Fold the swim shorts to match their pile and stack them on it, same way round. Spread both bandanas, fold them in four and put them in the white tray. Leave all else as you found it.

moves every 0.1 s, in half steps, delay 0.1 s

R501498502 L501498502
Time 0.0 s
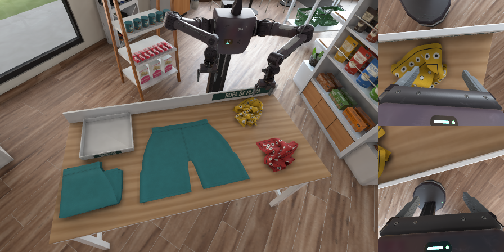C552 R543724527500600500400500494110e481638563 L646741513500600500600500506110e697648561

B501499500
B503495501
B507489502
B511483503
B515478503
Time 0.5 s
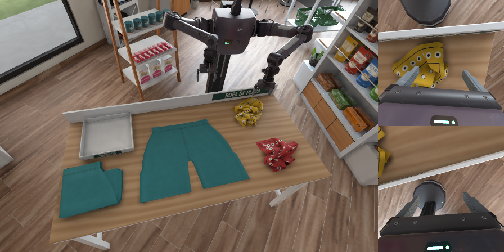C552 R541724525500600500400500493110e479638561 L644741511500600500600500507110e695648559

B518473504
B520468505
B523464507
B526460507
B529456507
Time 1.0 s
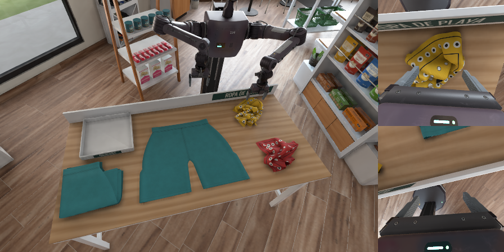C552 R526724512500600500400500491110e465638548 L629741500500600500600500509110e681648550

B531452508
B533449509
B534447509
B536445509
B537443509
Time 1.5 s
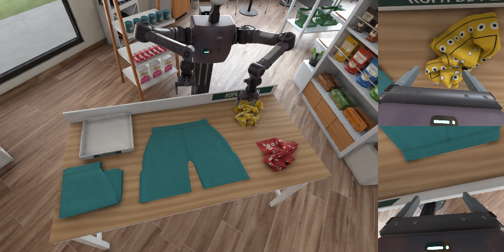C552 R503724490500600500401500488110e442638524 L607741481500600500599500512110e657648533

B538441510
B539441510
B539441510
B539440510
B538441510
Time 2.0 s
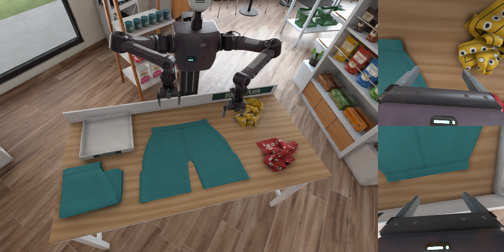C552 R477724462500600500401500484110e415638495 L581741457500600500599500516110e630648512

B538443510
B537444509
B535446509
B533449509
B531452508
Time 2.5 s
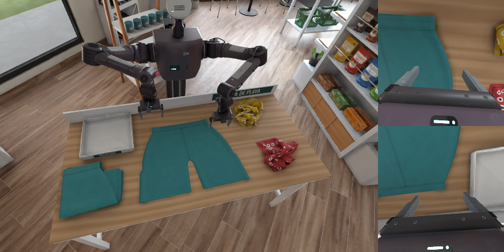C552 R454724436500600500402500481110e389638466 L557741434500600500598500519110e604648491

B529455507
B527459507
B524463506
B521468505
B518473505
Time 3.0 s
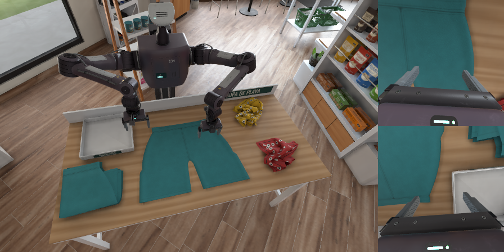C552 R437724415500600500402501478110e371638443 L540741417500600500598500522110e585648474

B515477504
B511482503
B507488502
B504493501
hold
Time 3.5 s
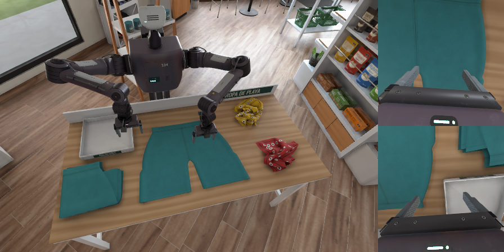C552 R429725406500600500403501477110e362638431 L533741409500600500597500523110e576648466

hold
hold
hold
hold
R478496471497500499500
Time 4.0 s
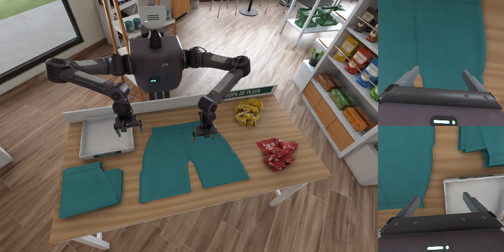C552 R430724406500600500403500477110e362638431 L533741409500600500597500523110e575648465

R460492441494500500500
R453490431493500498500
R453490431493500498500
R452492429494500500500
R455492430494500500500e502498499
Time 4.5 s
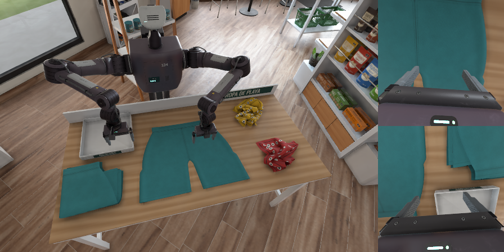C552 R419722390502600495403501477110e358640433 L533741409500600500597500523110e575648465

R456490432491502499500e503494501
R456488432491502499500e505498496
R454490433494500500500
R455492430494500500500
R455492430491500499500
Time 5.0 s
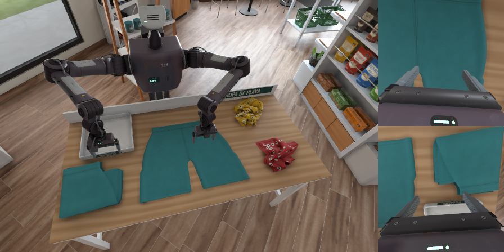C552 R406720370503599490403500477110e358640434 L533741409500600500597500523110e575648465

R456490432491500499500
R456490432494500500500
R457490432494500500500
R456490432491500499500e529494478
R459490437491500499500
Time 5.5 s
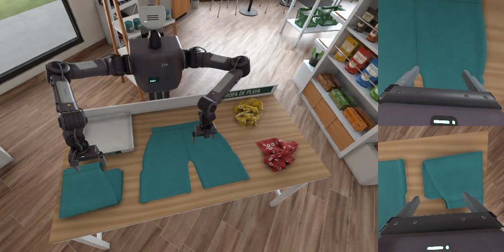C552 R394719350504599484403500477110e361641430 L533741409500600500597500523110e575648465

R476490464
R493496492
hold
R501498504
R503498503500500500460 L499500503500502500460
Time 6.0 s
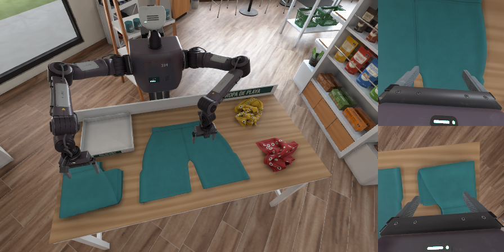C552 R389718342505598481403500477110e365640428 L533741409500600500597500523110e575648465

R513504500498500501460 L488500508500516500460
R525508498498502501460 L477502514500528500460
R529510499497502499500 L471502515500534500500
R529510499497500499460 L472502517500536500460
R530510501497500499460 L472502517500536500460
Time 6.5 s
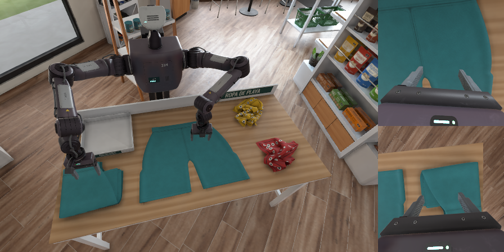C552 R394720342505598479403500478079e366641426 L528742412500600500600500502084e574648464

R532508500 L471502515500536500470e488492487
R529508499498500501500e512516484 L471502515500534500500e486490488
R529510499496498501500 L471500515500534500500
R527512500 L471500515500536500500
R529510499497500499500 L471502515499536503500
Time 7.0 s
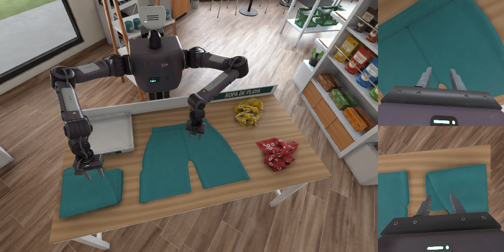C552 R402723341505597477403500477046e367644424 L520743415501600500595500468046e571646461

R529508497 L471502515501534502500
R529510499497500499500 L471502515500534500500
R529510499 L472502517500536500500
R529510499497500499500 L472502517500534500500e481492485
R529508499496500499500 L473502515500534500500e481490485
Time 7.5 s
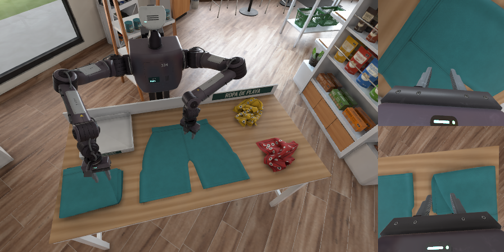C552 R410726340506597476403500477046e370645422 L511743419500600500578500438046e568645458

R529508499 L471502515500536500500e483496485
R529510499498500501500 L471502515500534500500e483498485
R529510499497500499500 L471502515500534500500e481496485
R529510499497500499500 L472502517498536501500e481494487
R529510499 L472502517498536501500
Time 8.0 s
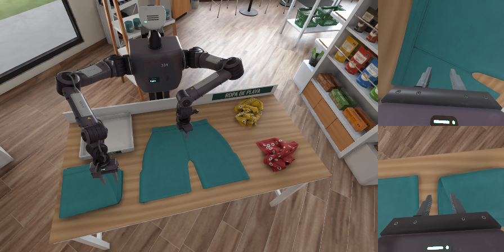C552 R418730339507596473403500477046e374647419 L503744423500600500553500415046e563643454

R529508499496500499500 L471502515500534500500
R529510499 L471502515500534500500
R529510499 L472502517500534500500
R529510499498500501500 L474504517500536500500
R529510499497500499500 L473506515500536500500
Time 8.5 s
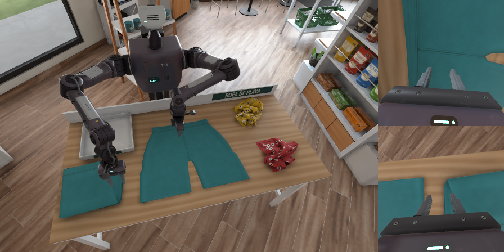C552 R426733337507595471403500477046e378648417 L495745427501600500522500402046e557642450

R529510499497500499500 L473508515501534502500
R527510498496500499500 L474508517501534502500e476494489
R527512498 L474508517500534500500e470494486
R527512500 L473506515500536500500
R527514498497500499500 L473508515500536500500
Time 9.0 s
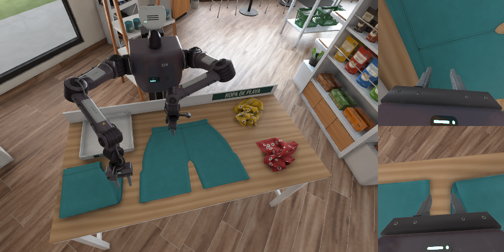C552 R433737336507595469403500477046e382650414 L487748430500600500488500401046e550641447

R527516498e526508490 L474508517500534500500
R523516499496500501500e526508490 L474508517500534500500
R523516499496500501500e524512490 L474506517498534501500
R525518498497500499500e524514490 L474508517498534501500
R525518498 L474508517500536500500
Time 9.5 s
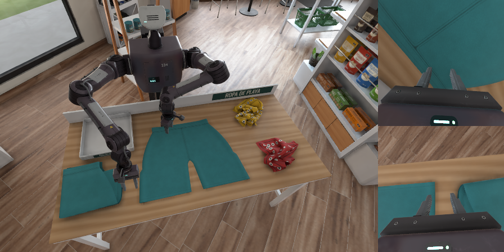C552 R440742335508594467403500477046e387652412 L480750434500600500455500411046e542641443

R522518497497500499500 L473508515500536500500
R522518497 L473508515500534500500
R523518499498500501500 L474506517500534500500
R523518499496500501500 L474506517500536500500
R525518498 L474508517500536500500e471494494
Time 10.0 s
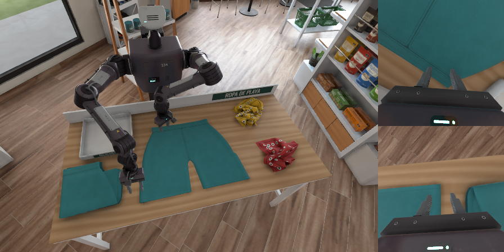C552 R446747334508593465403500477046e393656410 L472752438501600500428500431046e534641440

R523518499497500499500 L474508517501534502500
R523518499497500499500 L473508515500534500500
R523518499 L473508515500534500500
R524516497497500499500 L474508517500534500500
R524518497 L476506516500536500500
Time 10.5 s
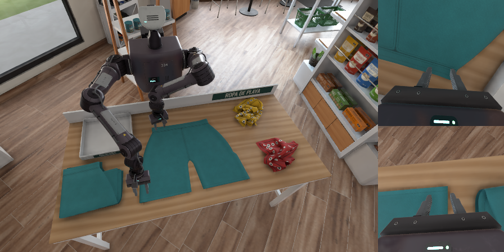C552 R452753333509593463403500477046e398660409 L464755442501600500409501459046e524641439

R521518500498500501500 L476506516501534502500
R513510502498500501500 L487504511499520503500
hold
L501498502500500500500
hold
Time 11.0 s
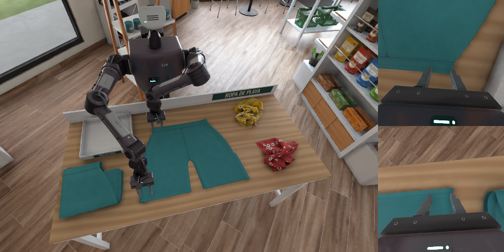C552 R456757332509592462403500477046e402663408 L460756444500600500402500478046e519642438

hold
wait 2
R501496504
R502494506 L503498503
hold
hold
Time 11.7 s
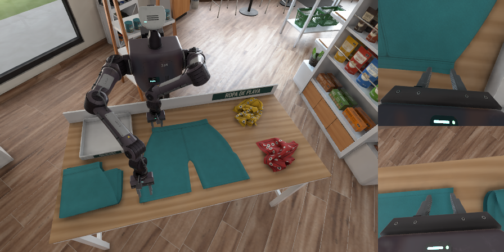C552 R456756332509592462403500477046e402663408 L460756444500600500403500478046e519642438

hold
R501508502 L501510504
R501518504 L499522504
R501522504e512514498 L499526503
R501522502e516512499 L497524503
R501522504 L497524505
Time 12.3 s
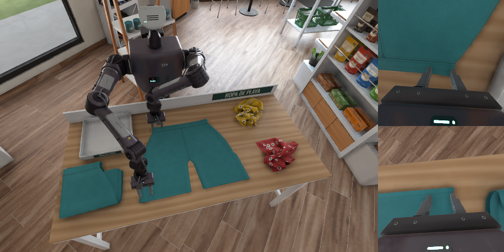C552 R456759332509592462403500477046e402664408 L460760444500600500403500478046e517644437

R501518504 L499522504
R501510502 L501512504
hold
hold
hold
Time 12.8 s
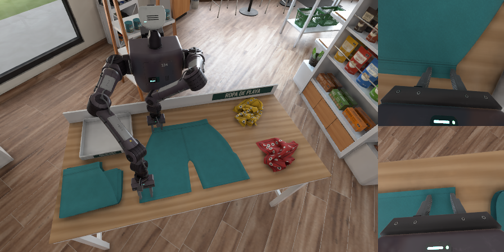C552 R456764332509592462403500478046e404666408 L459765445500600500403500478046e516647436

R501502504 L501502502e494498502
R501504504 L501506502
R501504504 L501504502
R501500502
hold
hold
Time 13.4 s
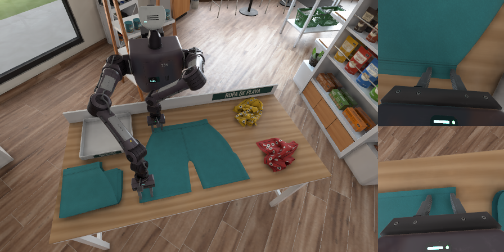C552 R456765332509592462403500477046e404667408 L459765445500600500403500478046e515647437

R501500502500500500497 L501502502500500500497
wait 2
L501500502500500500497
R501500504498500501497
L501502502500500500497
R499500503500500500497
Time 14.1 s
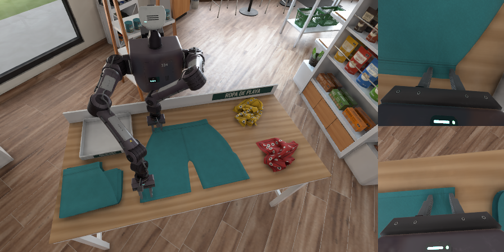C552 R456765332509592462403500477041e404667408 L459765445500600500403500478042e515647437

L501500502500500500497
R499500503500500500497
L501502502500500500497
R501500502500500500497
L501500502500500500497
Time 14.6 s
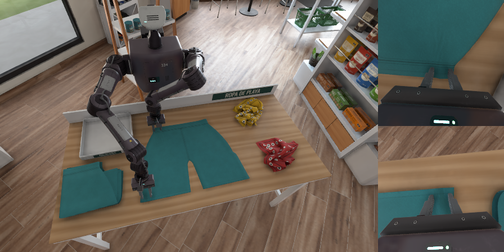C552 R456765332509592462403500477035e403667408 L459765445501600500403501478035e514647437

R501500502501500502497
L501502502501500502497
R501500502500500500497
L503500501500500500497
R501500502500500500497
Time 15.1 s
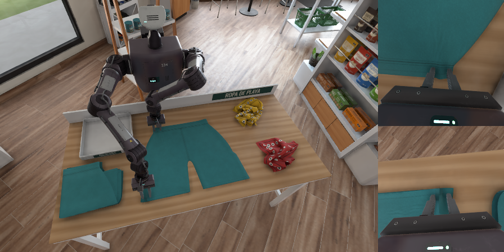C552 R456765332509592462403500477028e404667408 L459765445500600500403500478030e515647437

L501502502498500501497
R501500502500500500497
L501500502500500500497
R499500503498500501497
L501502502500500500497
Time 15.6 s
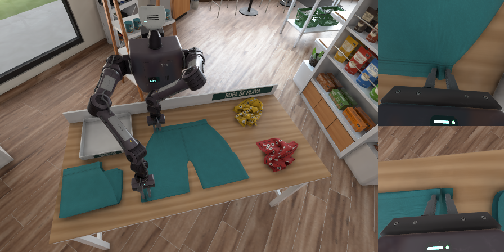C552 R456765332509592462403500477023e404667408 L459765444500600500403500478023e515647437

R501500502500500500497
L501502504500500500497
R501500502500500500497
L501502502501500502497
R501500502500500500497
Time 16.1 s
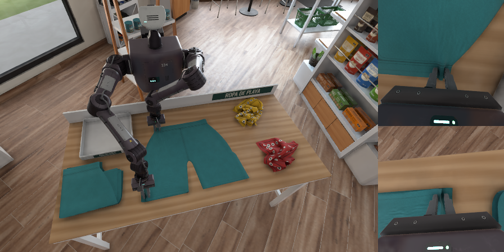C552 R456765332509592462403500477015e404667408 L459765444501600500403500478018e515647437

L501502504500500500497
R501500502500500500497
L499502503500500500497
R499500503498500501497
L501502504500500500497
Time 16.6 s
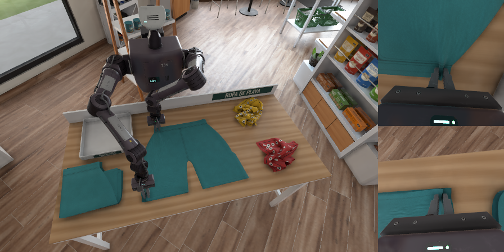C552 R456765332509592462403501477010e404667408 L459765444500600500403500478012e515647437

R499500503501500502497
hold
hold
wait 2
R500500500500500500507
hold
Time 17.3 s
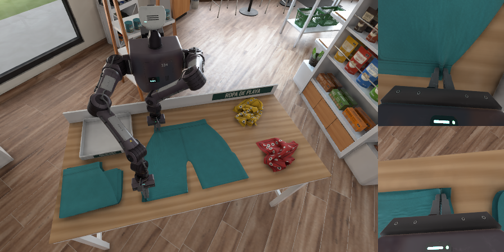C552 R456765333509592462403500477002e404667408 L459765444500600499403500477010e515647437

hold
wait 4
R508480504499504498490 L503490503501502502495
R514462506499506498500 L506480505501504502495
R519452507499506498500 L508474504500506500495
R521450506499506498500e515478500 L510474505500506500500
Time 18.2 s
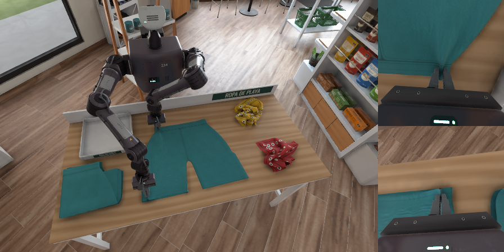C552 R458760333509592462402501480002e403666408 L460763445500600500402500479010e516646437

R521452506499506498500e515474502 L510474505502506499500
R524456509501506497500 L510474505502506499500
R524458509501508497500 L512476505500508500500
R524456509501508497500 L514476504500508500500
R526458511499508498500 L514476504500508500500
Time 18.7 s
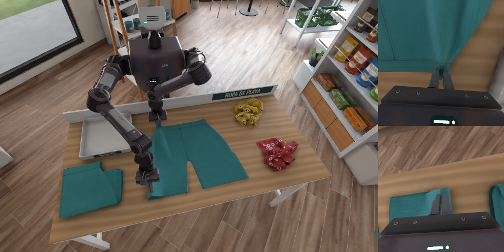C552 R464748334509592462401504486002e406659408 L463756445500600500401500486009e520640439

R528458510499508496500 L514478504500508500500
R528458510501506496500 L514478506500510500500e513478508
R524458509501506497500 L514476506500510500500
R526458509501508497500 L514478504500508500500
R524462509501508497500 L514480504500506500500
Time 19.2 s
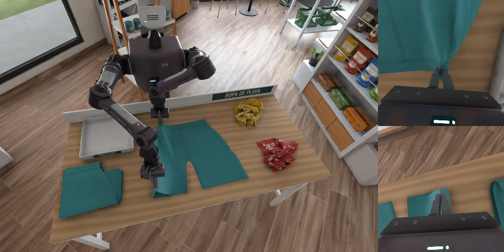C552 R471736336509592462400507493002e409654409 L467750446500600500400500495009e525634442

R514476506 L509486503500504500500
hold
R499498503
hold
hold
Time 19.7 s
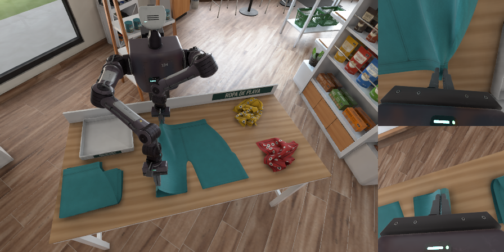C552 R474732337509592463400508496002e411653409 L468747446500600500400500497009e527632443

hold
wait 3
B500502503
B502507514
B506516530
B509524545
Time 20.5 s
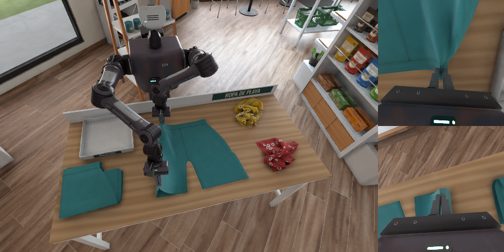C552 R477732337510592463401508494002e414652409 L470747446500600500400500495009e529632444

B510531556
B511535564
B511536567
B511535566
B510532560
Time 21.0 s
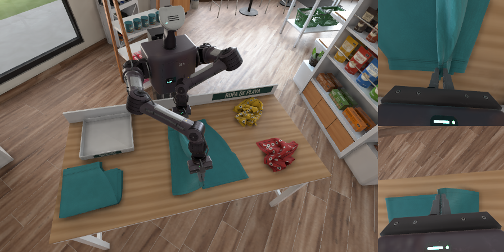C552 R534733345517592466404507472002e456652401 L503748450500600500404500474009e561632461

B508526550
B506519537
R494498502499500498500 B504511522
hold
hold
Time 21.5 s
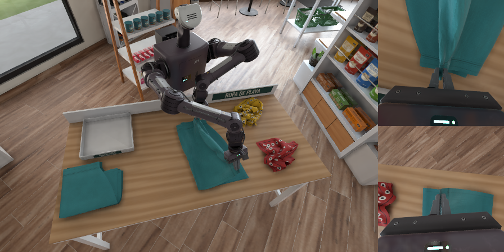C552 R576732361522592468410507457002e489652402 L527747458499600500409499458009e582632478

hold
hold
hold
hold
hold
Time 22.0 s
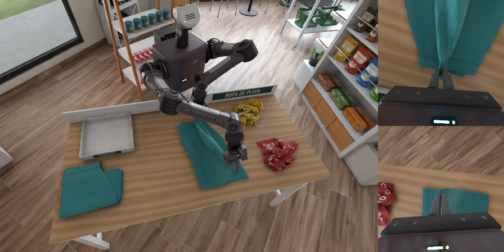C552 R574732360523592469410508457002e488653401 L526747457500600500409500458009e581632478

hold
hold
R499498503
hold
hold
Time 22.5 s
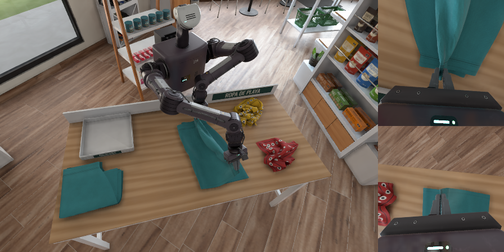C552 R574732360523592469410508457002e488653401 L526747458500600500409500458009e581632478

hold
hold
R506512506499504503500 L504506505499504503500
R515528508496508508500 L506514506497506505500
R519534509494510508500 L509516508498506507500
R522534510496510508500 L509516510498506507500
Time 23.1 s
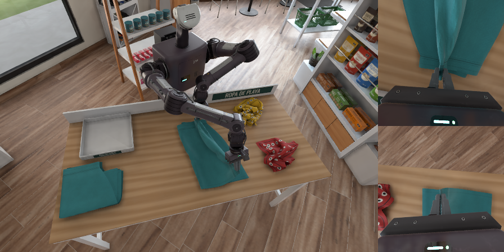C552 R577737361519592467408504460002e493655404 L527750458497600499408497460009e583633478

R519532509496510508500 L507516510498508507500
R515532508496510508500 L505516509497508505500
R513534508495508506500 L505518509497508505500
R513534508497508503500 L505520509498508507500
R511536507497508499500 L504518507499508504500
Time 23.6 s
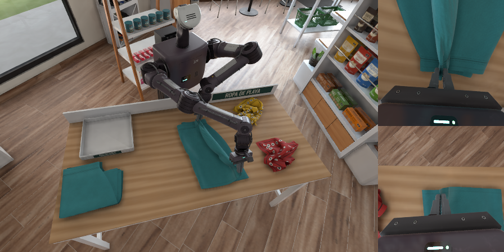C552 R582747362509592462405497469002e507663413 L529755460491600498406491467009e588637480

R511536509499506496500 L504518507499508504500
R509538508501506497500 L502518508497508505500
R506538506501508497500 L502518508497508503500
R506538506499508496500 L504518507499508503500
R504534507499506496500 L502518508499508504500
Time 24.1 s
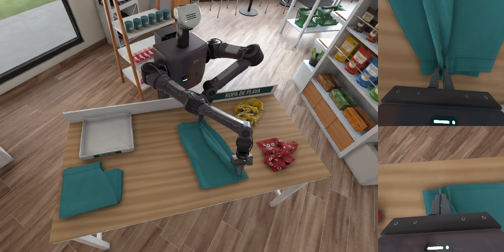C552 R586758363509592462403499476002e515673421 L531760462487599497404487475009e592641481

R502518508 L500512506
hold
hold
hold
hold
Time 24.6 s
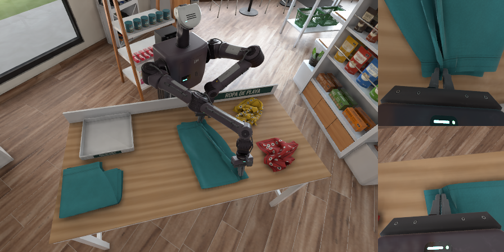C552 R587762364509592462403500477002e519680430 L531762462485599497404485477009e593643481

hold
hold
R493496504500500500538 L499498503500500500531
hold
hold
hold
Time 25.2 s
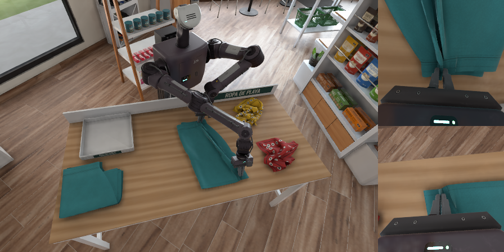C552 R587762364509592462403500477002e519680430 L531762462485599497404485477009e593642481

L498500501
R491498505
hold
hold
hold
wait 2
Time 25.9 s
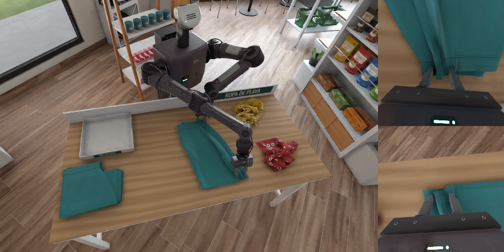C552 R587762364509592462403500477040e520680430 L531762462485599497404485477040e593643481

hold
R487494504500502500500e489488478 L497492499499500496500
R482480504e474466450 L495480497501500491500
R480466504e467460443 L494472495503502489500
R480464504e470472459 L494470494502500487500
R481466506e478484469 L494470495502500487500
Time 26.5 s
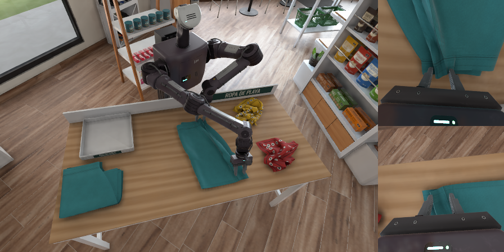C552 R585757364509592462402500478040e514673421 L531758461492600498403491478040e590639480

R483466507e478488476 L497470497504500486500
R489474506 L499476496503500491500
R493488504 L497490499501500496500
L499498503
hold
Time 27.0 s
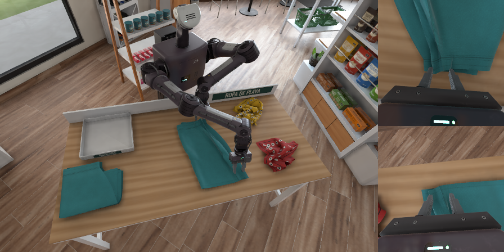C552 R582751364509592462402500478040e508669414 L530752460500600500403500478040e583634478

R497498503500498500500
hold
hold
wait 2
R496500501 L498500501
hold
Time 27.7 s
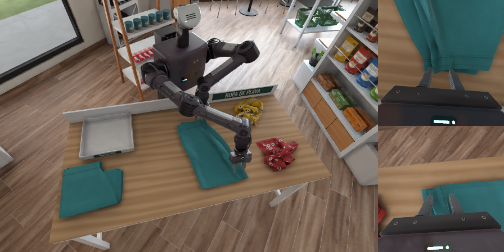C552 R582751364509592462403500477040e508669413 L530752460500600500403500478040e583634478

hold
hold
R486502517503494501496 L498506501500500500490
R474504529505486503500 L497514497
R468504533507484502500 L496516495
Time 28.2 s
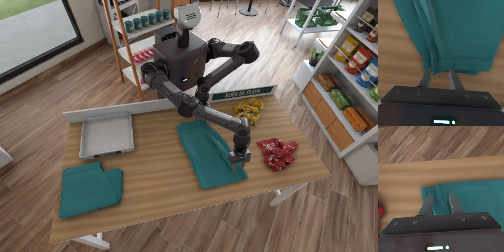C552 R581752366510593463403500474040e506669412 L530754460500600500403500478040e583635478

R470506532507484502500 L499516496e494506494
R472506532508484504500 L499516498
R473506534508484504500 L497514499
R473506534507484502500 L500516500
R472510532507484502500 L500516500
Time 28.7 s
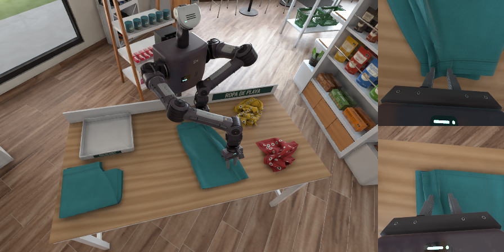C552 R573754375512595471409500459036e495667404 L530758459500600500403500478030e581637475

R476516529508484504500 L498516501
R481524525508486504500 L499516503
R485536519505490503500 L501516502
R490542514503494501500 L500516500
R494528508
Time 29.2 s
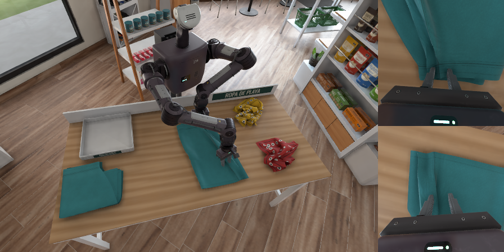C552 R568761381513597478415500448036e488670400 L530763458500600500403500478030e580641473

R497508503 L499502503
R499498503500500500500
R499498503
hold
hold
R504504505e510498505 L501504502
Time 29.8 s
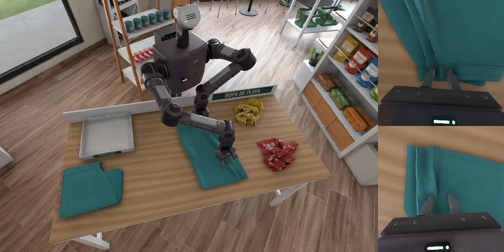C552 R567763381513597479415500448036e488672400 L530764458500600500403500478030e580642473

R507508508 L499508503
R506504506 L499506503
hold
hold
R499502503500500500497 L499504503500500500497
L499502503
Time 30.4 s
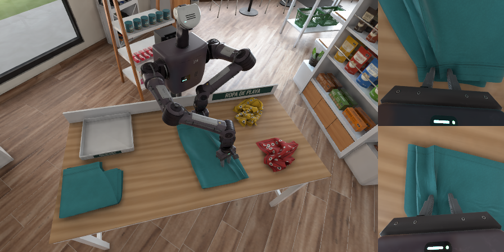C552 R568764382513597479415500448036e490672401 L530765458500600500403500478030e580642472

hold
L501502502500500500497
R499502503500500500497
L501502502500500500497
R496502501501500502497
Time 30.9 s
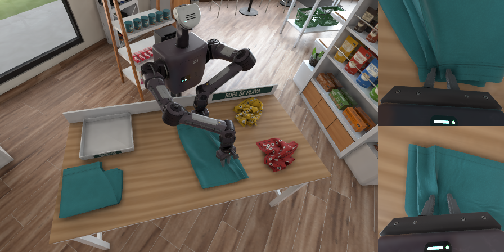C552 R568764382514597479415500448031e490672401 L530765458500600500403500478023e580642472

L501502502500500500497
R499502503500500500497
L501502502500500500497
R496502501500500500497
L499502503500500500497
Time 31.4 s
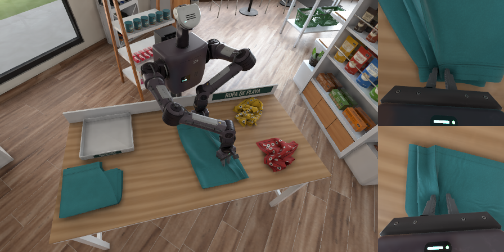C552 R569764382514597479415501448023e490672401 L530765458500600500402500478018e580642473

R496502501499500503497
L501502502500500500497
R496502501500500500497
L501502502500500500497
R496502501500500500497
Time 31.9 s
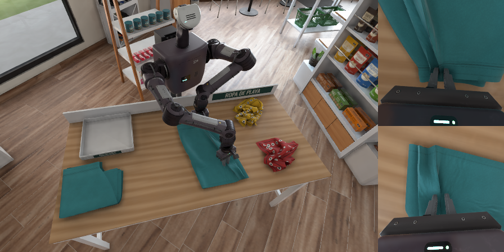C552 R569764382514597479415501447018e490672401 L530765458500600500402500478012e580642473

L501502502500500500497
R496502501501500502497
L501502502500500500497
R496502501498500501497
hold
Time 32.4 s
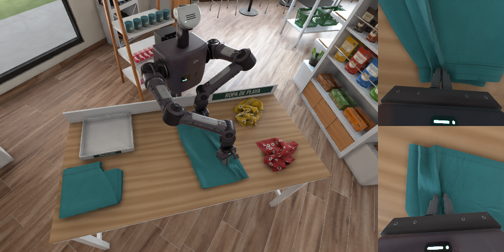C552 R569764383514597479415501447010e490672401 L530765458500600500402500478003e580642473

R496502499501500502497
R496502499501500502500
R496502501500500500497
hold
hold
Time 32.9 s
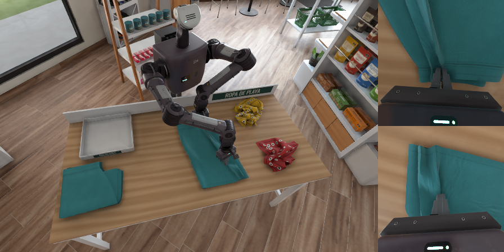C552 R568764382514597479415501447000e490672401 L530765458500600500402500478003e580642473

R501488502498502501500 L501494504499500504497
R503474503498506501500 L502484506497500509500
R508466506498506501500 L504480505496500514500
R511466507498506501500 L504478507498500513504
R513468508498508501500 L507480508498500513500
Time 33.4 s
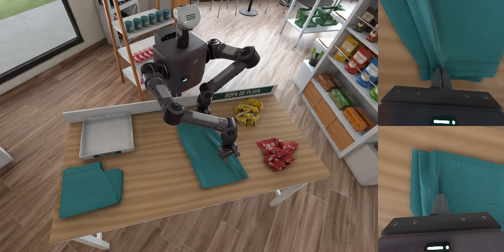C552 R570759383513597478413500450000e490670401 L530761459492600498403492478003e586641477

R516470510497508503500 L507482508498500513500
R520474510495508506500 L509484508498500513500
R522478510495508506500 L509486510497500511500
R521480512495508506500 L512486511495500512500e535492537
R521480512495510506500 L512484511496500514500e534496542
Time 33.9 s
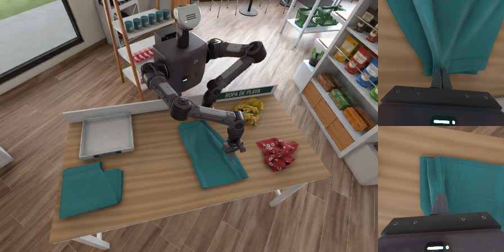C552 R575752385507596474410495457000e498667406 L533757461480598496404480478003e596639486

R523478512495510506500 L509484510498500513500e539504544
R520480510495508506500 L509486510499500511500e539514542
R511488507 L506492506498500507500
hold
hold
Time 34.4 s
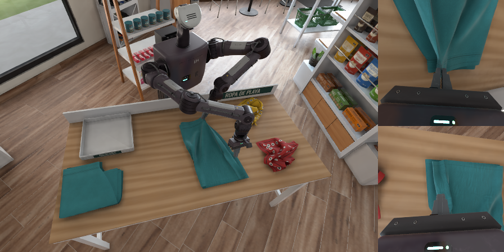C552 R581748387501596471407490463000e508665414 L536754463471595493407470479003e605640497

hold
R496498501
hold
hold
R486508502503496495540 L498498501
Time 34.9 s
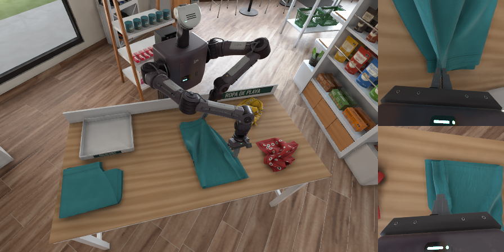C552 R580748387501596471408490463000e508665414 L536754463471596493407470479003e605640497

R475518502506494492500
R470522499508492491500
R471522501506492492500
R471522503506492492500
R474522504508492491500
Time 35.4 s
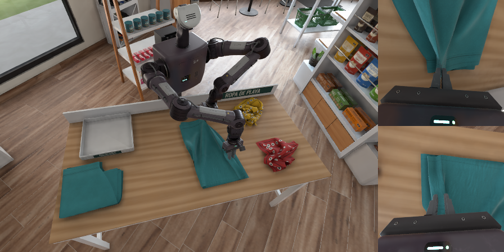C552 R574754387509597476410498457022e498667406 L535754463471596493407470479003e605640497

R478522503506492492500
R480526502504494492500e472510486
R484532503505496494500
R490532503503498495500
R492522502
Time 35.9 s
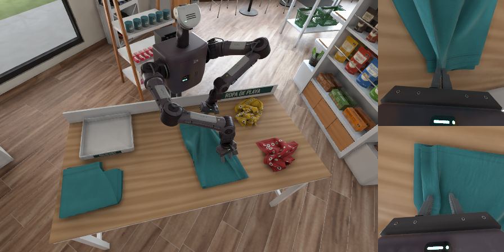C552 R569761387517597481412506452040e488671400 L535754463471596493407471479003e605640497

R497506503
hold
hold
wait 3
R500498500
hold
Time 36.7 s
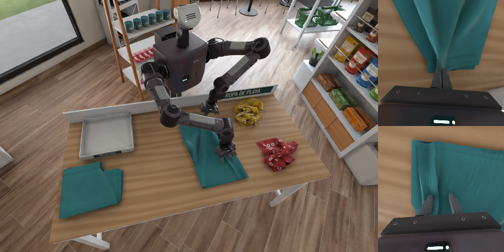C552 R569763388518597481412507452040e486672399 L535754463471596493407471479003e605640497

hold
hold
R499504503
R499508503
R499506503
hold
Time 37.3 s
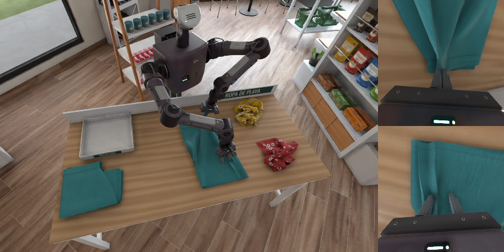C552 R569764387518597481412507452040e487673400 L535754463471596493407471479003e605640497

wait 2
R499502503502500499497
R501502504
R504504505
hold
R504502505
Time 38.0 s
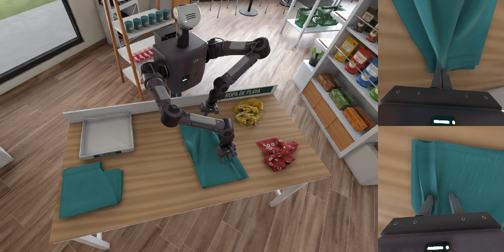C552 R570764388517597482412507452038e487673400 L535754463471596493407471479003e605640497

R504502505499500498497
hold
R503502503500502500497
R504502505
R504502505501500497497
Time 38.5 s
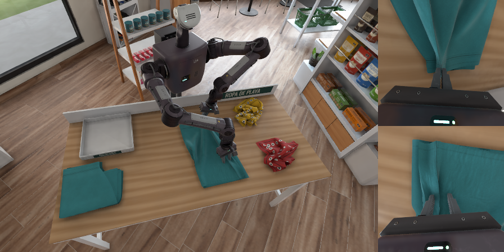C552 R571764388517597481412506453032e489673401 L535754463471596493407471479003e605640497

R504502505
R504502505500500500497
R504502505
R504502505502500499497
R504502505
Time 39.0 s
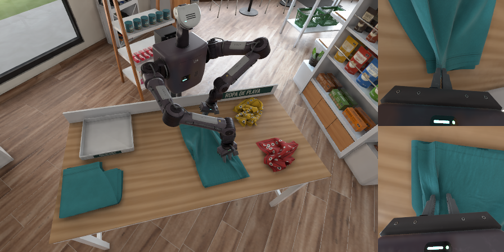C552 R572764389517597481412506453025e490673401 L535754463471596493407471479003e605640497

R504502505499500498497
hold
R501502504500500500497
R503502503
R504502505502500499497
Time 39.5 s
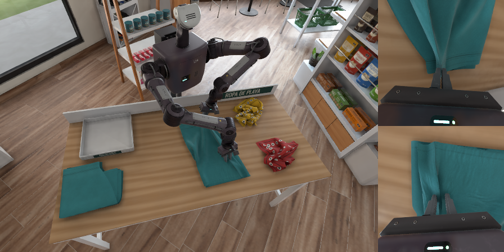C552 R573764389517597481412507453020e490674401 L535754463471596493407471479003e605640497

hold
R499502503500498500497
hold
R499502503499500498497
hold
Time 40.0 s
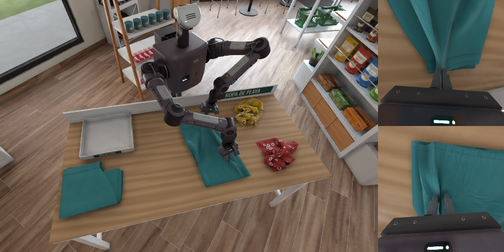C552 R573764389518597481412507452013e491674402 L535754463471596493407471479003e605640497

R499502503500500500497
hold
R499502503500500500497
hold
hold
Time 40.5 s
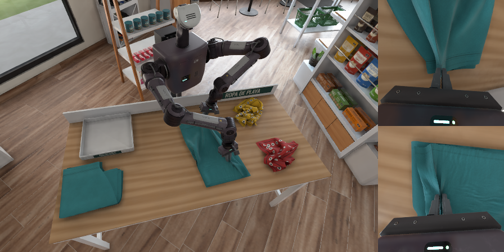C552 R573764390518597481412507453006e491674402 L536754463471596493407471479003e605640497

hold
R501488504501500502497
R505474503499502503500
R507468502495504504500
R509468501495504504500
R511472503495504506500
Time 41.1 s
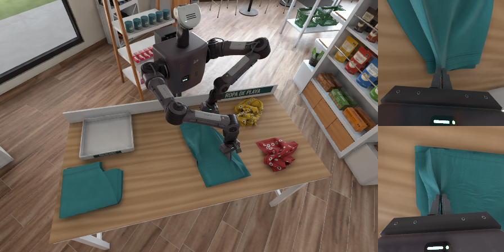C552 R575759390515597479411504454005e493672403 L536754463471596493407470479003e605640497

R512476505496506508504
R512478505496506508500
R514480504494506506500
R514482504494506506500
R513480502494506506500
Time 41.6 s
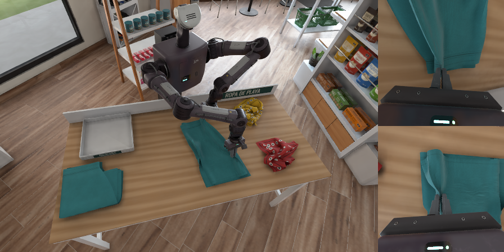C552 R579754391507596474409496459005e501669408 L536754463471596493407471479003e605640497

R513480502494506506500
R512482505495506506500
R508488504
R501496502498502501500
hold
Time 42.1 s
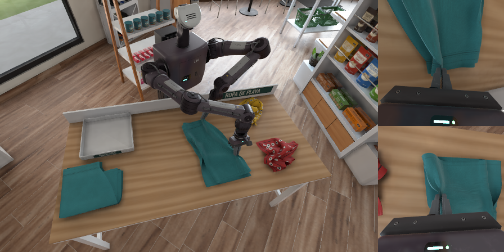C552 R582750391502596471408490463005e510667415 L536754463471596493407470479003e605640497

R496498499500500500500
hold
R498498501
hold
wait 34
R501506502497500505540
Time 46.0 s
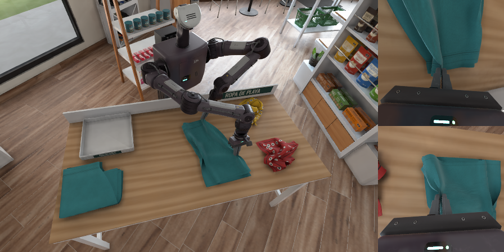C552 R582750391501596471407490463005e510667416 L536754463471596493407471479003e605640497

R505514503492500509540
R507516502491500511540
R505512503493500511540
R501506504495500506540
R496500501498500501535
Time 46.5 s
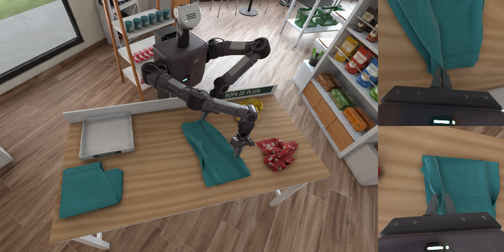C552 R584753391494594466409481464025e518670426 L536754463471596493407470479003e605640497

R495488497502502493500
R499480496503504489500
R501476496505504488500
R503476495505504488500
R503476495505504488500
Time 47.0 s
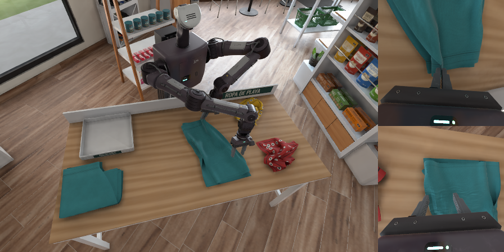C552 R585751391498595468407487466060e515668421 L536754463471596493407470479003e605640497

R503478497505504488500e481486479
R499486498e491488490
hold
R496498501
hold
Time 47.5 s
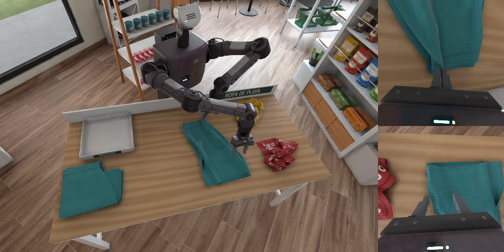C552 R586746390505595470405495468060e511665417 L536754463471596493407470479003e605640497

R499500503499498498476
R504510511501494497500
R506520519501490497500
R512524524501488496500
R512524524503488495500
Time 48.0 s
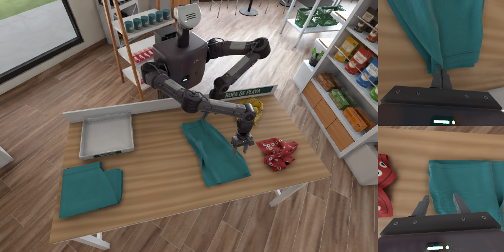C552 R587749392507595471407496464058e511666416 L536754463471596493407470479003e605640497

R512524524503486495500
R511522522501488496500
R505514515501492497500
hold
hold
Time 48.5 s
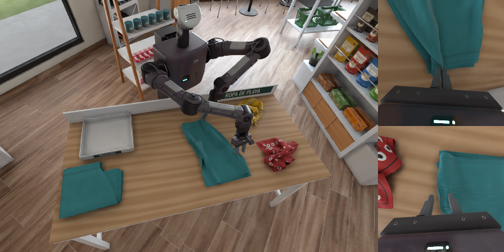C552 R591755397513596474411500454036e510670416 L536754463471596493407470479003e605640497

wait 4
R496498499
hold
hold
hold
R497508503
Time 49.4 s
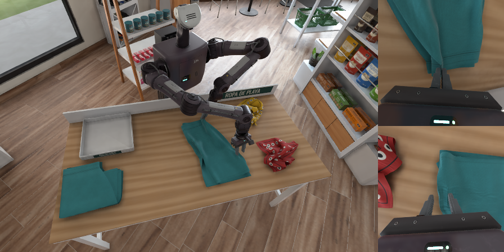C552 R590755397513596474411500454036e510670415 L536754463471596493407470479003e605640497

R495518506
R495522506
R497520505
R497522505
R495520506
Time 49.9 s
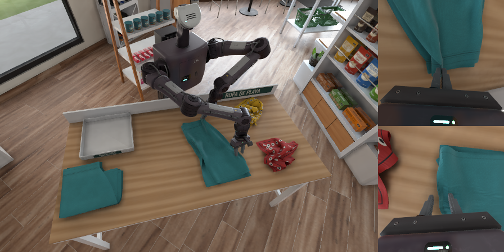C552 R590760398513596474411500454036e510672416 L536754463471596493407470479003e605640497

R494510502
R496502499
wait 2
R497498503500500500497
R496498501
hold
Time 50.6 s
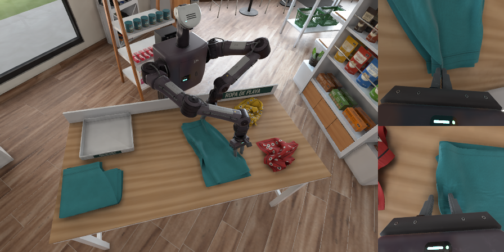C552 R590763398513596474411500454036e510674416 L536754463471596493407470479003e605640497

hold
R496498501499500498497
hold
R498498501500500500497
hold
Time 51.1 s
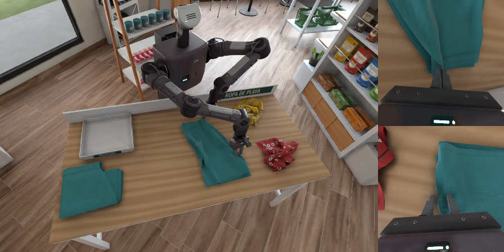C552 R590763398514596474411500454027e510674416 L536754463471596493407470479003e605640497

R497498503500500500497
hold
R496498501500500500497
hold
R498498501500500500497
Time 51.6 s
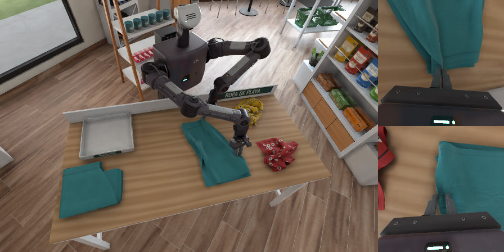C552 R590763398514596474411500454021e510674416 L536754463471596493407470479003e605640497

hold
R496500501500500500497
hold
R496498501500500500497
hold
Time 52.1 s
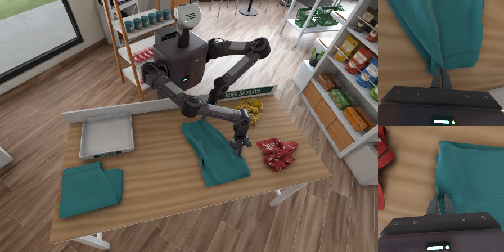C552 R590763398513596474411500454012e510674416 L536754463471596493407470479003e605640497

R498498501499500498497
hold
R496498501500500500497
hold
hold
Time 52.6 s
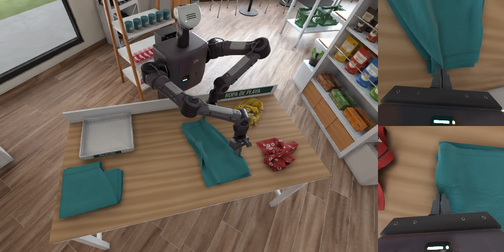C552 R590763398514596474411500454003e510674416 L536754463471596493407470479003e605640497

hold
R496498501500500500497
hold
hold
R496500499500500500507
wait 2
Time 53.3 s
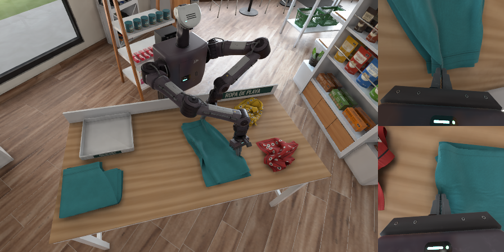C552 R590763398513596474411500454002e510674416 L536754463471596493407470479003e605640497

R494498502
hold
R496498499
hold
hold
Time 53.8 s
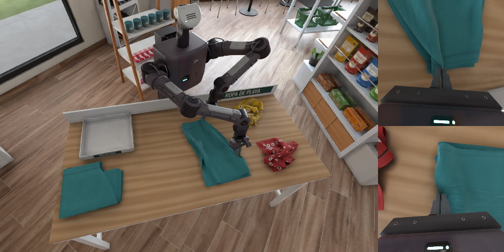C552 R589763398513596474411500454002e510674416 L536754463471596493407470479003e605640497

hold
R494500502
hold
R496498499
hold
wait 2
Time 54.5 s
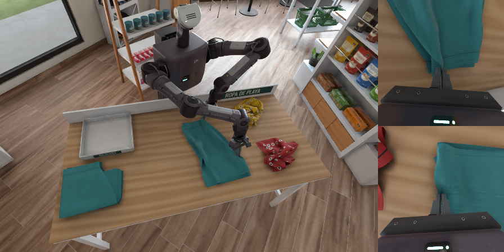C552 R589763398513596474411500454002e509674415 L536754463471596493407470479003e605640497

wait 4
R492490501500502500504
R489482499
R487478498
R487478498499502498500
R489478499
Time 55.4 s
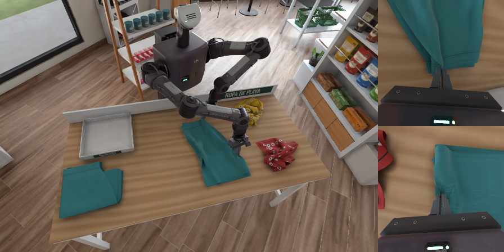C552 R587759397513596474411500455002e508672414 L536754463471596493407470479003e605640497

R489478497500502500500e499486496
R487478500e501484497
R487478500500502500500
R491486499500502500500
R496496499
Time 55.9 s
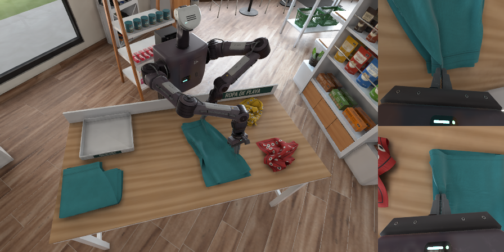C552 R585754397513595473410500457002e505668411 L536754463471596493407470479003e605640498

hold
hold
hold
hold
Le509516503
Le522538510
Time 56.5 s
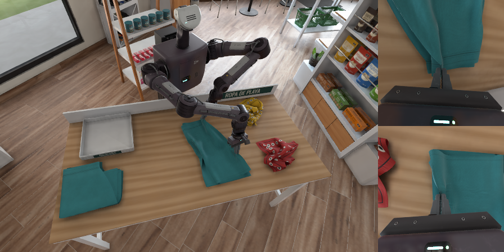C552 R585754396513595473410500457002e505668411 L536754463471596493407470479003e605640498

Le531554518
Le529562518
Le524562516
Le519560515
Le515560514
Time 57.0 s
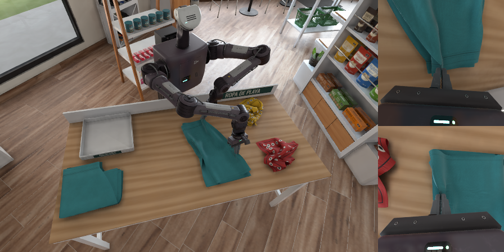C552 R585754396513595473410500457002e505668411 L536754463471596493407470479003e612654502

R496496501 L496498501e513556515
R485478498500502500500 L492490501501498497500e499530496
R473458494 L485482498502498493500e491502478
R465446490502504499500 L478478496501500491500e480484464
R463446491503504501500 L476476497501502491500e478480463
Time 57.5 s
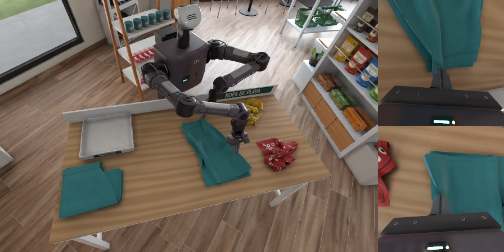C552 R583749396513595473409500458002e502665409 L535752463473596494406473478003e614664502

R466444492503504501500 L480476496502500493500
R468448491e475468487 L483478499502500493500e476472470
R468448491500504500500e474454491 L483476499502500493500e474466470
R466448492500506500500e476444497 L480476498502500493500
R466446492e477442501 L480476498502500493500
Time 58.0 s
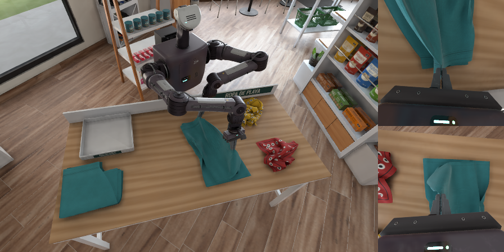C552 R574735393511596474408500461002e494656404 L530746462481598496405480478003e607656492

R468446491501504502500e477442505 L480476498501500491500
R461454489503504501500e470458499 L479478498502500493500
R455460489503504501500e461478489 L476480497501500496500
R450460488 L473478496501500496500
R450460488500504500500 L474478498500500494500e468470479
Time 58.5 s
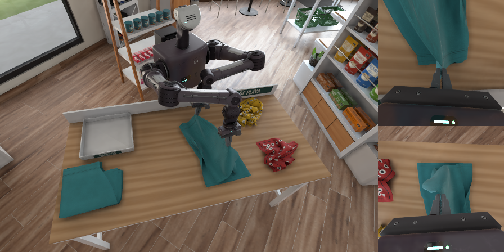C552 R563722390510596475407500464002e485643403 L524740460487599497403486478003e600651485

R451460490502504499500 L474478498500500494500e463458482
R451460490503504501500e459480496 L474480498501500496500e466464486
R451462490501504502500e461472502 L476480497503500495500
R453462490501504502500e460468506 L478480496503500495500
R453460490503504501500e459464511 L476478497501500496500e476500483
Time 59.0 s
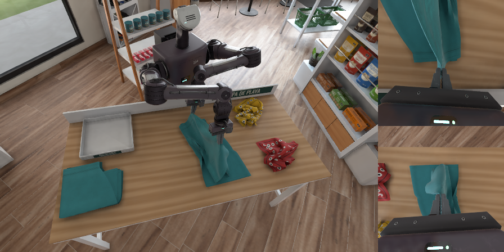C552 R550711386509597476405500468002e471637401 L517734459492600498403492478003e590642479

R453460492503504501500e459460515 L474478498501500496500e475502481
R451466492e459464517 L474482498501500496500
R451474492503504501500e459472515 L476486497501500496500
R451478490e461476515 L476486497501500496500
R451478490503502501500e461476515 L476486497501500496500
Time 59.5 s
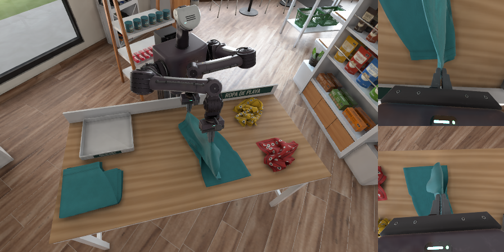C552 R536702383507597477404500471002e458627405 L510729457496600499403496477003e581641474

R451476492503502501500e461478516 L474486498501500496500
R454478494503504501500e466480519 L476488497501500496500
R470486497e481488512 L485492500
hold
hold
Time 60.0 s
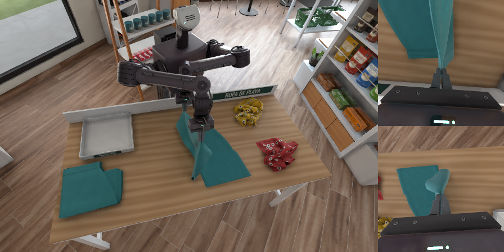C552 R524697380506598480404501473002e448621409 L504726456500600500403500477003e573638471

R503498503
hold
hold
hold
R501496504 L499498504
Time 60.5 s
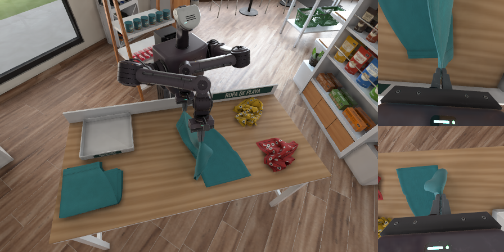C552 R524697380506598479404500473002e448621409 L504726456500600500403500477003e573638471

hold
hold
hold
R499498504
hold
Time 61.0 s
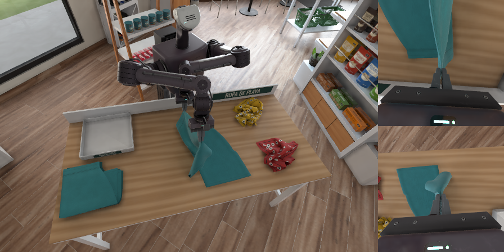C552 R524697380506598479404500473002e448621409 L504726456500600500403500477003e573638471

hold
hold
hold
hold
hold
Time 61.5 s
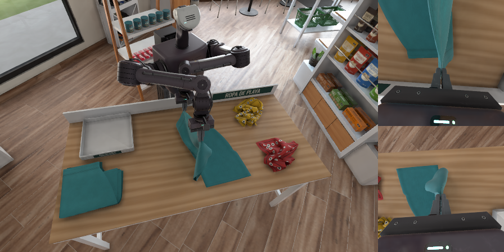C552 R524697380506598479404500473002e448621409 L504726456500600500403500477003e573638471

hold
hold
hold
hold
hold
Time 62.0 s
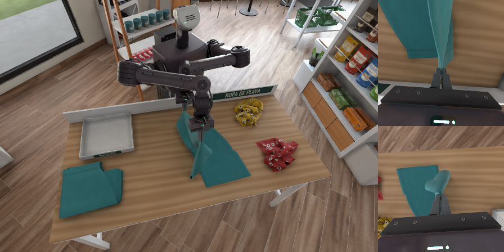C552 R524697380506598479404500473002e448621409 L504726456500600500403500477003e573638471

hold
hold
hold
hold
hold
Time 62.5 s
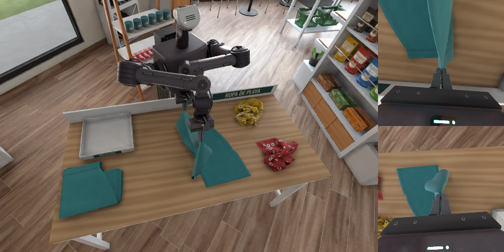C552 R524697380506598479404500473002e448621409 L504726456500600500403500477003e573638471

hold
hold
hold
hold
hold
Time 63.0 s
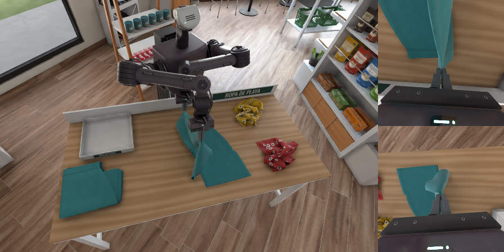C552 R524697380506598479404500473002e448621409 L504726456500600500403500477003e573638471

hold
hold
hold
hold
hold
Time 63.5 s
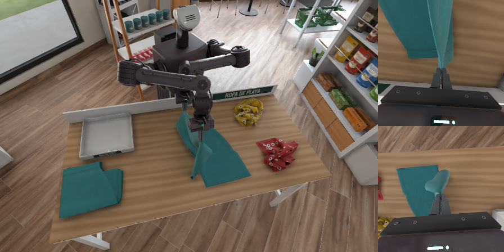C552 R524697380506598479404500473002e448621409 L504726456500600500403500477003e573638471

hold
hold
hold
hold
hold
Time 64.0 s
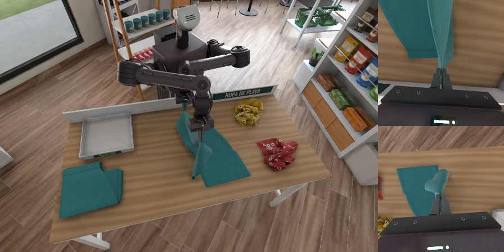C552 R524697380506598479404500473002e448621409 L504726456500600500403500477003e573638471

R521506508498498501500 L513506507499500503500e514494510
R544516513497496499500 L524512509e532494515
R555520516497496499500 L530514509497500505500
R555520514e548524481 L528514510498500507500
R553520515497498499500e548538474 L528514508500500506500
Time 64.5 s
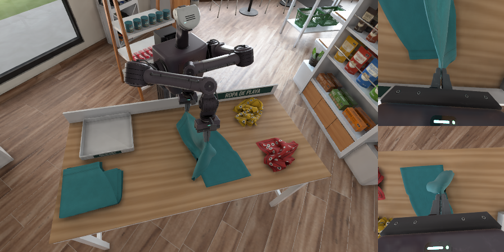C552 R533700382507597478404500471002e455621409 L509729457497600499403497478003e578638474

R548520514497496499500e548536479 L525514507499500504500
R548518514497496499500e550532484 L524514509499500504500
R548518514497496499500e551530490 L526514511499500504500
R547526515e548532491 L528516510497500505500
R545532515497498499500e546534492 L526520509498500507500
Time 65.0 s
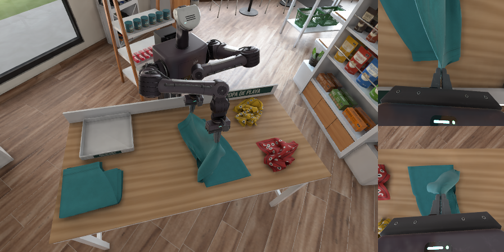C552 R547707385508597477405500468002e468630404 L516733459492600498403492478003e588642478

R542534514497496499500e544534492 L523520507499500509500
R540534513497496499500e543530497 L523520507497500509500
R539534511497498499500e542526501 L523522507497500509500
R542532512497498499500e544524505 L524522509499500509500
R542532512 L524520509499500509500
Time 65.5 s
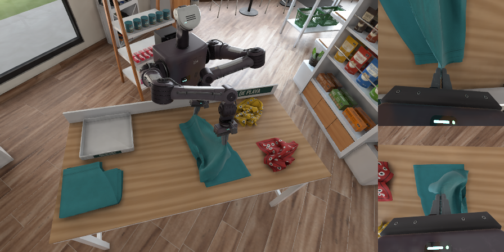C552 R559717388509597476406500466002e479638403 L523739461484599496404483478003e599647486

R540534513497496499500 L523520507496500508500
R540534513 L523522507498500507500
R537534511497498499500 L521520506499500509500
R532538509498498501500 L518520505499500509500
R526544509498498501500 L514520504497500509500
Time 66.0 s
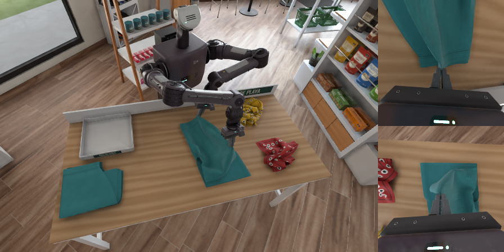C552 R570727391510596474407500463002e491644405 L530745462476597495406475478003e608654495

R521544508496498501500 L512520505497500509500
R521544508 L510518505499500509500
R521546508499498503500 L510518505499500509500
R523546505497498503500 L510520505497500509500
R523544507e539524525 L510520505497500509500
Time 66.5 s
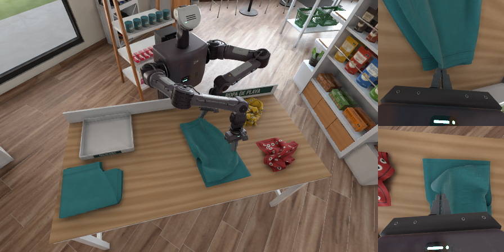C552 R577740393508596473408497462002e500652409 L533751463467594493408466479003e614660504

R519542509496500501500e535524525 L509518503499500509500
R512524505 L505510503
L501502502499500503500
hold
hold
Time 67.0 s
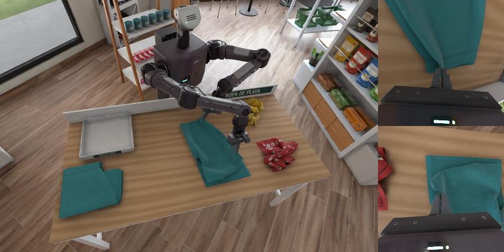C552 R582747394507595471408495462002e507657413 L536754464462592491410461479003e617664511

hold
hold
R496500499 L497498499
hold
hold
R497498499
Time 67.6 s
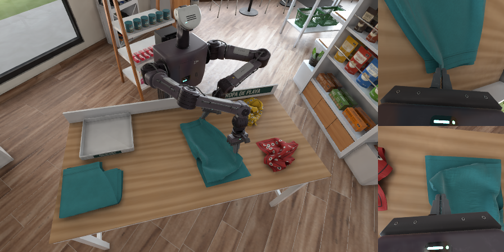C552 R581748394507595471408495462002e506657413 L535754464462592491410461480003e617664511

hold
hold
hold
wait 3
R505510503494498500500 L501506502499500503500
R511522503487496498500 L505512503498500507500
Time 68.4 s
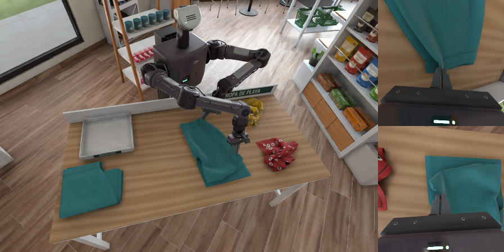C552 R581748393507595471408495462002e506657413 L535754464462592491410461480003e617664511

R513526502484496497500e513532508 L508514504499500509500
R515524502486496494500e511544503 L508514504499500509500
R513524500486496494500e512540505 L506514505499500509500
R511524501484496495500e514528510 L506514505498500507500
R511522503486498496500e512532513 L503514503498500507500
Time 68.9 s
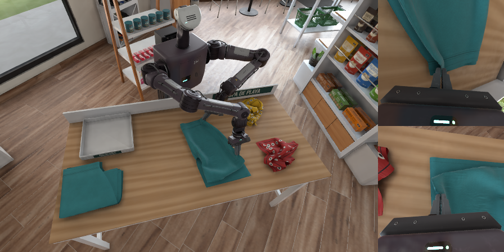C552 R586755394511590459409493459002e509665415 L538758464455589490414454480003e619667518

R510522505489498497500e512536511 L499514503498500507500
R508524504491498499500e511538513 L498514501498500507500e501508508
R506520505491500499500e511536515 L498512501499500504500
R501512504e507520510 L498506501499500503500
Re504508505
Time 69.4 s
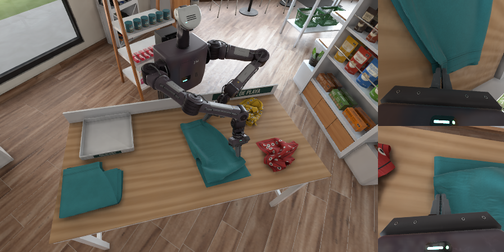C552 R589761395514585449409490459002e512673418 L538762465450586488416448481003e620670521

hold
L496500501
hold
hold
hold
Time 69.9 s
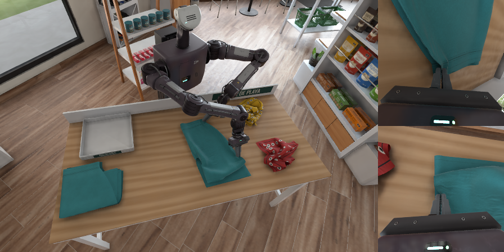C552 R589762395514585449409490459002e512674418 L538763465449585488417448481003e620670522

hold
R497498499500500500534 L498498501500500500533
hold
L496500499
hold
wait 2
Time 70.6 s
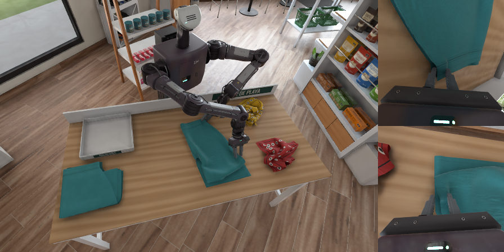C552 R589762395514585449409490459036e512674419 L538763465449585488417448481030e620670521

hold
L501502502
hold
hold
R496490501 L503494501501500497500
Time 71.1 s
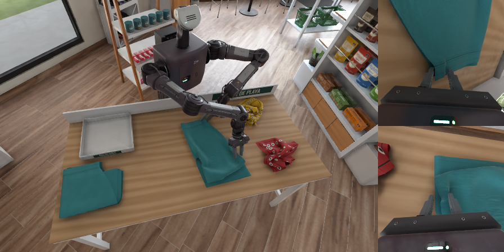C552 R589762395514585449409490459036e512674419 L538762465449585488417448482036e620670522

R496472499504500499500 L507478502502500493500
R494460495506500498500 L509466501503500491500
R490458488506498498500 L508466498503498489500
R489464485508498499500 L505472496502500487500
R488468476510498499500 L503476497502500487500
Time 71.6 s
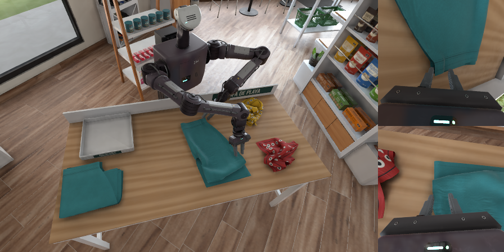C552 R588754393515587453410493458036e510670415 L541756465456589489413454480036e620666521

R485472471512498498500 L503480497504500486500
R484476469512496498500 L503482495504500486500
R485476471510496499500 L500480494503500484500
R482476470510498499500 L501480496503500484500
R486480477508498498500 L501484497503500489500
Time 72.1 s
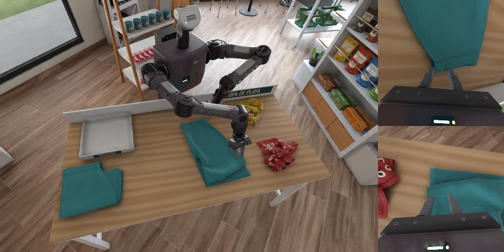C552 R585747385517591463411498455036e502666409 L542750463468595492408467479036e618660514

R492490488
hold
R499498503500500500500
hold
R484498503502500499520 L506498492499500498508
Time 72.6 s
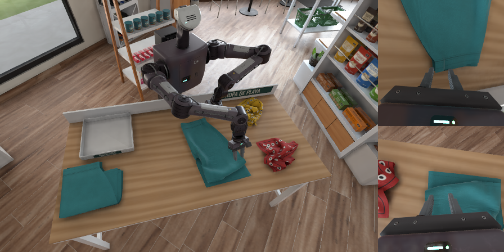C552 R584745383518592465411500454036e499665407 L542749463471596493407471478036e617657511

R458498507504502501500 L526494475496498495500
R438496509506504500500 L539490463496496493500
R432496511506506498500 L544490459496496493500e499486503
R432498511506504500500 L544490459495496491500e497482499
R435498512506504500500 L546490460495496491500
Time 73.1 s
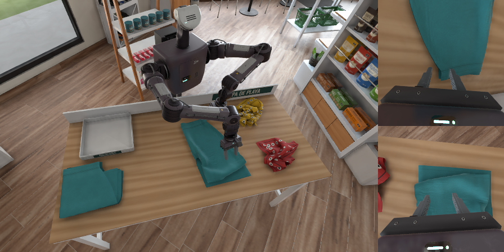C552 R571744384517593468410502457056e489664400 L552747455476597490406474477044e617655512

R435496512506504500500 L546492460495496491500
R433496513506504500500e448496483 L543494457495496491500
R435498512506504500500e445496486 L538498454496496493500
R435502512508506499500e446504488 L536502453496496493500
R435506514508506499500e444506490 L532506450496496493500
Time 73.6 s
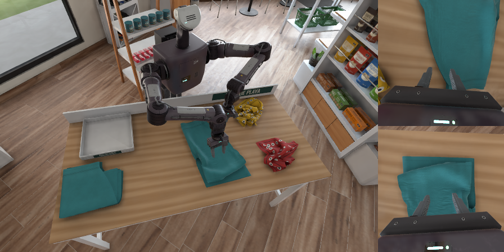C552 R553744387517595473408505461056e472663395 L564746442484598485405480474044e616653510

R436510516506504500500 L530510449496496493500
R436512516504504501500 L528512449494496494500
R436514518506504500500 L528512449493496492500
R438512517506504498500 L527512447495496491500
R438512517506504498500 L527512447496496493500e483502466
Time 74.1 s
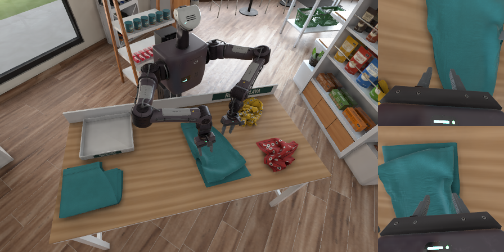C552 R535747392516596479407508465056e456666393 L572749428491598480405486471044e613654503

R438514517506504500500 L528512449496496493500
R438514517506504500500 L528510449494496494500
R450510514504504499500 L523510461494498495500
R476504510 L511504482
R495500506 L502498499499500498500
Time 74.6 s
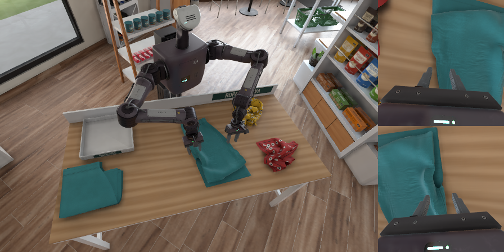C552 R520751395517597482405511469056e439668395 L579753415497597476405490469044e609656495

L501498504
hold
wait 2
R501498502 L501498504
hold
R501498504
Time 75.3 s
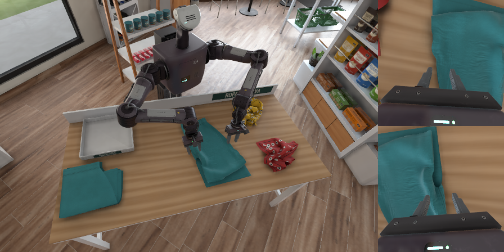C552 R520751395516597482405510469056e439668395 L580753415498597476405490469044e608655494

hold
hold
R501512502500498500494 L501508504500498500500
R501524504 L501520504500496500500
R501528504500496500500 L501526504500496500500
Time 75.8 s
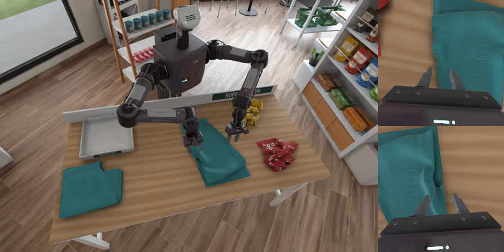C552 R521752395517597482406510469056e439669395 L580753415498597476406490469044e608656494

R501526504 L499524504498496501500
R502526506500496500500e513506500 L499522504498496501500
R502526506500496500500 L501522504500496500500
R503526503500496500500 L501522504500496500500
R501524504500496500500 L499522504
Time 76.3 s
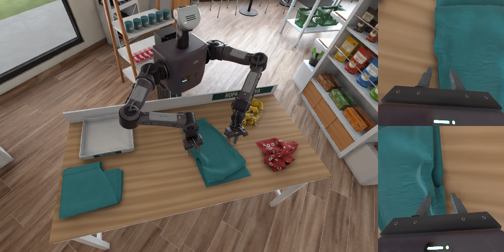C552 R521760396517597483407510465050e440671395 L580760415499597476407490465044e608660493

R499514504 L501514502500498500500
L501502502
R501500502
hold
R501498502
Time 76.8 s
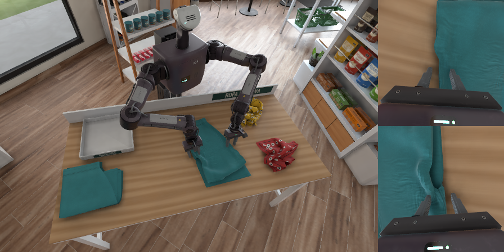C552 R521764396517597484407510464050e441673395 L580763415499597476407490463044e608662493

hold
R501500502 L501502502
R501508502 L501508502
R499510503 L499510503
hold
hold
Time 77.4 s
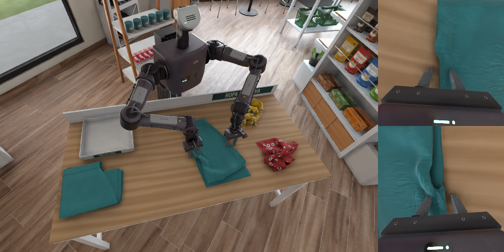C552 R522765396517597484407510464050e441674395 L580765415499597476407490463044e608663492

hold
R501504502500500500497 L498502501500500500497
R503502503 L496502501
hold
R506502505 L494502500499500503500
hold
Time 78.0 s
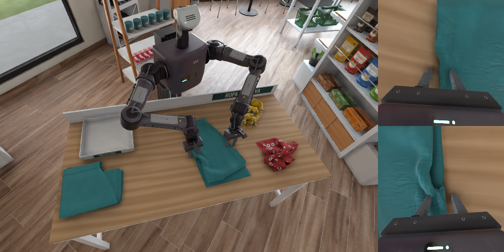C552 R522765396516597483407509464051e442674394 L580765415500597476407491463045e608663492

R506502505499500498497 L494502500499500503497
R508502506 L491502499499500504500
R508502506501500497497 L491502499499502504497
R508502506503498495500 L491502499497502505500
R506500505503498495497 L491502499497500505497
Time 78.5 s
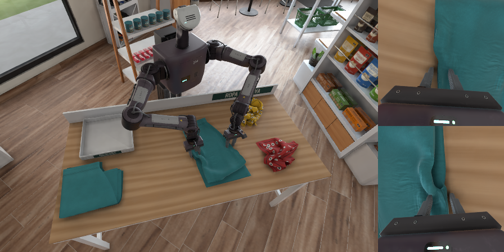C552 R523765397517597483407510464043e443674394 L579765415498597476408489463037e608663492

R508502504503500495500 L491502499497500505500
R506502505501500496497 L491502499497500505497
R508502504501500496500 L491502499498500507500
R508502504503500495497 L491502499498500507497
R508502506502500493500 L491502499496500508500
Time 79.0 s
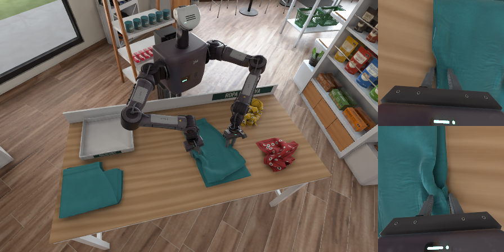C552 R524765397519597484408512464039e442674394 L578765415495597475408485463033e609664493

R506502505502500493497 L491502499497500509497
R508502504502500493500 L491502499497502509500
R508502504502500493497 L491502499495502510497
R510502505504500492500 L491502499495500510500
R506502505504500492497 L493504498497500509497
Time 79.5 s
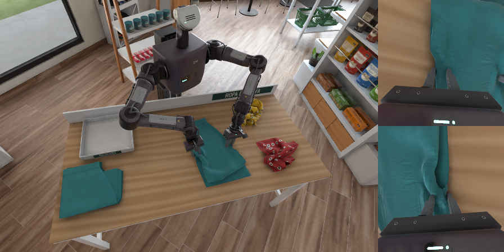C552 R525765398523596485408517464032e440675395 L577765414489595472409479464027e610665496

R508504504503500489500 L491504499
R505504503503500489497 L496504499499500503497
R505504503504500492500
R508504504503500495497 L497504499499500503497
hold
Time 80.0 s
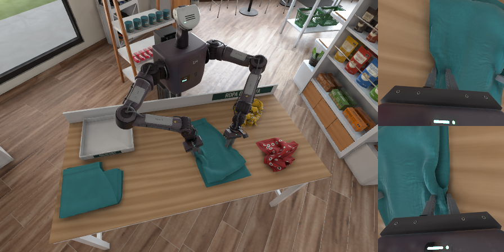C552 R525764398529595488409523465028e435675396 L576765414486595471410476465022e611666497

R508504504501500497497 L500504500499500503497
Le496494495
R505504503501500497497 L500502500500500500497
hold
R503504503501500497497 L503502501500500500497
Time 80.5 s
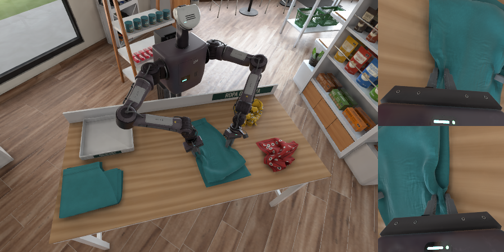C552 R526764398529595488409524465022e436675396 L576765414485594471410475465016e611665496

hold
R505504503499498498497 L503502503498498501497
hold
R505502503499500498497 L503502503500500500497
hold
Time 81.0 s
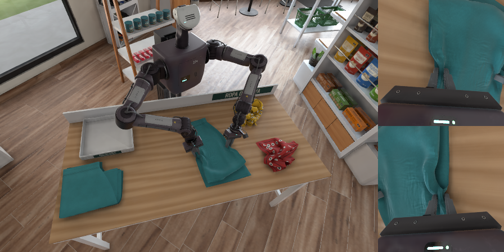C552 R525764398530595488410524464018e435675396 L576765414484594470410474464014e611665497

R503502503501500497497
L501502502501500497523
R501502502500500500497 L498502501511500494500
L494502500520502491500
L489500499524504488500
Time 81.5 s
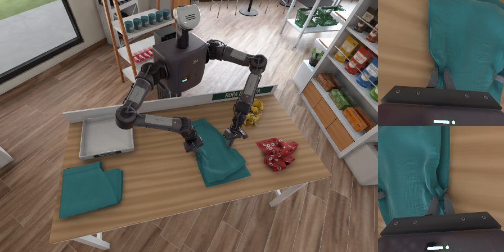C552 R526765398530595489410525464013e435675396 L576765414485595474410476464013e609664494

L490498501525502488500
R501502502499500498497 L491496499524502488500
L491494499522502491500
L494496502515502493500
hold
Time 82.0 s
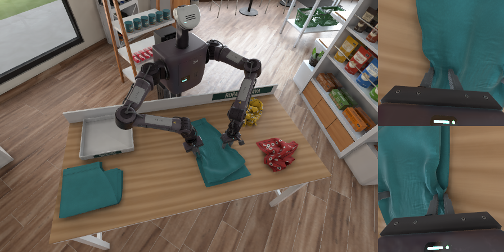C552 R526765398531594489410525464013e435675396 L573764413494600496407493463036e597662480

R501502502500500500497 L503498503500500500500
hold
hold
L499504503
L499508503
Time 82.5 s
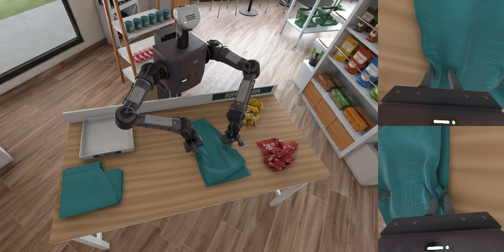C552 R526765398531594489410525465013e435675396 L573764413496600498407495464036e595662478

L501506502
hold
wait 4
L503502503
hold
hold
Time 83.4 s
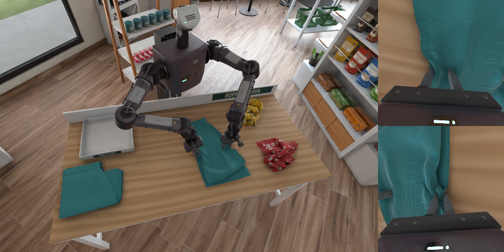C552 R526765398531594489410525465013e435675396 L573765413495600498407495464037e595663478

hold
L499502503498500501497
L498504501499500503500
L498504501
L496502501499500503500
L496502501499500503497
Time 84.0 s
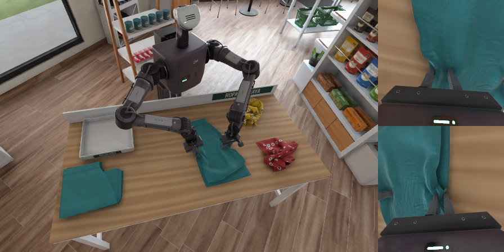C552 R526765398531594489410525465013e435675396 L572765412494600498407494464034e596663479

L496504501
L496504501501500502497
L494502500499500503500
L494504500499500503497
L496504501499500503500
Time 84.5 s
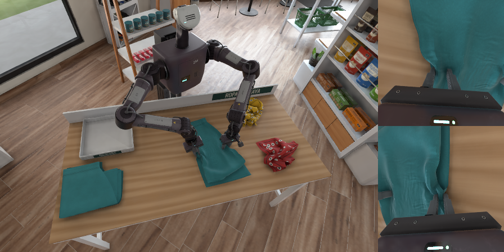C552 R526765398531594489410525465013e435675396 L571765412492600497407492463027e596663479

L496504501499500503497
L494504500499500504500
L494504502499500504497
L494504502
L496504501497500505497
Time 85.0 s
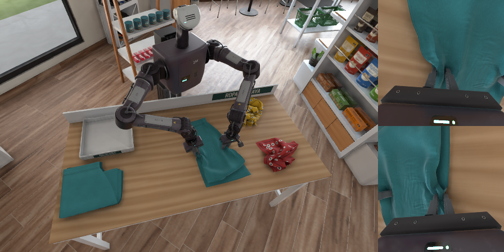C552 R526765398531594489410525465013e435675396 L571765412490599496408489463022e597664479

L496504501
L496504501497500505497
hold
L497504503499502503497
hold
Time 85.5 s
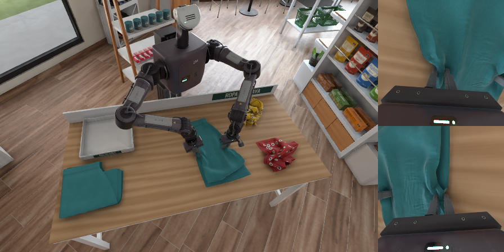C552 R526765398531594489410525465013e435675396 L570765411487599494408486463016e598664480

L499504503501500502497
hold
L499504503500500500497
hold
L499504503500500500497
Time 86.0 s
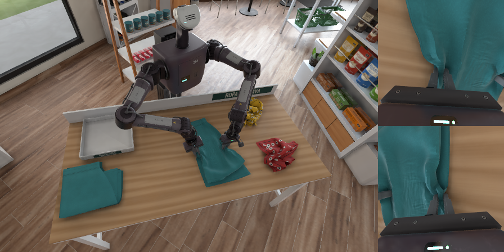C552 R526765398531594489410525465013e435675396 L570765411487599495408486464013e598664480

hold
L499504503498500501497
hold
hold
hold
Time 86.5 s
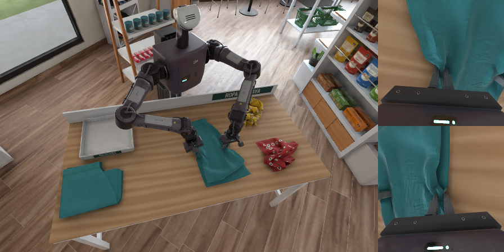C552 R526765398531594489410525465013e435675396 L570765411487599494408486464009e598664481

L499504503501500502497
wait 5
R501502502500500500494
R501502502500500500494
R501502502500500500494
hold
hold
hold
hold
R499502503499500503494
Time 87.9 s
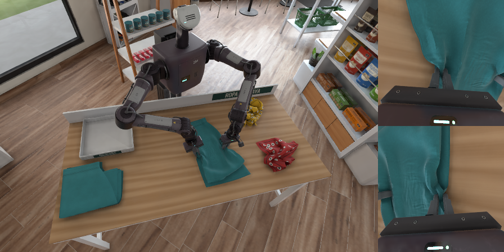C552 R526765398531594489410526465011e435675396 L570765411486599494408485463008e598664481

R499502503499500503494
R499502503500500500494
hold
hold
R499490503 L499490503499502503500
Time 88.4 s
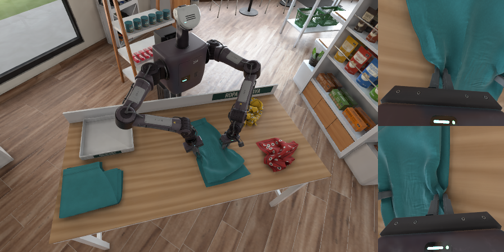C552 R526764398531594489410525465010e435675396 L570765411486599494408485463008e598664481

R499476503 L499474503497502505500
R499468503500500500495 L501466504497502505500
R496466501498502501500 L501464504498502507500
R497468503 L501464504498500507500
R501468502 L501466504498500507500
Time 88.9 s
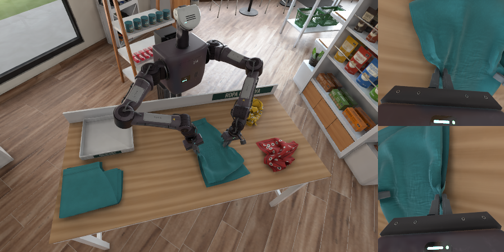C552 R526758398531594488410525465005e433673396 L570758411481598493408480465008e601662483

R500468500e501484497 L503466503498502507500
R498466501e499482498 L503464503497502505500
R496454501502498499500e494482502 L497452505497498505500
R494440502502496499500e489478504 L492440507499496503500e502488506
R494436502501496497500 L490436509499494503500e504472511
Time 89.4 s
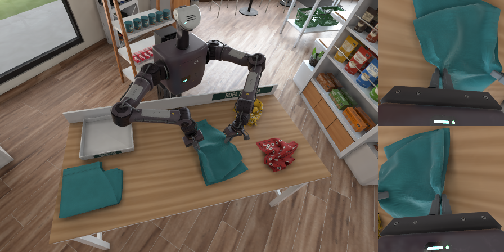C552 R525747398531594489410526464005e432669397 L570747412476597491410475465008e604657488

R494436500499496498500 L490436509499494503500
R494436500499494498500 L492436509499496503500
R496436499501494497500 L492438509499496503500
R496436499501494497500 L492436509499494503500
R496436501501494497500 L492436509499494503500
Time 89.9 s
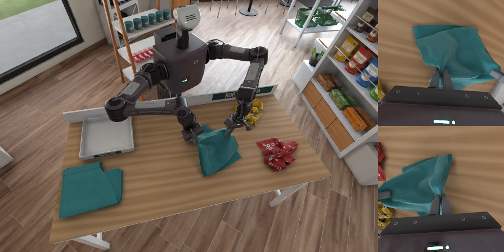C552 R523730397534594491413528460005e427663399 L567730413475596489412472461008e605650492

R494436502 L492436509499496503500
R494436500502496499500e497470505 L492436509501494502500
R494438494500492500500e496460508 L487438506501492502500
R494442487500488500500e495460510 L485442505501490502500e487462504
R494442487500488500500e495460510 L482444504500488500500e483456507
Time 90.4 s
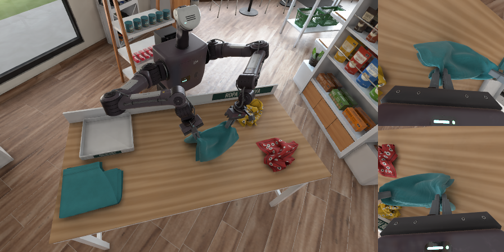C552 R522713395536593494416529455005e425656401 L564713415474596487415471456008e605643496

R492442488500488500500e497460511 L482442504500488500500e485464505
R492442488500488500500e499460511 L483442505500488500500e485468505
R494442487500488500500e502458512 L485442505500488500500e482462508
R494442487500488500500e502456514 L485444505500488500500e481464506
R492442488498488501500e505456515 L483442505500488500500e477462507
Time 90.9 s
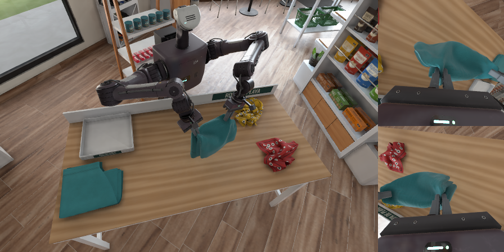C552 R520697391536593499422530445005e423645404 L560697415476596484421471446008e601631498

R492442488498490501500e505454517 L482442504500488500500e474460510
R493446490500490500500e508456518 L485446505498490501500e477468507
R496466493e507472510 L491466505498494501500
hold
hold
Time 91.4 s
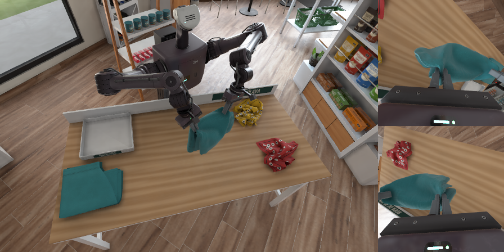C552 R518685388536593502427530439005e423635409 L556685415477596481426470440008e596623501

hold
hold
hold
R500496506 L500496506
R500496506 L500496506
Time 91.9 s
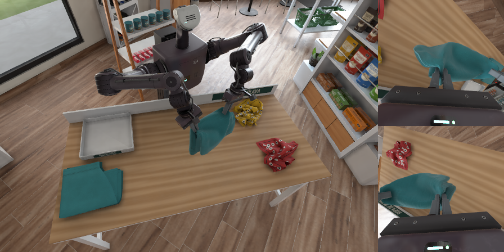C552 R518685388536593502426530439005e423635409 L556685415477596481426470440008e596623501

hold
hold
hold
hold
hold
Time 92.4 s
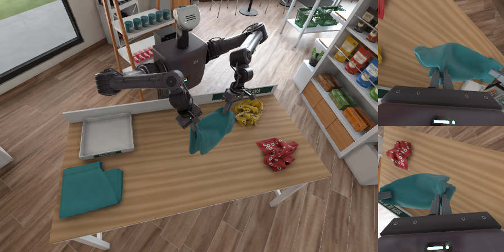C552 R518685388536593502426530439005e423635409 L556685415477596481426470440008e596623501

hold
hold
hold
hold
hold
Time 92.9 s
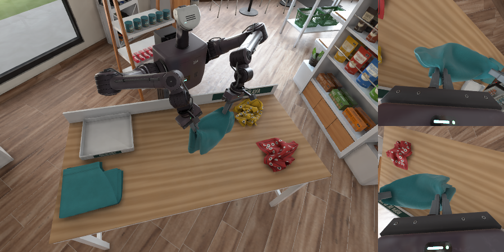C552 R518685388536593502426530439005e423635409 L556685415477596481426470440008e596623501

hold
hold
hold
hold
hold
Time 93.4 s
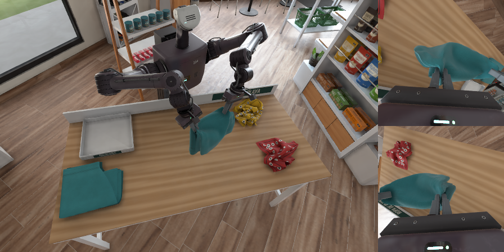C552 R518685388536593502426530439005e423635409 L556685415477596481426470440008e596623501

hold
hold
hold
hold
hold
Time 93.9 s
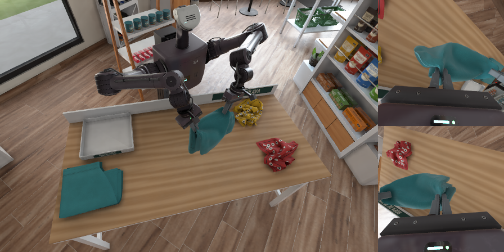C552 R518685388536593502426530439005e423635409 L556685415477596481426470440008e596623501

hold
hold
hold
hold
hold
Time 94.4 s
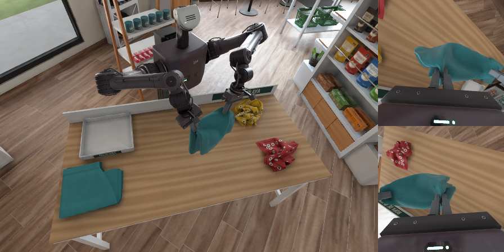C552 R518685388536593502426530439005e423635409 L556685415477596481426470440008e596623501

hold
hold
hold
hold
hold
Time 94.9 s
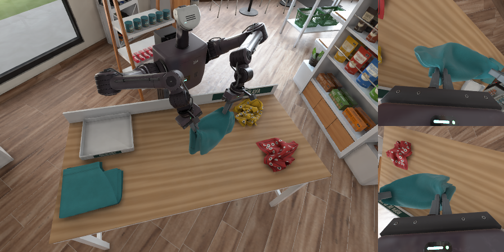C552 R518685388536593502426530439005e423635409 L556685415477596481426470440008e596623501

hold
hold
hold
hold
hold
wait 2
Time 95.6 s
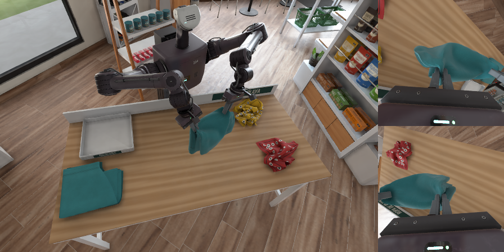C552 R518685388536593502426530439005e423635409 L556685415477596481426470440008e596623501

hold
hold
R497498503501500497500 L502498506499498503500
R496498501505500494500 L504496507495498506500
R496498501506498494500 L506496506494500508500
R496496501505500494500 L504498507494500508500
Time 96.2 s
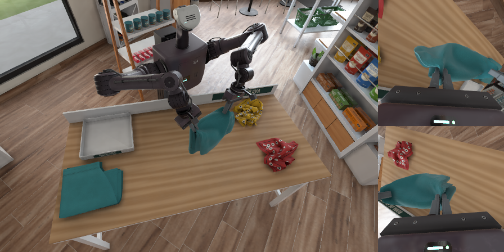C552 R518685388538592503427532440005e422636409 L556685416476595479427468440008e598624503

R496498499504500492500 L504500507494500506500
R496498499504500492500 L504498507495500506500
R496498501503500497500
L501498504499500503500
hold
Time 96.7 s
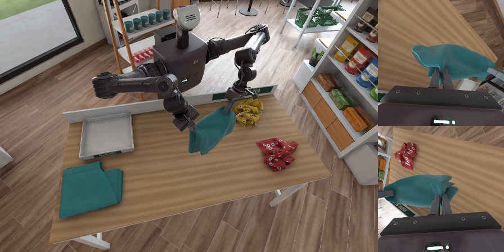C552 R517685387543590507429539441005e419639409 L557685417470592476429462441008e602626506

hold
hold
hold
hold
hold
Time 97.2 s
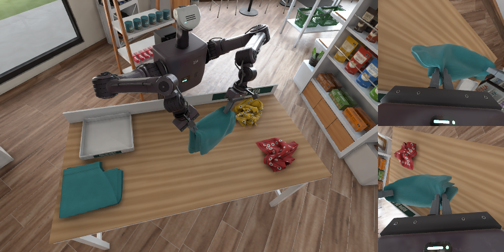C552 R517685387543590508429539441005e419639409 L557685416470592475429461442008e603627506

hold
hold
hold
hold
hold
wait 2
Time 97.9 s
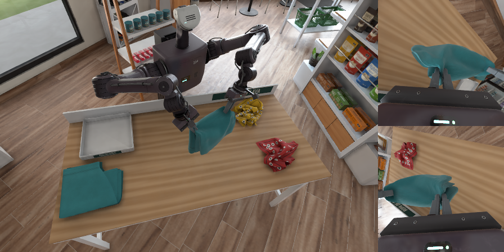C552 R517685387543590508429539441005e419639409 L557685416470592475429461442008e602627506

R496498501501500497500 L504498505498500501500
R494498500 L506498506497500503500
R494498500503500497500 L505496509
R496498499503500497500 L506498511497500503500
R494498500501500497500 L507498508497500503500
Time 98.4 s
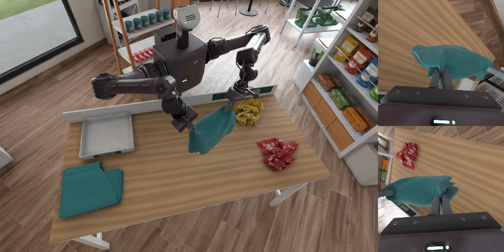C552 R516685386545589510430542442006e417641409 L558685417468591474429459442008e604628508

R494496500501500497500 L507498508499500503500
L504496507499500503500
R498498501
hold
hold
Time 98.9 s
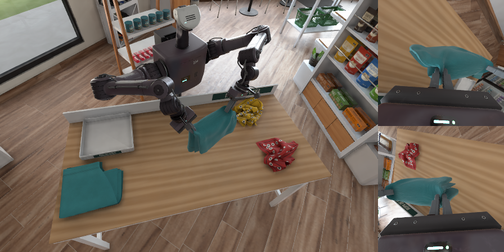C552 R515685386547588511431544442006e416642410 L559685418466590472430456443008e606629510

hold
hold
hold
hold
hold
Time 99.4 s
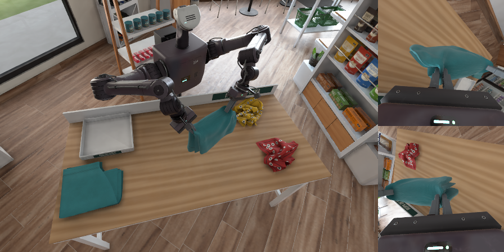C552 R515685386547588511431544442006e416642410 L559685418466590472430456443008e606629510

hold
hold
hold
hold
hold
B500499499
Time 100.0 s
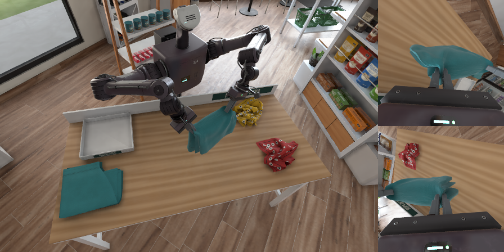C552 R515685386547588511431544442006e416642410 L559685418466590472430456443008e606629510

B500495496
B499487490
B498479483
B497471477
B496464471
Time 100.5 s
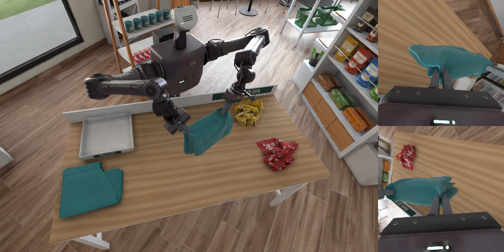C552 R505685382547588509429543445006e409642409 L550685412464590473429456446008e601629504

B495458466
B494453462
B494449459
B493446455
B493443453
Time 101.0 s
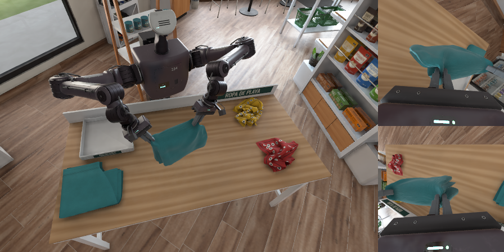C552 R463685369548588502422544456006e374642410 L511685392461590479421456457008e577629478

B493441452
B493440452
B492441452
B493443453
L506498506 B493446456
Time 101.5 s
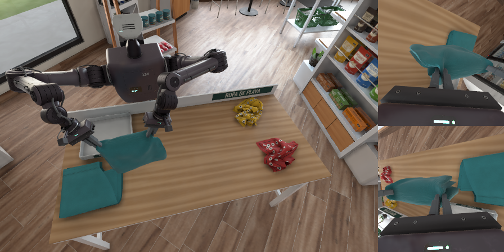C552 R406685362548588493415544471006e327642418 L458685375458590487415456472008e539629448

B494450459
B495455463
B496460467
B496466472
B497473478
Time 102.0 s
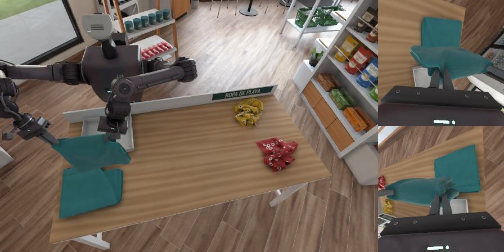C552 R361685364546588486412544484006e290642432 L415685370457590493411456485008e505629428

B498481484
B499488490
hold
hold
hold
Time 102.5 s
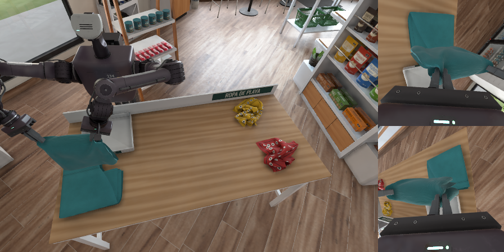C552 R348685366546588484411544488006e278642438 L402685369457590495411456489008e492629423

hold
hold
hold
hold
hold
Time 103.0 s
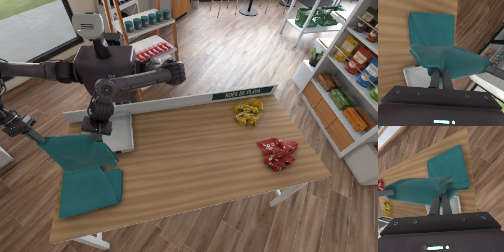C552 R349685366546588484411544488006e278642438 L403685369456590494411456489008e492629423

hold
R503498503500500500500 L503498503500500500500
hold
hold
hold
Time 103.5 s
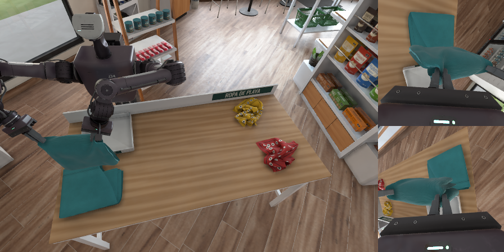C552 R349685366546588485411544488006e278642438 L403685369456590494411456488008e492629423

hold
hold
hold
hold
hold
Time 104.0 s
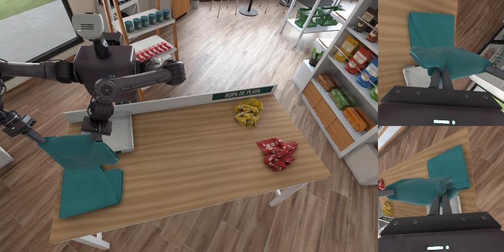C552 R349685366546587485411544488006e278642438 L403685369456590495411456488008e492629423

hold
hold
hold
hold
hold
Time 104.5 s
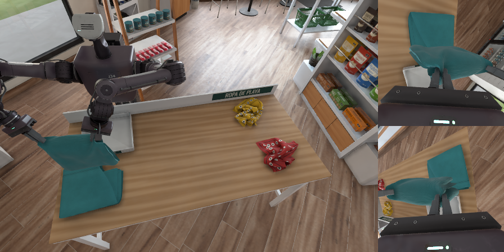C552 R349685366546587485411544488006e278642438 L403685369456590494411456488008e492629423

hold
hold
hold
hold
hold
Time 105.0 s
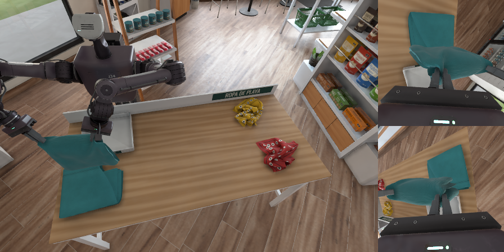C552 R349685366546587485411544488006e278642438 L403685369456590494411456488008e492629423

R495506506506490505500 L495508516506498500500
R488516508513480508500e524470476 L485518532515494502500
R486520509518478509500e531460473 L482524535519494500500
R485520507516478510500e535460472 L482522535519494500500
R486520509516478510500e541458470 L482520537519494500500
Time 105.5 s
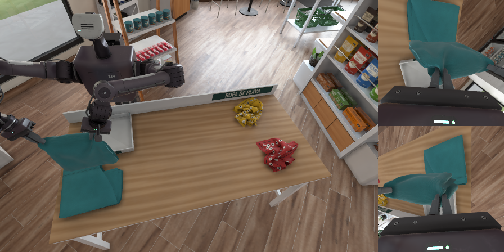C552 R346689367543590500411542480006e281637435 L399689375456590503412457480008e491631421

R487520511516478510500e547456468 L482520537517494501500
R484518509515478508500e554454466 L480522538517494501500
R485520507515480508500e557458467 L483524533517496501500
R492536501508488506500e537484470 L493538517511498501500
R500552494 L502552499
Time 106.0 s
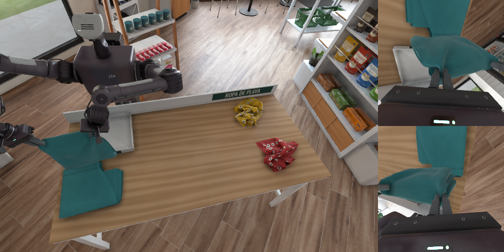C552 R342696368534592520414539468006e293626427 L393696383455588514414460469008e489636417

R503560491 L506560492502500499500
R504560486500500500500 L507558489
R509548474 L512548477
R513532462 L516534464
R516526457 L520528456
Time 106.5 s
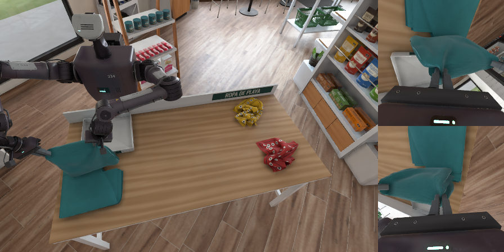C552 R343711362534592522414539468006e295631421 L394711378455588515414461468008e488643413

R516528457 L520528456
R514528458 L518528459
R514526458 L516528459
R513526460496502501500e534530460 L515526462497500499500
R511526463496502499500 L516526465495500497500
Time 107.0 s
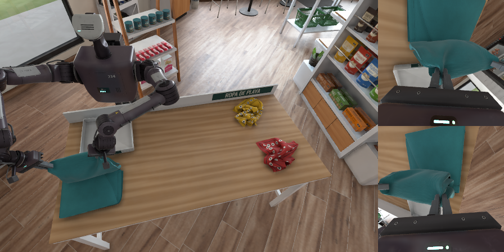C552 R347718350534592521414539467006e304635411 L398719365454588515414461468008e484646410

R511526467496502499500 L514526466495498497500
R513524467494502500500 L514526466
R513524467 L517526467496498499500
R511524469496502499500e529534472 L516524470
R507514481 L511514482497500499500
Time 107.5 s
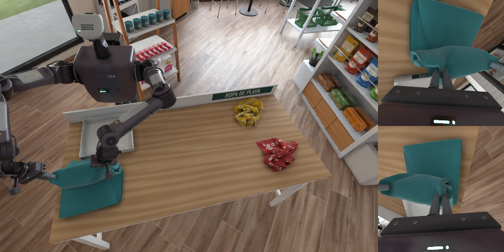C552 R350726340535592518414539467006e311641404 L401726355455589511414460468008e481649408

R501504496
L503498503
hold
hold
hold
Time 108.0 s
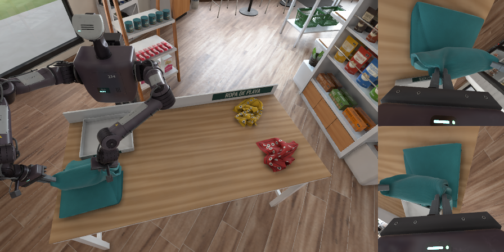C552 R351727338535592517414539467006e312644402 L402727354455589510414460468008e479650407

hold
hold
hold
R503512489498502501500 L507510487497500499500
R506524471496504499500 L509524470495498497500
R508532464 L509532463
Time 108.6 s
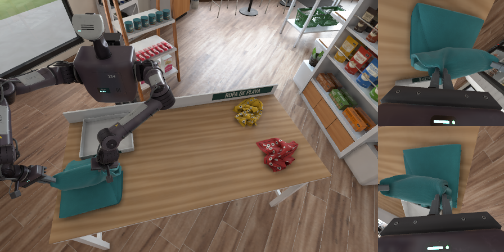C552 R351728337535592516414539467006e313645401 L402728352455589510414460468008e479650407

R506532465496502499500 L509530463497498499500
R506530467496502499500 L510530465495498497500
R507526468493502498500 L511528469
R508524472494504500500 L511526474494498495500
R505522477492504501500 L509524476492498494500
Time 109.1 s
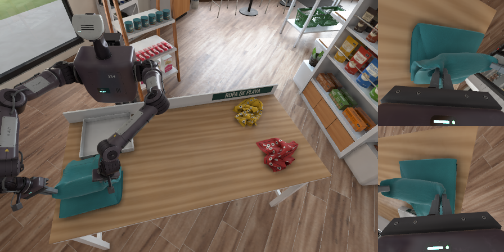C552 R353737326537592512414539467006e322653396 L404737342457590506414461468008e472655404

R506522479490504501500 L510522478494498494500
R506522479492504501500 L510522478494498494500
R506522479492502501500 L510522478494496494500
R506522479490502501500 L510522478494496494500
R506520479490504501500 L510522478494498495500
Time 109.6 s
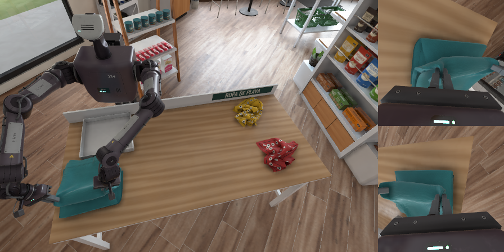C552 R354744319537593505413537467006e325659394 L406744335462592500413464468008e467658402

R505522482492504501500 L507522481494498495500
R505520484492502501500 L507520483492496494500
R507518487492502501500 L508518487494498494500
R507516489492504501500 L511516488494498495500
R505516490492504502500 L509516489494498495500
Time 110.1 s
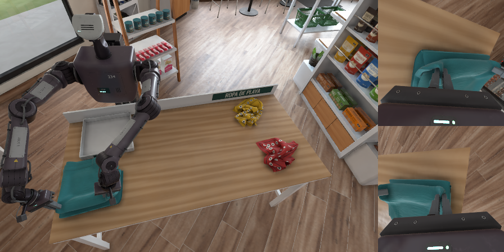C552 R356750313537593497412534466006e327664393 L407750329466594494412466468008e462661401

R507516489492502501500 L509518489494498495500
R508516491492502501500 L508518491494498495500
R503510497 L507510496
L504502501
hold
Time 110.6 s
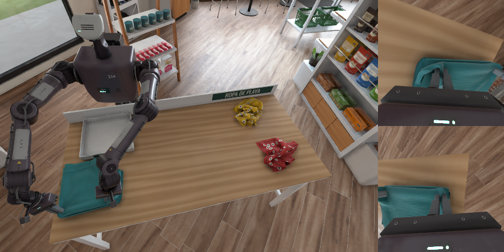C552 R357754310536593491411532467006e327668393 L409754325470595490411468467008e459664401

hold
L503500503499500498500
R501500504
hold
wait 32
R503504501 L504504501
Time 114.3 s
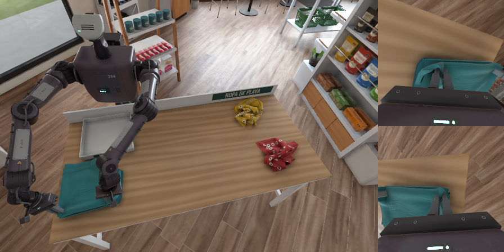C552 R357755310537593491411532467006e327668393 L409754325470595489411468468008e459664401

R504508501 L506508500
R504510501 L506510500
R503508501 L506510500
R503506501 L504510501
hold
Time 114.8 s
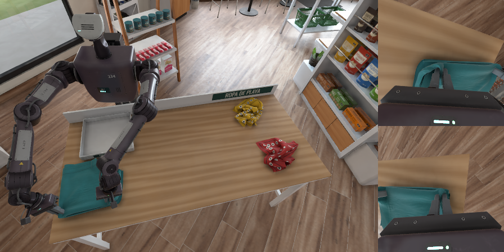C552 R358756309537593491411532467006e329669392 L409756325470595489411468468008e458665401

hold
hold
hold
R501506502498500501537 L505506503499500498540
L505506503499500498540
L505508503500500500540
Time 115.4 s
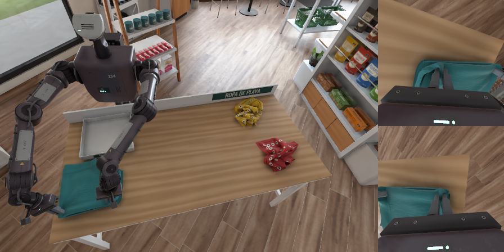C552 R358756309537592490411532467006e330670392 L409756325470595489411468468008e458666401

R501504504501500502500 L505508503500500500540
L503506503501500497540
R504498505 L502504506501500497535
hold
hold
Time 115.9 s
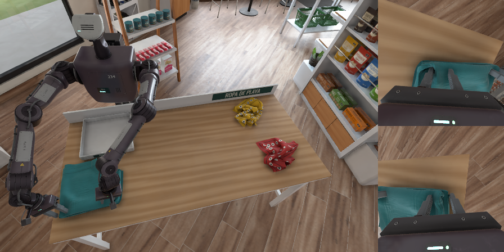C552 R358757309536593491411531467043e330670392 L408755324470595489411468468043e457665400

hold
hold
hold
hold
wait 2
R502494506 L509508510
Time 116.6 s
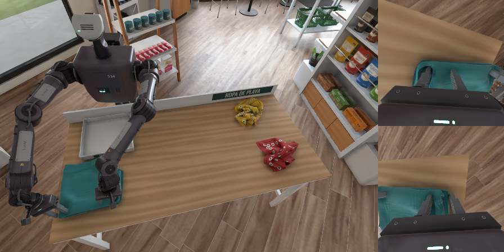C552 R358757309536593490411531467043e330670392 L409755324470595489411468468048e457665401

R494468508499500503500 L513484515
R487442511 L517456520501502497500e518464503
R481434527499500504500 L505438530501504496500e508454506
R478440543502500506500 L491438538502504493500e502456506
R476448552504500505500 L481446546504504492500
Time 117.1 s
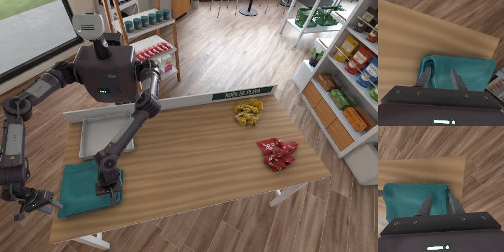C552 R355745312534594490410529466043e323662394 L411746328473596490409471469051e462658402

R478454555504500505500e450456526 L479452546503502491500
R478456557504500505500 L477456547503502491500
R479456559504500505500 L476456550503502491500
R480456557504500505500 L476456550503502491500
R480456557504500505500 L477456547503502491500
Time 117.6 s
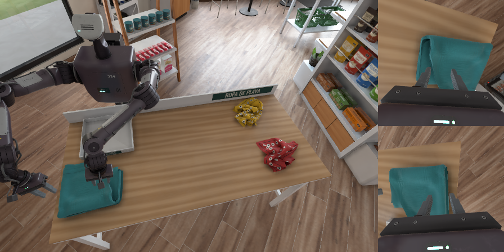C552 R348733327529595492409525467043e307650403 L404733340482598493407480470051e462646404

R480456557504500505500 L477456547504502492500
R480456557504500505500 L475456548504502492500
R480456557504500505500 L476456550503502491500
R480454557504500505500 L478456549503502491500
R480454557504500505500e480478529 L477454547503502491500
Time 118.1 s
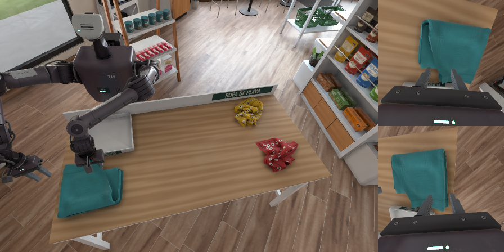C552 R342721342524597495408522468043e295644413 L396721353490599497405489472051e458637407

R481458552504500505500 L478458545503502491500e464466518
R489474533 L486476530e473474515
hold
L504500501
hold
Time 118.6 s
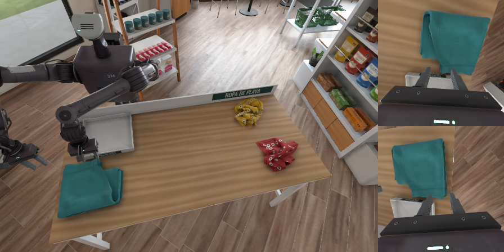C552 R338713350522597496407520469043e290640420 L392714360495600498404495473051e453630410

hold
hold
L499498504
R501498504 L499498503
hold
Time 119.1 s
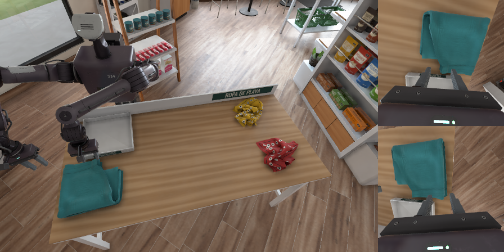C552 R338714350522597497407520468043e290640420 L392714360495600499404495473051e453630410

hold
hold
hold
B500501500
B500505501
B499511501
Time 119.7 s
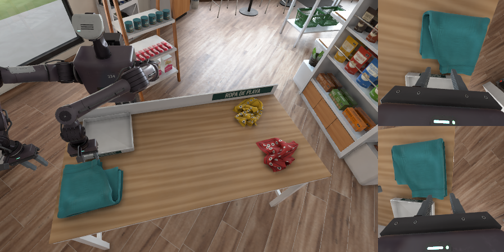C552 R338714350522597497407520468043e290640420 L392714360495600499404495473051e452630410

B498518502
B498523503
B498528504
B497534505
B496539505
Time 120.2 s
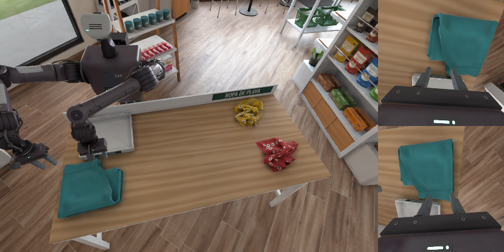C552 R350714351522597497408520468043e302640420 L404714362495600498404495472051e464630413

B496543506
B496547507
B496552507
B495556507
B494559508
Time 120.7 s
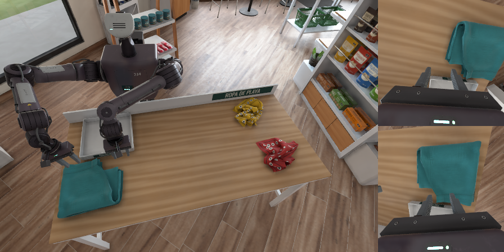C552 R378714354522597497408520465043e328640422 L431714366495600498405495469051e490630419

B494562509
B494565509
B494568509
B494569509
B494570509
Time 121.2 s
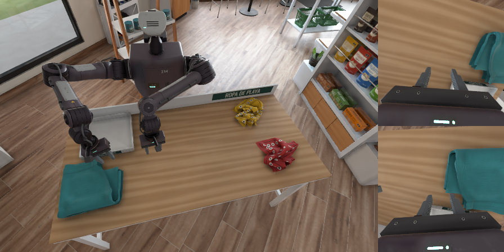C552 R417714360522597498410520462043e365640427 L470714374495600498406495466051e527630428

B494571509
B493572510
B493572510
B493571510
B494570509
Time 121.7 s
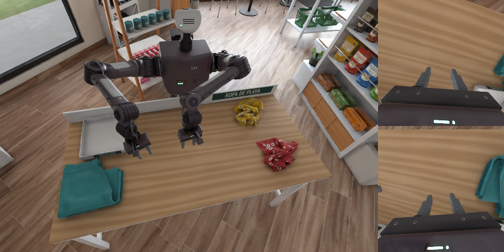C552 R461714368522597499411520459043e407640433 L514714384495600498407495463051e569630440

B494569509
B494567509
B494564509
B494561508
B495558508
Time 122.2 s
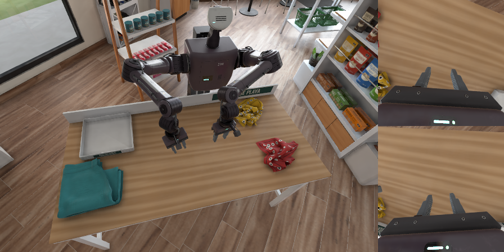C552 R503714378522598500412520456043e446640440 L555714395495600498409495459051e608630453

B495555507
B495551507
B496546506
B497541506
B497537505
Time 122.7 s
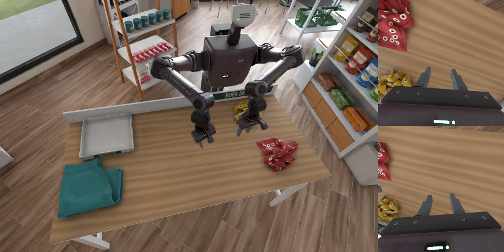C552 R536714386522598500414520454043e477640447 L587714405495600498410495457051e638630465

B497532504
B498527503
B498521503
B498515502
B499510501
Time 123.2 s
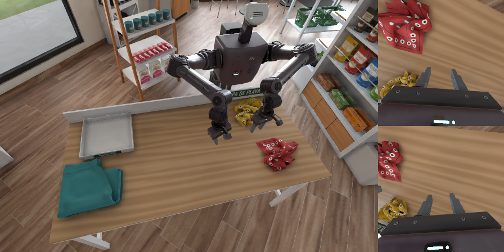C552 R554714391522598501414520452043e494640451 L605714411495600498411495456051e655630471

hold
hold
hold
hold
hold
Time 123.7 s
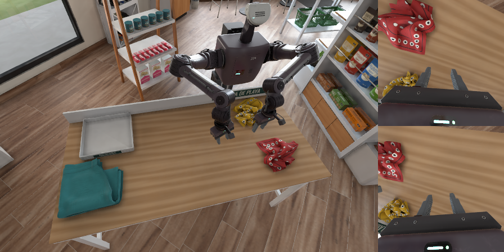C552 R556714392522597501415520452043e496640452 L607714411495600498411495455051e657630472

hold
hold
hold
hold
R528512514499494503486 L533500506500502500480
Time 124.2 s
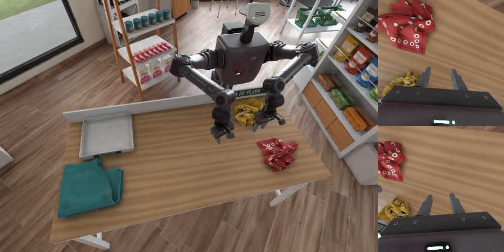C552 R556714392522598501415520452043e496640452 L607714412495600498411495455051e657630472

R556526524497488505500 L567500512500504500500
R569532526498486507500 L582500514500504500500
R567532527500484506500 L581502512501504497500
R563532526499484504500 L577502511501504497500
R558532526497486505500e545500475 L571502513501504497500
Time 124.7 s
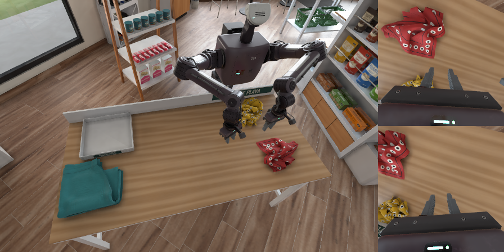C552 R570721397518598502419516443029e503641447 L623714413496600498409495458031e669629476

R561532527497486505500e551498475 L573502513
R563530528497486505500e555502476 L576500514499504498500
R565530528497486505500e559508475 L578500513
R565530526499486504500e562508476 L577500511501504497500
R562532524499486504500 L577502511501504497500
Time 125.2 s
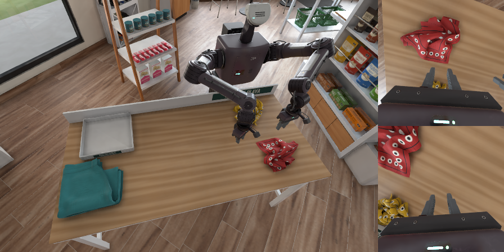C552 R587730404512599502427510432029e517641441 L644715416497600498408497461031e681628483

R560532525497486505500 L575502512499504498500
R561532527497484505500 L573502513499504498500e526498521
R561532527497484505500 L573502513501504497500e518498517
R560534525497484505500 L575500512502504499500e517500515
R558536524497484505500 L575500512502504499500
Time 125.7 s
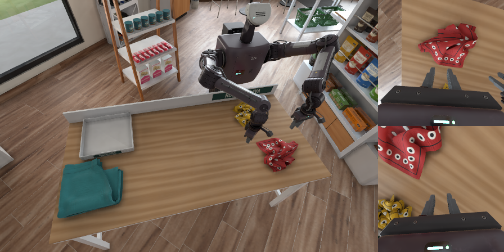C552 R604739410507600502437506422029e534644436 L665716419499600499406499465031e690627489

R558538524499484504500 L575502512501504497500
R555542522499482503500 L569500512
R553544523497480503500 L540498508499502498500
R553542523497480503500e574522510 L509498503
R553540523497482503500
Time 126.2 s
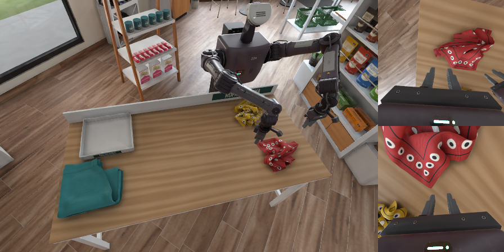C552 R620751417502600501451502413029e553650435 L683716421500600500405500468031e695628495

R549538522499484503500
R528524514498490501500
hold
hold
hold
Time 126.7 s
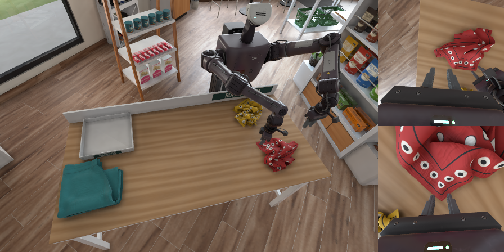C552 R631759421500600500462500408029e566655438 L683716421500600500405500468031e695628494

R498498501
hold
hold
L498500501
hold
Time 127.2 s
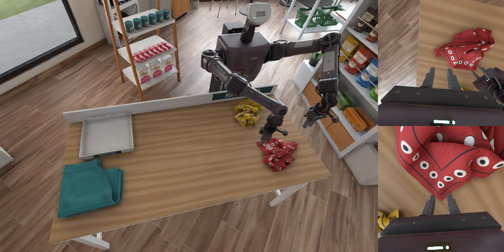C552 R631759421500600500462500408029e566655438 L683716421500600500405500468031e695628494

hold
hold
R499506503
R496514501500502500500
R496518501 L498498501
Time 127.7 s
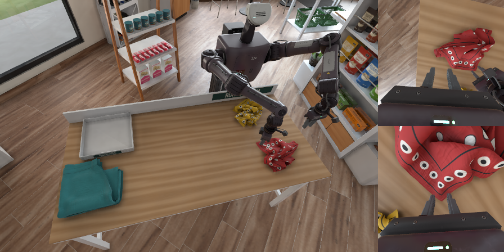C552 R631760421500600500462500408029e566655438 L683716421500600500405500468031e695628494

R496518501500502500500
R497518503500502500500
R497516503500502500500
R497508503500502500500
hold
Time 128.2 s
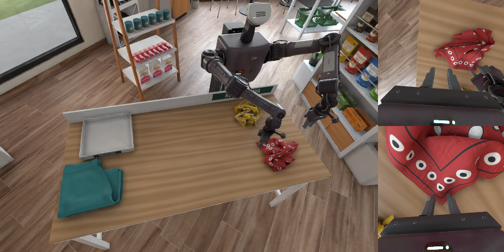C552 R630765421500600500460500408029e567659438 L683716421500600500405500468031e695628494

R498498501
hold
hold
R496504501
R496510501
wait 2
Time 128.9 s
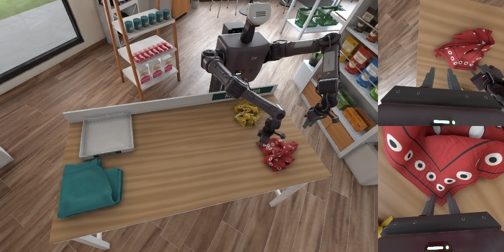C552 R630766421500600500459500409029e567660438 L683716421500600500405500468031e695628494

hold
R499504503500500500497
hold
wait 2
R496504501500500500497
hold
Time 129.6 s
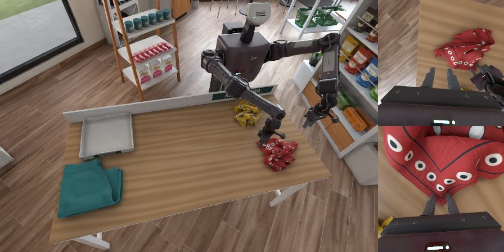C552 R631766421500600500459500409025e567660438 L683716421500600500405500468031e695628494

R496504501500500500497
hold
R497504503500500500497
hold
R497504503500500500497
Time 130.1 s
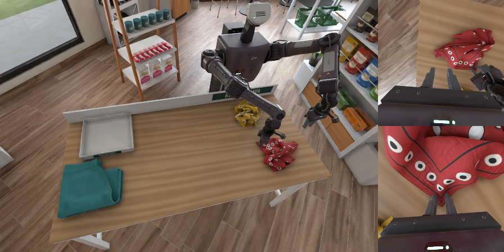C552 R631766420500600500459500409019e567660438 L683716421500600500405500468031e695628494

hold
R496504501500500500497
hold
R496504501500500500497
hold
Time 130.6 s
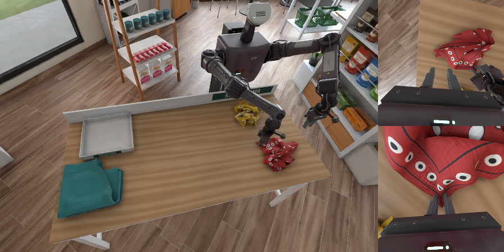C552 R631766420500600500459500409012e567660438 L683716421500600500405500468031e695628494

R497504503500500500497
hold
R497504503500500500497
hold
R497504503500500500497
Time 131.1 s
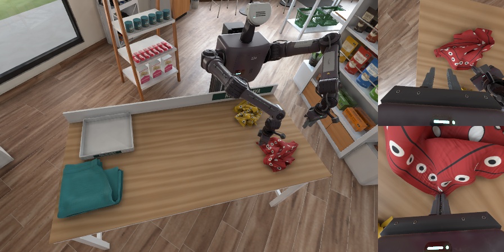C552 R631766420500600500459500409001e567660438 L683716421500600500405500468031e695628494

hold
hold
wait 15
R494486502
R494470500
R495462497e497472503
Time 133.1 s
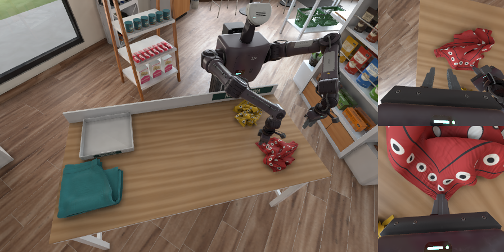C552 R630764420500600500459500409000e566659438 L683717421500600500405500468031e695628494

R495460497e504474505
R495460497
R496464499
R496478501
hold
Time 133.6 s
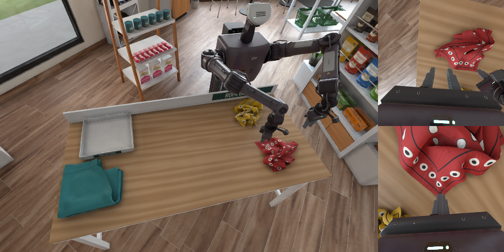C552 R630754419500600500459500409000e564652438 L683716421500600500405500468031e695628494

hold
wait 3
R496500499
R495500497
hold
hold
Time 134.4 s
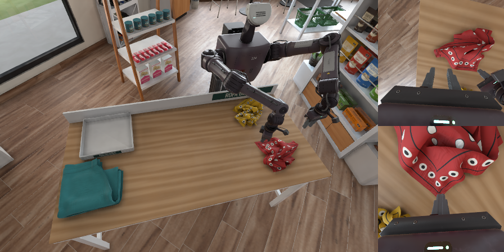C552 R629754419500600500459500409000e564652438 L683716421500600500405500468031e695628494

hold
R511504501500506500540
R521510500500510500540
R516514499500506500540
R504518501500502500540
R497520503500500500531
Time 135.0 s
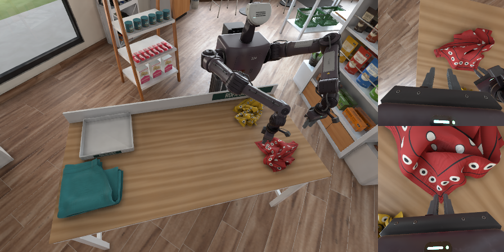C552 R633756418500600500455500411019e568655439 L683716421500600500405500468031e695628494

R496520501
R496520501
R498520501
R499520503
R497520503
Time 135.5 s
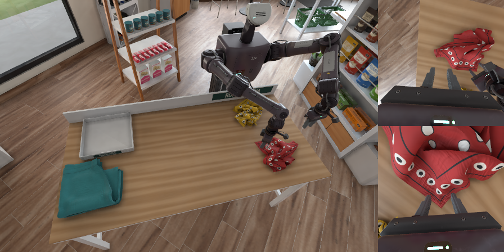C552 R633762418500600500455500411050e569658439 L683716421500600500405500468031e695628494

R496514501
R498510501
R499506503
R497504503
hold
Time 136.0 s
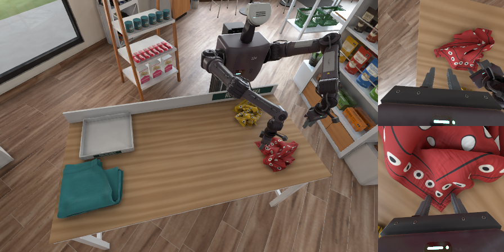C552 R633766418500600500455500411050e570661439 L683716421500600500405500468031e695628494

hold
hold
R497504503500500500497
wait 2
R497504503500500500497
hold
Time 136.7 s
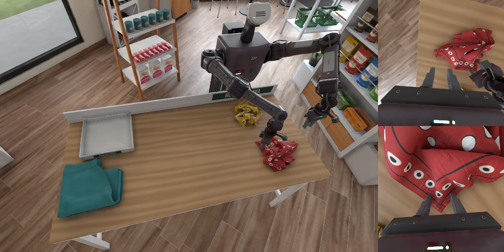C552 R633766418500600500455500411045e569661439 L683716421500600500405500468031e695628494

R496504501498500501497
hold
R496504501500500500497
hold
R496504501500500500497
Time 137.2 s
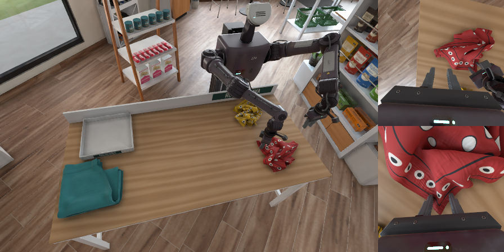C552 R633766418500600500455500411040e570661439 L683716421500600500405500468031e695628494

hold
R496504501500502500497
hold
R494504502500500500497
hold
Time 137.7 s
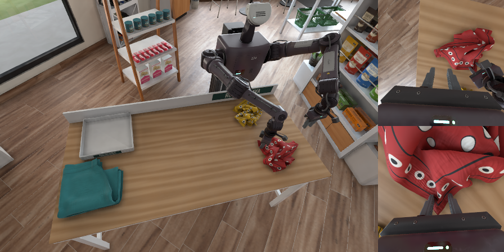C552 R633766418500600500454500411032e569661439 L683716421500600500405500468031e695628494

R497504503498500501497
hold
R497504503501500502497
hold
R494504502500500500497
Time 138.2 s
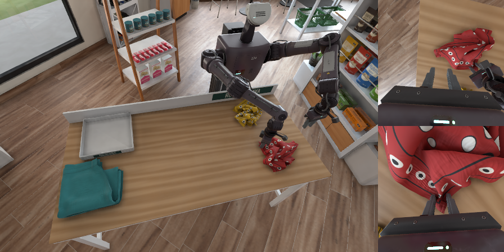C552 R633766418500600500455500411026e570661439 L683716421500600500405500468031e695628494

hold
R494504502500500500497
hold
R496504501500500500497
hold
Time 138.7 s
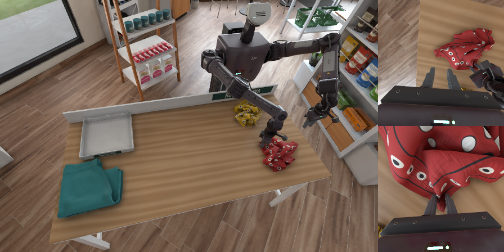C552 R633766418500600500455500411019e569661439 L683716421500600500405500468031e695628494

R496504501500500500497
hold
R495504504500500500497
hold
R496504501501500502497
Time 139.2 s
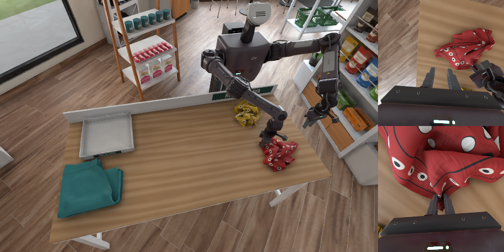C552 R633766418501600500455500411014e569661439 L683716421500600500405500468031e695628494

hold
R497504503500500500497
hold
R494504502500500500497
hold
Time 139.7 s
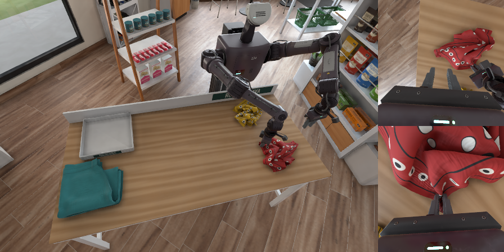C552 R633766418500600500455500411003e569661439 L683716421500600500405500468031e695628494

hold
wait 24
R492466501e496476501
R487430500e485452500
R487410498497500497500
R483410499498500492500
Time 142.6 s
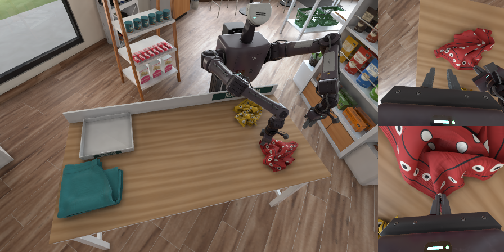C552 R632759418500600500455500411003e567655439 L683717421500600500405500468031e695628494

R478412496496500489500
R478414496496498487500
R478416496496498489500e445452505
R480416496496500489500
R480414498496500487500
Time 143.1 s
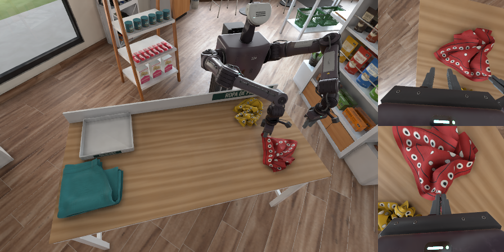C552 R627734417510599496456501410003e551641438 L683716421500600500405500468031e695628494

R479414498496498487500
R478414496496498487500
R480414496496500487500
R478414496496500487500e452472519
R476414497496498487500e450472522
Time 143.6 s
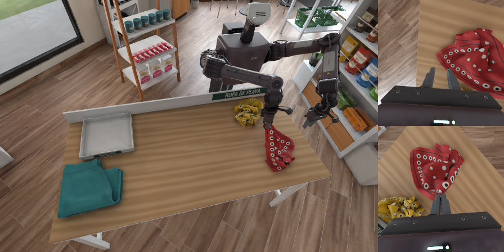C552 R622710415523597492457503410003e534633441 L683716421500600500405500468031e695628494

R473416496493500483500e441482521
R469418495491500480500e433492521
R467418494491500478500e432498524
R467418494491500478500
R468416493489500478500
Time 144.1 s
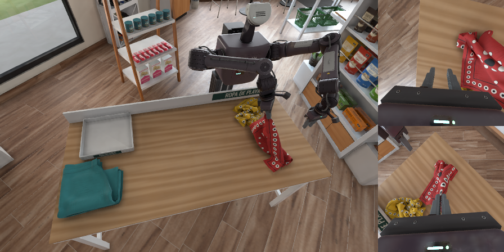C552 R614687413539591485457504410003e516628448 L683716421500600500405500468031e695628494

R468416493490500480500
R469416495491500480500
R469416495491500478500e452508528
R469416495489500478500e455508529
R467416496490502480500e462510525
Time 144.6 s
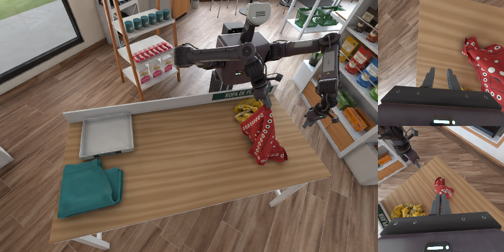C552 R606664411557579477458504409003e499630456 L683716421500600500405500468031e695628494

R467416496491502480500e465512523
R471420494491500480500
R482452497494500487500
R494484502
hold
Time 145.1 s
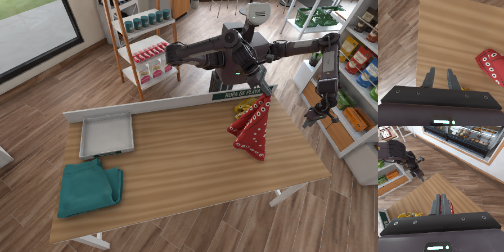C552 R598644409570565471458504409003e490633462 L683716421500600500405500468031e695628494

hold
hold
hold
R501500504
R503500503
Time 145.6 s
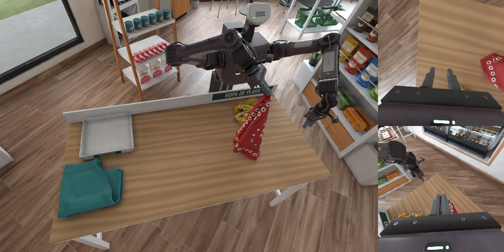C552 R598644409570565470458504409003e490633462 L683716421500600500405500468031e695628494

hold
hold
hold
hold
hold
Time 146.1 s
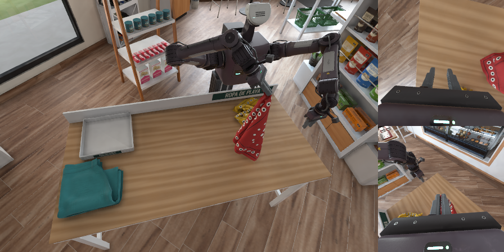C552 R598644409570565471458504409003e490633462 L683716421500600500405500468031e695628494

hold
hold
hold
hold
hold
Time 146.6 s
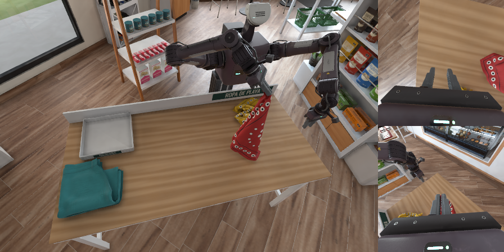C552 R598644409570565471458504409003e490633462 L683716421500600500405500468031e695628494

hold
hold
hold
hold
hold
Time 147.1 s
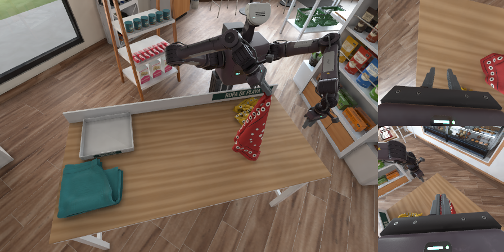C552 R598644409570565471458504409003e490633462 L683716421500600500405500468031e695628494

hold
hold
hold
hold
hold
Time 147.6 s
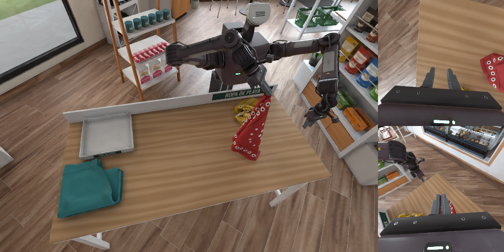C552 R598644409570565471458504409003e490633462 L683716421500600500405500468031e695628494

hold
hold
hold
hold
hold
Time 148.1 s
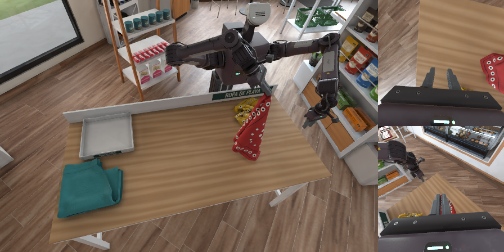C552 R598644409570565471458504409003e490633462 L683716421500600500405500468031e695628494

hold
hold
hold
hold
hold
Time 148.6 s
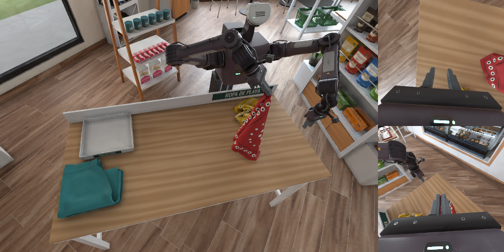C552 R598644409570565471458504409003e490633462 L683716421500600500405500468031e695628494

hold
hold
hold
hold
R474502517506506498500 L492498507500500500520
R447504531511512496500 L483498512
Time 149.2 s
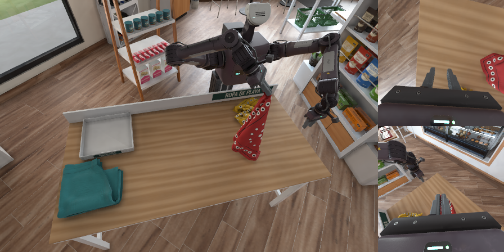C552 R598644409570565471458504409003e490633462 L683716421500600500405500468031e695628494

R436502537513514496500 L480496515
R436504535513514496500 L479496513500502500500
R439506534513514496500 L480498510
R441506533513514496500 L483500512500502500500
R441506533514514498500 L485498511
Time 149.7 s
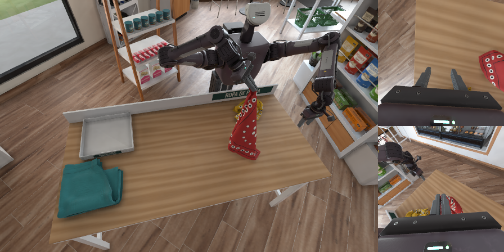C552 R582646418568566469447516417003e480641469 L678716424500600500405500469051e695627495

R439506534514512498500 L483498512
R441508531514514498500 L481498512500502500500
R444516522514514498500 L481498512
R458532501512512505500 L483498512
R472550479511510513500 L483498512
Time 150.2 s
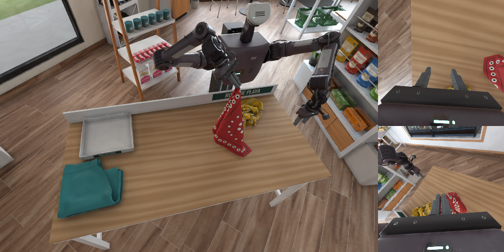C552 R565649425566568469437528427003e472651477 L673716426500600500404500470051e696627496

R481558466510510518500e508486491 L485498511500502500500
R486558462508508518500e508484491 L485498513
R487554464507508517500e509484489 L483498514
R485554467507508515500e510486486 L483498514498502501500
R485554465505508515500e510486486 L483498514
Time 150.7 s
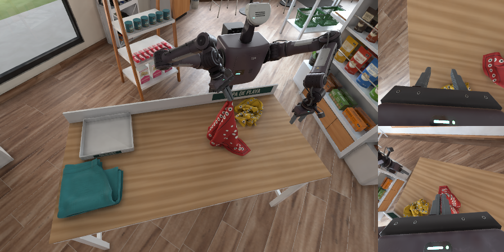C552 R559664416553579471428525436003e474649475 L668716429501600500404501471051e696626496

R486554462504508513500e512486486 L483498512
R485552461504506511500e510490486 L483498512
R485550459501504510500e511488488 L483498512501502502500
R485548459501504508500e511488488 L483498512
R487546458499504509500e514490483 L483498512500502500500
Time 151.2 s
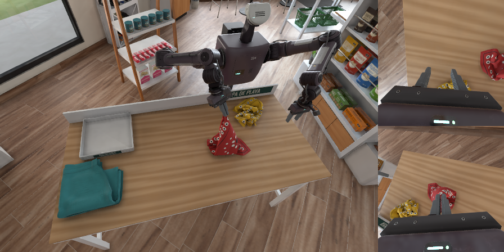C552 R555680405542586472421519441003e476646472 L663715431500600500404500473051e696626497

R487548458499502509500e515492481 L481498514
R485550459501502508500 L481498514
R484548457501504510500 L483496512
R485548459501504510500 L483498512500502500500
R487548458499504509500 L483498512
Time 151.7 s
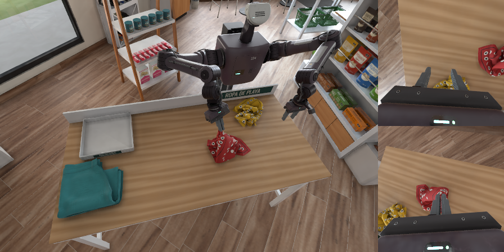C552 R551694392533590471418512443003e480644467 L657715434500600500404500474051e695625497

R487548458499504509500 L483498514
R485548459501504508500 L483498514
R485548459501502508500 L483498512500502500500
R487548458499504509500 L483498512
R487548458499504509500 L483498514
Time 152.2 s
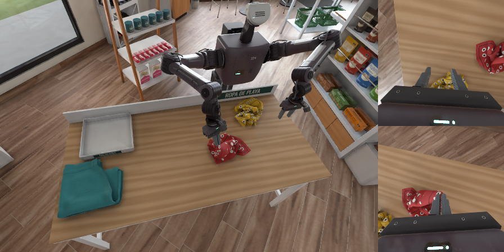C552 R546708379525592471416506446003e485644460 L652714437500600500403500475051e694625496

R485546459501502508500 L483498514501502502500
R485546459501502510500e534516462 L485498511e491494497
R487548458499504511500 L483498512500502500500
R487548458499504509500 L483498512
R485546459501504508500 L483498514
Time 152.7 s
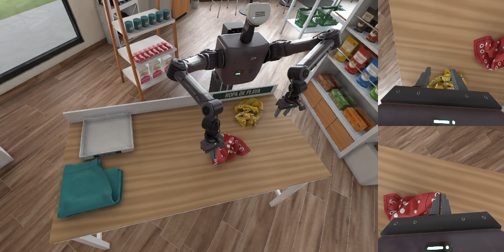C552 R542722367516594471414499448003e494647451 L647714440500600500403500477051e693624496

R485546461501504508500 L483498514
R487546458499502509500 L483498514500502500500
R487542460499502509500 L485498511
R493524477 L492498507
R499506496
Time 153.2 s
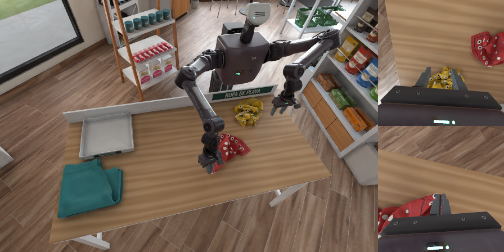C552 R538736354508596471413492451003e505652442 L642714442500600500403500478051e692623495

hold
hold
L501498504
hold
hold
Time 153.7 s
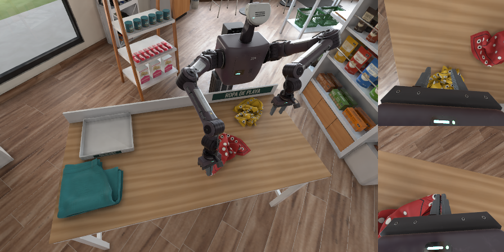C552 R538736353507595471413492451003e506652442 L642714443500600500403500478051e692623495

R501496502 L503500503
hold
hold
hold
hold
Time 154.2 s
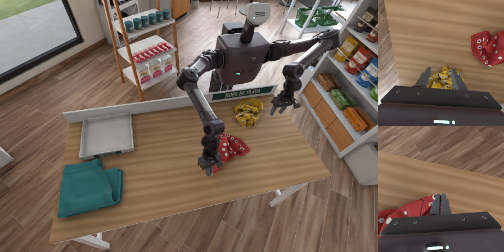C552 R538736353507595471413492451003e506652442 L642714443500600500403500478051e692623495

hold
R503498503
B500499500
R506498505
R506498505 L501498502 B500497500
R508498504 B500496500
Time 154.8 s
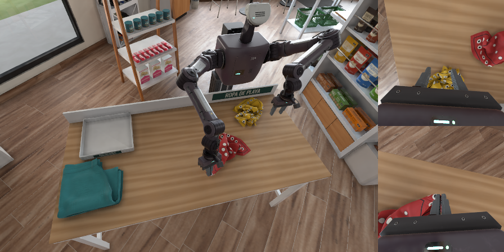C552 R538736353507595471413492451003e506652441 L642714442500600500403500478051e692623495

R509498503 B500496500
R510498505 B499496499
R514496506 B499494499
R516496505 B499493500
R516498505 B500493500
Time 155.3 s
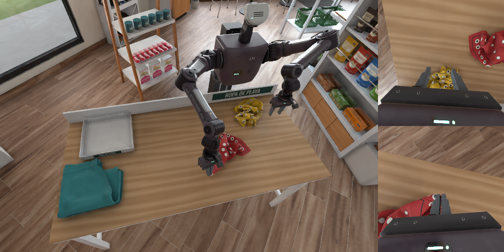C552 R538736353507595471413491451003e504652441 L639714442500600500403500478051e689623495

R516500505 B500493499
R518498505 B500492499
R521498506 B499490500
R521498508 B499490500
R521498508 B499489499
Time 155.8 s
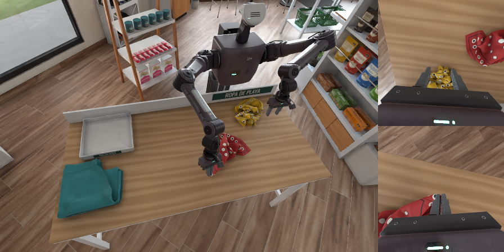C552 R538736353507595471413491451003e501652439 L635714441500600500402500478051e685623494

R525498507 B499489499
R527498506 B499488499
R527498506 B499488499
R530496507 B499487499
R530498507 B499487500
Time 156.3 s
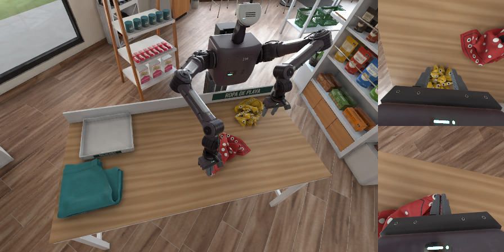C552 R538736353507595471413491452003e497652437 L628714439500600500402500478051e678623492

R530498507 B499486499
R532498507 B499486499
R532498509500498500500 B499485499
R532498509 B499485499
R532498509 B499484499
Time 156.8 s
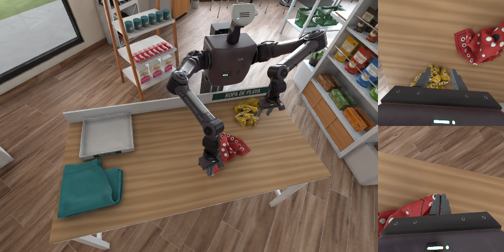C552 R539736353507595471413491451003e493652434 L620714438500600500402500478051e670623490

R534498508 B499484499
R536498508e532498490 B499484499
R536498508e533494492 B499484499
R536496508e529498493 B499483499
R537498509 B499483499
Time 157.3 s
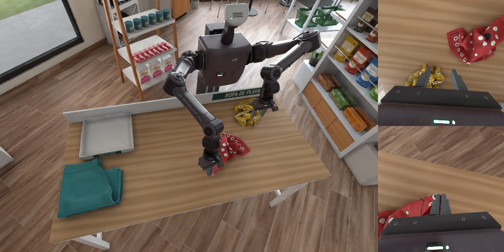C552 R539736353507595471413492451003e490652431 L611714436500600500402500479051e661623488

R534498508 B498483499
R536498508 B498483499
R537496509 B499483499
R537498509500498500500 B499483499
R536500508 B499483499
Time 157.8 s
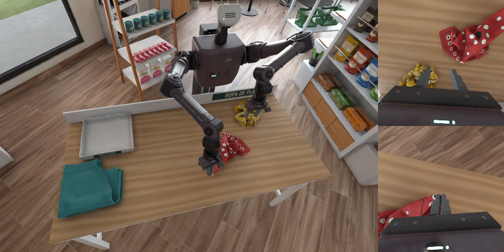C552 R538736353507595471413492452003e486652428 L601714434500600500402500479051e652623486

R537500509 B499483499
R537498509 B499484499
R536498508 B498484499
R536496508 B498483499
R534496508 B499483499
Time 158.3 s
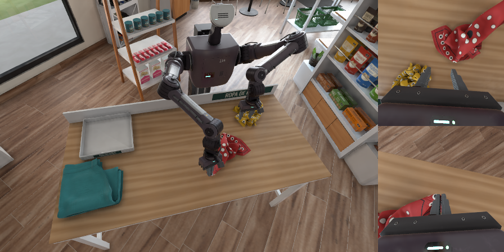C552 R539737353507596471413492451003e484653426 L592714432500600500402500480051e642623484

R532498509 B499484499
R532500507 B499485498
R532500509 B499485499
R532498509498498501500 B499485499
R530498507e536498501 B499485499
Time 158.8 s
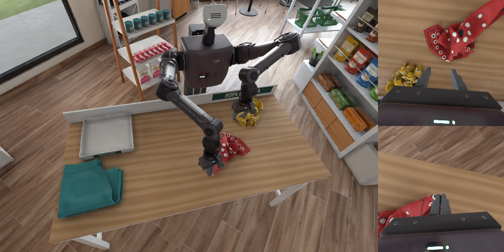C552 R539736353507596471413492452003e482654424 L582714431500600500402500480051e633623482

R530498507500500500500 B499486499
R530496507 B499487499
R528498508 B499487499
R525498507 B499487499
R523500507 B499488500
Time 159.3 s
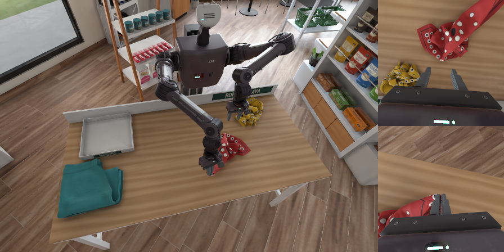C552 R539736353506596471413491452003e481654424 L575714429500600500402500480051e625623481

R521498506 B499489500
R523498507 B499489499
R521498506 B499489499
R519498507500498500500 B500490499
R516498505 B500492499
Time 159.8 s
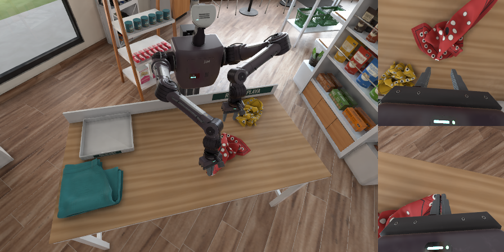C552 R539736353506596471413491452003e481655423 L568714428500600500402500481051e619623479

R516500505 B499492500
R514500506 B499492500
R513496507 B500493500
R510498505 B500495499
R509500503 B499495499
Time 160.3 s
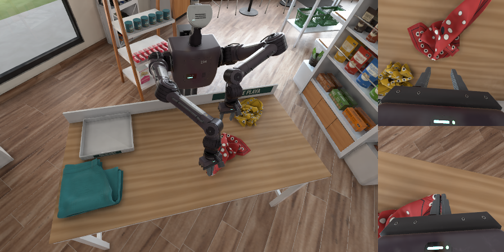C552 R539736353507596471413491451003e481655423 L563714427500600500402500481051e615623478

R508498506 B499496500
R504496505 B500496500
R503498503
R501500504 B500498500
hold
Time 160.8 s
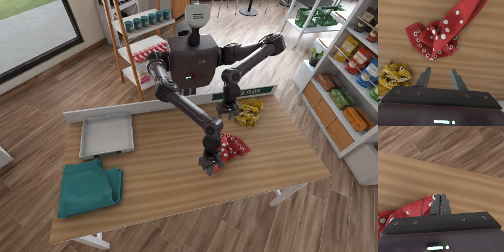C552 R539736353506596471413491451003e481656424 L561714427500600500402500481051e612623478

hold
R499496503
hold
hold
hold
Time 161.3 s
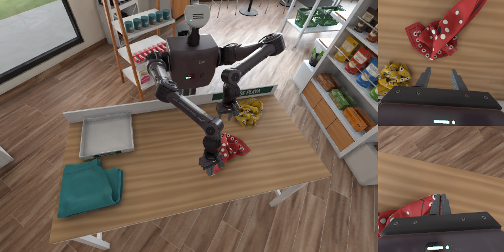C552 R539736353506596471413491451003e481656424 L561714427500600500402500481051e612623478

R497498503 L489524497
L481550493500498500500
L478562490
L478560490
L478558490
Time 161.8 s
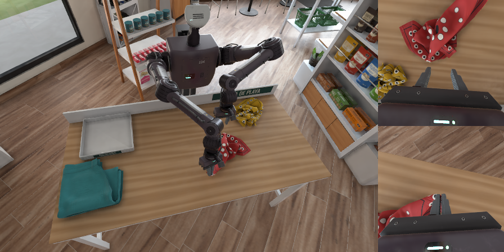C552 R539736353506596471413491451003e481656424 L558723425500600500402500480051e610627472

L479558492498498501500
L479558492e477528465
L481558491500498500500
L478558490
L481554491
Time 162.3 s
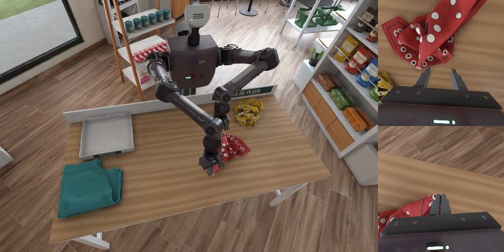C552 R539736353506596471413491451003e481656424 L553740422500600500402500479051e605635463

L488532495
L496508501498498501500
L499498503
L499498503
hold
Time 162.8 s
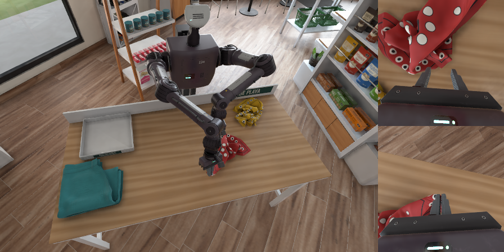C552 R539736353506596471413491451003e481656424 L550748421500600500403500478051e602640459

hold
L498498501
L496498501
hold
hold
hold
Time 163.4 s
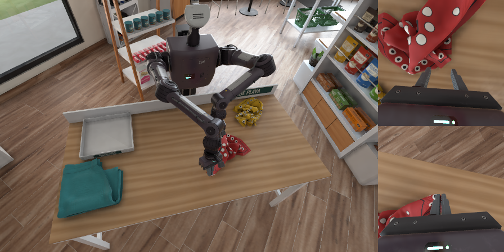C552 R539736353506596471413491451003e481656424 L549748420500600500403500478051e602640459

L502520493500496500500
L506540486500494500500
L506548486500494500500
L505548490500496500500
L501550497500498500500
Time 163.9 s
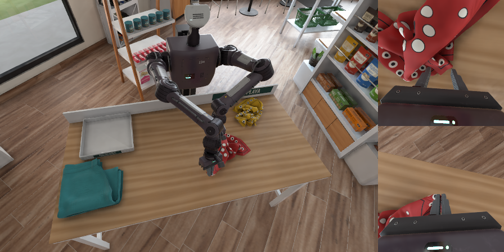C552 R539736353506596471413491451003e481656424 L551756417500600500403500474051e601645456

L499546503
L499532503e489518491
L501514502
L501504502
L499502503
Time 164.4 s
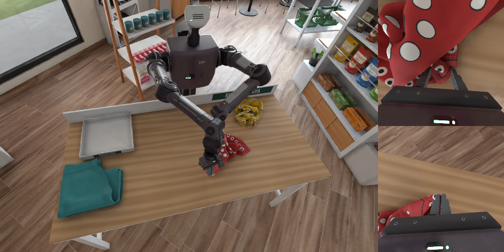C552 R539736353506596471413491451003e481656424 L551765417500600500404500473051e599651454

hold
hold
hold
L499500503500500500497
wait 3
L499500503500500500497
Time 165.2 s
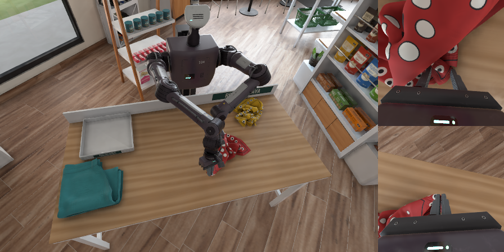C552 R539736353506596471413491451003e481656424 L551765417500600500404500473048e598651454

hold
L498500501500500500497
hold
L501500502500500500497
L501500502
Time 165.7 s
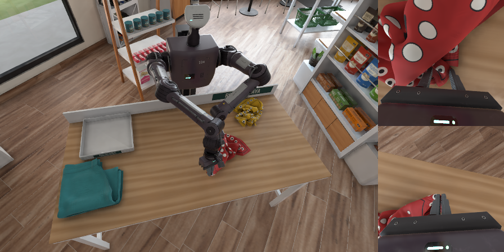C552 R539736353506596471413491451003e481656424 L551765417501600500404501473040e598651453

L499500503499500503497
hold
L499500503500500500497
hold
L498500501500500500497
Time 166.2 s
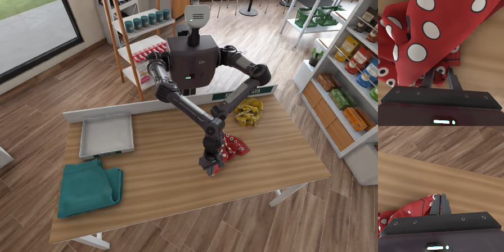C552 R539736353506596471413491451003e481656424 L551765417500600500404500473034e599651454

hold
L499500503500500500497
hold
L499500503500500500497
hold
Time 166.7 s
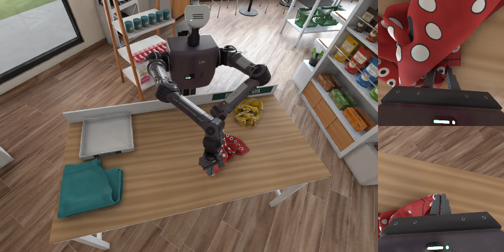C552 R539736353506596471413491451003e481656424 L551765417501600500404501473026e598651453

L498500501500500500497
hold
L501500502500500500497
hold
L499500503501500502497
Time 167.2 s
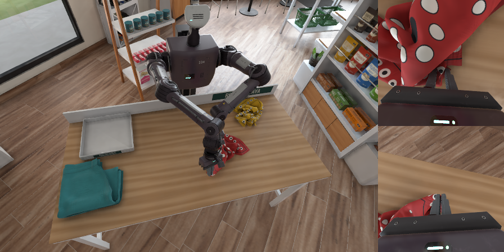C552 R539736353506596471413491451003e481656424 L551765417501600500404501473020e598651453

hold
L499500503498500501497
hold
L498500501500500500497
hold
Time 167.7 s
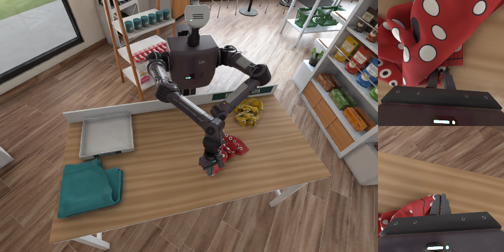C552 R539736353506596471413491451003e481656424 L551765417500600500404500473012e599651454

L501500502500500500497
hold
L499500503500500500497
hold
hold
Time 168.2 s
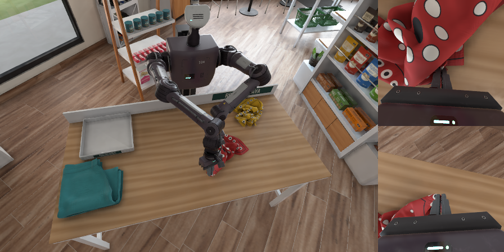C552 R539736353506596471413491451003e481656424 L551765417500600500404500473003e599651454

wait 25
R489472518499496498500 L501490508500508500500
R479446532497494499500 L500480515500514500500
R472436536497494499500 L497472516500516500500
R474438538499492498500 L497472518500516500500
R475438535499492498500 L498474515500516500500
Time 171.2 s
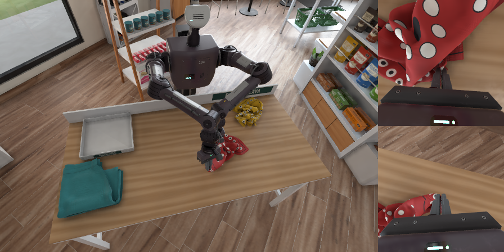C552 R535727358509595470415491448003e471649423 L551762419500600500402500482003e600648455

R477440533497492499500e459462509 L500476515500516500500
R477440533497494499500e463452516 L500474515500516500500
R475438535499494498500e466454517 L499474517500518500500
R476438537499492498500e466464517 L499474517500518500500
R475438535499492498500e467462521 L499474517500516500500
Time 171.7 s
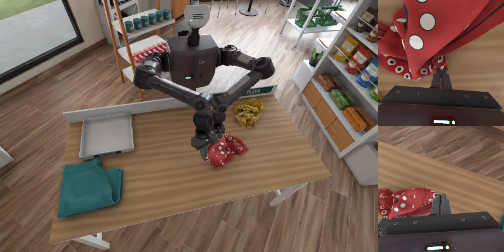C552 R529710367512594469419492442003e457637426 L551755423500600500400500498003e601642458

R477440534499492498500e470458526 L498474515500516500500
R477438534497492499500e474454529 L498474515500516500500
R477438534498494501500e475456533 L499474517500516500500
R477440533497494499500e474466529 L501472516500518500500
R477454526496494499500 L506462511499522498500
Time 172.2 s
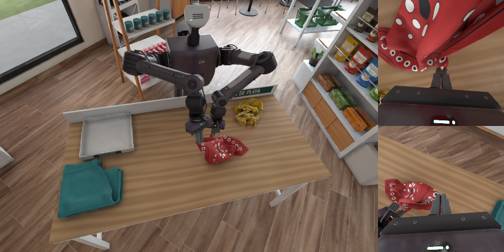C552 R522693376516594468423492437003e446625435 L550748427500600500401500514003e603637461

R478464517496494499500 L511448507497526497500
R479468513494494500500 L514444506497528497500
R479468513492494501500e479484521 L514444504497528497500e504460532
R479468513492494501500e481478527 L514444504497530497500
R479468513494494500500e480484523 L514442506495530497500
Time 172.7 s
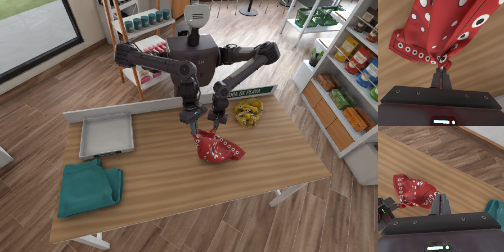C552 R516683381519592464427489433003e438621441 L553735429502600497407503537003e605627468

R479468513494494500500e479490519 L514442506495528497500
R479468513494494500500 L514444504497528497500
R479468513494494500500 L514444504497528497500
R479468513492494501500 L512444505496528495500
R480468515492494501500 L513444507496528495500
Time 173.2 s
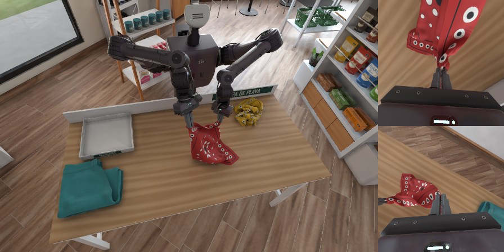C552 R510674384521589460431485429003e430618447 L557719430503600492421507562003e608618479

R480468515493494498500 L514444506497530497500
R479468513493496498500 L514442504497530497500
R479468513492496501500 L514442504497528497500
R480468515492494501500 L514444504495528497500e514492531
R483470512494494500500 L513444502495528497500e514498525
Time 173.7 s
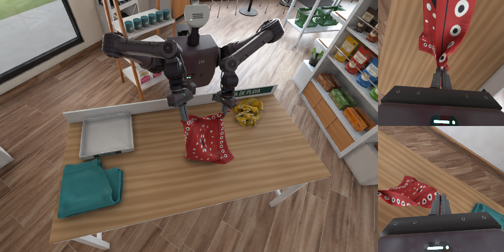C552 R504665387524586454434480427003e423618452 L561703431504599488442512581003e610612490

R489478504494496502500 L519446486493526492500
R494486495492498502500 L523446467490524488500
R497488490492498502500 L523446461488524487500
R497490490494498502500 L523446459485524486500
R498490492494498502500 L523446459485524486500
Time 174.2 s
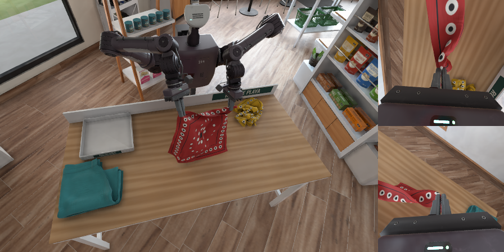C552 R501660387525583450437474426003e420618455 L566688425507597479465523591003e610609497

R498488494492498502500 L523444461486524488500
R498488494492500502500 L523444461486524488500e500500500
R498488494492500502500 L523444459486524488500
R499490492494498502500 L523446459488524487500
R497490490494498502500 L523444459487524485500
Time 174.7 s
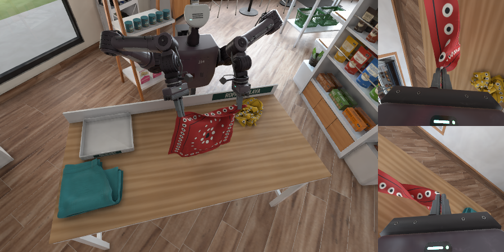C552 R501657384524580445439468428003e420617456 L572673413512592463491538592003e608607499

R495490491492498502500e504494505 L521444460485524486500
R498488492492498502500 L521444462486524488500e507506496
R498488494492498502500 L521444462486524488500e510508493
R500488494494498502500 L522450464486522488500
R499494496496500501500 L514468477491514492500
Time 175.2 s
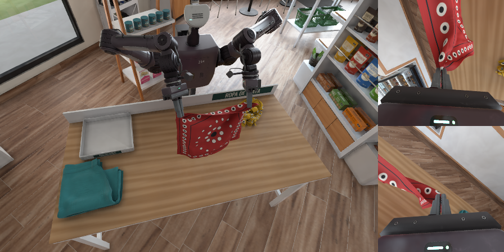C552 R500654381523577440441462429003e420616457 L578658401513585449517549586003e608606501

L503486495
hold
hold
hold
hold
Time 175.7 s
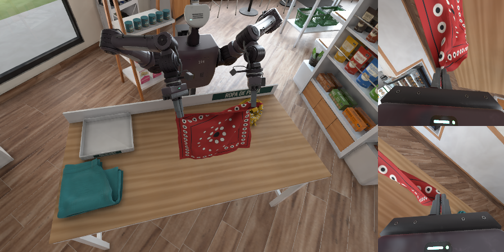C552 R500654380523576439441461429003e420616457 L580654398513583445524551583003e608606501

L501500504
hold
L501500504
hold
hold
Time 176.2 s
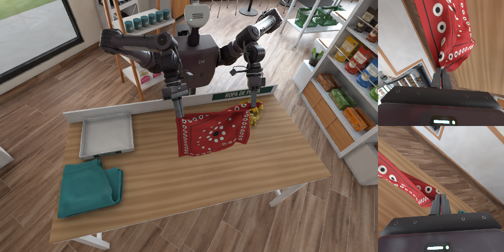C552 R500654380523576439441461429003e420616457 L580654398513583445524551583003e608606501

hold
hold
hold
hold
hold
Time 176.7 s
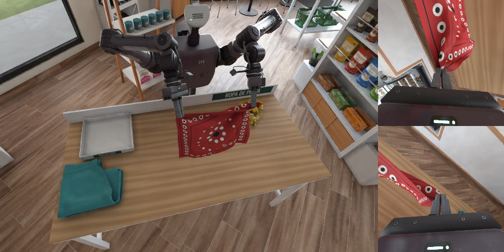C552 R500654380523576439441461429003e420616457 L580654398513583445524551583003e608606501

hold
hold
hold
hold
hold
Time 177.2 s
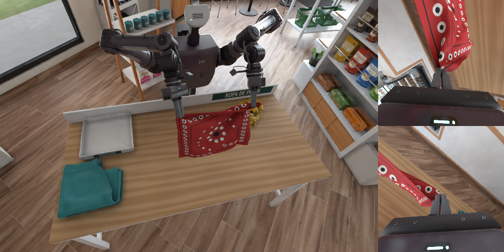C552 R500654380523576439441461429003e420616457 L580654398513583445524551583003e608606501

hold
hold
hold
hold
hold
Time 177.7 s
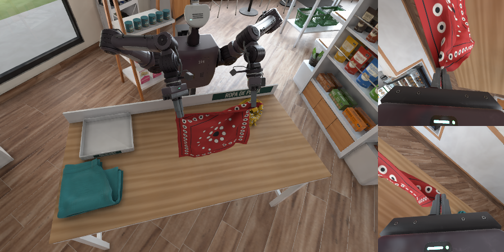C552 R500654380523576439441461429003e420616457 L580654398513583445524551583003e608606501

hold
hold
hold
hold
R489500485 L491502486497500499500
R479504467 L482504468
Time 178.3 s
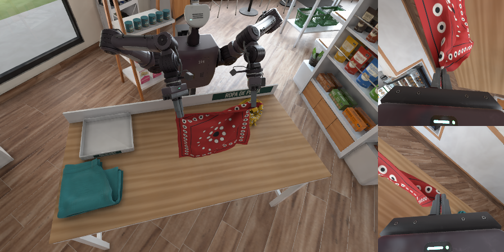C552 R500654380523576439441461429003e420616457 L580654398513583445524551583003e608606501

R475508460 L477506459497500499500
R475506460 L477506459496500499500
R475504462 L478506463
R476504464 L481504466496500501500
R477504465 L481504466
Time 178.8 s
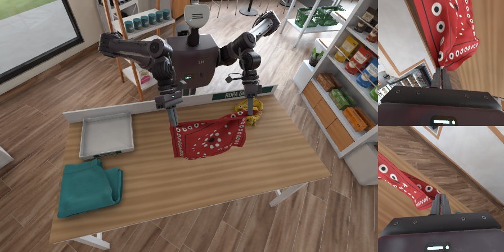C552 R493656369523576439441461429003e419619454 L574656387513581443525553581003e602606493

R478504463 L480506464496500499500
R477506461 L480506462
R477506461e510502491 L480506462497500499500
R476504464 L480506462496502499500
R477502465 L480506464
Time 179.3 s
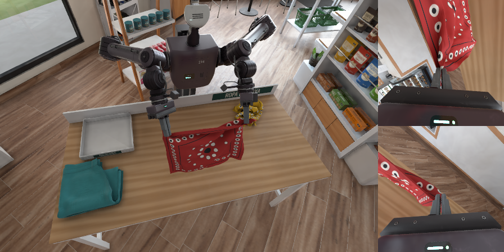C552 R487658358523576439441461429003e420621452 L569658376514580441525555580003e594607484

R478504465 L483504466496500499500
R478506463 L482504464
R477506461 L482506462496500499500
R478504463 L480506464
R480504462 L480506464
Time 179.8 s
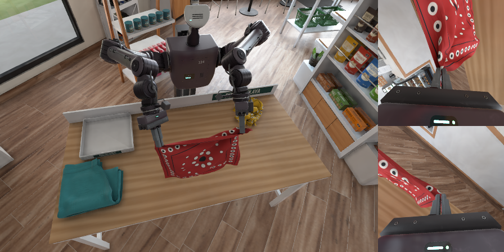C552 R480660346523576439441461429003e422623448 L563660365514578439526557578003e587610476

R481504466 L483504467496500499500
R487508485 L489508487
R495508506501500502500e498514488 L497508505500500500500
R500508515e497512490 L502510514
R500510515502500499500 L502510514
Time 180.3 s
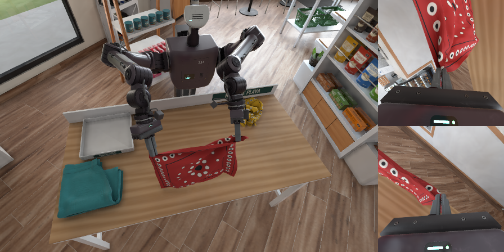C552 R476662339523576440441461429003e423625445 L559662358514577438526558577003e581613471

R500510513 L500512513503500501500
R498514513503500501500 L500514513
R495522525505500503500 L498522526504500501500
R495530537506500505500 L496528539504500501500
R493530544506500505500 L493532544505500503500
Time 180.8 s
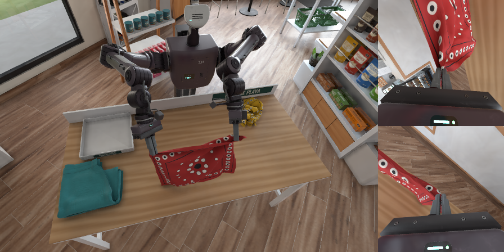C552 R475667343523578442442463428003e420627446 L558667362514578439525556579003e584613472

R493530544508500504500 L493532544507500502500
R492532542508500504500 L494532542507500502500
R492534540508502504500 L494534542507498502500
R492534542508502504500 L494536542506500500500
R493532544508500504500 L493534544506500500500
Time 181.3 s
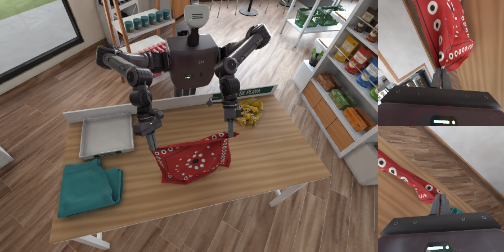C552 R472676354519582447443466426003e413631449 L556676373513582444524552582003e589612474

R493532544508500504500e488506508 L493532544507500502500
R492532542506500505500e490504507 L493532544507500502500
R492532542506500506500 L494534542507500502500
R492532542508500506500 L494534542507500502500e504502501
R492534542508500504500 L494534542507500502500
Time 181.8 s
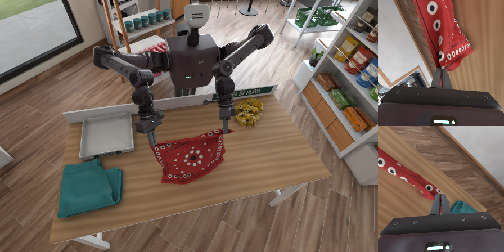C552 R470686365516586452444468424003e408633452 L553686384511585449524547585003e594613475

R492534542508500504500 L492532542507500502500
R492532542508500504500 L492532542507500502500
R492532542508502504500 L492534542506500500500
R492532542508502504500 L495534544506500500500
R492534542508500504500 L495534544507500502500
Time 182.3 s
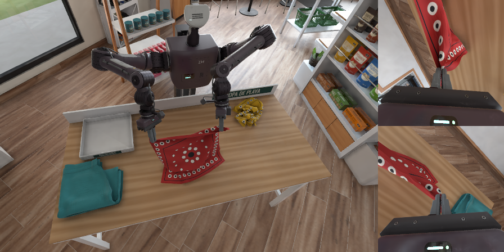C552 R467695376512590458444471422003e404638454 L551695395510588455523542588003e596614476

R492534542508500504500e492506507 L492534542507500502500
R492532542508500504500 L492534542507500502500
R492530542508500504500 L492532542507500502500
R492532542508500504500 L492532542507500502500
R492534540508500504500 L494534542506500500500
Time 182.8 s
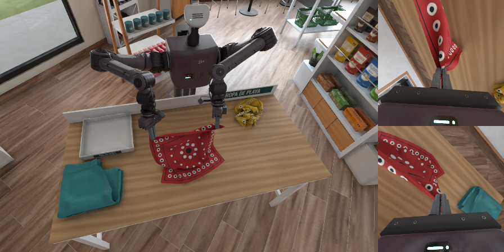C552 R465705388509593465445475420003e401641457 L548705406509591460523537590003e599616475

R494536540508500504500 L496536539504500501500
R494538540507500502500 L495538537504500501500
R493538538507500502500 L495538537507500502500
R493536538507500502500 L493536538507500502500
R493538538507500502500 L493536538504500501500
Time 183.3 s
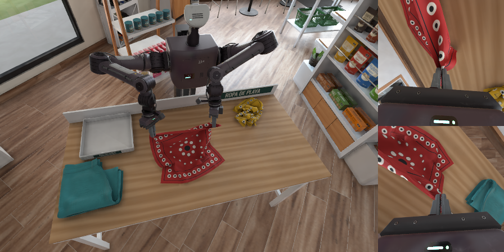C552 R463716398507596471446479419003e398646459 L546716417508594465522532592003e600619472

R493538538507500502500 L494536540504500501500e492508488
R493536538507500502500 L494536540504500501500
R494536540507500502500 L495538537504500501500
R493536538505500503500 L495538537507500502500
R493536538505500503500 L495536537507500502500
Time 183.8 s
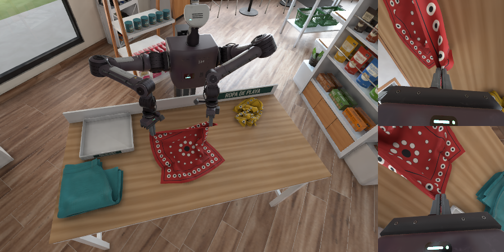C552 R460727408505597478446484417003e395652461 L544726427507595470522528593003e599621469

R493536538507500502500 L493536538504498501500
R493536538506500500500 L494536540504500501500
R493536538506500500500 L494536540507500502500
R493536538507500502500 L493536538
R493538538507500502500e499524503 L495538537504500501500
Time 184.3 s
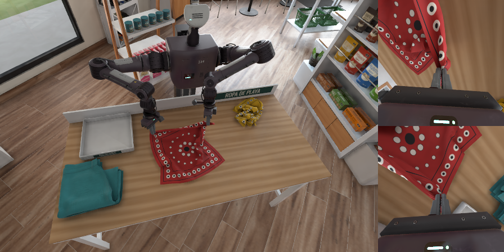C552 R458737418504599483446488417003e392658464 L541737437506597475521523595003e597626464

R493538538507500502500e495526506 L495538537506500500500
R493536538507500502500e495520506 L493536538507500502500
R493534538507500502500 L493536538505500503500
R493536538507500502500 L495536537504500501500
R493536538507500502500 L496536539504500501500
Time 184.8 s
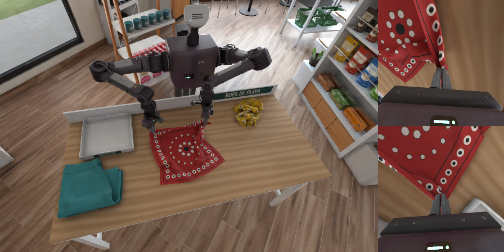C552 R456748428502599490446493416003e391664466 L539747446504598480521518596003e594633459

R493538538507500502500 L494536540504500501500e479522481
R493536538507500502500 L493536538505500503500e482524483
R492534536 L494534533505500503500
R496520522503500501500e495510506 L498520521
Re500506500 L501506508502500499500
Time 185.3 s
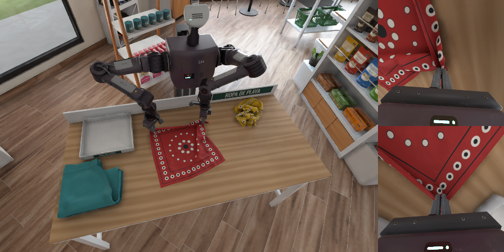C552 R454759437501600496446497416003e390667468 L537758456503599485521514597003e589640454

hold
hold
hold
hold
hold
R499500504 L500500513504500501500
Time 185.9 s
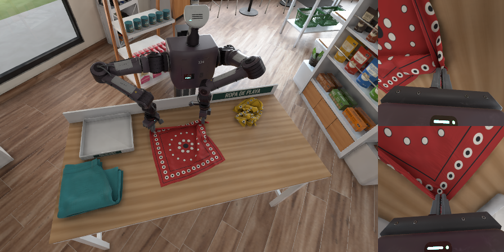C552 R453759438501600497446498416003e390668468 L537758457503599486521513597003e588641453

R500502506 L498500521509500501500
R499502509502500499500 L498500526509500503500
R499502509 L497500524509500503500
R499502509 L497502524511500503500
R499502509501500502500 L497502524511500501500
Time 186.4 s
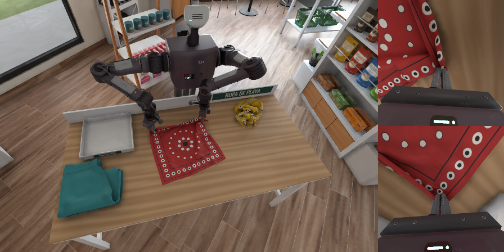C552 R453760440501600498446499416003e389668469 L536759462501600494521506598003e590642454

R496502508 L499500523511500501500
R496502508503498501500 L500500525511500503500
R499502509 L498500526511500503500
R498502507 L498502526509500501500
R496502508 L500502525509500501500
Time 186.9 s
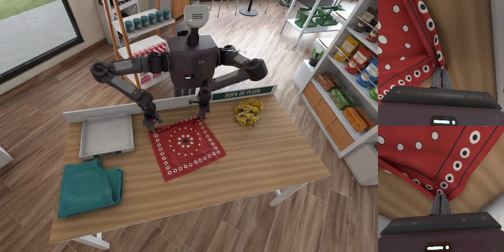C552 R452761441500600499447500415003e389668470 L535759468499600504521496598003e592644454

R496502508 L499500523511500501500
R497502505501500502500 L500500515
L502500508503500501500
hold
R501498502500500500500
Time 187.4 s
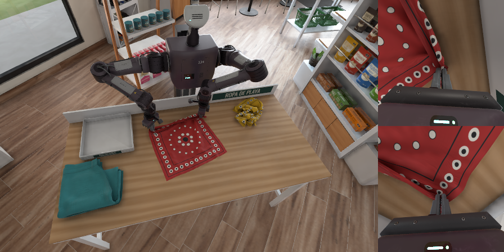C552 R452762442500600500447500415003e389669471 L534759472497600510521491597003e593645453

hold
L505500503499500498531
L505498503
hold
L503496503
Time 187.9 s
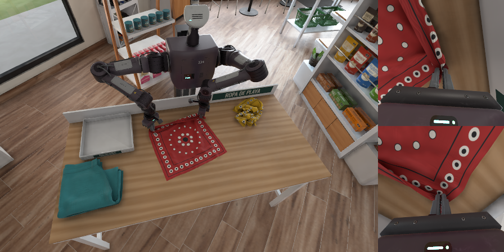C552 R452762442500600500447500415003e389669471 L534759472498600510521491597016e593645453

L501496504
L499496504
L501494502
R497498505 L506486500500496500500
R494498508503500501500 L512476498500490500500
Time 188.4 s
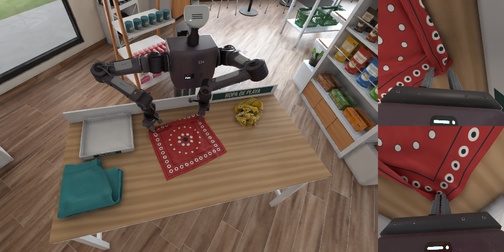C552 R451762442500600500447500415003e389669471 L534758472498600510520491597034e593644454

R495500510504500501500 L512470498500490500500
R495500510504500501500 L514470498499490498500
R493500511504500501500 L514472498501490497500
R492500509504500501500 L512472498502490499500
R492500509504500501500 L514472498500490500500
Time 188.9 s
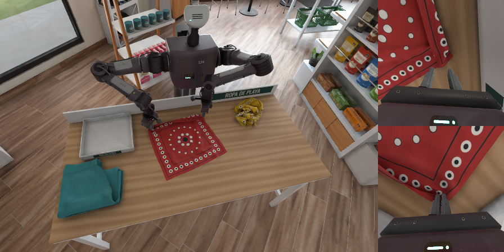C552 R449762445500600504447503415003e388670473 L538750471498599510511490599034e599639458

R493500511503500503500 L514472498499490498500
R493500511503500503500 L514472498499490498500
R492500509504500501500 L513474500500490500500
L506482500
R499498504 L503494501500498500500
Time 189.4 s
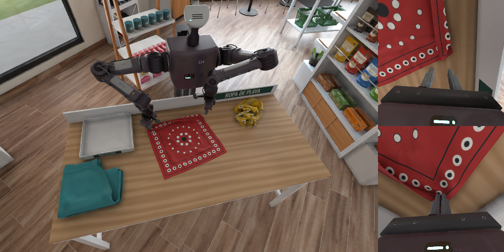C552 R447763446498600508447506416003e388670474 L541743470498600510501490600034e606635464

R501498504
hold
hold
hold
L476510489497498499466
L450522476495494497500
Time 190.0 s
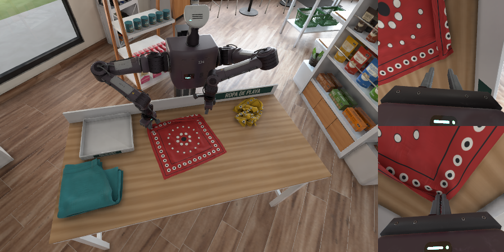C552 R447763447498600508447506416003e388670474 L541743470498600510501490600034e606635464

L440526469493494498500
L440526469494494500500
L442524470494494500500
L445524471491494499500
L445524471491494499500
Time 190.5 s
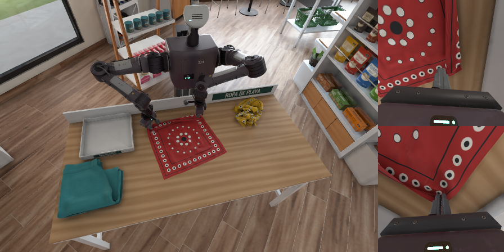C552 R447763447498600508447506416003e388670474 L525750461499600505495495600000e588640454

L445526473494494500500
L464528486496496499500
L485530500496498499500
L494530506e477514495
L494530508496500501500
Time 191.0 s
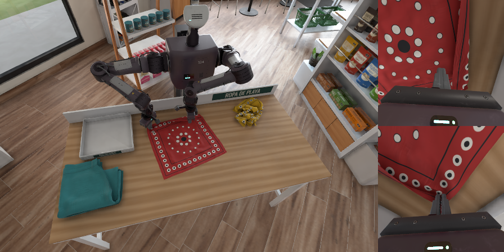C552 R447763447498600508447506416003e388670474 L514758456501600499491501600000e574646449

L494530506
L494528508498500501500
L500516519500500500500
L506506532503500501500
L510500539504500501500
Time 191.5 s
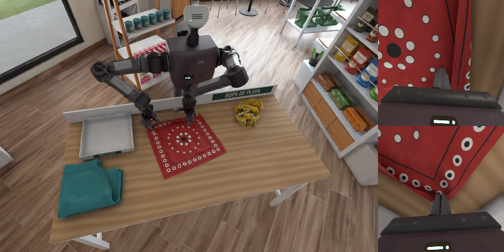C552 R447763447498600508447506416003e388670474 L512765458501600498491502600000e569651448

L510498539504500501500
L508498537504500501500
L508498537507500502500
L512498538511500503500
L514498538514500504500
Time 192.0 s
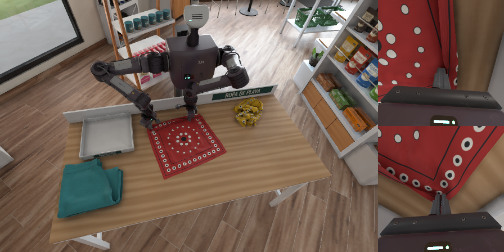C552 R447763447498600508447506416003e388670474 L514765468500600503491497600000e571652447

L515496535516500503500
L515496535518500503500
L515496535518500505500
L516496537518500505500
L518496536516500503500
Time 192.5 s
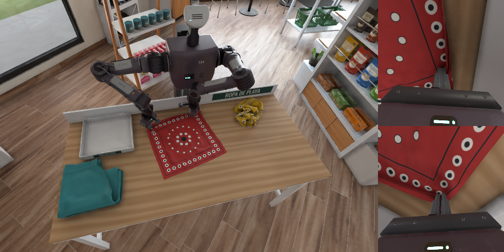C552 R447763447498600508447506416003e388670474 L518764478496598518491481598000e580654448

L517496534516500503500
L513494534518500503500
L512492532518500505500
L513492529516500505500
L513492529516500503500
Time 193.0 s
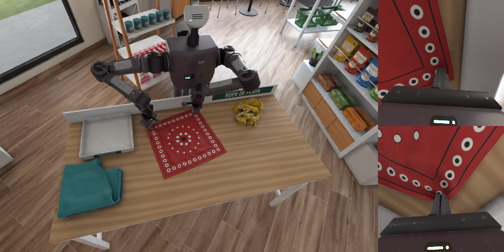C552 R447763447498600508447506416003e388670474 L522763487492594534492465593000e588657449

L514492531518500503500
L515490529516500503500
L519478513510496499500
L522466497505490494500e530472514
L524462490501488496500e529462520
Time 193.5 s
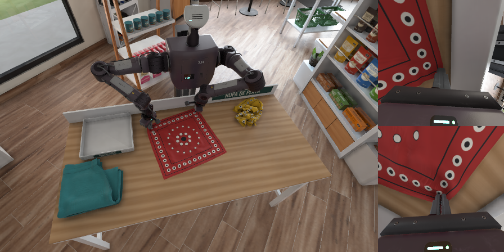C552 R447763447498600508447506416003e388670474 L526760493490588547492452588000e595658451

L525462488501490496500e532466521
L526460490502490493500
L525460488502488493500
L526462490500488494500
L524464490500490494500
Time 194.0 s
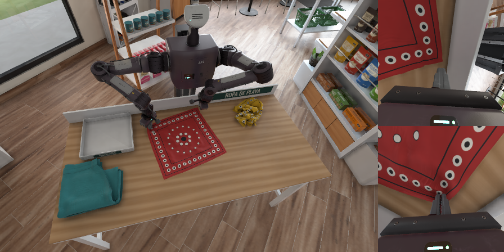C552 R447763447498600508447506416003e388670474 L532749490490588547479452585000e605649457

L515478495501494496500
hold
hold
hold
hold
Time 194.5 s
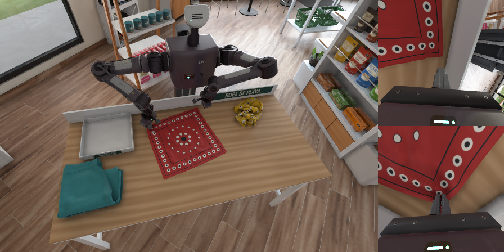C552 R447763447498600508447506416003e388670474 L536744488490588547473453584000e609645461

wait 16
R503498503
hold
hold
R501500502
hold
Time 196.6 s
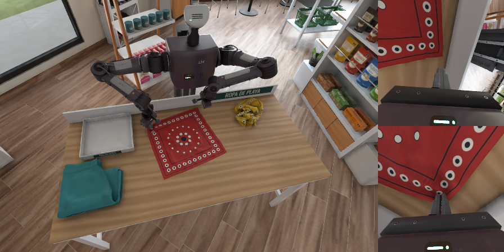C552 R447763447498600508447506416003e388670474 L536744488490588547474452584000e608645461

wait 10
R501498502
R501498502500502500540e500500500 L503498501500500500540
R499498503500502500540e499500503 L509496495497496499540
R497500503500500500540e499500504 L519492486494488495540
R497500505500500500540e507448481 L524490482494484494540
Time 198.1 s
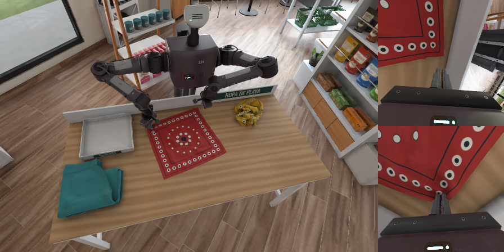C552 R447763447499600508446506416003e388670474 L537743487490589545471454584011e609645461

R497500505500500500540e509438476 L526490481494484494533
R495502504500500500538e511428474 L526492481494484494500
R493502504e511418474 L525492480492482494500
R491486505e511406476 L525490480492484494500
R493462504e495504523 L526490481493484492500e515486520
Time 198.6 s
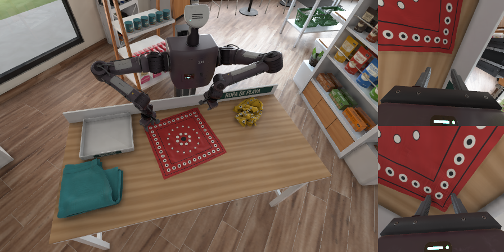C552 R447763447498600509446506416050e388670475 L543741481488592538455461580051e616642468

R494448500e493472530 L525492480493484492500e517494528
R492442507e515364495 L522490483494484494500e510500520
R511430496498500501500e532322456 L520488485494486494500e515492520
R527430487497500505500e540340429 L519494488494488495500e512494519
R547424477499496509500e555334395 L517494488494490495500
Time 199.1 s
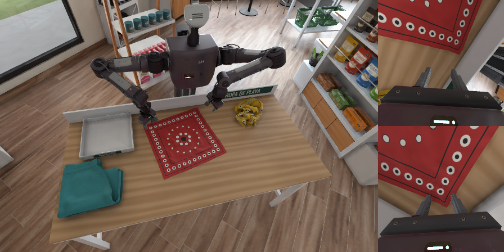C552 R446758448503600509441508420050e386669480 L549739475489595530441469575051e621639474

R576418470499492511500e579316353 L519492486494488495500
R616416463501490510500e612310309 L522492485494486495500
R661416459502486508500e641308275 L524490482494484494500
R709420457504482505500e671318245 L526490481493484492500
R754428460509476501500 L525490480492484494500
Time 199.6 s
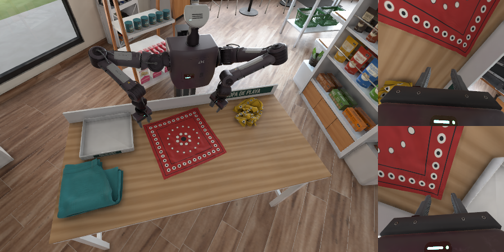C552 R439750444498600504427501432050e387654483 L555736471491597524430477568051e624638479

R798438469513474496500 L525490480492484494500
R834450482517472488500 L527490481493484492500
R857464500522472483500e727442235 L527490479494484494500
R853474521525476480500e714482267 L527490479494484494500
R824476536523484480500e695504313 L526490481492484494500
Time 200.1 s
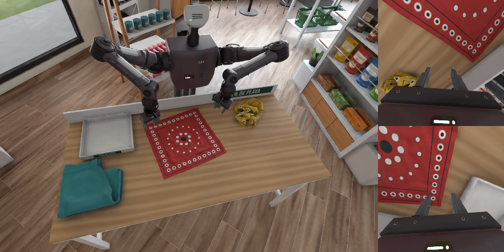C552 R457737429490599500425492435050e405629462 L562734464494598516419485557051e627636484

R772474538520494483500e662520361 L526490483492484494500
R694470525513502489500e613542406 L526490483493484492500
R590474499503506495500e541552449 L520490485494486494500
R520486490499506496500e502536479
Re498512494
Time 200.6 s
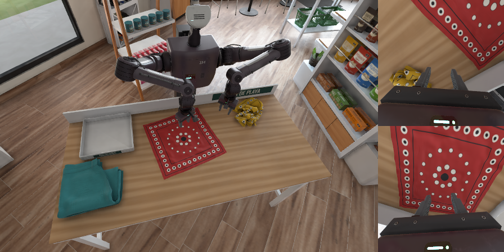C552 R505731433497599510425504434050e436634432 L569731459498599510411493546051e629635488

hold
hold
hold
hold
L500498500
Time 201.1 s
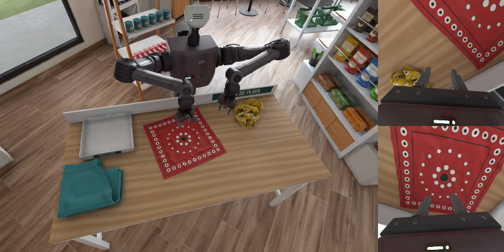C552 R504731432498600510425505434050e436635432 L568731459498600510411494546051e629635488

hold
R498500501
L499500503
hold
hold
B498504500
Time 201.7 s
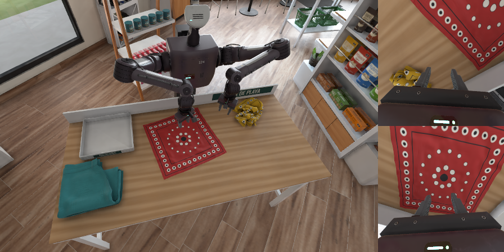C552 R504731432498600510425505434050e436635432 L568731459498599510411494546051e629635488

B496513500
B492523499
B489532499
B486541500
B483548500
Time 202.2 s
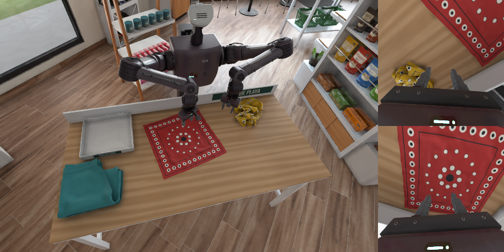C552 R511732437498600510425505434050e444635437 L576731464498599510411494546051e637635494

B481553499
B480557499
B479560499
B479561499
B479561499
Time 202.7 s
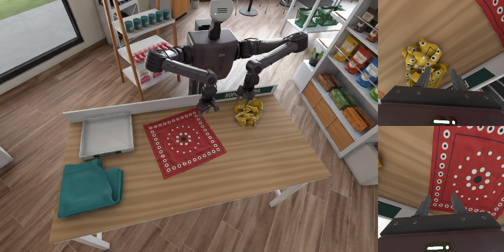C552 R538731454498600510425505435050e470635454 L603731481498600510412494546051e664635510

B480559499
B481555499
B483550499
B485544499
B487536499
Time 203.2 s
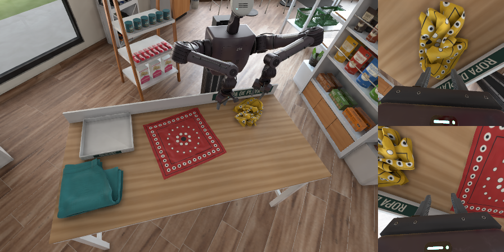C552 R567731472498600509424504435050e499635472 L632731499498600510412493547051e692635527

B490527500
B494518500
B497508500
hold
hold
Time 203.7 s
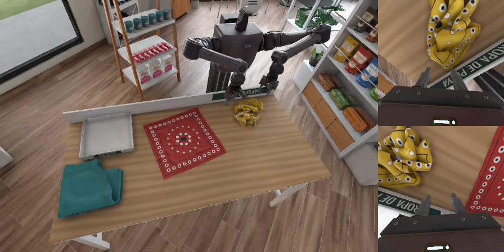C552 R579731480498600509424504435050e510636480 L644731506498600510412493547051e704635534

hold
hold
hold
hold
hold
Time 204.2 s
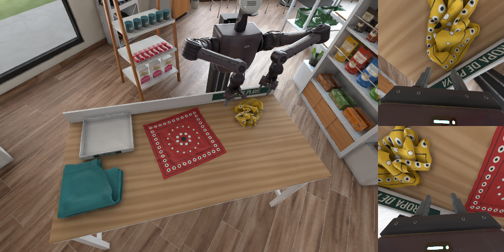C552 R578731479498600510424505435050e510635480 L643731506498599510412494547051e704635535

hold
L502520514503500501500
L507540527504500501500
L508548531507500502500
L509548529507500502500
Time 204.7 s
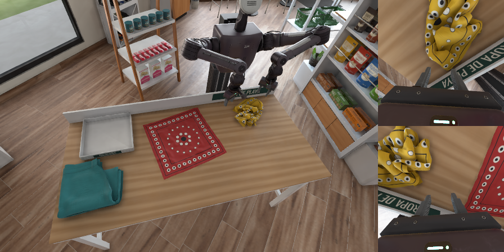C552 R578731479498600510424505435050e510635480 L644736509498599512412492547051e705638534

L508546527506502500500
L507544527504502501500
L502540520e510540493
L499536511497500499500
L499534504496500499500
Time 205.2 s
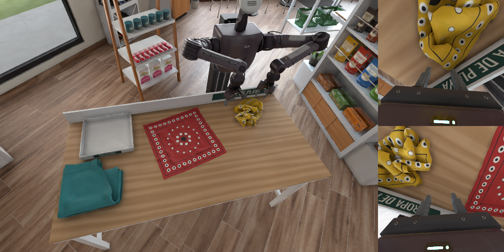C552 R578731479498600510424505435050e510635480 L646749516496598517412489547051e708647532

L499532503494500500500e505530494
L497532505493500498500e509538495
L497532505493500498500e504534492
L499532504e502532493
L499530504496500499500e503536497
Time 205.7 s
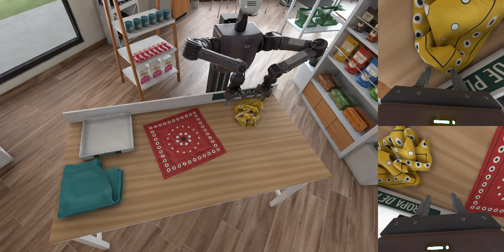C552 R578731479498600510424505435050e510636480 L646758516498599512412492547051e709655530

L497518503e507526502
L499504503
hold
hold
hold
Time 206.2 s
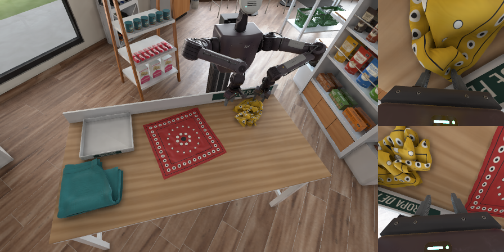C552 R578731479498600510424505435050e510636480 L646763517498599510412493548051e709661530

hold
L498500501
L496498501
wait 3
L499500503500500500460
L499500503500500500460
L501500502500500500460
hold
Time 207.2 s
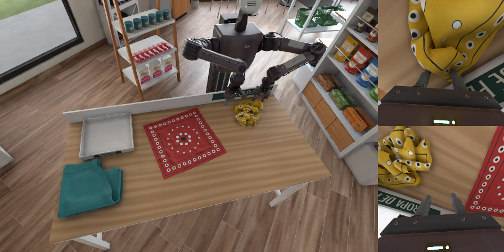C552 R578731479498600510424505435050e510636480 L645763517498599510412493548051e709661530

L498498501500500500460
L498498501500500500490
L499498503500500500490
L499500503500500500495
L501500502499500498495
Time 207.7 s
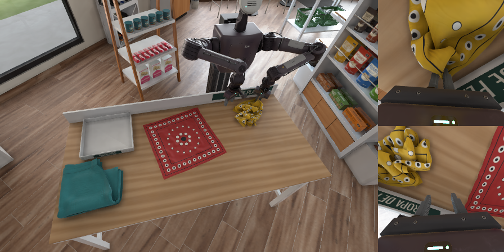C552 R578731479498600510424505435050e510636480 L645763517498599510412493548011e709661530

L500498500499500498493
L498498501
L499500503498500501495
L499500503
hold
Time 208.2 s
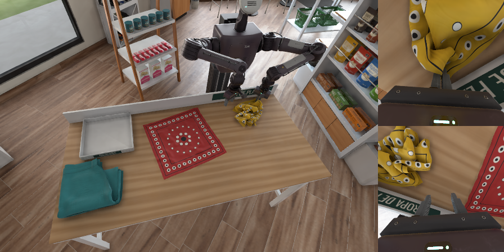C552 R578731479498600510424505435050e510636480 L645763517498600509412494548004e709661530

hold
hold
hold
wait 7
L498472486498494501500
L497446470499490503500
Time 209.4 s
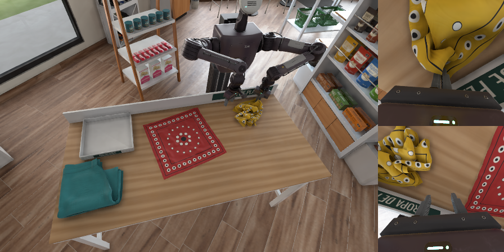C552 R578731479498600510424505435050e510636480 L645763517498600509412494548003e709661530

L495438464497490503500
L495440464496490501500
L495440464496490501500
L495440464497490503500e496468508
R496498493496494493500 L495440466497490503500
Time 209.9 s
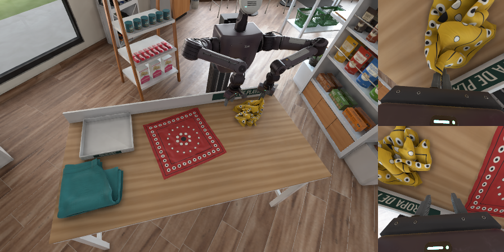C552 R578731479498600510424505435050e510636480 L644747507495600506408493539003e710653533

R493498485493488485500 L495440466496490501500e494462506
R493496483491488484500 L493440464496490501500e491456505
R491496484491488484500 L493440464497490503500e490460507
R492496482491486484500e462502520 L495440464495490504500e486458509
R494498481491486484500e467494523 L497440465494490502500e484458509
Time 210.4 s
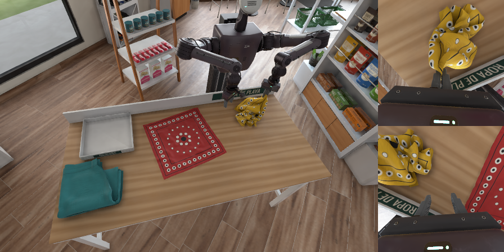C552 R577731476509600504431509428050e501637483 L643730497492600502405492530003e708643536

R495496483493488483500 L497438465496490501500
R493496483493488483500 L496440468497490503500e485468505
R493496483491486486500e467508523 L495438470493490504500e491464518
R495496483491486484500e472500524 L495436477488490508500e498478528
R495496485491488484500 L496434480486490509500
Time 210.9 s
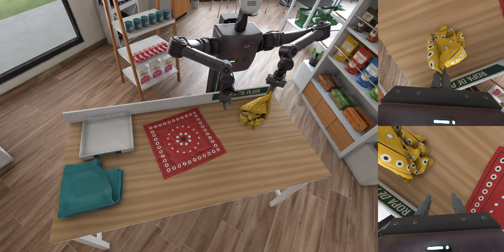C552 R575730470524597499443513419050e491638490 L642713487489599496403491522003e705632539

R495494485491488484500 L496434480486488509500
R495494483491488484500 L493434479486488509500
R493496483493488485500 L493434479488490508500
R493496483493486485500 L495434478488490508500
R495496483491486484500 L495434478486490509500e499490517
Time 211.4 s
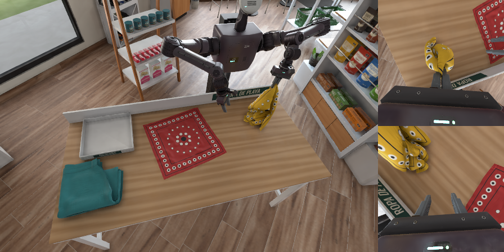C552 R574729465539592495455514412050e481643497 L641695481482597482402485513003e706630546

R495494485491488484500 L494434481486490509500e497488518
R493494485491488484500 L496434480487490511500e498490513
R493494485491488484500 L495434478487488511500
R495496485493486483500 L495434478488488508500
R493496485493486483500 L496434480488490508500
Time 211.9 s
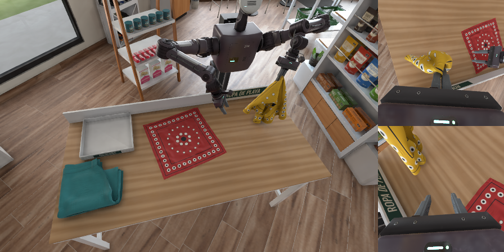C552 R572728460553584493469512406050e473651504 L640677474477592468403477505003e706627551

R493494483491488484500 L496432480486490509500
R493492485491488484500e493508513 L496432480486490509500
R494494487491488486500 L496432480486490509500
R495494485491488486500 L498432480486488509500
R493494485493486483500 L498434480486488509500e487484506
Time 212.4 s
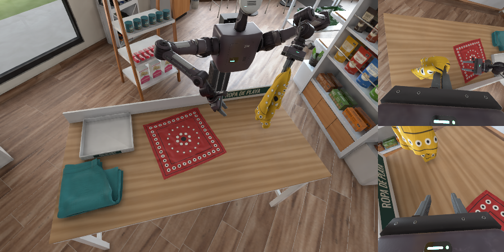C552 R571727455566575495483508402050e469655509 L638658468473585454405470499003e704624552

R493494485493486483500 L498434480486490509500
R493494485491488484500 L496432480486490509500
R494492487491488484500 L496432480486490509500
R494494489493488485500 L498436482488490508500
R496496493495492491500e506492492 L499460490494494506500
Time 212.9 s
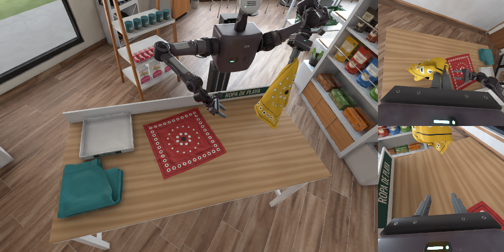C552 R569725450577563499497502400050e468659510 L637640461472576441408462494003e701620553

L501486497497498503500
L503498503
hold
hold
hold
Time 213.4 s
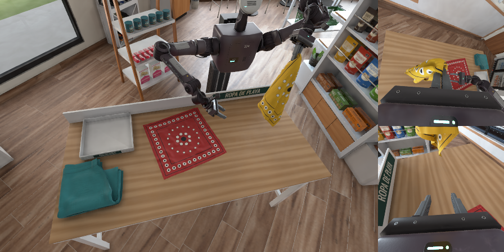C552 R568725449580560500500500400050e468658510 L637635460472573438409459493003e700619553

R501498504
L501500504
hold
hold
hold
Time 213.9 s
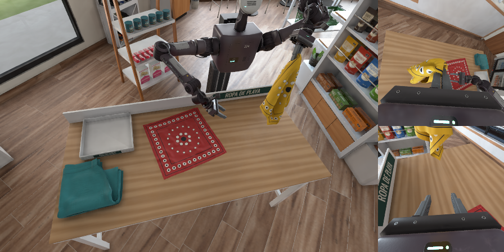C552 R568725449580560500500500400050e468658510 L637635460472573438409459493003e700619553

hold
hold
hold
hold
hold
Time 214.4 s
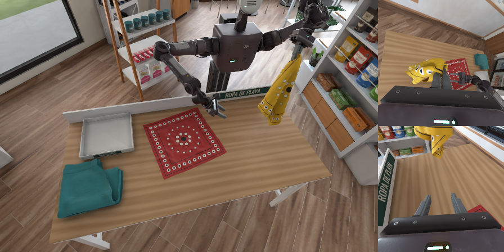C552 R568725449580560500500500400050e468658510 L637635460472573438409459493003e700619553

hold
hold
hold
hold
hold
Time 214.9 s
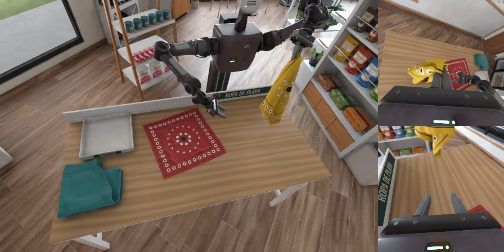C552 R568725449580560500500500400050e468658510 L637635460472573438409459493003e700619553

hold
hold
hold
hold
hold
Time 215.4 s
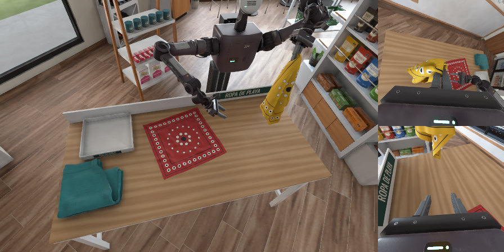C552 R568725449580560500500500400050e468658510 L637635460472573438409459493003e700619553

hold
hold
hold
hold
hold
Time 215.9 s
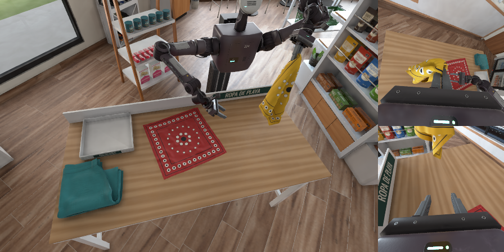C552 R568725449580560500500500400050e468658510 L637635460472573438409459493003e700619553

hold
hold
hold
R513492508499506498500 L504502499500486500500
R527486512499512498500 L505504496500470500500
R531484513499512496500 L503504497500466500500
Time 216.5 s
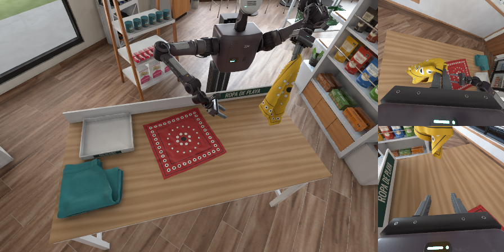C552 R570725450580560499498500400050e468658510 L638635459475573437409459489003e700619553

R530484514499512496500 L503504495500466500500e473476494
R530486514499512496500 L505506494499466498500
R531486513499512496500 L505506494499466498500e466470498
R531486513499512496500 L505506496498466501500e461466502
R532484515499512496500 L507506496500466500500
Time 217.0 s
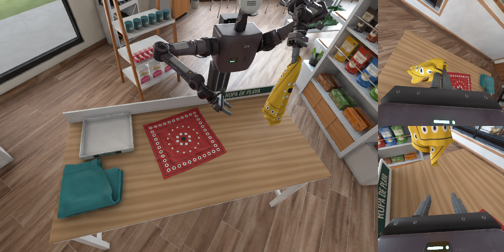C552 R578721453581557489486500401050e467660512 L638637457497573432418459460003e692612551

R532484515497514497500e505488494 L508504498500468500500e455470495
R531486513497514497500e506484492 L505506496500468500500e449466504
R530486514499512496500 L504506499500466500500e442466502
R530486514499512496500 L504504499500466500500e439470500
R530486514499512496500 L504504499500466500500e437472499
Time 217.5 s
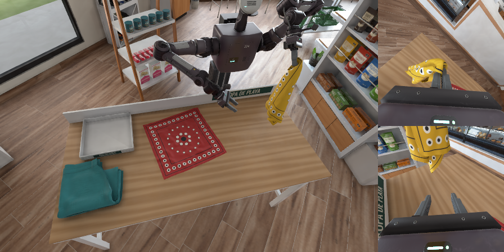C552 R586717456581554478474499403050e468658511 L640639455518573434435459436003e679603552

R531486513499512496500 L506506498500468500500e434476498
R531484513499512496500 L506506498500468500500e432480496
R532486515499512496500 L506506500498466501500e430484491
R530484516499512496500 L504506501500466500500
R530484514497512497500 L504504501500468500500e433494479
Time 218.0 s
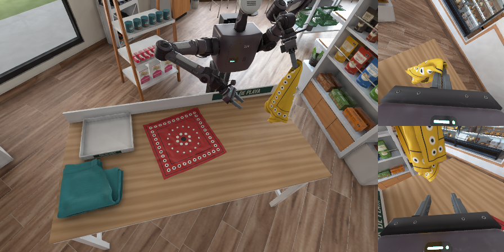C552 R595714459580551468463499407050e471654506 L641641454538573443458459419003e660596552

R531486513497512497500e530468468 L504506499500468500500e428496483
R531486513499512496500e537460465 L504504501499466498500e427500481
R531486513499512496500e538464467 L504506501500466500500e424506478
R530486514499512496500e538472469 L504506501500466500500
R530484516499512496500e538478469 L504506501500468500500
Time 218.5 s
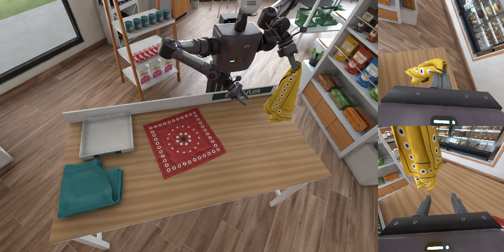C552 R603710463577548458452500412050e480645497 L641643453554573459486459410003e641596547

R529486512499512496500e530500468 L503506501500470500500
R519492509e516514478 L501502504500480500500
hold
R501496504498500501500
hold
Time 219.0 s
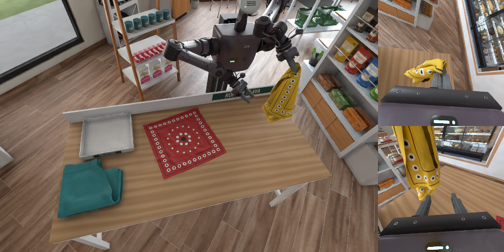C552 R608708465575546452445501416050e486644491 L641644453562573471506459409003e626600543

hold
hold
hold
R501500502
hold
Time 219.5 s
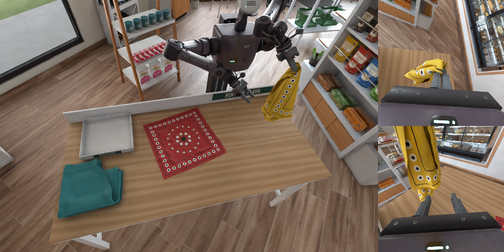C552 R608707465575545451445500416050e486644492 L641644453562573471506459409003e626599543

hold
hold
hold
hold
hold
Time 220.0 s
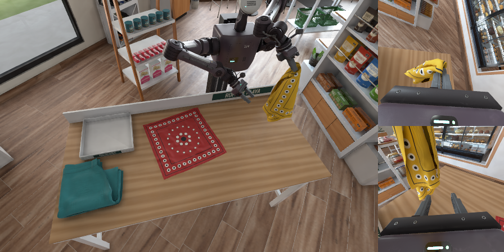C552 R608708465575545451445500416050e486644491 L641644453562573471506459409003e626599543

hold
hold
hold
hold
hold
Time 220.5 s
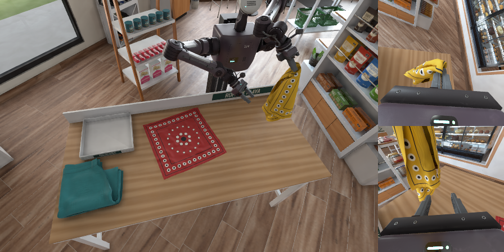C552 R608708465575545451445500416050e486644491 L641644453562573471506459409003e626599543

hold
hold
hold
hold
hold
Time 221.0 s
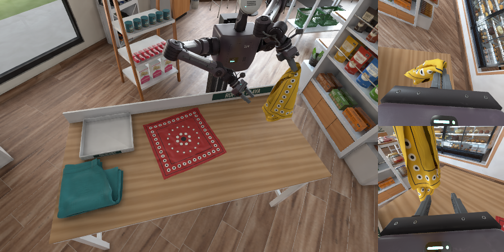C552 R608708465575545451445500416050e486644491 L641644453562573471506459409003e626599543

R498498501 L503498501492492507500
L501500497483482512500
R496498499e498490507 L499500498481480514500
R495496497e498488507 L499500496483480514500
R496496499e498488507 L499498496484480516500
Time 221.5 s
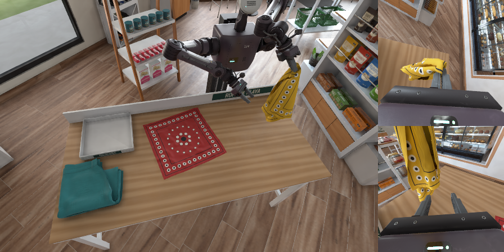C552 R607707464575545451445500416050e485644493 L641644452560575470518452414003e628599543

R496498499e500488506 L499500496483480514500
R496498499500498500500e500490506 L499500498481480514500
R496498499e500490506 L499498498481480514500
R496498499 L499498498481480514500
R497498499 L499500496483480514500
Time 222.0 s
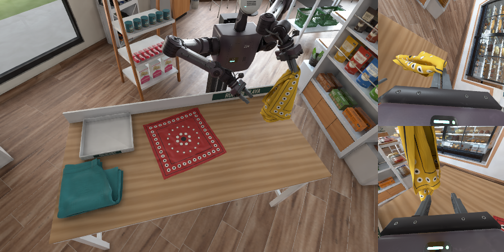C552 R606707463575545452446500416050e485640495 L640644450555577469541442429003e631599541

R495498497 L499500496484480516500
R495498497 L499500496482480516500
R496498499500498500500 L501498496481480514500
R496498499 L501498497483480514500e498500501
R495496497 L499498498483480514500
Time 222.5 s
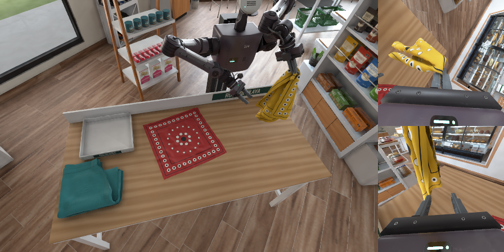C552 R604707462575545453447500415050e482641496 L640644448551579466561439449003e635599540

R495498497 L497498497481480514500e504498501
R496498499501500502500 L499500496481480514500
R497498499 L501498496483480514500
R497496499 L501500496484480516500
R495498497 L501498496482480516500
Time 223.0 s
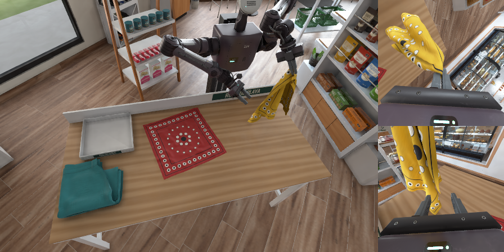C552 R603706461575546453447500415050e481642498 L639644446547580462577442473003e637598541

R495498497500498500500 L499498498481480514500
R496498499 L499498498485480511500
L500498500492488507500
L501498502497496503500
L503500503
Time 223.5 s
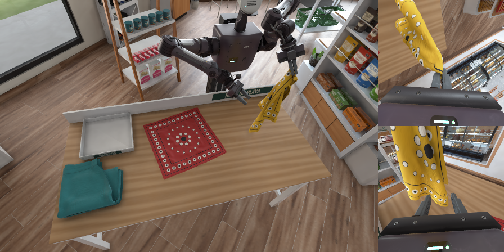C552 R601706460576546454448500415050e479643500 L638644445545580459586449494003e641598540

hold
hold
hold
hold
L503498503
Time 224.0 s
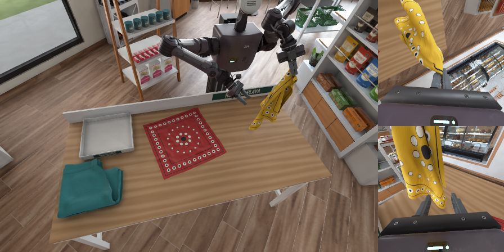C552 R601706460576546454448500415050e479643500 L638644445545580459586449495003e641598540

hold
hold
hold
hold
hold
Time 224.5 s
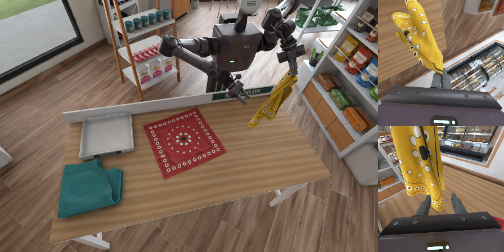C552 R601706460576546454448500415050e479643500 L638644445545580459586449495003e641598540

hold
hold
hold
hold
hold
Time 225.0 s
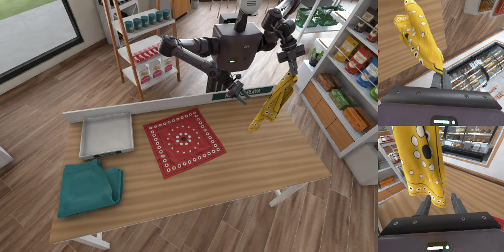C552 R601706460576546454448500415050e479643500 L638644445545580459586449495003e641598540

hold
hold
hold
hold
hold
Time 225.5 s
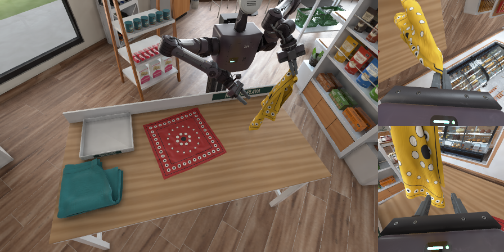C552 R601706460576546454448500415050e479643500 L638644445545580459586449495003e641598540

hold
hold
hold
hold
hold
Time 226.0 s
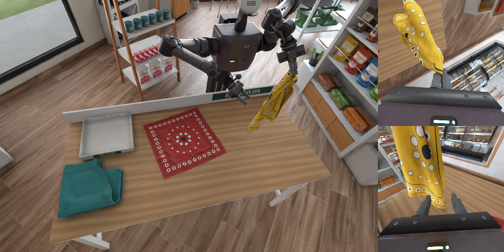C552 R601706460576546454448500415050e479643500 L638644445545580459586449495003e641598540

hold
hold
hold
hold
hold
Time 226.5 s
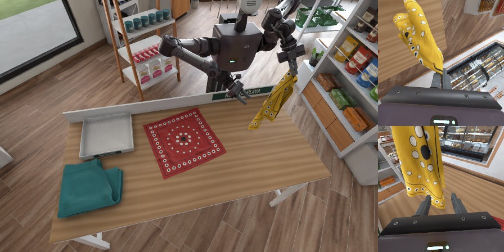C552 R601706460576546454448500415050e479643500 L638644445545580459586449495003e641598540

hold
hold
hold
hold
hold
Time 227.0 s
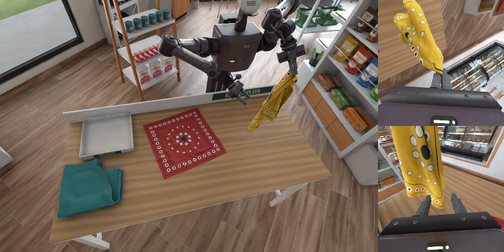C552 R601706460576546454448500415050e479643500 L638644445545580459586449495003e641598540

hold
hold
hold
hold
hold
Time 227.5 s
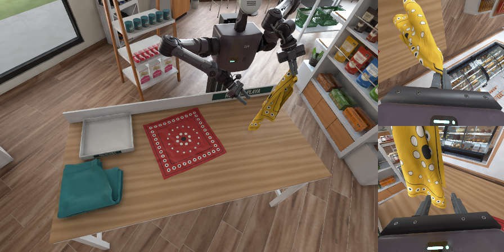C552 R601706460576546454448500415050e479643500 L638644445545580459586449495003e641598540

hold
R500498500
R494498495500502500500
R490496488500504500500
R486494483499504498500e494500508
R481494479499506498500e493496513
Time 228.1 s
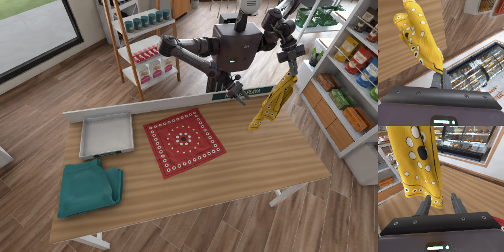C552 R599706458575546452446500416050e478644501 L638644445545580459586449495003e641598540

R474494472499508498500e490498516
R470492465499508498500e487502519
R467488462501508496500e486504521
R463488461500510494500e483506524
R458488459500512494500e483508524
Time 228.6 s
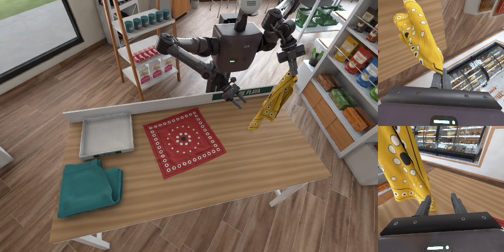C552 R591704448573544447440503420050e474644506 L638644445545580459586449495003e641598540

R453488458500512494500e481512527
R451486457501512491500e480512529
R449486457501510489500e482518529
R449486459500510487500e483524526
R451490463502510485500e479532528
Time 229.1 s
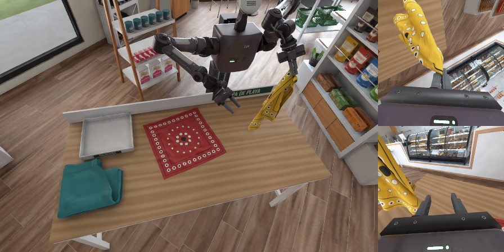C552 R577701435570538440433509427050e468648515 L638644445545580459586449495003e641598540

R451490465502508485500e484532524
R454492468503506482500
R462494474502504480500e487544519
R472498477502502480500e488552514
R479502481502500480500e494556506
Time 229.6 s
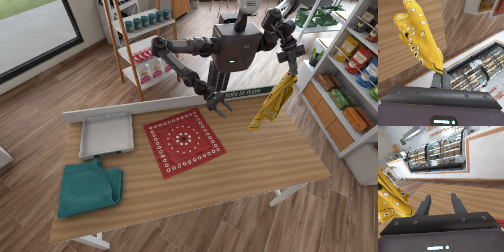C552 R565699425572527436431522431050e464658521 L638644445545580459586449495003e641598540

R491504486500496479500e496558501
R503506489500494479500e500562494
R514508491500492479500e505562488
R528504495498486480500e512558477
R540508500498484482500e516550470
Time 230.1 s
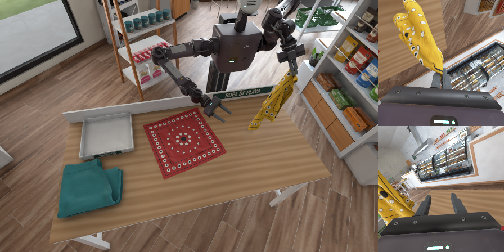C552 R565701421580512441441536428050e463673521 L638644445545580459586449495003e642598540

R550508505498482482500e520546464
R560506510495478485500e525544459
R566506515494476487500e527534454
R571504518495474491500e532524448
R574504523494474494500e534518447
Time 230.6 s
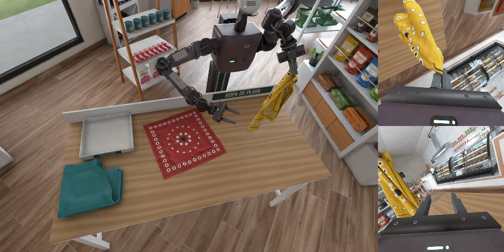C552 R580703423591497459463541416050e469684511 L638644445545580459586449495003e642598540

R576506528491472497500e535508445
R573504531489472499500e539500444
R569504533488472502500e539492446
R563508535489472504500e540488447
R556508533487472506500e539480450
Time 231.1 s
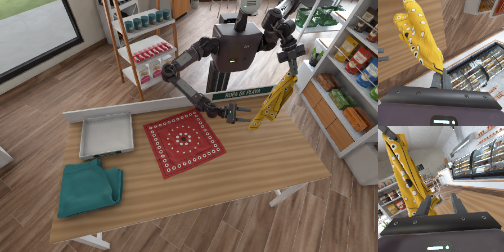C552 R600705430599493485488533406050e479686497 L639644445545580459586449495003e642598540

R548510531486472509500e539472452
R541510529485474511500e539466456
R532512528485476511500e540464460
R524512524485478513500e537460465
R516512518484480516500e533458471
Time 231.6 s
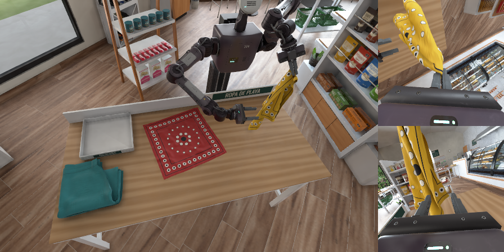C552 R611709438599502511510519402050e489677484 L638644445545580459586449495003e641598540

R511512513484480516500e533458473
R505512509485482513500e532464475
R499510504485484513500e530466482
R495508504486486515500e524466488
R494504502488488514500e522466491
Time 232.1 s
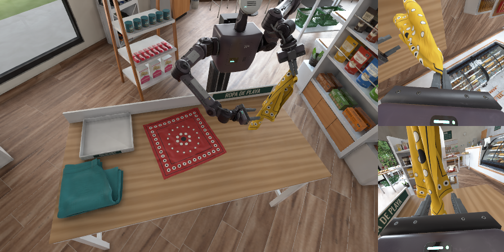C552 R613712440595518526525507403050e497666478 L638644445545580459586449495003e641598540

R491504499489492512500
R491504499490492509500e520476491
R492502496492494509500e521476493
R495500497494494508500
R494500500495496506500
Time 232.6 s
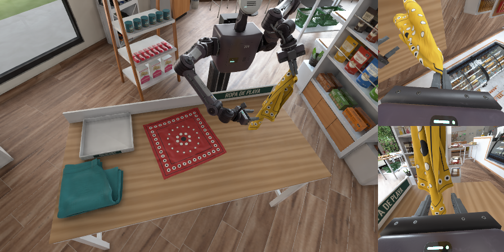C552 R610713438590530531532502405050e501657477 L638644445545580459586449495003e641598540

R496500501495498504500
hold
hold
hold
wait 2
R508500506500502500482
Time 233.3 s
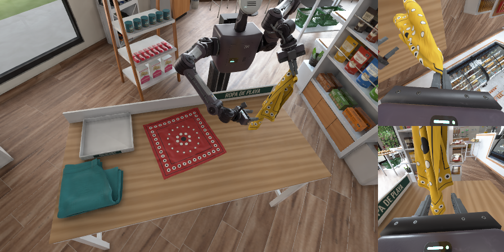C552 R609713438589532532534500406050e502655477 L638644445545580459586449495003e641598540

R514504510500504500500
R516504512500504500500
R516504512500504500500e497514499
R516504512500504500500
R516506510500504500500
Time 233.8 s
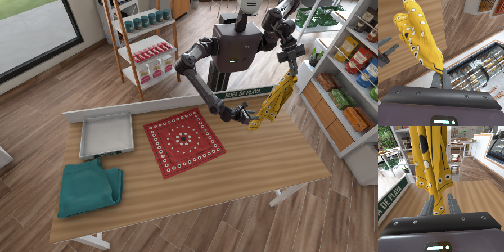C552 R613715440590532529531500405032e502656477 L639644445545580459586449495003e641598540

R516506510500504500500
R518504511501506502500e499512498
R520504510500508500500e497516499
R521504506500510500500e499516498
R525504505498512501500e501514497
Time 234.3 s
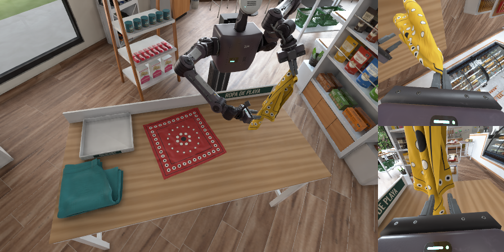C552 R617716442591532524526501403032e501659477 L639644445545580459586449495003e641598540

R524504503498512501500e503512497
R521506502500510500500
R520504498500510500500
R520502496500508500500
R518504496500508500500
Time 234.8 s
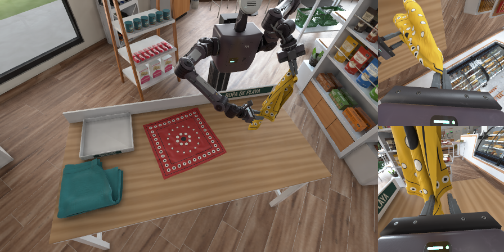C552 R623718442594532515516500401032e502661476 L638644445545580459586449495003e641598540

R518504496500510500500
R518502498500508500500
R513500500500504500500
hold
hold
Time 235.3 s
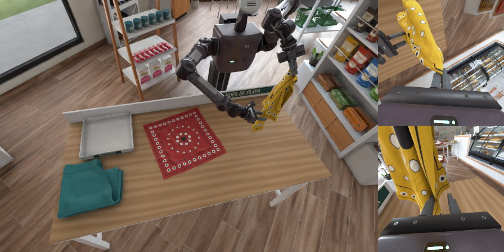C552 R627719440594532509509501400032e504663475 L638644445545580459586449495003e641598540

hold
hold
hold
hold
hold
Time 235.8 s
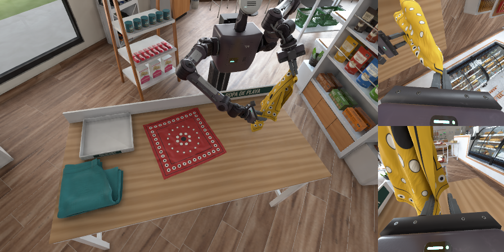C552 R627719440594532508509501400032e504663475 L638644445545580459586449495003e641598540

hold
hold
hold
hold
hold
hold
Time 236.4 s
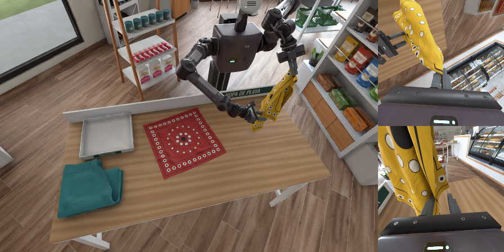C552 R627719440594532508509501400032e504663475 L638644445545580459586449495003e641598540

hold
hold
hold
hold
hold
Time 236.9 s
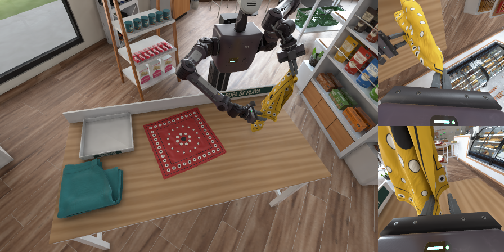C552 R627719440594532508509501400032e504663475 L638644445545580459586449495003e641598540

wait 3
R504500501498504501468
R508502499498508501500
R511504501500510500500
R509504501500510500500
hold
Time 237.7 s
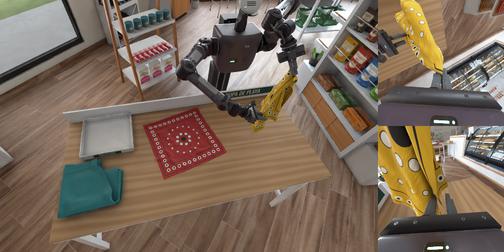C552 R629720440595532503503500400014e504663475 L638644445545580459586449495003e641598540

R503498501
hold
hold
hold
hold
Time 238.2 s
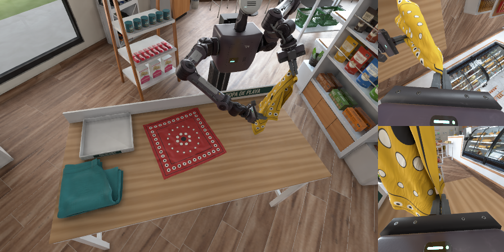C552 R629720440595532501501500400002e504663475 L638644445545580459586449495003e641598540

hold
hold
hold
hold
hold
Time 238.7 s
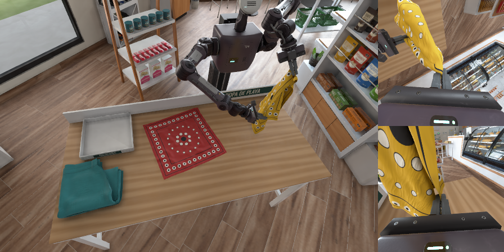C552 R629720440595532501501500400002e504663475 L638644445545580459586449495003e641598540

hold
hold
hold
hold
R488482508495500506500 L506498513496498508500
R473464513492500509500 L509500520494498514500
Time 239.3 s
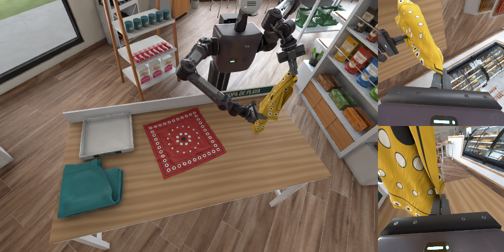C552 R629720440595532501501500400002e504663475 L638644445545580459586449495003e641598540

R469456514491500511500 L510498526493498517500
R469458514489500512500e477460520 L510498524493498517500
R468458512488498510500e476460522 L509500520493498517500
R468460512490498509500 L509500520493498517500
R468458512491500511500 L509500520493496517500
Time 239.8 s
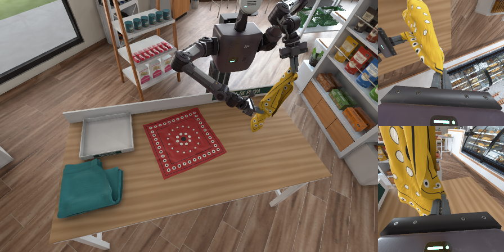C552 R620709442591541498502491400002e495653481 L640644450533582454593462500003e655597546

R468458512491500511500 L507500523493496517500
R468458512490498509500 L509498522493498517500
R471458513488498510500e474492525 L509498522493498517500e543508522
R470456512488500510500 L509498522493498517500
R468458512491500511500 L507498523493498517500
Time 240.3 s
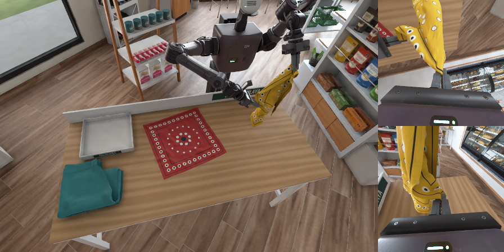C552 R611698445587549494504482402002e487647489 L643644455522583449597478504003e669598552

R468458512491498511500 L509498520493496517500
R468458512490498509500 L509498520492496515500
R468458512490500509500 L509500520492498515500
R469458514490500509500 L507500523495498516500
R475460520491500511500 L510504531497498518500
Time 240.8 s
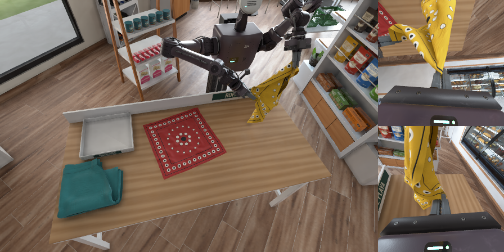C552 R602687448582556490506473404002e480644498 L644644460510582443599493508003e682603558

R479464528493502511500 L510508537500498519500
R484468535495504510500e491484524 L510510539502498520500e550538505
R484468535497504509500 L511512536504498520500e549540503
R481468533497502509500 L511512536504498520500
R481468533495502510500 L510512537504496520500
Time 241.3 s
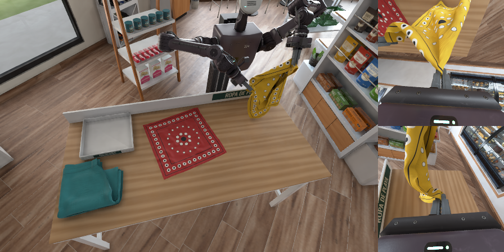C552 R596677455576563484507468405002e476641505 L647646469497582443599511510003e695612563

R481466533495504510500 L508510539502496520500
R481466533495502510500 L508510539502498520500
R482466535494502508500 L508510537502498520500
R481468533496502508500e496498508 L510510537502498518500e535550510
R481468531497504509500e501500502 L510510537502498518500e535554510
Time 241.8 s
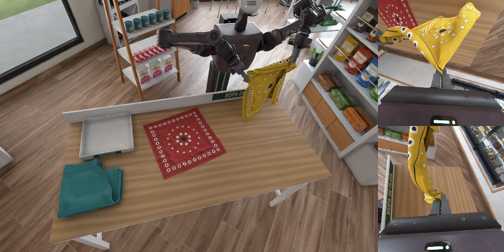C552 R590668464570568479507464407002e474639510 L649649479482582445595530514003e706624569

R481468533495504510500e503496501 L509512535504498520500e531554511
R482468535495502510500e503494501 L508510537504498520500e526554511
R481466533497502509500e504490501 L508508537502498520500
R481466533497502509500e505486503 L508508537502498520500
R481466533495502510500e505484503 L508508537502498518500e519556515
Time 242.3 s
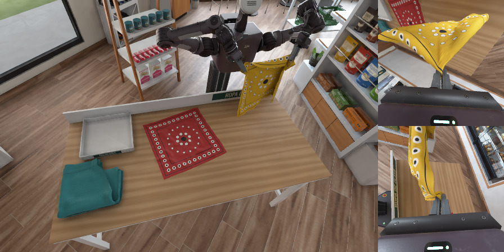C552 R585659472563573474508461408002e474638511 L652652489468578446587546516003e714640573

R479468534494504508500e507484502 L508510537502498518500e514560512
R481470531496504508500e508484504 L508510533504498518500e511554515
R488482521497500505500 L505504522504500511500
R496494508499500503500 L501500508501500504500
hold
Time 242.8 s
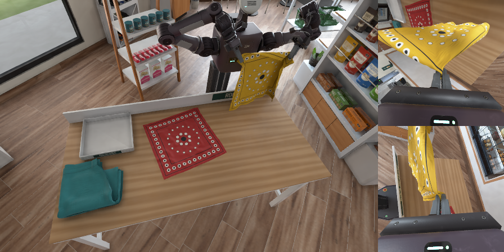C552 R580652480557576469508458410002e475634513 L654655497457573447578559519003e718654577

R497500499
hold
hold
R497498503 L497498505
L497498503
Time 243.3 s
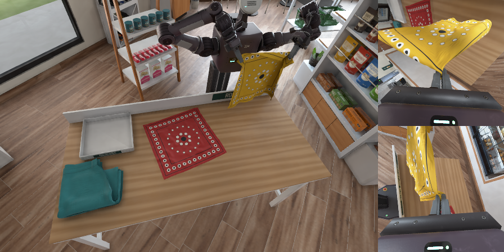C552 R580652480556577469508458410002e475634513 L654655497457573447578559519003e718654577

hold
hold
hold
hold
hold
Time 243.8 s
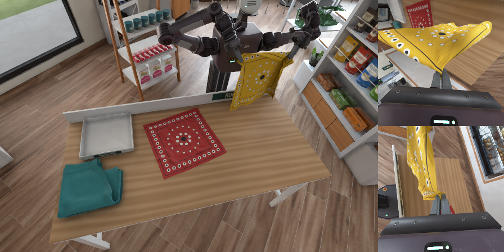C552 R580652480556577469508458410002e475634513 L654655497457573447578559519003e718654577

hold
hold
hold
hold
hold
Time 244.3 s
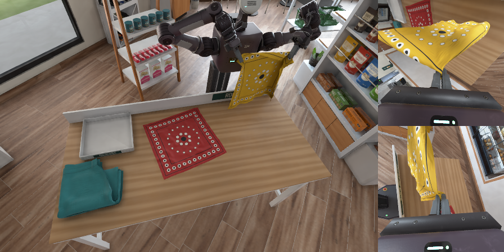C552 R580652480556577469508458410002e475634513 L654655497457573447578559519003e718654577

hold
hold
hold
hold
hold
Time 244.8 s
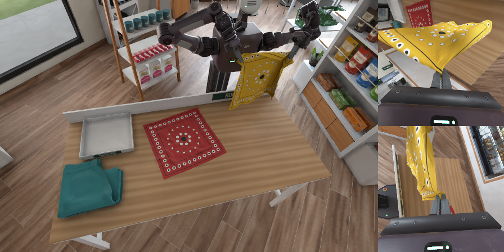C552 R580652480556577469508458410002e475634513 L654655497457573447578559519003e718654577

hold
hold
hold
hold
hold
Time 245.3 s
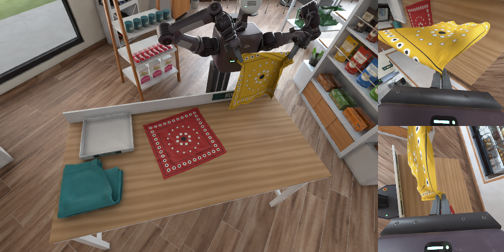C552 R580652480556577469508458410002e475634513 L654655497457573447578559519003e718654577

hold
hold
hold
hold
hold
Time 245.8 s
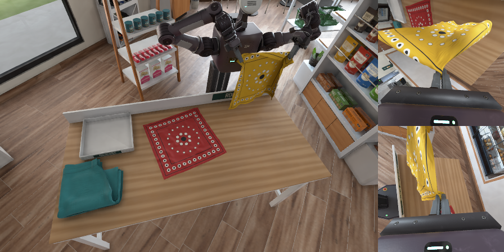C552 R580652480556577469508458410002e475634513 L654655497457573447578559519003e718654577

hold
hold
hold
hold
hold
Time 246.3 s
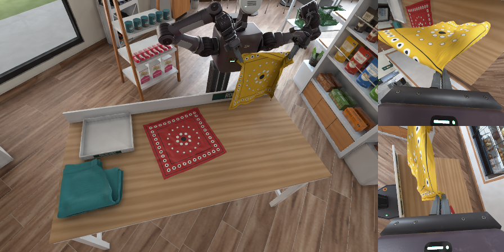C552 R580652480556577469508458410002e475634513 L654655497457573447578559519003e718654577

hold
hold
hold
hold
R501500496498500501500 L500500494498498501500
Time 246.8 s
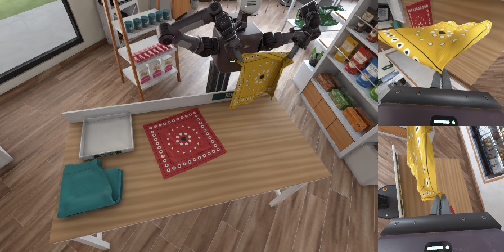C552 R580652480556577469508458410002e475634513 L654655497457573447578559519003e718654577

R502500487 L502500485498496501500
R502500480496500501500 L502498480496496499500
R503500476496502501500 L504498478496496499500
R503500476497502503500 L504500478496494499500
R505498475497502503500 L504500473496494499500
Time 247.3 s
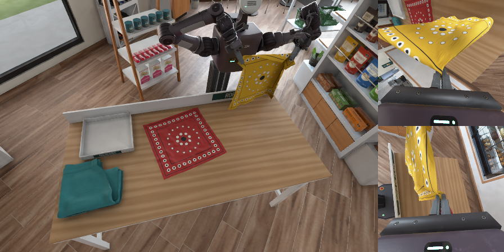C552 R581652475556577468508456410002e477633511 L655655492459572444578560520003e718653576

R506500467495502504500 L506500467494494500500
R508500458493502504500 L508500458494492500500
R510500451492504502500 L509498449492490501500
R510500444492504502500e521482487 L512500444492490501500
R512502438491504505500e527478485 L512500438489488499500
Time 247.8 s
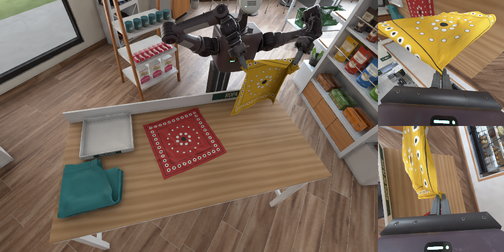C552 R583652465552577463508452412002e481630507 L657655481463569438576561522003e718651573

R514500431489504506500e533478479 L514498431487486500500
R516500424490504507500e538480475 L516498424487484500500
R516500419490504507500e542480474 L516498419487484500500
R515502415487506506500e543482472 L517500415485484500500
R515500414487506506500e546484473 L517498413485484498500
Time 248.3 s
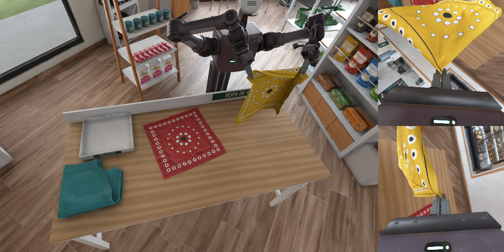C552 R588653444546577455508446416002e491624502 L662655461473562427574563526003e717646566

R516500411488504508500e552484471 L518498412485482498500
R518498410486504509500e555486470 L518498410485482498500
R518500412487506506500e556488472 L518498410485482500500
R517500413487506506500 L518498412485484500500
R515498415487504506500 L518498417485484498500e480482450
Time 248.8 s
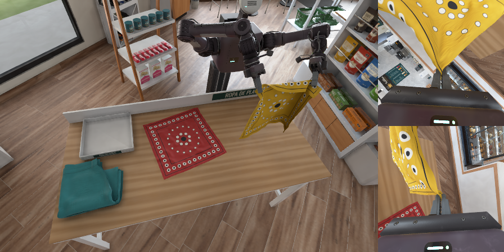C552 R593653418538575445509438422002e505619494 L667656435486552416570566529003e714641555

R516498419487504506500 L516498419485484498500
R514498424489506506500 L516494424485484500500
R513498429489504506500 L513496429487486500500e481510441
R511498436491504505500 L512496438489488499500e484520442
R512498444491504505500 L512498446491488499500e484520449
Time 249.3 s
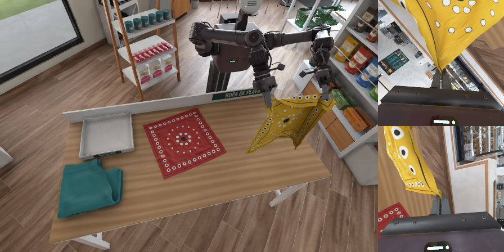C552 R598654395530571436510431428002e521619488 L672656412499542409566569531003e709639541

R510498453491502505500 L510496453491490499500e484520455
R508496460492502502500 L508496458492492501500e485520459
R504498465494502502500 L504496465492492501500e487520464
R504498472496502501500 L504498473494494500500e487514471
R504500478496502501500 L504498478496496499500e488512475
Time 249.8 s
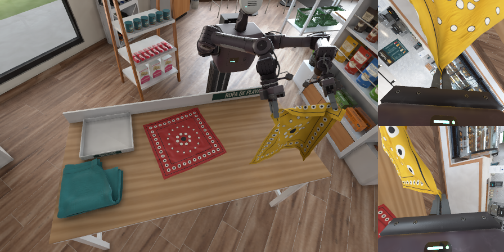C552 R601654381526568431511427432002e533621484 L676656398508535407563571531003e705644530

R503498482497502503500 L502496480496496499500e488512475
R501498483497502503500 L501498483496496501500e488512476
R500500485496500501500 L504498486498496501500e490512480
R499498492 L499498492
hold
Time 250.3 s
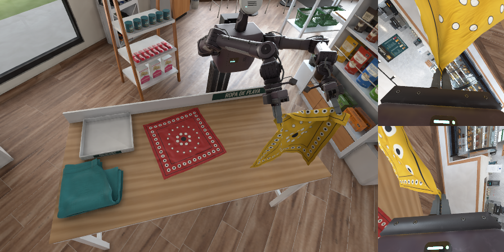C552 R603654375524566429512426434002e540623483 L677656392511532406562572532003e703647525

hold
L497498505
hold
hold
R497502503 L498500501
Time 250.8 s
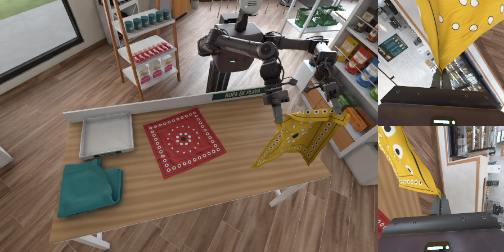C552 R603654375524566429512425435002e540623483 L677656392511532406562572532003e703648525

hold
hold
hold
hold
hold
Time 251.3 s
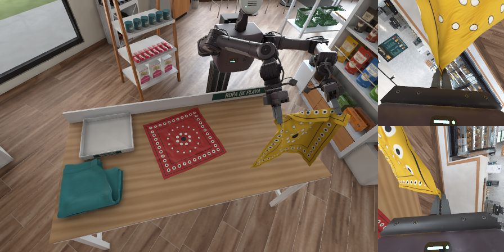C552 R603654375524566429512425435002e540623483 L677656392511532406562572532003e703648525

hold
hold
hold
hold
hold
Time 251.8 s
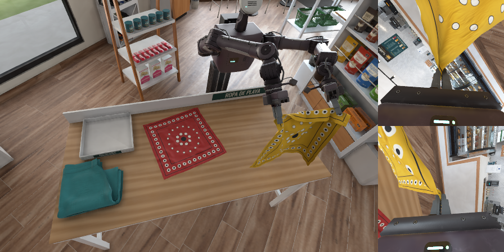C552 R603654375524566429512425435002e540623483 L677656392511532406562572532003e703648525

hold
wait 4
R502510506 L501510504499500498500e501514496
R507520508 L506522506e508532498
R509522508 L511528507499502496500e509526501
R509522508 L511526507e508516504
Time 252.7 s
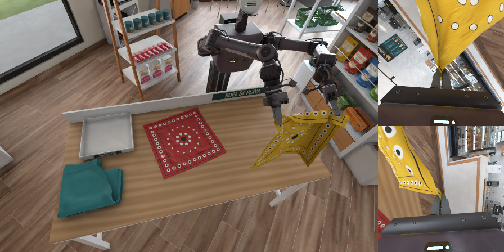C552 R604657375524566429512425435002e540624482 L678660392512532406563571532003e704651525

R507524508 L509524510499500498500
R507522508 L507526508501500496500
R507522508 L507526508501502496500
R506522511 L506526511501502497500
R499526523503500501500 L500530521501504496500
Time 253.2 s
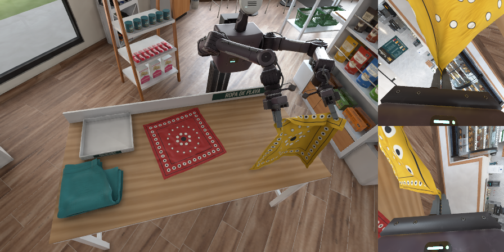C552 R607663377524566429512425435002e539626481 L681667394511532406566569531003e707655528

R491532537504500501500 L491530532498508494500
R484532541504500501500 L485530540498510494500
R482532541507500502500e480498502 L484530541501508496500
R485532540507500502500 L485530538501508496500
R487534540507500502500 L487532538500510494500e513506529
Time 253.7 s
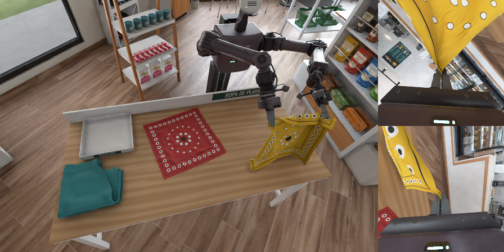C552 R605672386523569432513428431002e531625481 L679676403506531405571566526003e712659535

R487534540507500502500 L487534538500510494500
R485532540505500503500 L487530538500508494500
R484532541505500503500 L487532538500508494500
R485534540504500501500 L487532538498510494500
R485534540506500500500 L487530538498510494500
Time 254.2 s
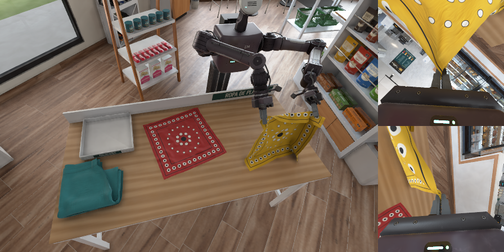C552 R601682397521573436514432428002e524626482 L676686413500531405576561520003e716662544

R485534538507500502500 L487532540501510496500
R485532538505500503500e489502499 L485532540501508496500
R487532540507500502500e490500501 L485532538500508494500
R488532542507500502500 L487532538500510494500
R485534540505500503500 L487532538500510494500
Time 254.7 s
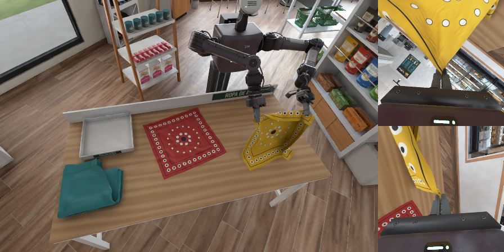C552 R598691407520577440515437424002e519627483 L673695424494531405581557513003e719665554

R485534540505500503500 L487532538498510494500
R485534540507500502500 L487532538498510494500
R485532540507500502500 L487532540500508494500
R485532540507500502500 L485530540500508494500
R485532540506500500500 L485532538500510494500
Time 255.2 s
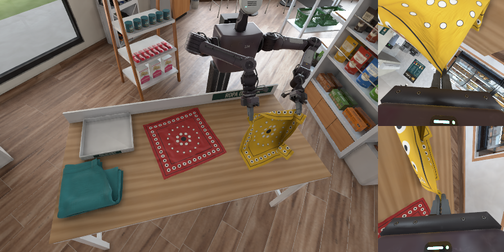C552 R595701418518581444516442420002e514629482 L670705434487531406585553506003e720669563

R487532540504500501500e491506499 L487532538500510494500
R486534536505500503500e496504499 L487530533498510494500
R486534534505500503500e495508497 L489530531496512493500
R487536533507500502500e494512495 L488528529495512491500
R487536533e494510495 L488528529496512489500
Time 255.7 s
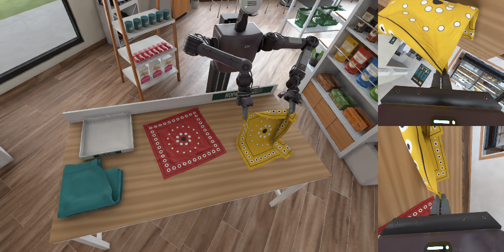C552 R591711428517584448517446418002e511631482 L667714443479531407588547496003e720670570

R487534533504500501500 L486526530497512490500
R487534533507500502500 L487528531497512490500
R486536534 L488528529497512490500
R486534534504500501500 L488528529497512490500
R487534533504500501500 L488528529497512490500
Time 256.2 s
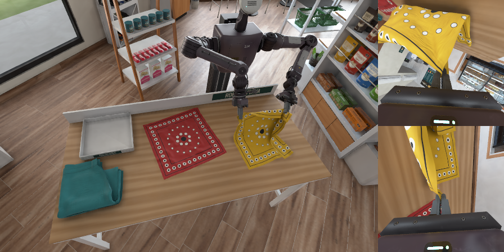C552 R588721437516586452518450415002e510634481 L664722451472530409591538485003e720671574

R488534535505500503500 L488526529495514491500
R487534533505498503500 L489528531495514491500
R487534533507500502500 L489528531497512490500
R487534533506500500500e501508496 L488528529497512490500
R486534534504500501500 L488528529497512490500
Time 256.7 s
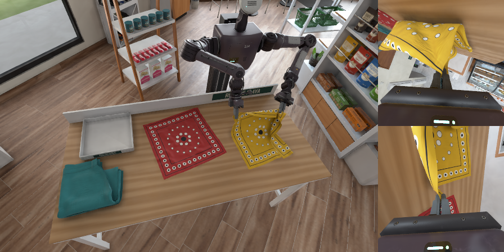C552 R585731446514589457519455413002e509637480 L661730459464530412591530472003e719672578

R486536534504500501500 L488528529497512490500
R487536533505500503500 L489528531497512490500
R487534533505500503500 L489530531497512490500
R487534533505500503500 L488528529495512491500
R487534533504500501500 L486528530495514491500
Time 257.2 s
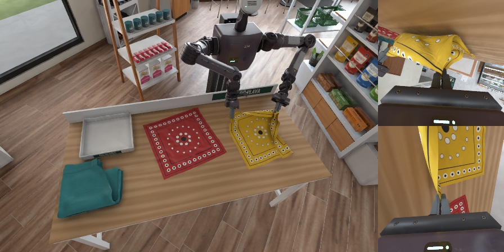C552 R582741455513591461519459411002e509641478 L658738467456531415590520461003e719672579

R487532531504500501500 L488526529497512490500
R491518519 L493516517
R497506509502500499500 L495504506499502498500
hold
hold
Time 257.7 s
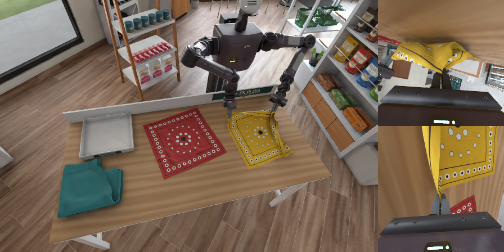C552 R581746460512592463520462410002e509644477 L657743471452531418588515455003e719673579

hold
hold
R498498501
R497496499 L498496501
hold
hold
R499500503
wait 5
L503498510500500500538
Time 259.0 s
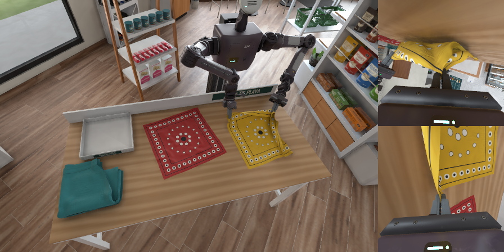C552 R581746460512592463519461410002e509644477 L657743471452531418588515455003e719672579

L505498517
L507500521
R497500503 L509498522
R497510509503500501500 L509494520503502495500
R495520516e509504495 L509492520508502491500
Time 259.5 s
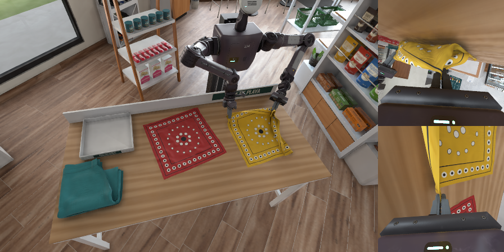C552 R581746460512592463519461410002e509644477 L659743475452531418588515455009e718671583

R493524519504500501500 L510490520510502491500
R491522519e501506496 L511488522509502489500e488492542
R491524519504500501500e506512494 L509488522509502489500
R494524521505500503500e506516492 L509488520510502491500
R493524519 L510490520510502491500
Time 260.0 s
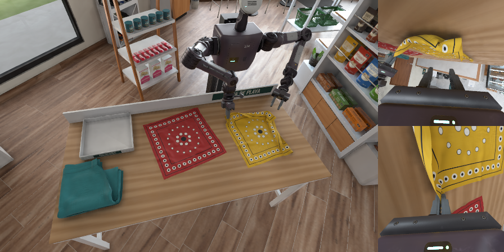C552 R579753464511594467520465408002e511646475 L662740480454542422588511454041e715668594

R493524519504500501500e496528493 L510490520509502489500
R491522519504500501500e490534495 L509490522509502489500
R491522519504500501500e494530495 L509488522510502491500
R491524519504500501500 L509488522510502491500
R493522519504500501500 L510490520508502491500
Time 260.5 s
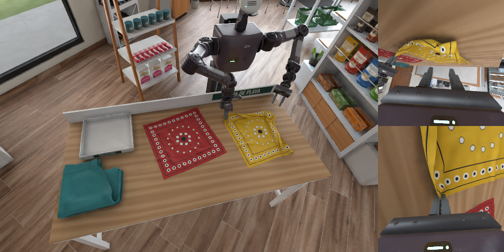C552 R578759469510595470520469407002e510653474 L665738486458553427588507453041e711666603

R495512512 L506494513505502494500
R497504505
hold
hold
hold
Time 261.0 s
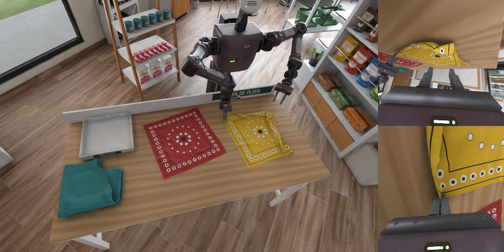C552 R577763472509596472520471407002e511656473 L667737489459558430588505453041e710665606

hold
L481506481512506492460
L465514461524512482500
L461516449527512479500
L463514449527512479500
L462512453527512479500
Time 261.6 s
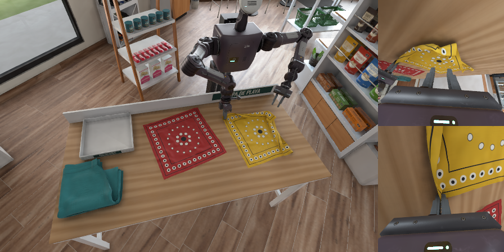C552 R577763472509596472520471407002e511656473 L661739481461571442585503447023e717668588

L463510455527512479500
L463510455527512479500
L463512455529512478500
L463512455529514478500e457484350
L463512457525512480500
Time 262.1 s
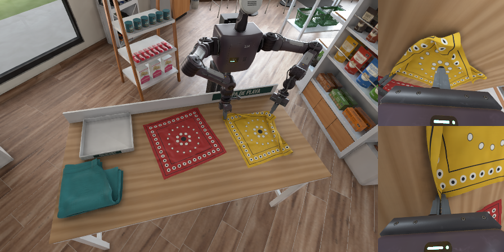C552 R577763472509596472520471407002e511655473 L652743468472590467579502438000e717670548

L466522467521506481500
L470536478515502483500
L473540481514502485500
L473540481514500485500
L472540479512500486500e435496433
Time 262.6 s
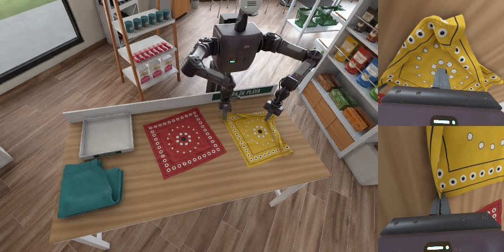C552 R577763472509596472520471407002e511655473 L643751458486598487575502434000e702669520

L475538481512500486500e432486438
L487532492509500489500e449484457
L497528505506500492500e469488476
L504524511505500494500
L505522515503500495500
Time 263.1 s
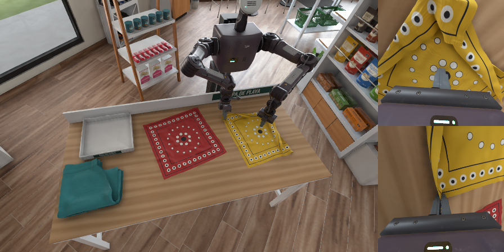C552 R577763472510596472520471407002e511655473 L639761455498600498575500434000e688666506

L512514524501500497500
L521504533
L527500540
L527498540
R501498502 L525498540
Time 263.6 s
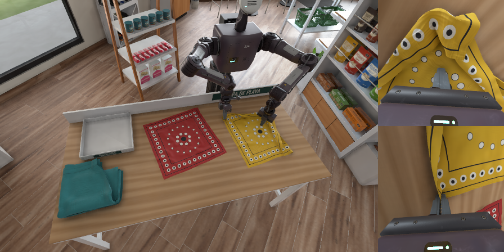C552 R577763472510596472520471407002e511655473 L643765462500600500575500434000e692667509

L525498538
L525500538
L525500538
L527498540502500499500e520492525
L529496539504500499500
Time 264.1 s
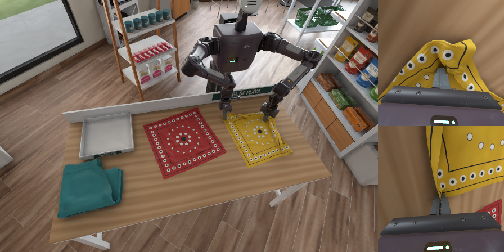C552 R577763472510596472520471407002e511655473 L650765472500600499575500434000e701667518

L529496537505500496500
L529496537505500496500
L530496535503500497500
L530498535503500497500
L529498537506500498500
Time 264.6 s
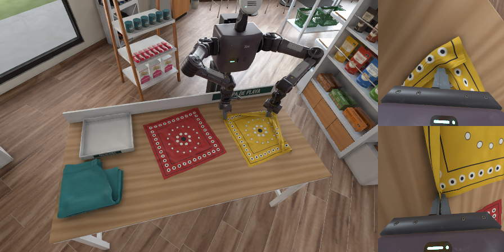C552 R577763472510596472520471407002e511655473 L658764482502600503575500434000e707665525

L529496539506500498500
L530494541503500497500
L532492542503500497500
L532490542505500496500
L530490543507500496500e512488525
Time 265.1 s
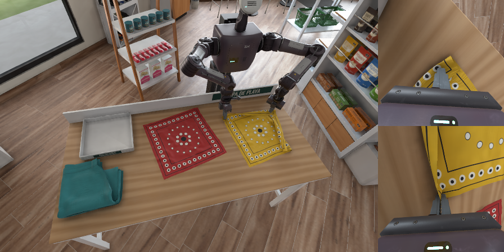C552 R577763472509596472520471407002e511655473 L667763493505600507575501434000e712665535

L530490543507500496500e510482524
L528488535503502497500e508480525
L511476503500508500500
L494460466495516504500
L486454450494520506500e488470481
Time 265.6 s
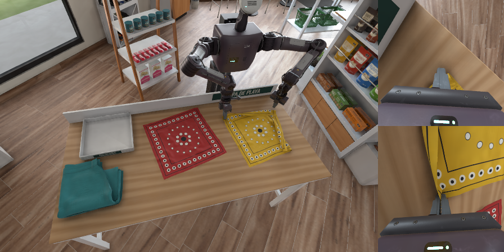C552 R577762472509596472520471407002e511655473 L674759501507599510574502432000e715661542

L484454449494520506500e485462478
L486454450493518504500
L487454452494518506500
L484454450494520506500
L486456454493518504500
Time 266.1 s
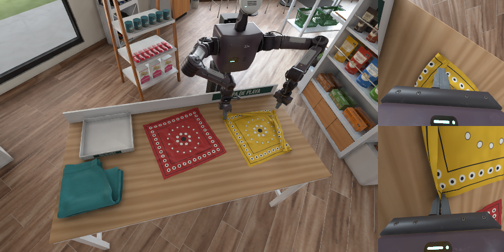C552 R577763472509596472520471407002e511655473 L671747486502600503560501420000e712653538

L492472473495510504500
L496490493
hold
hold
hold
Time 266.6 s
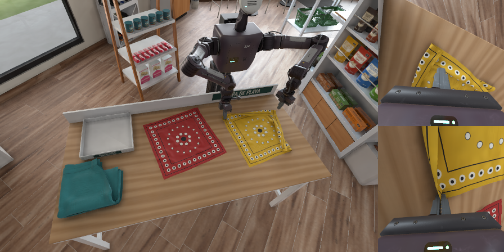C552 R577763472509596472520471407002e511655473 L669741480500600500552500415000e711651537

hold
L501500502
hold
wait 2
L477512493500504500500
L455526483499506503500
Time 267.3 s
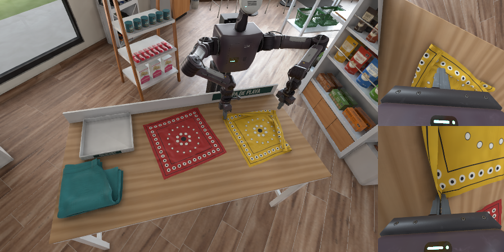C552 R577763472509596472520471407002e511655473 L669741480500600500553500415000e711651537

L447532477499506503500e472502450
L449530478499506503500
L450528480499506503500
L450528480499506504500
L450528480499506504500
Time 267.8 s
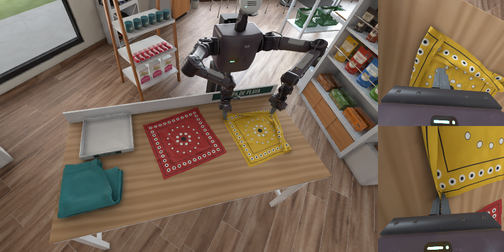C552 R577763472509596472520471407002e511655473 L656749474498600499547501412000e705653525

L452530482499506503500
L467536494497504499500
L483540505498502494500
L493542511498500494500
L494540514498500494500
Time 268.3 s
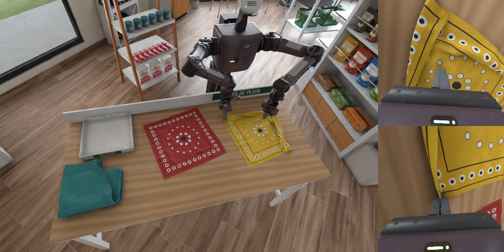C552 R577763472509596472520471407002e511655473 L646759470498600499544500410000e698658515

L500524527e499506498
L504506541
L506498544500500500500
L506498546503500501500
L508498546
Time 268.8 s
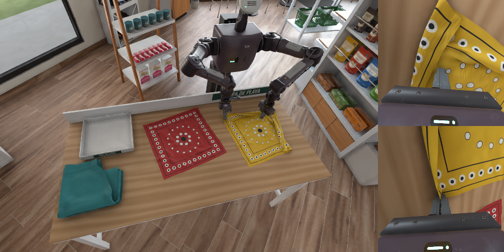C552 R577763472510596472520471407002e511655473 L646765478500600498544498410000e699660516

L508498546502500499500
L509498548504500501500
L509496549507500502500
L510496551507500502500
L509496549506500500500e515494520
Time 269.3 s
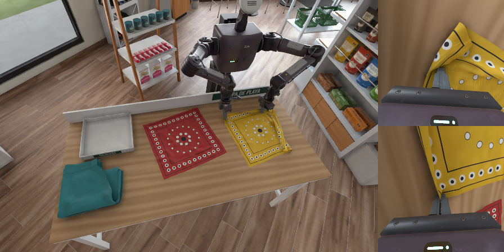C552 R577763472509596472520471407002e511655473 L648765491499600502544502410000e705661523

L511496549506500500500
L509494548507500502500
L508494546509500501500
L509492541506500500500
L510492537506500500500
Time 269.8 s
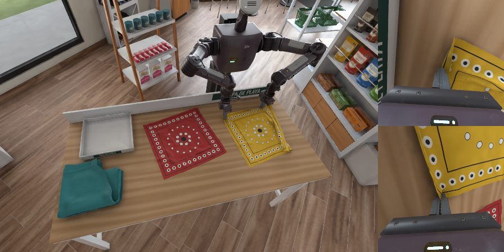C552 R577763472509596472520471407002e510656473 L651764504498600508544508410000e709660530

L508492537507500502500
L508492537507500502500
L508488531504500501500
L502476499
L495464464497500499500e488474481
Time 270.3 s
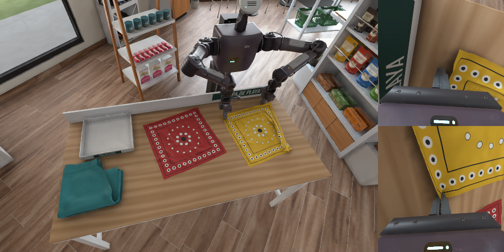C552 R577763472509596472520471407002e510656473 L654761513497599514543514411000e713661537

L493458445
L493458445496500499500
L494458447496500499500
L495460445496500499500
L493478431494500500500
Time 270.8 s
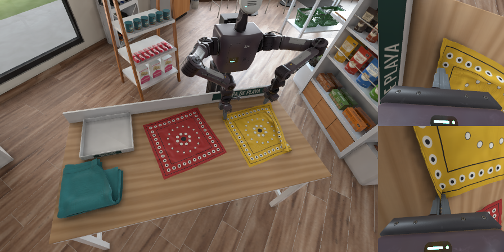C552 R577763472509596472520471407002e511655473 L653750500497599511544511411000e710654533

L490496415490500501500e473492460
L490502409490500501500e470494457
L492502408490500501500e468498458
L490502409490500503500e468502460
L493502410490500503500e466508458
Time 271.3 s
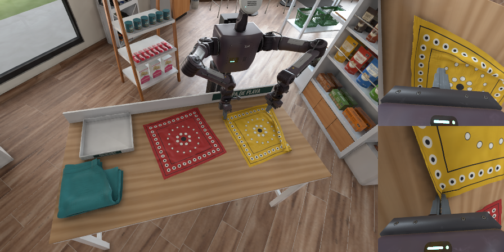C552 R577763472509596472520471407002e511655473 L651748477497600503544505410000e703652523

L492502408488500502500e464506459
L490504409488500502500e463504461
L490502409490500503500
L492502408490500503500
L493502410488500502500
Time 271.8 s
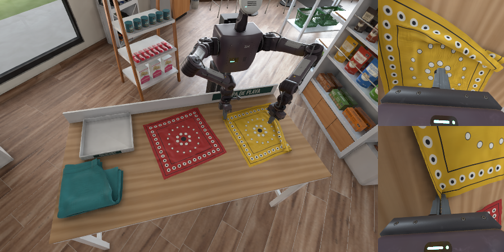C552 R577763472509596472520471407002e511655473 L649749451494600495543498410000e693653512

L492500416490500501500
L495500451494500502500
L498498486
hold
hold
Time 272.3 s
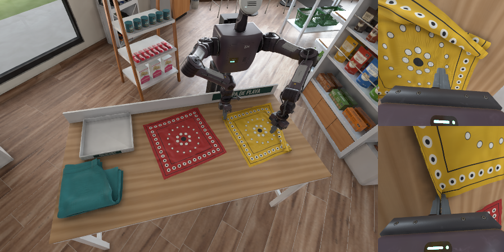C552 R577763471510596472520471407002e511655473 L647750433492599489543493410000e684656505

hold
hold
L506518471499502496500
L510536440500504494500
L511542429502506493500
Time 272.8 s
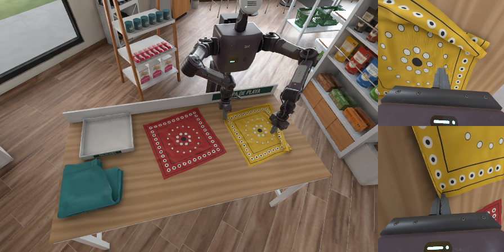C552 R577762472509596472520471407002e511655473 L648751431493599488543492410000e682657503

L512538433502506493500
L512532458499504492500
L512524484500500494500
L514522498503500495500
L517520501502500493500
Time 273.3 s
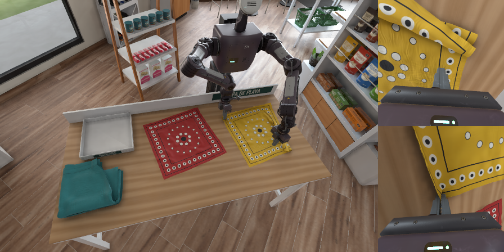C552 R577763471510596472520471407002e511655473 L651762416499600491539492408000e662668495

L523514505
L531504511501500497500
L538498515501500497500
L539496517501500496500
L537498518
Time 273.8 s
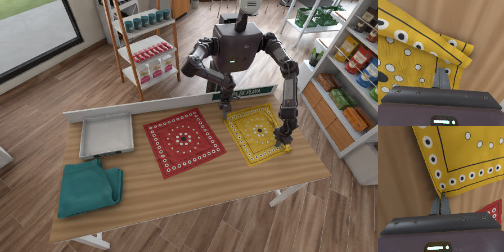C552 R577763472510596472520471407002e511655473 L658765417503600492539492408000e661670494

L535498516
L536498516501500497500
L536498514
L534498514499498498500e516512505
L536498516499498496500
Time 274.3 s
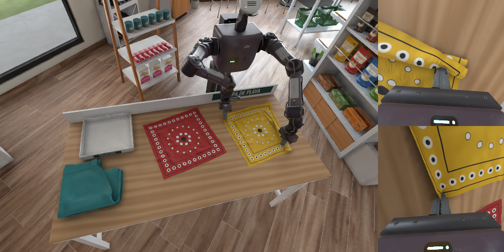C552 R577763472510596472520471407002e511655473 L668765420505600493538492408000e668669496

L537498518501500496500
L536496516
L537496518501500497500
L537496518
L537494518501500496500
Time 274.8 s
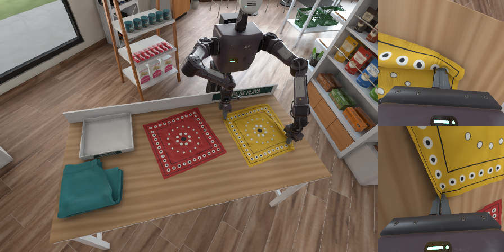C552 R577763472509596472520471407002e511655473 L679765424508599494539491408000e675669499

L536494516
L536496516501500496500
L537496518
L537494518501500497500
L539492517501500496500
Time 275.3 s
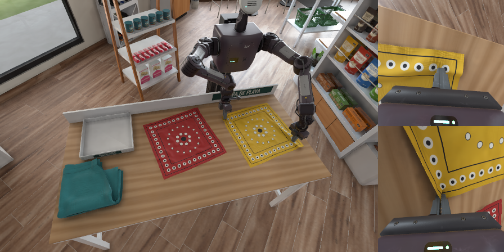C552 R577763472510596472520471407002e511655473 L689764428511599494538490408000e681667502

L539490517501500496500
L540490519501498496500
L540490519501498496500
L534488521501500496500
L510476524501502502500
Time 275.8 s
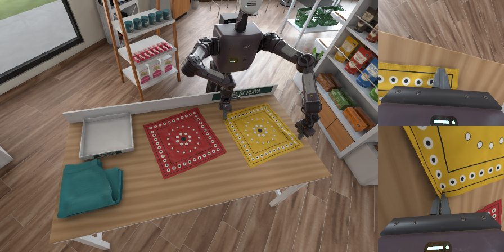C552 R577763472509596472520471407002e511655473 L700762432515599495539490408000e686665505

L484462530500504506500
L470456532501504508500
L468456533501502510500
L470456532501502510500
L472456532501504510500
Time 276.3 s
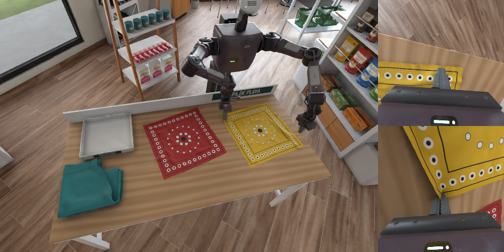C552 R577763472509596472520471407002e511655473 L697753439510599495537492407000e695658513

L472458532499504511500
L474460531501502510500
L483474518500502506500
L492492507
hold
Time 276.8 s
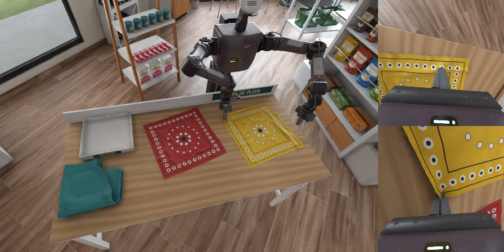C552 R577763472509596472520471407002e511655473 L691742446501600495535495406000e701653521

hold
L499498503
R499498503500500500540 L499498504500500500540
R497496505500500500540 L497500509500500500540
R497494505503500501540 L492504513502500499540
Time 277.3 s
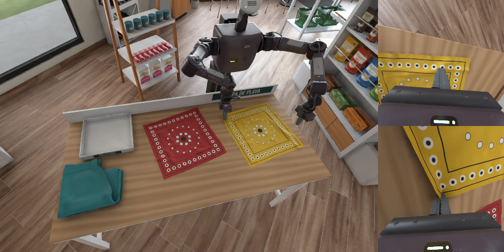C552 R577762472509596472520471407002e511655473 L691743446501600495534495406000e702653521

R495494506503500501540 L490506516502500499540
R495492504503500501540 L490506516500500500540
R497482503504500501536 L491506518500500500535
R500472500505500503500 L491506518
R500466500507500502500 L491506518503500501500
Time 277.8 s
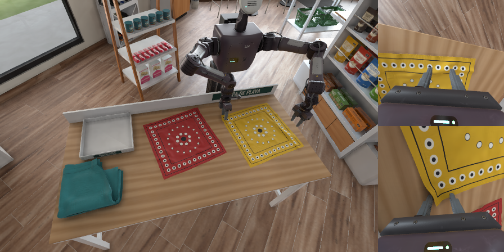C552 R576759472508597476521474406049e510654474 L688745450501600496534496406050e703654523

R500466500507500502500 L490506516
R501468497507500502500 L490506516
R502470493507500502500 L490504516
R511480474507498502500 L491506518502498499500
R518494452508494504500e523494493 L491506518
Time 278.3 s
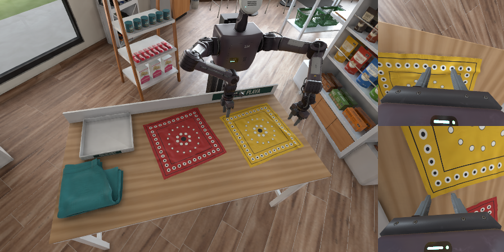C552 R577751470506598482522481404050e508649476 L686747454501600497534497406050e705655524

R523502440508494504500e534496489 L492506515
R522502438507494502500 L492506515
R523502440507494502500 L491506518
R524500442508494504500 L489506518503500501500
R521500441508494504500 L490506516e496498495
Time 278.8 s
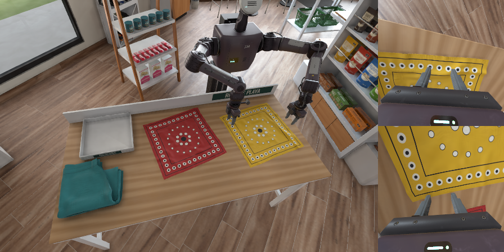C552 R584751454504599490528489404050e515649473 L684749458501600498535498406050e706656526

R523500440507494502500 L492506515
R523500440507494502500 L492506515
R521498441507494502500 L491506518
R521500441507494502500e563508493 L488504516502500499500
R520500445505496503500e568508495 L490504516
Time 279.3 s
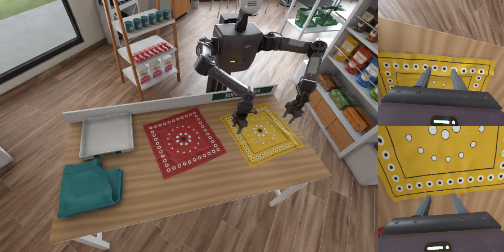C552 R591751437501600498534498406050e528650470 L682751462500600499535499406050e707656528

R513498467503498501500 L495502510
L497500505
hold
hold
hold
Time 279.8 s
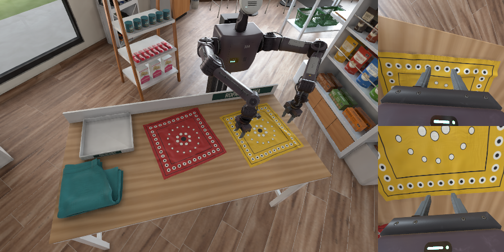C552 R593752431500600500535500406050e536651470 L681752464500600500535500406050e708657528

hold
R501522497 L499522503
R503544497 L498542507
R505552496 L498550507
R505546494 L497548505
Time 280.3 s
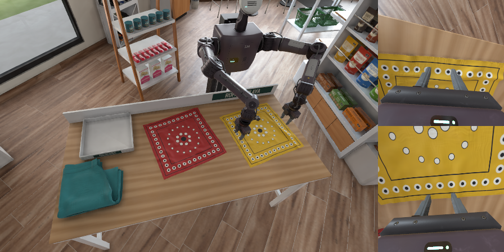C552 R594758430500600500535500406050e538654469 L681758464500600500535500406050e707659527

R499534498 L497534505
R498520501500500500500 L497518503
R497512503 L499510503
R497510503 L499510503
hold
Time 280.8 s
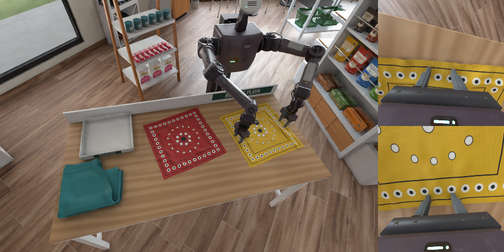C552 R595766429500600501535501406050e541660469 L681766465500600500535500406050e707663526

R499502503
hold
hold
R498502501500500500497 L498502501500500500497
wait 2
R499502503500500500497
R497502503500500500497 L499502503500500500497
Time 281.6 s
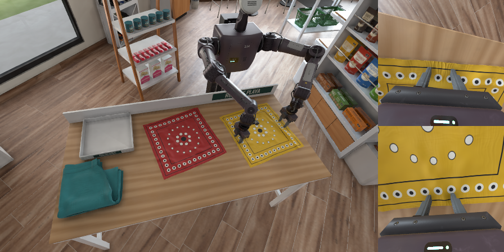C552 R595766429500600500535500406047e541661469 L681766465500600500535500406047e707663526

hold
R499502503500500500497 L499502503500500500497
hold
R497502503500500500497 L499502503500500500497
hold
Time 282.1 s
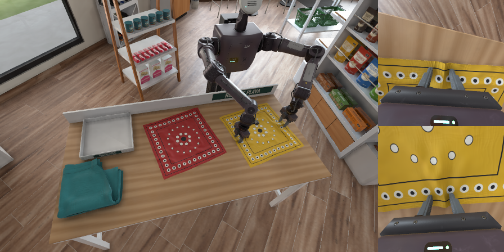C552 R595766429500600500535500406042e541661469 L681766465500600500535500406042e707663526

R499502503500500500497 L499502503500500500497
hold
R499502503502500499497 L499502503500500500497
hold
R497502503500500500497 L499502503500500500497
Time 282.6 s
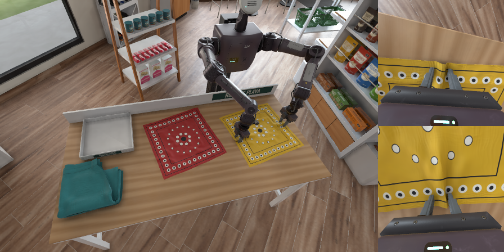C552 R595766429500600500535500406034e542661469 L681766465500600500535500406034e707663526

hold
R497502503500500500497 L499502503500498500497
hold
R499502503500500500497 L499502503500500500497
hold
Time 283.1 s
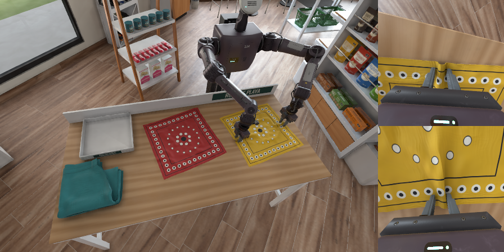C552 R595766429500600500535500406028e541661469 L681766465500600500535500406029e707663526

R497502503500500500497 L499502503500500500497
hold
R498502501500500500497 L499502503500500500497
hold
R497502503502500499497 L499502503500500500497
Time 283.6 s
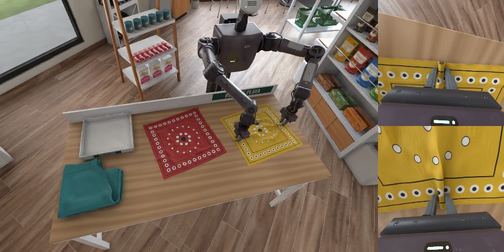C552 R595766429500600500535500406020e541661469 L681766465500600500535500406021e707663526

hold
R497502503500500500497 L499502503500500500497
hold
R499502503500500500497 L499502503500500500497
hold
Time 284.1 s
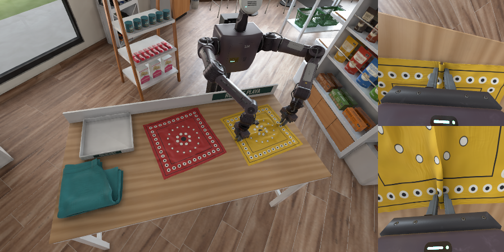C552 R595766429500600500535500406014e541661469 L681766465500600500535500406015e707663526

R497502503500500500497 L499502503500500500497
hold
L499502503500498500497
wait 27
R499502503500500500494 L499502503500500500494
R499502503500500500494 L499502503500500500494
R497502503500500500494 L499502503500500500494
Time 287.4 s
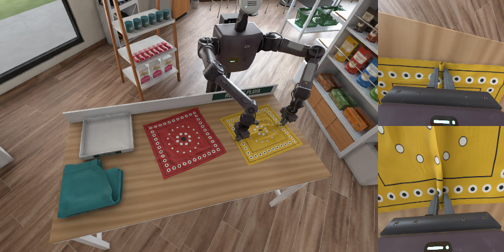C552 R595766429500600500535500406012e541661469 L681766465500600500535500406012e707663526

R497500503 L499500503
R498488501502498499495 L499488503
R496472501502496499495 L499472504500496500495e497486499
R496462501499496498495 L499462503500496500495e498478501
R497462503499496498500 L499460503499496498495
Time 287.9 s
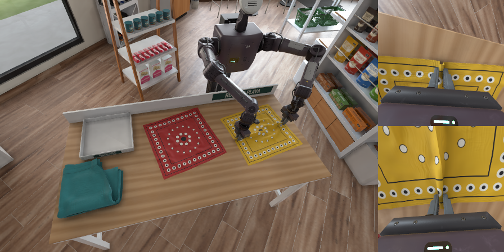C552 R595762429500600500537500407011e541659469 L681762465500600500537500407011e707662527

R496456499498498501500 L496454501
R495446497498498501500e500466506 L496446499497498499500
R494442495497498499500 L496442499
R494442495497500499500 L495442497497500499500
R494444495497500499500 L493442498497500499500e497474503
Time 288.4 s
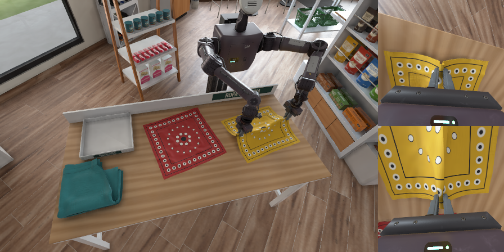C552 R594748428501600498539498408011e538650470 L681749464501600498539498408011e708656529

R494444494497500499500 L493444498497500499500e492462502
R494444495497500499500 L495444497497498499500e492464502
R494444495497498499500 L495444497497498499500e490466501
R491448492495498497500 L490448495495500497500e488462502
R489454491493500498500 L487452493492500496500e490470501
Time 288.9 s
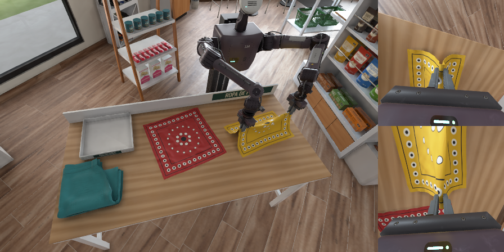C552 R593733426502600496540495408011e535642473 L680733463502600495539495408011e707647532

R488456489492500496500 L487454492492498496500e492480501
R488456489492498496500 L489454491493498498500e491482499
R488456489493498498500 L487456492493500498500e487472500
R491454490493500498500 L487456493492500496500e485468500
R491456490492500496500 L489454493492498496500e488474502
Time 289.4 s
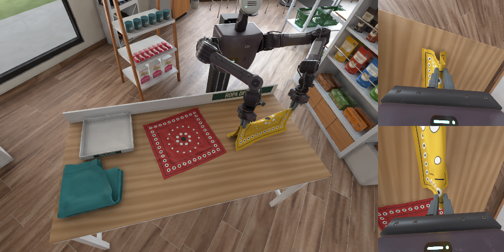C552 R590721422505599489540488409011e529636475 L677721460505599488540487409011e705639534

R488456489492498496500 L489454493492498496500e487478498
R488454489492498496500 L487454492492500496500e483472499
R489458491493500498500 L487458493495500497500e481468500
R492474496 L493474498e487480498
R497492499 Le492494496
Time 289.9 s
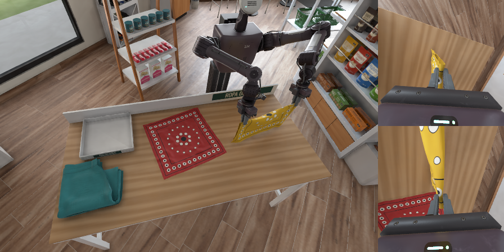C552 R588709419508598482540481411011e525631479 L674709458508598482540480410011e702631536

L498500501
hold
hold
L499498503497500499500
R497498505
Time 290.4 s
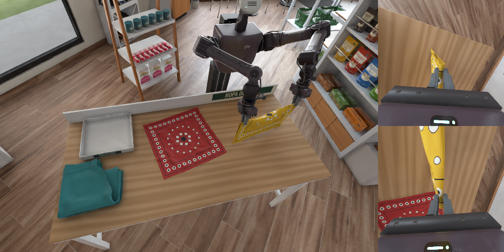C552 R588709419507598482540481410011e525631479 L674709457508598482540481411011e701630536

R497498505 L499498503500500500500
hold
hold
hold
hold
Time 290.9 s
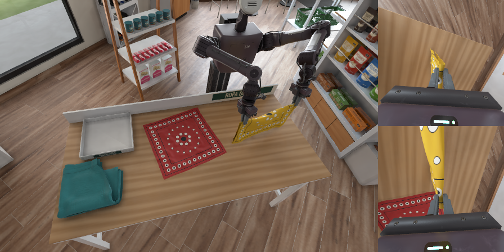C552 R588709419508598482540481410011e525631479 L674709457508598482540480411011e701630536

hold
hold
hold
hold
hold
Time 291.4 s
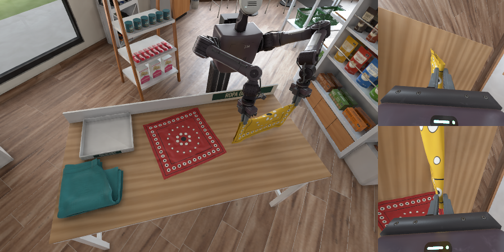C552 R588709419508598482540481411011e525631479 L674709457508598482540480411011e701630536

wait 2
R495510510 L495508510
R493520517 L493520517
R491524519499500498500 L491524519
R490524522 L490524520
R486528530 L486526530
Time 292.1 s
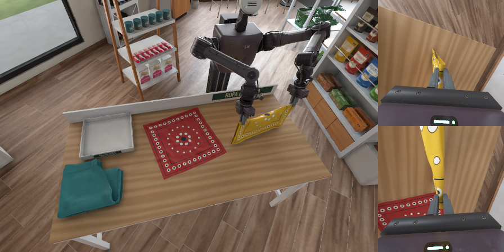C552 R587714422508598482540480411011e522632479 L673714461508598482540480411011e703632536

R482530537 L482530537
R479532540 L482532541
R480532542 L482532541
R482532541e480508502 L482532541e508508504
R482532541 L481532540
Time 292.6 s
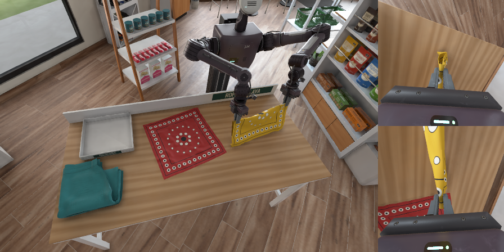C552 R582723432508598482540480411011e514636479 L668723470508598482540480411011e706636539

R481532540 L481532540
R481534540 L482534541
R482534541 L482532541
R480534542 L482532541
R482532541 L482532541
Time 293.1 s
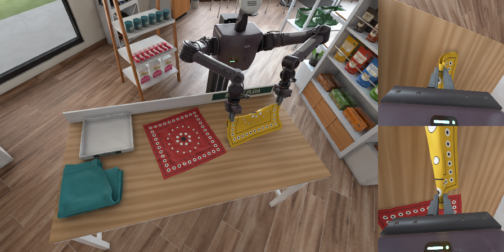C552 R577732443508598482540480411011e507639480 L663732481508598482540480411011e709639540

R481532540 L484534541
R482532537503500501500e492510501 L484532536501500502500e498508492
R487532531e497508499 L485532532503500501500e499508490
R488532529503500501500 L486532530503500501500e502522487
R486534530503500501500 L486534530503500501500e507534487
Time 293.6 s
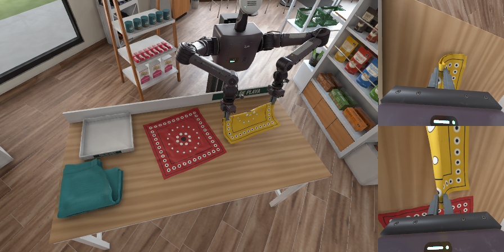C552 R573742452508598483540481410011e502642481 L659742491508598483540481410011e710643540

R486532530503500501500 L488532529503500501500
R487532531503500501500 L488532529503500501500
R487532531503500501500e492528494 L486532530503500501500e503526489
R487534531503500501500e486538496 L487532531503500501500e505536490
R486532530503500501500 L487532531503500501500
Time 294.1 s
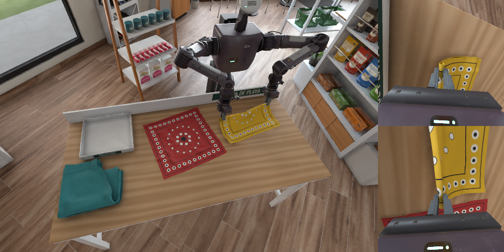C552 R569751460506599486540484410011e500647480 L655751499507599486541484410011e711650537

R486532530503500501500 L486532530503500501500
R486532530503500501500 L486532530503500501500
R487532531504500501500e491530499 L486532530503500501500e501530489
R488532529e487538500 L488532529503500501500e502538493
R488530527503500501500e492532501 L488530529503500501500e502532493
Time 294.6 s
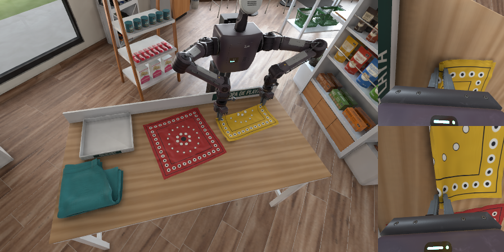C552 R566760468505599489540488409011e498655479 L652761507505599488541487410011e711658534

R491518518 L493518519
L498506507
L499500503
R501498502
hold
R500494500 L500494500
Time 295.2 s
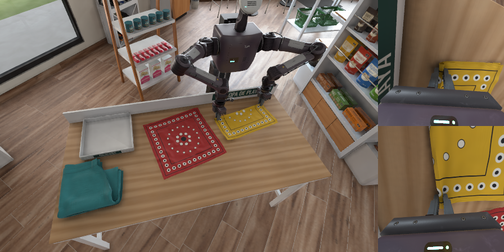C552 R564764471505599490540489409011e496659479 L651764510505599489541488410011e711662533

R501474491 L501472491
R503452484 L503450482
R504440480 L504440480502500499500
R504438480503500501500 L506440479
R504440478 L506440479
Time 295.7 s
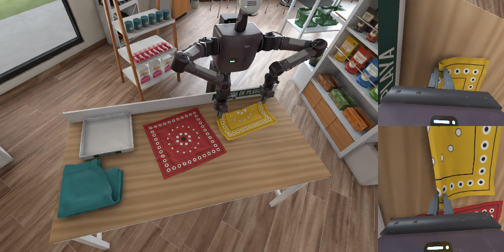C552 R565753467505599490541489409011e495655481 L652753505505599490541489409011e712657535

R505440477e504468505 L506440479503500501500e498468513
R506440479e506466506 L504440480e495462510
R506440479 L505440477e493452513
R511444469 L511446467497500499500e490454509
R518448457497500499500e522468497 L518448457e488458510
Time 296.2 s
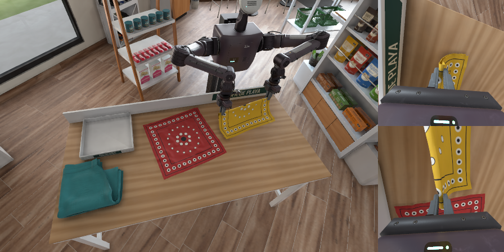C552 R567737460504599491541490409011e495647483 L653737499504599490541490409011e711647539

R522452451495500497500e527460500 L521452454495500497500e490466507
R522450451493500498500e527466500 L522450451e491474505
R521450454493500498500e526476496 L521450454495500497500e487468504
R521450454495500497500 L521450454495500497500e484464503
R521450454495500497500 L519450454495500497500e485472500
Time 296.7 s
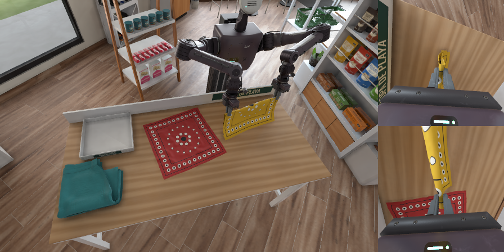C552 R573723447506599486541485410011e501638483 L659723485506599487541485410011e708637542

R520450452495500497500 L521450454495500497500e488482495
R520450452495500497500e529490491 L521450454495500497500e486478494
R520454456495500497500e531494490 L520454456495500497500e478466496
R515472468496500499500 L514472466495500497500e482474495
R510490478496500499500 L509488476495500497500e491490492
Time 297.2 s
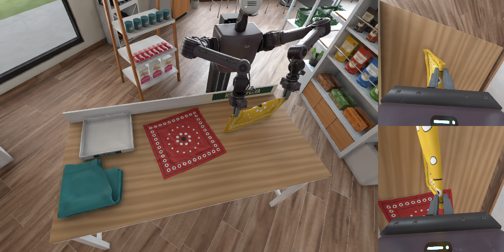C552 R579711433508598482540481410011e508634482 L665711472508598482540480411011e704630542

R511498476495500497500 L511498476495500497500e494498487
R513500467495500497500 L515500468495500497500e493500483
R519498454495500497500 L520498456495500497500e489500478
R526498443493500498500 L524498444493500498500e489504472
R529498432491500497500 L531496432491500497500e489510466
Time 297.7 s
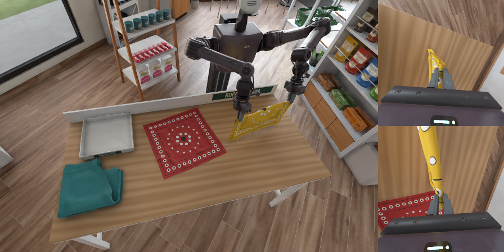C552 R584710423510597478540476411011e514634479 L670710462510597478540476411011e702628539

R535496424488500495500 L535496424490500495500e484510463
R534496422488500495500 L534496422490500495500e480508462
R533496425490500495500 L533496425488500495500e480506462
R531496432490500495500 L530496430488500495500
R527496441491500497500 L527496439491500497500
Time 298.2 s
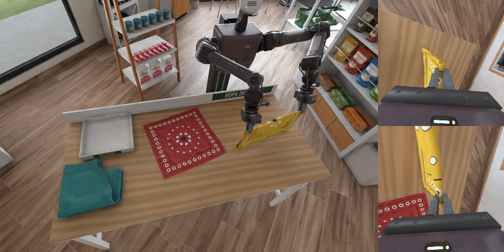C552 R593710402514594470539467414010e529636475 L680710440514594469539466414011e698630531

R520496452492500496500 L521496454493500498500e490522468
R516496464493500498500 L516496464495500497500e491522471
R511498476496500499500 L511496474495500497500
R505496484497500499500 L505496484
R500496494 L502496493
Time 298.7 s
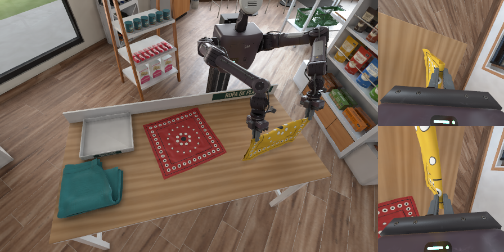C552 R599709390515592465538462416010e540640473 L685709429516592465538461416011e696634524

hold
hold
hold
R499500503
hold
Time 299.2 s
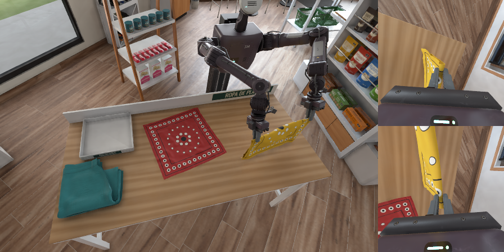C552 R599709389516592465538461416010e541641473 L685709428516592464538461416011e695634524

hold
hold
hold
hold
hold
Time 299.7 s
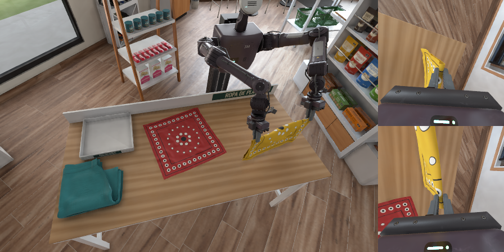C552 R599709389516592465538461416010e541641473 L685709428516592464538461416011e695634524

hold
hold
R490506516497500499500 L492506515497500499500
R486514528495500497500 L486512528
R483514533495500497500 L483512533495500497500
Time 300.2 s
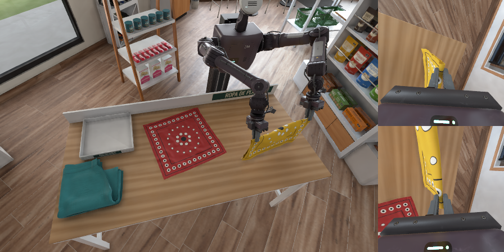C552 R598711391516592464538460416010e539640473 L684711430516592464538460416011e696634525

R483514533497500497500 L485512532495500497500
R485514532497500497500 L487514531495500497500
R487516531495500497500 L486516530496500499500
R487516531496500499500 L486516530496500499500
R484514530496500499500 L487516531495500497500e517522507
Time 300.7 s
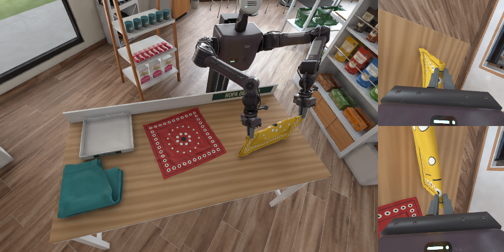C552 R595715399518590459537455418010e525641474 L681715438518589459537455418011e701636530

R484514530495500497500 L487514531495500497500
R485516532495500497500 L487516531495500497500
R484522535495500497500e471504507 L484522535495500497500
R482530537495500497500 L482528537495500497500
R483532539494500495500 L483532539493500498500
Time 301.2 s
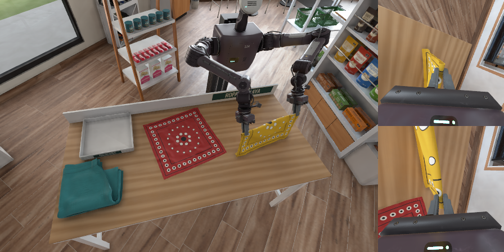C552 R591720408520587455536451421010e515642476 L677720446520587455536450421011e706640534

R483532539492500496500 L483532539492500496500
R483532539493500498500 L482532537492500496500
R481532540493500498500 L482532537493500498500
R481532540492500496500 L483532539495500497500
R483532539494500495500 L483530539492500496500
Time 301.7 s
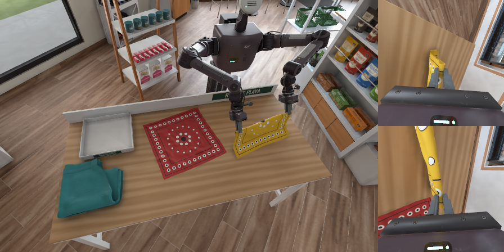C552 R586730418522583449534444424010e505646478 L672730457523583449534444424011e709644537

R483532539495500497500 L483532539492500496500e507528496
R482532537493500498500 L483532539493500498500
R484532535492500496500e481516506 L484532536495500497500
R487530531492498496500 L485530532494500495500
R487530531495498497500 L484530530493500498500e500528487
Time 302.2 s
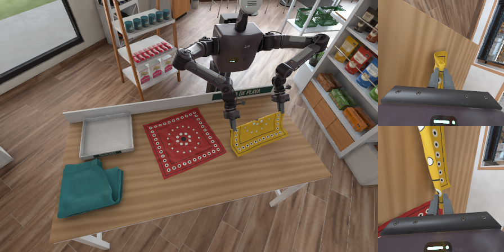C552 R582739428525579444532438428010e497651480 L668739467525579444532438428011e710650536

R485532532495500497500e479532507 L487532531493500498500e506542492
R487530531493500498500e475540508 L489530531495500497500e500534487
R487530531493500498500e478536509 L487530531495500497500
R487532531495500497500e476540512 L485532532495500497500
R486532530495500497500e474542519 L484530530493500498500
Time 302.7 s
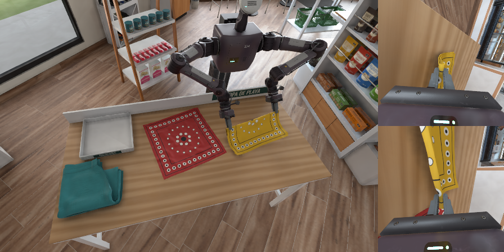C552 R578748436527575440531434432010e491659483 L664748475527575440531434432011e710657532

R486532530492500496500 L486530530492500496500
R487530531492500496500e475534520 L487532531494500495500
R487530533495498497500e476534522 L487532531495500497500
R489528531495498497500e476534522 L488528529495500497500
R493516517 L491516519
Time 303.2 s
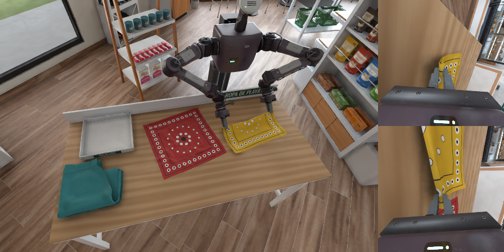C552 R574757444529571436529429435010e483669489 L661757483529570435529429436011e705666523

hold
R501500502
hold
hold
R499498503
R499498503500502500540 L497498503498500501540
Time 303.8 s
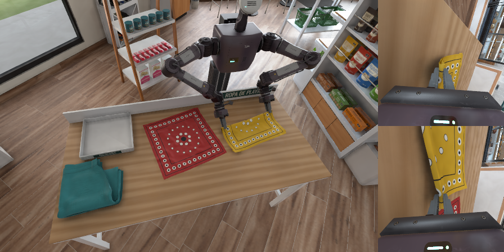C552 R574758446530570435529429436010e482672490 L660758484530570435528428436011e703671521

R499498504 L497498505
R498498507e494510506 L497500509e503514503
R497498509e491512511 L497498509e501518504
R497498509e492510509 L491498511501500502500e491504490
R496498514 L480500515503502503500e442456435
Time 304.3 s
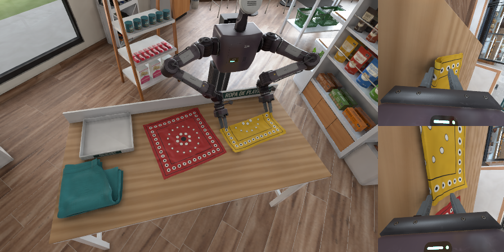C552 R573758447529570435529429436050e480673492 L659758485529570434529428437043e704673522

R493496517503500501500 L487496519e402414403
R488496521 L500490519503498497500e406422427
R487494525504500501500 L495492525504498499500e419448450
R489492531505500503500 L489492533505498503500e425462461
R496482522510498505500 L496482527511498503500e484442503
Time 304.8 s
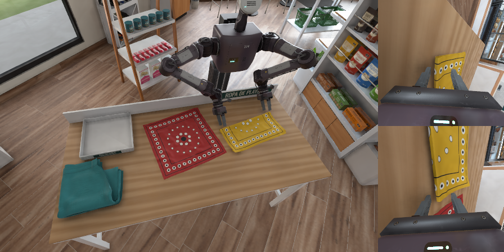C552 R570757452528572437529431434050e477673495 L657757490528572437529431434051e683658504

R502470508517498507500e519474475 L501472510518498505500e572430561
R504462499522500510500e532464461 L502464499522500510500e623454604
R505456494523502512500 L499460496523502514500e633504622
R506464498521508508500 L496466487521508508500e603538602
R513480507520518502500 L494480468516518499500e551534555
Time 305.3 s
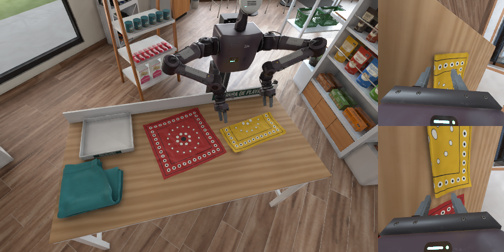C552 R571748453523584450534445423050e482667490 L656749491522584451534446423051e700648521

R518492511516526497500 L490490455515526493500e517508522
R521494512513528496500 L487494452515528493500e501494504
R521494514515526493500 L489494453513528494500e497492499
R524494516515526493500 L490494455513528494500
R524494516513526494500 L489492457515528493500
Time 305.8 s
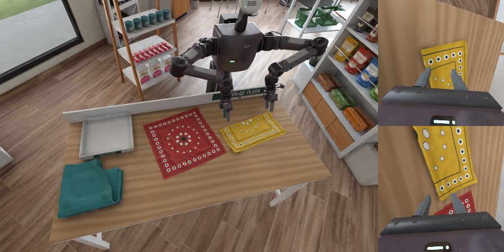C552 R576746456516590460512458410050e494663481 L654746479515590459511457410051e706651528

R524494516513526496500 L488492456515528493500
R521494514515526495500e540480481 L490494455513528494500
R523494514515526493500e539466485 L490494455513528494500
R524492516513526494500e534476487 L491494457513528494500
R522492516513526494500e532482490 L490492455513528494500
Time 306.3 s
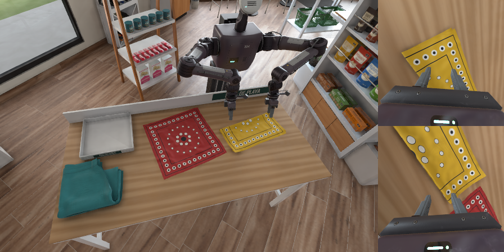C552 R583745460511594469487470405050e504658475 L651745466511594469484471406051e702649522

R522494516515526493500e531478492 L488494456515528493500
R523494514515526493500e529482493 L490494455515528493500
R525498513513528496500e532494490 L487498460513528494500
R528502514510528499500e540496487 L480504464510528497500
R528506514508528499500e547488489 L477508467508528499500
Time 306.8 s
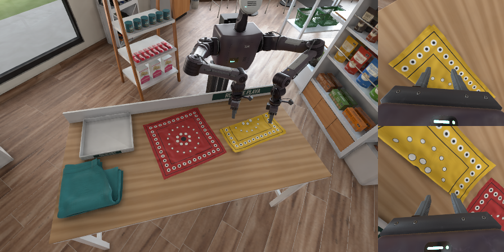C552 R589744463509597479461484409050e513654473 L648744453509597479457485411051e693647514

R527508512508530499500e548488491 L477510467509526501500
R529508512510530499500 L475512468509526501500
R529508512510528499500 L475512468508528499500
R527508512509528501500e542506493 L475510468508528499500
R527508512509528501500e543492497 L475510468509526501500
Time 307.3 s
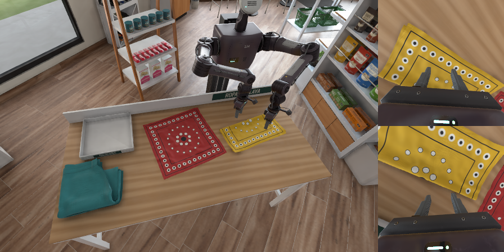C552 R598747466504599486437491423050e525653470 L641748443504599486435492425051e683648506

R527506512508528499500e542492499 L476510470509526501500
R530506514508530499500 L476510470508528499500
R530508514510530499500 L475510468508528499500
R529508512510528499500 L477510467509526501500
R527508512508528499500 L477510467509526501500
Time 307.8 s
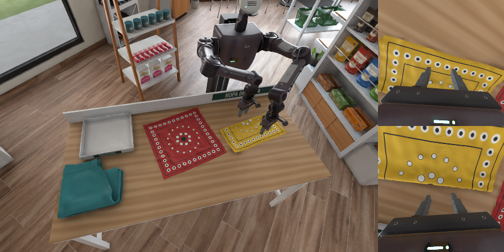C552 R606749469501600494418497443050e536653469 L635751434501600494417498444051e670651499

R528508514509530501500 L477512467508528499500
R523506512508522499500 L480506477506522500500
R510500505504510499500 L489502493
R501498504500502500500
L501498504
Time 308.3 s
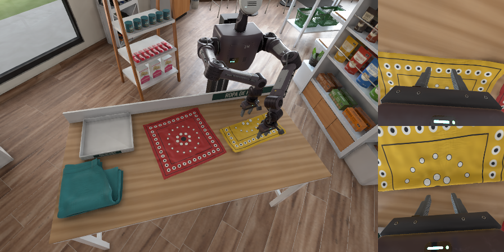C552 R611751471500600501409500459050e542658469 L630753427500600500409500459051e656656494

hold
hold
hold
R499500498 L501498504
hold
R501500502
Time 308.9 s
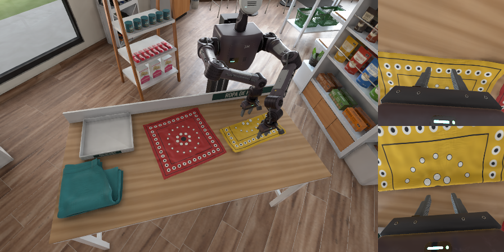C552 R611751471500600500409500459050e542658469 L631753427500600500409500459051e656656494

hold
hold
L498516513
L495536525
L493546530
L494542527
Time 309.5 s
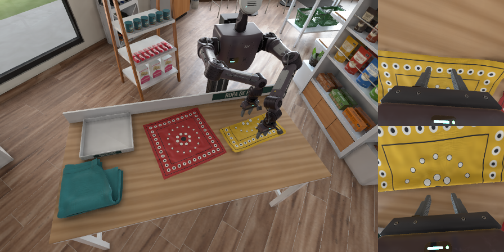C552 R611751471500600500409500459050e542658469 L630757430500600500409500459051e658657494

L497528518
L498516507
L499510503
L499510503
hold
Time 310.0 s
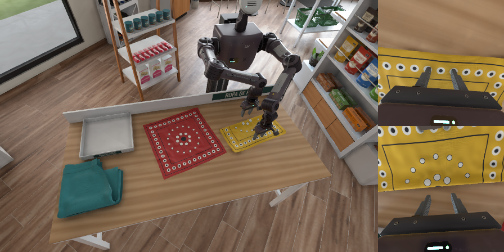C552 R611751471500600500409500459050e542658469 L629765433500600500409500459051e659661494

hold
L499500509
L496500514
L495500516
L493500517
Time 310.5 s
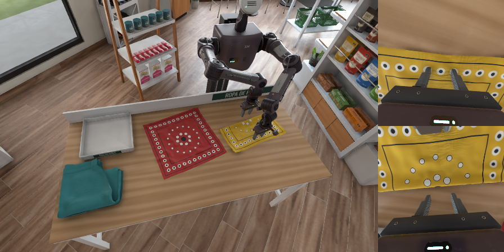C552 R611751471500600500409500459050e542658469 L629766434500600500409500459051e660661494

L493500517
L493500517
L495500516
L494500514
L497500509
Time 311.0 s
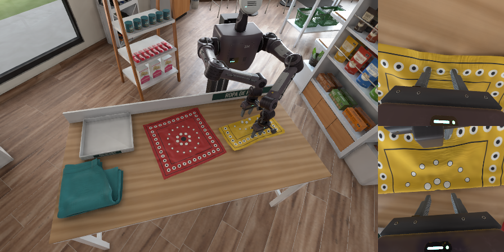C552 R611751471500600500409500459050e542658469 L627766438500600500409500459051e662660495

hold
hold
hold
hold
R504520499
R509544495e521522500
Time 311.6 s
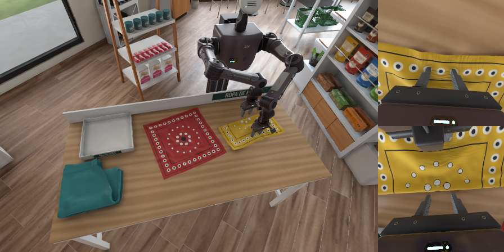C552 R611751471500600500409500459050e542658469 L627766439500600500409500459051e662660495

R513552494e525522500 L501502502
R511548494e526518502
R506536498e515510502
R502522499e506510500
R500514500
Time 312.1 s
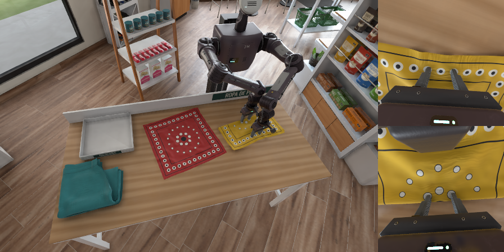C552 R614764470500600500409500459050e548662469 L627766439500600500409500459051e662660495

R499512503
R499508503
hold
hold
hold
R499502503500500500497 L499502503500500500497
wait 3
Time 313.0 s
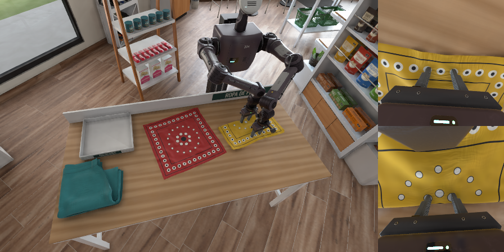C552 R614766470500600500409500459050e548664469 L627766439500600500409500459051e662660495

R499502503500500500497 L501502502500500500497
R498502501500500500497
L501502504500500500497
R498502501500500500497
L499502503500500500497
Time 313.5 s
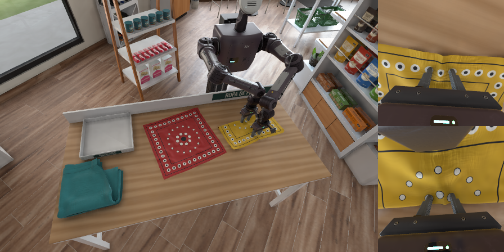C552 R614766470500600500409500459045e548664469 L627766439500600500409500459043e663660495

R499502503500500500497
L499502503502500499497
R499502503500500500497
L501502502500500500497
R499502503500500500497
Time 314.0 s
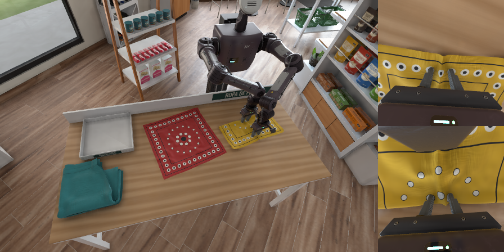C552 R614766469500600500409500459037e548664469 L627766439500600500409500459038e662660495

L501502504500500500497
R499502503500500500497
L501502502500500500497
R499502503500500500497
L501502502500500500497
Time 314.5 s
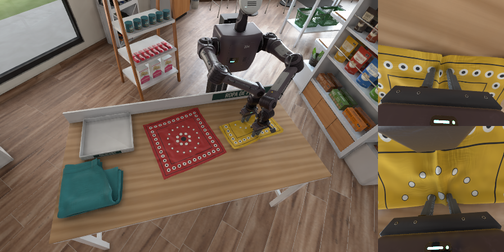C552 R614766470500600500409501459032e548664469 L626766439500600500409500459031e662660495

R498502501501500502497
L501502504500500500497
R499502503500500500497
L501502502502500499497
R498502501500500500497
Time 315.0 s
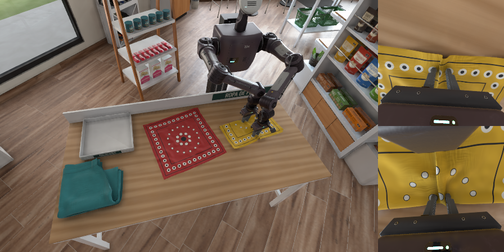C552 R614766470500600500409500459024e548664469 L627766439500600499409499459025e663660495

L501502502500500500497
R499502503500500500497
L501502502500500500497
R499502503500500500497
L501502502500500500497
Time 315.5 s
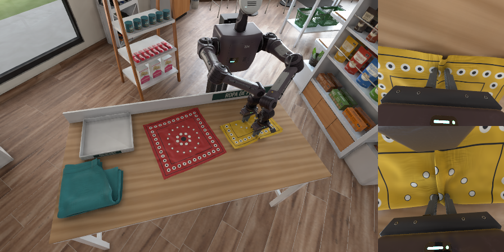C552 R614766470500600500409500459019e548664469 L626766439500600500409500459018e662660495

R499502503500500500497
L501502504499500498497
R501502502500500500497
L501502502500500500497
R499502503500500500497
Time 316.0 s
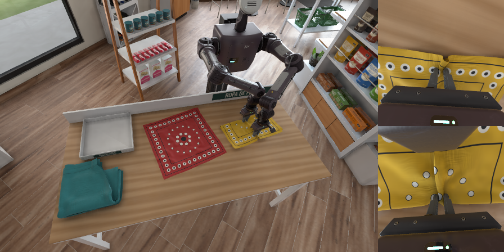C552 R614766469500600500409500459013e548664469 L626766439500600499409500459014e662660495

L503502503502500499497
R501502502500500500497
L501502502500500500497
hold
hold
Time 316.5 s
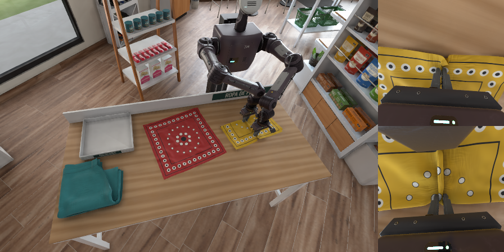C552 R614766469500600500409500459010e548664469 L626766439500600500409500459004e662660495

R499502503500500500497
R499502503500500500507
R501502502500500500497
hold
hold
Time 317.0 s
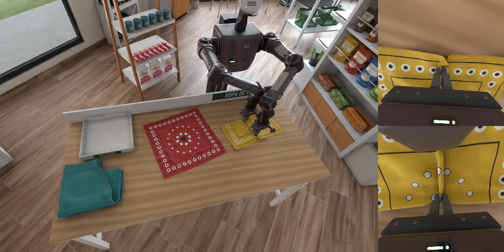C552 R614766469500600500409500459007e548664469 L626766439500600500409500459004e662660495

R499502503500500500507
R499502503500500500507
R499502503500500500507
hold
R499502503500500500507
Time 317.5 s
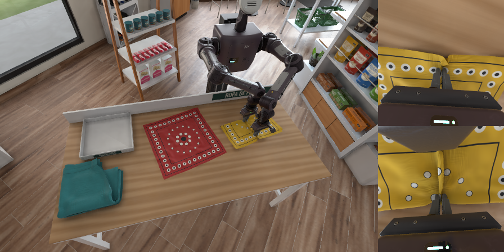C552 R614766469500600500409500459007e548664469 L626766439500600500409500459004e662660495

R499502503500500500507
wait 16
R499502503501500502490
hold
R499502503500500500500
R499500503 L501500502
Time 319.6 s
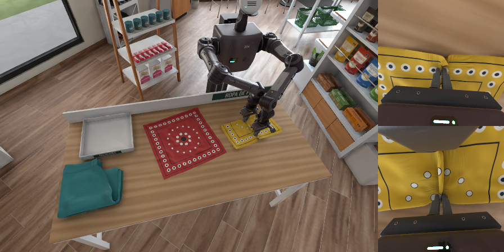C552 R614766469500600500409500459006e548664469 L626766439500600500409500459004e662660495

R499488503 L503488501
R499474503 L503474501
R499464504 L502464499
R499464504 L500462500
R499464504 L500462500
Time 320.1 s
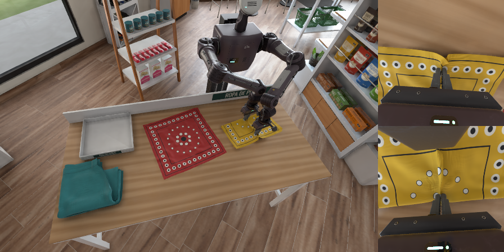C552 R614760469500600500409500459003e547662469 L627760439500600500409500459004e663658496

R499468504 L502466499
R499482503 L500480500
hold
R499498503
hold
R499496503e503492501 L501494502
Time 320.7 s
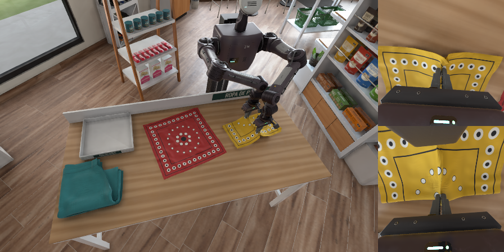C552 R614755470500600500409500459003e546659469 L627755438500600500409500459004e664654496

R499480503 L501478502
R497460505 L501460502
R497452503 L501452502
R499452503 L501450502
R499452503e498466507 L503450501
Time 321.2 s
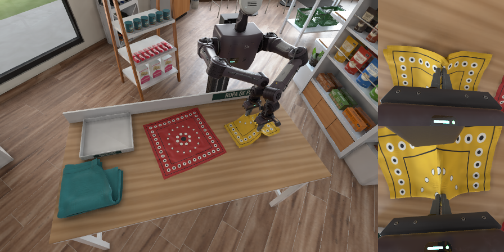C552 R614748470500600500409500459003e544654470 L627748438500600500409500459004e665650498

R499452503e502452512 L503450501
R497452503e497458511 L501450502
R497452505e497470509 L501452504
R497454503498498501500e497466511 L501452502497498499500
R496456501496498499500e497458516 L500452500496498499500
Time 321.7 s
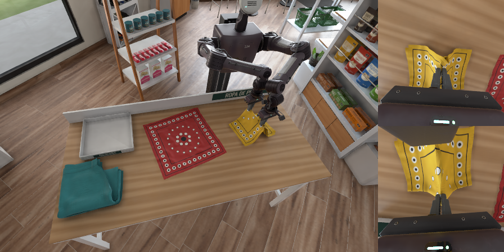C552 R613734470500600500409500459003e543643473 L627735439500600500409500459004e665643500

R496454501496498499500e495462516 L499452503496498499500
R494454502496498499500e492472513 L501452502495496497500
R494454502496498499500e491474511 L501454502493496498500
R496454501496498499500e493466517 L499454503494498500500
R496456501496496499500e495460523 L501452502496498499500e492468513
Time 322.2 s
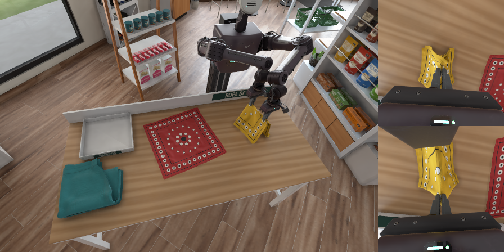C552 R612722469501600496410499457003e540633477 L627722438501600495410499457004e666636503

R496456501496496499500e492466521 L501452502495496497500e485462517
R494454502496498499500 L499452503493496498500e488468516
R494456502496498499500 L499458503
R496472501 L500474500498498501500
L500492500
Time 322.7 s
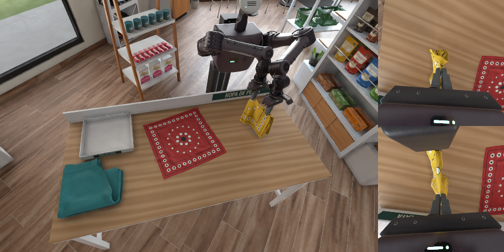C552 R611710469502600491411498455003e538624482 L627710439502600491411498455004e665627508

R501500502
hold
L499498503
hold
hold
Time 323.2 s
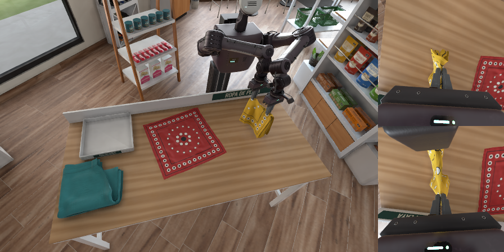C552 R612709469502600491411497454003e538624482 L627709438502600491411497454004e665627508

hold
hold
hold
hold
hold
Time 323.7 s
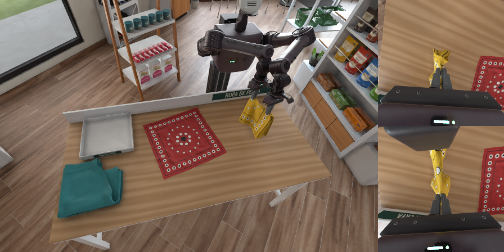C552 R611709469502600491411497454003e538624482 L627709438502600491411498454004e665627508

hold
hold
hold
hold
hold
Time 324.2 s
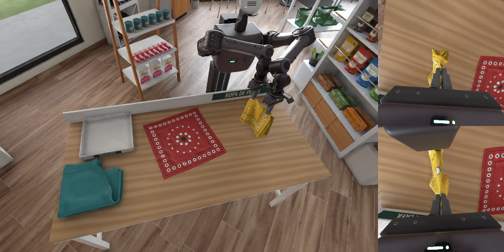C552 R611709469502600491411497454003e538624482 L627709438502600491411498454004e665627508

hold
hold
hold
hold
hold
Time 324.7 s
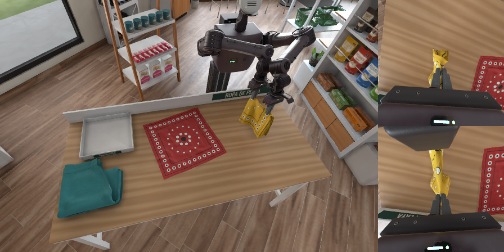C552 R611709469502600491411497454003e538624482 L627709438502600491411498454004e665627508

hold
hold
hold
hold
hold
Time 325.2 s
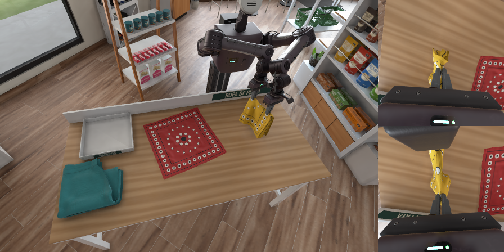C552 R611709469502600491411497454003e538624482 L627709438502600491411498454004e665627508

hold
hold
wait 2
R490494509500488500500 L502494518500488500500e499492504
R480488515503476501500e480482510 L502488533503476501500e506484513
R476486518504472501500e479474519 L502486539505472503500e510486512
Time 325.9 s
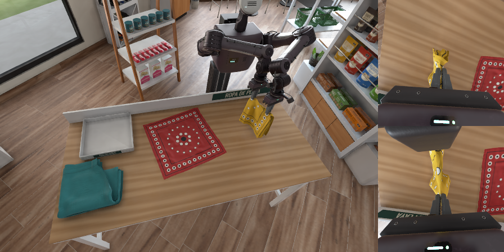C552 R611709469502600491413497451003e537624483 L627708440502600491413498451004e666626509

R476486518504472501500e478480517 L503488541507472502500e508488512
R478488515505472503500 L503488541505472503500e507486515
R478488515505472503500 L502488539505472503500e511488515
R478488515505472503500 L503488537506472505500e511488513
R478488515505472503500 L502488539508474504500e509486516
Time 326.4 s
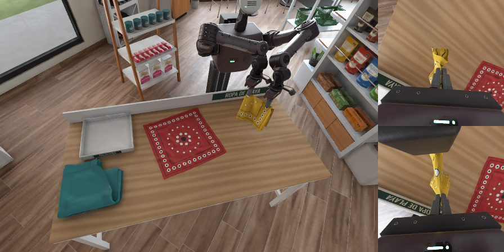C552 R604705473503600496429499429003e530619487 L628705450502600496429499429004e669622514

R476488516504472501500 L502486539507474502500e511492513
R476488518504474501500 L502488539505472503500e516498512
R476488518505474503500 L502488539505472503500e516494516
R478488517505472503500 L502488539507472502500e512488517
R480490517506472500500 L499490544507472502500e512490517
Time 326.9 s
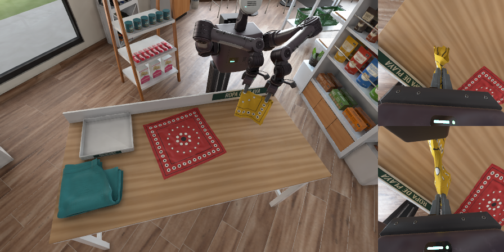C552 R598702477502600501450502413003e524617489 L628702460499600502450501413004e674619519

R481494519506472498500 L495492550504470501500e512492519
R481494521506470498500 L492494553506470498500e510490520
R483492520506470498500 L490494554506472498500e511494515
R485494517506472498500 L489494552506472500500e518500511
R485494517506472498500 L489494552506472500500e520504510
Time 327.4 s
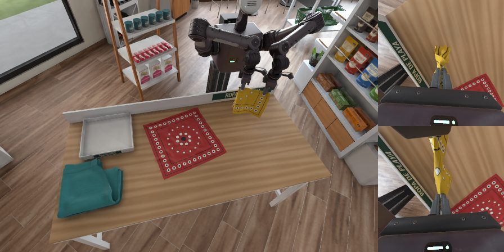C552 R593700482502600507476507403003e518616492 L626700474497600507476506403004e679616525

R485494517506472498500 L489494552506472500500e516498516
R485494517505472496500 L490494554506470500500e513494521
R485492517505472496500 L488492554506470500500e516498518
R483492520506472498500 L488492554506472500500e519504513
R483494518504472499500 L489494552506472500500
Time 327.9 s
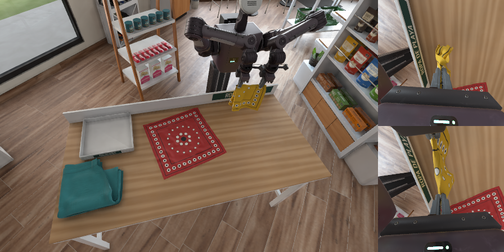C552 R589698486503599513504512401003e513616494 L623698488494599511504511401004e684616531

R485494517504472499500 L492494549506472498500
R491496511504484499500 L495496531504484499500
L500500513
hold
L503500501
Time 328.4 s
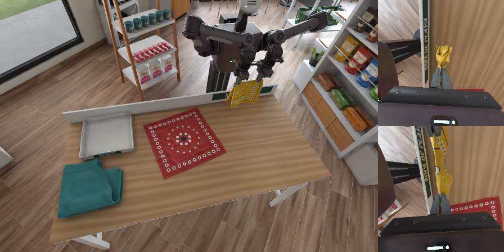C552 R587697489502599516522515404003e511615495 L621697497492599513521515403004e688617533

R496500501
hold
hold
hold
hold
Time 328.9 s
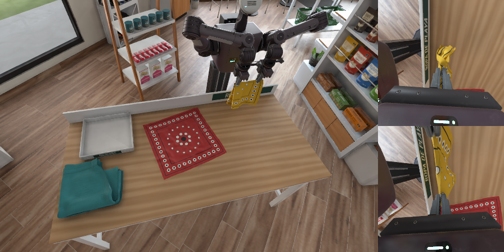C552 R587697489502599516522516404003e511615495 L621697497491599513521515403004e688617533

hold
hold
hold
hold
hold
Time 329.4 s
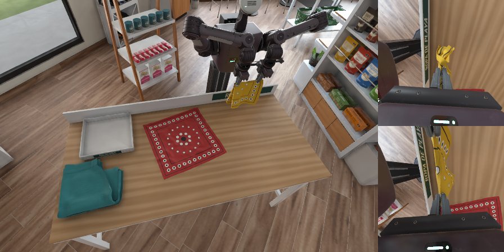C552 R587697489502599516522516404003e511615495 L621697497491599513521515403004e688617533

hold
hold
hold
hold
hold
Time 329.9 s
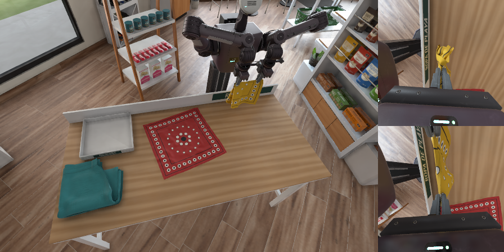C552 R587697489502599516522516404003e511615495 L621697497491599513521515403004e688617533

hold
hold
hold
hold
B500498500
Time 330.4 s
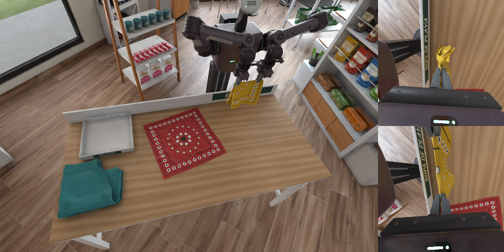C552 R587697489502599516522516404003e511615495 L621697497491599513521515403004e688617533

B499495500
B498490500
L499500503499500498500 B497485500
B496480500
B494476500
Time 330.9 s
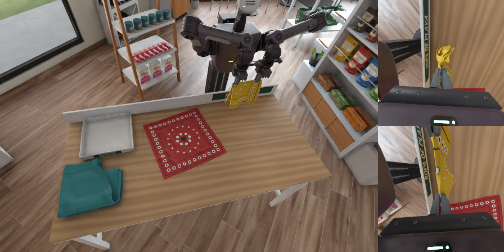C552 R583697489502599516522516404003e507615495 L617697497491599513522515403004e684617533

B494472500
B493469500
B492465499
B491461499
B491457500
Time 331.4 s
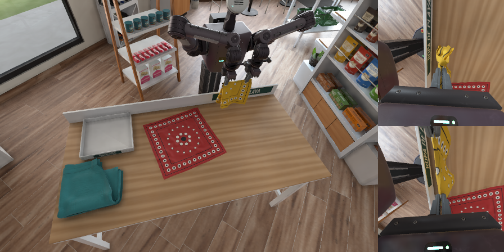C552 R566697489502599516522516404003e490615495 L600697497491599513522515403004e668617533

B490453500
B490450500
B489448500
B488445500
B487442499
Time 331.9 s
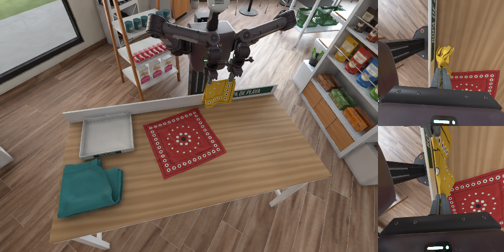C552 R539697489502599516522516404003e463615495 L573697497491599513522515403004e640617532

B487440499
B487438499
B486436500
B486434500
B486433500
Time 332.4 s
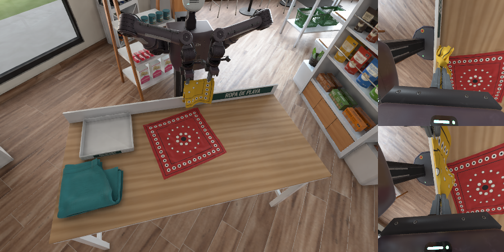C552 R504697488502599516521516404003e428615495 L538697496491599513521515403004e606617532

B486433499
B485432499
B485432500
B485431500
B485432499
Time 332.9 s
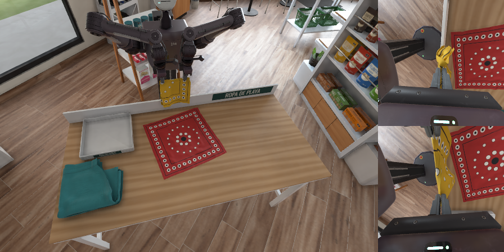C552 R465697488502599516521516404003e389615495 L499697496491599513521515403004e567617532

B486433499
B486434500
B486434500
B486436500
B487438499
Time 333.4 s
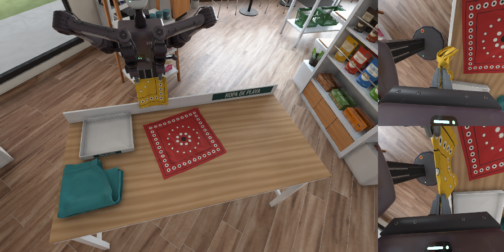C552 R426697488502599516521516404003e351615494 L460697496492599513521515403004e528617531

L505500503 B487440499
B487442500
B488445500
B489448500
R499500503499500503500 B490451499
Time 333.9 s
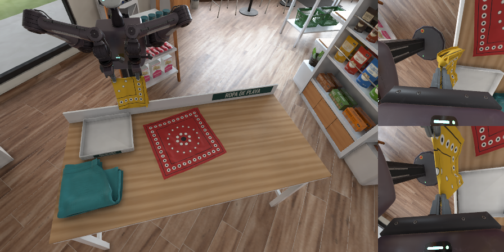C552 R392697488502599516521515403003e317615495 L426697496492599513521515403004e494617531

B490453499
B491457500
B491461500
B492465500
B493469500
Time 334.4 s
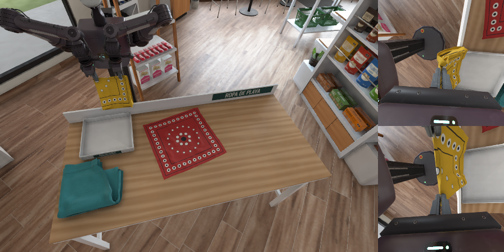C552 R366697488502599516521515404003e291615495 L400697496492599513521515403004e469617531

B494473500
B495477500
B496481500
B497486500
B498490500
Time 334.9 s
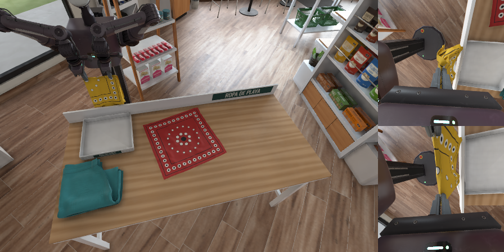C552 R351697488502599516521515404003e276615495 L385697496492599513521515403004e454617531

B499495500
hold
hold
hold
hold
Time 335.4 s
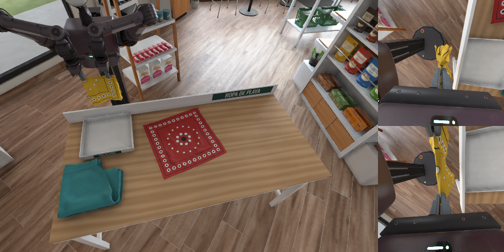C552 R349697488502599516521515403003e273615495 L383697496492599513521515403004e451617531

hold
R499498503500500500500 L499498503500500500500
hold
hold
R498500501
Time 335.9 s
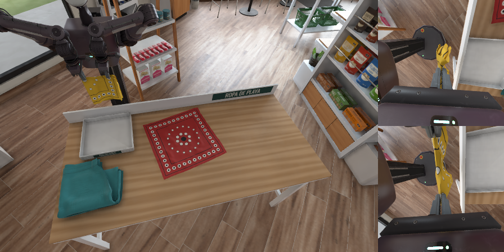C552 R349697488502599516522515404003e273615495 L383697496491599513521515403004e452618531

hold
hold
L501500502
hold
R499500503
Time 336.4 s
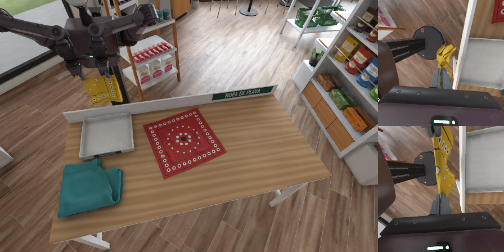C552 R349697488502599516522515404003e273615495 L383697496491599513521515403004e451618531

hold
hold
hold
hold
hold
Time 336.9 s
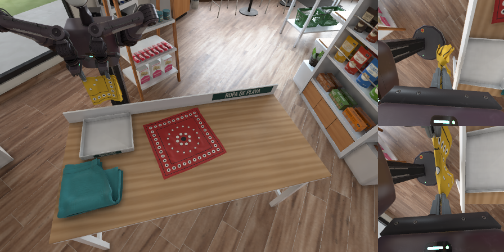C552 R349697488502599516522515404003e273615495 L383697496491599513521515403004e451618531

hold
hold
hold
hold
hold
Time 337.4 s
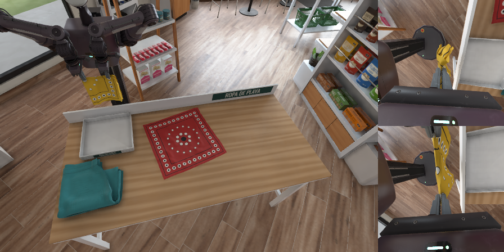C552 R349697488502599516522515404003e273615495 L383697496491599513521515403004e451618531

hold
hold
hold
hold
hold
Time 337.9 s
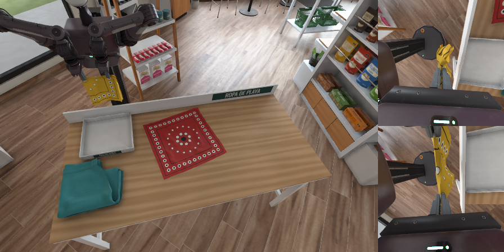C552 R349697488502599516522515404003e273615495 L383697496491599513521515403004e451618531

hold
hold
hold
hold
hold
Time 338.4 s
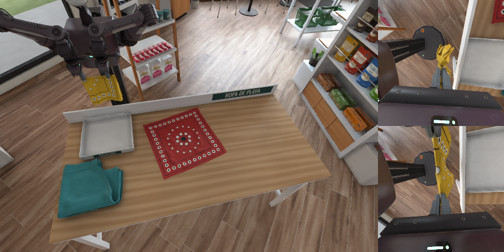C552 R349697488502599516522515404003e273615495 L383697496491599513521515403004e451618531

hold
hold
hold
hold
R496514499 L500514500
R493530498 L498530501499498498500
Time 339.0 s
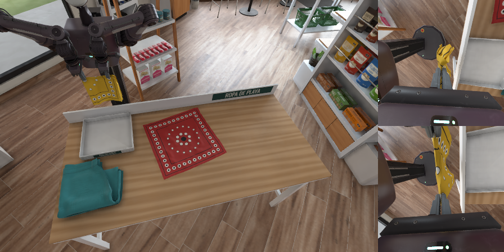C552 R349697488502599516522515404003e273615495 L383697496491599513521515403004e451618531

R491538497500498500500 L496538499
R491538497 L496538499501498497500
R491536499 L498536501
R491532499498500501500 L499534503499498498500
R494520500 L501522502
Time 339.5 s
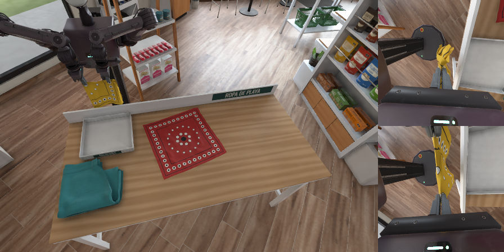C552 R348707487502599517523516404003e273619491 L382707495492599513523515404004e451621526

R496508501499500503500
hold
R496500501
hold
hold
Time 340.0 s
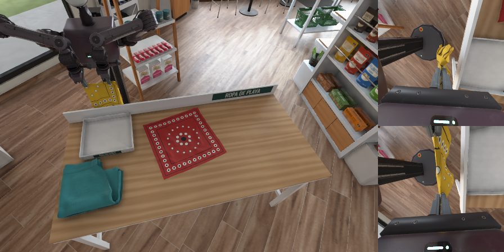C552 R347709487502599516524515404003e273620490 L381709495492599513524515404004e451622524

hold
B506500500
B516500500
B527500501
B535500501
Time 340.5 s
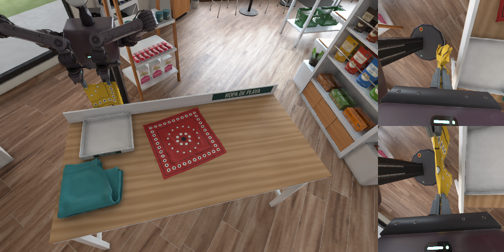C552 R348709484502599516524515404003e274620487 L382709492492599512524514404004e451622521

B541501501
B543501501
B540500501
B534500501
B525500501
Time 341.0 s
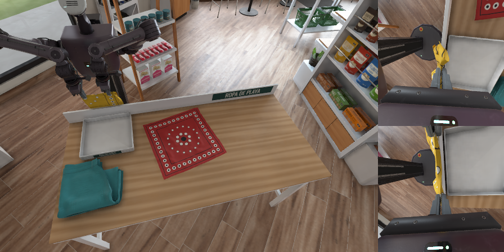C552 R354710460502599517524516404003e279620465 L388710469491599513524515404004e456622501

B514500501
hold
hold
hold
hold
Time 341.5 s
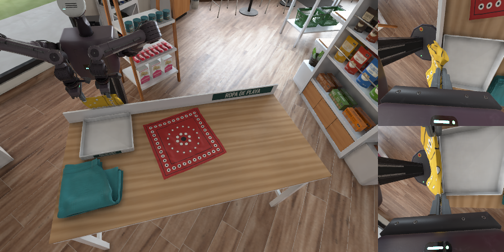C552 R355709457502599516524515404003e280620458 L388709465492599513524514404004e458622494

L505504496502500499500
hold
hold
L503498503
hold
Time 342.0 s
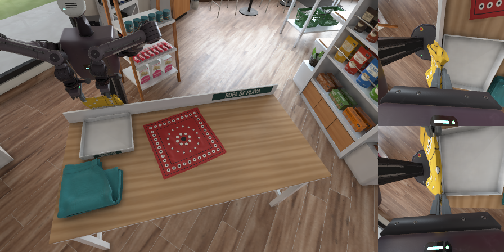C552 R355710456502599516524515404003e281620458 L389710464491599513524515404004e458623494

hold
R501500502500500500500 L501500502500500500500
hold
R500502494 L503502495
R500506481501502502500 L505508482502502499500
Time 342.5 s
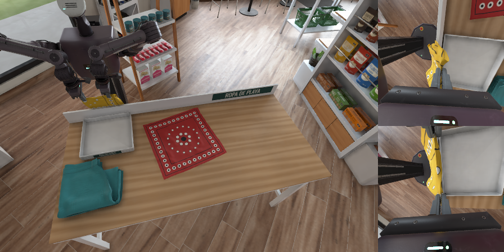C552 R355710456502599516525515404003e281621458 L389709465491599513525515404004e459623494

R502512472503502501500 L507512470
R504514467503502501500 L510514465504500499500
R504514465 L510516465504500499500
R504514467501500504500 L509514468502502499500
R505512469503500503500 L509514470502502499500
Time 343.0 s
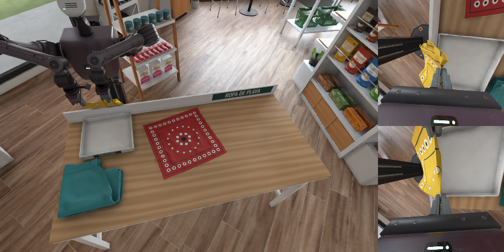C552 R356713448502598519524518405003e284622456 L390713456491598516524518405004e456624490

R505512469503502501500 L511514469502502499500
R502518468503502501500 L511518467504502499500
R502526468503502501500e527508487 L509526468504500501500e478508478
R503532470505502503500 L509532470504500501500
R503532470505502503500 L510532472506502500500
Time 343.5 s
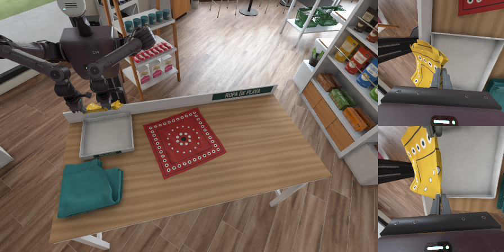C552 R358718439501597523524522405003e290624452 L392718447490597520524522405004e452626485

R505532469505500503500 L510532472506500500500
R505532469505500503500 L510534472504500501500
R504534472504502501500 L510534472505500503500
R504532472506502500500 L512534471507500502500
R504534472 L510536472
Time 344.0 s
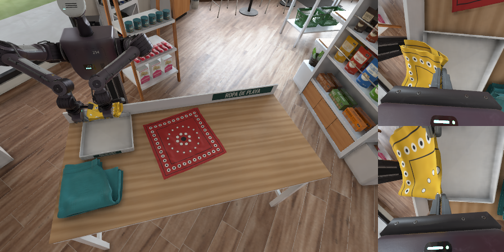C552 R360727431500596529523528407003e298629447 L394727439487596526523528407004e448631479

R503538476503500501500 L509538476502500499500
R502542479503500501500 L509540481502502499500
R502542480503502501500 L509542481503502501500
R500542481e521540481 L509542481
R500542481501502502500 L509544481502500499500
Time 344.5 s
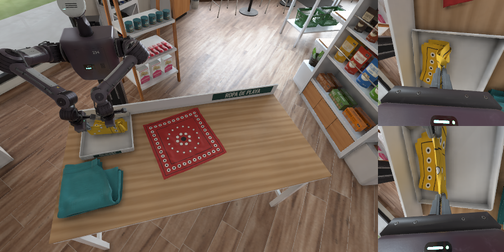C552 R362738424500595533523532408003e304636443 L395738432486595529522532408004e443638473

R500538481 L507540481
R501530483500500500500 L507530483
R502522485e516530491 L508522485
R502520485e516532491 L508520487
R500520485e517528493 L508522487497500499500
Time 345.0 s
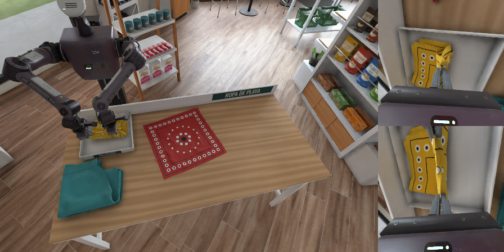C552 R363746419500594533523532408003e308644440 L396746427486594530522533408004e439644468

R502522485e519526494 L508522485
R502522485e519528494 L508522485e488532487
R500520485e520528496 L508522485e488534487
R502518485496500501500e520524496 L508520487e484530488
R502516485 L508516487e482524489
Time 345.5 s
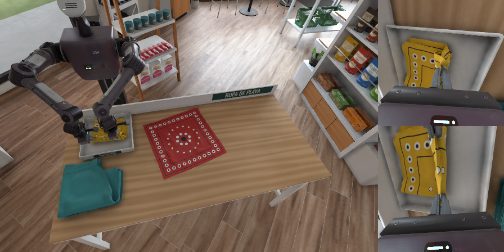C552 R364752415500594533523532408003e311651438 L397752423486595529523532408004e437650466

R500514485 L506514486497502499500e484522490
R500514485 L506516486
R502514485498502501500 L508514485497500499500
R502514485 L508514487
R502514485 L508514487
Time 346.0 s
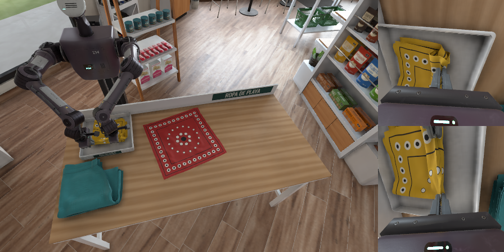C552 R365756410501595532523531408003e315655438 L398756418486595528523531408004e434655464

R502514485496500501500 L508514485497502499500e481530491
R498512488 L507512487
hold
L504502501499500498500
hold
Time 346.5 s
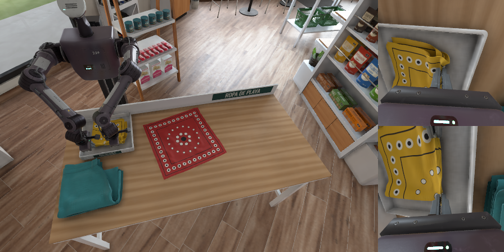C552 R365759407501595531523530407003e319658438 L399759415486595527522530407004e431659463

L504500505
hold
L505500503
R497502499 L504502501
R498506494498502501500 L505508496497500499500
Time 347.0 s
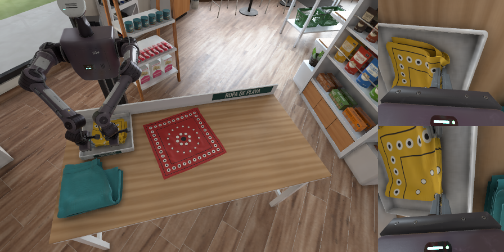C552 R365759407501595531523530407003e319658438 L399759415486595527523530407004e431659463

R499510492 L506512492
R501512489496500501500e519526500 L508514491497502499500
R499510492496500501500 L506510492497502497500
R497506497
L503502503
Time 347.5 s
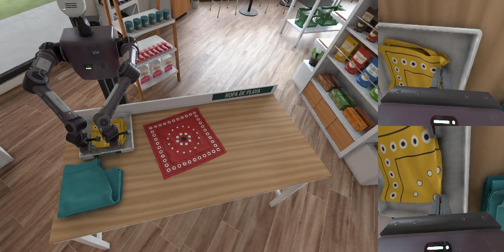C552 R366762404501596529523528407003e320661438 L400762412487596525523528407004e429661462

hold
hold
R497500503498502501525 L505502503500500500524
R496500501
L503500503
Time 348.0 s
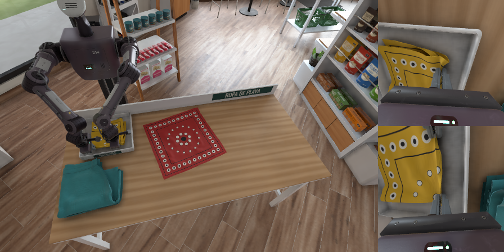C552 R366762404501596528523527407003e320661438 L400762412487596525523528407004e429661462

hold
hold
R499498504500500500500
hold
R501498502 L501498502
hold
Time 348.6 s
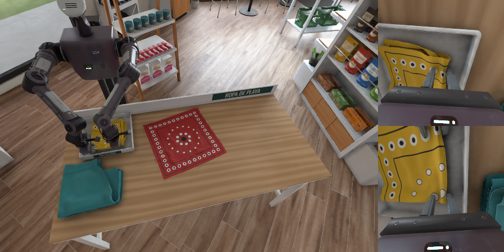C552 R366762404501596528523527407028e320661438 L400762412487596525523528407028e429661462

R499498503 L501498502
R499490503 L501490502
R498478501 L502478499497500499500
R500470500498500501500 L502470499
R500468500496500499500 L503468501498500501500
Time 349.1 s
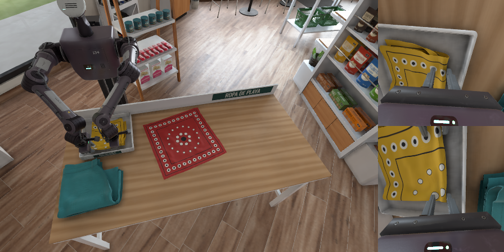C552 R366759403501596528523527406028e320660438 L400759411488596524523527406028e430660462

R497468499 L503468501498500501500
R497468497 L502468499497500499500
R491466505496500499500 L505466509496500499500
R477460520492500501500 L515460527493500498500
R466454532491500499500 L520454542491500497500
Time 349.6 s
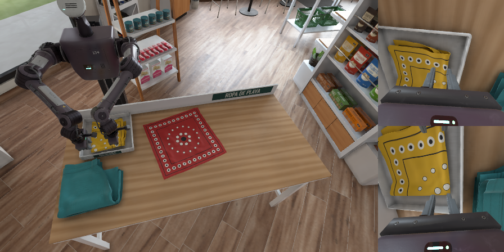C552 R365750403501597524523523405028e316654438 L402750412488597521523523406028e433654464

R463452535491500499500 L519452548491500497500
R462454533491500499500 L521454548492500496500
R463456530491500499500 L520456544492500496500
R463456530492500501500e447466519 L520456544491500497500
R463454530492500501500 L521454546491500497500
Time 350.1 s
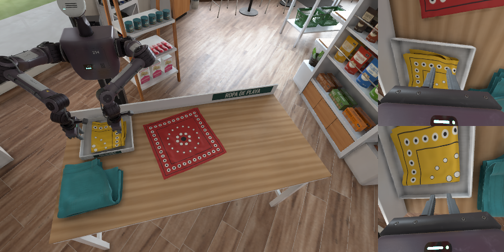C552 R354737411503599515523514404028e296644441 L407737424492599512524514404028e451644474

R470462526492500501500 L518462538493502498500
R484482516 L508480518
L501496504e493494498
R499502498
hold
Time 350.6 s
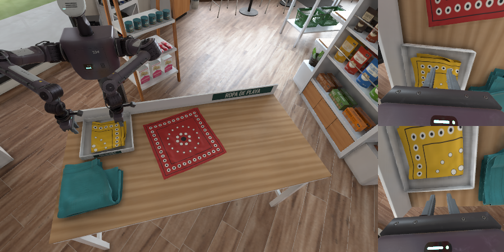C552 R349731415503599511523510403028e286639445 L410731430493599508523510403028e458639481

R499502496498496501522 L506502505499498498522
R493508479496492499500 L519510509497492497500
R491516465496490499500 L530518507497490497500
R492520461494490502500 L533520504497490497500
R491520459494490502500 L533520504496490495500
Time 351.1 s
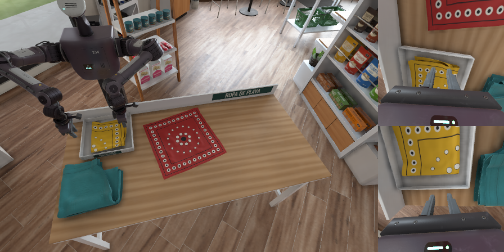C552 R348734409502600508529507405038e288640444 L415734431495600506529508404032e460640483

R489518459494490500500 L536518508494488495500
R490518461494488500500 L534518508495490497500
R490518463492488501500 L532518507497490497500
R490518461492490501500 L532518507496490495500
R489518459494490502500 L533518506494490495500
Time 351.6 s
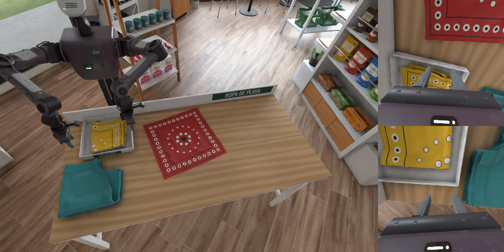C552 R346740398501600502539502408050e291642442 L424740432498600502539503408050e466643486

R492514469496492501500e515522489 L527516504497490497500e506504506
R496506487 L512508505
R496500499498498501500
hold
hold
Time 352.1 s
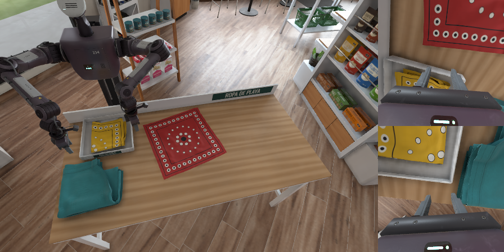C552 R344742392500600500544500410050e294645440 L429743432500600500543500410050e468643488

hold
R501500502
hold
R501498504
hold
hold
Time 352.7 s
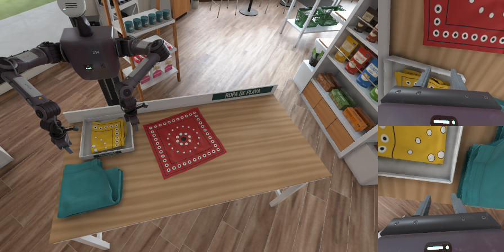C552 R345742392500600500543500410050e294645440 L429743432500600500543500410050e468643488

hold
B500501500
B501506500
L501498502 B501514500
B502523500
R506498505 L508500504498500501500 B502530500
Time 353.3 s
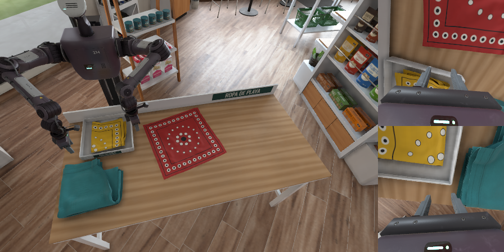C552 R346742392500600500543500410050e296645441 L431742432500600501543500410050e471643489

B503537500
B503543500
B504549500
B504553500
B505557500
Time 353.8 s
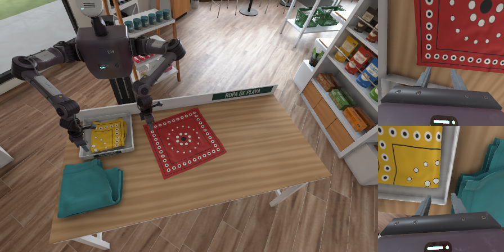C552 R368742395500600500544500410050e318645444 L453742436500600500543500410050e493643492

B505560501
B505563501
B505564500
L499498503 B505565500
B505564500
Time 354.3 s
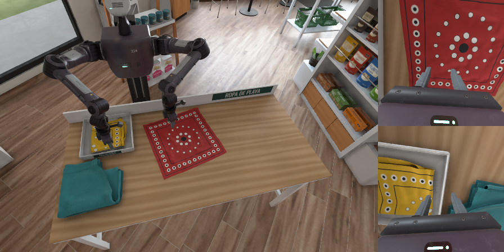C552 R403742400500600500544500410050e352645448 L487743440500600500543500410050e526643497

B505562500
B504559500
B504556500
B504551500
B504546500
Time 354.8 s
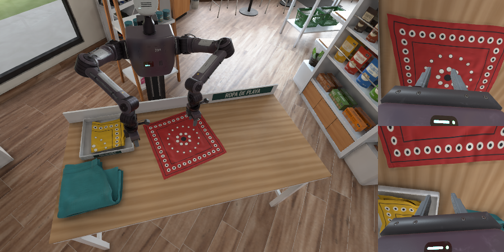C552 R437742405499600500544500410050e385645453 L521743445500600500543500410050e560643502

B503541500
B503535500
B502527500
B502520500
B501512500
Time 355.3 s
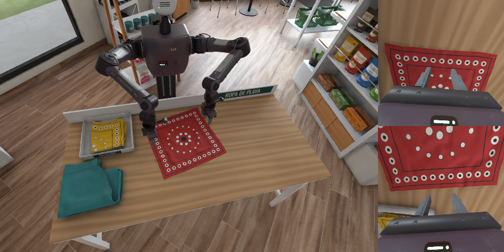C552 R458742408499600500544500410050e407645456 L542743448500600500543500410050e581643505

L496498501 B500505500
hold
hold
hold
hold
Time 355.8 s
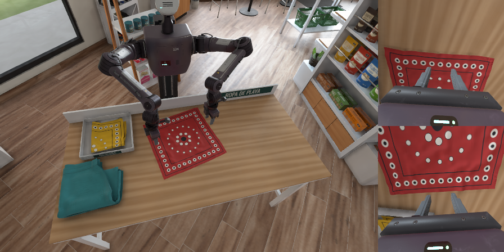C552 R460742409500600500544500410050e410645457 L545742449500600500543500410050e584643505

R503526501 L507526502
R504552501 L509552501
R504562499500502500500 L510562499e503546484
R503560497 L512560498e504548486
R504560499e511554488 L511560501
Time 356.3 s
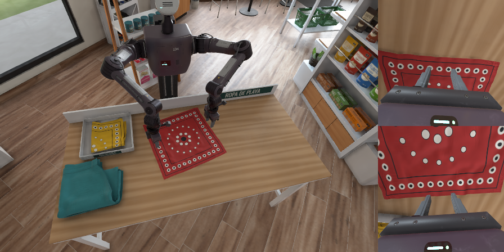C552 R462752408500600500543500410050e412651455 L547752449500600500543500410050e585649503

R504556501e512552490 L509556503
R501540502 L505538503
R498520501 L503520501
R499512503 L499512503
R499512503 L499512503
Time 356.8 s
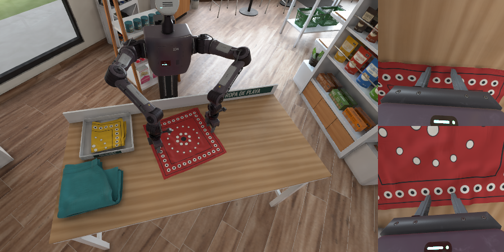C552 R463765407500600500543500410050e414660453 L549765448500600500543500410050e585656501

L501508502
hold
R499502503500502500500
hold
hold
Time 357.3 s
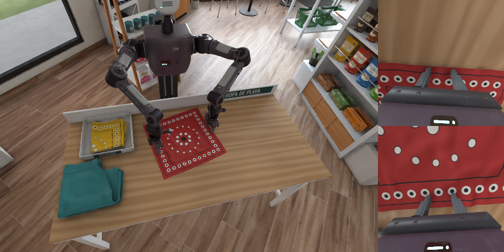C552 R463766408500600500542500409050e414661453 L549766448500600500543500410050e585657501

hold
L496496501
L494492500
L487492500
L483496499
L487504500
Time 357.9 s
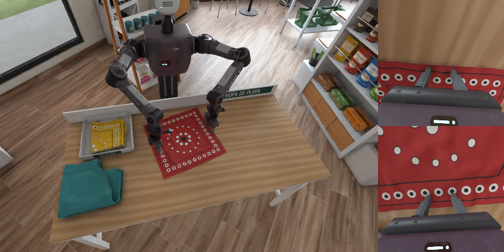C552 R463766408499600500542500409050e414661453 L548765448500600500543500410050e585657500

L496508501
L501506502
hold
hold
R499502503500500500497 L501504502500500500497
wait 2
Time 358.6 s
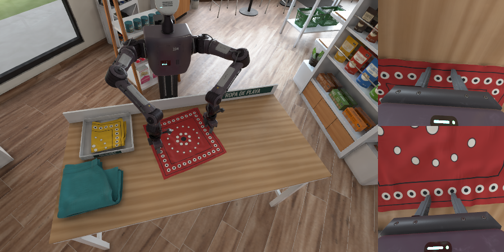C552 R462766408500600500542500409050e414661453 L546766448500600500543500410050e584658499

hold
R499502503500500500497 L501504502500500500497
L499504503500500500497
R499502503500500500497
L499504503500500500497
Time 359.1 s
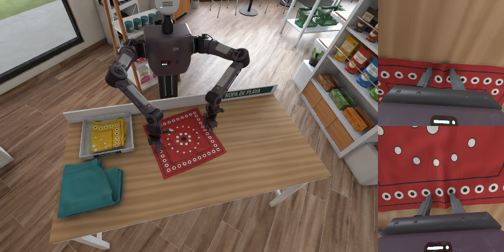C552 R462766408500600500542500409042e414661453 L546766448500600500544500410045e584658499

R499502503500500500497
L499504503500500500497
R501502502500500500497
L501504502498500501497
R499502503500500500497
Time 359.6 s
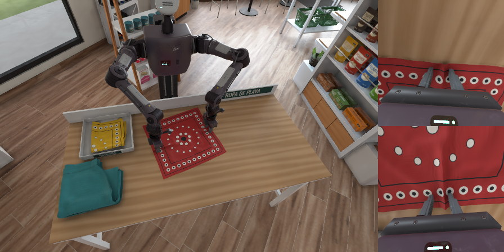C552 R463766408499600500542500409037e414661453 L546766448500600500544500410037e584658499

L501504502500500500497
R499502503500500500497
L499504503500500500497
R499502503501500497497
L501504504500500500497
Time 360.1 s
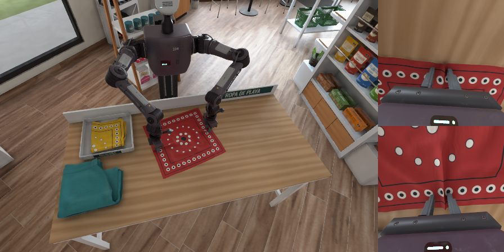C552 R463766408500600500542500409028e415661453 L546766448500600500544500410032e584658499

R498502501500500500497
L501504502500500500497
R499502503500500500497
L499504503500500500497
R499502503500500500497
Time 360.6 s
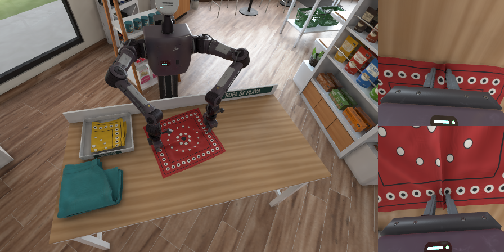C552 R462766407500600500542500409023e414661453 L546766448500600500544500410024e584658499

L499504504500500500497
R499502503500500500497
L501504502500500500497
R499502503500500500497
L499504504500500500497
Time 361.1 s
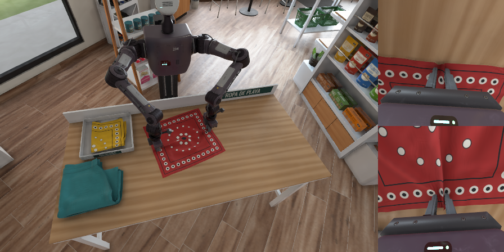C552 R462766407500600500542500409016e414661453 L546766448500600500544500410019e584658499

R499502503500500500497
L501504502500500500497
R499502503500500500497
L499504504500500500497
R499502504500500500497
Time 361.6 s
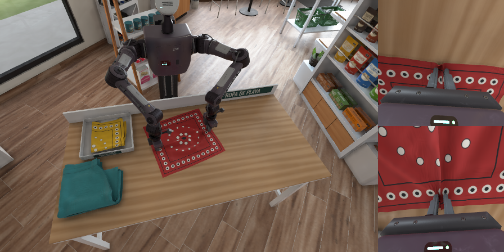C552 R463766407500600500542500409012e414661453 L546766448500600500544500410013e584658499

L499504504500500500497
R499502504500500500497
L499504503500500500497
R497502503502500499497
hold
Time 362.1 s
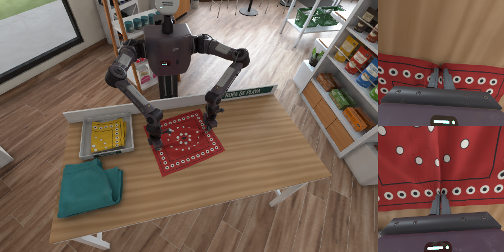C552 R463766407500600499542499409002e414661453 L546766448501600500544500410012e584658499

hold
R499502503500500500507
hold
hold
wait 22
R499502503500500500490 L501504504501500502494
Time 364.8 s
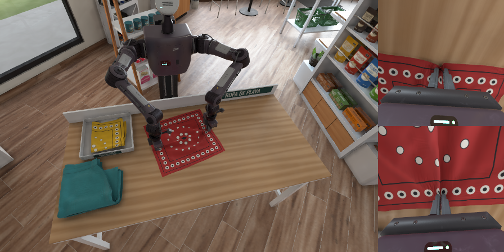C552 R463766407500600500542500409002e414661453 L546766448501600500544500410012e583658499

L501504504501500502494
L499504504500500500494
R499500503 L499500504
R497488503 L501488504500500500495
R497472503500498500500 L501476502
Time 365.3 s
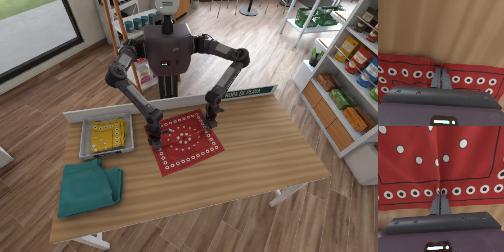C552 R463766407500600500542500409002e414661453 L546766448500600500544500410003e584658499

R499462503 L499464503
R497460503 L501460504
R498456501 L502454499500502500500
R499448498 L502446493e495472504
R499444498501502502500 L501444491500502500500e495472504
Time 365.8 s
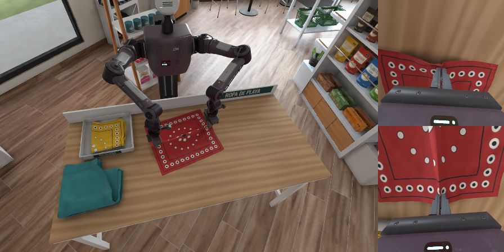C552 R462755407500600500543500410002e412656454 L547755447500600500543500410003e585653502

R497442499 L502444493e495474504
R500442500500502500500 L502442493500502500500e495474504
R498442501 L503442495e493472504
R497442499500502500500 L502444493500502500500e492476502
R499446498500502500500 L503446491
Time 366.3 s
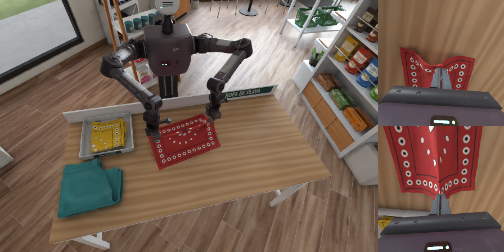C552 R462739406500600500542500409002e411648456 L548739445500600500542500409003e585645505

R502450493500502500500 L505450488500502500500
R503456489 L505456484502502499500
R504458486503502501500e533482504 L507458481502502499500
R502460487503504501500e537476505 L506460479502502499500e474474491
R504458486e538474507 L507458481500502500500e470466491
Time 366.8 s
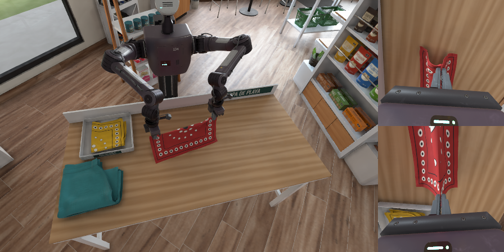C552 R463726403499600501540501408002e414642458 L549727440499600501540501408003e582640505

R505458488500502500500e538480507 L507458481500502500500e472472490
R503458489e539488504 L507458481503502501500e473480488
R502460487501502502500e542488506 L507460481e469478487
R502460487503502501500e549486508 L506460479500502500500e465472488
R505462488e550492507 L507462481500504500500e464478486
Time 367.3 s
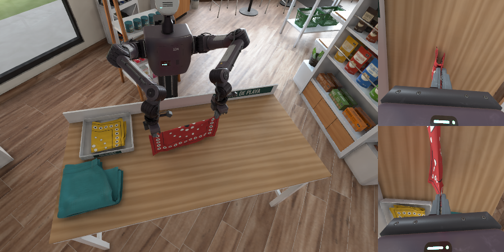C552 R464715399499600502538503407002e423635460 L551715434499600502538503408003e575632503

R504478486503502501500e554506504 L507474483502502499500
R505492484e561518500 L507490483504500501500
R505500482503502501500e566532496 L507500481
R507500483503500501500e566540496 L507502481503500501500
R506498494e543530497
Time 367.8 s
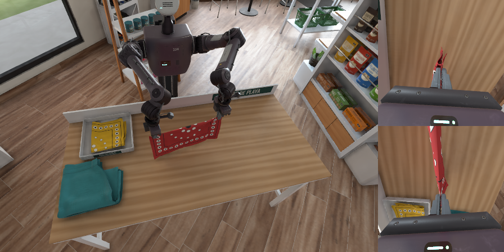C552 R466711393498600505536506407002e436636461 L553711428498600505537505407003e568629500

Re520516498
hold
hold
R495502506
L500500500
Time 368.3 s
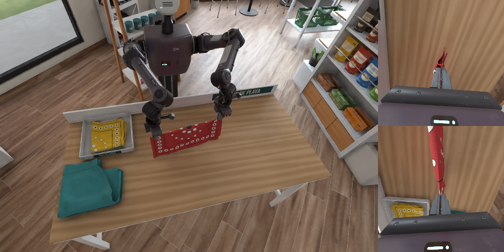C552 R467711392498600505537506407002e440639461 L554711427498600505537506407003e567629499

R495504506
R492504507
hold
hold
hold
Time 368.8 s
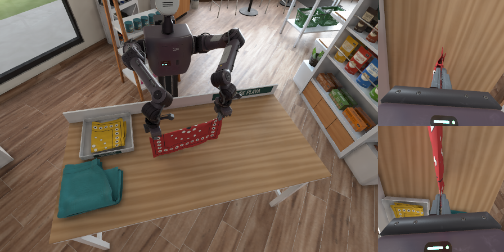C552 R466712392498600505537506407002e439639461 L554711427498600505537506407003e567629498

hold
hold
hold
hold
hold
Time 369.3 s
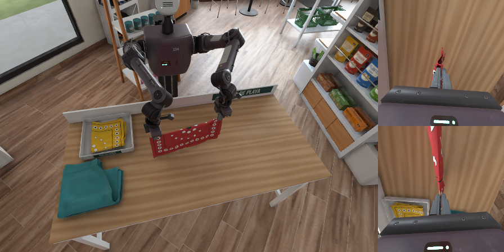C552 R466711392498600505537506407002e439639461 L554711427498600505537506407003e567629498

hold
hold
hold
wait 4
R495510510 L498508507
R493520513 L495518510
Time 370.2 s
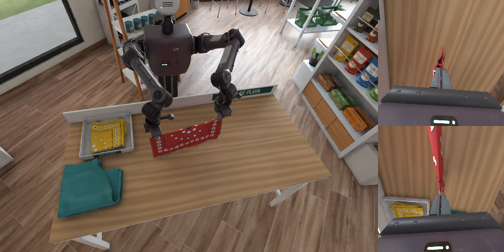C552 R466712392498600505537506407002e439639461 L554711427498600505537506407003e567629498

R492524513e488500495 L495522510
R494524514e488502495 L495522510
R493522517502500499500e488506495 L494522514503500501500
R491520519 L493520517
R491520519503500501500 L493520519
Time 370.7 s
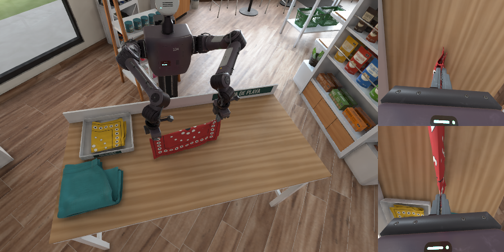C552 R465718395497600506537507407002e433638460 L553718430497600506537507407003e570632499

R492522521 L492522521502500499500
R489528526 L489526526
R485532532 L487530531498500501500
R484534536497500499500 L486532534
R484532536 L486532536497500499500
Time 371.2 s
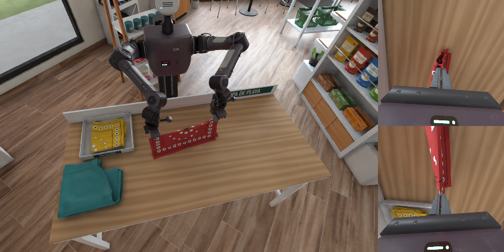C552 R462726401497600507537508407002e424638459 L550726436497600506537507407003e575635501

R484532536497500499500 L486534536497500499500
R486534536497500499500 L487534533497500499500
R488534535497500499500 L487532533
R486532534497500499500 L486532534497500499500
R486532534497500499500 L486534536e510508505
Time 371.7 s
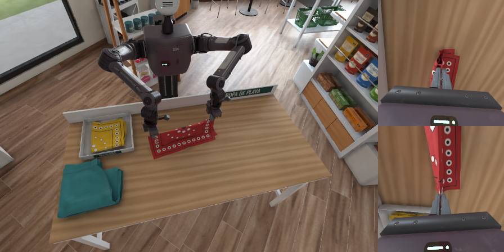C552 R459736411498600504537504407002e411641458 L547735445498600504537504407003e581639504

R486534536497500499500 L486534536497500499500
R486534536495500497500 L486532536496500499500
R484534536495500497500 L487534538493500498500e519528507
R485536538495500497500 L487534538493500498500e520536504
R485536538493500498500 L486534536493500498500e515532502
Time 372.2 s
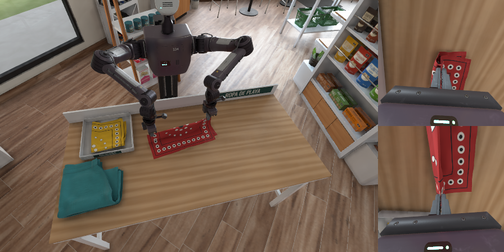C552 R455745420500600500537500407002e400644460 L543745455500600500537500407003e585643507

R486534536493500498500 L486536536493500498500
R486534536493500498500 L485536538493500498500
R485534538492500496500 L485534538493500498500
R485534538494500495500e468532506 L486534536495500497500e506526498
R487528531495500497500e474532504 L489528531494500495500e508532499
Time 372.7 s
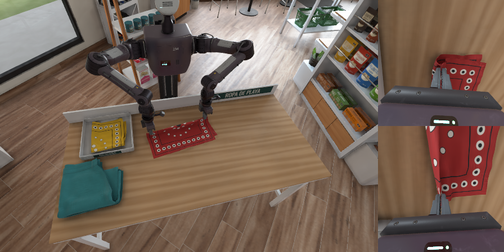C552 R451756430503600493537493407002e391649461 L539755465502600493537493407003e589649508

R489522524493500498500e478530505 L489522526495500497500
R493518523493500498500e477530505 L493518523495500497500
R491520524495500497500e481526506 L493518523493500498500
R491520524495500497500e483518507 L491520524493500498500
R491518524495500497500e485524507 L491518524495500497500
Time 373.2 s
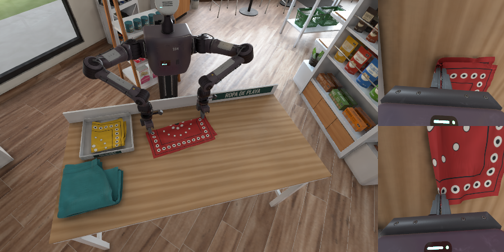C552 R448762437505599488537487408002e384656464 L536762471504599488537487408003e591655508

R494508514496500499500 L495510516
R497502505
hold
hold
hold
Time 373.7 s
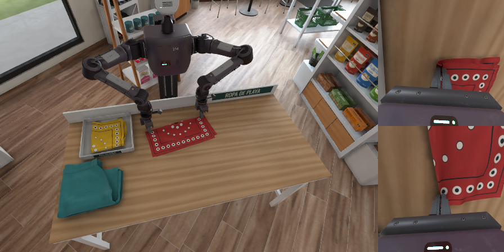C552 R447764439505599486537485408002e381659465 L535764474505599486537485408003e590657507

hold
R501496502
R502494499
hold
hold
R501498502
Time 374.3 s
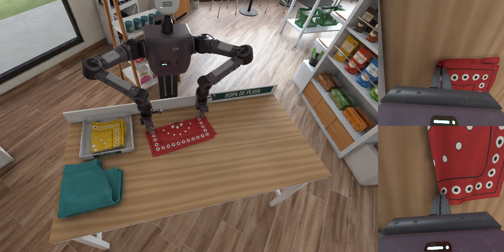C552 R448763439505599486537485408002e381659465 L535764474505599486537485408003e590657507

hold
R501498502500500500530 L499498503500500500529
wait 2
R499496503 L501498502
R499494504 L499494503
R498486507502500499500 L498486507
R498478507503500501500 L499478509503500501500
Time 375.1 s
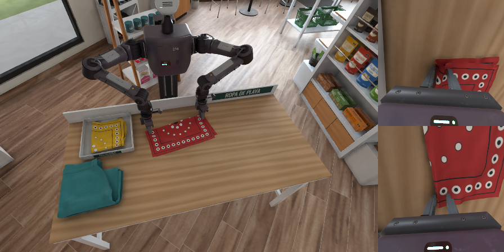C552 R448763439505599486537485408031e381659465 L535763474505599486537485408032e590656507

R498472507503500501500 L499474509
R498472507503500501500 L498472507503500501500
R498470507505500503500 L497470505505500503500
R501470502505500503500 L498470501505500503500
R502480499 L502480499
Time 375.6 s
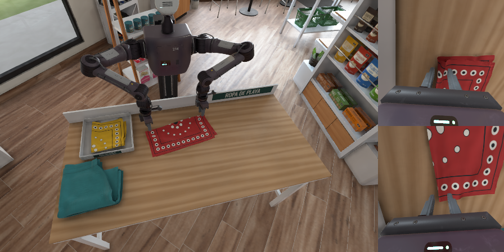C552 R447755440504599490537489408032e380656466 L535755475504599490537489408032e591653510

hold
hold
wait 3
L498500501
hold
hold
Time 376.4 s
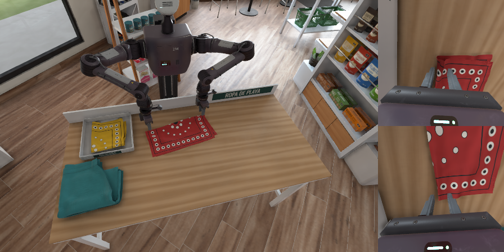C552 R447754440503599490537490408032e380655466 L535754475503599490537490408032e592652510

hold
R501484502503500501518 L501484502502500499518
R501472502504502501500 L499472498504502501500
R510476505504512501500 L495478483504514501500
R521488512502522499500 L490488469502524499500
R526494515502528499500 L490492463501528497500
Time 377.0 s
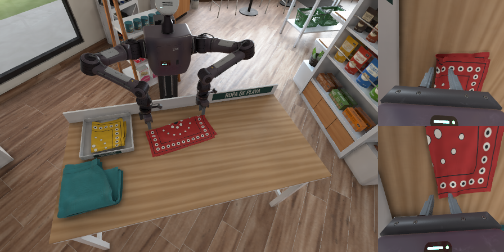C552 R448749441503600493533492406042e381653466 L534750473503600493533492406043e591650510

R524494516502528499500 L490492463502530499500
R524492516502528499500e525494488 L490492463502530499500e478488478
R526492517502528499500e525492488 L489492466499530498500e476486476
R524492516502526499500 L489492466499530498500
R524492516502526499500 L490492463502528499500
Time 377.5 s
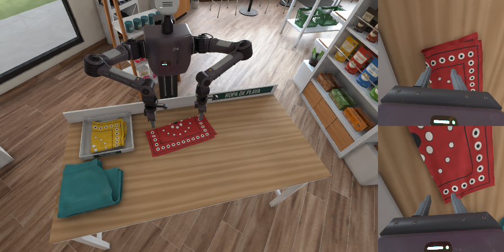C552 R455748444502600494507494400050e387652462 L531748463502600494505493400050e585647504

R524492516502528499500 L490492463502528499500
R526492515501528497500e527490492 L489492464501530497500
R526494515502528499500e527480492 L489492464501530497500
R524492516502528499500e527488492 L489492466499528498500
R524492516502526499500e527494492 L491492465500528500500
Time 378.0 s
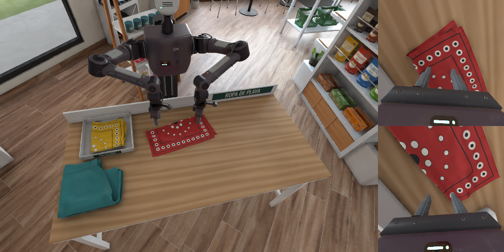C552 R462746448501600496480496402050e394650460 L529746452502600495476496403050e579645498

R526494515502526499500 L491494465502528499500
R528498514502528499500 L483500466502528499500
R528506514502530499500 L476508470502528499500
R530508514501530497500e535500491 L474510470500528500500
R531508511501528497500e538486494 L474508470500528500500
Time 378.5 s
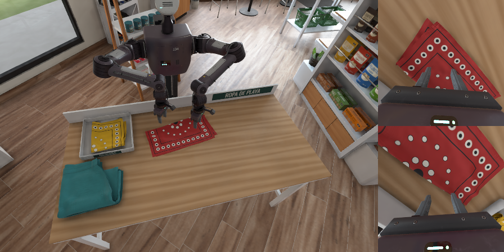C552 R470746452500600497455498411050e401650457 L525746442501600496451498413050e571645493

R531506511500528500500 L473508473502528499500
R530506514500530500500 L473508473502526499500
R530508514502530499500 L474508472500526500500
R529508512502528499500 L474508470500528500500
R530508514500528500500 L474510470502528499500e452506480
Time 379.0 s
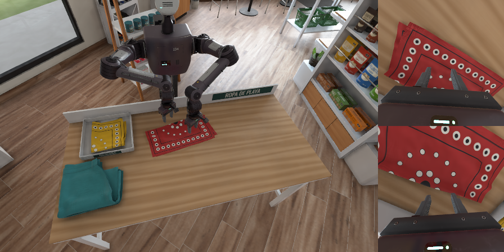C552 R478748455500600498431499427050e410650455 L517749433501600497430499429050e561646486

R531506513500530500500 L474510472502526499500e450506480
R531506513500530500500 L474508472500528500500
R530508514500528500500 L474508472501528502500
R530508514502528499500 L474508470503526501500
R529506512502528499500 L474508472500524500500
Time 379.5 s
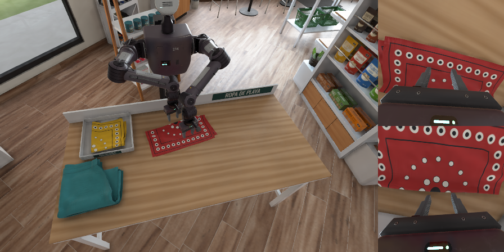C552 R487751458500600499414499449050e419654454 L510752425500600499413499450050e548648482

R517504507500518500500 L485504486500516500500
L495500497
hold
hold
R499498503
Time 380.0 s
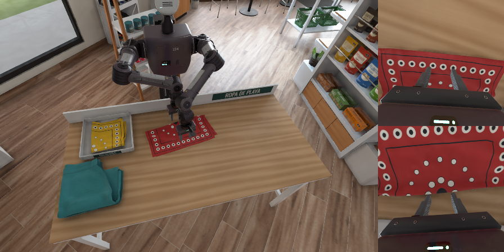C552 R491752459499600500408499462050e423656453 L506753420500600500408500461050e542650480

hold
R500510500 L501508504
R503528495 L499526504
R504540492e510518499 L497538505e495538491
R504544492e510520499 L495540506e497548490
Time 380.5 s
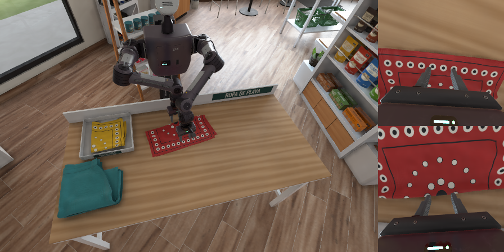C552 R491756458500600500408500462050e423658453 L506757421500600500408500461050e542652479

R501536496e508520498 L496532508e498538494
R499522498e504512499 L499520504
R501512502 L499510503
R501510502 L499508504
R499512503 L501508504
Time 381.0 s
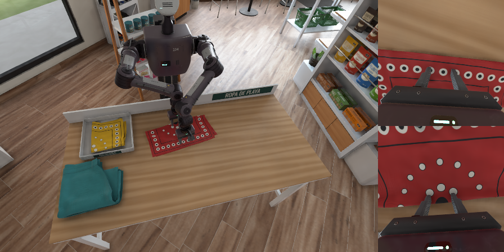C552 R491764457500600500408500461050e426662453 L506764421500600500408500461050e542659478

R499512503 L501510502
R501508502 L501508502
R501504502
hold
hold
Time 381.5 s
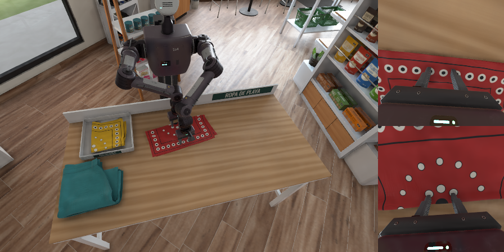C552 R491766457500600500408500461050e426663453 L506766421500600500408500461050e542661478

R501502502500500500497 L501502502500500500497
hold
hold
R499502503500500500497
L499502503500500500497
R498502501500500500497
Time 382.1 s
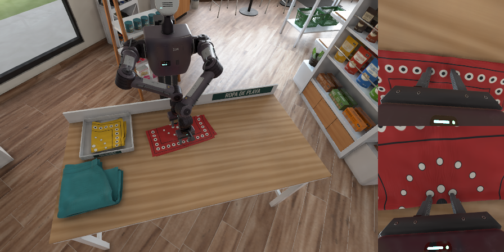C552 R491766457500600500408500461045e426663453 L506766421500600500408500461045e541661478

L499502504500500500497
R499502503500500500497
L501502504500500500497
R499502503500500500497
L501502504500500500497
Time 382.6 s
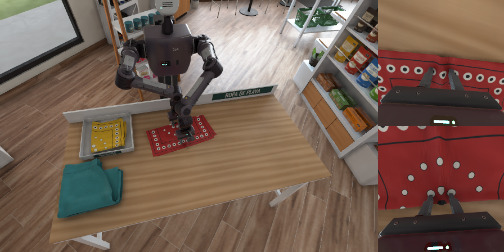C552 R491766457500600500408500461037e425664453 L506766421500600500408500461039e541661478

R499502503501500502497
L499502503500502500497
R501502502500500500497
L499502504500500500497
R498502501500500500497
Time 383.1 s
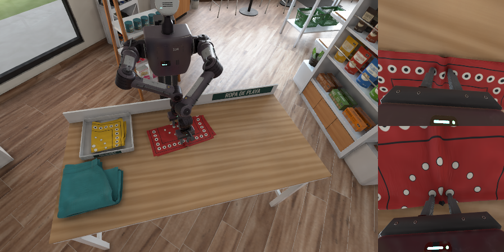C552 R491766457500600500408500461032e426664453 L506766421500600500408500461031e541661478

L501502504500500500497
R499502503498500501497
L501502502500500500497
R499502503500500500497
L499502504500500500497
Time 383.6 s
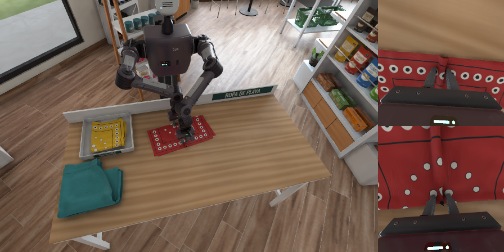C552 R491766457500600499408500461024e426663453 L506766421500600500408500461026e542661478

R498502501501500502497
L501502502500500500497
R499502503500500500497
L501502504500500500497
R499502503500500500497
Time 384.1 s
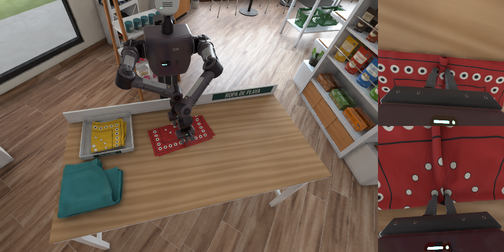C552 R491766457500600500408500461019e426664453 L506766421500600500408500461018e542661478

L499502503500500500497
R498502501500500500497
L501502502500500500497
R498502501501502502497
L501502504500500500497
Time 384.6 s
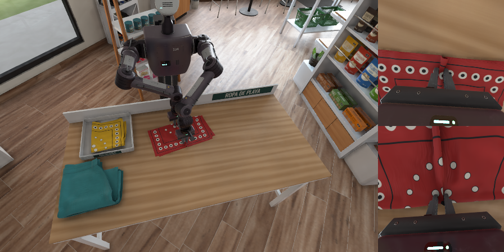C552 R491766457500600500408500461013e425664453 L506766421500600500408500461013e542661478

R499502503498500501497
L499502503500500500497
R498502501500500500497
hold
hold
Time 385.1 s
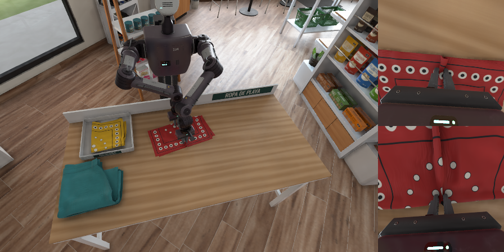C552 R491765457500600500408500461011e426664453 L506766421500600500408500461012e542661478

R499504503
R499504503500500500497
R498504501500500500507
R498504501500500500507
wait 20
R498504501499500503490 L501502504500500500494
L501502504500500500494
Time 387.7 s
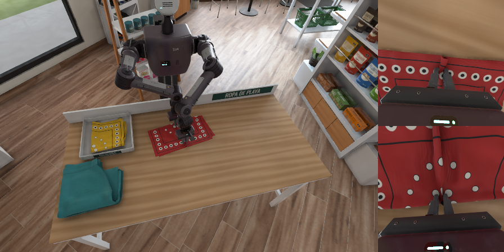C552 R491765457500600500408501461011e425664453 L506766421500600500408500461012e542661478

L501502502500500500494
R499502503 L501500502500500500495
R499488503 L501488502500500500495
R496476501 L501474502500500500495
R496470501 L501464502
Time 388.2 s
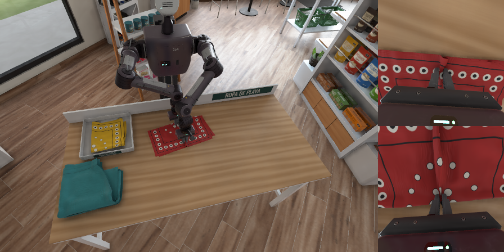C552 R491764457500600500408500461004e426663453 L506764421500600500408500461011e542660478

R499464504 L501462502
R499464504 L501462502
R499468504e499478503 L501466502
R499480503 L500480500
hold
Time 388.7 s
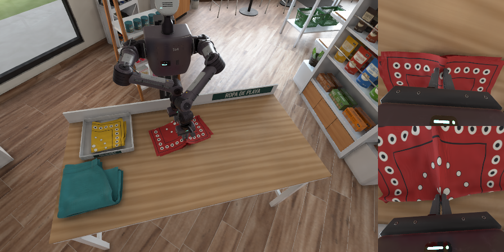C552 R491755457500600499408499461004e424658453 L506755421500600500408500461011e543654479

L501500502
hold
R501498504
hold
hold
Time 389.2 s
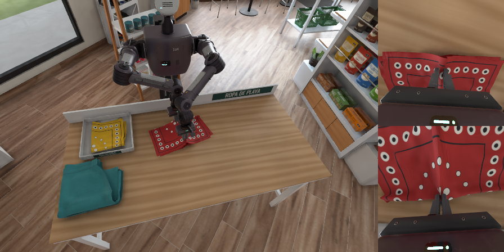C552 R491755457500600500408499461004e424657453 L506755421500600500408500461011e543654479

R499500503
L501498502
R499486503 L501486502
R499466503 L501466502
R499454504 L501452502
R499452504e495468506 L501450504
R499452503e497454509 L503452501
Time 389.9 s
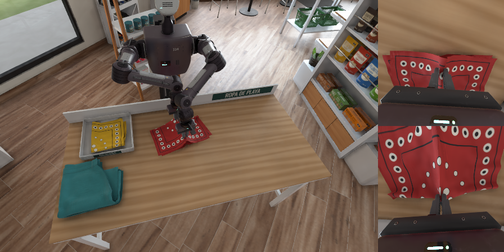C552 R491749457500600499408500461004e423654454 L506749421500600500408500461011e544650480

R499452503e497456511 L503452501
R499454503e497468509 L501452502
R501452504 L503452501
R499452504e495470510 L501450502
R497452505497498499500e495458516 L501450504497498499500
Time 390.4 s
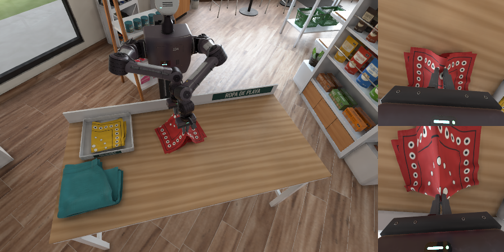C552 R491736457500600499408499461004e421644456 L506736421500600500408500461011e545643482

R497452505e495458518 L502452506496498499500
R497452505497498499500e494470514 L504452505496498499500
R497452505496496499500e493468517 L504450505496496499500
R497454503e496458522 L501452504496496499500
R497454505496498499500e497460524 L501452504496498499500
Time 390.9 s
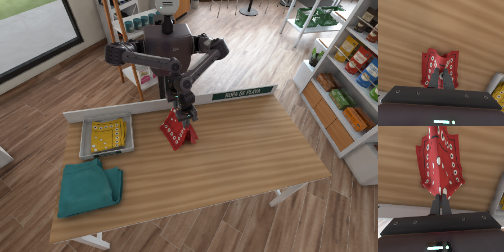C552 R490722458501600496409499459004e419633461 L506723422500600497409499459011e546636486

R497452505496498499500e493470519 L504452505496498499500
R499452504496496499500e492478515 L502450506496498499500e492472515
R499452503e494472521 L501450504495496497500e487464519
R497464505498498501500e497476518 L501464504e487474512
Re501490508 Le493490504
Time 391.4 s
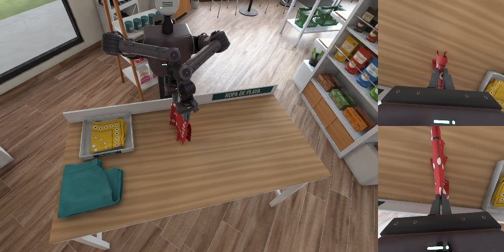C552 R490709458502600493410498457004e416623467 L507709422501600493410498457011e546627491

R501498502
hold
hold
hold
hold
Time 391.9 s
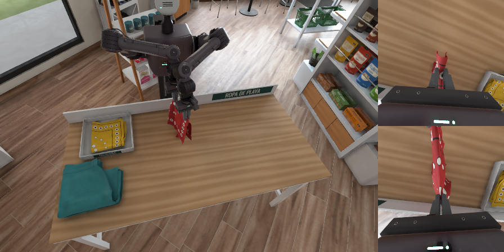C552 R490708458501600492410498457004e416622469 L507708422502600492410498457011e545626491

hold
L501498502
hold
hold
hold
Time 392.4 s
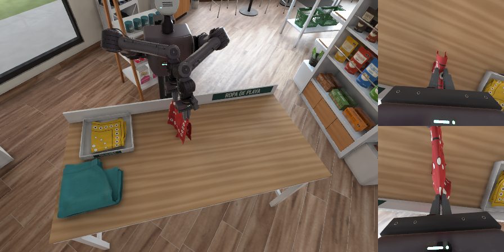C552 R490708458501600492410498457004e416622469 L507708423502600492410498457011e546626492

hold
hold
hold
hold
hold
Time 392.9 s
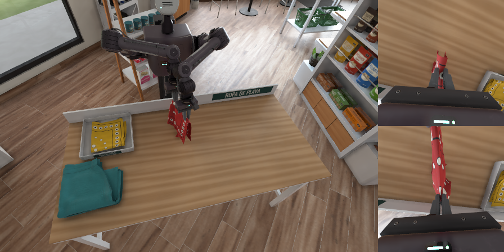C552 R490708458501600492410498457004e416622469 L507708423502600492410498457011e546626492

R487492493500494500500 L497492497500494500500
R477484486501490502500 L491484492501490502500
R472480484503488501500e480484515 L488482489501488502500
R473480481503488501500e480476523 L488482489501488502500e467498496
R474482483501488502500e483482520 L489482491500488500500e464496499
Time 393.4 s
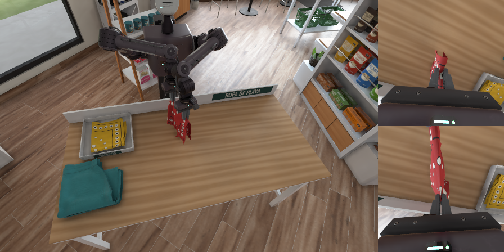C552 R486705455501600493413498451004e412620470 L505705421501600493413498451011e543626491

R474484483501486502500e483492512 L491482490500488500500e463500497
R476492483503486501500e484500503 L491492490503486501500e465508490
R475504481505488503500e489504497 L491504490505488503500
R475510481505488503500e491506497 L491510490505488503500
R475510481505488503500 L491510490504488501500
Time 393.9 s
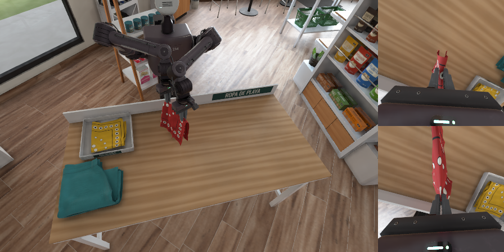C552 R479702449501600495420498441004e407618474 L502703417501600496419498441011e534626490

R476508483505488503500 L491508492504488501500
R477510486505488503500 L490508495503488501500
R488516495 L498516501501492502500
R504522505499498503500 L509522508
R509524510 L512524511499500503500
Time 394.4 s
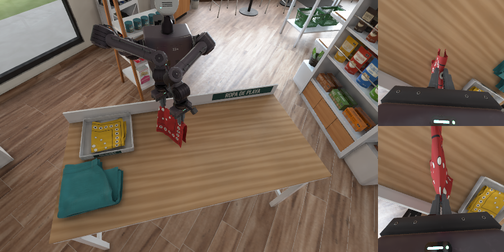C552 R473706444500600500426500433004e405619473 L499706415500600500426499433011e529631487

R512526511499500503500 L512526511
R510526512499500503500 L512526511496500501500
R511526513 L512526511496500501500
R517526520497500503500 L518526517497500503500
R522526524 L524526524
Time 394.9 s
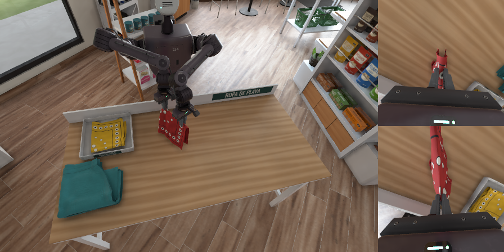C552 R475713446498600498426497433004e408622470 L502713417498600498426497432011e538632486

R527528527497500503500 L529526526497500503500
R528528529497500503500 L527526527497500503500
R528530529 L527530527499500503500
R528536529499500503500 L527534527499500503500
R526538528 L527536525499502503500
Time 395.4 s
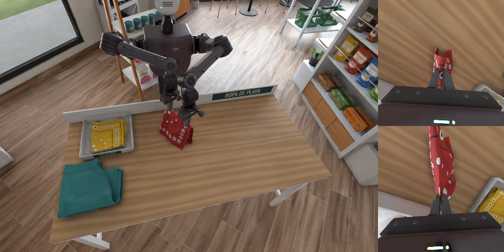C552 R482721452495600496426494433004e416625466 L509721423495600496427494432011e552634488

R527536527498500501500 L527534525499500503500
R526536530498500501500 L527534525498500501500
R526536530497500503500 L527534527496500501500
R527536527 L527534525
R528536529 L527536525499500503500
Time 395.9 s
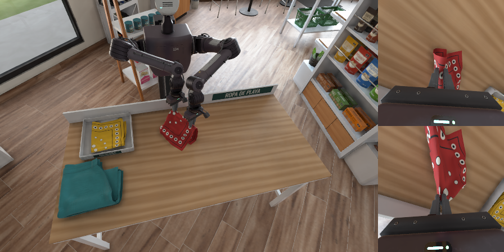C552 R489731459493600494426491433004e427629463 L516732430493600494426491433011e564638491

R526536528498500501500 L524536524
R526538528 L524536524498500501500
R525538526e544522499 L524536524
R523538526e545520503 L524536524
R524538528498500501500e544526501 L524536524498500501500
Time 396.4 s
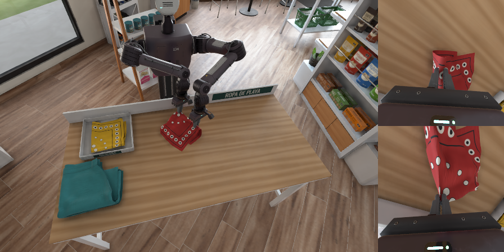C552 R497742465492599493426489433004e438635462 L523742436492599493427489433011e573643495

R524538528e544530501 L524536524
R525538526e540532502 L524536524
R523538526501500502500e537540499 L524534522498500501500
R520532523e531540499 L521530521
R517526522e522538497 L516524518
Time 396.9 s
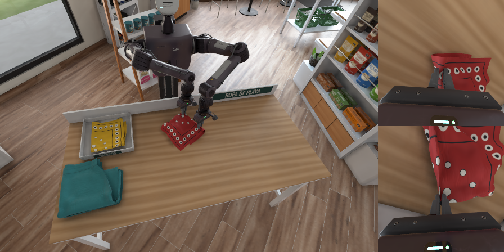C552 R504753472491599492427488433004e449643462 L530753443491599492427488433011e580648498

R517524522e517542495 L516522518
R517522520e518536498 L516522516
R517524520 L516522516e515522508
R514522519 L516520516e515524508
R509512514 L509512510500500500500
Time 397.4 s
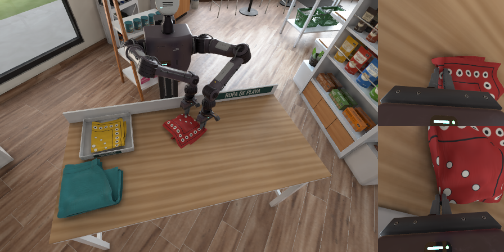C552 R509760476491599492427488433004e455652462 L535760447491599492427488433011e584652501

hold
R497500503
hold
hold
hold
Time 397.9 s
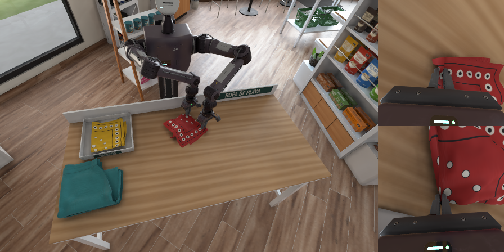C552 R510761477491599492426488433004e457654463 L536762448491599492427488433011e585654502

R499498503500500500538
hold
hold
hold
hold
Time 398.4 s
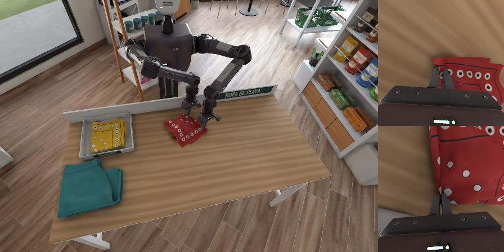C552 R510761478491599492426488433012e457654463 L537762448491599492427488433011e585654502

hold
hold
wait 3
R497496503
R497484503
R498468501
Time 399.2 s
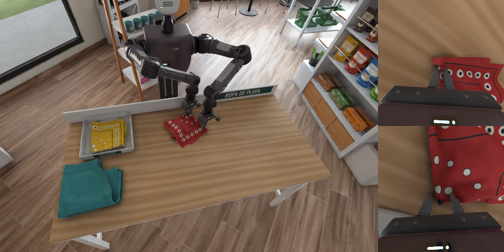C552 R510761478491599492426488433042e457653463 L537762448491599492427488433011e585654502

R498462501
R498462501
R496462501
R496462499500496500500
R482472483501486497500
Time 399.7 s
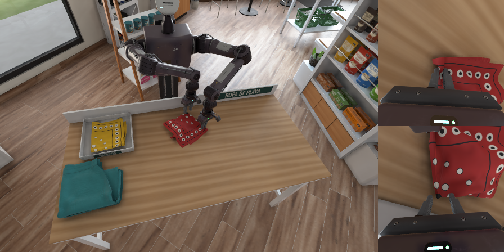C552 R510752478491599492426488433042e454648463 L537762448491599492427488433011e585654502

R467484462503474497500
R460488454503468497500e448480487
R462488453503468497500e446478490
R463488457505468496500e445480492
R461488458505468496500
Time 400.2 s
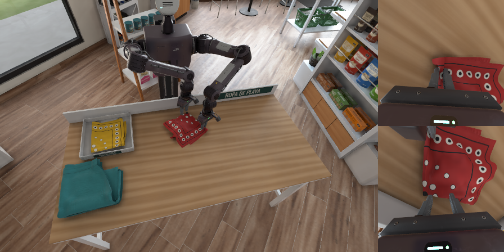C552 R502747468495600493444491418042e442643460 L536762448491599492427488433011e585654502

R461488456503468497500
R463486455503468497500
R461488456503468497500
R463488457503466497500
R480496458503468497500 L499498503
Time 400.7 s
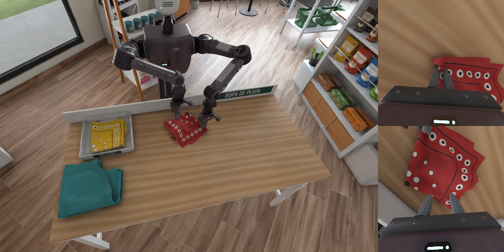C552 R492743455500600496472496404042e427638459 L537762448491599492427488433011e585654502

R499504456500470500500e509496501
R505508456499468503500
R508506458499468503500
R506508458500470500500
R506508458500470500500
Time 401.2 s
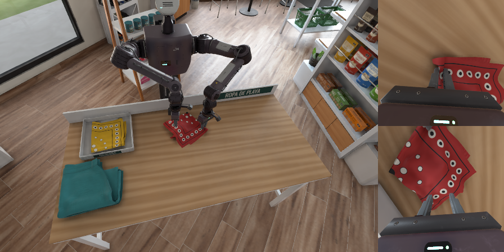C552 R491744443501600498502498400042e427637459 L537762448491599492427488433011e585654502

R505508456500470500500
R506506458498470501500
R506506458498470501500e523520495
R506508460500470500500e523526493
R511514467500474500500e527530493
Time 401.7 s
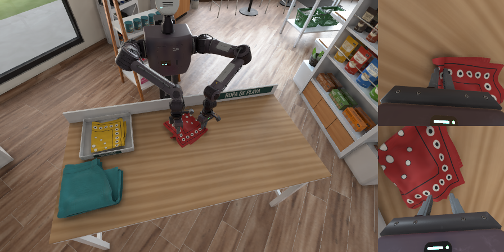C552 R494747430501600498531498405042e432640459 L537761448491599492427488433011e585654502

R517520476501478502500e532536494
R521520481501480502500e536538495
R523520480500482500500e539534498
R521520479500482500500e537538499
R519518481500482500500e535542499
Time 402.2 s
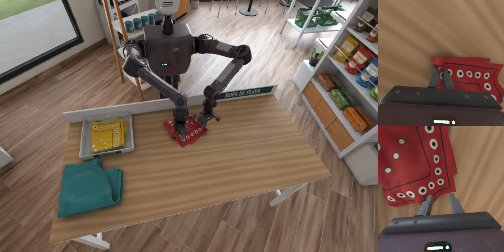C552 R499752422500600499551499414042e440648458 L537761448491599492427488433011e585654502

R512510490500490500500
R501502497
hold
hold
hold
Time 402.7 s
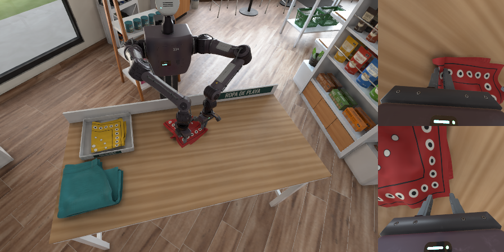C552 R502755420500600500558500418042e444653458 L537761448491599492427488433011e585654502

R496500501
R494500502
R494500502
hold
hold
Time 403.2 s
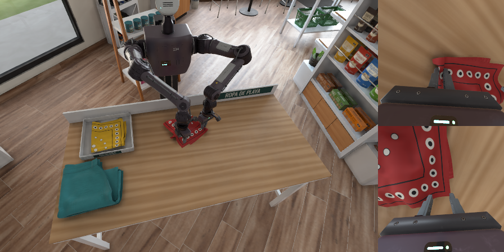C552 R502755419500600500558500418042e444653458 L537761448491599492427488433011e585654502

R496514501500498500500
R496530499500496500500
R495536497500496500500e507540496
R495534497500496500500
R496526499
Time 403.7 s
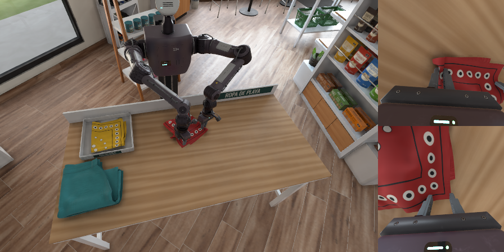C552 R501762419500600500560500420042e444657457 L537762448491599492427488433011e585654502

R499516503
R497512503
R496512501
hold
hold
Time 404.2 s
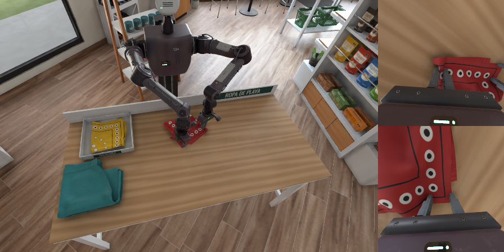C552 R501766419500600500560500420042e445661457 L537761448491599492427488433011e585654502

hold
hold
hold
R497502503500500500497
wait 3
R496504501500500500497
hold
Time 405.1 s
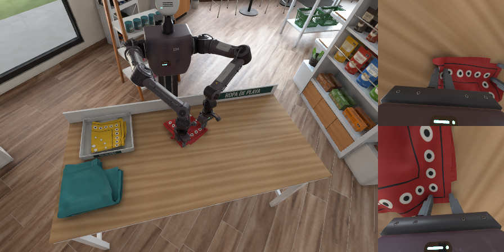C552 R501766418500600500560500420039e445661457 L537761448491599492427488433011e585654502

R497502503500500500497
hold
R497504503500500500497
hold
R497502503500500500497
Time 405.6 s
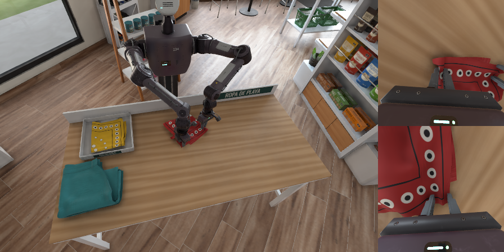C552 R501766418500600500560500420031e445661457 L537761448491599492427488433011e585654502

hold
R497504503500500500497
hold
R497502503500500500497
hold
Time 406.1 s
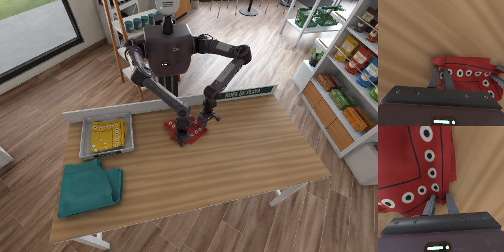C552 R501766418500600500560500420025e445661457 L537761448491599492427488433011e585654502

R497504503500500500497
hold
R497502503500500500497
hold
R497504503500500500497
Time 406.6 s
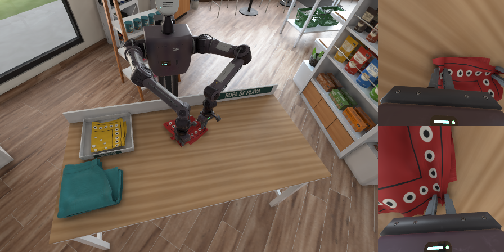C552 R501766418500600500560500420018e445661457 L537761448491599492427488433011e585654502

hold
R495502504500500500497
hold
R497504503500500500497
hold
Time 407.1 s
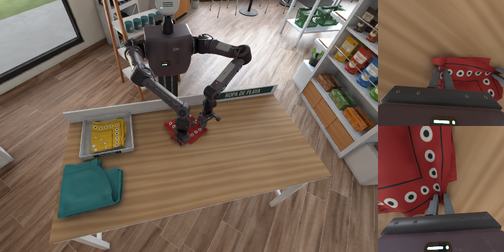C552 R501766418500600499560500420012e445661457 L537761448491599492427488433011e585654502

R497502503502500499497
hold
R497504503500500500497
hold
hold
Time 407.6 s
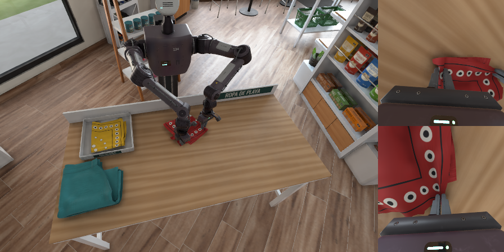C552 R501766418500600500560500420002e445661457 L537761448491599492427488433011e585654502

hold
hold
R497502503500500500507
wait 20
R497504503500500500490
hold
hold
R497502503
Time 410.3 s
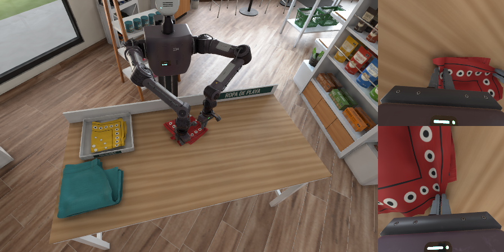C552 R501766418500600500560500420003e445661457 L537761448491599492427488433011e585654502

R497492503
R497482503
R496474501
R497472503
R497482503
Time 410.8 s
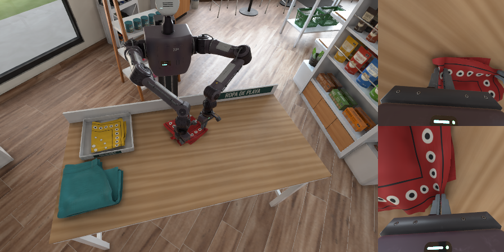C552 R501763418500600500560500420002e444659457 L537762448491599492427488433011e585654502

hold
hold
hold
R502476506500502500500 L506476500501504497500
R507452510500504500500 L513452500505506494500
R507444510500504500500 L515444502506506494500
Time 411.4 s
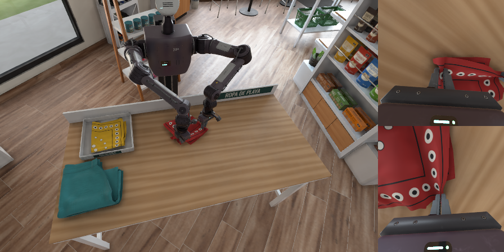C552 R501759419500600500560500420002e444657457 L537760448491599492426488434011e586653503

R507446510500504500500 L515446502506508492500
R507448510500504500500 L516446499504508492500
R507448510500504500500 L516444499505506494500e488466502
R507448510500506500500 L516444499506506494500
R509448510500506500500 L516446499505508494500
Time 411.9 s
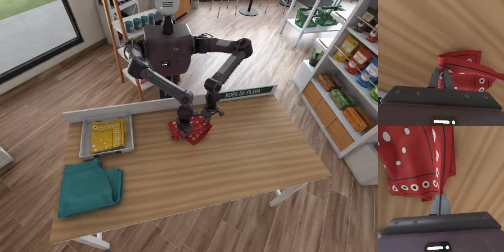C552 R504744421500600500557500418002e443649458 L542744448497600497421496439011e584644505

R509450508500506500500 L514450498503508495500
R509452508502508499500 L515452495501508497500
R509452508500508500500 L515452495500508500500
R508454506500508500500 L517452495500508500500
R508452506500508500500e516478516 L515452495500508500500
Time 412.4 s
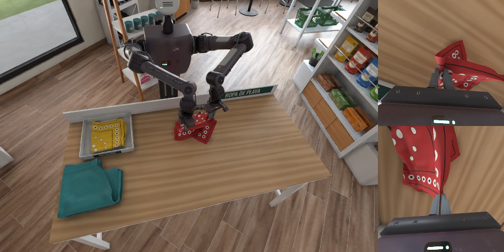C552 R507731423500600500551500414002e445643461 L547731446500600500417500445011e583637508

R509452508500508500500e519472519 L515454493500508500500
R509452508500508500500e519472521 L515452493500508500500
R508454506500510500500e519476521 L515452495499508498500
R508454506500508500500e519480521 L515454495499508498500
R506458505500508500500e520478523 L513458494502508499500
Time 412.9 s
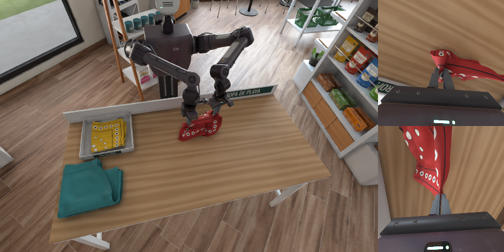C552 R511718424500600500544500410002e448635466 L552718444500600499412499452011e583632511

R492482502500508500500 L498482492502506499500
R477508499500506500500 L482506491500506500500
R470520497499506498500 L473518488500506500500
R469520495499504498500 L471520488499504498500
R467522494500504500500 L469524489498504501500e482506476
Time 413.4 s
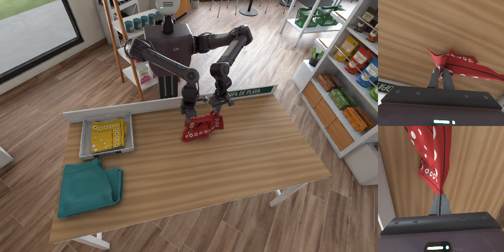C552 R508715424500600500538500407002e446632466 L551715441500600500410500457011e580630509

R465526494 L467524487498504501500
R462526493500502500500 L466526486
R461528489500504500500 L464528484500502500500
R460534485 L461532483
R457538484 L459538484
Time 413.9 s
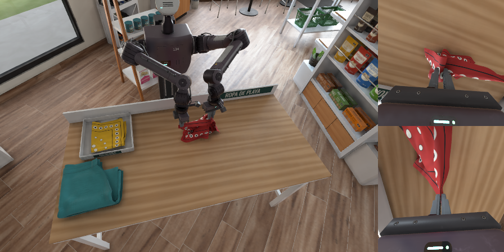C552 R499722421500600500535500406002e437634462 L543722437500600500408500460011e575632502

R457540484 L459540482498502501500
R459540484500502500500 L459540482
R459540484 L461540483
R459540484 L461540483
R459540484 L460540481500502500500
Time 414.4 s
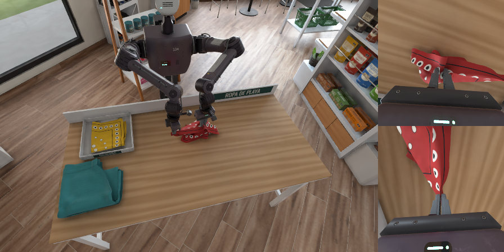C552 R488734416500600500534500406002e430640459 L532734431500600500408500461011e567639493

R460540485500502500500 L460538481
R462538485 L464536484
R465534488 L467534487
R467532489497502499500e484528490 L469534487498502501500
R469532489e482536489 L469532487
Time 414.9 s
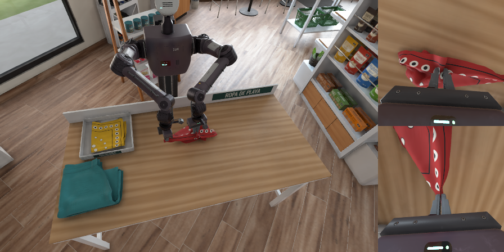C552 R477745411500600500533501406002e424645456 L521745426500600500408500462011e558646486

R467532487 L469532487
R469532487 L470534486
R469534489500502500500 L470534486500502500500
R469532489e496534493 L470532486
R467532489e487540493 L469532489
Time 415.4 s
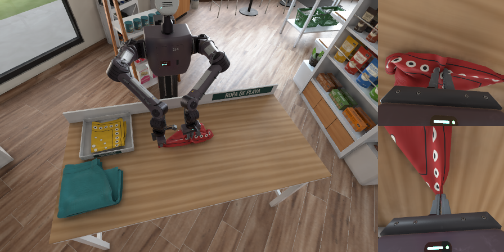C552 R469754407500600500532500405002e419652454 L513755421500600500407500463011e549653481

R470530491e490538495 L472530490
R482518495e499526496 L481518493
hold
hold
hold
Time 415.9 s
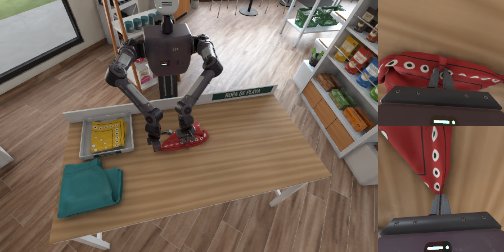C552 R463761404500600500532500405002e415659453 L507761418500600500407500464011e542658478

hold
hold
L503498503
R503498503
hold
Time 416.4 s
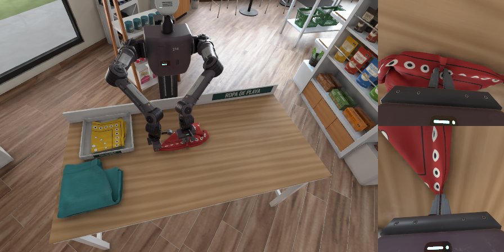C552 R463761404500600500532500405002e415659453 L507761418500600500407500464011e542658478

hold
hold
hold
L501498504500500500532
hold
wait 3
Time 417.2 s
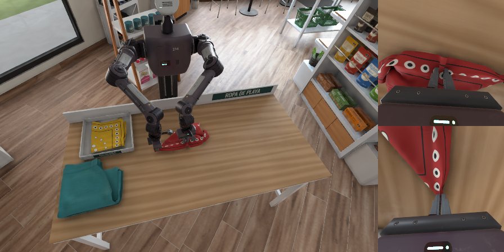C552 R463761404500600500532500405002e416659453 L507761419500600500407500464018e542658478

hold
hold
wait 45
L501492502
L501478502
L501466504
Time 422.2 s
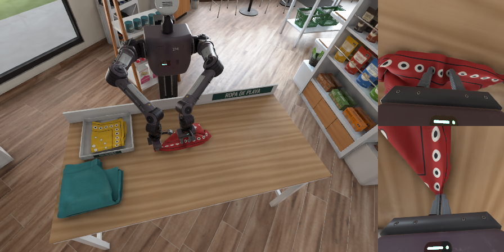C552 R463761404500600500532500405002e416659453 L507760418500600500407500464043e542658478

L501464504
L501464504
L501464504
L508470506500492500500
L518484511500478500500
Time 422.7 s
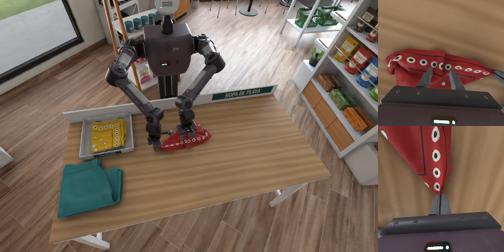C552 R463761404500600500532500405002e416659453 L507750419500600500407499463043e543653479

L525490513500468500500
L528492514500466500500
L528492514500466500500e521498506
L526492515500466500500
L525490513500464500500
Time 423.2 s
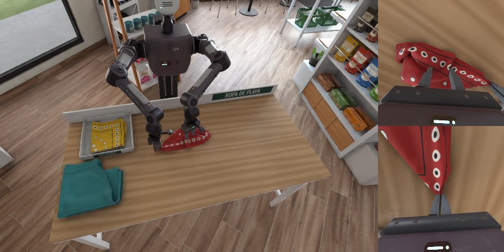C552 R463761404500600500532500405002e416659453 L514748421500600500423500437043e551651481

L525492513500464500500
L526492515500466500500
L526492515500466500500
L528492514500466500500
L526492515500466500500
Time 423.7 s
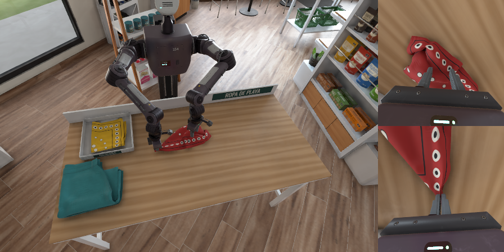C552 R463761404500600500532500405002e415659453 L521745425500600499448499414043e559651484

L525492513500464500500
L525492513500464500500
L525494513500466500500
L523500514500466500500
L521506512500464500500e510502505
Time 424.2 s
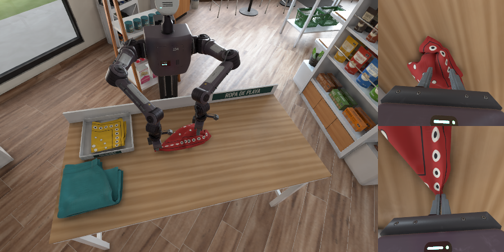C552 R463761404500600500532500405002e415659453 L528744428500600499480499402043e566652487

L520508510500464500500e503494503
L522508510500466500500e506496505
L520508510501466502500
L520508510501464502500
L521508512500464500500
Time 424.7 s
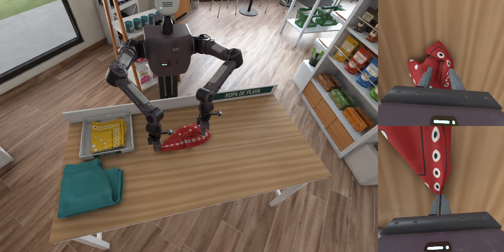C552 R463761404500600500532500405002e415659453 L534747430500600500514500401043e571652490

L520508510500464500500
L520508510500464500500
L520508510500466500500
L521506512500466500500
L521506512500464500500
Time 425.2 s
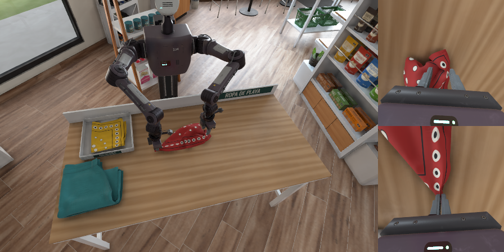C552 R463761404500600500532500405002e415659453 L540749432500600500547500412043e576656493

L520508510500464500500e505506503
L515506508500474500500e497496499
L508500504500488500500
hold
L499498503
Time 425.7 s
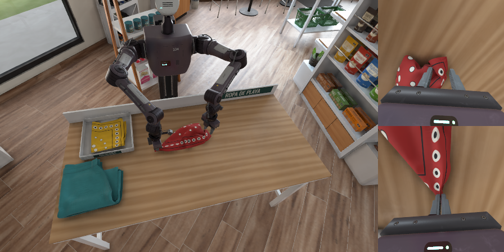C552 R463761404500600500532500405002e415659453 L544751434500600500566500425043e579656495

hold
L504508501
L518524496
L521532493
L515528493
L508522493
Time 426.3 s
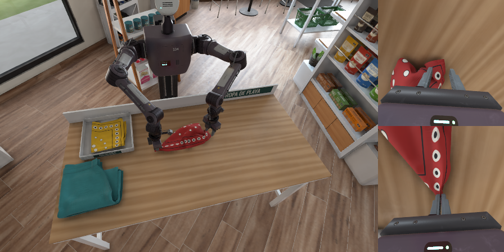C552 R463761404500600500532500405002e415659453 L546755433500600500566500425043e579659495

L506516494
L506514494
L506514494
L506514492
L506514492
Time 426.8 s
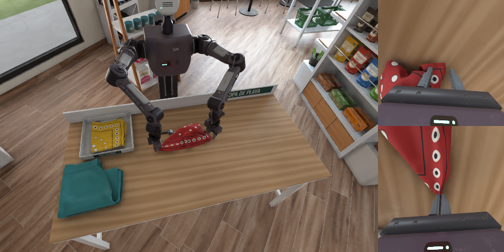C552 R463761404500600500532500405002e415659453 L549761430500600500566500425043e577662493

L508514491
L510514491
L506512494
L503508497
L501504497
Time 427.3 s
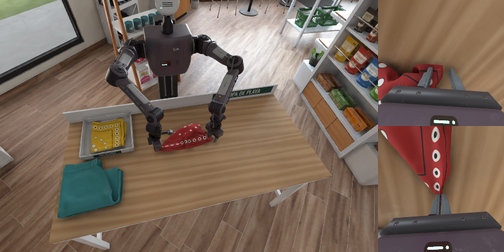C552 R463761404500600500532500405002e415659453 L551765428500600500566500425043e575664491

L504504499
L502504499
hold
hold
L501496502
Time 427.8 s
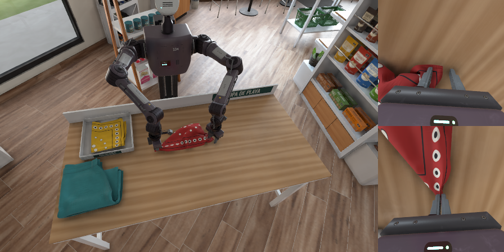C552 R463761404500600500532500405002e415659453 L552766427500600500566500425043e575665491

L501488502
L494488508
L488490516
L486496521
L486502521
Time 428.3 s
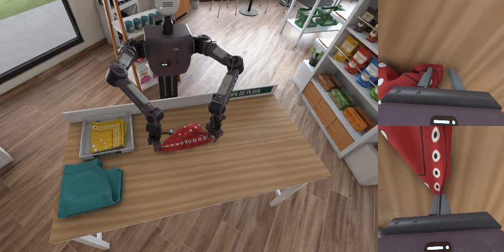C552 R463761404500600500532500405002e415659453 L551764428500600500566500425043e576664492

L490510516
L497512505
L499508503
hold
hold
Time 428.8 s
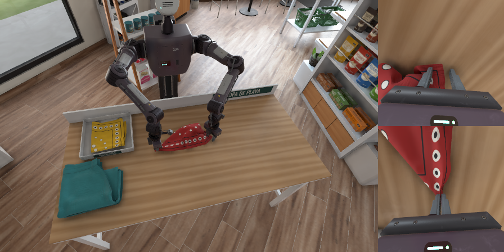C552 R463761404500600500532500405002e416659453 L549766431500600500566500425043e577665492

L501504502500500500497
L501504502503500501500
hold
L499504503500500500497
L499504503497500499497
hold
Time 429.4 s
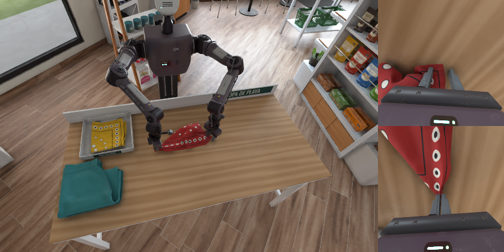C552 R463761404500600500532500405002e416659453 L549766430499600501566502425039e576665492

L501504502500500500497
hold
L501504502500500500497
hold
L501504504499500498497
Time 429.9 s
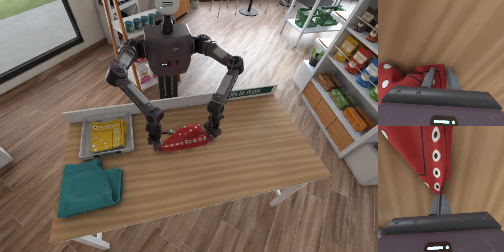C552 R463761404500600500532500405002e416659453 L548766430499600501566502425032e576665492

hold
L501504504500500500497
hold
L501504502498500501497
hold
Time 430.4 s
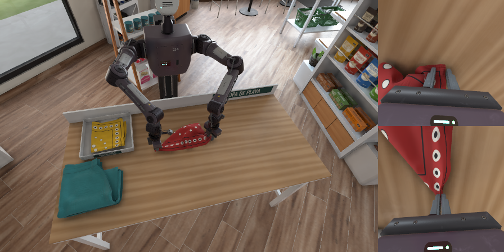C552 R463761404500600500532500405002e416659453 L548766431499600501566502425026e576665492

L501504504499500498497
hold
L501504502500500500497
hold
L503504501500500500497
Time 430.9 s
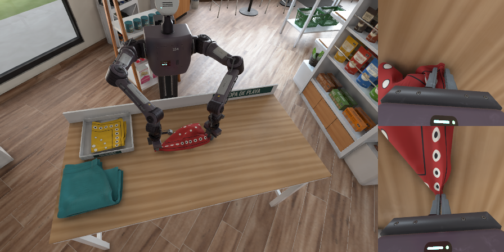C552 R463761404500600500532500405002e416659453 L548766431499600501566501425019e576665492

hold
L501504504499500498497
hold
L501504504500500500497
hold
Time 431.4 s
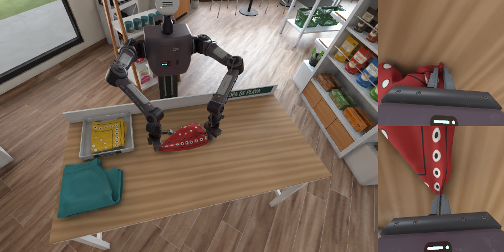C552 R463761404500600500532500405002e416659453 L548766430499600501566501425014e576665492

L501504504500500500497
L501504504500500500495
hold
hold
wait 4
L501494504499500498500e497492497
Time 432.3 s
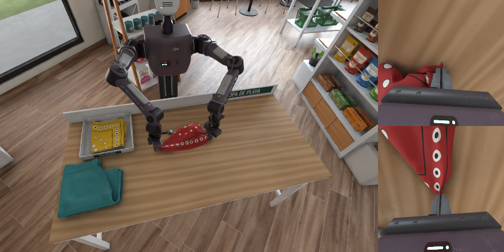C552 R463761404500600500532500405002e416659453 L549766430499600501566501425004e576665492

L501482504
L499472503497500499495
L499472503
L499482503
hold
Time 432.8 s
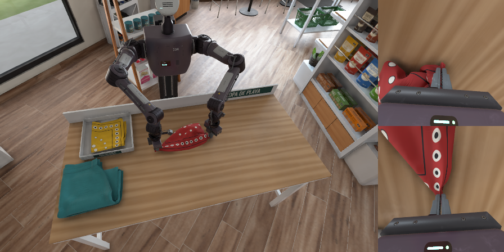C552 R463761404500600500532500405002e415659453 L549761431500600500566500425003e577662493

hold
hold
hold
hold
hold
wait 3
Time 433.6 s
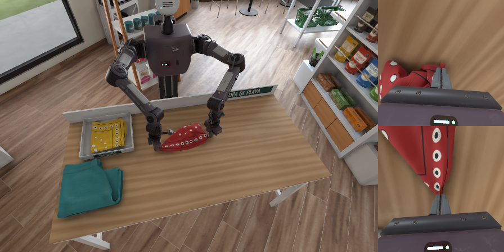C552 R463761404500600500532500405002e415659453 L549761431500600500566500425003e577662493

R499480503 L500478506500510500500
R499460503 L503456510499520498500
R498452501 L503448510497524499500
R498454501498498501500 L504450511498524501500
R500456500 L503450510500526500500
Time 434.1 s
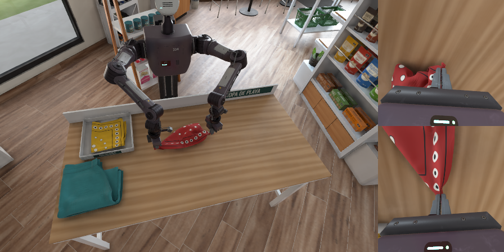C552 R463753404500600499532499405002e414656454 L549752432500600499554499416003e579657495

R500456500 L502450508499526498500e498466507
R500456500499500498500 L502452508499524498500
R500454500497498499500 L503450510499522498500
R499446498496498499500e502470508 L504442507497514499500
R501438497495498497500 L505436503495504497500e496456514
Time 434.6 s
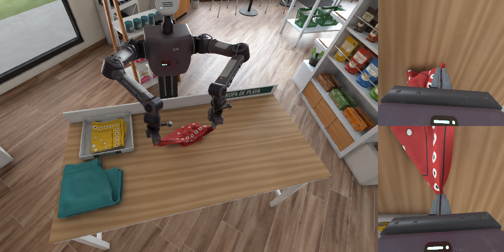C552 R464740403501600497534497406002e412649455 L550739434501600498534498406003e581649499

R503436495495498497500 L504434501493498498500e495454516
R503438495493500498500 L504432501493498498500e494462514
R503438495493500498500 L506434500495498497500e490460516
R502436493493498498500 L504434501495498497500e488458516
R500436494495498497500 L504434501493498498500e492466515
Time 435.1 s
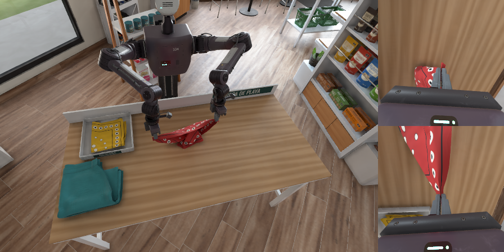C552 R465723401503600492535491407002e410640459 L552720433503600492535491407003e581637505

R503436495495498497500 L504432501493498498500e490464516
R503436495493498498500e511464515 L504432501495498497500e485460517
R503436495493500498500e512462519 L504434501495500497500e484464516
R502438493493500498500e511472515 L505436496492500496500e483470514
R503440491493500498500 L506440492492500496500e476466512
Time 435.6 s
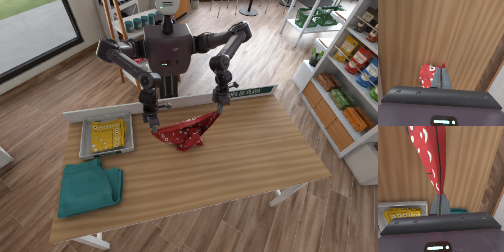C552 R465705399505599486535485408002e410631463 L553702433505599486535485408003e578626511

R503442489492500496500 L505442490493500498500e476468510
R503442489492500496500 L505440488493500498500e479476507
R503442491493500498500e518472517 L503440491492500496500e482480504
R503440491491500499500e521470519 L503440491492500496500e482482504
R503438491491500497500e517478515 L506440492492500496500e478478505
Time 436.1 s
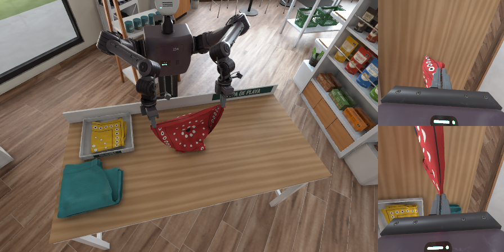C552 R467689395508597479535478409002e413624468 L555686429508597479535478409003e574618515

R503442491492500496500e520484510 L505442490492500496500e469472510
R501442489492500496500 L505442488491500497500e469474508
R501444491493500498500 L503442491493500498500e474482504
R500448494493500498500 L503448495493500498500e479486500
R501456497 L502456499
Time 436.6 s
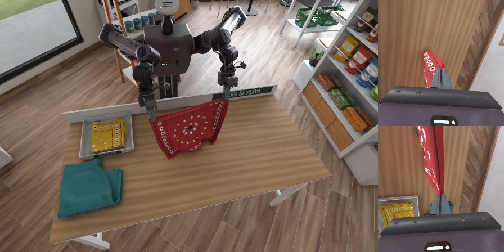C552 R468673392511596472535470411002e416618472 L556670426510596472534470411003e567611519

R500460500496500499500 L501462502496500499500
R498462501495500497500e516486510 L501462502495500497500
R498460501495500497500e516484516 L503460501
R497462503496500499500e519488513 L501462502497500499500
R497478503 L499476503
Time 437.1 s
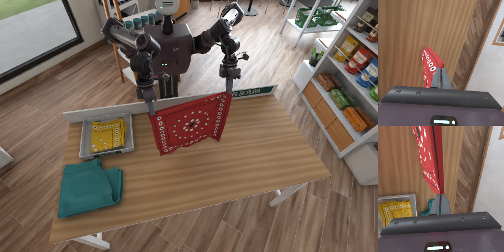C552 R468662391512594469534466412002e419613476 L557659426512594469534467412003e563608520

R499494503 L499492503497500499500
L500500500
hold
hold
hold
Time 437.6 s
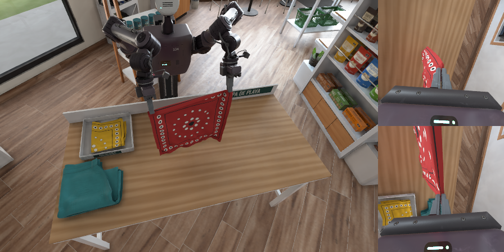C552 R468661391512594468534466412002e420612477 L557657425512594468534466412003e562607521

hold
R495498506 L497498505
hold
R499500503
hold
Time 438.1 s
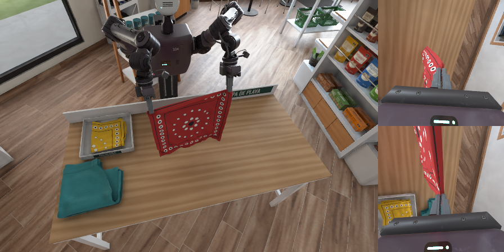C552 R467661391512594468534466412002e420612477 L557657426512594468534465412003e562607521

R499500503
hold
hold
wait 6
R498514507 L498514507
R497530509 L499530509
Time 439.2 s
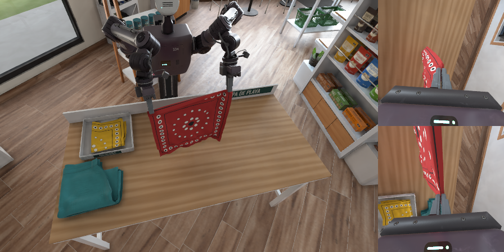C552 R467661391512594468534466412002e420612477 L557657426512594468534465412003e562607521

R497536509 L497536509
R495536510 L495534510
R491534519 L493532519501500502500
R488530529502500499500 L490530528503500501500
R487528533504500501500 L487528533504500501500
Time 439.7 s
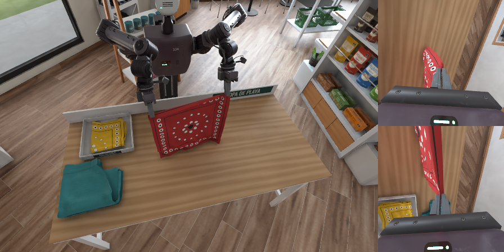C552 R466670394512594468534466412002e411615476 L556666428512594468534466412003e569610523

R486530534 L486528534504500501500
R486534536505500503500 L486534536505500503500e515506508
R484538541507500502500 L485540540508500504500
R482540543508500504500 L485540545508500504500
R483540545509500503500e480506502 L483538545507500502500
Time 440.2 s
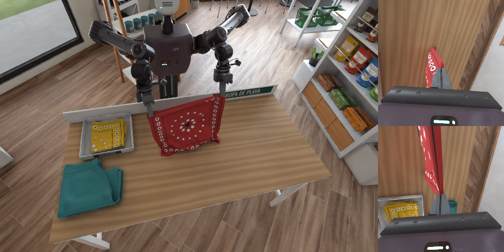C552 R463680403511595472535470411002e402617476 L552676438510596473534471411003e574612526

R483538545509500501500 L483538545507500502500
R483538545507500502500 L483538545508500504500
R483540545508500504500 L483538545508500504500
R482540543508500504500 L485540545507500502500
R482538543507500502500 L484540543507500502500
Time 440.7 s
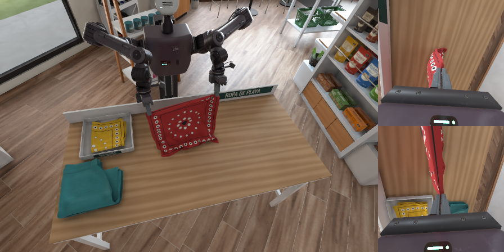C552 R458691415508598479536478409002e394619477 L548687450508597479535478409003e581616529

R482538543507500502500 L482538543509500503500e509510501
R484536543508500504500 L484534543509500503500e507508502
R485532540508502504500 L485532540507500502500e511510501
R485530538507500502500 L485532538505500503500e510510499
R485530538507500502500 L485530538508500504500
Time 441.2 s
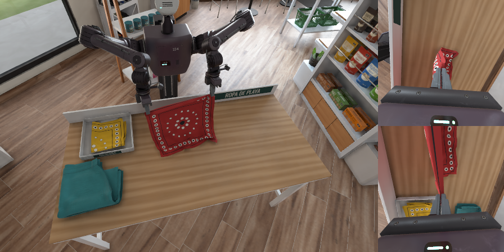C552 R454701426505599486536485408002e388623477 L544698461506599486536485408003e584619530

R485532538507500502500 L485530540508500504500
R485532540507500502500 L485532540507500502500
R485530540508500504500e494506500 L487532538507500502500
R485530538508500504500e496504499 L487530538508500504500
R487530538507500502500 L485530538508500504500
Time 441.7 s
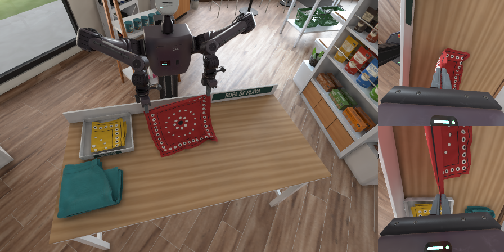C552 R450710436503600492536492407002e384626478 L540707471503600493536492407003e587623530

R487530538507500502500 L487530538507500502500
R487524531507500502500 L489524533504500501500
R489518526505500503500 L489518526504500501500
R491516524 L491516524505502503500
R492514521503500501500 L492514521
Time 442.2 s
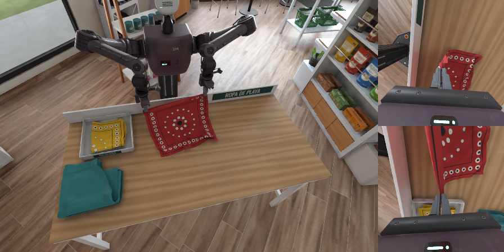C552 R446718445501600498536498407002e381629477 L536714480501600498536498407003e589626530

R496508514 L496508514503500501500
hold
hold
hold
hold
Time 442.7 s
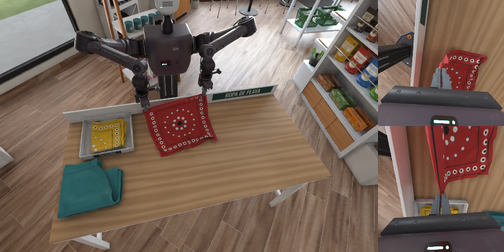C552 R445720448500600500536500407002e380630477 L535716482500600500536500407003e590627529

hold
R502498499 L501498502
hold
hold
L501500502
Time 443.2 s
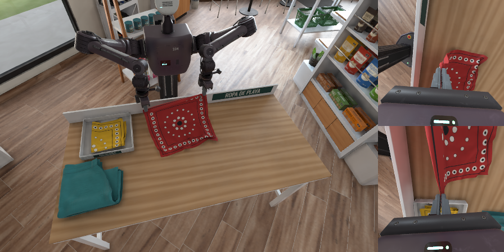C552 R446720447500600500536500407002e380630477 L535716482500600500536500407003e590627529

hold
hold
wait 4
R494500514503500501500 L495498512
R489500526 L491498524503500501500e498496507
R488498529503500501500 L489498531
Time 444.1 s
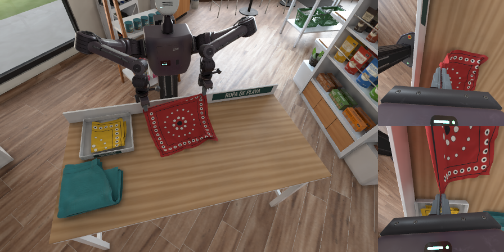C552 R445720449500600501536501407002e380630477 L535716484500600500536501407003e590627530

R488498529504500501500 L489498531503500501500
R491498530504500501500e494498506 L490500528504500501500
R492500528503500503500e495494506 L491500526504500501500
R489500526503500503500e494498506 L489500526503500501500
R489498526 L490500528503500501500
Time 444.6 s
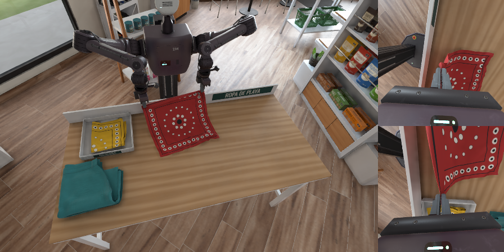C552 R442720456498600503536504407002e377631480 L532716491499600503536504407003e591627532

R493498519502500499500 L493498519503500501500
hold
hold
hold
hold
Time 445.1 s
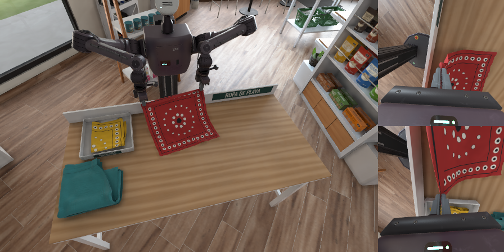C552 R441720459498600505536505407002e375631481 L531716494498600505536505407003e591627533

hold
hold
hold
hold
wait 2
R502500499 L502500499
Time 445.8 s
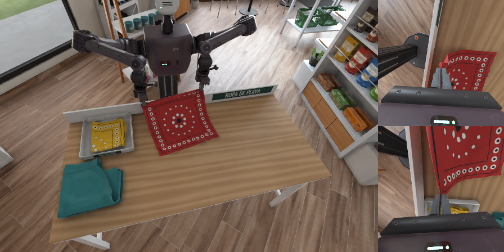C552 R441720459498600504536505407002e375631481 L531716494498600505536505407003e591627533

R511500488498500501500 L511500488497500499500
R521500474496500499500 L521502474495500497500
R528502468493500498500 L528502468493500498500
R527502466492500496500 L527502466493500498500
R526500469492500496500 L525502467493500498500
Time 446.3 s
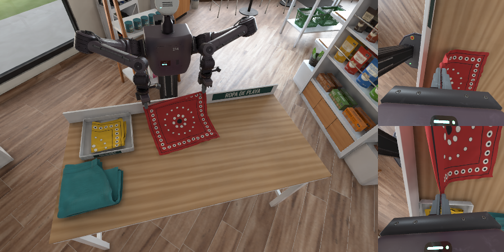C552 R446721453499600501536501407002e379630478 L536717488499600501536501407003e592628533

R526500469493500498500 L526502469494498495500e501498496
R526502469493500498500 L526502469492498496500e497496497
R524504469495500497500 L525504467493500498500
R519510469492500496500 L519510467493500498500
R513516469491500497500e513502489 L513518467491500497500
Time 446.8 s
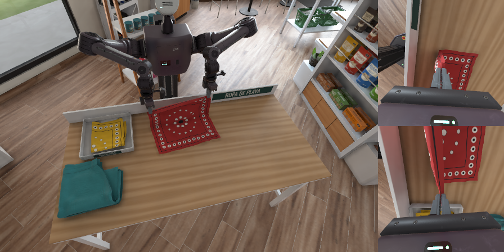C552 R453722444502600495536495407002e385630474 L543718478502600495537495407003e592629532

R509520470491500497500 L511520467490500495500
R510520472490500495500 L513520469490500495500
R510520472491500497500 L511522469491500497500
R512518471491500497500e507520483 L511522469491500497500
R512520471491500497500e502528480 L513520469491500497500e507524481
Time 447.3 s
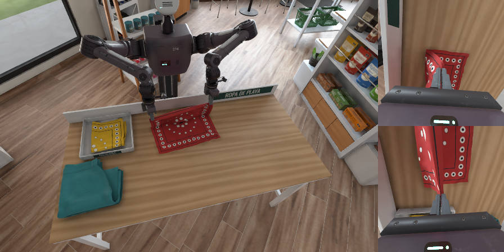C552 R456727435505599487536486408002e388632471 L546725468505599487536486408003e592631528

R510522472491500497500 L513520469491500497500
R512524471488500495500 L511526469491500497500
R510526472488500495500 L511530469489500497500e502524480
R509528474491500497500 L510532472488500495500e509536481
R511528474491500497500 L510532472490500495500e507538477
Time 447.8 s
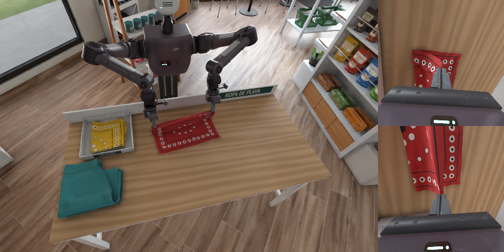C552 R460734426508597478535476409002e390637467 L550732459508597478536476410003e593637523

R511530474491500497500e507530483 L512532471491500497500e507538481
R511530474491500497500e501540483 L512532471491500497500e505532484
R509528474491500497500 L512530471491500497500e503530484
R509528474490500495500 L510530472491500497500e503532484
R508528479491498497500 L509530476491500497500e502528487
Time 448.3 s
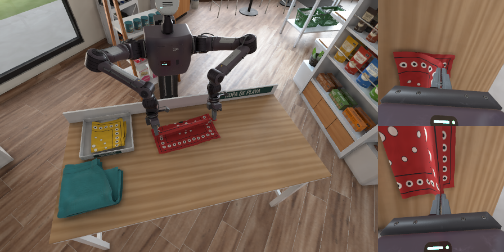C552 R463743418511595470534468412002e391645463 L553742451512595470535468412003e595646518

R507528481493500498500 L508530479492500496500
R507526483493500498500e505534488 L507530481493500498500
R507528483492500496500e499540490 L507530481493500498500
R505528484492500496500e501532491 L507528481493500498500e499526490
R505526484493500498500 L507528481493502498500e501532491
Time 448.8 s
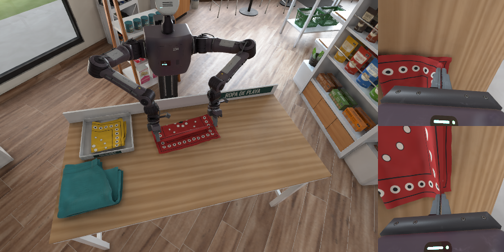C552 R465751413514592463533461414002e393652460 L556751444514592464534461414003e595652515

R508526485495500497500 L507528483493500498500e498528488
R507526483495500497500 L507528483493500498500e496522487
R503522489 L506524486e493516485
R502516493497500499500 L503518491e494510487
R501514496 L500514494e494510487
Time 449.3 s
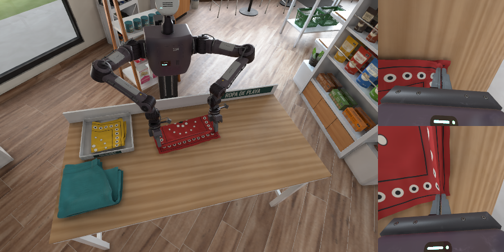C552 R467759408515590460533457416002e395657458 L558759439516590460533457416003e594658513

R501512496 L501514496
R501508497 L502510499
hold
R499498503
hold
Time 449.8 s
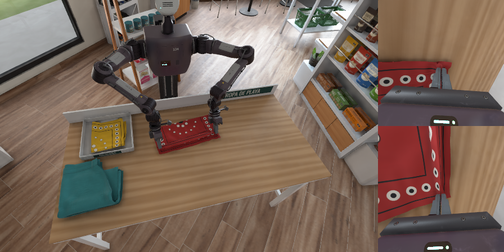C552 R467761407516590460533457416002e396659457 L558761438515590459533457416003e594660512

hold
hold
L498498501
L498496501
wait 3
R499500503 L499502498
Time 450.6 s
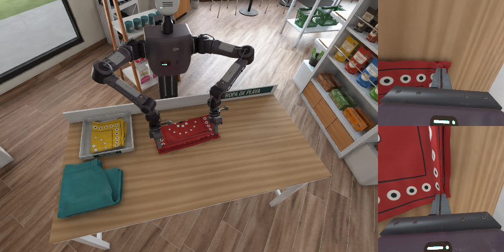C552 R467761407516590459533457416002e396659457 L558761438515590459533457416003e594660512

R499504503503500501500 L501504496503500501500
R497506505504500501500 L501504497504500501500
R499504504503500501500 L501504497504500501500
hold
R499498503
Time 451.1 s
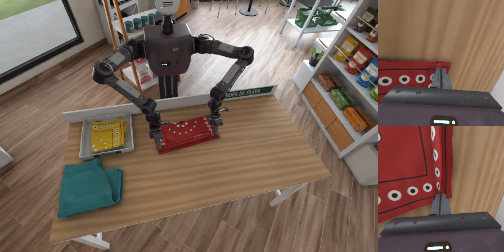C552 R467762408515591461533459415002e397659457 L558762437515591462533459415003e593660510

hold
hold
R500498500500500500522 L500498500500500500522
hold
R500498500 L500498500
R500496500 L500496500
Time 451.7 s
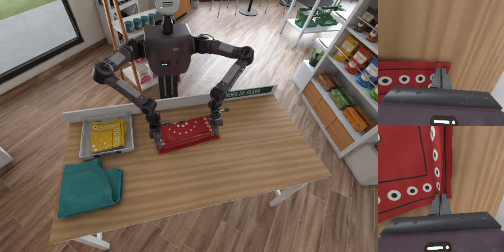C552 R467762407515591462533459415010e397659457 L559762436515591462533459415003e593660510

R501488497502500499500 L501488497
R503480495503500501500 L501480496500500500500
R502478493503500501500 L503478495503500501500
R502478493503500501500 L503476497
R501472497507500502500 L500472500507500502500
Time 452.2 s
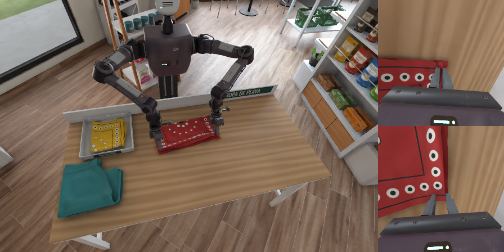C552 R468758406514592463533461414024e398658457 L559758435514592463533461414014e593659510

R499466504509500503500 L497468505511500503500
R497464505512500505500 L496464508512500505500
R497468505512500505500 L496466508510500505500
R499480503 L497480505507500502500
hold
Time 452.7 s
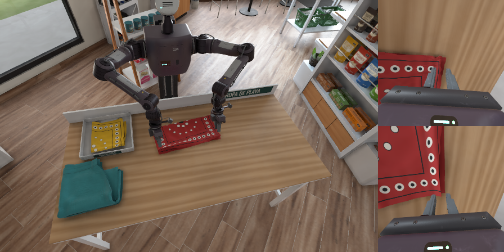C552 R468750406511595472535470411024e400653457 L559750436511595472535470411025e593655511

R499498503
hold
R499498504500502500526 L499498503500502500526
R504496518504512499500 L487496500504512499500
R508494533508522498500e511498496 L475494495508524498500
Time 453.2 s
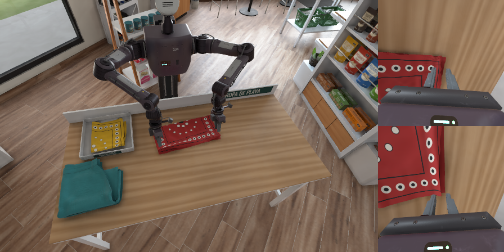C552 R468750407510596472533471410024e400653457 L558750436510596473533471410025e592655510

R510492539507528496500e511498496 L471492494507530496500
R509492541507528496500e510502497 L471492494507530496500
R509494541508528498500e511504496 L472492496507528496500
R511492541508528498500e513502496 L473490494507530496500
R511492541510528497500e511502496 L473492494508530498500
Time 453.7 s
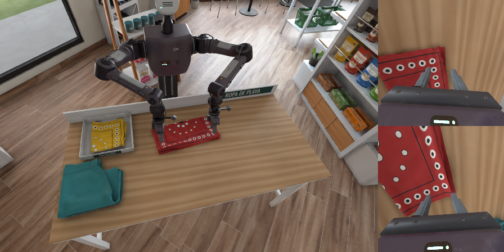C552 R471748417507597477507477403050e401653457 L551748434507597477506477403051e588652505

R511494541510528497500 L472492496510530497500
R511494541507528496500 L473492496509530495500e471486476
R511492541507528496500 L473492494507528496500
R509492541510526497500 L473492494507528496500
R513492540510526497500 L472492496508530498500
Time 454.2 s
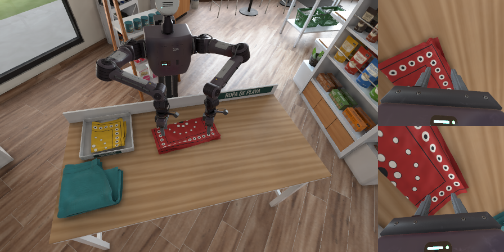C552 R474746428505599484480485403050e403653456 L543746432505599484477485404051e581649499

R513494540508528498500 L473492496508530498500
R513494540508528498500e512490498 L473492496507528496500
R520498538505528496500e527482498 L471498494505528496500
R528504535504528499500e538492494 L468506493506528498500
R532508534504528501500e542498493 L470512493504528501500
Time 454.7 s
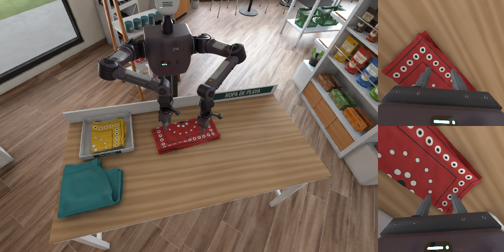C552 R479745438504599489455492411050e407652456 L536746430504599489450493413051e574647494

R533508532506528500500e541492496 L470510491504530501500
R531508532506530498500e539498496 L470510493504530501500
R529508533504530499500 L471510494504528501500
R530508535504528501500 L469510495504528499500
R532510534504528501500 L468510493504528499500
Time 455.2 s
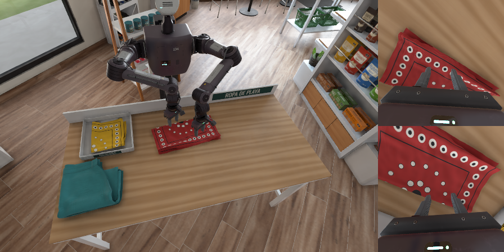C552 R487748447501600493432496427050e417651454 L528749427501600493428496430051e566648489

R531508532504528499500 L470508493504528501500
R531508532504528499500 L470508493504528501500
R532508534504528499500 L468510493504528499500
R532508534504528499500 L470510493504528499500
R533508532504528499500 L470510493504528501500
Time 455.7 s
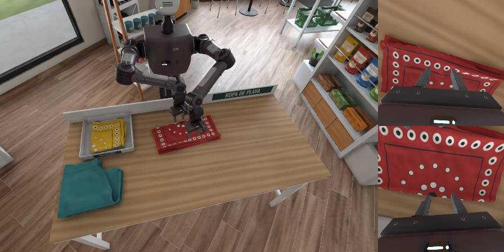C552 R496751456500600497415499448050e427656454 L519752425500600498412499453051e557649484

R529508531504526501500 L471508494503526501500
R517504520503516501500e524504503 L482504497502516499500
hold
hold
hold
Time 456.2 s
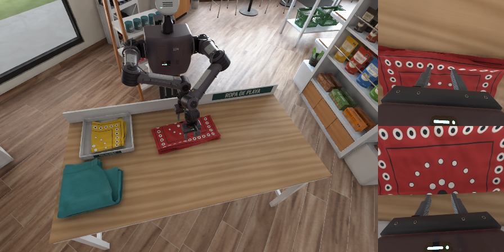C552 R502752461499600500407499462050e433659454 L515754423500600500406500467051e550651481

hold
hold
R498516501 L499516503
R496536501499502498500 L499532504
R496544499 L499540504
R497538499500502500500 L499536503e496534493
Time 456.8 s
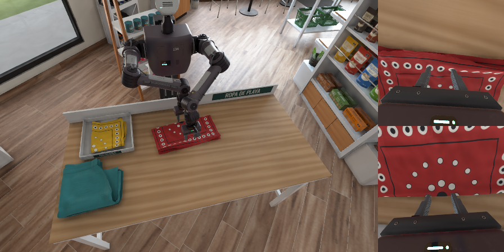C552 R501758461500600500407500463050e433661454 L515758423500600500406500466051e550653481

R498528501 L499526504e501530496
R499516503 L501514504498498501500
R499512503 L501508502
R499512503 L499510503500500500500
R498512501 L499510503
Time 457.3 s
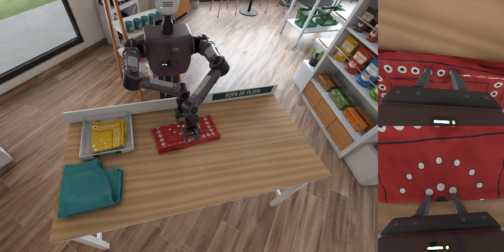C552 R501764460500600500407500463050e434666454 L515764423500600500406500466051e550658480

R498510501 L499510503
hold
R499502503
hold
hold
R501502502500500500497 L499502503500500500497
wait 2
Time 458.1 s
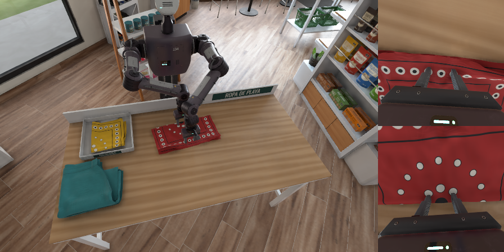C552 R501766460500600500407500463050e434667454 L514766423500600500406500466051e550660480

R499502503
R499502503500500500497 L501502502500500500497
hold
R499502503501500502497 L501502502500500500497
hold
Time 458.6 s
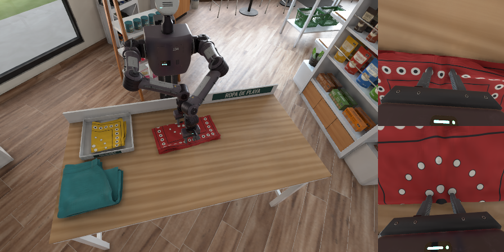C552 R501766460500600500407500463045e434667454 L514766423500600500406500466045e549660480

R498502501500500500497 L499502504500500500497
hold
R496502501500500500497 L499502503500500500497
hold
R499502503500500500497 L501502504500500500497
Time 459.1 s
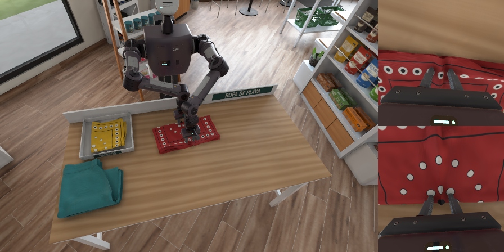C552 R501766460500600500407500463037e434667454 L514766423500600500406500466037e550660480

hold
R499502503501500502497 L501502502500500500497
hold
R499502503500500500497 L499502503500500500497
hold
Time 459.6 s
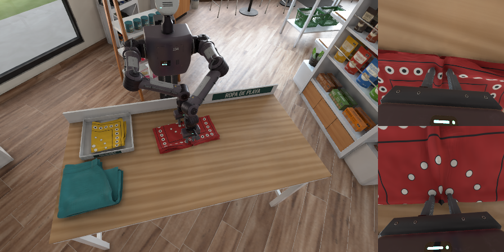C552 R501766460500600500407500463032e434667454 L514766423500600499406500466032e550660480

R496502501500500500497 L499502503500500500497
hold
R499502503500500500497 L501502504500500500497
hold
R499502503500500500497 L499502504500500500497
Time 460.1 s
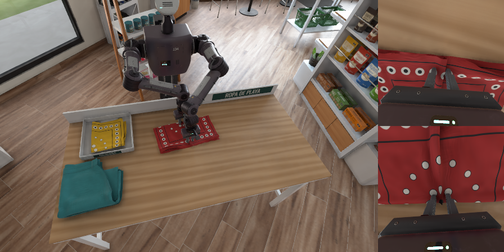C552 R501766460500600500407500463024e434667454 L514766423500600499406500466024e550660480

hold
R499502503501500502497 L501502502502500499497
hold
R498502501500500500497 L499502503500500500497
hold
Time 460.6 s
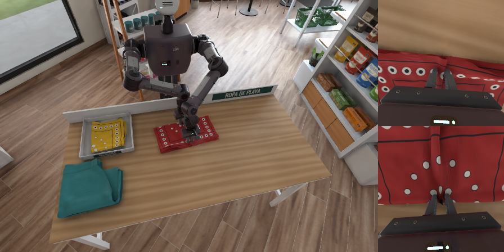C552 R501766460500600500407500463019e434667454 L514766423500600500406500466019e549660480

R496502501500500500497 L499502503500500500497
hold
R499502503500500500497 L499502503500500500497
hold
R499502503500500500497 L499502503501500502497
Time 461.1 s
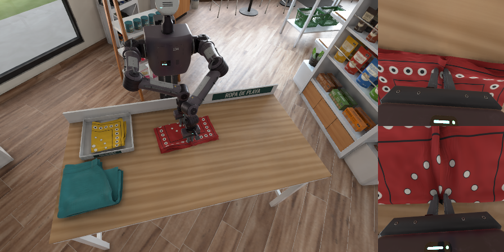C552 R501766460500600500407500463012e434667454 L514766423500600500406500466013e549660480

hold
R499502503500500500497 L499502503500500500497
hold
L499502503500500500497
hold
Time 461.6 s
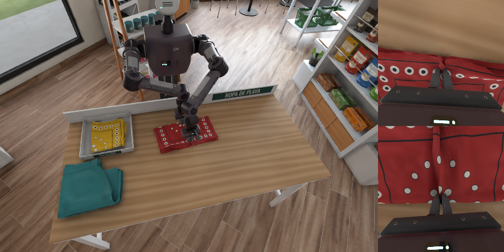C552 R501766460500600499407500463006e434667454 L514766423500600500406500466007e549660480

hold
hold
hold
L499502503498500501507
hold
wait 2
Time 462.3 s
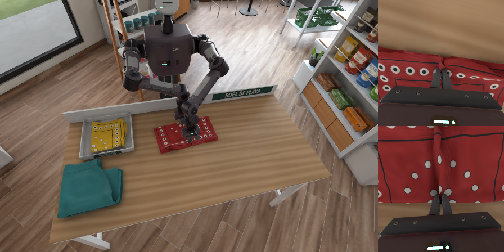C552 R501766460500600499407500463006e434667454 L514766423500600499406500466004e550660480

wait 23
L499502503500500500490
hold
hold
hold
hold
hold
hold
R499488503 L499488503
R499474503 L500474500
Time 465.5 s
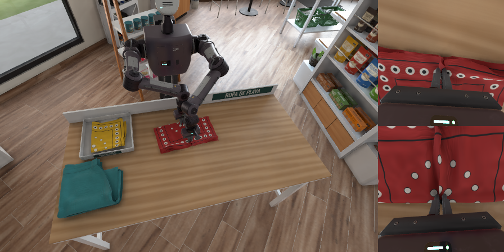C552 R501765460500600500407500463006e434667454 L514766424500600500406500466004e550660480

R499466503e498476501 L500464500
R499464503500498500500 L499462503
R499464504 L501462502
R499466503 L501466502
R499466503 L500466500
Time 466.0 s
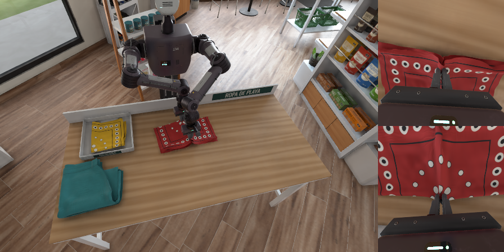C552 R501756460500600500407500462006e433662454 L514756423500600499406500466004e551655481

R499468503 L501468502
R499480503 L501478502
hold
hold
hold
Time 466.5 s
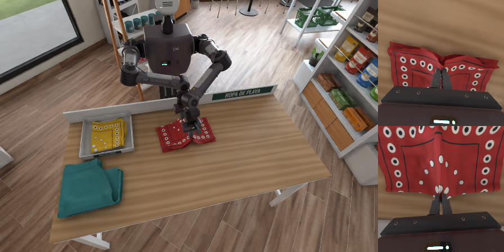C552 R501751460500600500407500462006e432659454 L515751423500600499406500466004e552651482

L499500503
R497490503e503484503 L499490503
R494472502501498502500e502464506 L499472503500498500500
R494458502e498460507 L501458504500496500500
R494456502500498500500e491470505 L501454504500496500500
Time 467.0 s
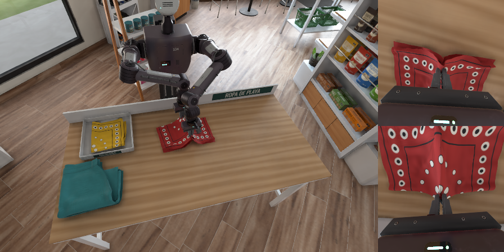C552 R500747460500600500408500461006e432655454 L515747423500600500406500465004e552650482

R494458502e492470507 L499456503500494500500
R496458499500498500500e495460510 L498458501500494500500
R496458499e495458512 L501458502500496500500
R494456502500498500500 L501456504500496500500
R494458502500498500500 L499458504500496500500
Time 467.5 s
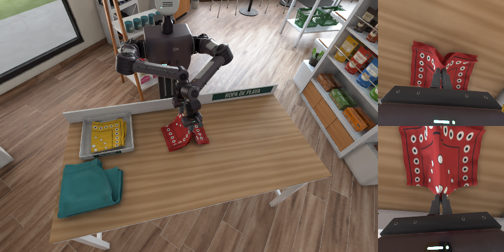C552 R499736460500600499408500460006e430644457 L515735423500600500408500460004e553644484

R494460502500498500500e492474509 L499460504497496499500
R495462504498496501500e496464514 L499462504
R497462503496496499500e494466514 L499462504497498499500
R497462503e493476513 L499462504496498499500
R495462504497498499500e493474513 L499460504496498499500
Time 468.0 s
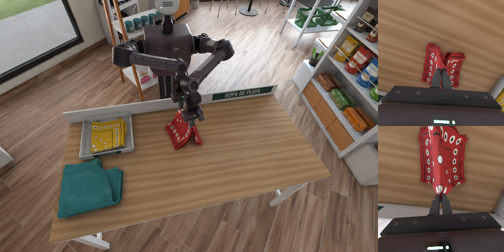C552 R498725460501600497409499457006e427635460 L515725424500600497409499458004e554638487

R495462504496498499500e495468516 L499462504497496499500e493474511
R497462503496498499500e495470516 L499462504497496499500e488468514
R495462504498496501500 L500462506496498499500e490470514
R495462504498496501500e494476514 L499462504496498499500
R496462501496498499500e495466523 L499462504
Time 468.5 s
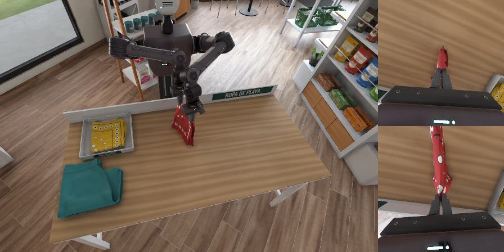C552 R497714460501600495411498455006e425627464 L515714425501600494410498456004e553630491

R497462503496498499500e493466525 L499462504497496499500
R497470503e495480516 L499470504
L499486504
L500496500498500501500
L500500500
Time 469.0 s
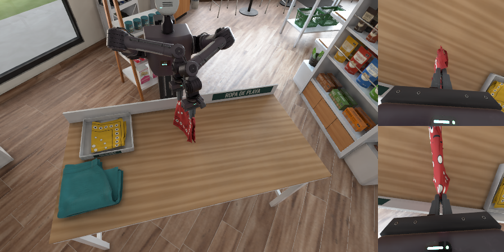C552 R496707460502600492411498454006e423621469 L514707425502600492411498454004e553626494

hold
hold
hold
hold
R497498503
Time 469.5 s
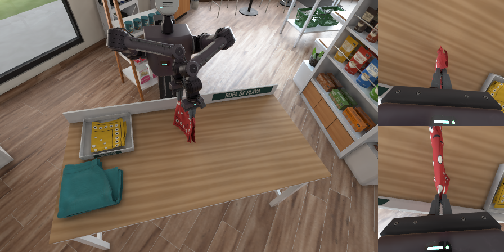C552 R497708460501600492411498454006e423621469 L514707425502600492411498454004e553626494

hold
hold
hold
hold
hold
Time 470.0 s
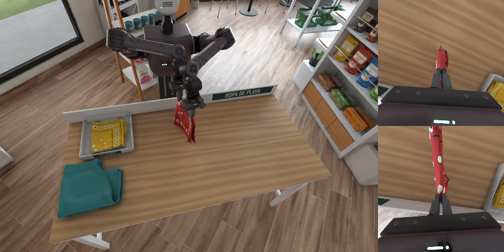C552 R496707460502600492411498454006e423621469 L514707425502600492411498454004e553626494

hold
hold
hold
hold
hold
R492496507500490500500 L501494516503490501500e499494503
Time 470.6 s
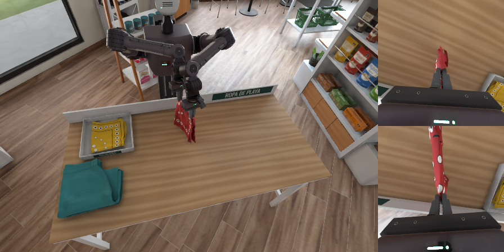C552 R496707460502600492411498454006e423621469 L514707425502600492411498454004e553626494

R483492512503480501500 L503490529504480501500e502486512
R479488513504476501500 L503490535504476501500e506488513
R478488511503476501500 L501490535503476503500e508488512
R478492511503476501490 L500490534505476503500e506486513
R480492509504476501500 L502490533505476503500e507490510
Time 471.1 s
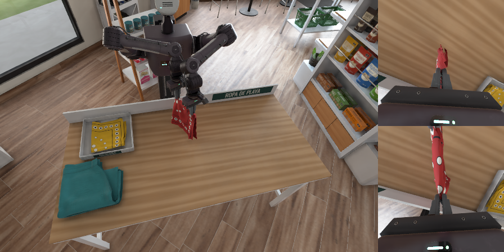C552 R492706462502600495420498440006e418619470 L515706431501600495420498440003e556623497

R480490509504476501500 L502492533504476501500e511496509
R478490511503478501500 L502490533504476501500e510494512
R478490511503478501500 L502490533505478503500e507488515
R478490511503476501500 L503490535505478503500e509490514
R480490510503476501500 L502490533505476503500e514496512
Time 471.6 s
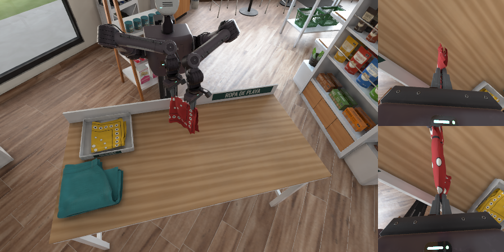C552 R486703464502600498436500423004e411618472 L516703440500600500436500423003e559619502

R480490510503476501500 L502490533504476501500e511494513
R480490510504476501500 L502490533504476501500e507488517
R480490510504476501500 L500490534505476503500e511492515
R481494512504476501500 L498492539504476501500
R483496514504476501500 L495494544504476501500
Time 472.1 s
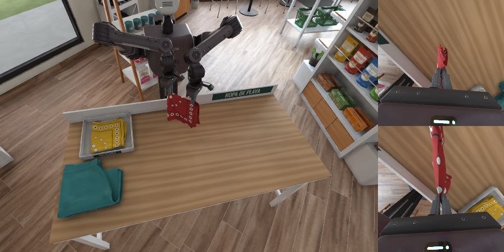C552 R481701467502600502455502411004e406617474 L516701449498600504455502411003e563617507

R486494515504476499500 L494496546504476501500e513496515
R488494514504476499500 L492496547504476501500e506488519
R488494514504476499500 L490494547504476499500e509494516
R487496512505476496500 L490494547506476500500e514502510
R487496512505476496500 L492494547506474500500
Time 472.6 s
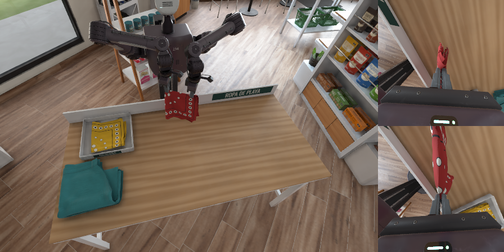C552 R477700470502600506477506403004e402617476 L514700461497600507477506403003e567616512

R487496512504476499500 L492494547504474501500
R485494513504476499500 L492496547504476501500e513498515
R486494515505476496500 L490496547506476500500e506490519
R486494515505474496500 L490494547506476500500e510496518
R485494513504474499500 L490494547506476500500
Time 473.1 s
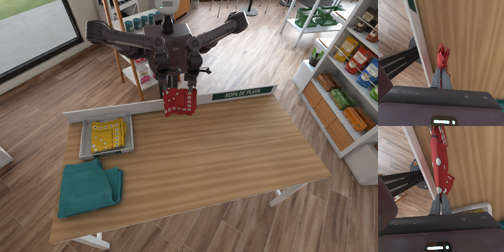C552 R474698473503599511501511401004e397617477 L512699473494599511501511401003e572615517

R487494512504476499500 L491496545504474501500
R489496512504478499500 L492496542504476499500
R492498509502486499500 L496496528504486499500
R495498504
hold
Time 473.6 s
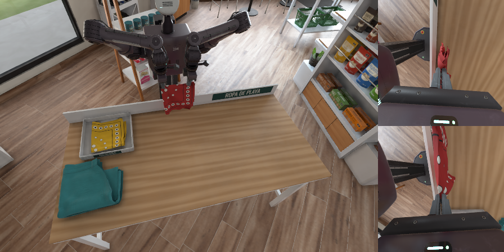C552 R471697476502599515521515403004e394617479 L509697484492599513521514403003e577617520

hold
hold
hold
hold
hold
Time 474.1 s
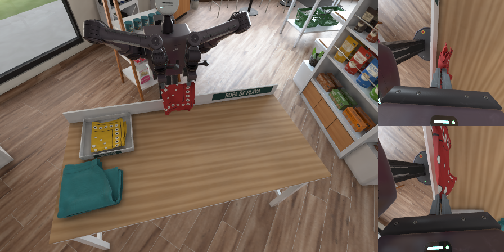C552 R470697476502599515522515404004e394617479 L509697484492599513522515404003e577617520

hold
hold
hold
hold
hold
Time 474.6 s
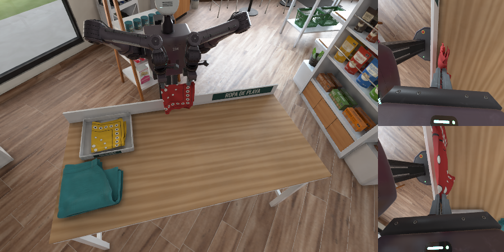C552 R470697476502599515522515404004e394617479 L509697484492599513522515404003e577617520

hold
hold
hold
hold
hold
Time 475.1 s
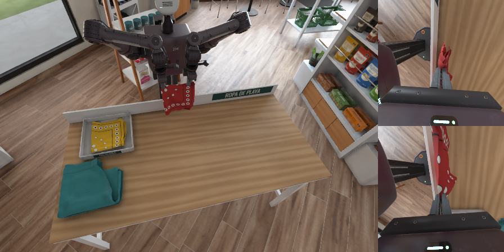C552 R470697476502599515522515404004e394617479 L509697484492599513522515404003e577617520

hold
hold
B499498500
B498492500
B495484500
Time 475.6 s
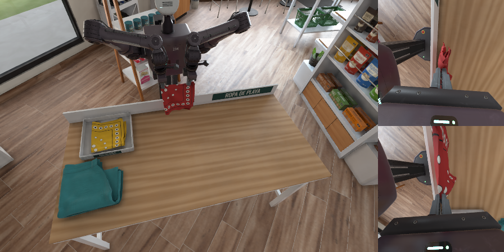C552 R470697476502599515522515404004e394617479 L509697484492599513522515404003e576617520

B492476500
B490469500
B488462500
B486456500
L500500500 B485451500
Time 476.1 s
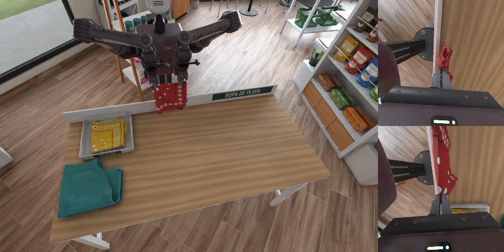C552 R455697477502599515522515403004e379618480 L494697485492599513522515404003e561617521

B484447500
B482443500
B481440500
B480437500
B479435500
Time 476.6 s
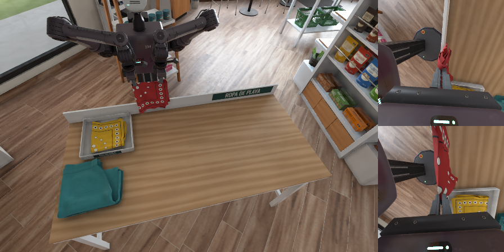C552 R424697480501599515522515404004e347617483 L463698488492599513522515404003e530618524

B479435500
B480436500
B481438500
B481440500
B482443500
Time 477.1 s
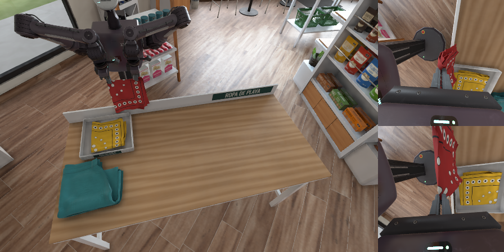C552 R386697483502599515522515404004e310617486 L424697491492599513522515404003e492618527

B483447500
B485453500
B487458500
B489464500
B491471500
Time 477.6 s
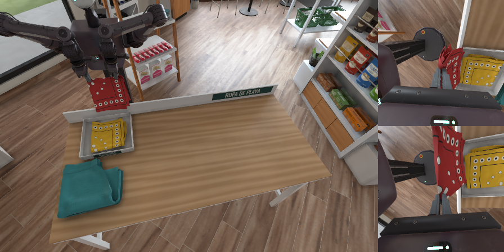C552 R356697486502599515522514403004e280617489 L394697494492599513522515404003e463618529

B493478500
B495486500
B498493500
hold
hold
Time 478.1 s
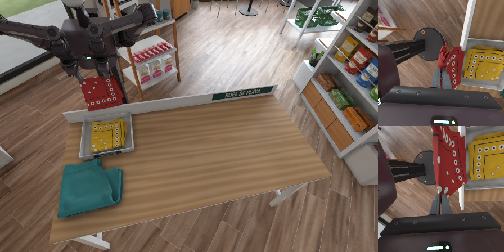C552 R344697487502599515522515403004e269617490 L383697495492599513522515404003e451618531

hold
hold
hold
R497498503500500500500 L497498503
hold
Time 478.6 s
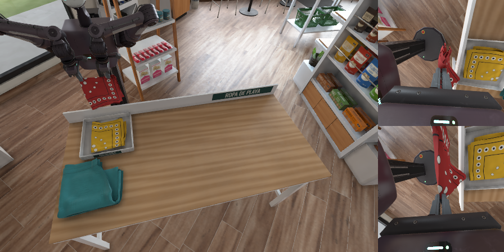C552 R345697486502599515522515404004e269617490 L384698495492599513522515404003e451618530

L503500501500500500500
hold
hold
R499500503
hold
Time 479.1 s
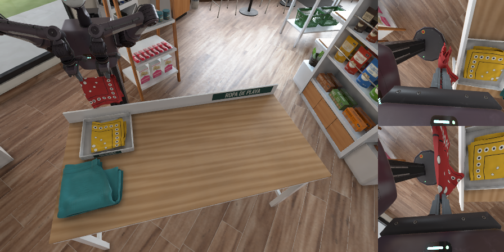C552 R345697486502599516522515404004e269617490 L384698495492599513522515404003e451618530

hold
hold
hold
hold
hold
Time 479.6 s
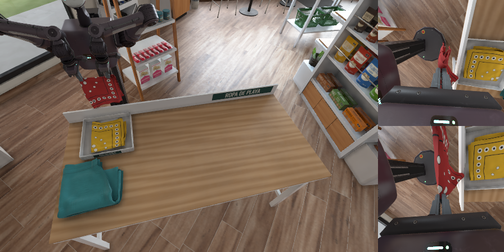C552 R345697486502599516522515404004e269618489 L384698495492599513522515404003e451618530

hold
hold
hold
hold
hold
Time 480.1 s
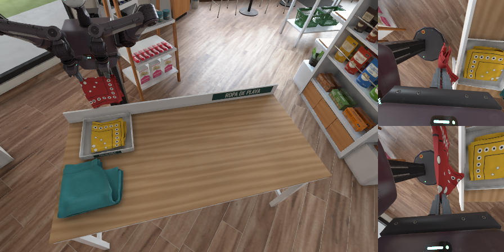C552 R345697486502599516522515404004e269618489 L384698495492599513522515404003e451618530

hold
hold
R498506513499498503500 L498504513499500498500
R497512524499498504500 L496510527501498496500
R496514528499498504500 L494514533502498493500
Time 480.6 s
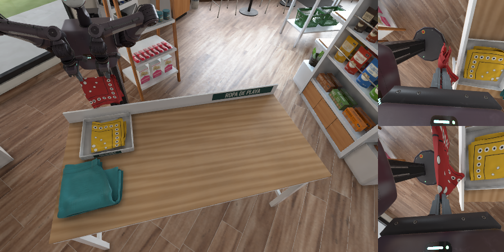C552 R345698487501599515522515404004e269617489 L384698496492599513522515404003e452618530

R496516528499498504500 L493516532500500494500
R496528522 L495526523501500496500
R498538513499498503500 L498538515
R498544507 L499544509
R498540507 L498540507e496510482
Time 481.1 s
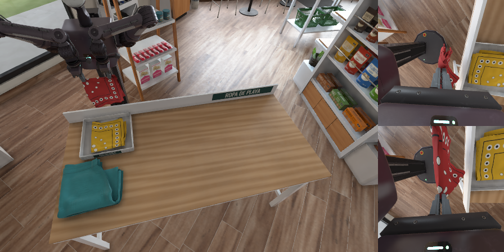C552 R344705493497599515523515404004e272619486 L382705502496599514524515404003e451619527

R498524507 L500524506499500498500
hold
R497500505
hold
hold
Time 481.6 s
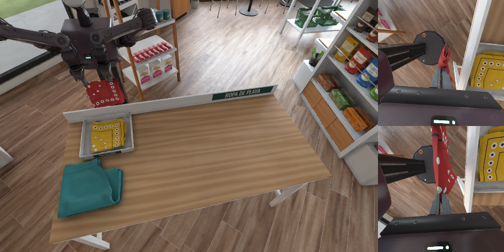C552 R344711494497599514523515404004e273621484 L382711503497599514524515404003e451621525

hold
R500500500 L501500502
R502500499 L503500501
hold
hold
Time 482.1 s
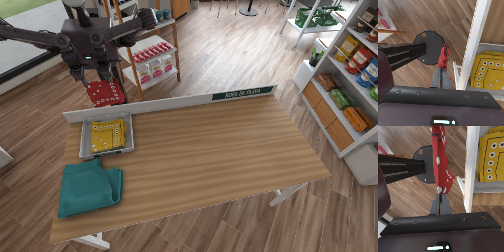C552 R345711494497599515523515404004e273621484 L382711503497599514524515404003e451621525

hold
hold
hold
hold
hold
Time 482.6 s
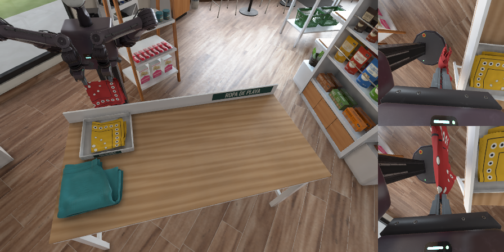C552 R345711493497599514523515404004e273621484 L383711503497599514524515404003e451621525

hold
hold
hold
hold
hold
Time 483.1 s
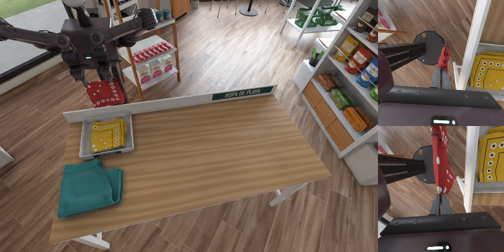C552 R345711493497599514523515404004e273621484 L383711503497599514524515404003e451621525

hold
B502500500
B509500501
B520500501
B530501501
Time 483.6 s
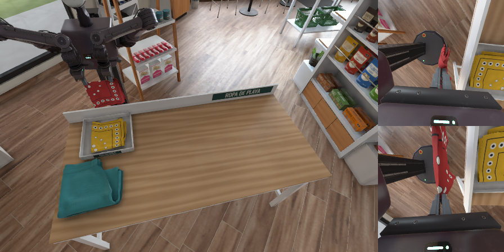C552 R345711493497599514524514404004e274621482 L383711502497599514524514404003e451621524

B538501502
R501500496 B543500502
B544500502
B541500502
B535500502
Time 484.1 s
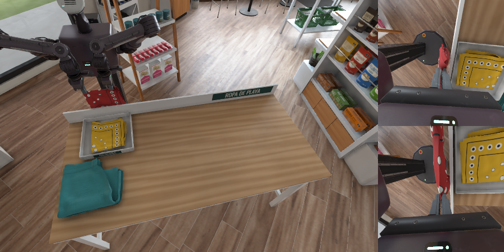C552 R351711471497599515524515404004e279621461 L388711481497599515524515404003e456621504

B526500501
B516500500
hold
hold
B500500500
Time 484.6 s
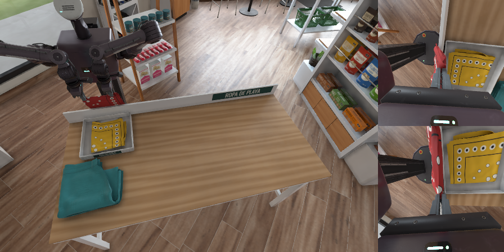C552 R354711459497599515524515404004e282621449 L391711469497599515525515404003e459621492

hold
hold
hold
hold
hold
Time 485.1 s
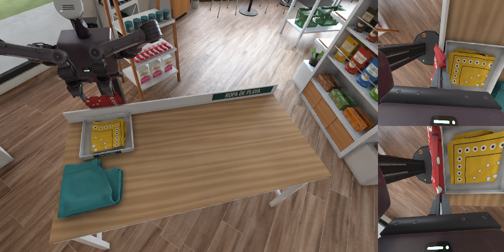C552 R353711459497599515524515404004e282621449 L391711469497599514525515404003e459621492

hold
hold
hold
R503504482503500501500 L503504482
R504508465 L506508465503500501500
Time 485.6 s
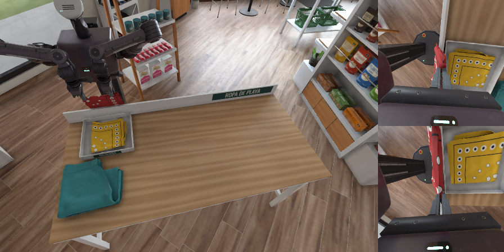C552 R353711459497599514524515404004e282621449 L391711469497599514525515404003e459621492

R504510459503500501500 L508510458504500501500
R504510461 L506510458
R504510461503500501500 L504510461502502499500
R505508463 L506508460503502501500
R504508461503502501500 L506508460503500501500e482500483
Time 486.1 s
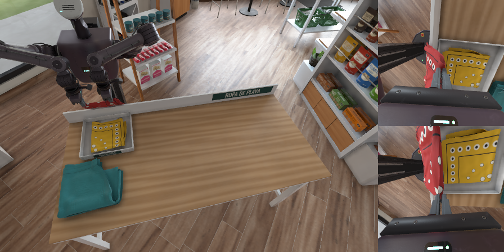C552 R355714448496598518524518405004e286623446 L393714458496598517524518405003e456622487

R504510461 L506510460502500499500
R504518467503500501500 L506518465504500501500
R506526471504498501500e525508488 L506526471504500501500
R506530471506500500500 L508530472504500501500
R506530473507500502500 L508530472507500502500
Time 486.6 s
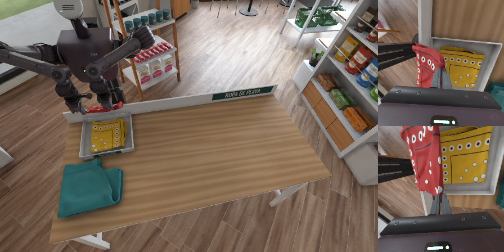C552 R357718438495598521523522405004e291625443 L395718447495598521523522405003e451624481

R506530473505500503500 L506530473507500502500
R506530471504500501500 L506530473504500501500
R506530473504500501500 L506530473504500501500
R504530473504500501500 L507530475504500501500
R503534476504500501500 L505532477504500501500
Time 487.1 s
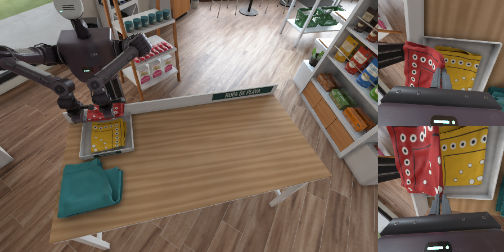C552 R359727429494596527523528407004e298630439 L397727439494596527523528407003e447629474

R504536480503500501500 L506536479
R503536482503500501500 L505538482502500499500
R503536482 L505538484502498499500
R503538482502498499500 L503536484503500501500e479522479
R503536482 L505534482
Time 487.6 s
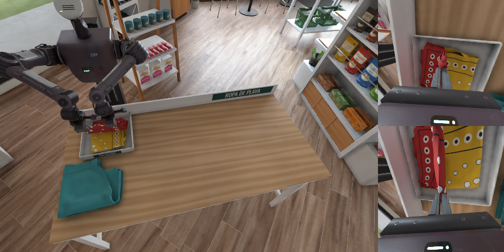C552 R360737423493595531522531408004e304636435 L398738432493595530523531408003e443636468

R503528484501500502500 L505528484
R504520486 L504520486
R502516487498500501500 L505516488e491526486
R502516487e510522493 L503514489e493528485
R502516487 L502516487
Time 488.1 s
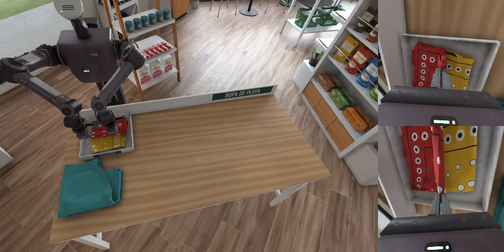C552 R361745418493595531522532408004e309641433 L399745427493595531522532408003e440641464

R502516487 L503516484
R502514487 L504516486
R502514487e511522494 L505514488497500499500e488524489
R502514487497500499500e508526493 L503514489e493526490
R502512487e511522494 L504512486e489522491
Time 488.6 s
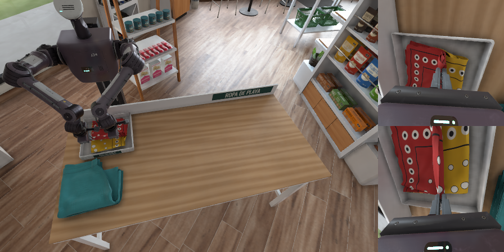C552 R362750414493595531523532408004e312647432 L400750423493595531522531408003e438646461

R502510487e516518497 L504510486e487518492
R502510487498500501500 L505510488497498499500
R503510489 L503510489
R503510489 L503510489
R502510487497500499500 L505510488
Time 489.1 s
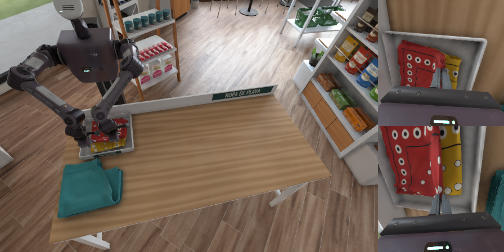C552 R363753409493595530522531407004e314651431 L401753419493595529523530407003e436650460

R500510487 L505508488
R498506494 L500504494498500501500
hold
hold
hold
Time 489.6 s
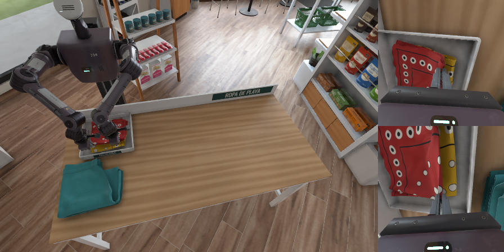C552 R364755406494596529522530407004e316652431 L402755416493596529523529407003e434652459

R501502496498498501500 L501504497499500498500
R503508489 L503508491497500499500
R503510489498500501500 L505510488e489522493
R501508489 L505508488497500499500e489524493
R500504494497500499500
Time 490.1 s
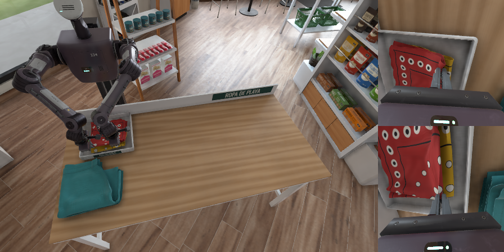C552 R364757404494596528523529407004e318654431 L402757414494596527523528407003e433654458

hold
hold
hold
hold
hold
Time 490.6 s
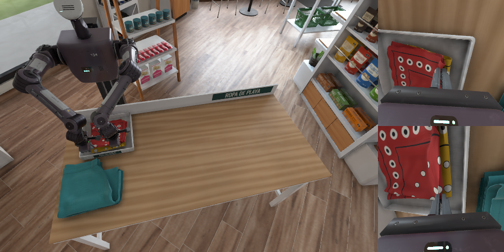C552 R365758403494596527523527407004e318654431 L402757413494596527523527407003e433655458

R497498505
L499500504
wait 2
R499500503
hold
R499498503500500500524 L501498504500500500525
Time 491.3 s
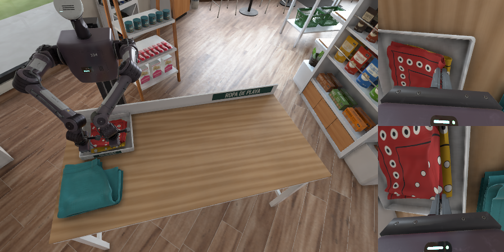C552 R364758404494596527523528407004e318654431 L402758413494596527523527407003e433655458

hold
L501498502
hold
hold
R499498503
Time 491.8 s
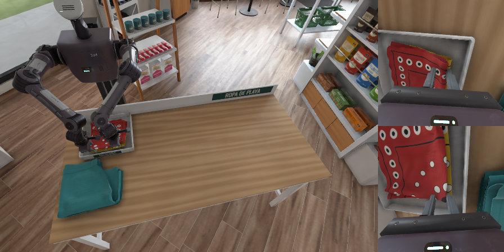C552 R364757403494596527523528407028e318654431 L403758413494596527523528407028e433655458

hold
L501496502
R501498502
R500496500
R500490500 L500490500
R498478501498500501500 L500478500498500501500
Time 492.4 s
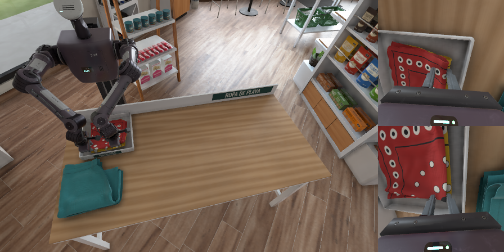C552 R364757403494596527523528407028e318654431 L403757413494596527523528407028e433655458

R498470501497500499500 L502470499496500501500
R499466498497500499500 L503468501
R499468498497500499500 L502466499497500499500
R499468498497500499500 L501468497497500499500
R489466506495500497500 L505466509496500501500
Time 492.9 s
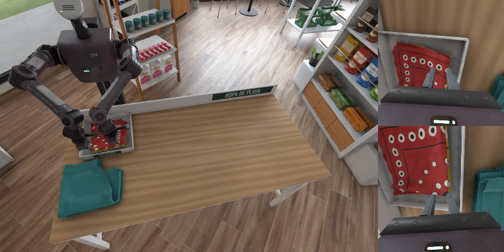C552 R364749402495597525523525406028e316649432 L403749411494597524523525406028e434650459

R477460520492500496500 L512460530492500501500
R470456532492502496500 L516456543490500501500
R467454536492502496500 L515454548490500501500
R467454534492500496500 L516456545490498501500
R466456532492500496500 L516456543492498501500
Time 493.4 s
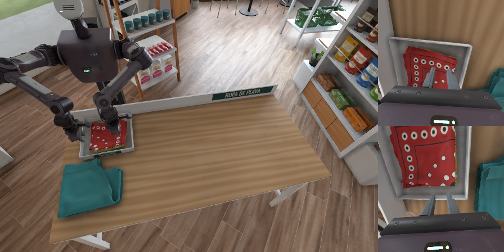C552 R358738408499598518523518404028e301641433 L407738420493598516523517404028e448642467

R468456531490500495500 L516456543492500501500e540472542
R468456531490500495500 L516456543489500499500
R475466527 L513466534
R488484514 L505484517498500501500
R496498501500500500500 L501496504
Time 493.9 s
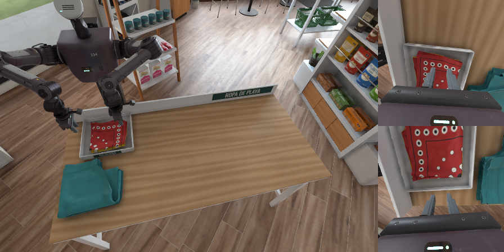C552 R350727416503599511524510403028e284635439 L410727430493599508524510403028e460636480

hold
hold
R499498504
R500496506
R500496506 L499498504
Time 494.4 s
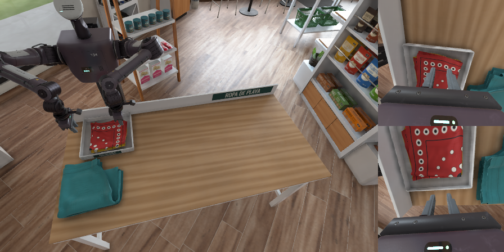C552 R350727415503599511524510403028e284635439 L410727430493599508524510403028e461635480

L499498503
hold
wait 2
R490482514494500500540 L504482518493500498540
R481464525487500500540 L506466532488500495540
R479456532485500498540 L508458537486500494540
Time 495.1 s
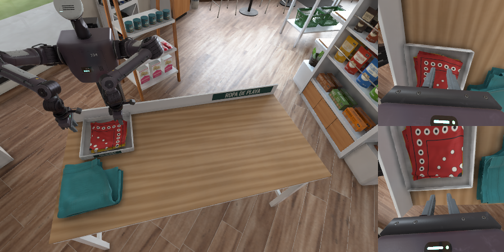C552 R349726416503600509524508403028e282634440 L411726431494600507524508403028e462635482

R478458530485500498540 L508458537486500494540
R479462526485500498539 L507460536486500494538e514472544
R481462525485500498500e471472534 L508462533486500494500e507462548
R479460526485500498500e475464541 L508460533486500496500e510472545
R477460528485502500500e474474538 L509460535486500496500e513484542
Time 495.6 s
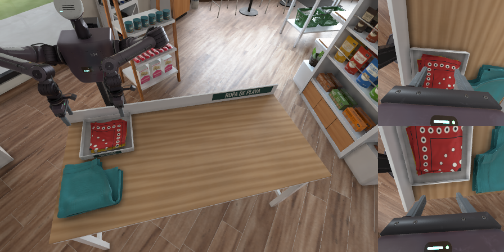C552 R343715423504600494524493403079e271629449 L413715441499600492524493403068e467628495

R480460529485502500500e473486534 L507460536486500494500e513488540
R479460528485500498500 L506460534487500493500e508482546
R479460528485500498500 L508460533488500495500e504476551
R481462525487500500500 L506462532488498495500e506484546
R486476517492500501500 L505478522492500496500e504494526
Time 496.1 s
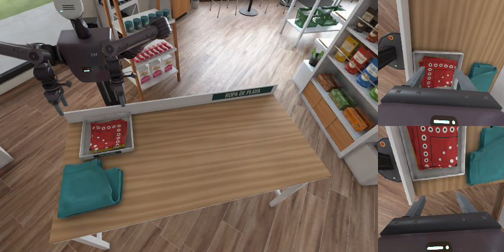C552 R337704431506598479523478405079e262624460 L415704450504598479523479405080e471623509

L502494508497500499500
hold
hold
hold
hold
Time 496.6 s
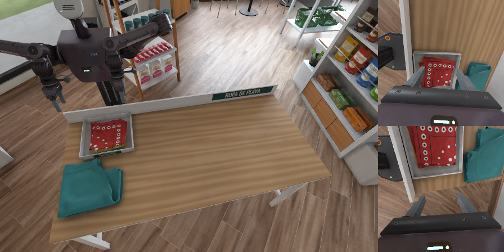C552 R336701432505597476523475406079e260624462 L416701452506597476523475406080e471622512

hold
hold
hold
hold
hold
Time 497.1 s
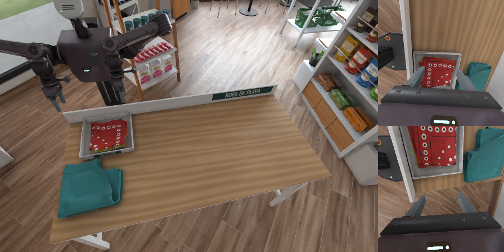C552 R336701433505597476523475406079e260624462 L416701452506597476523475406080e471622513

hold
hold
hold
hold
hold
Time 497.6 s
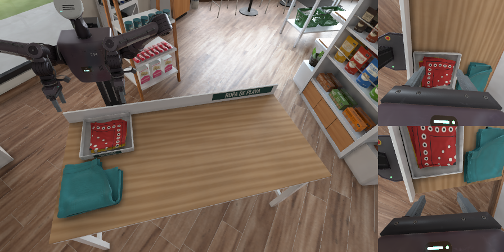C552 R336701433505597476523475406079e260624462 L416701452506597476523475406080e471622512

hold
hold
hold
hold
hold
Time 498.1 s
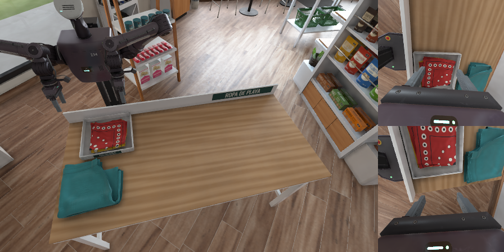C552 R336701433505597476523475406079e260624462 L416701452506597476523475406080e471622512

done
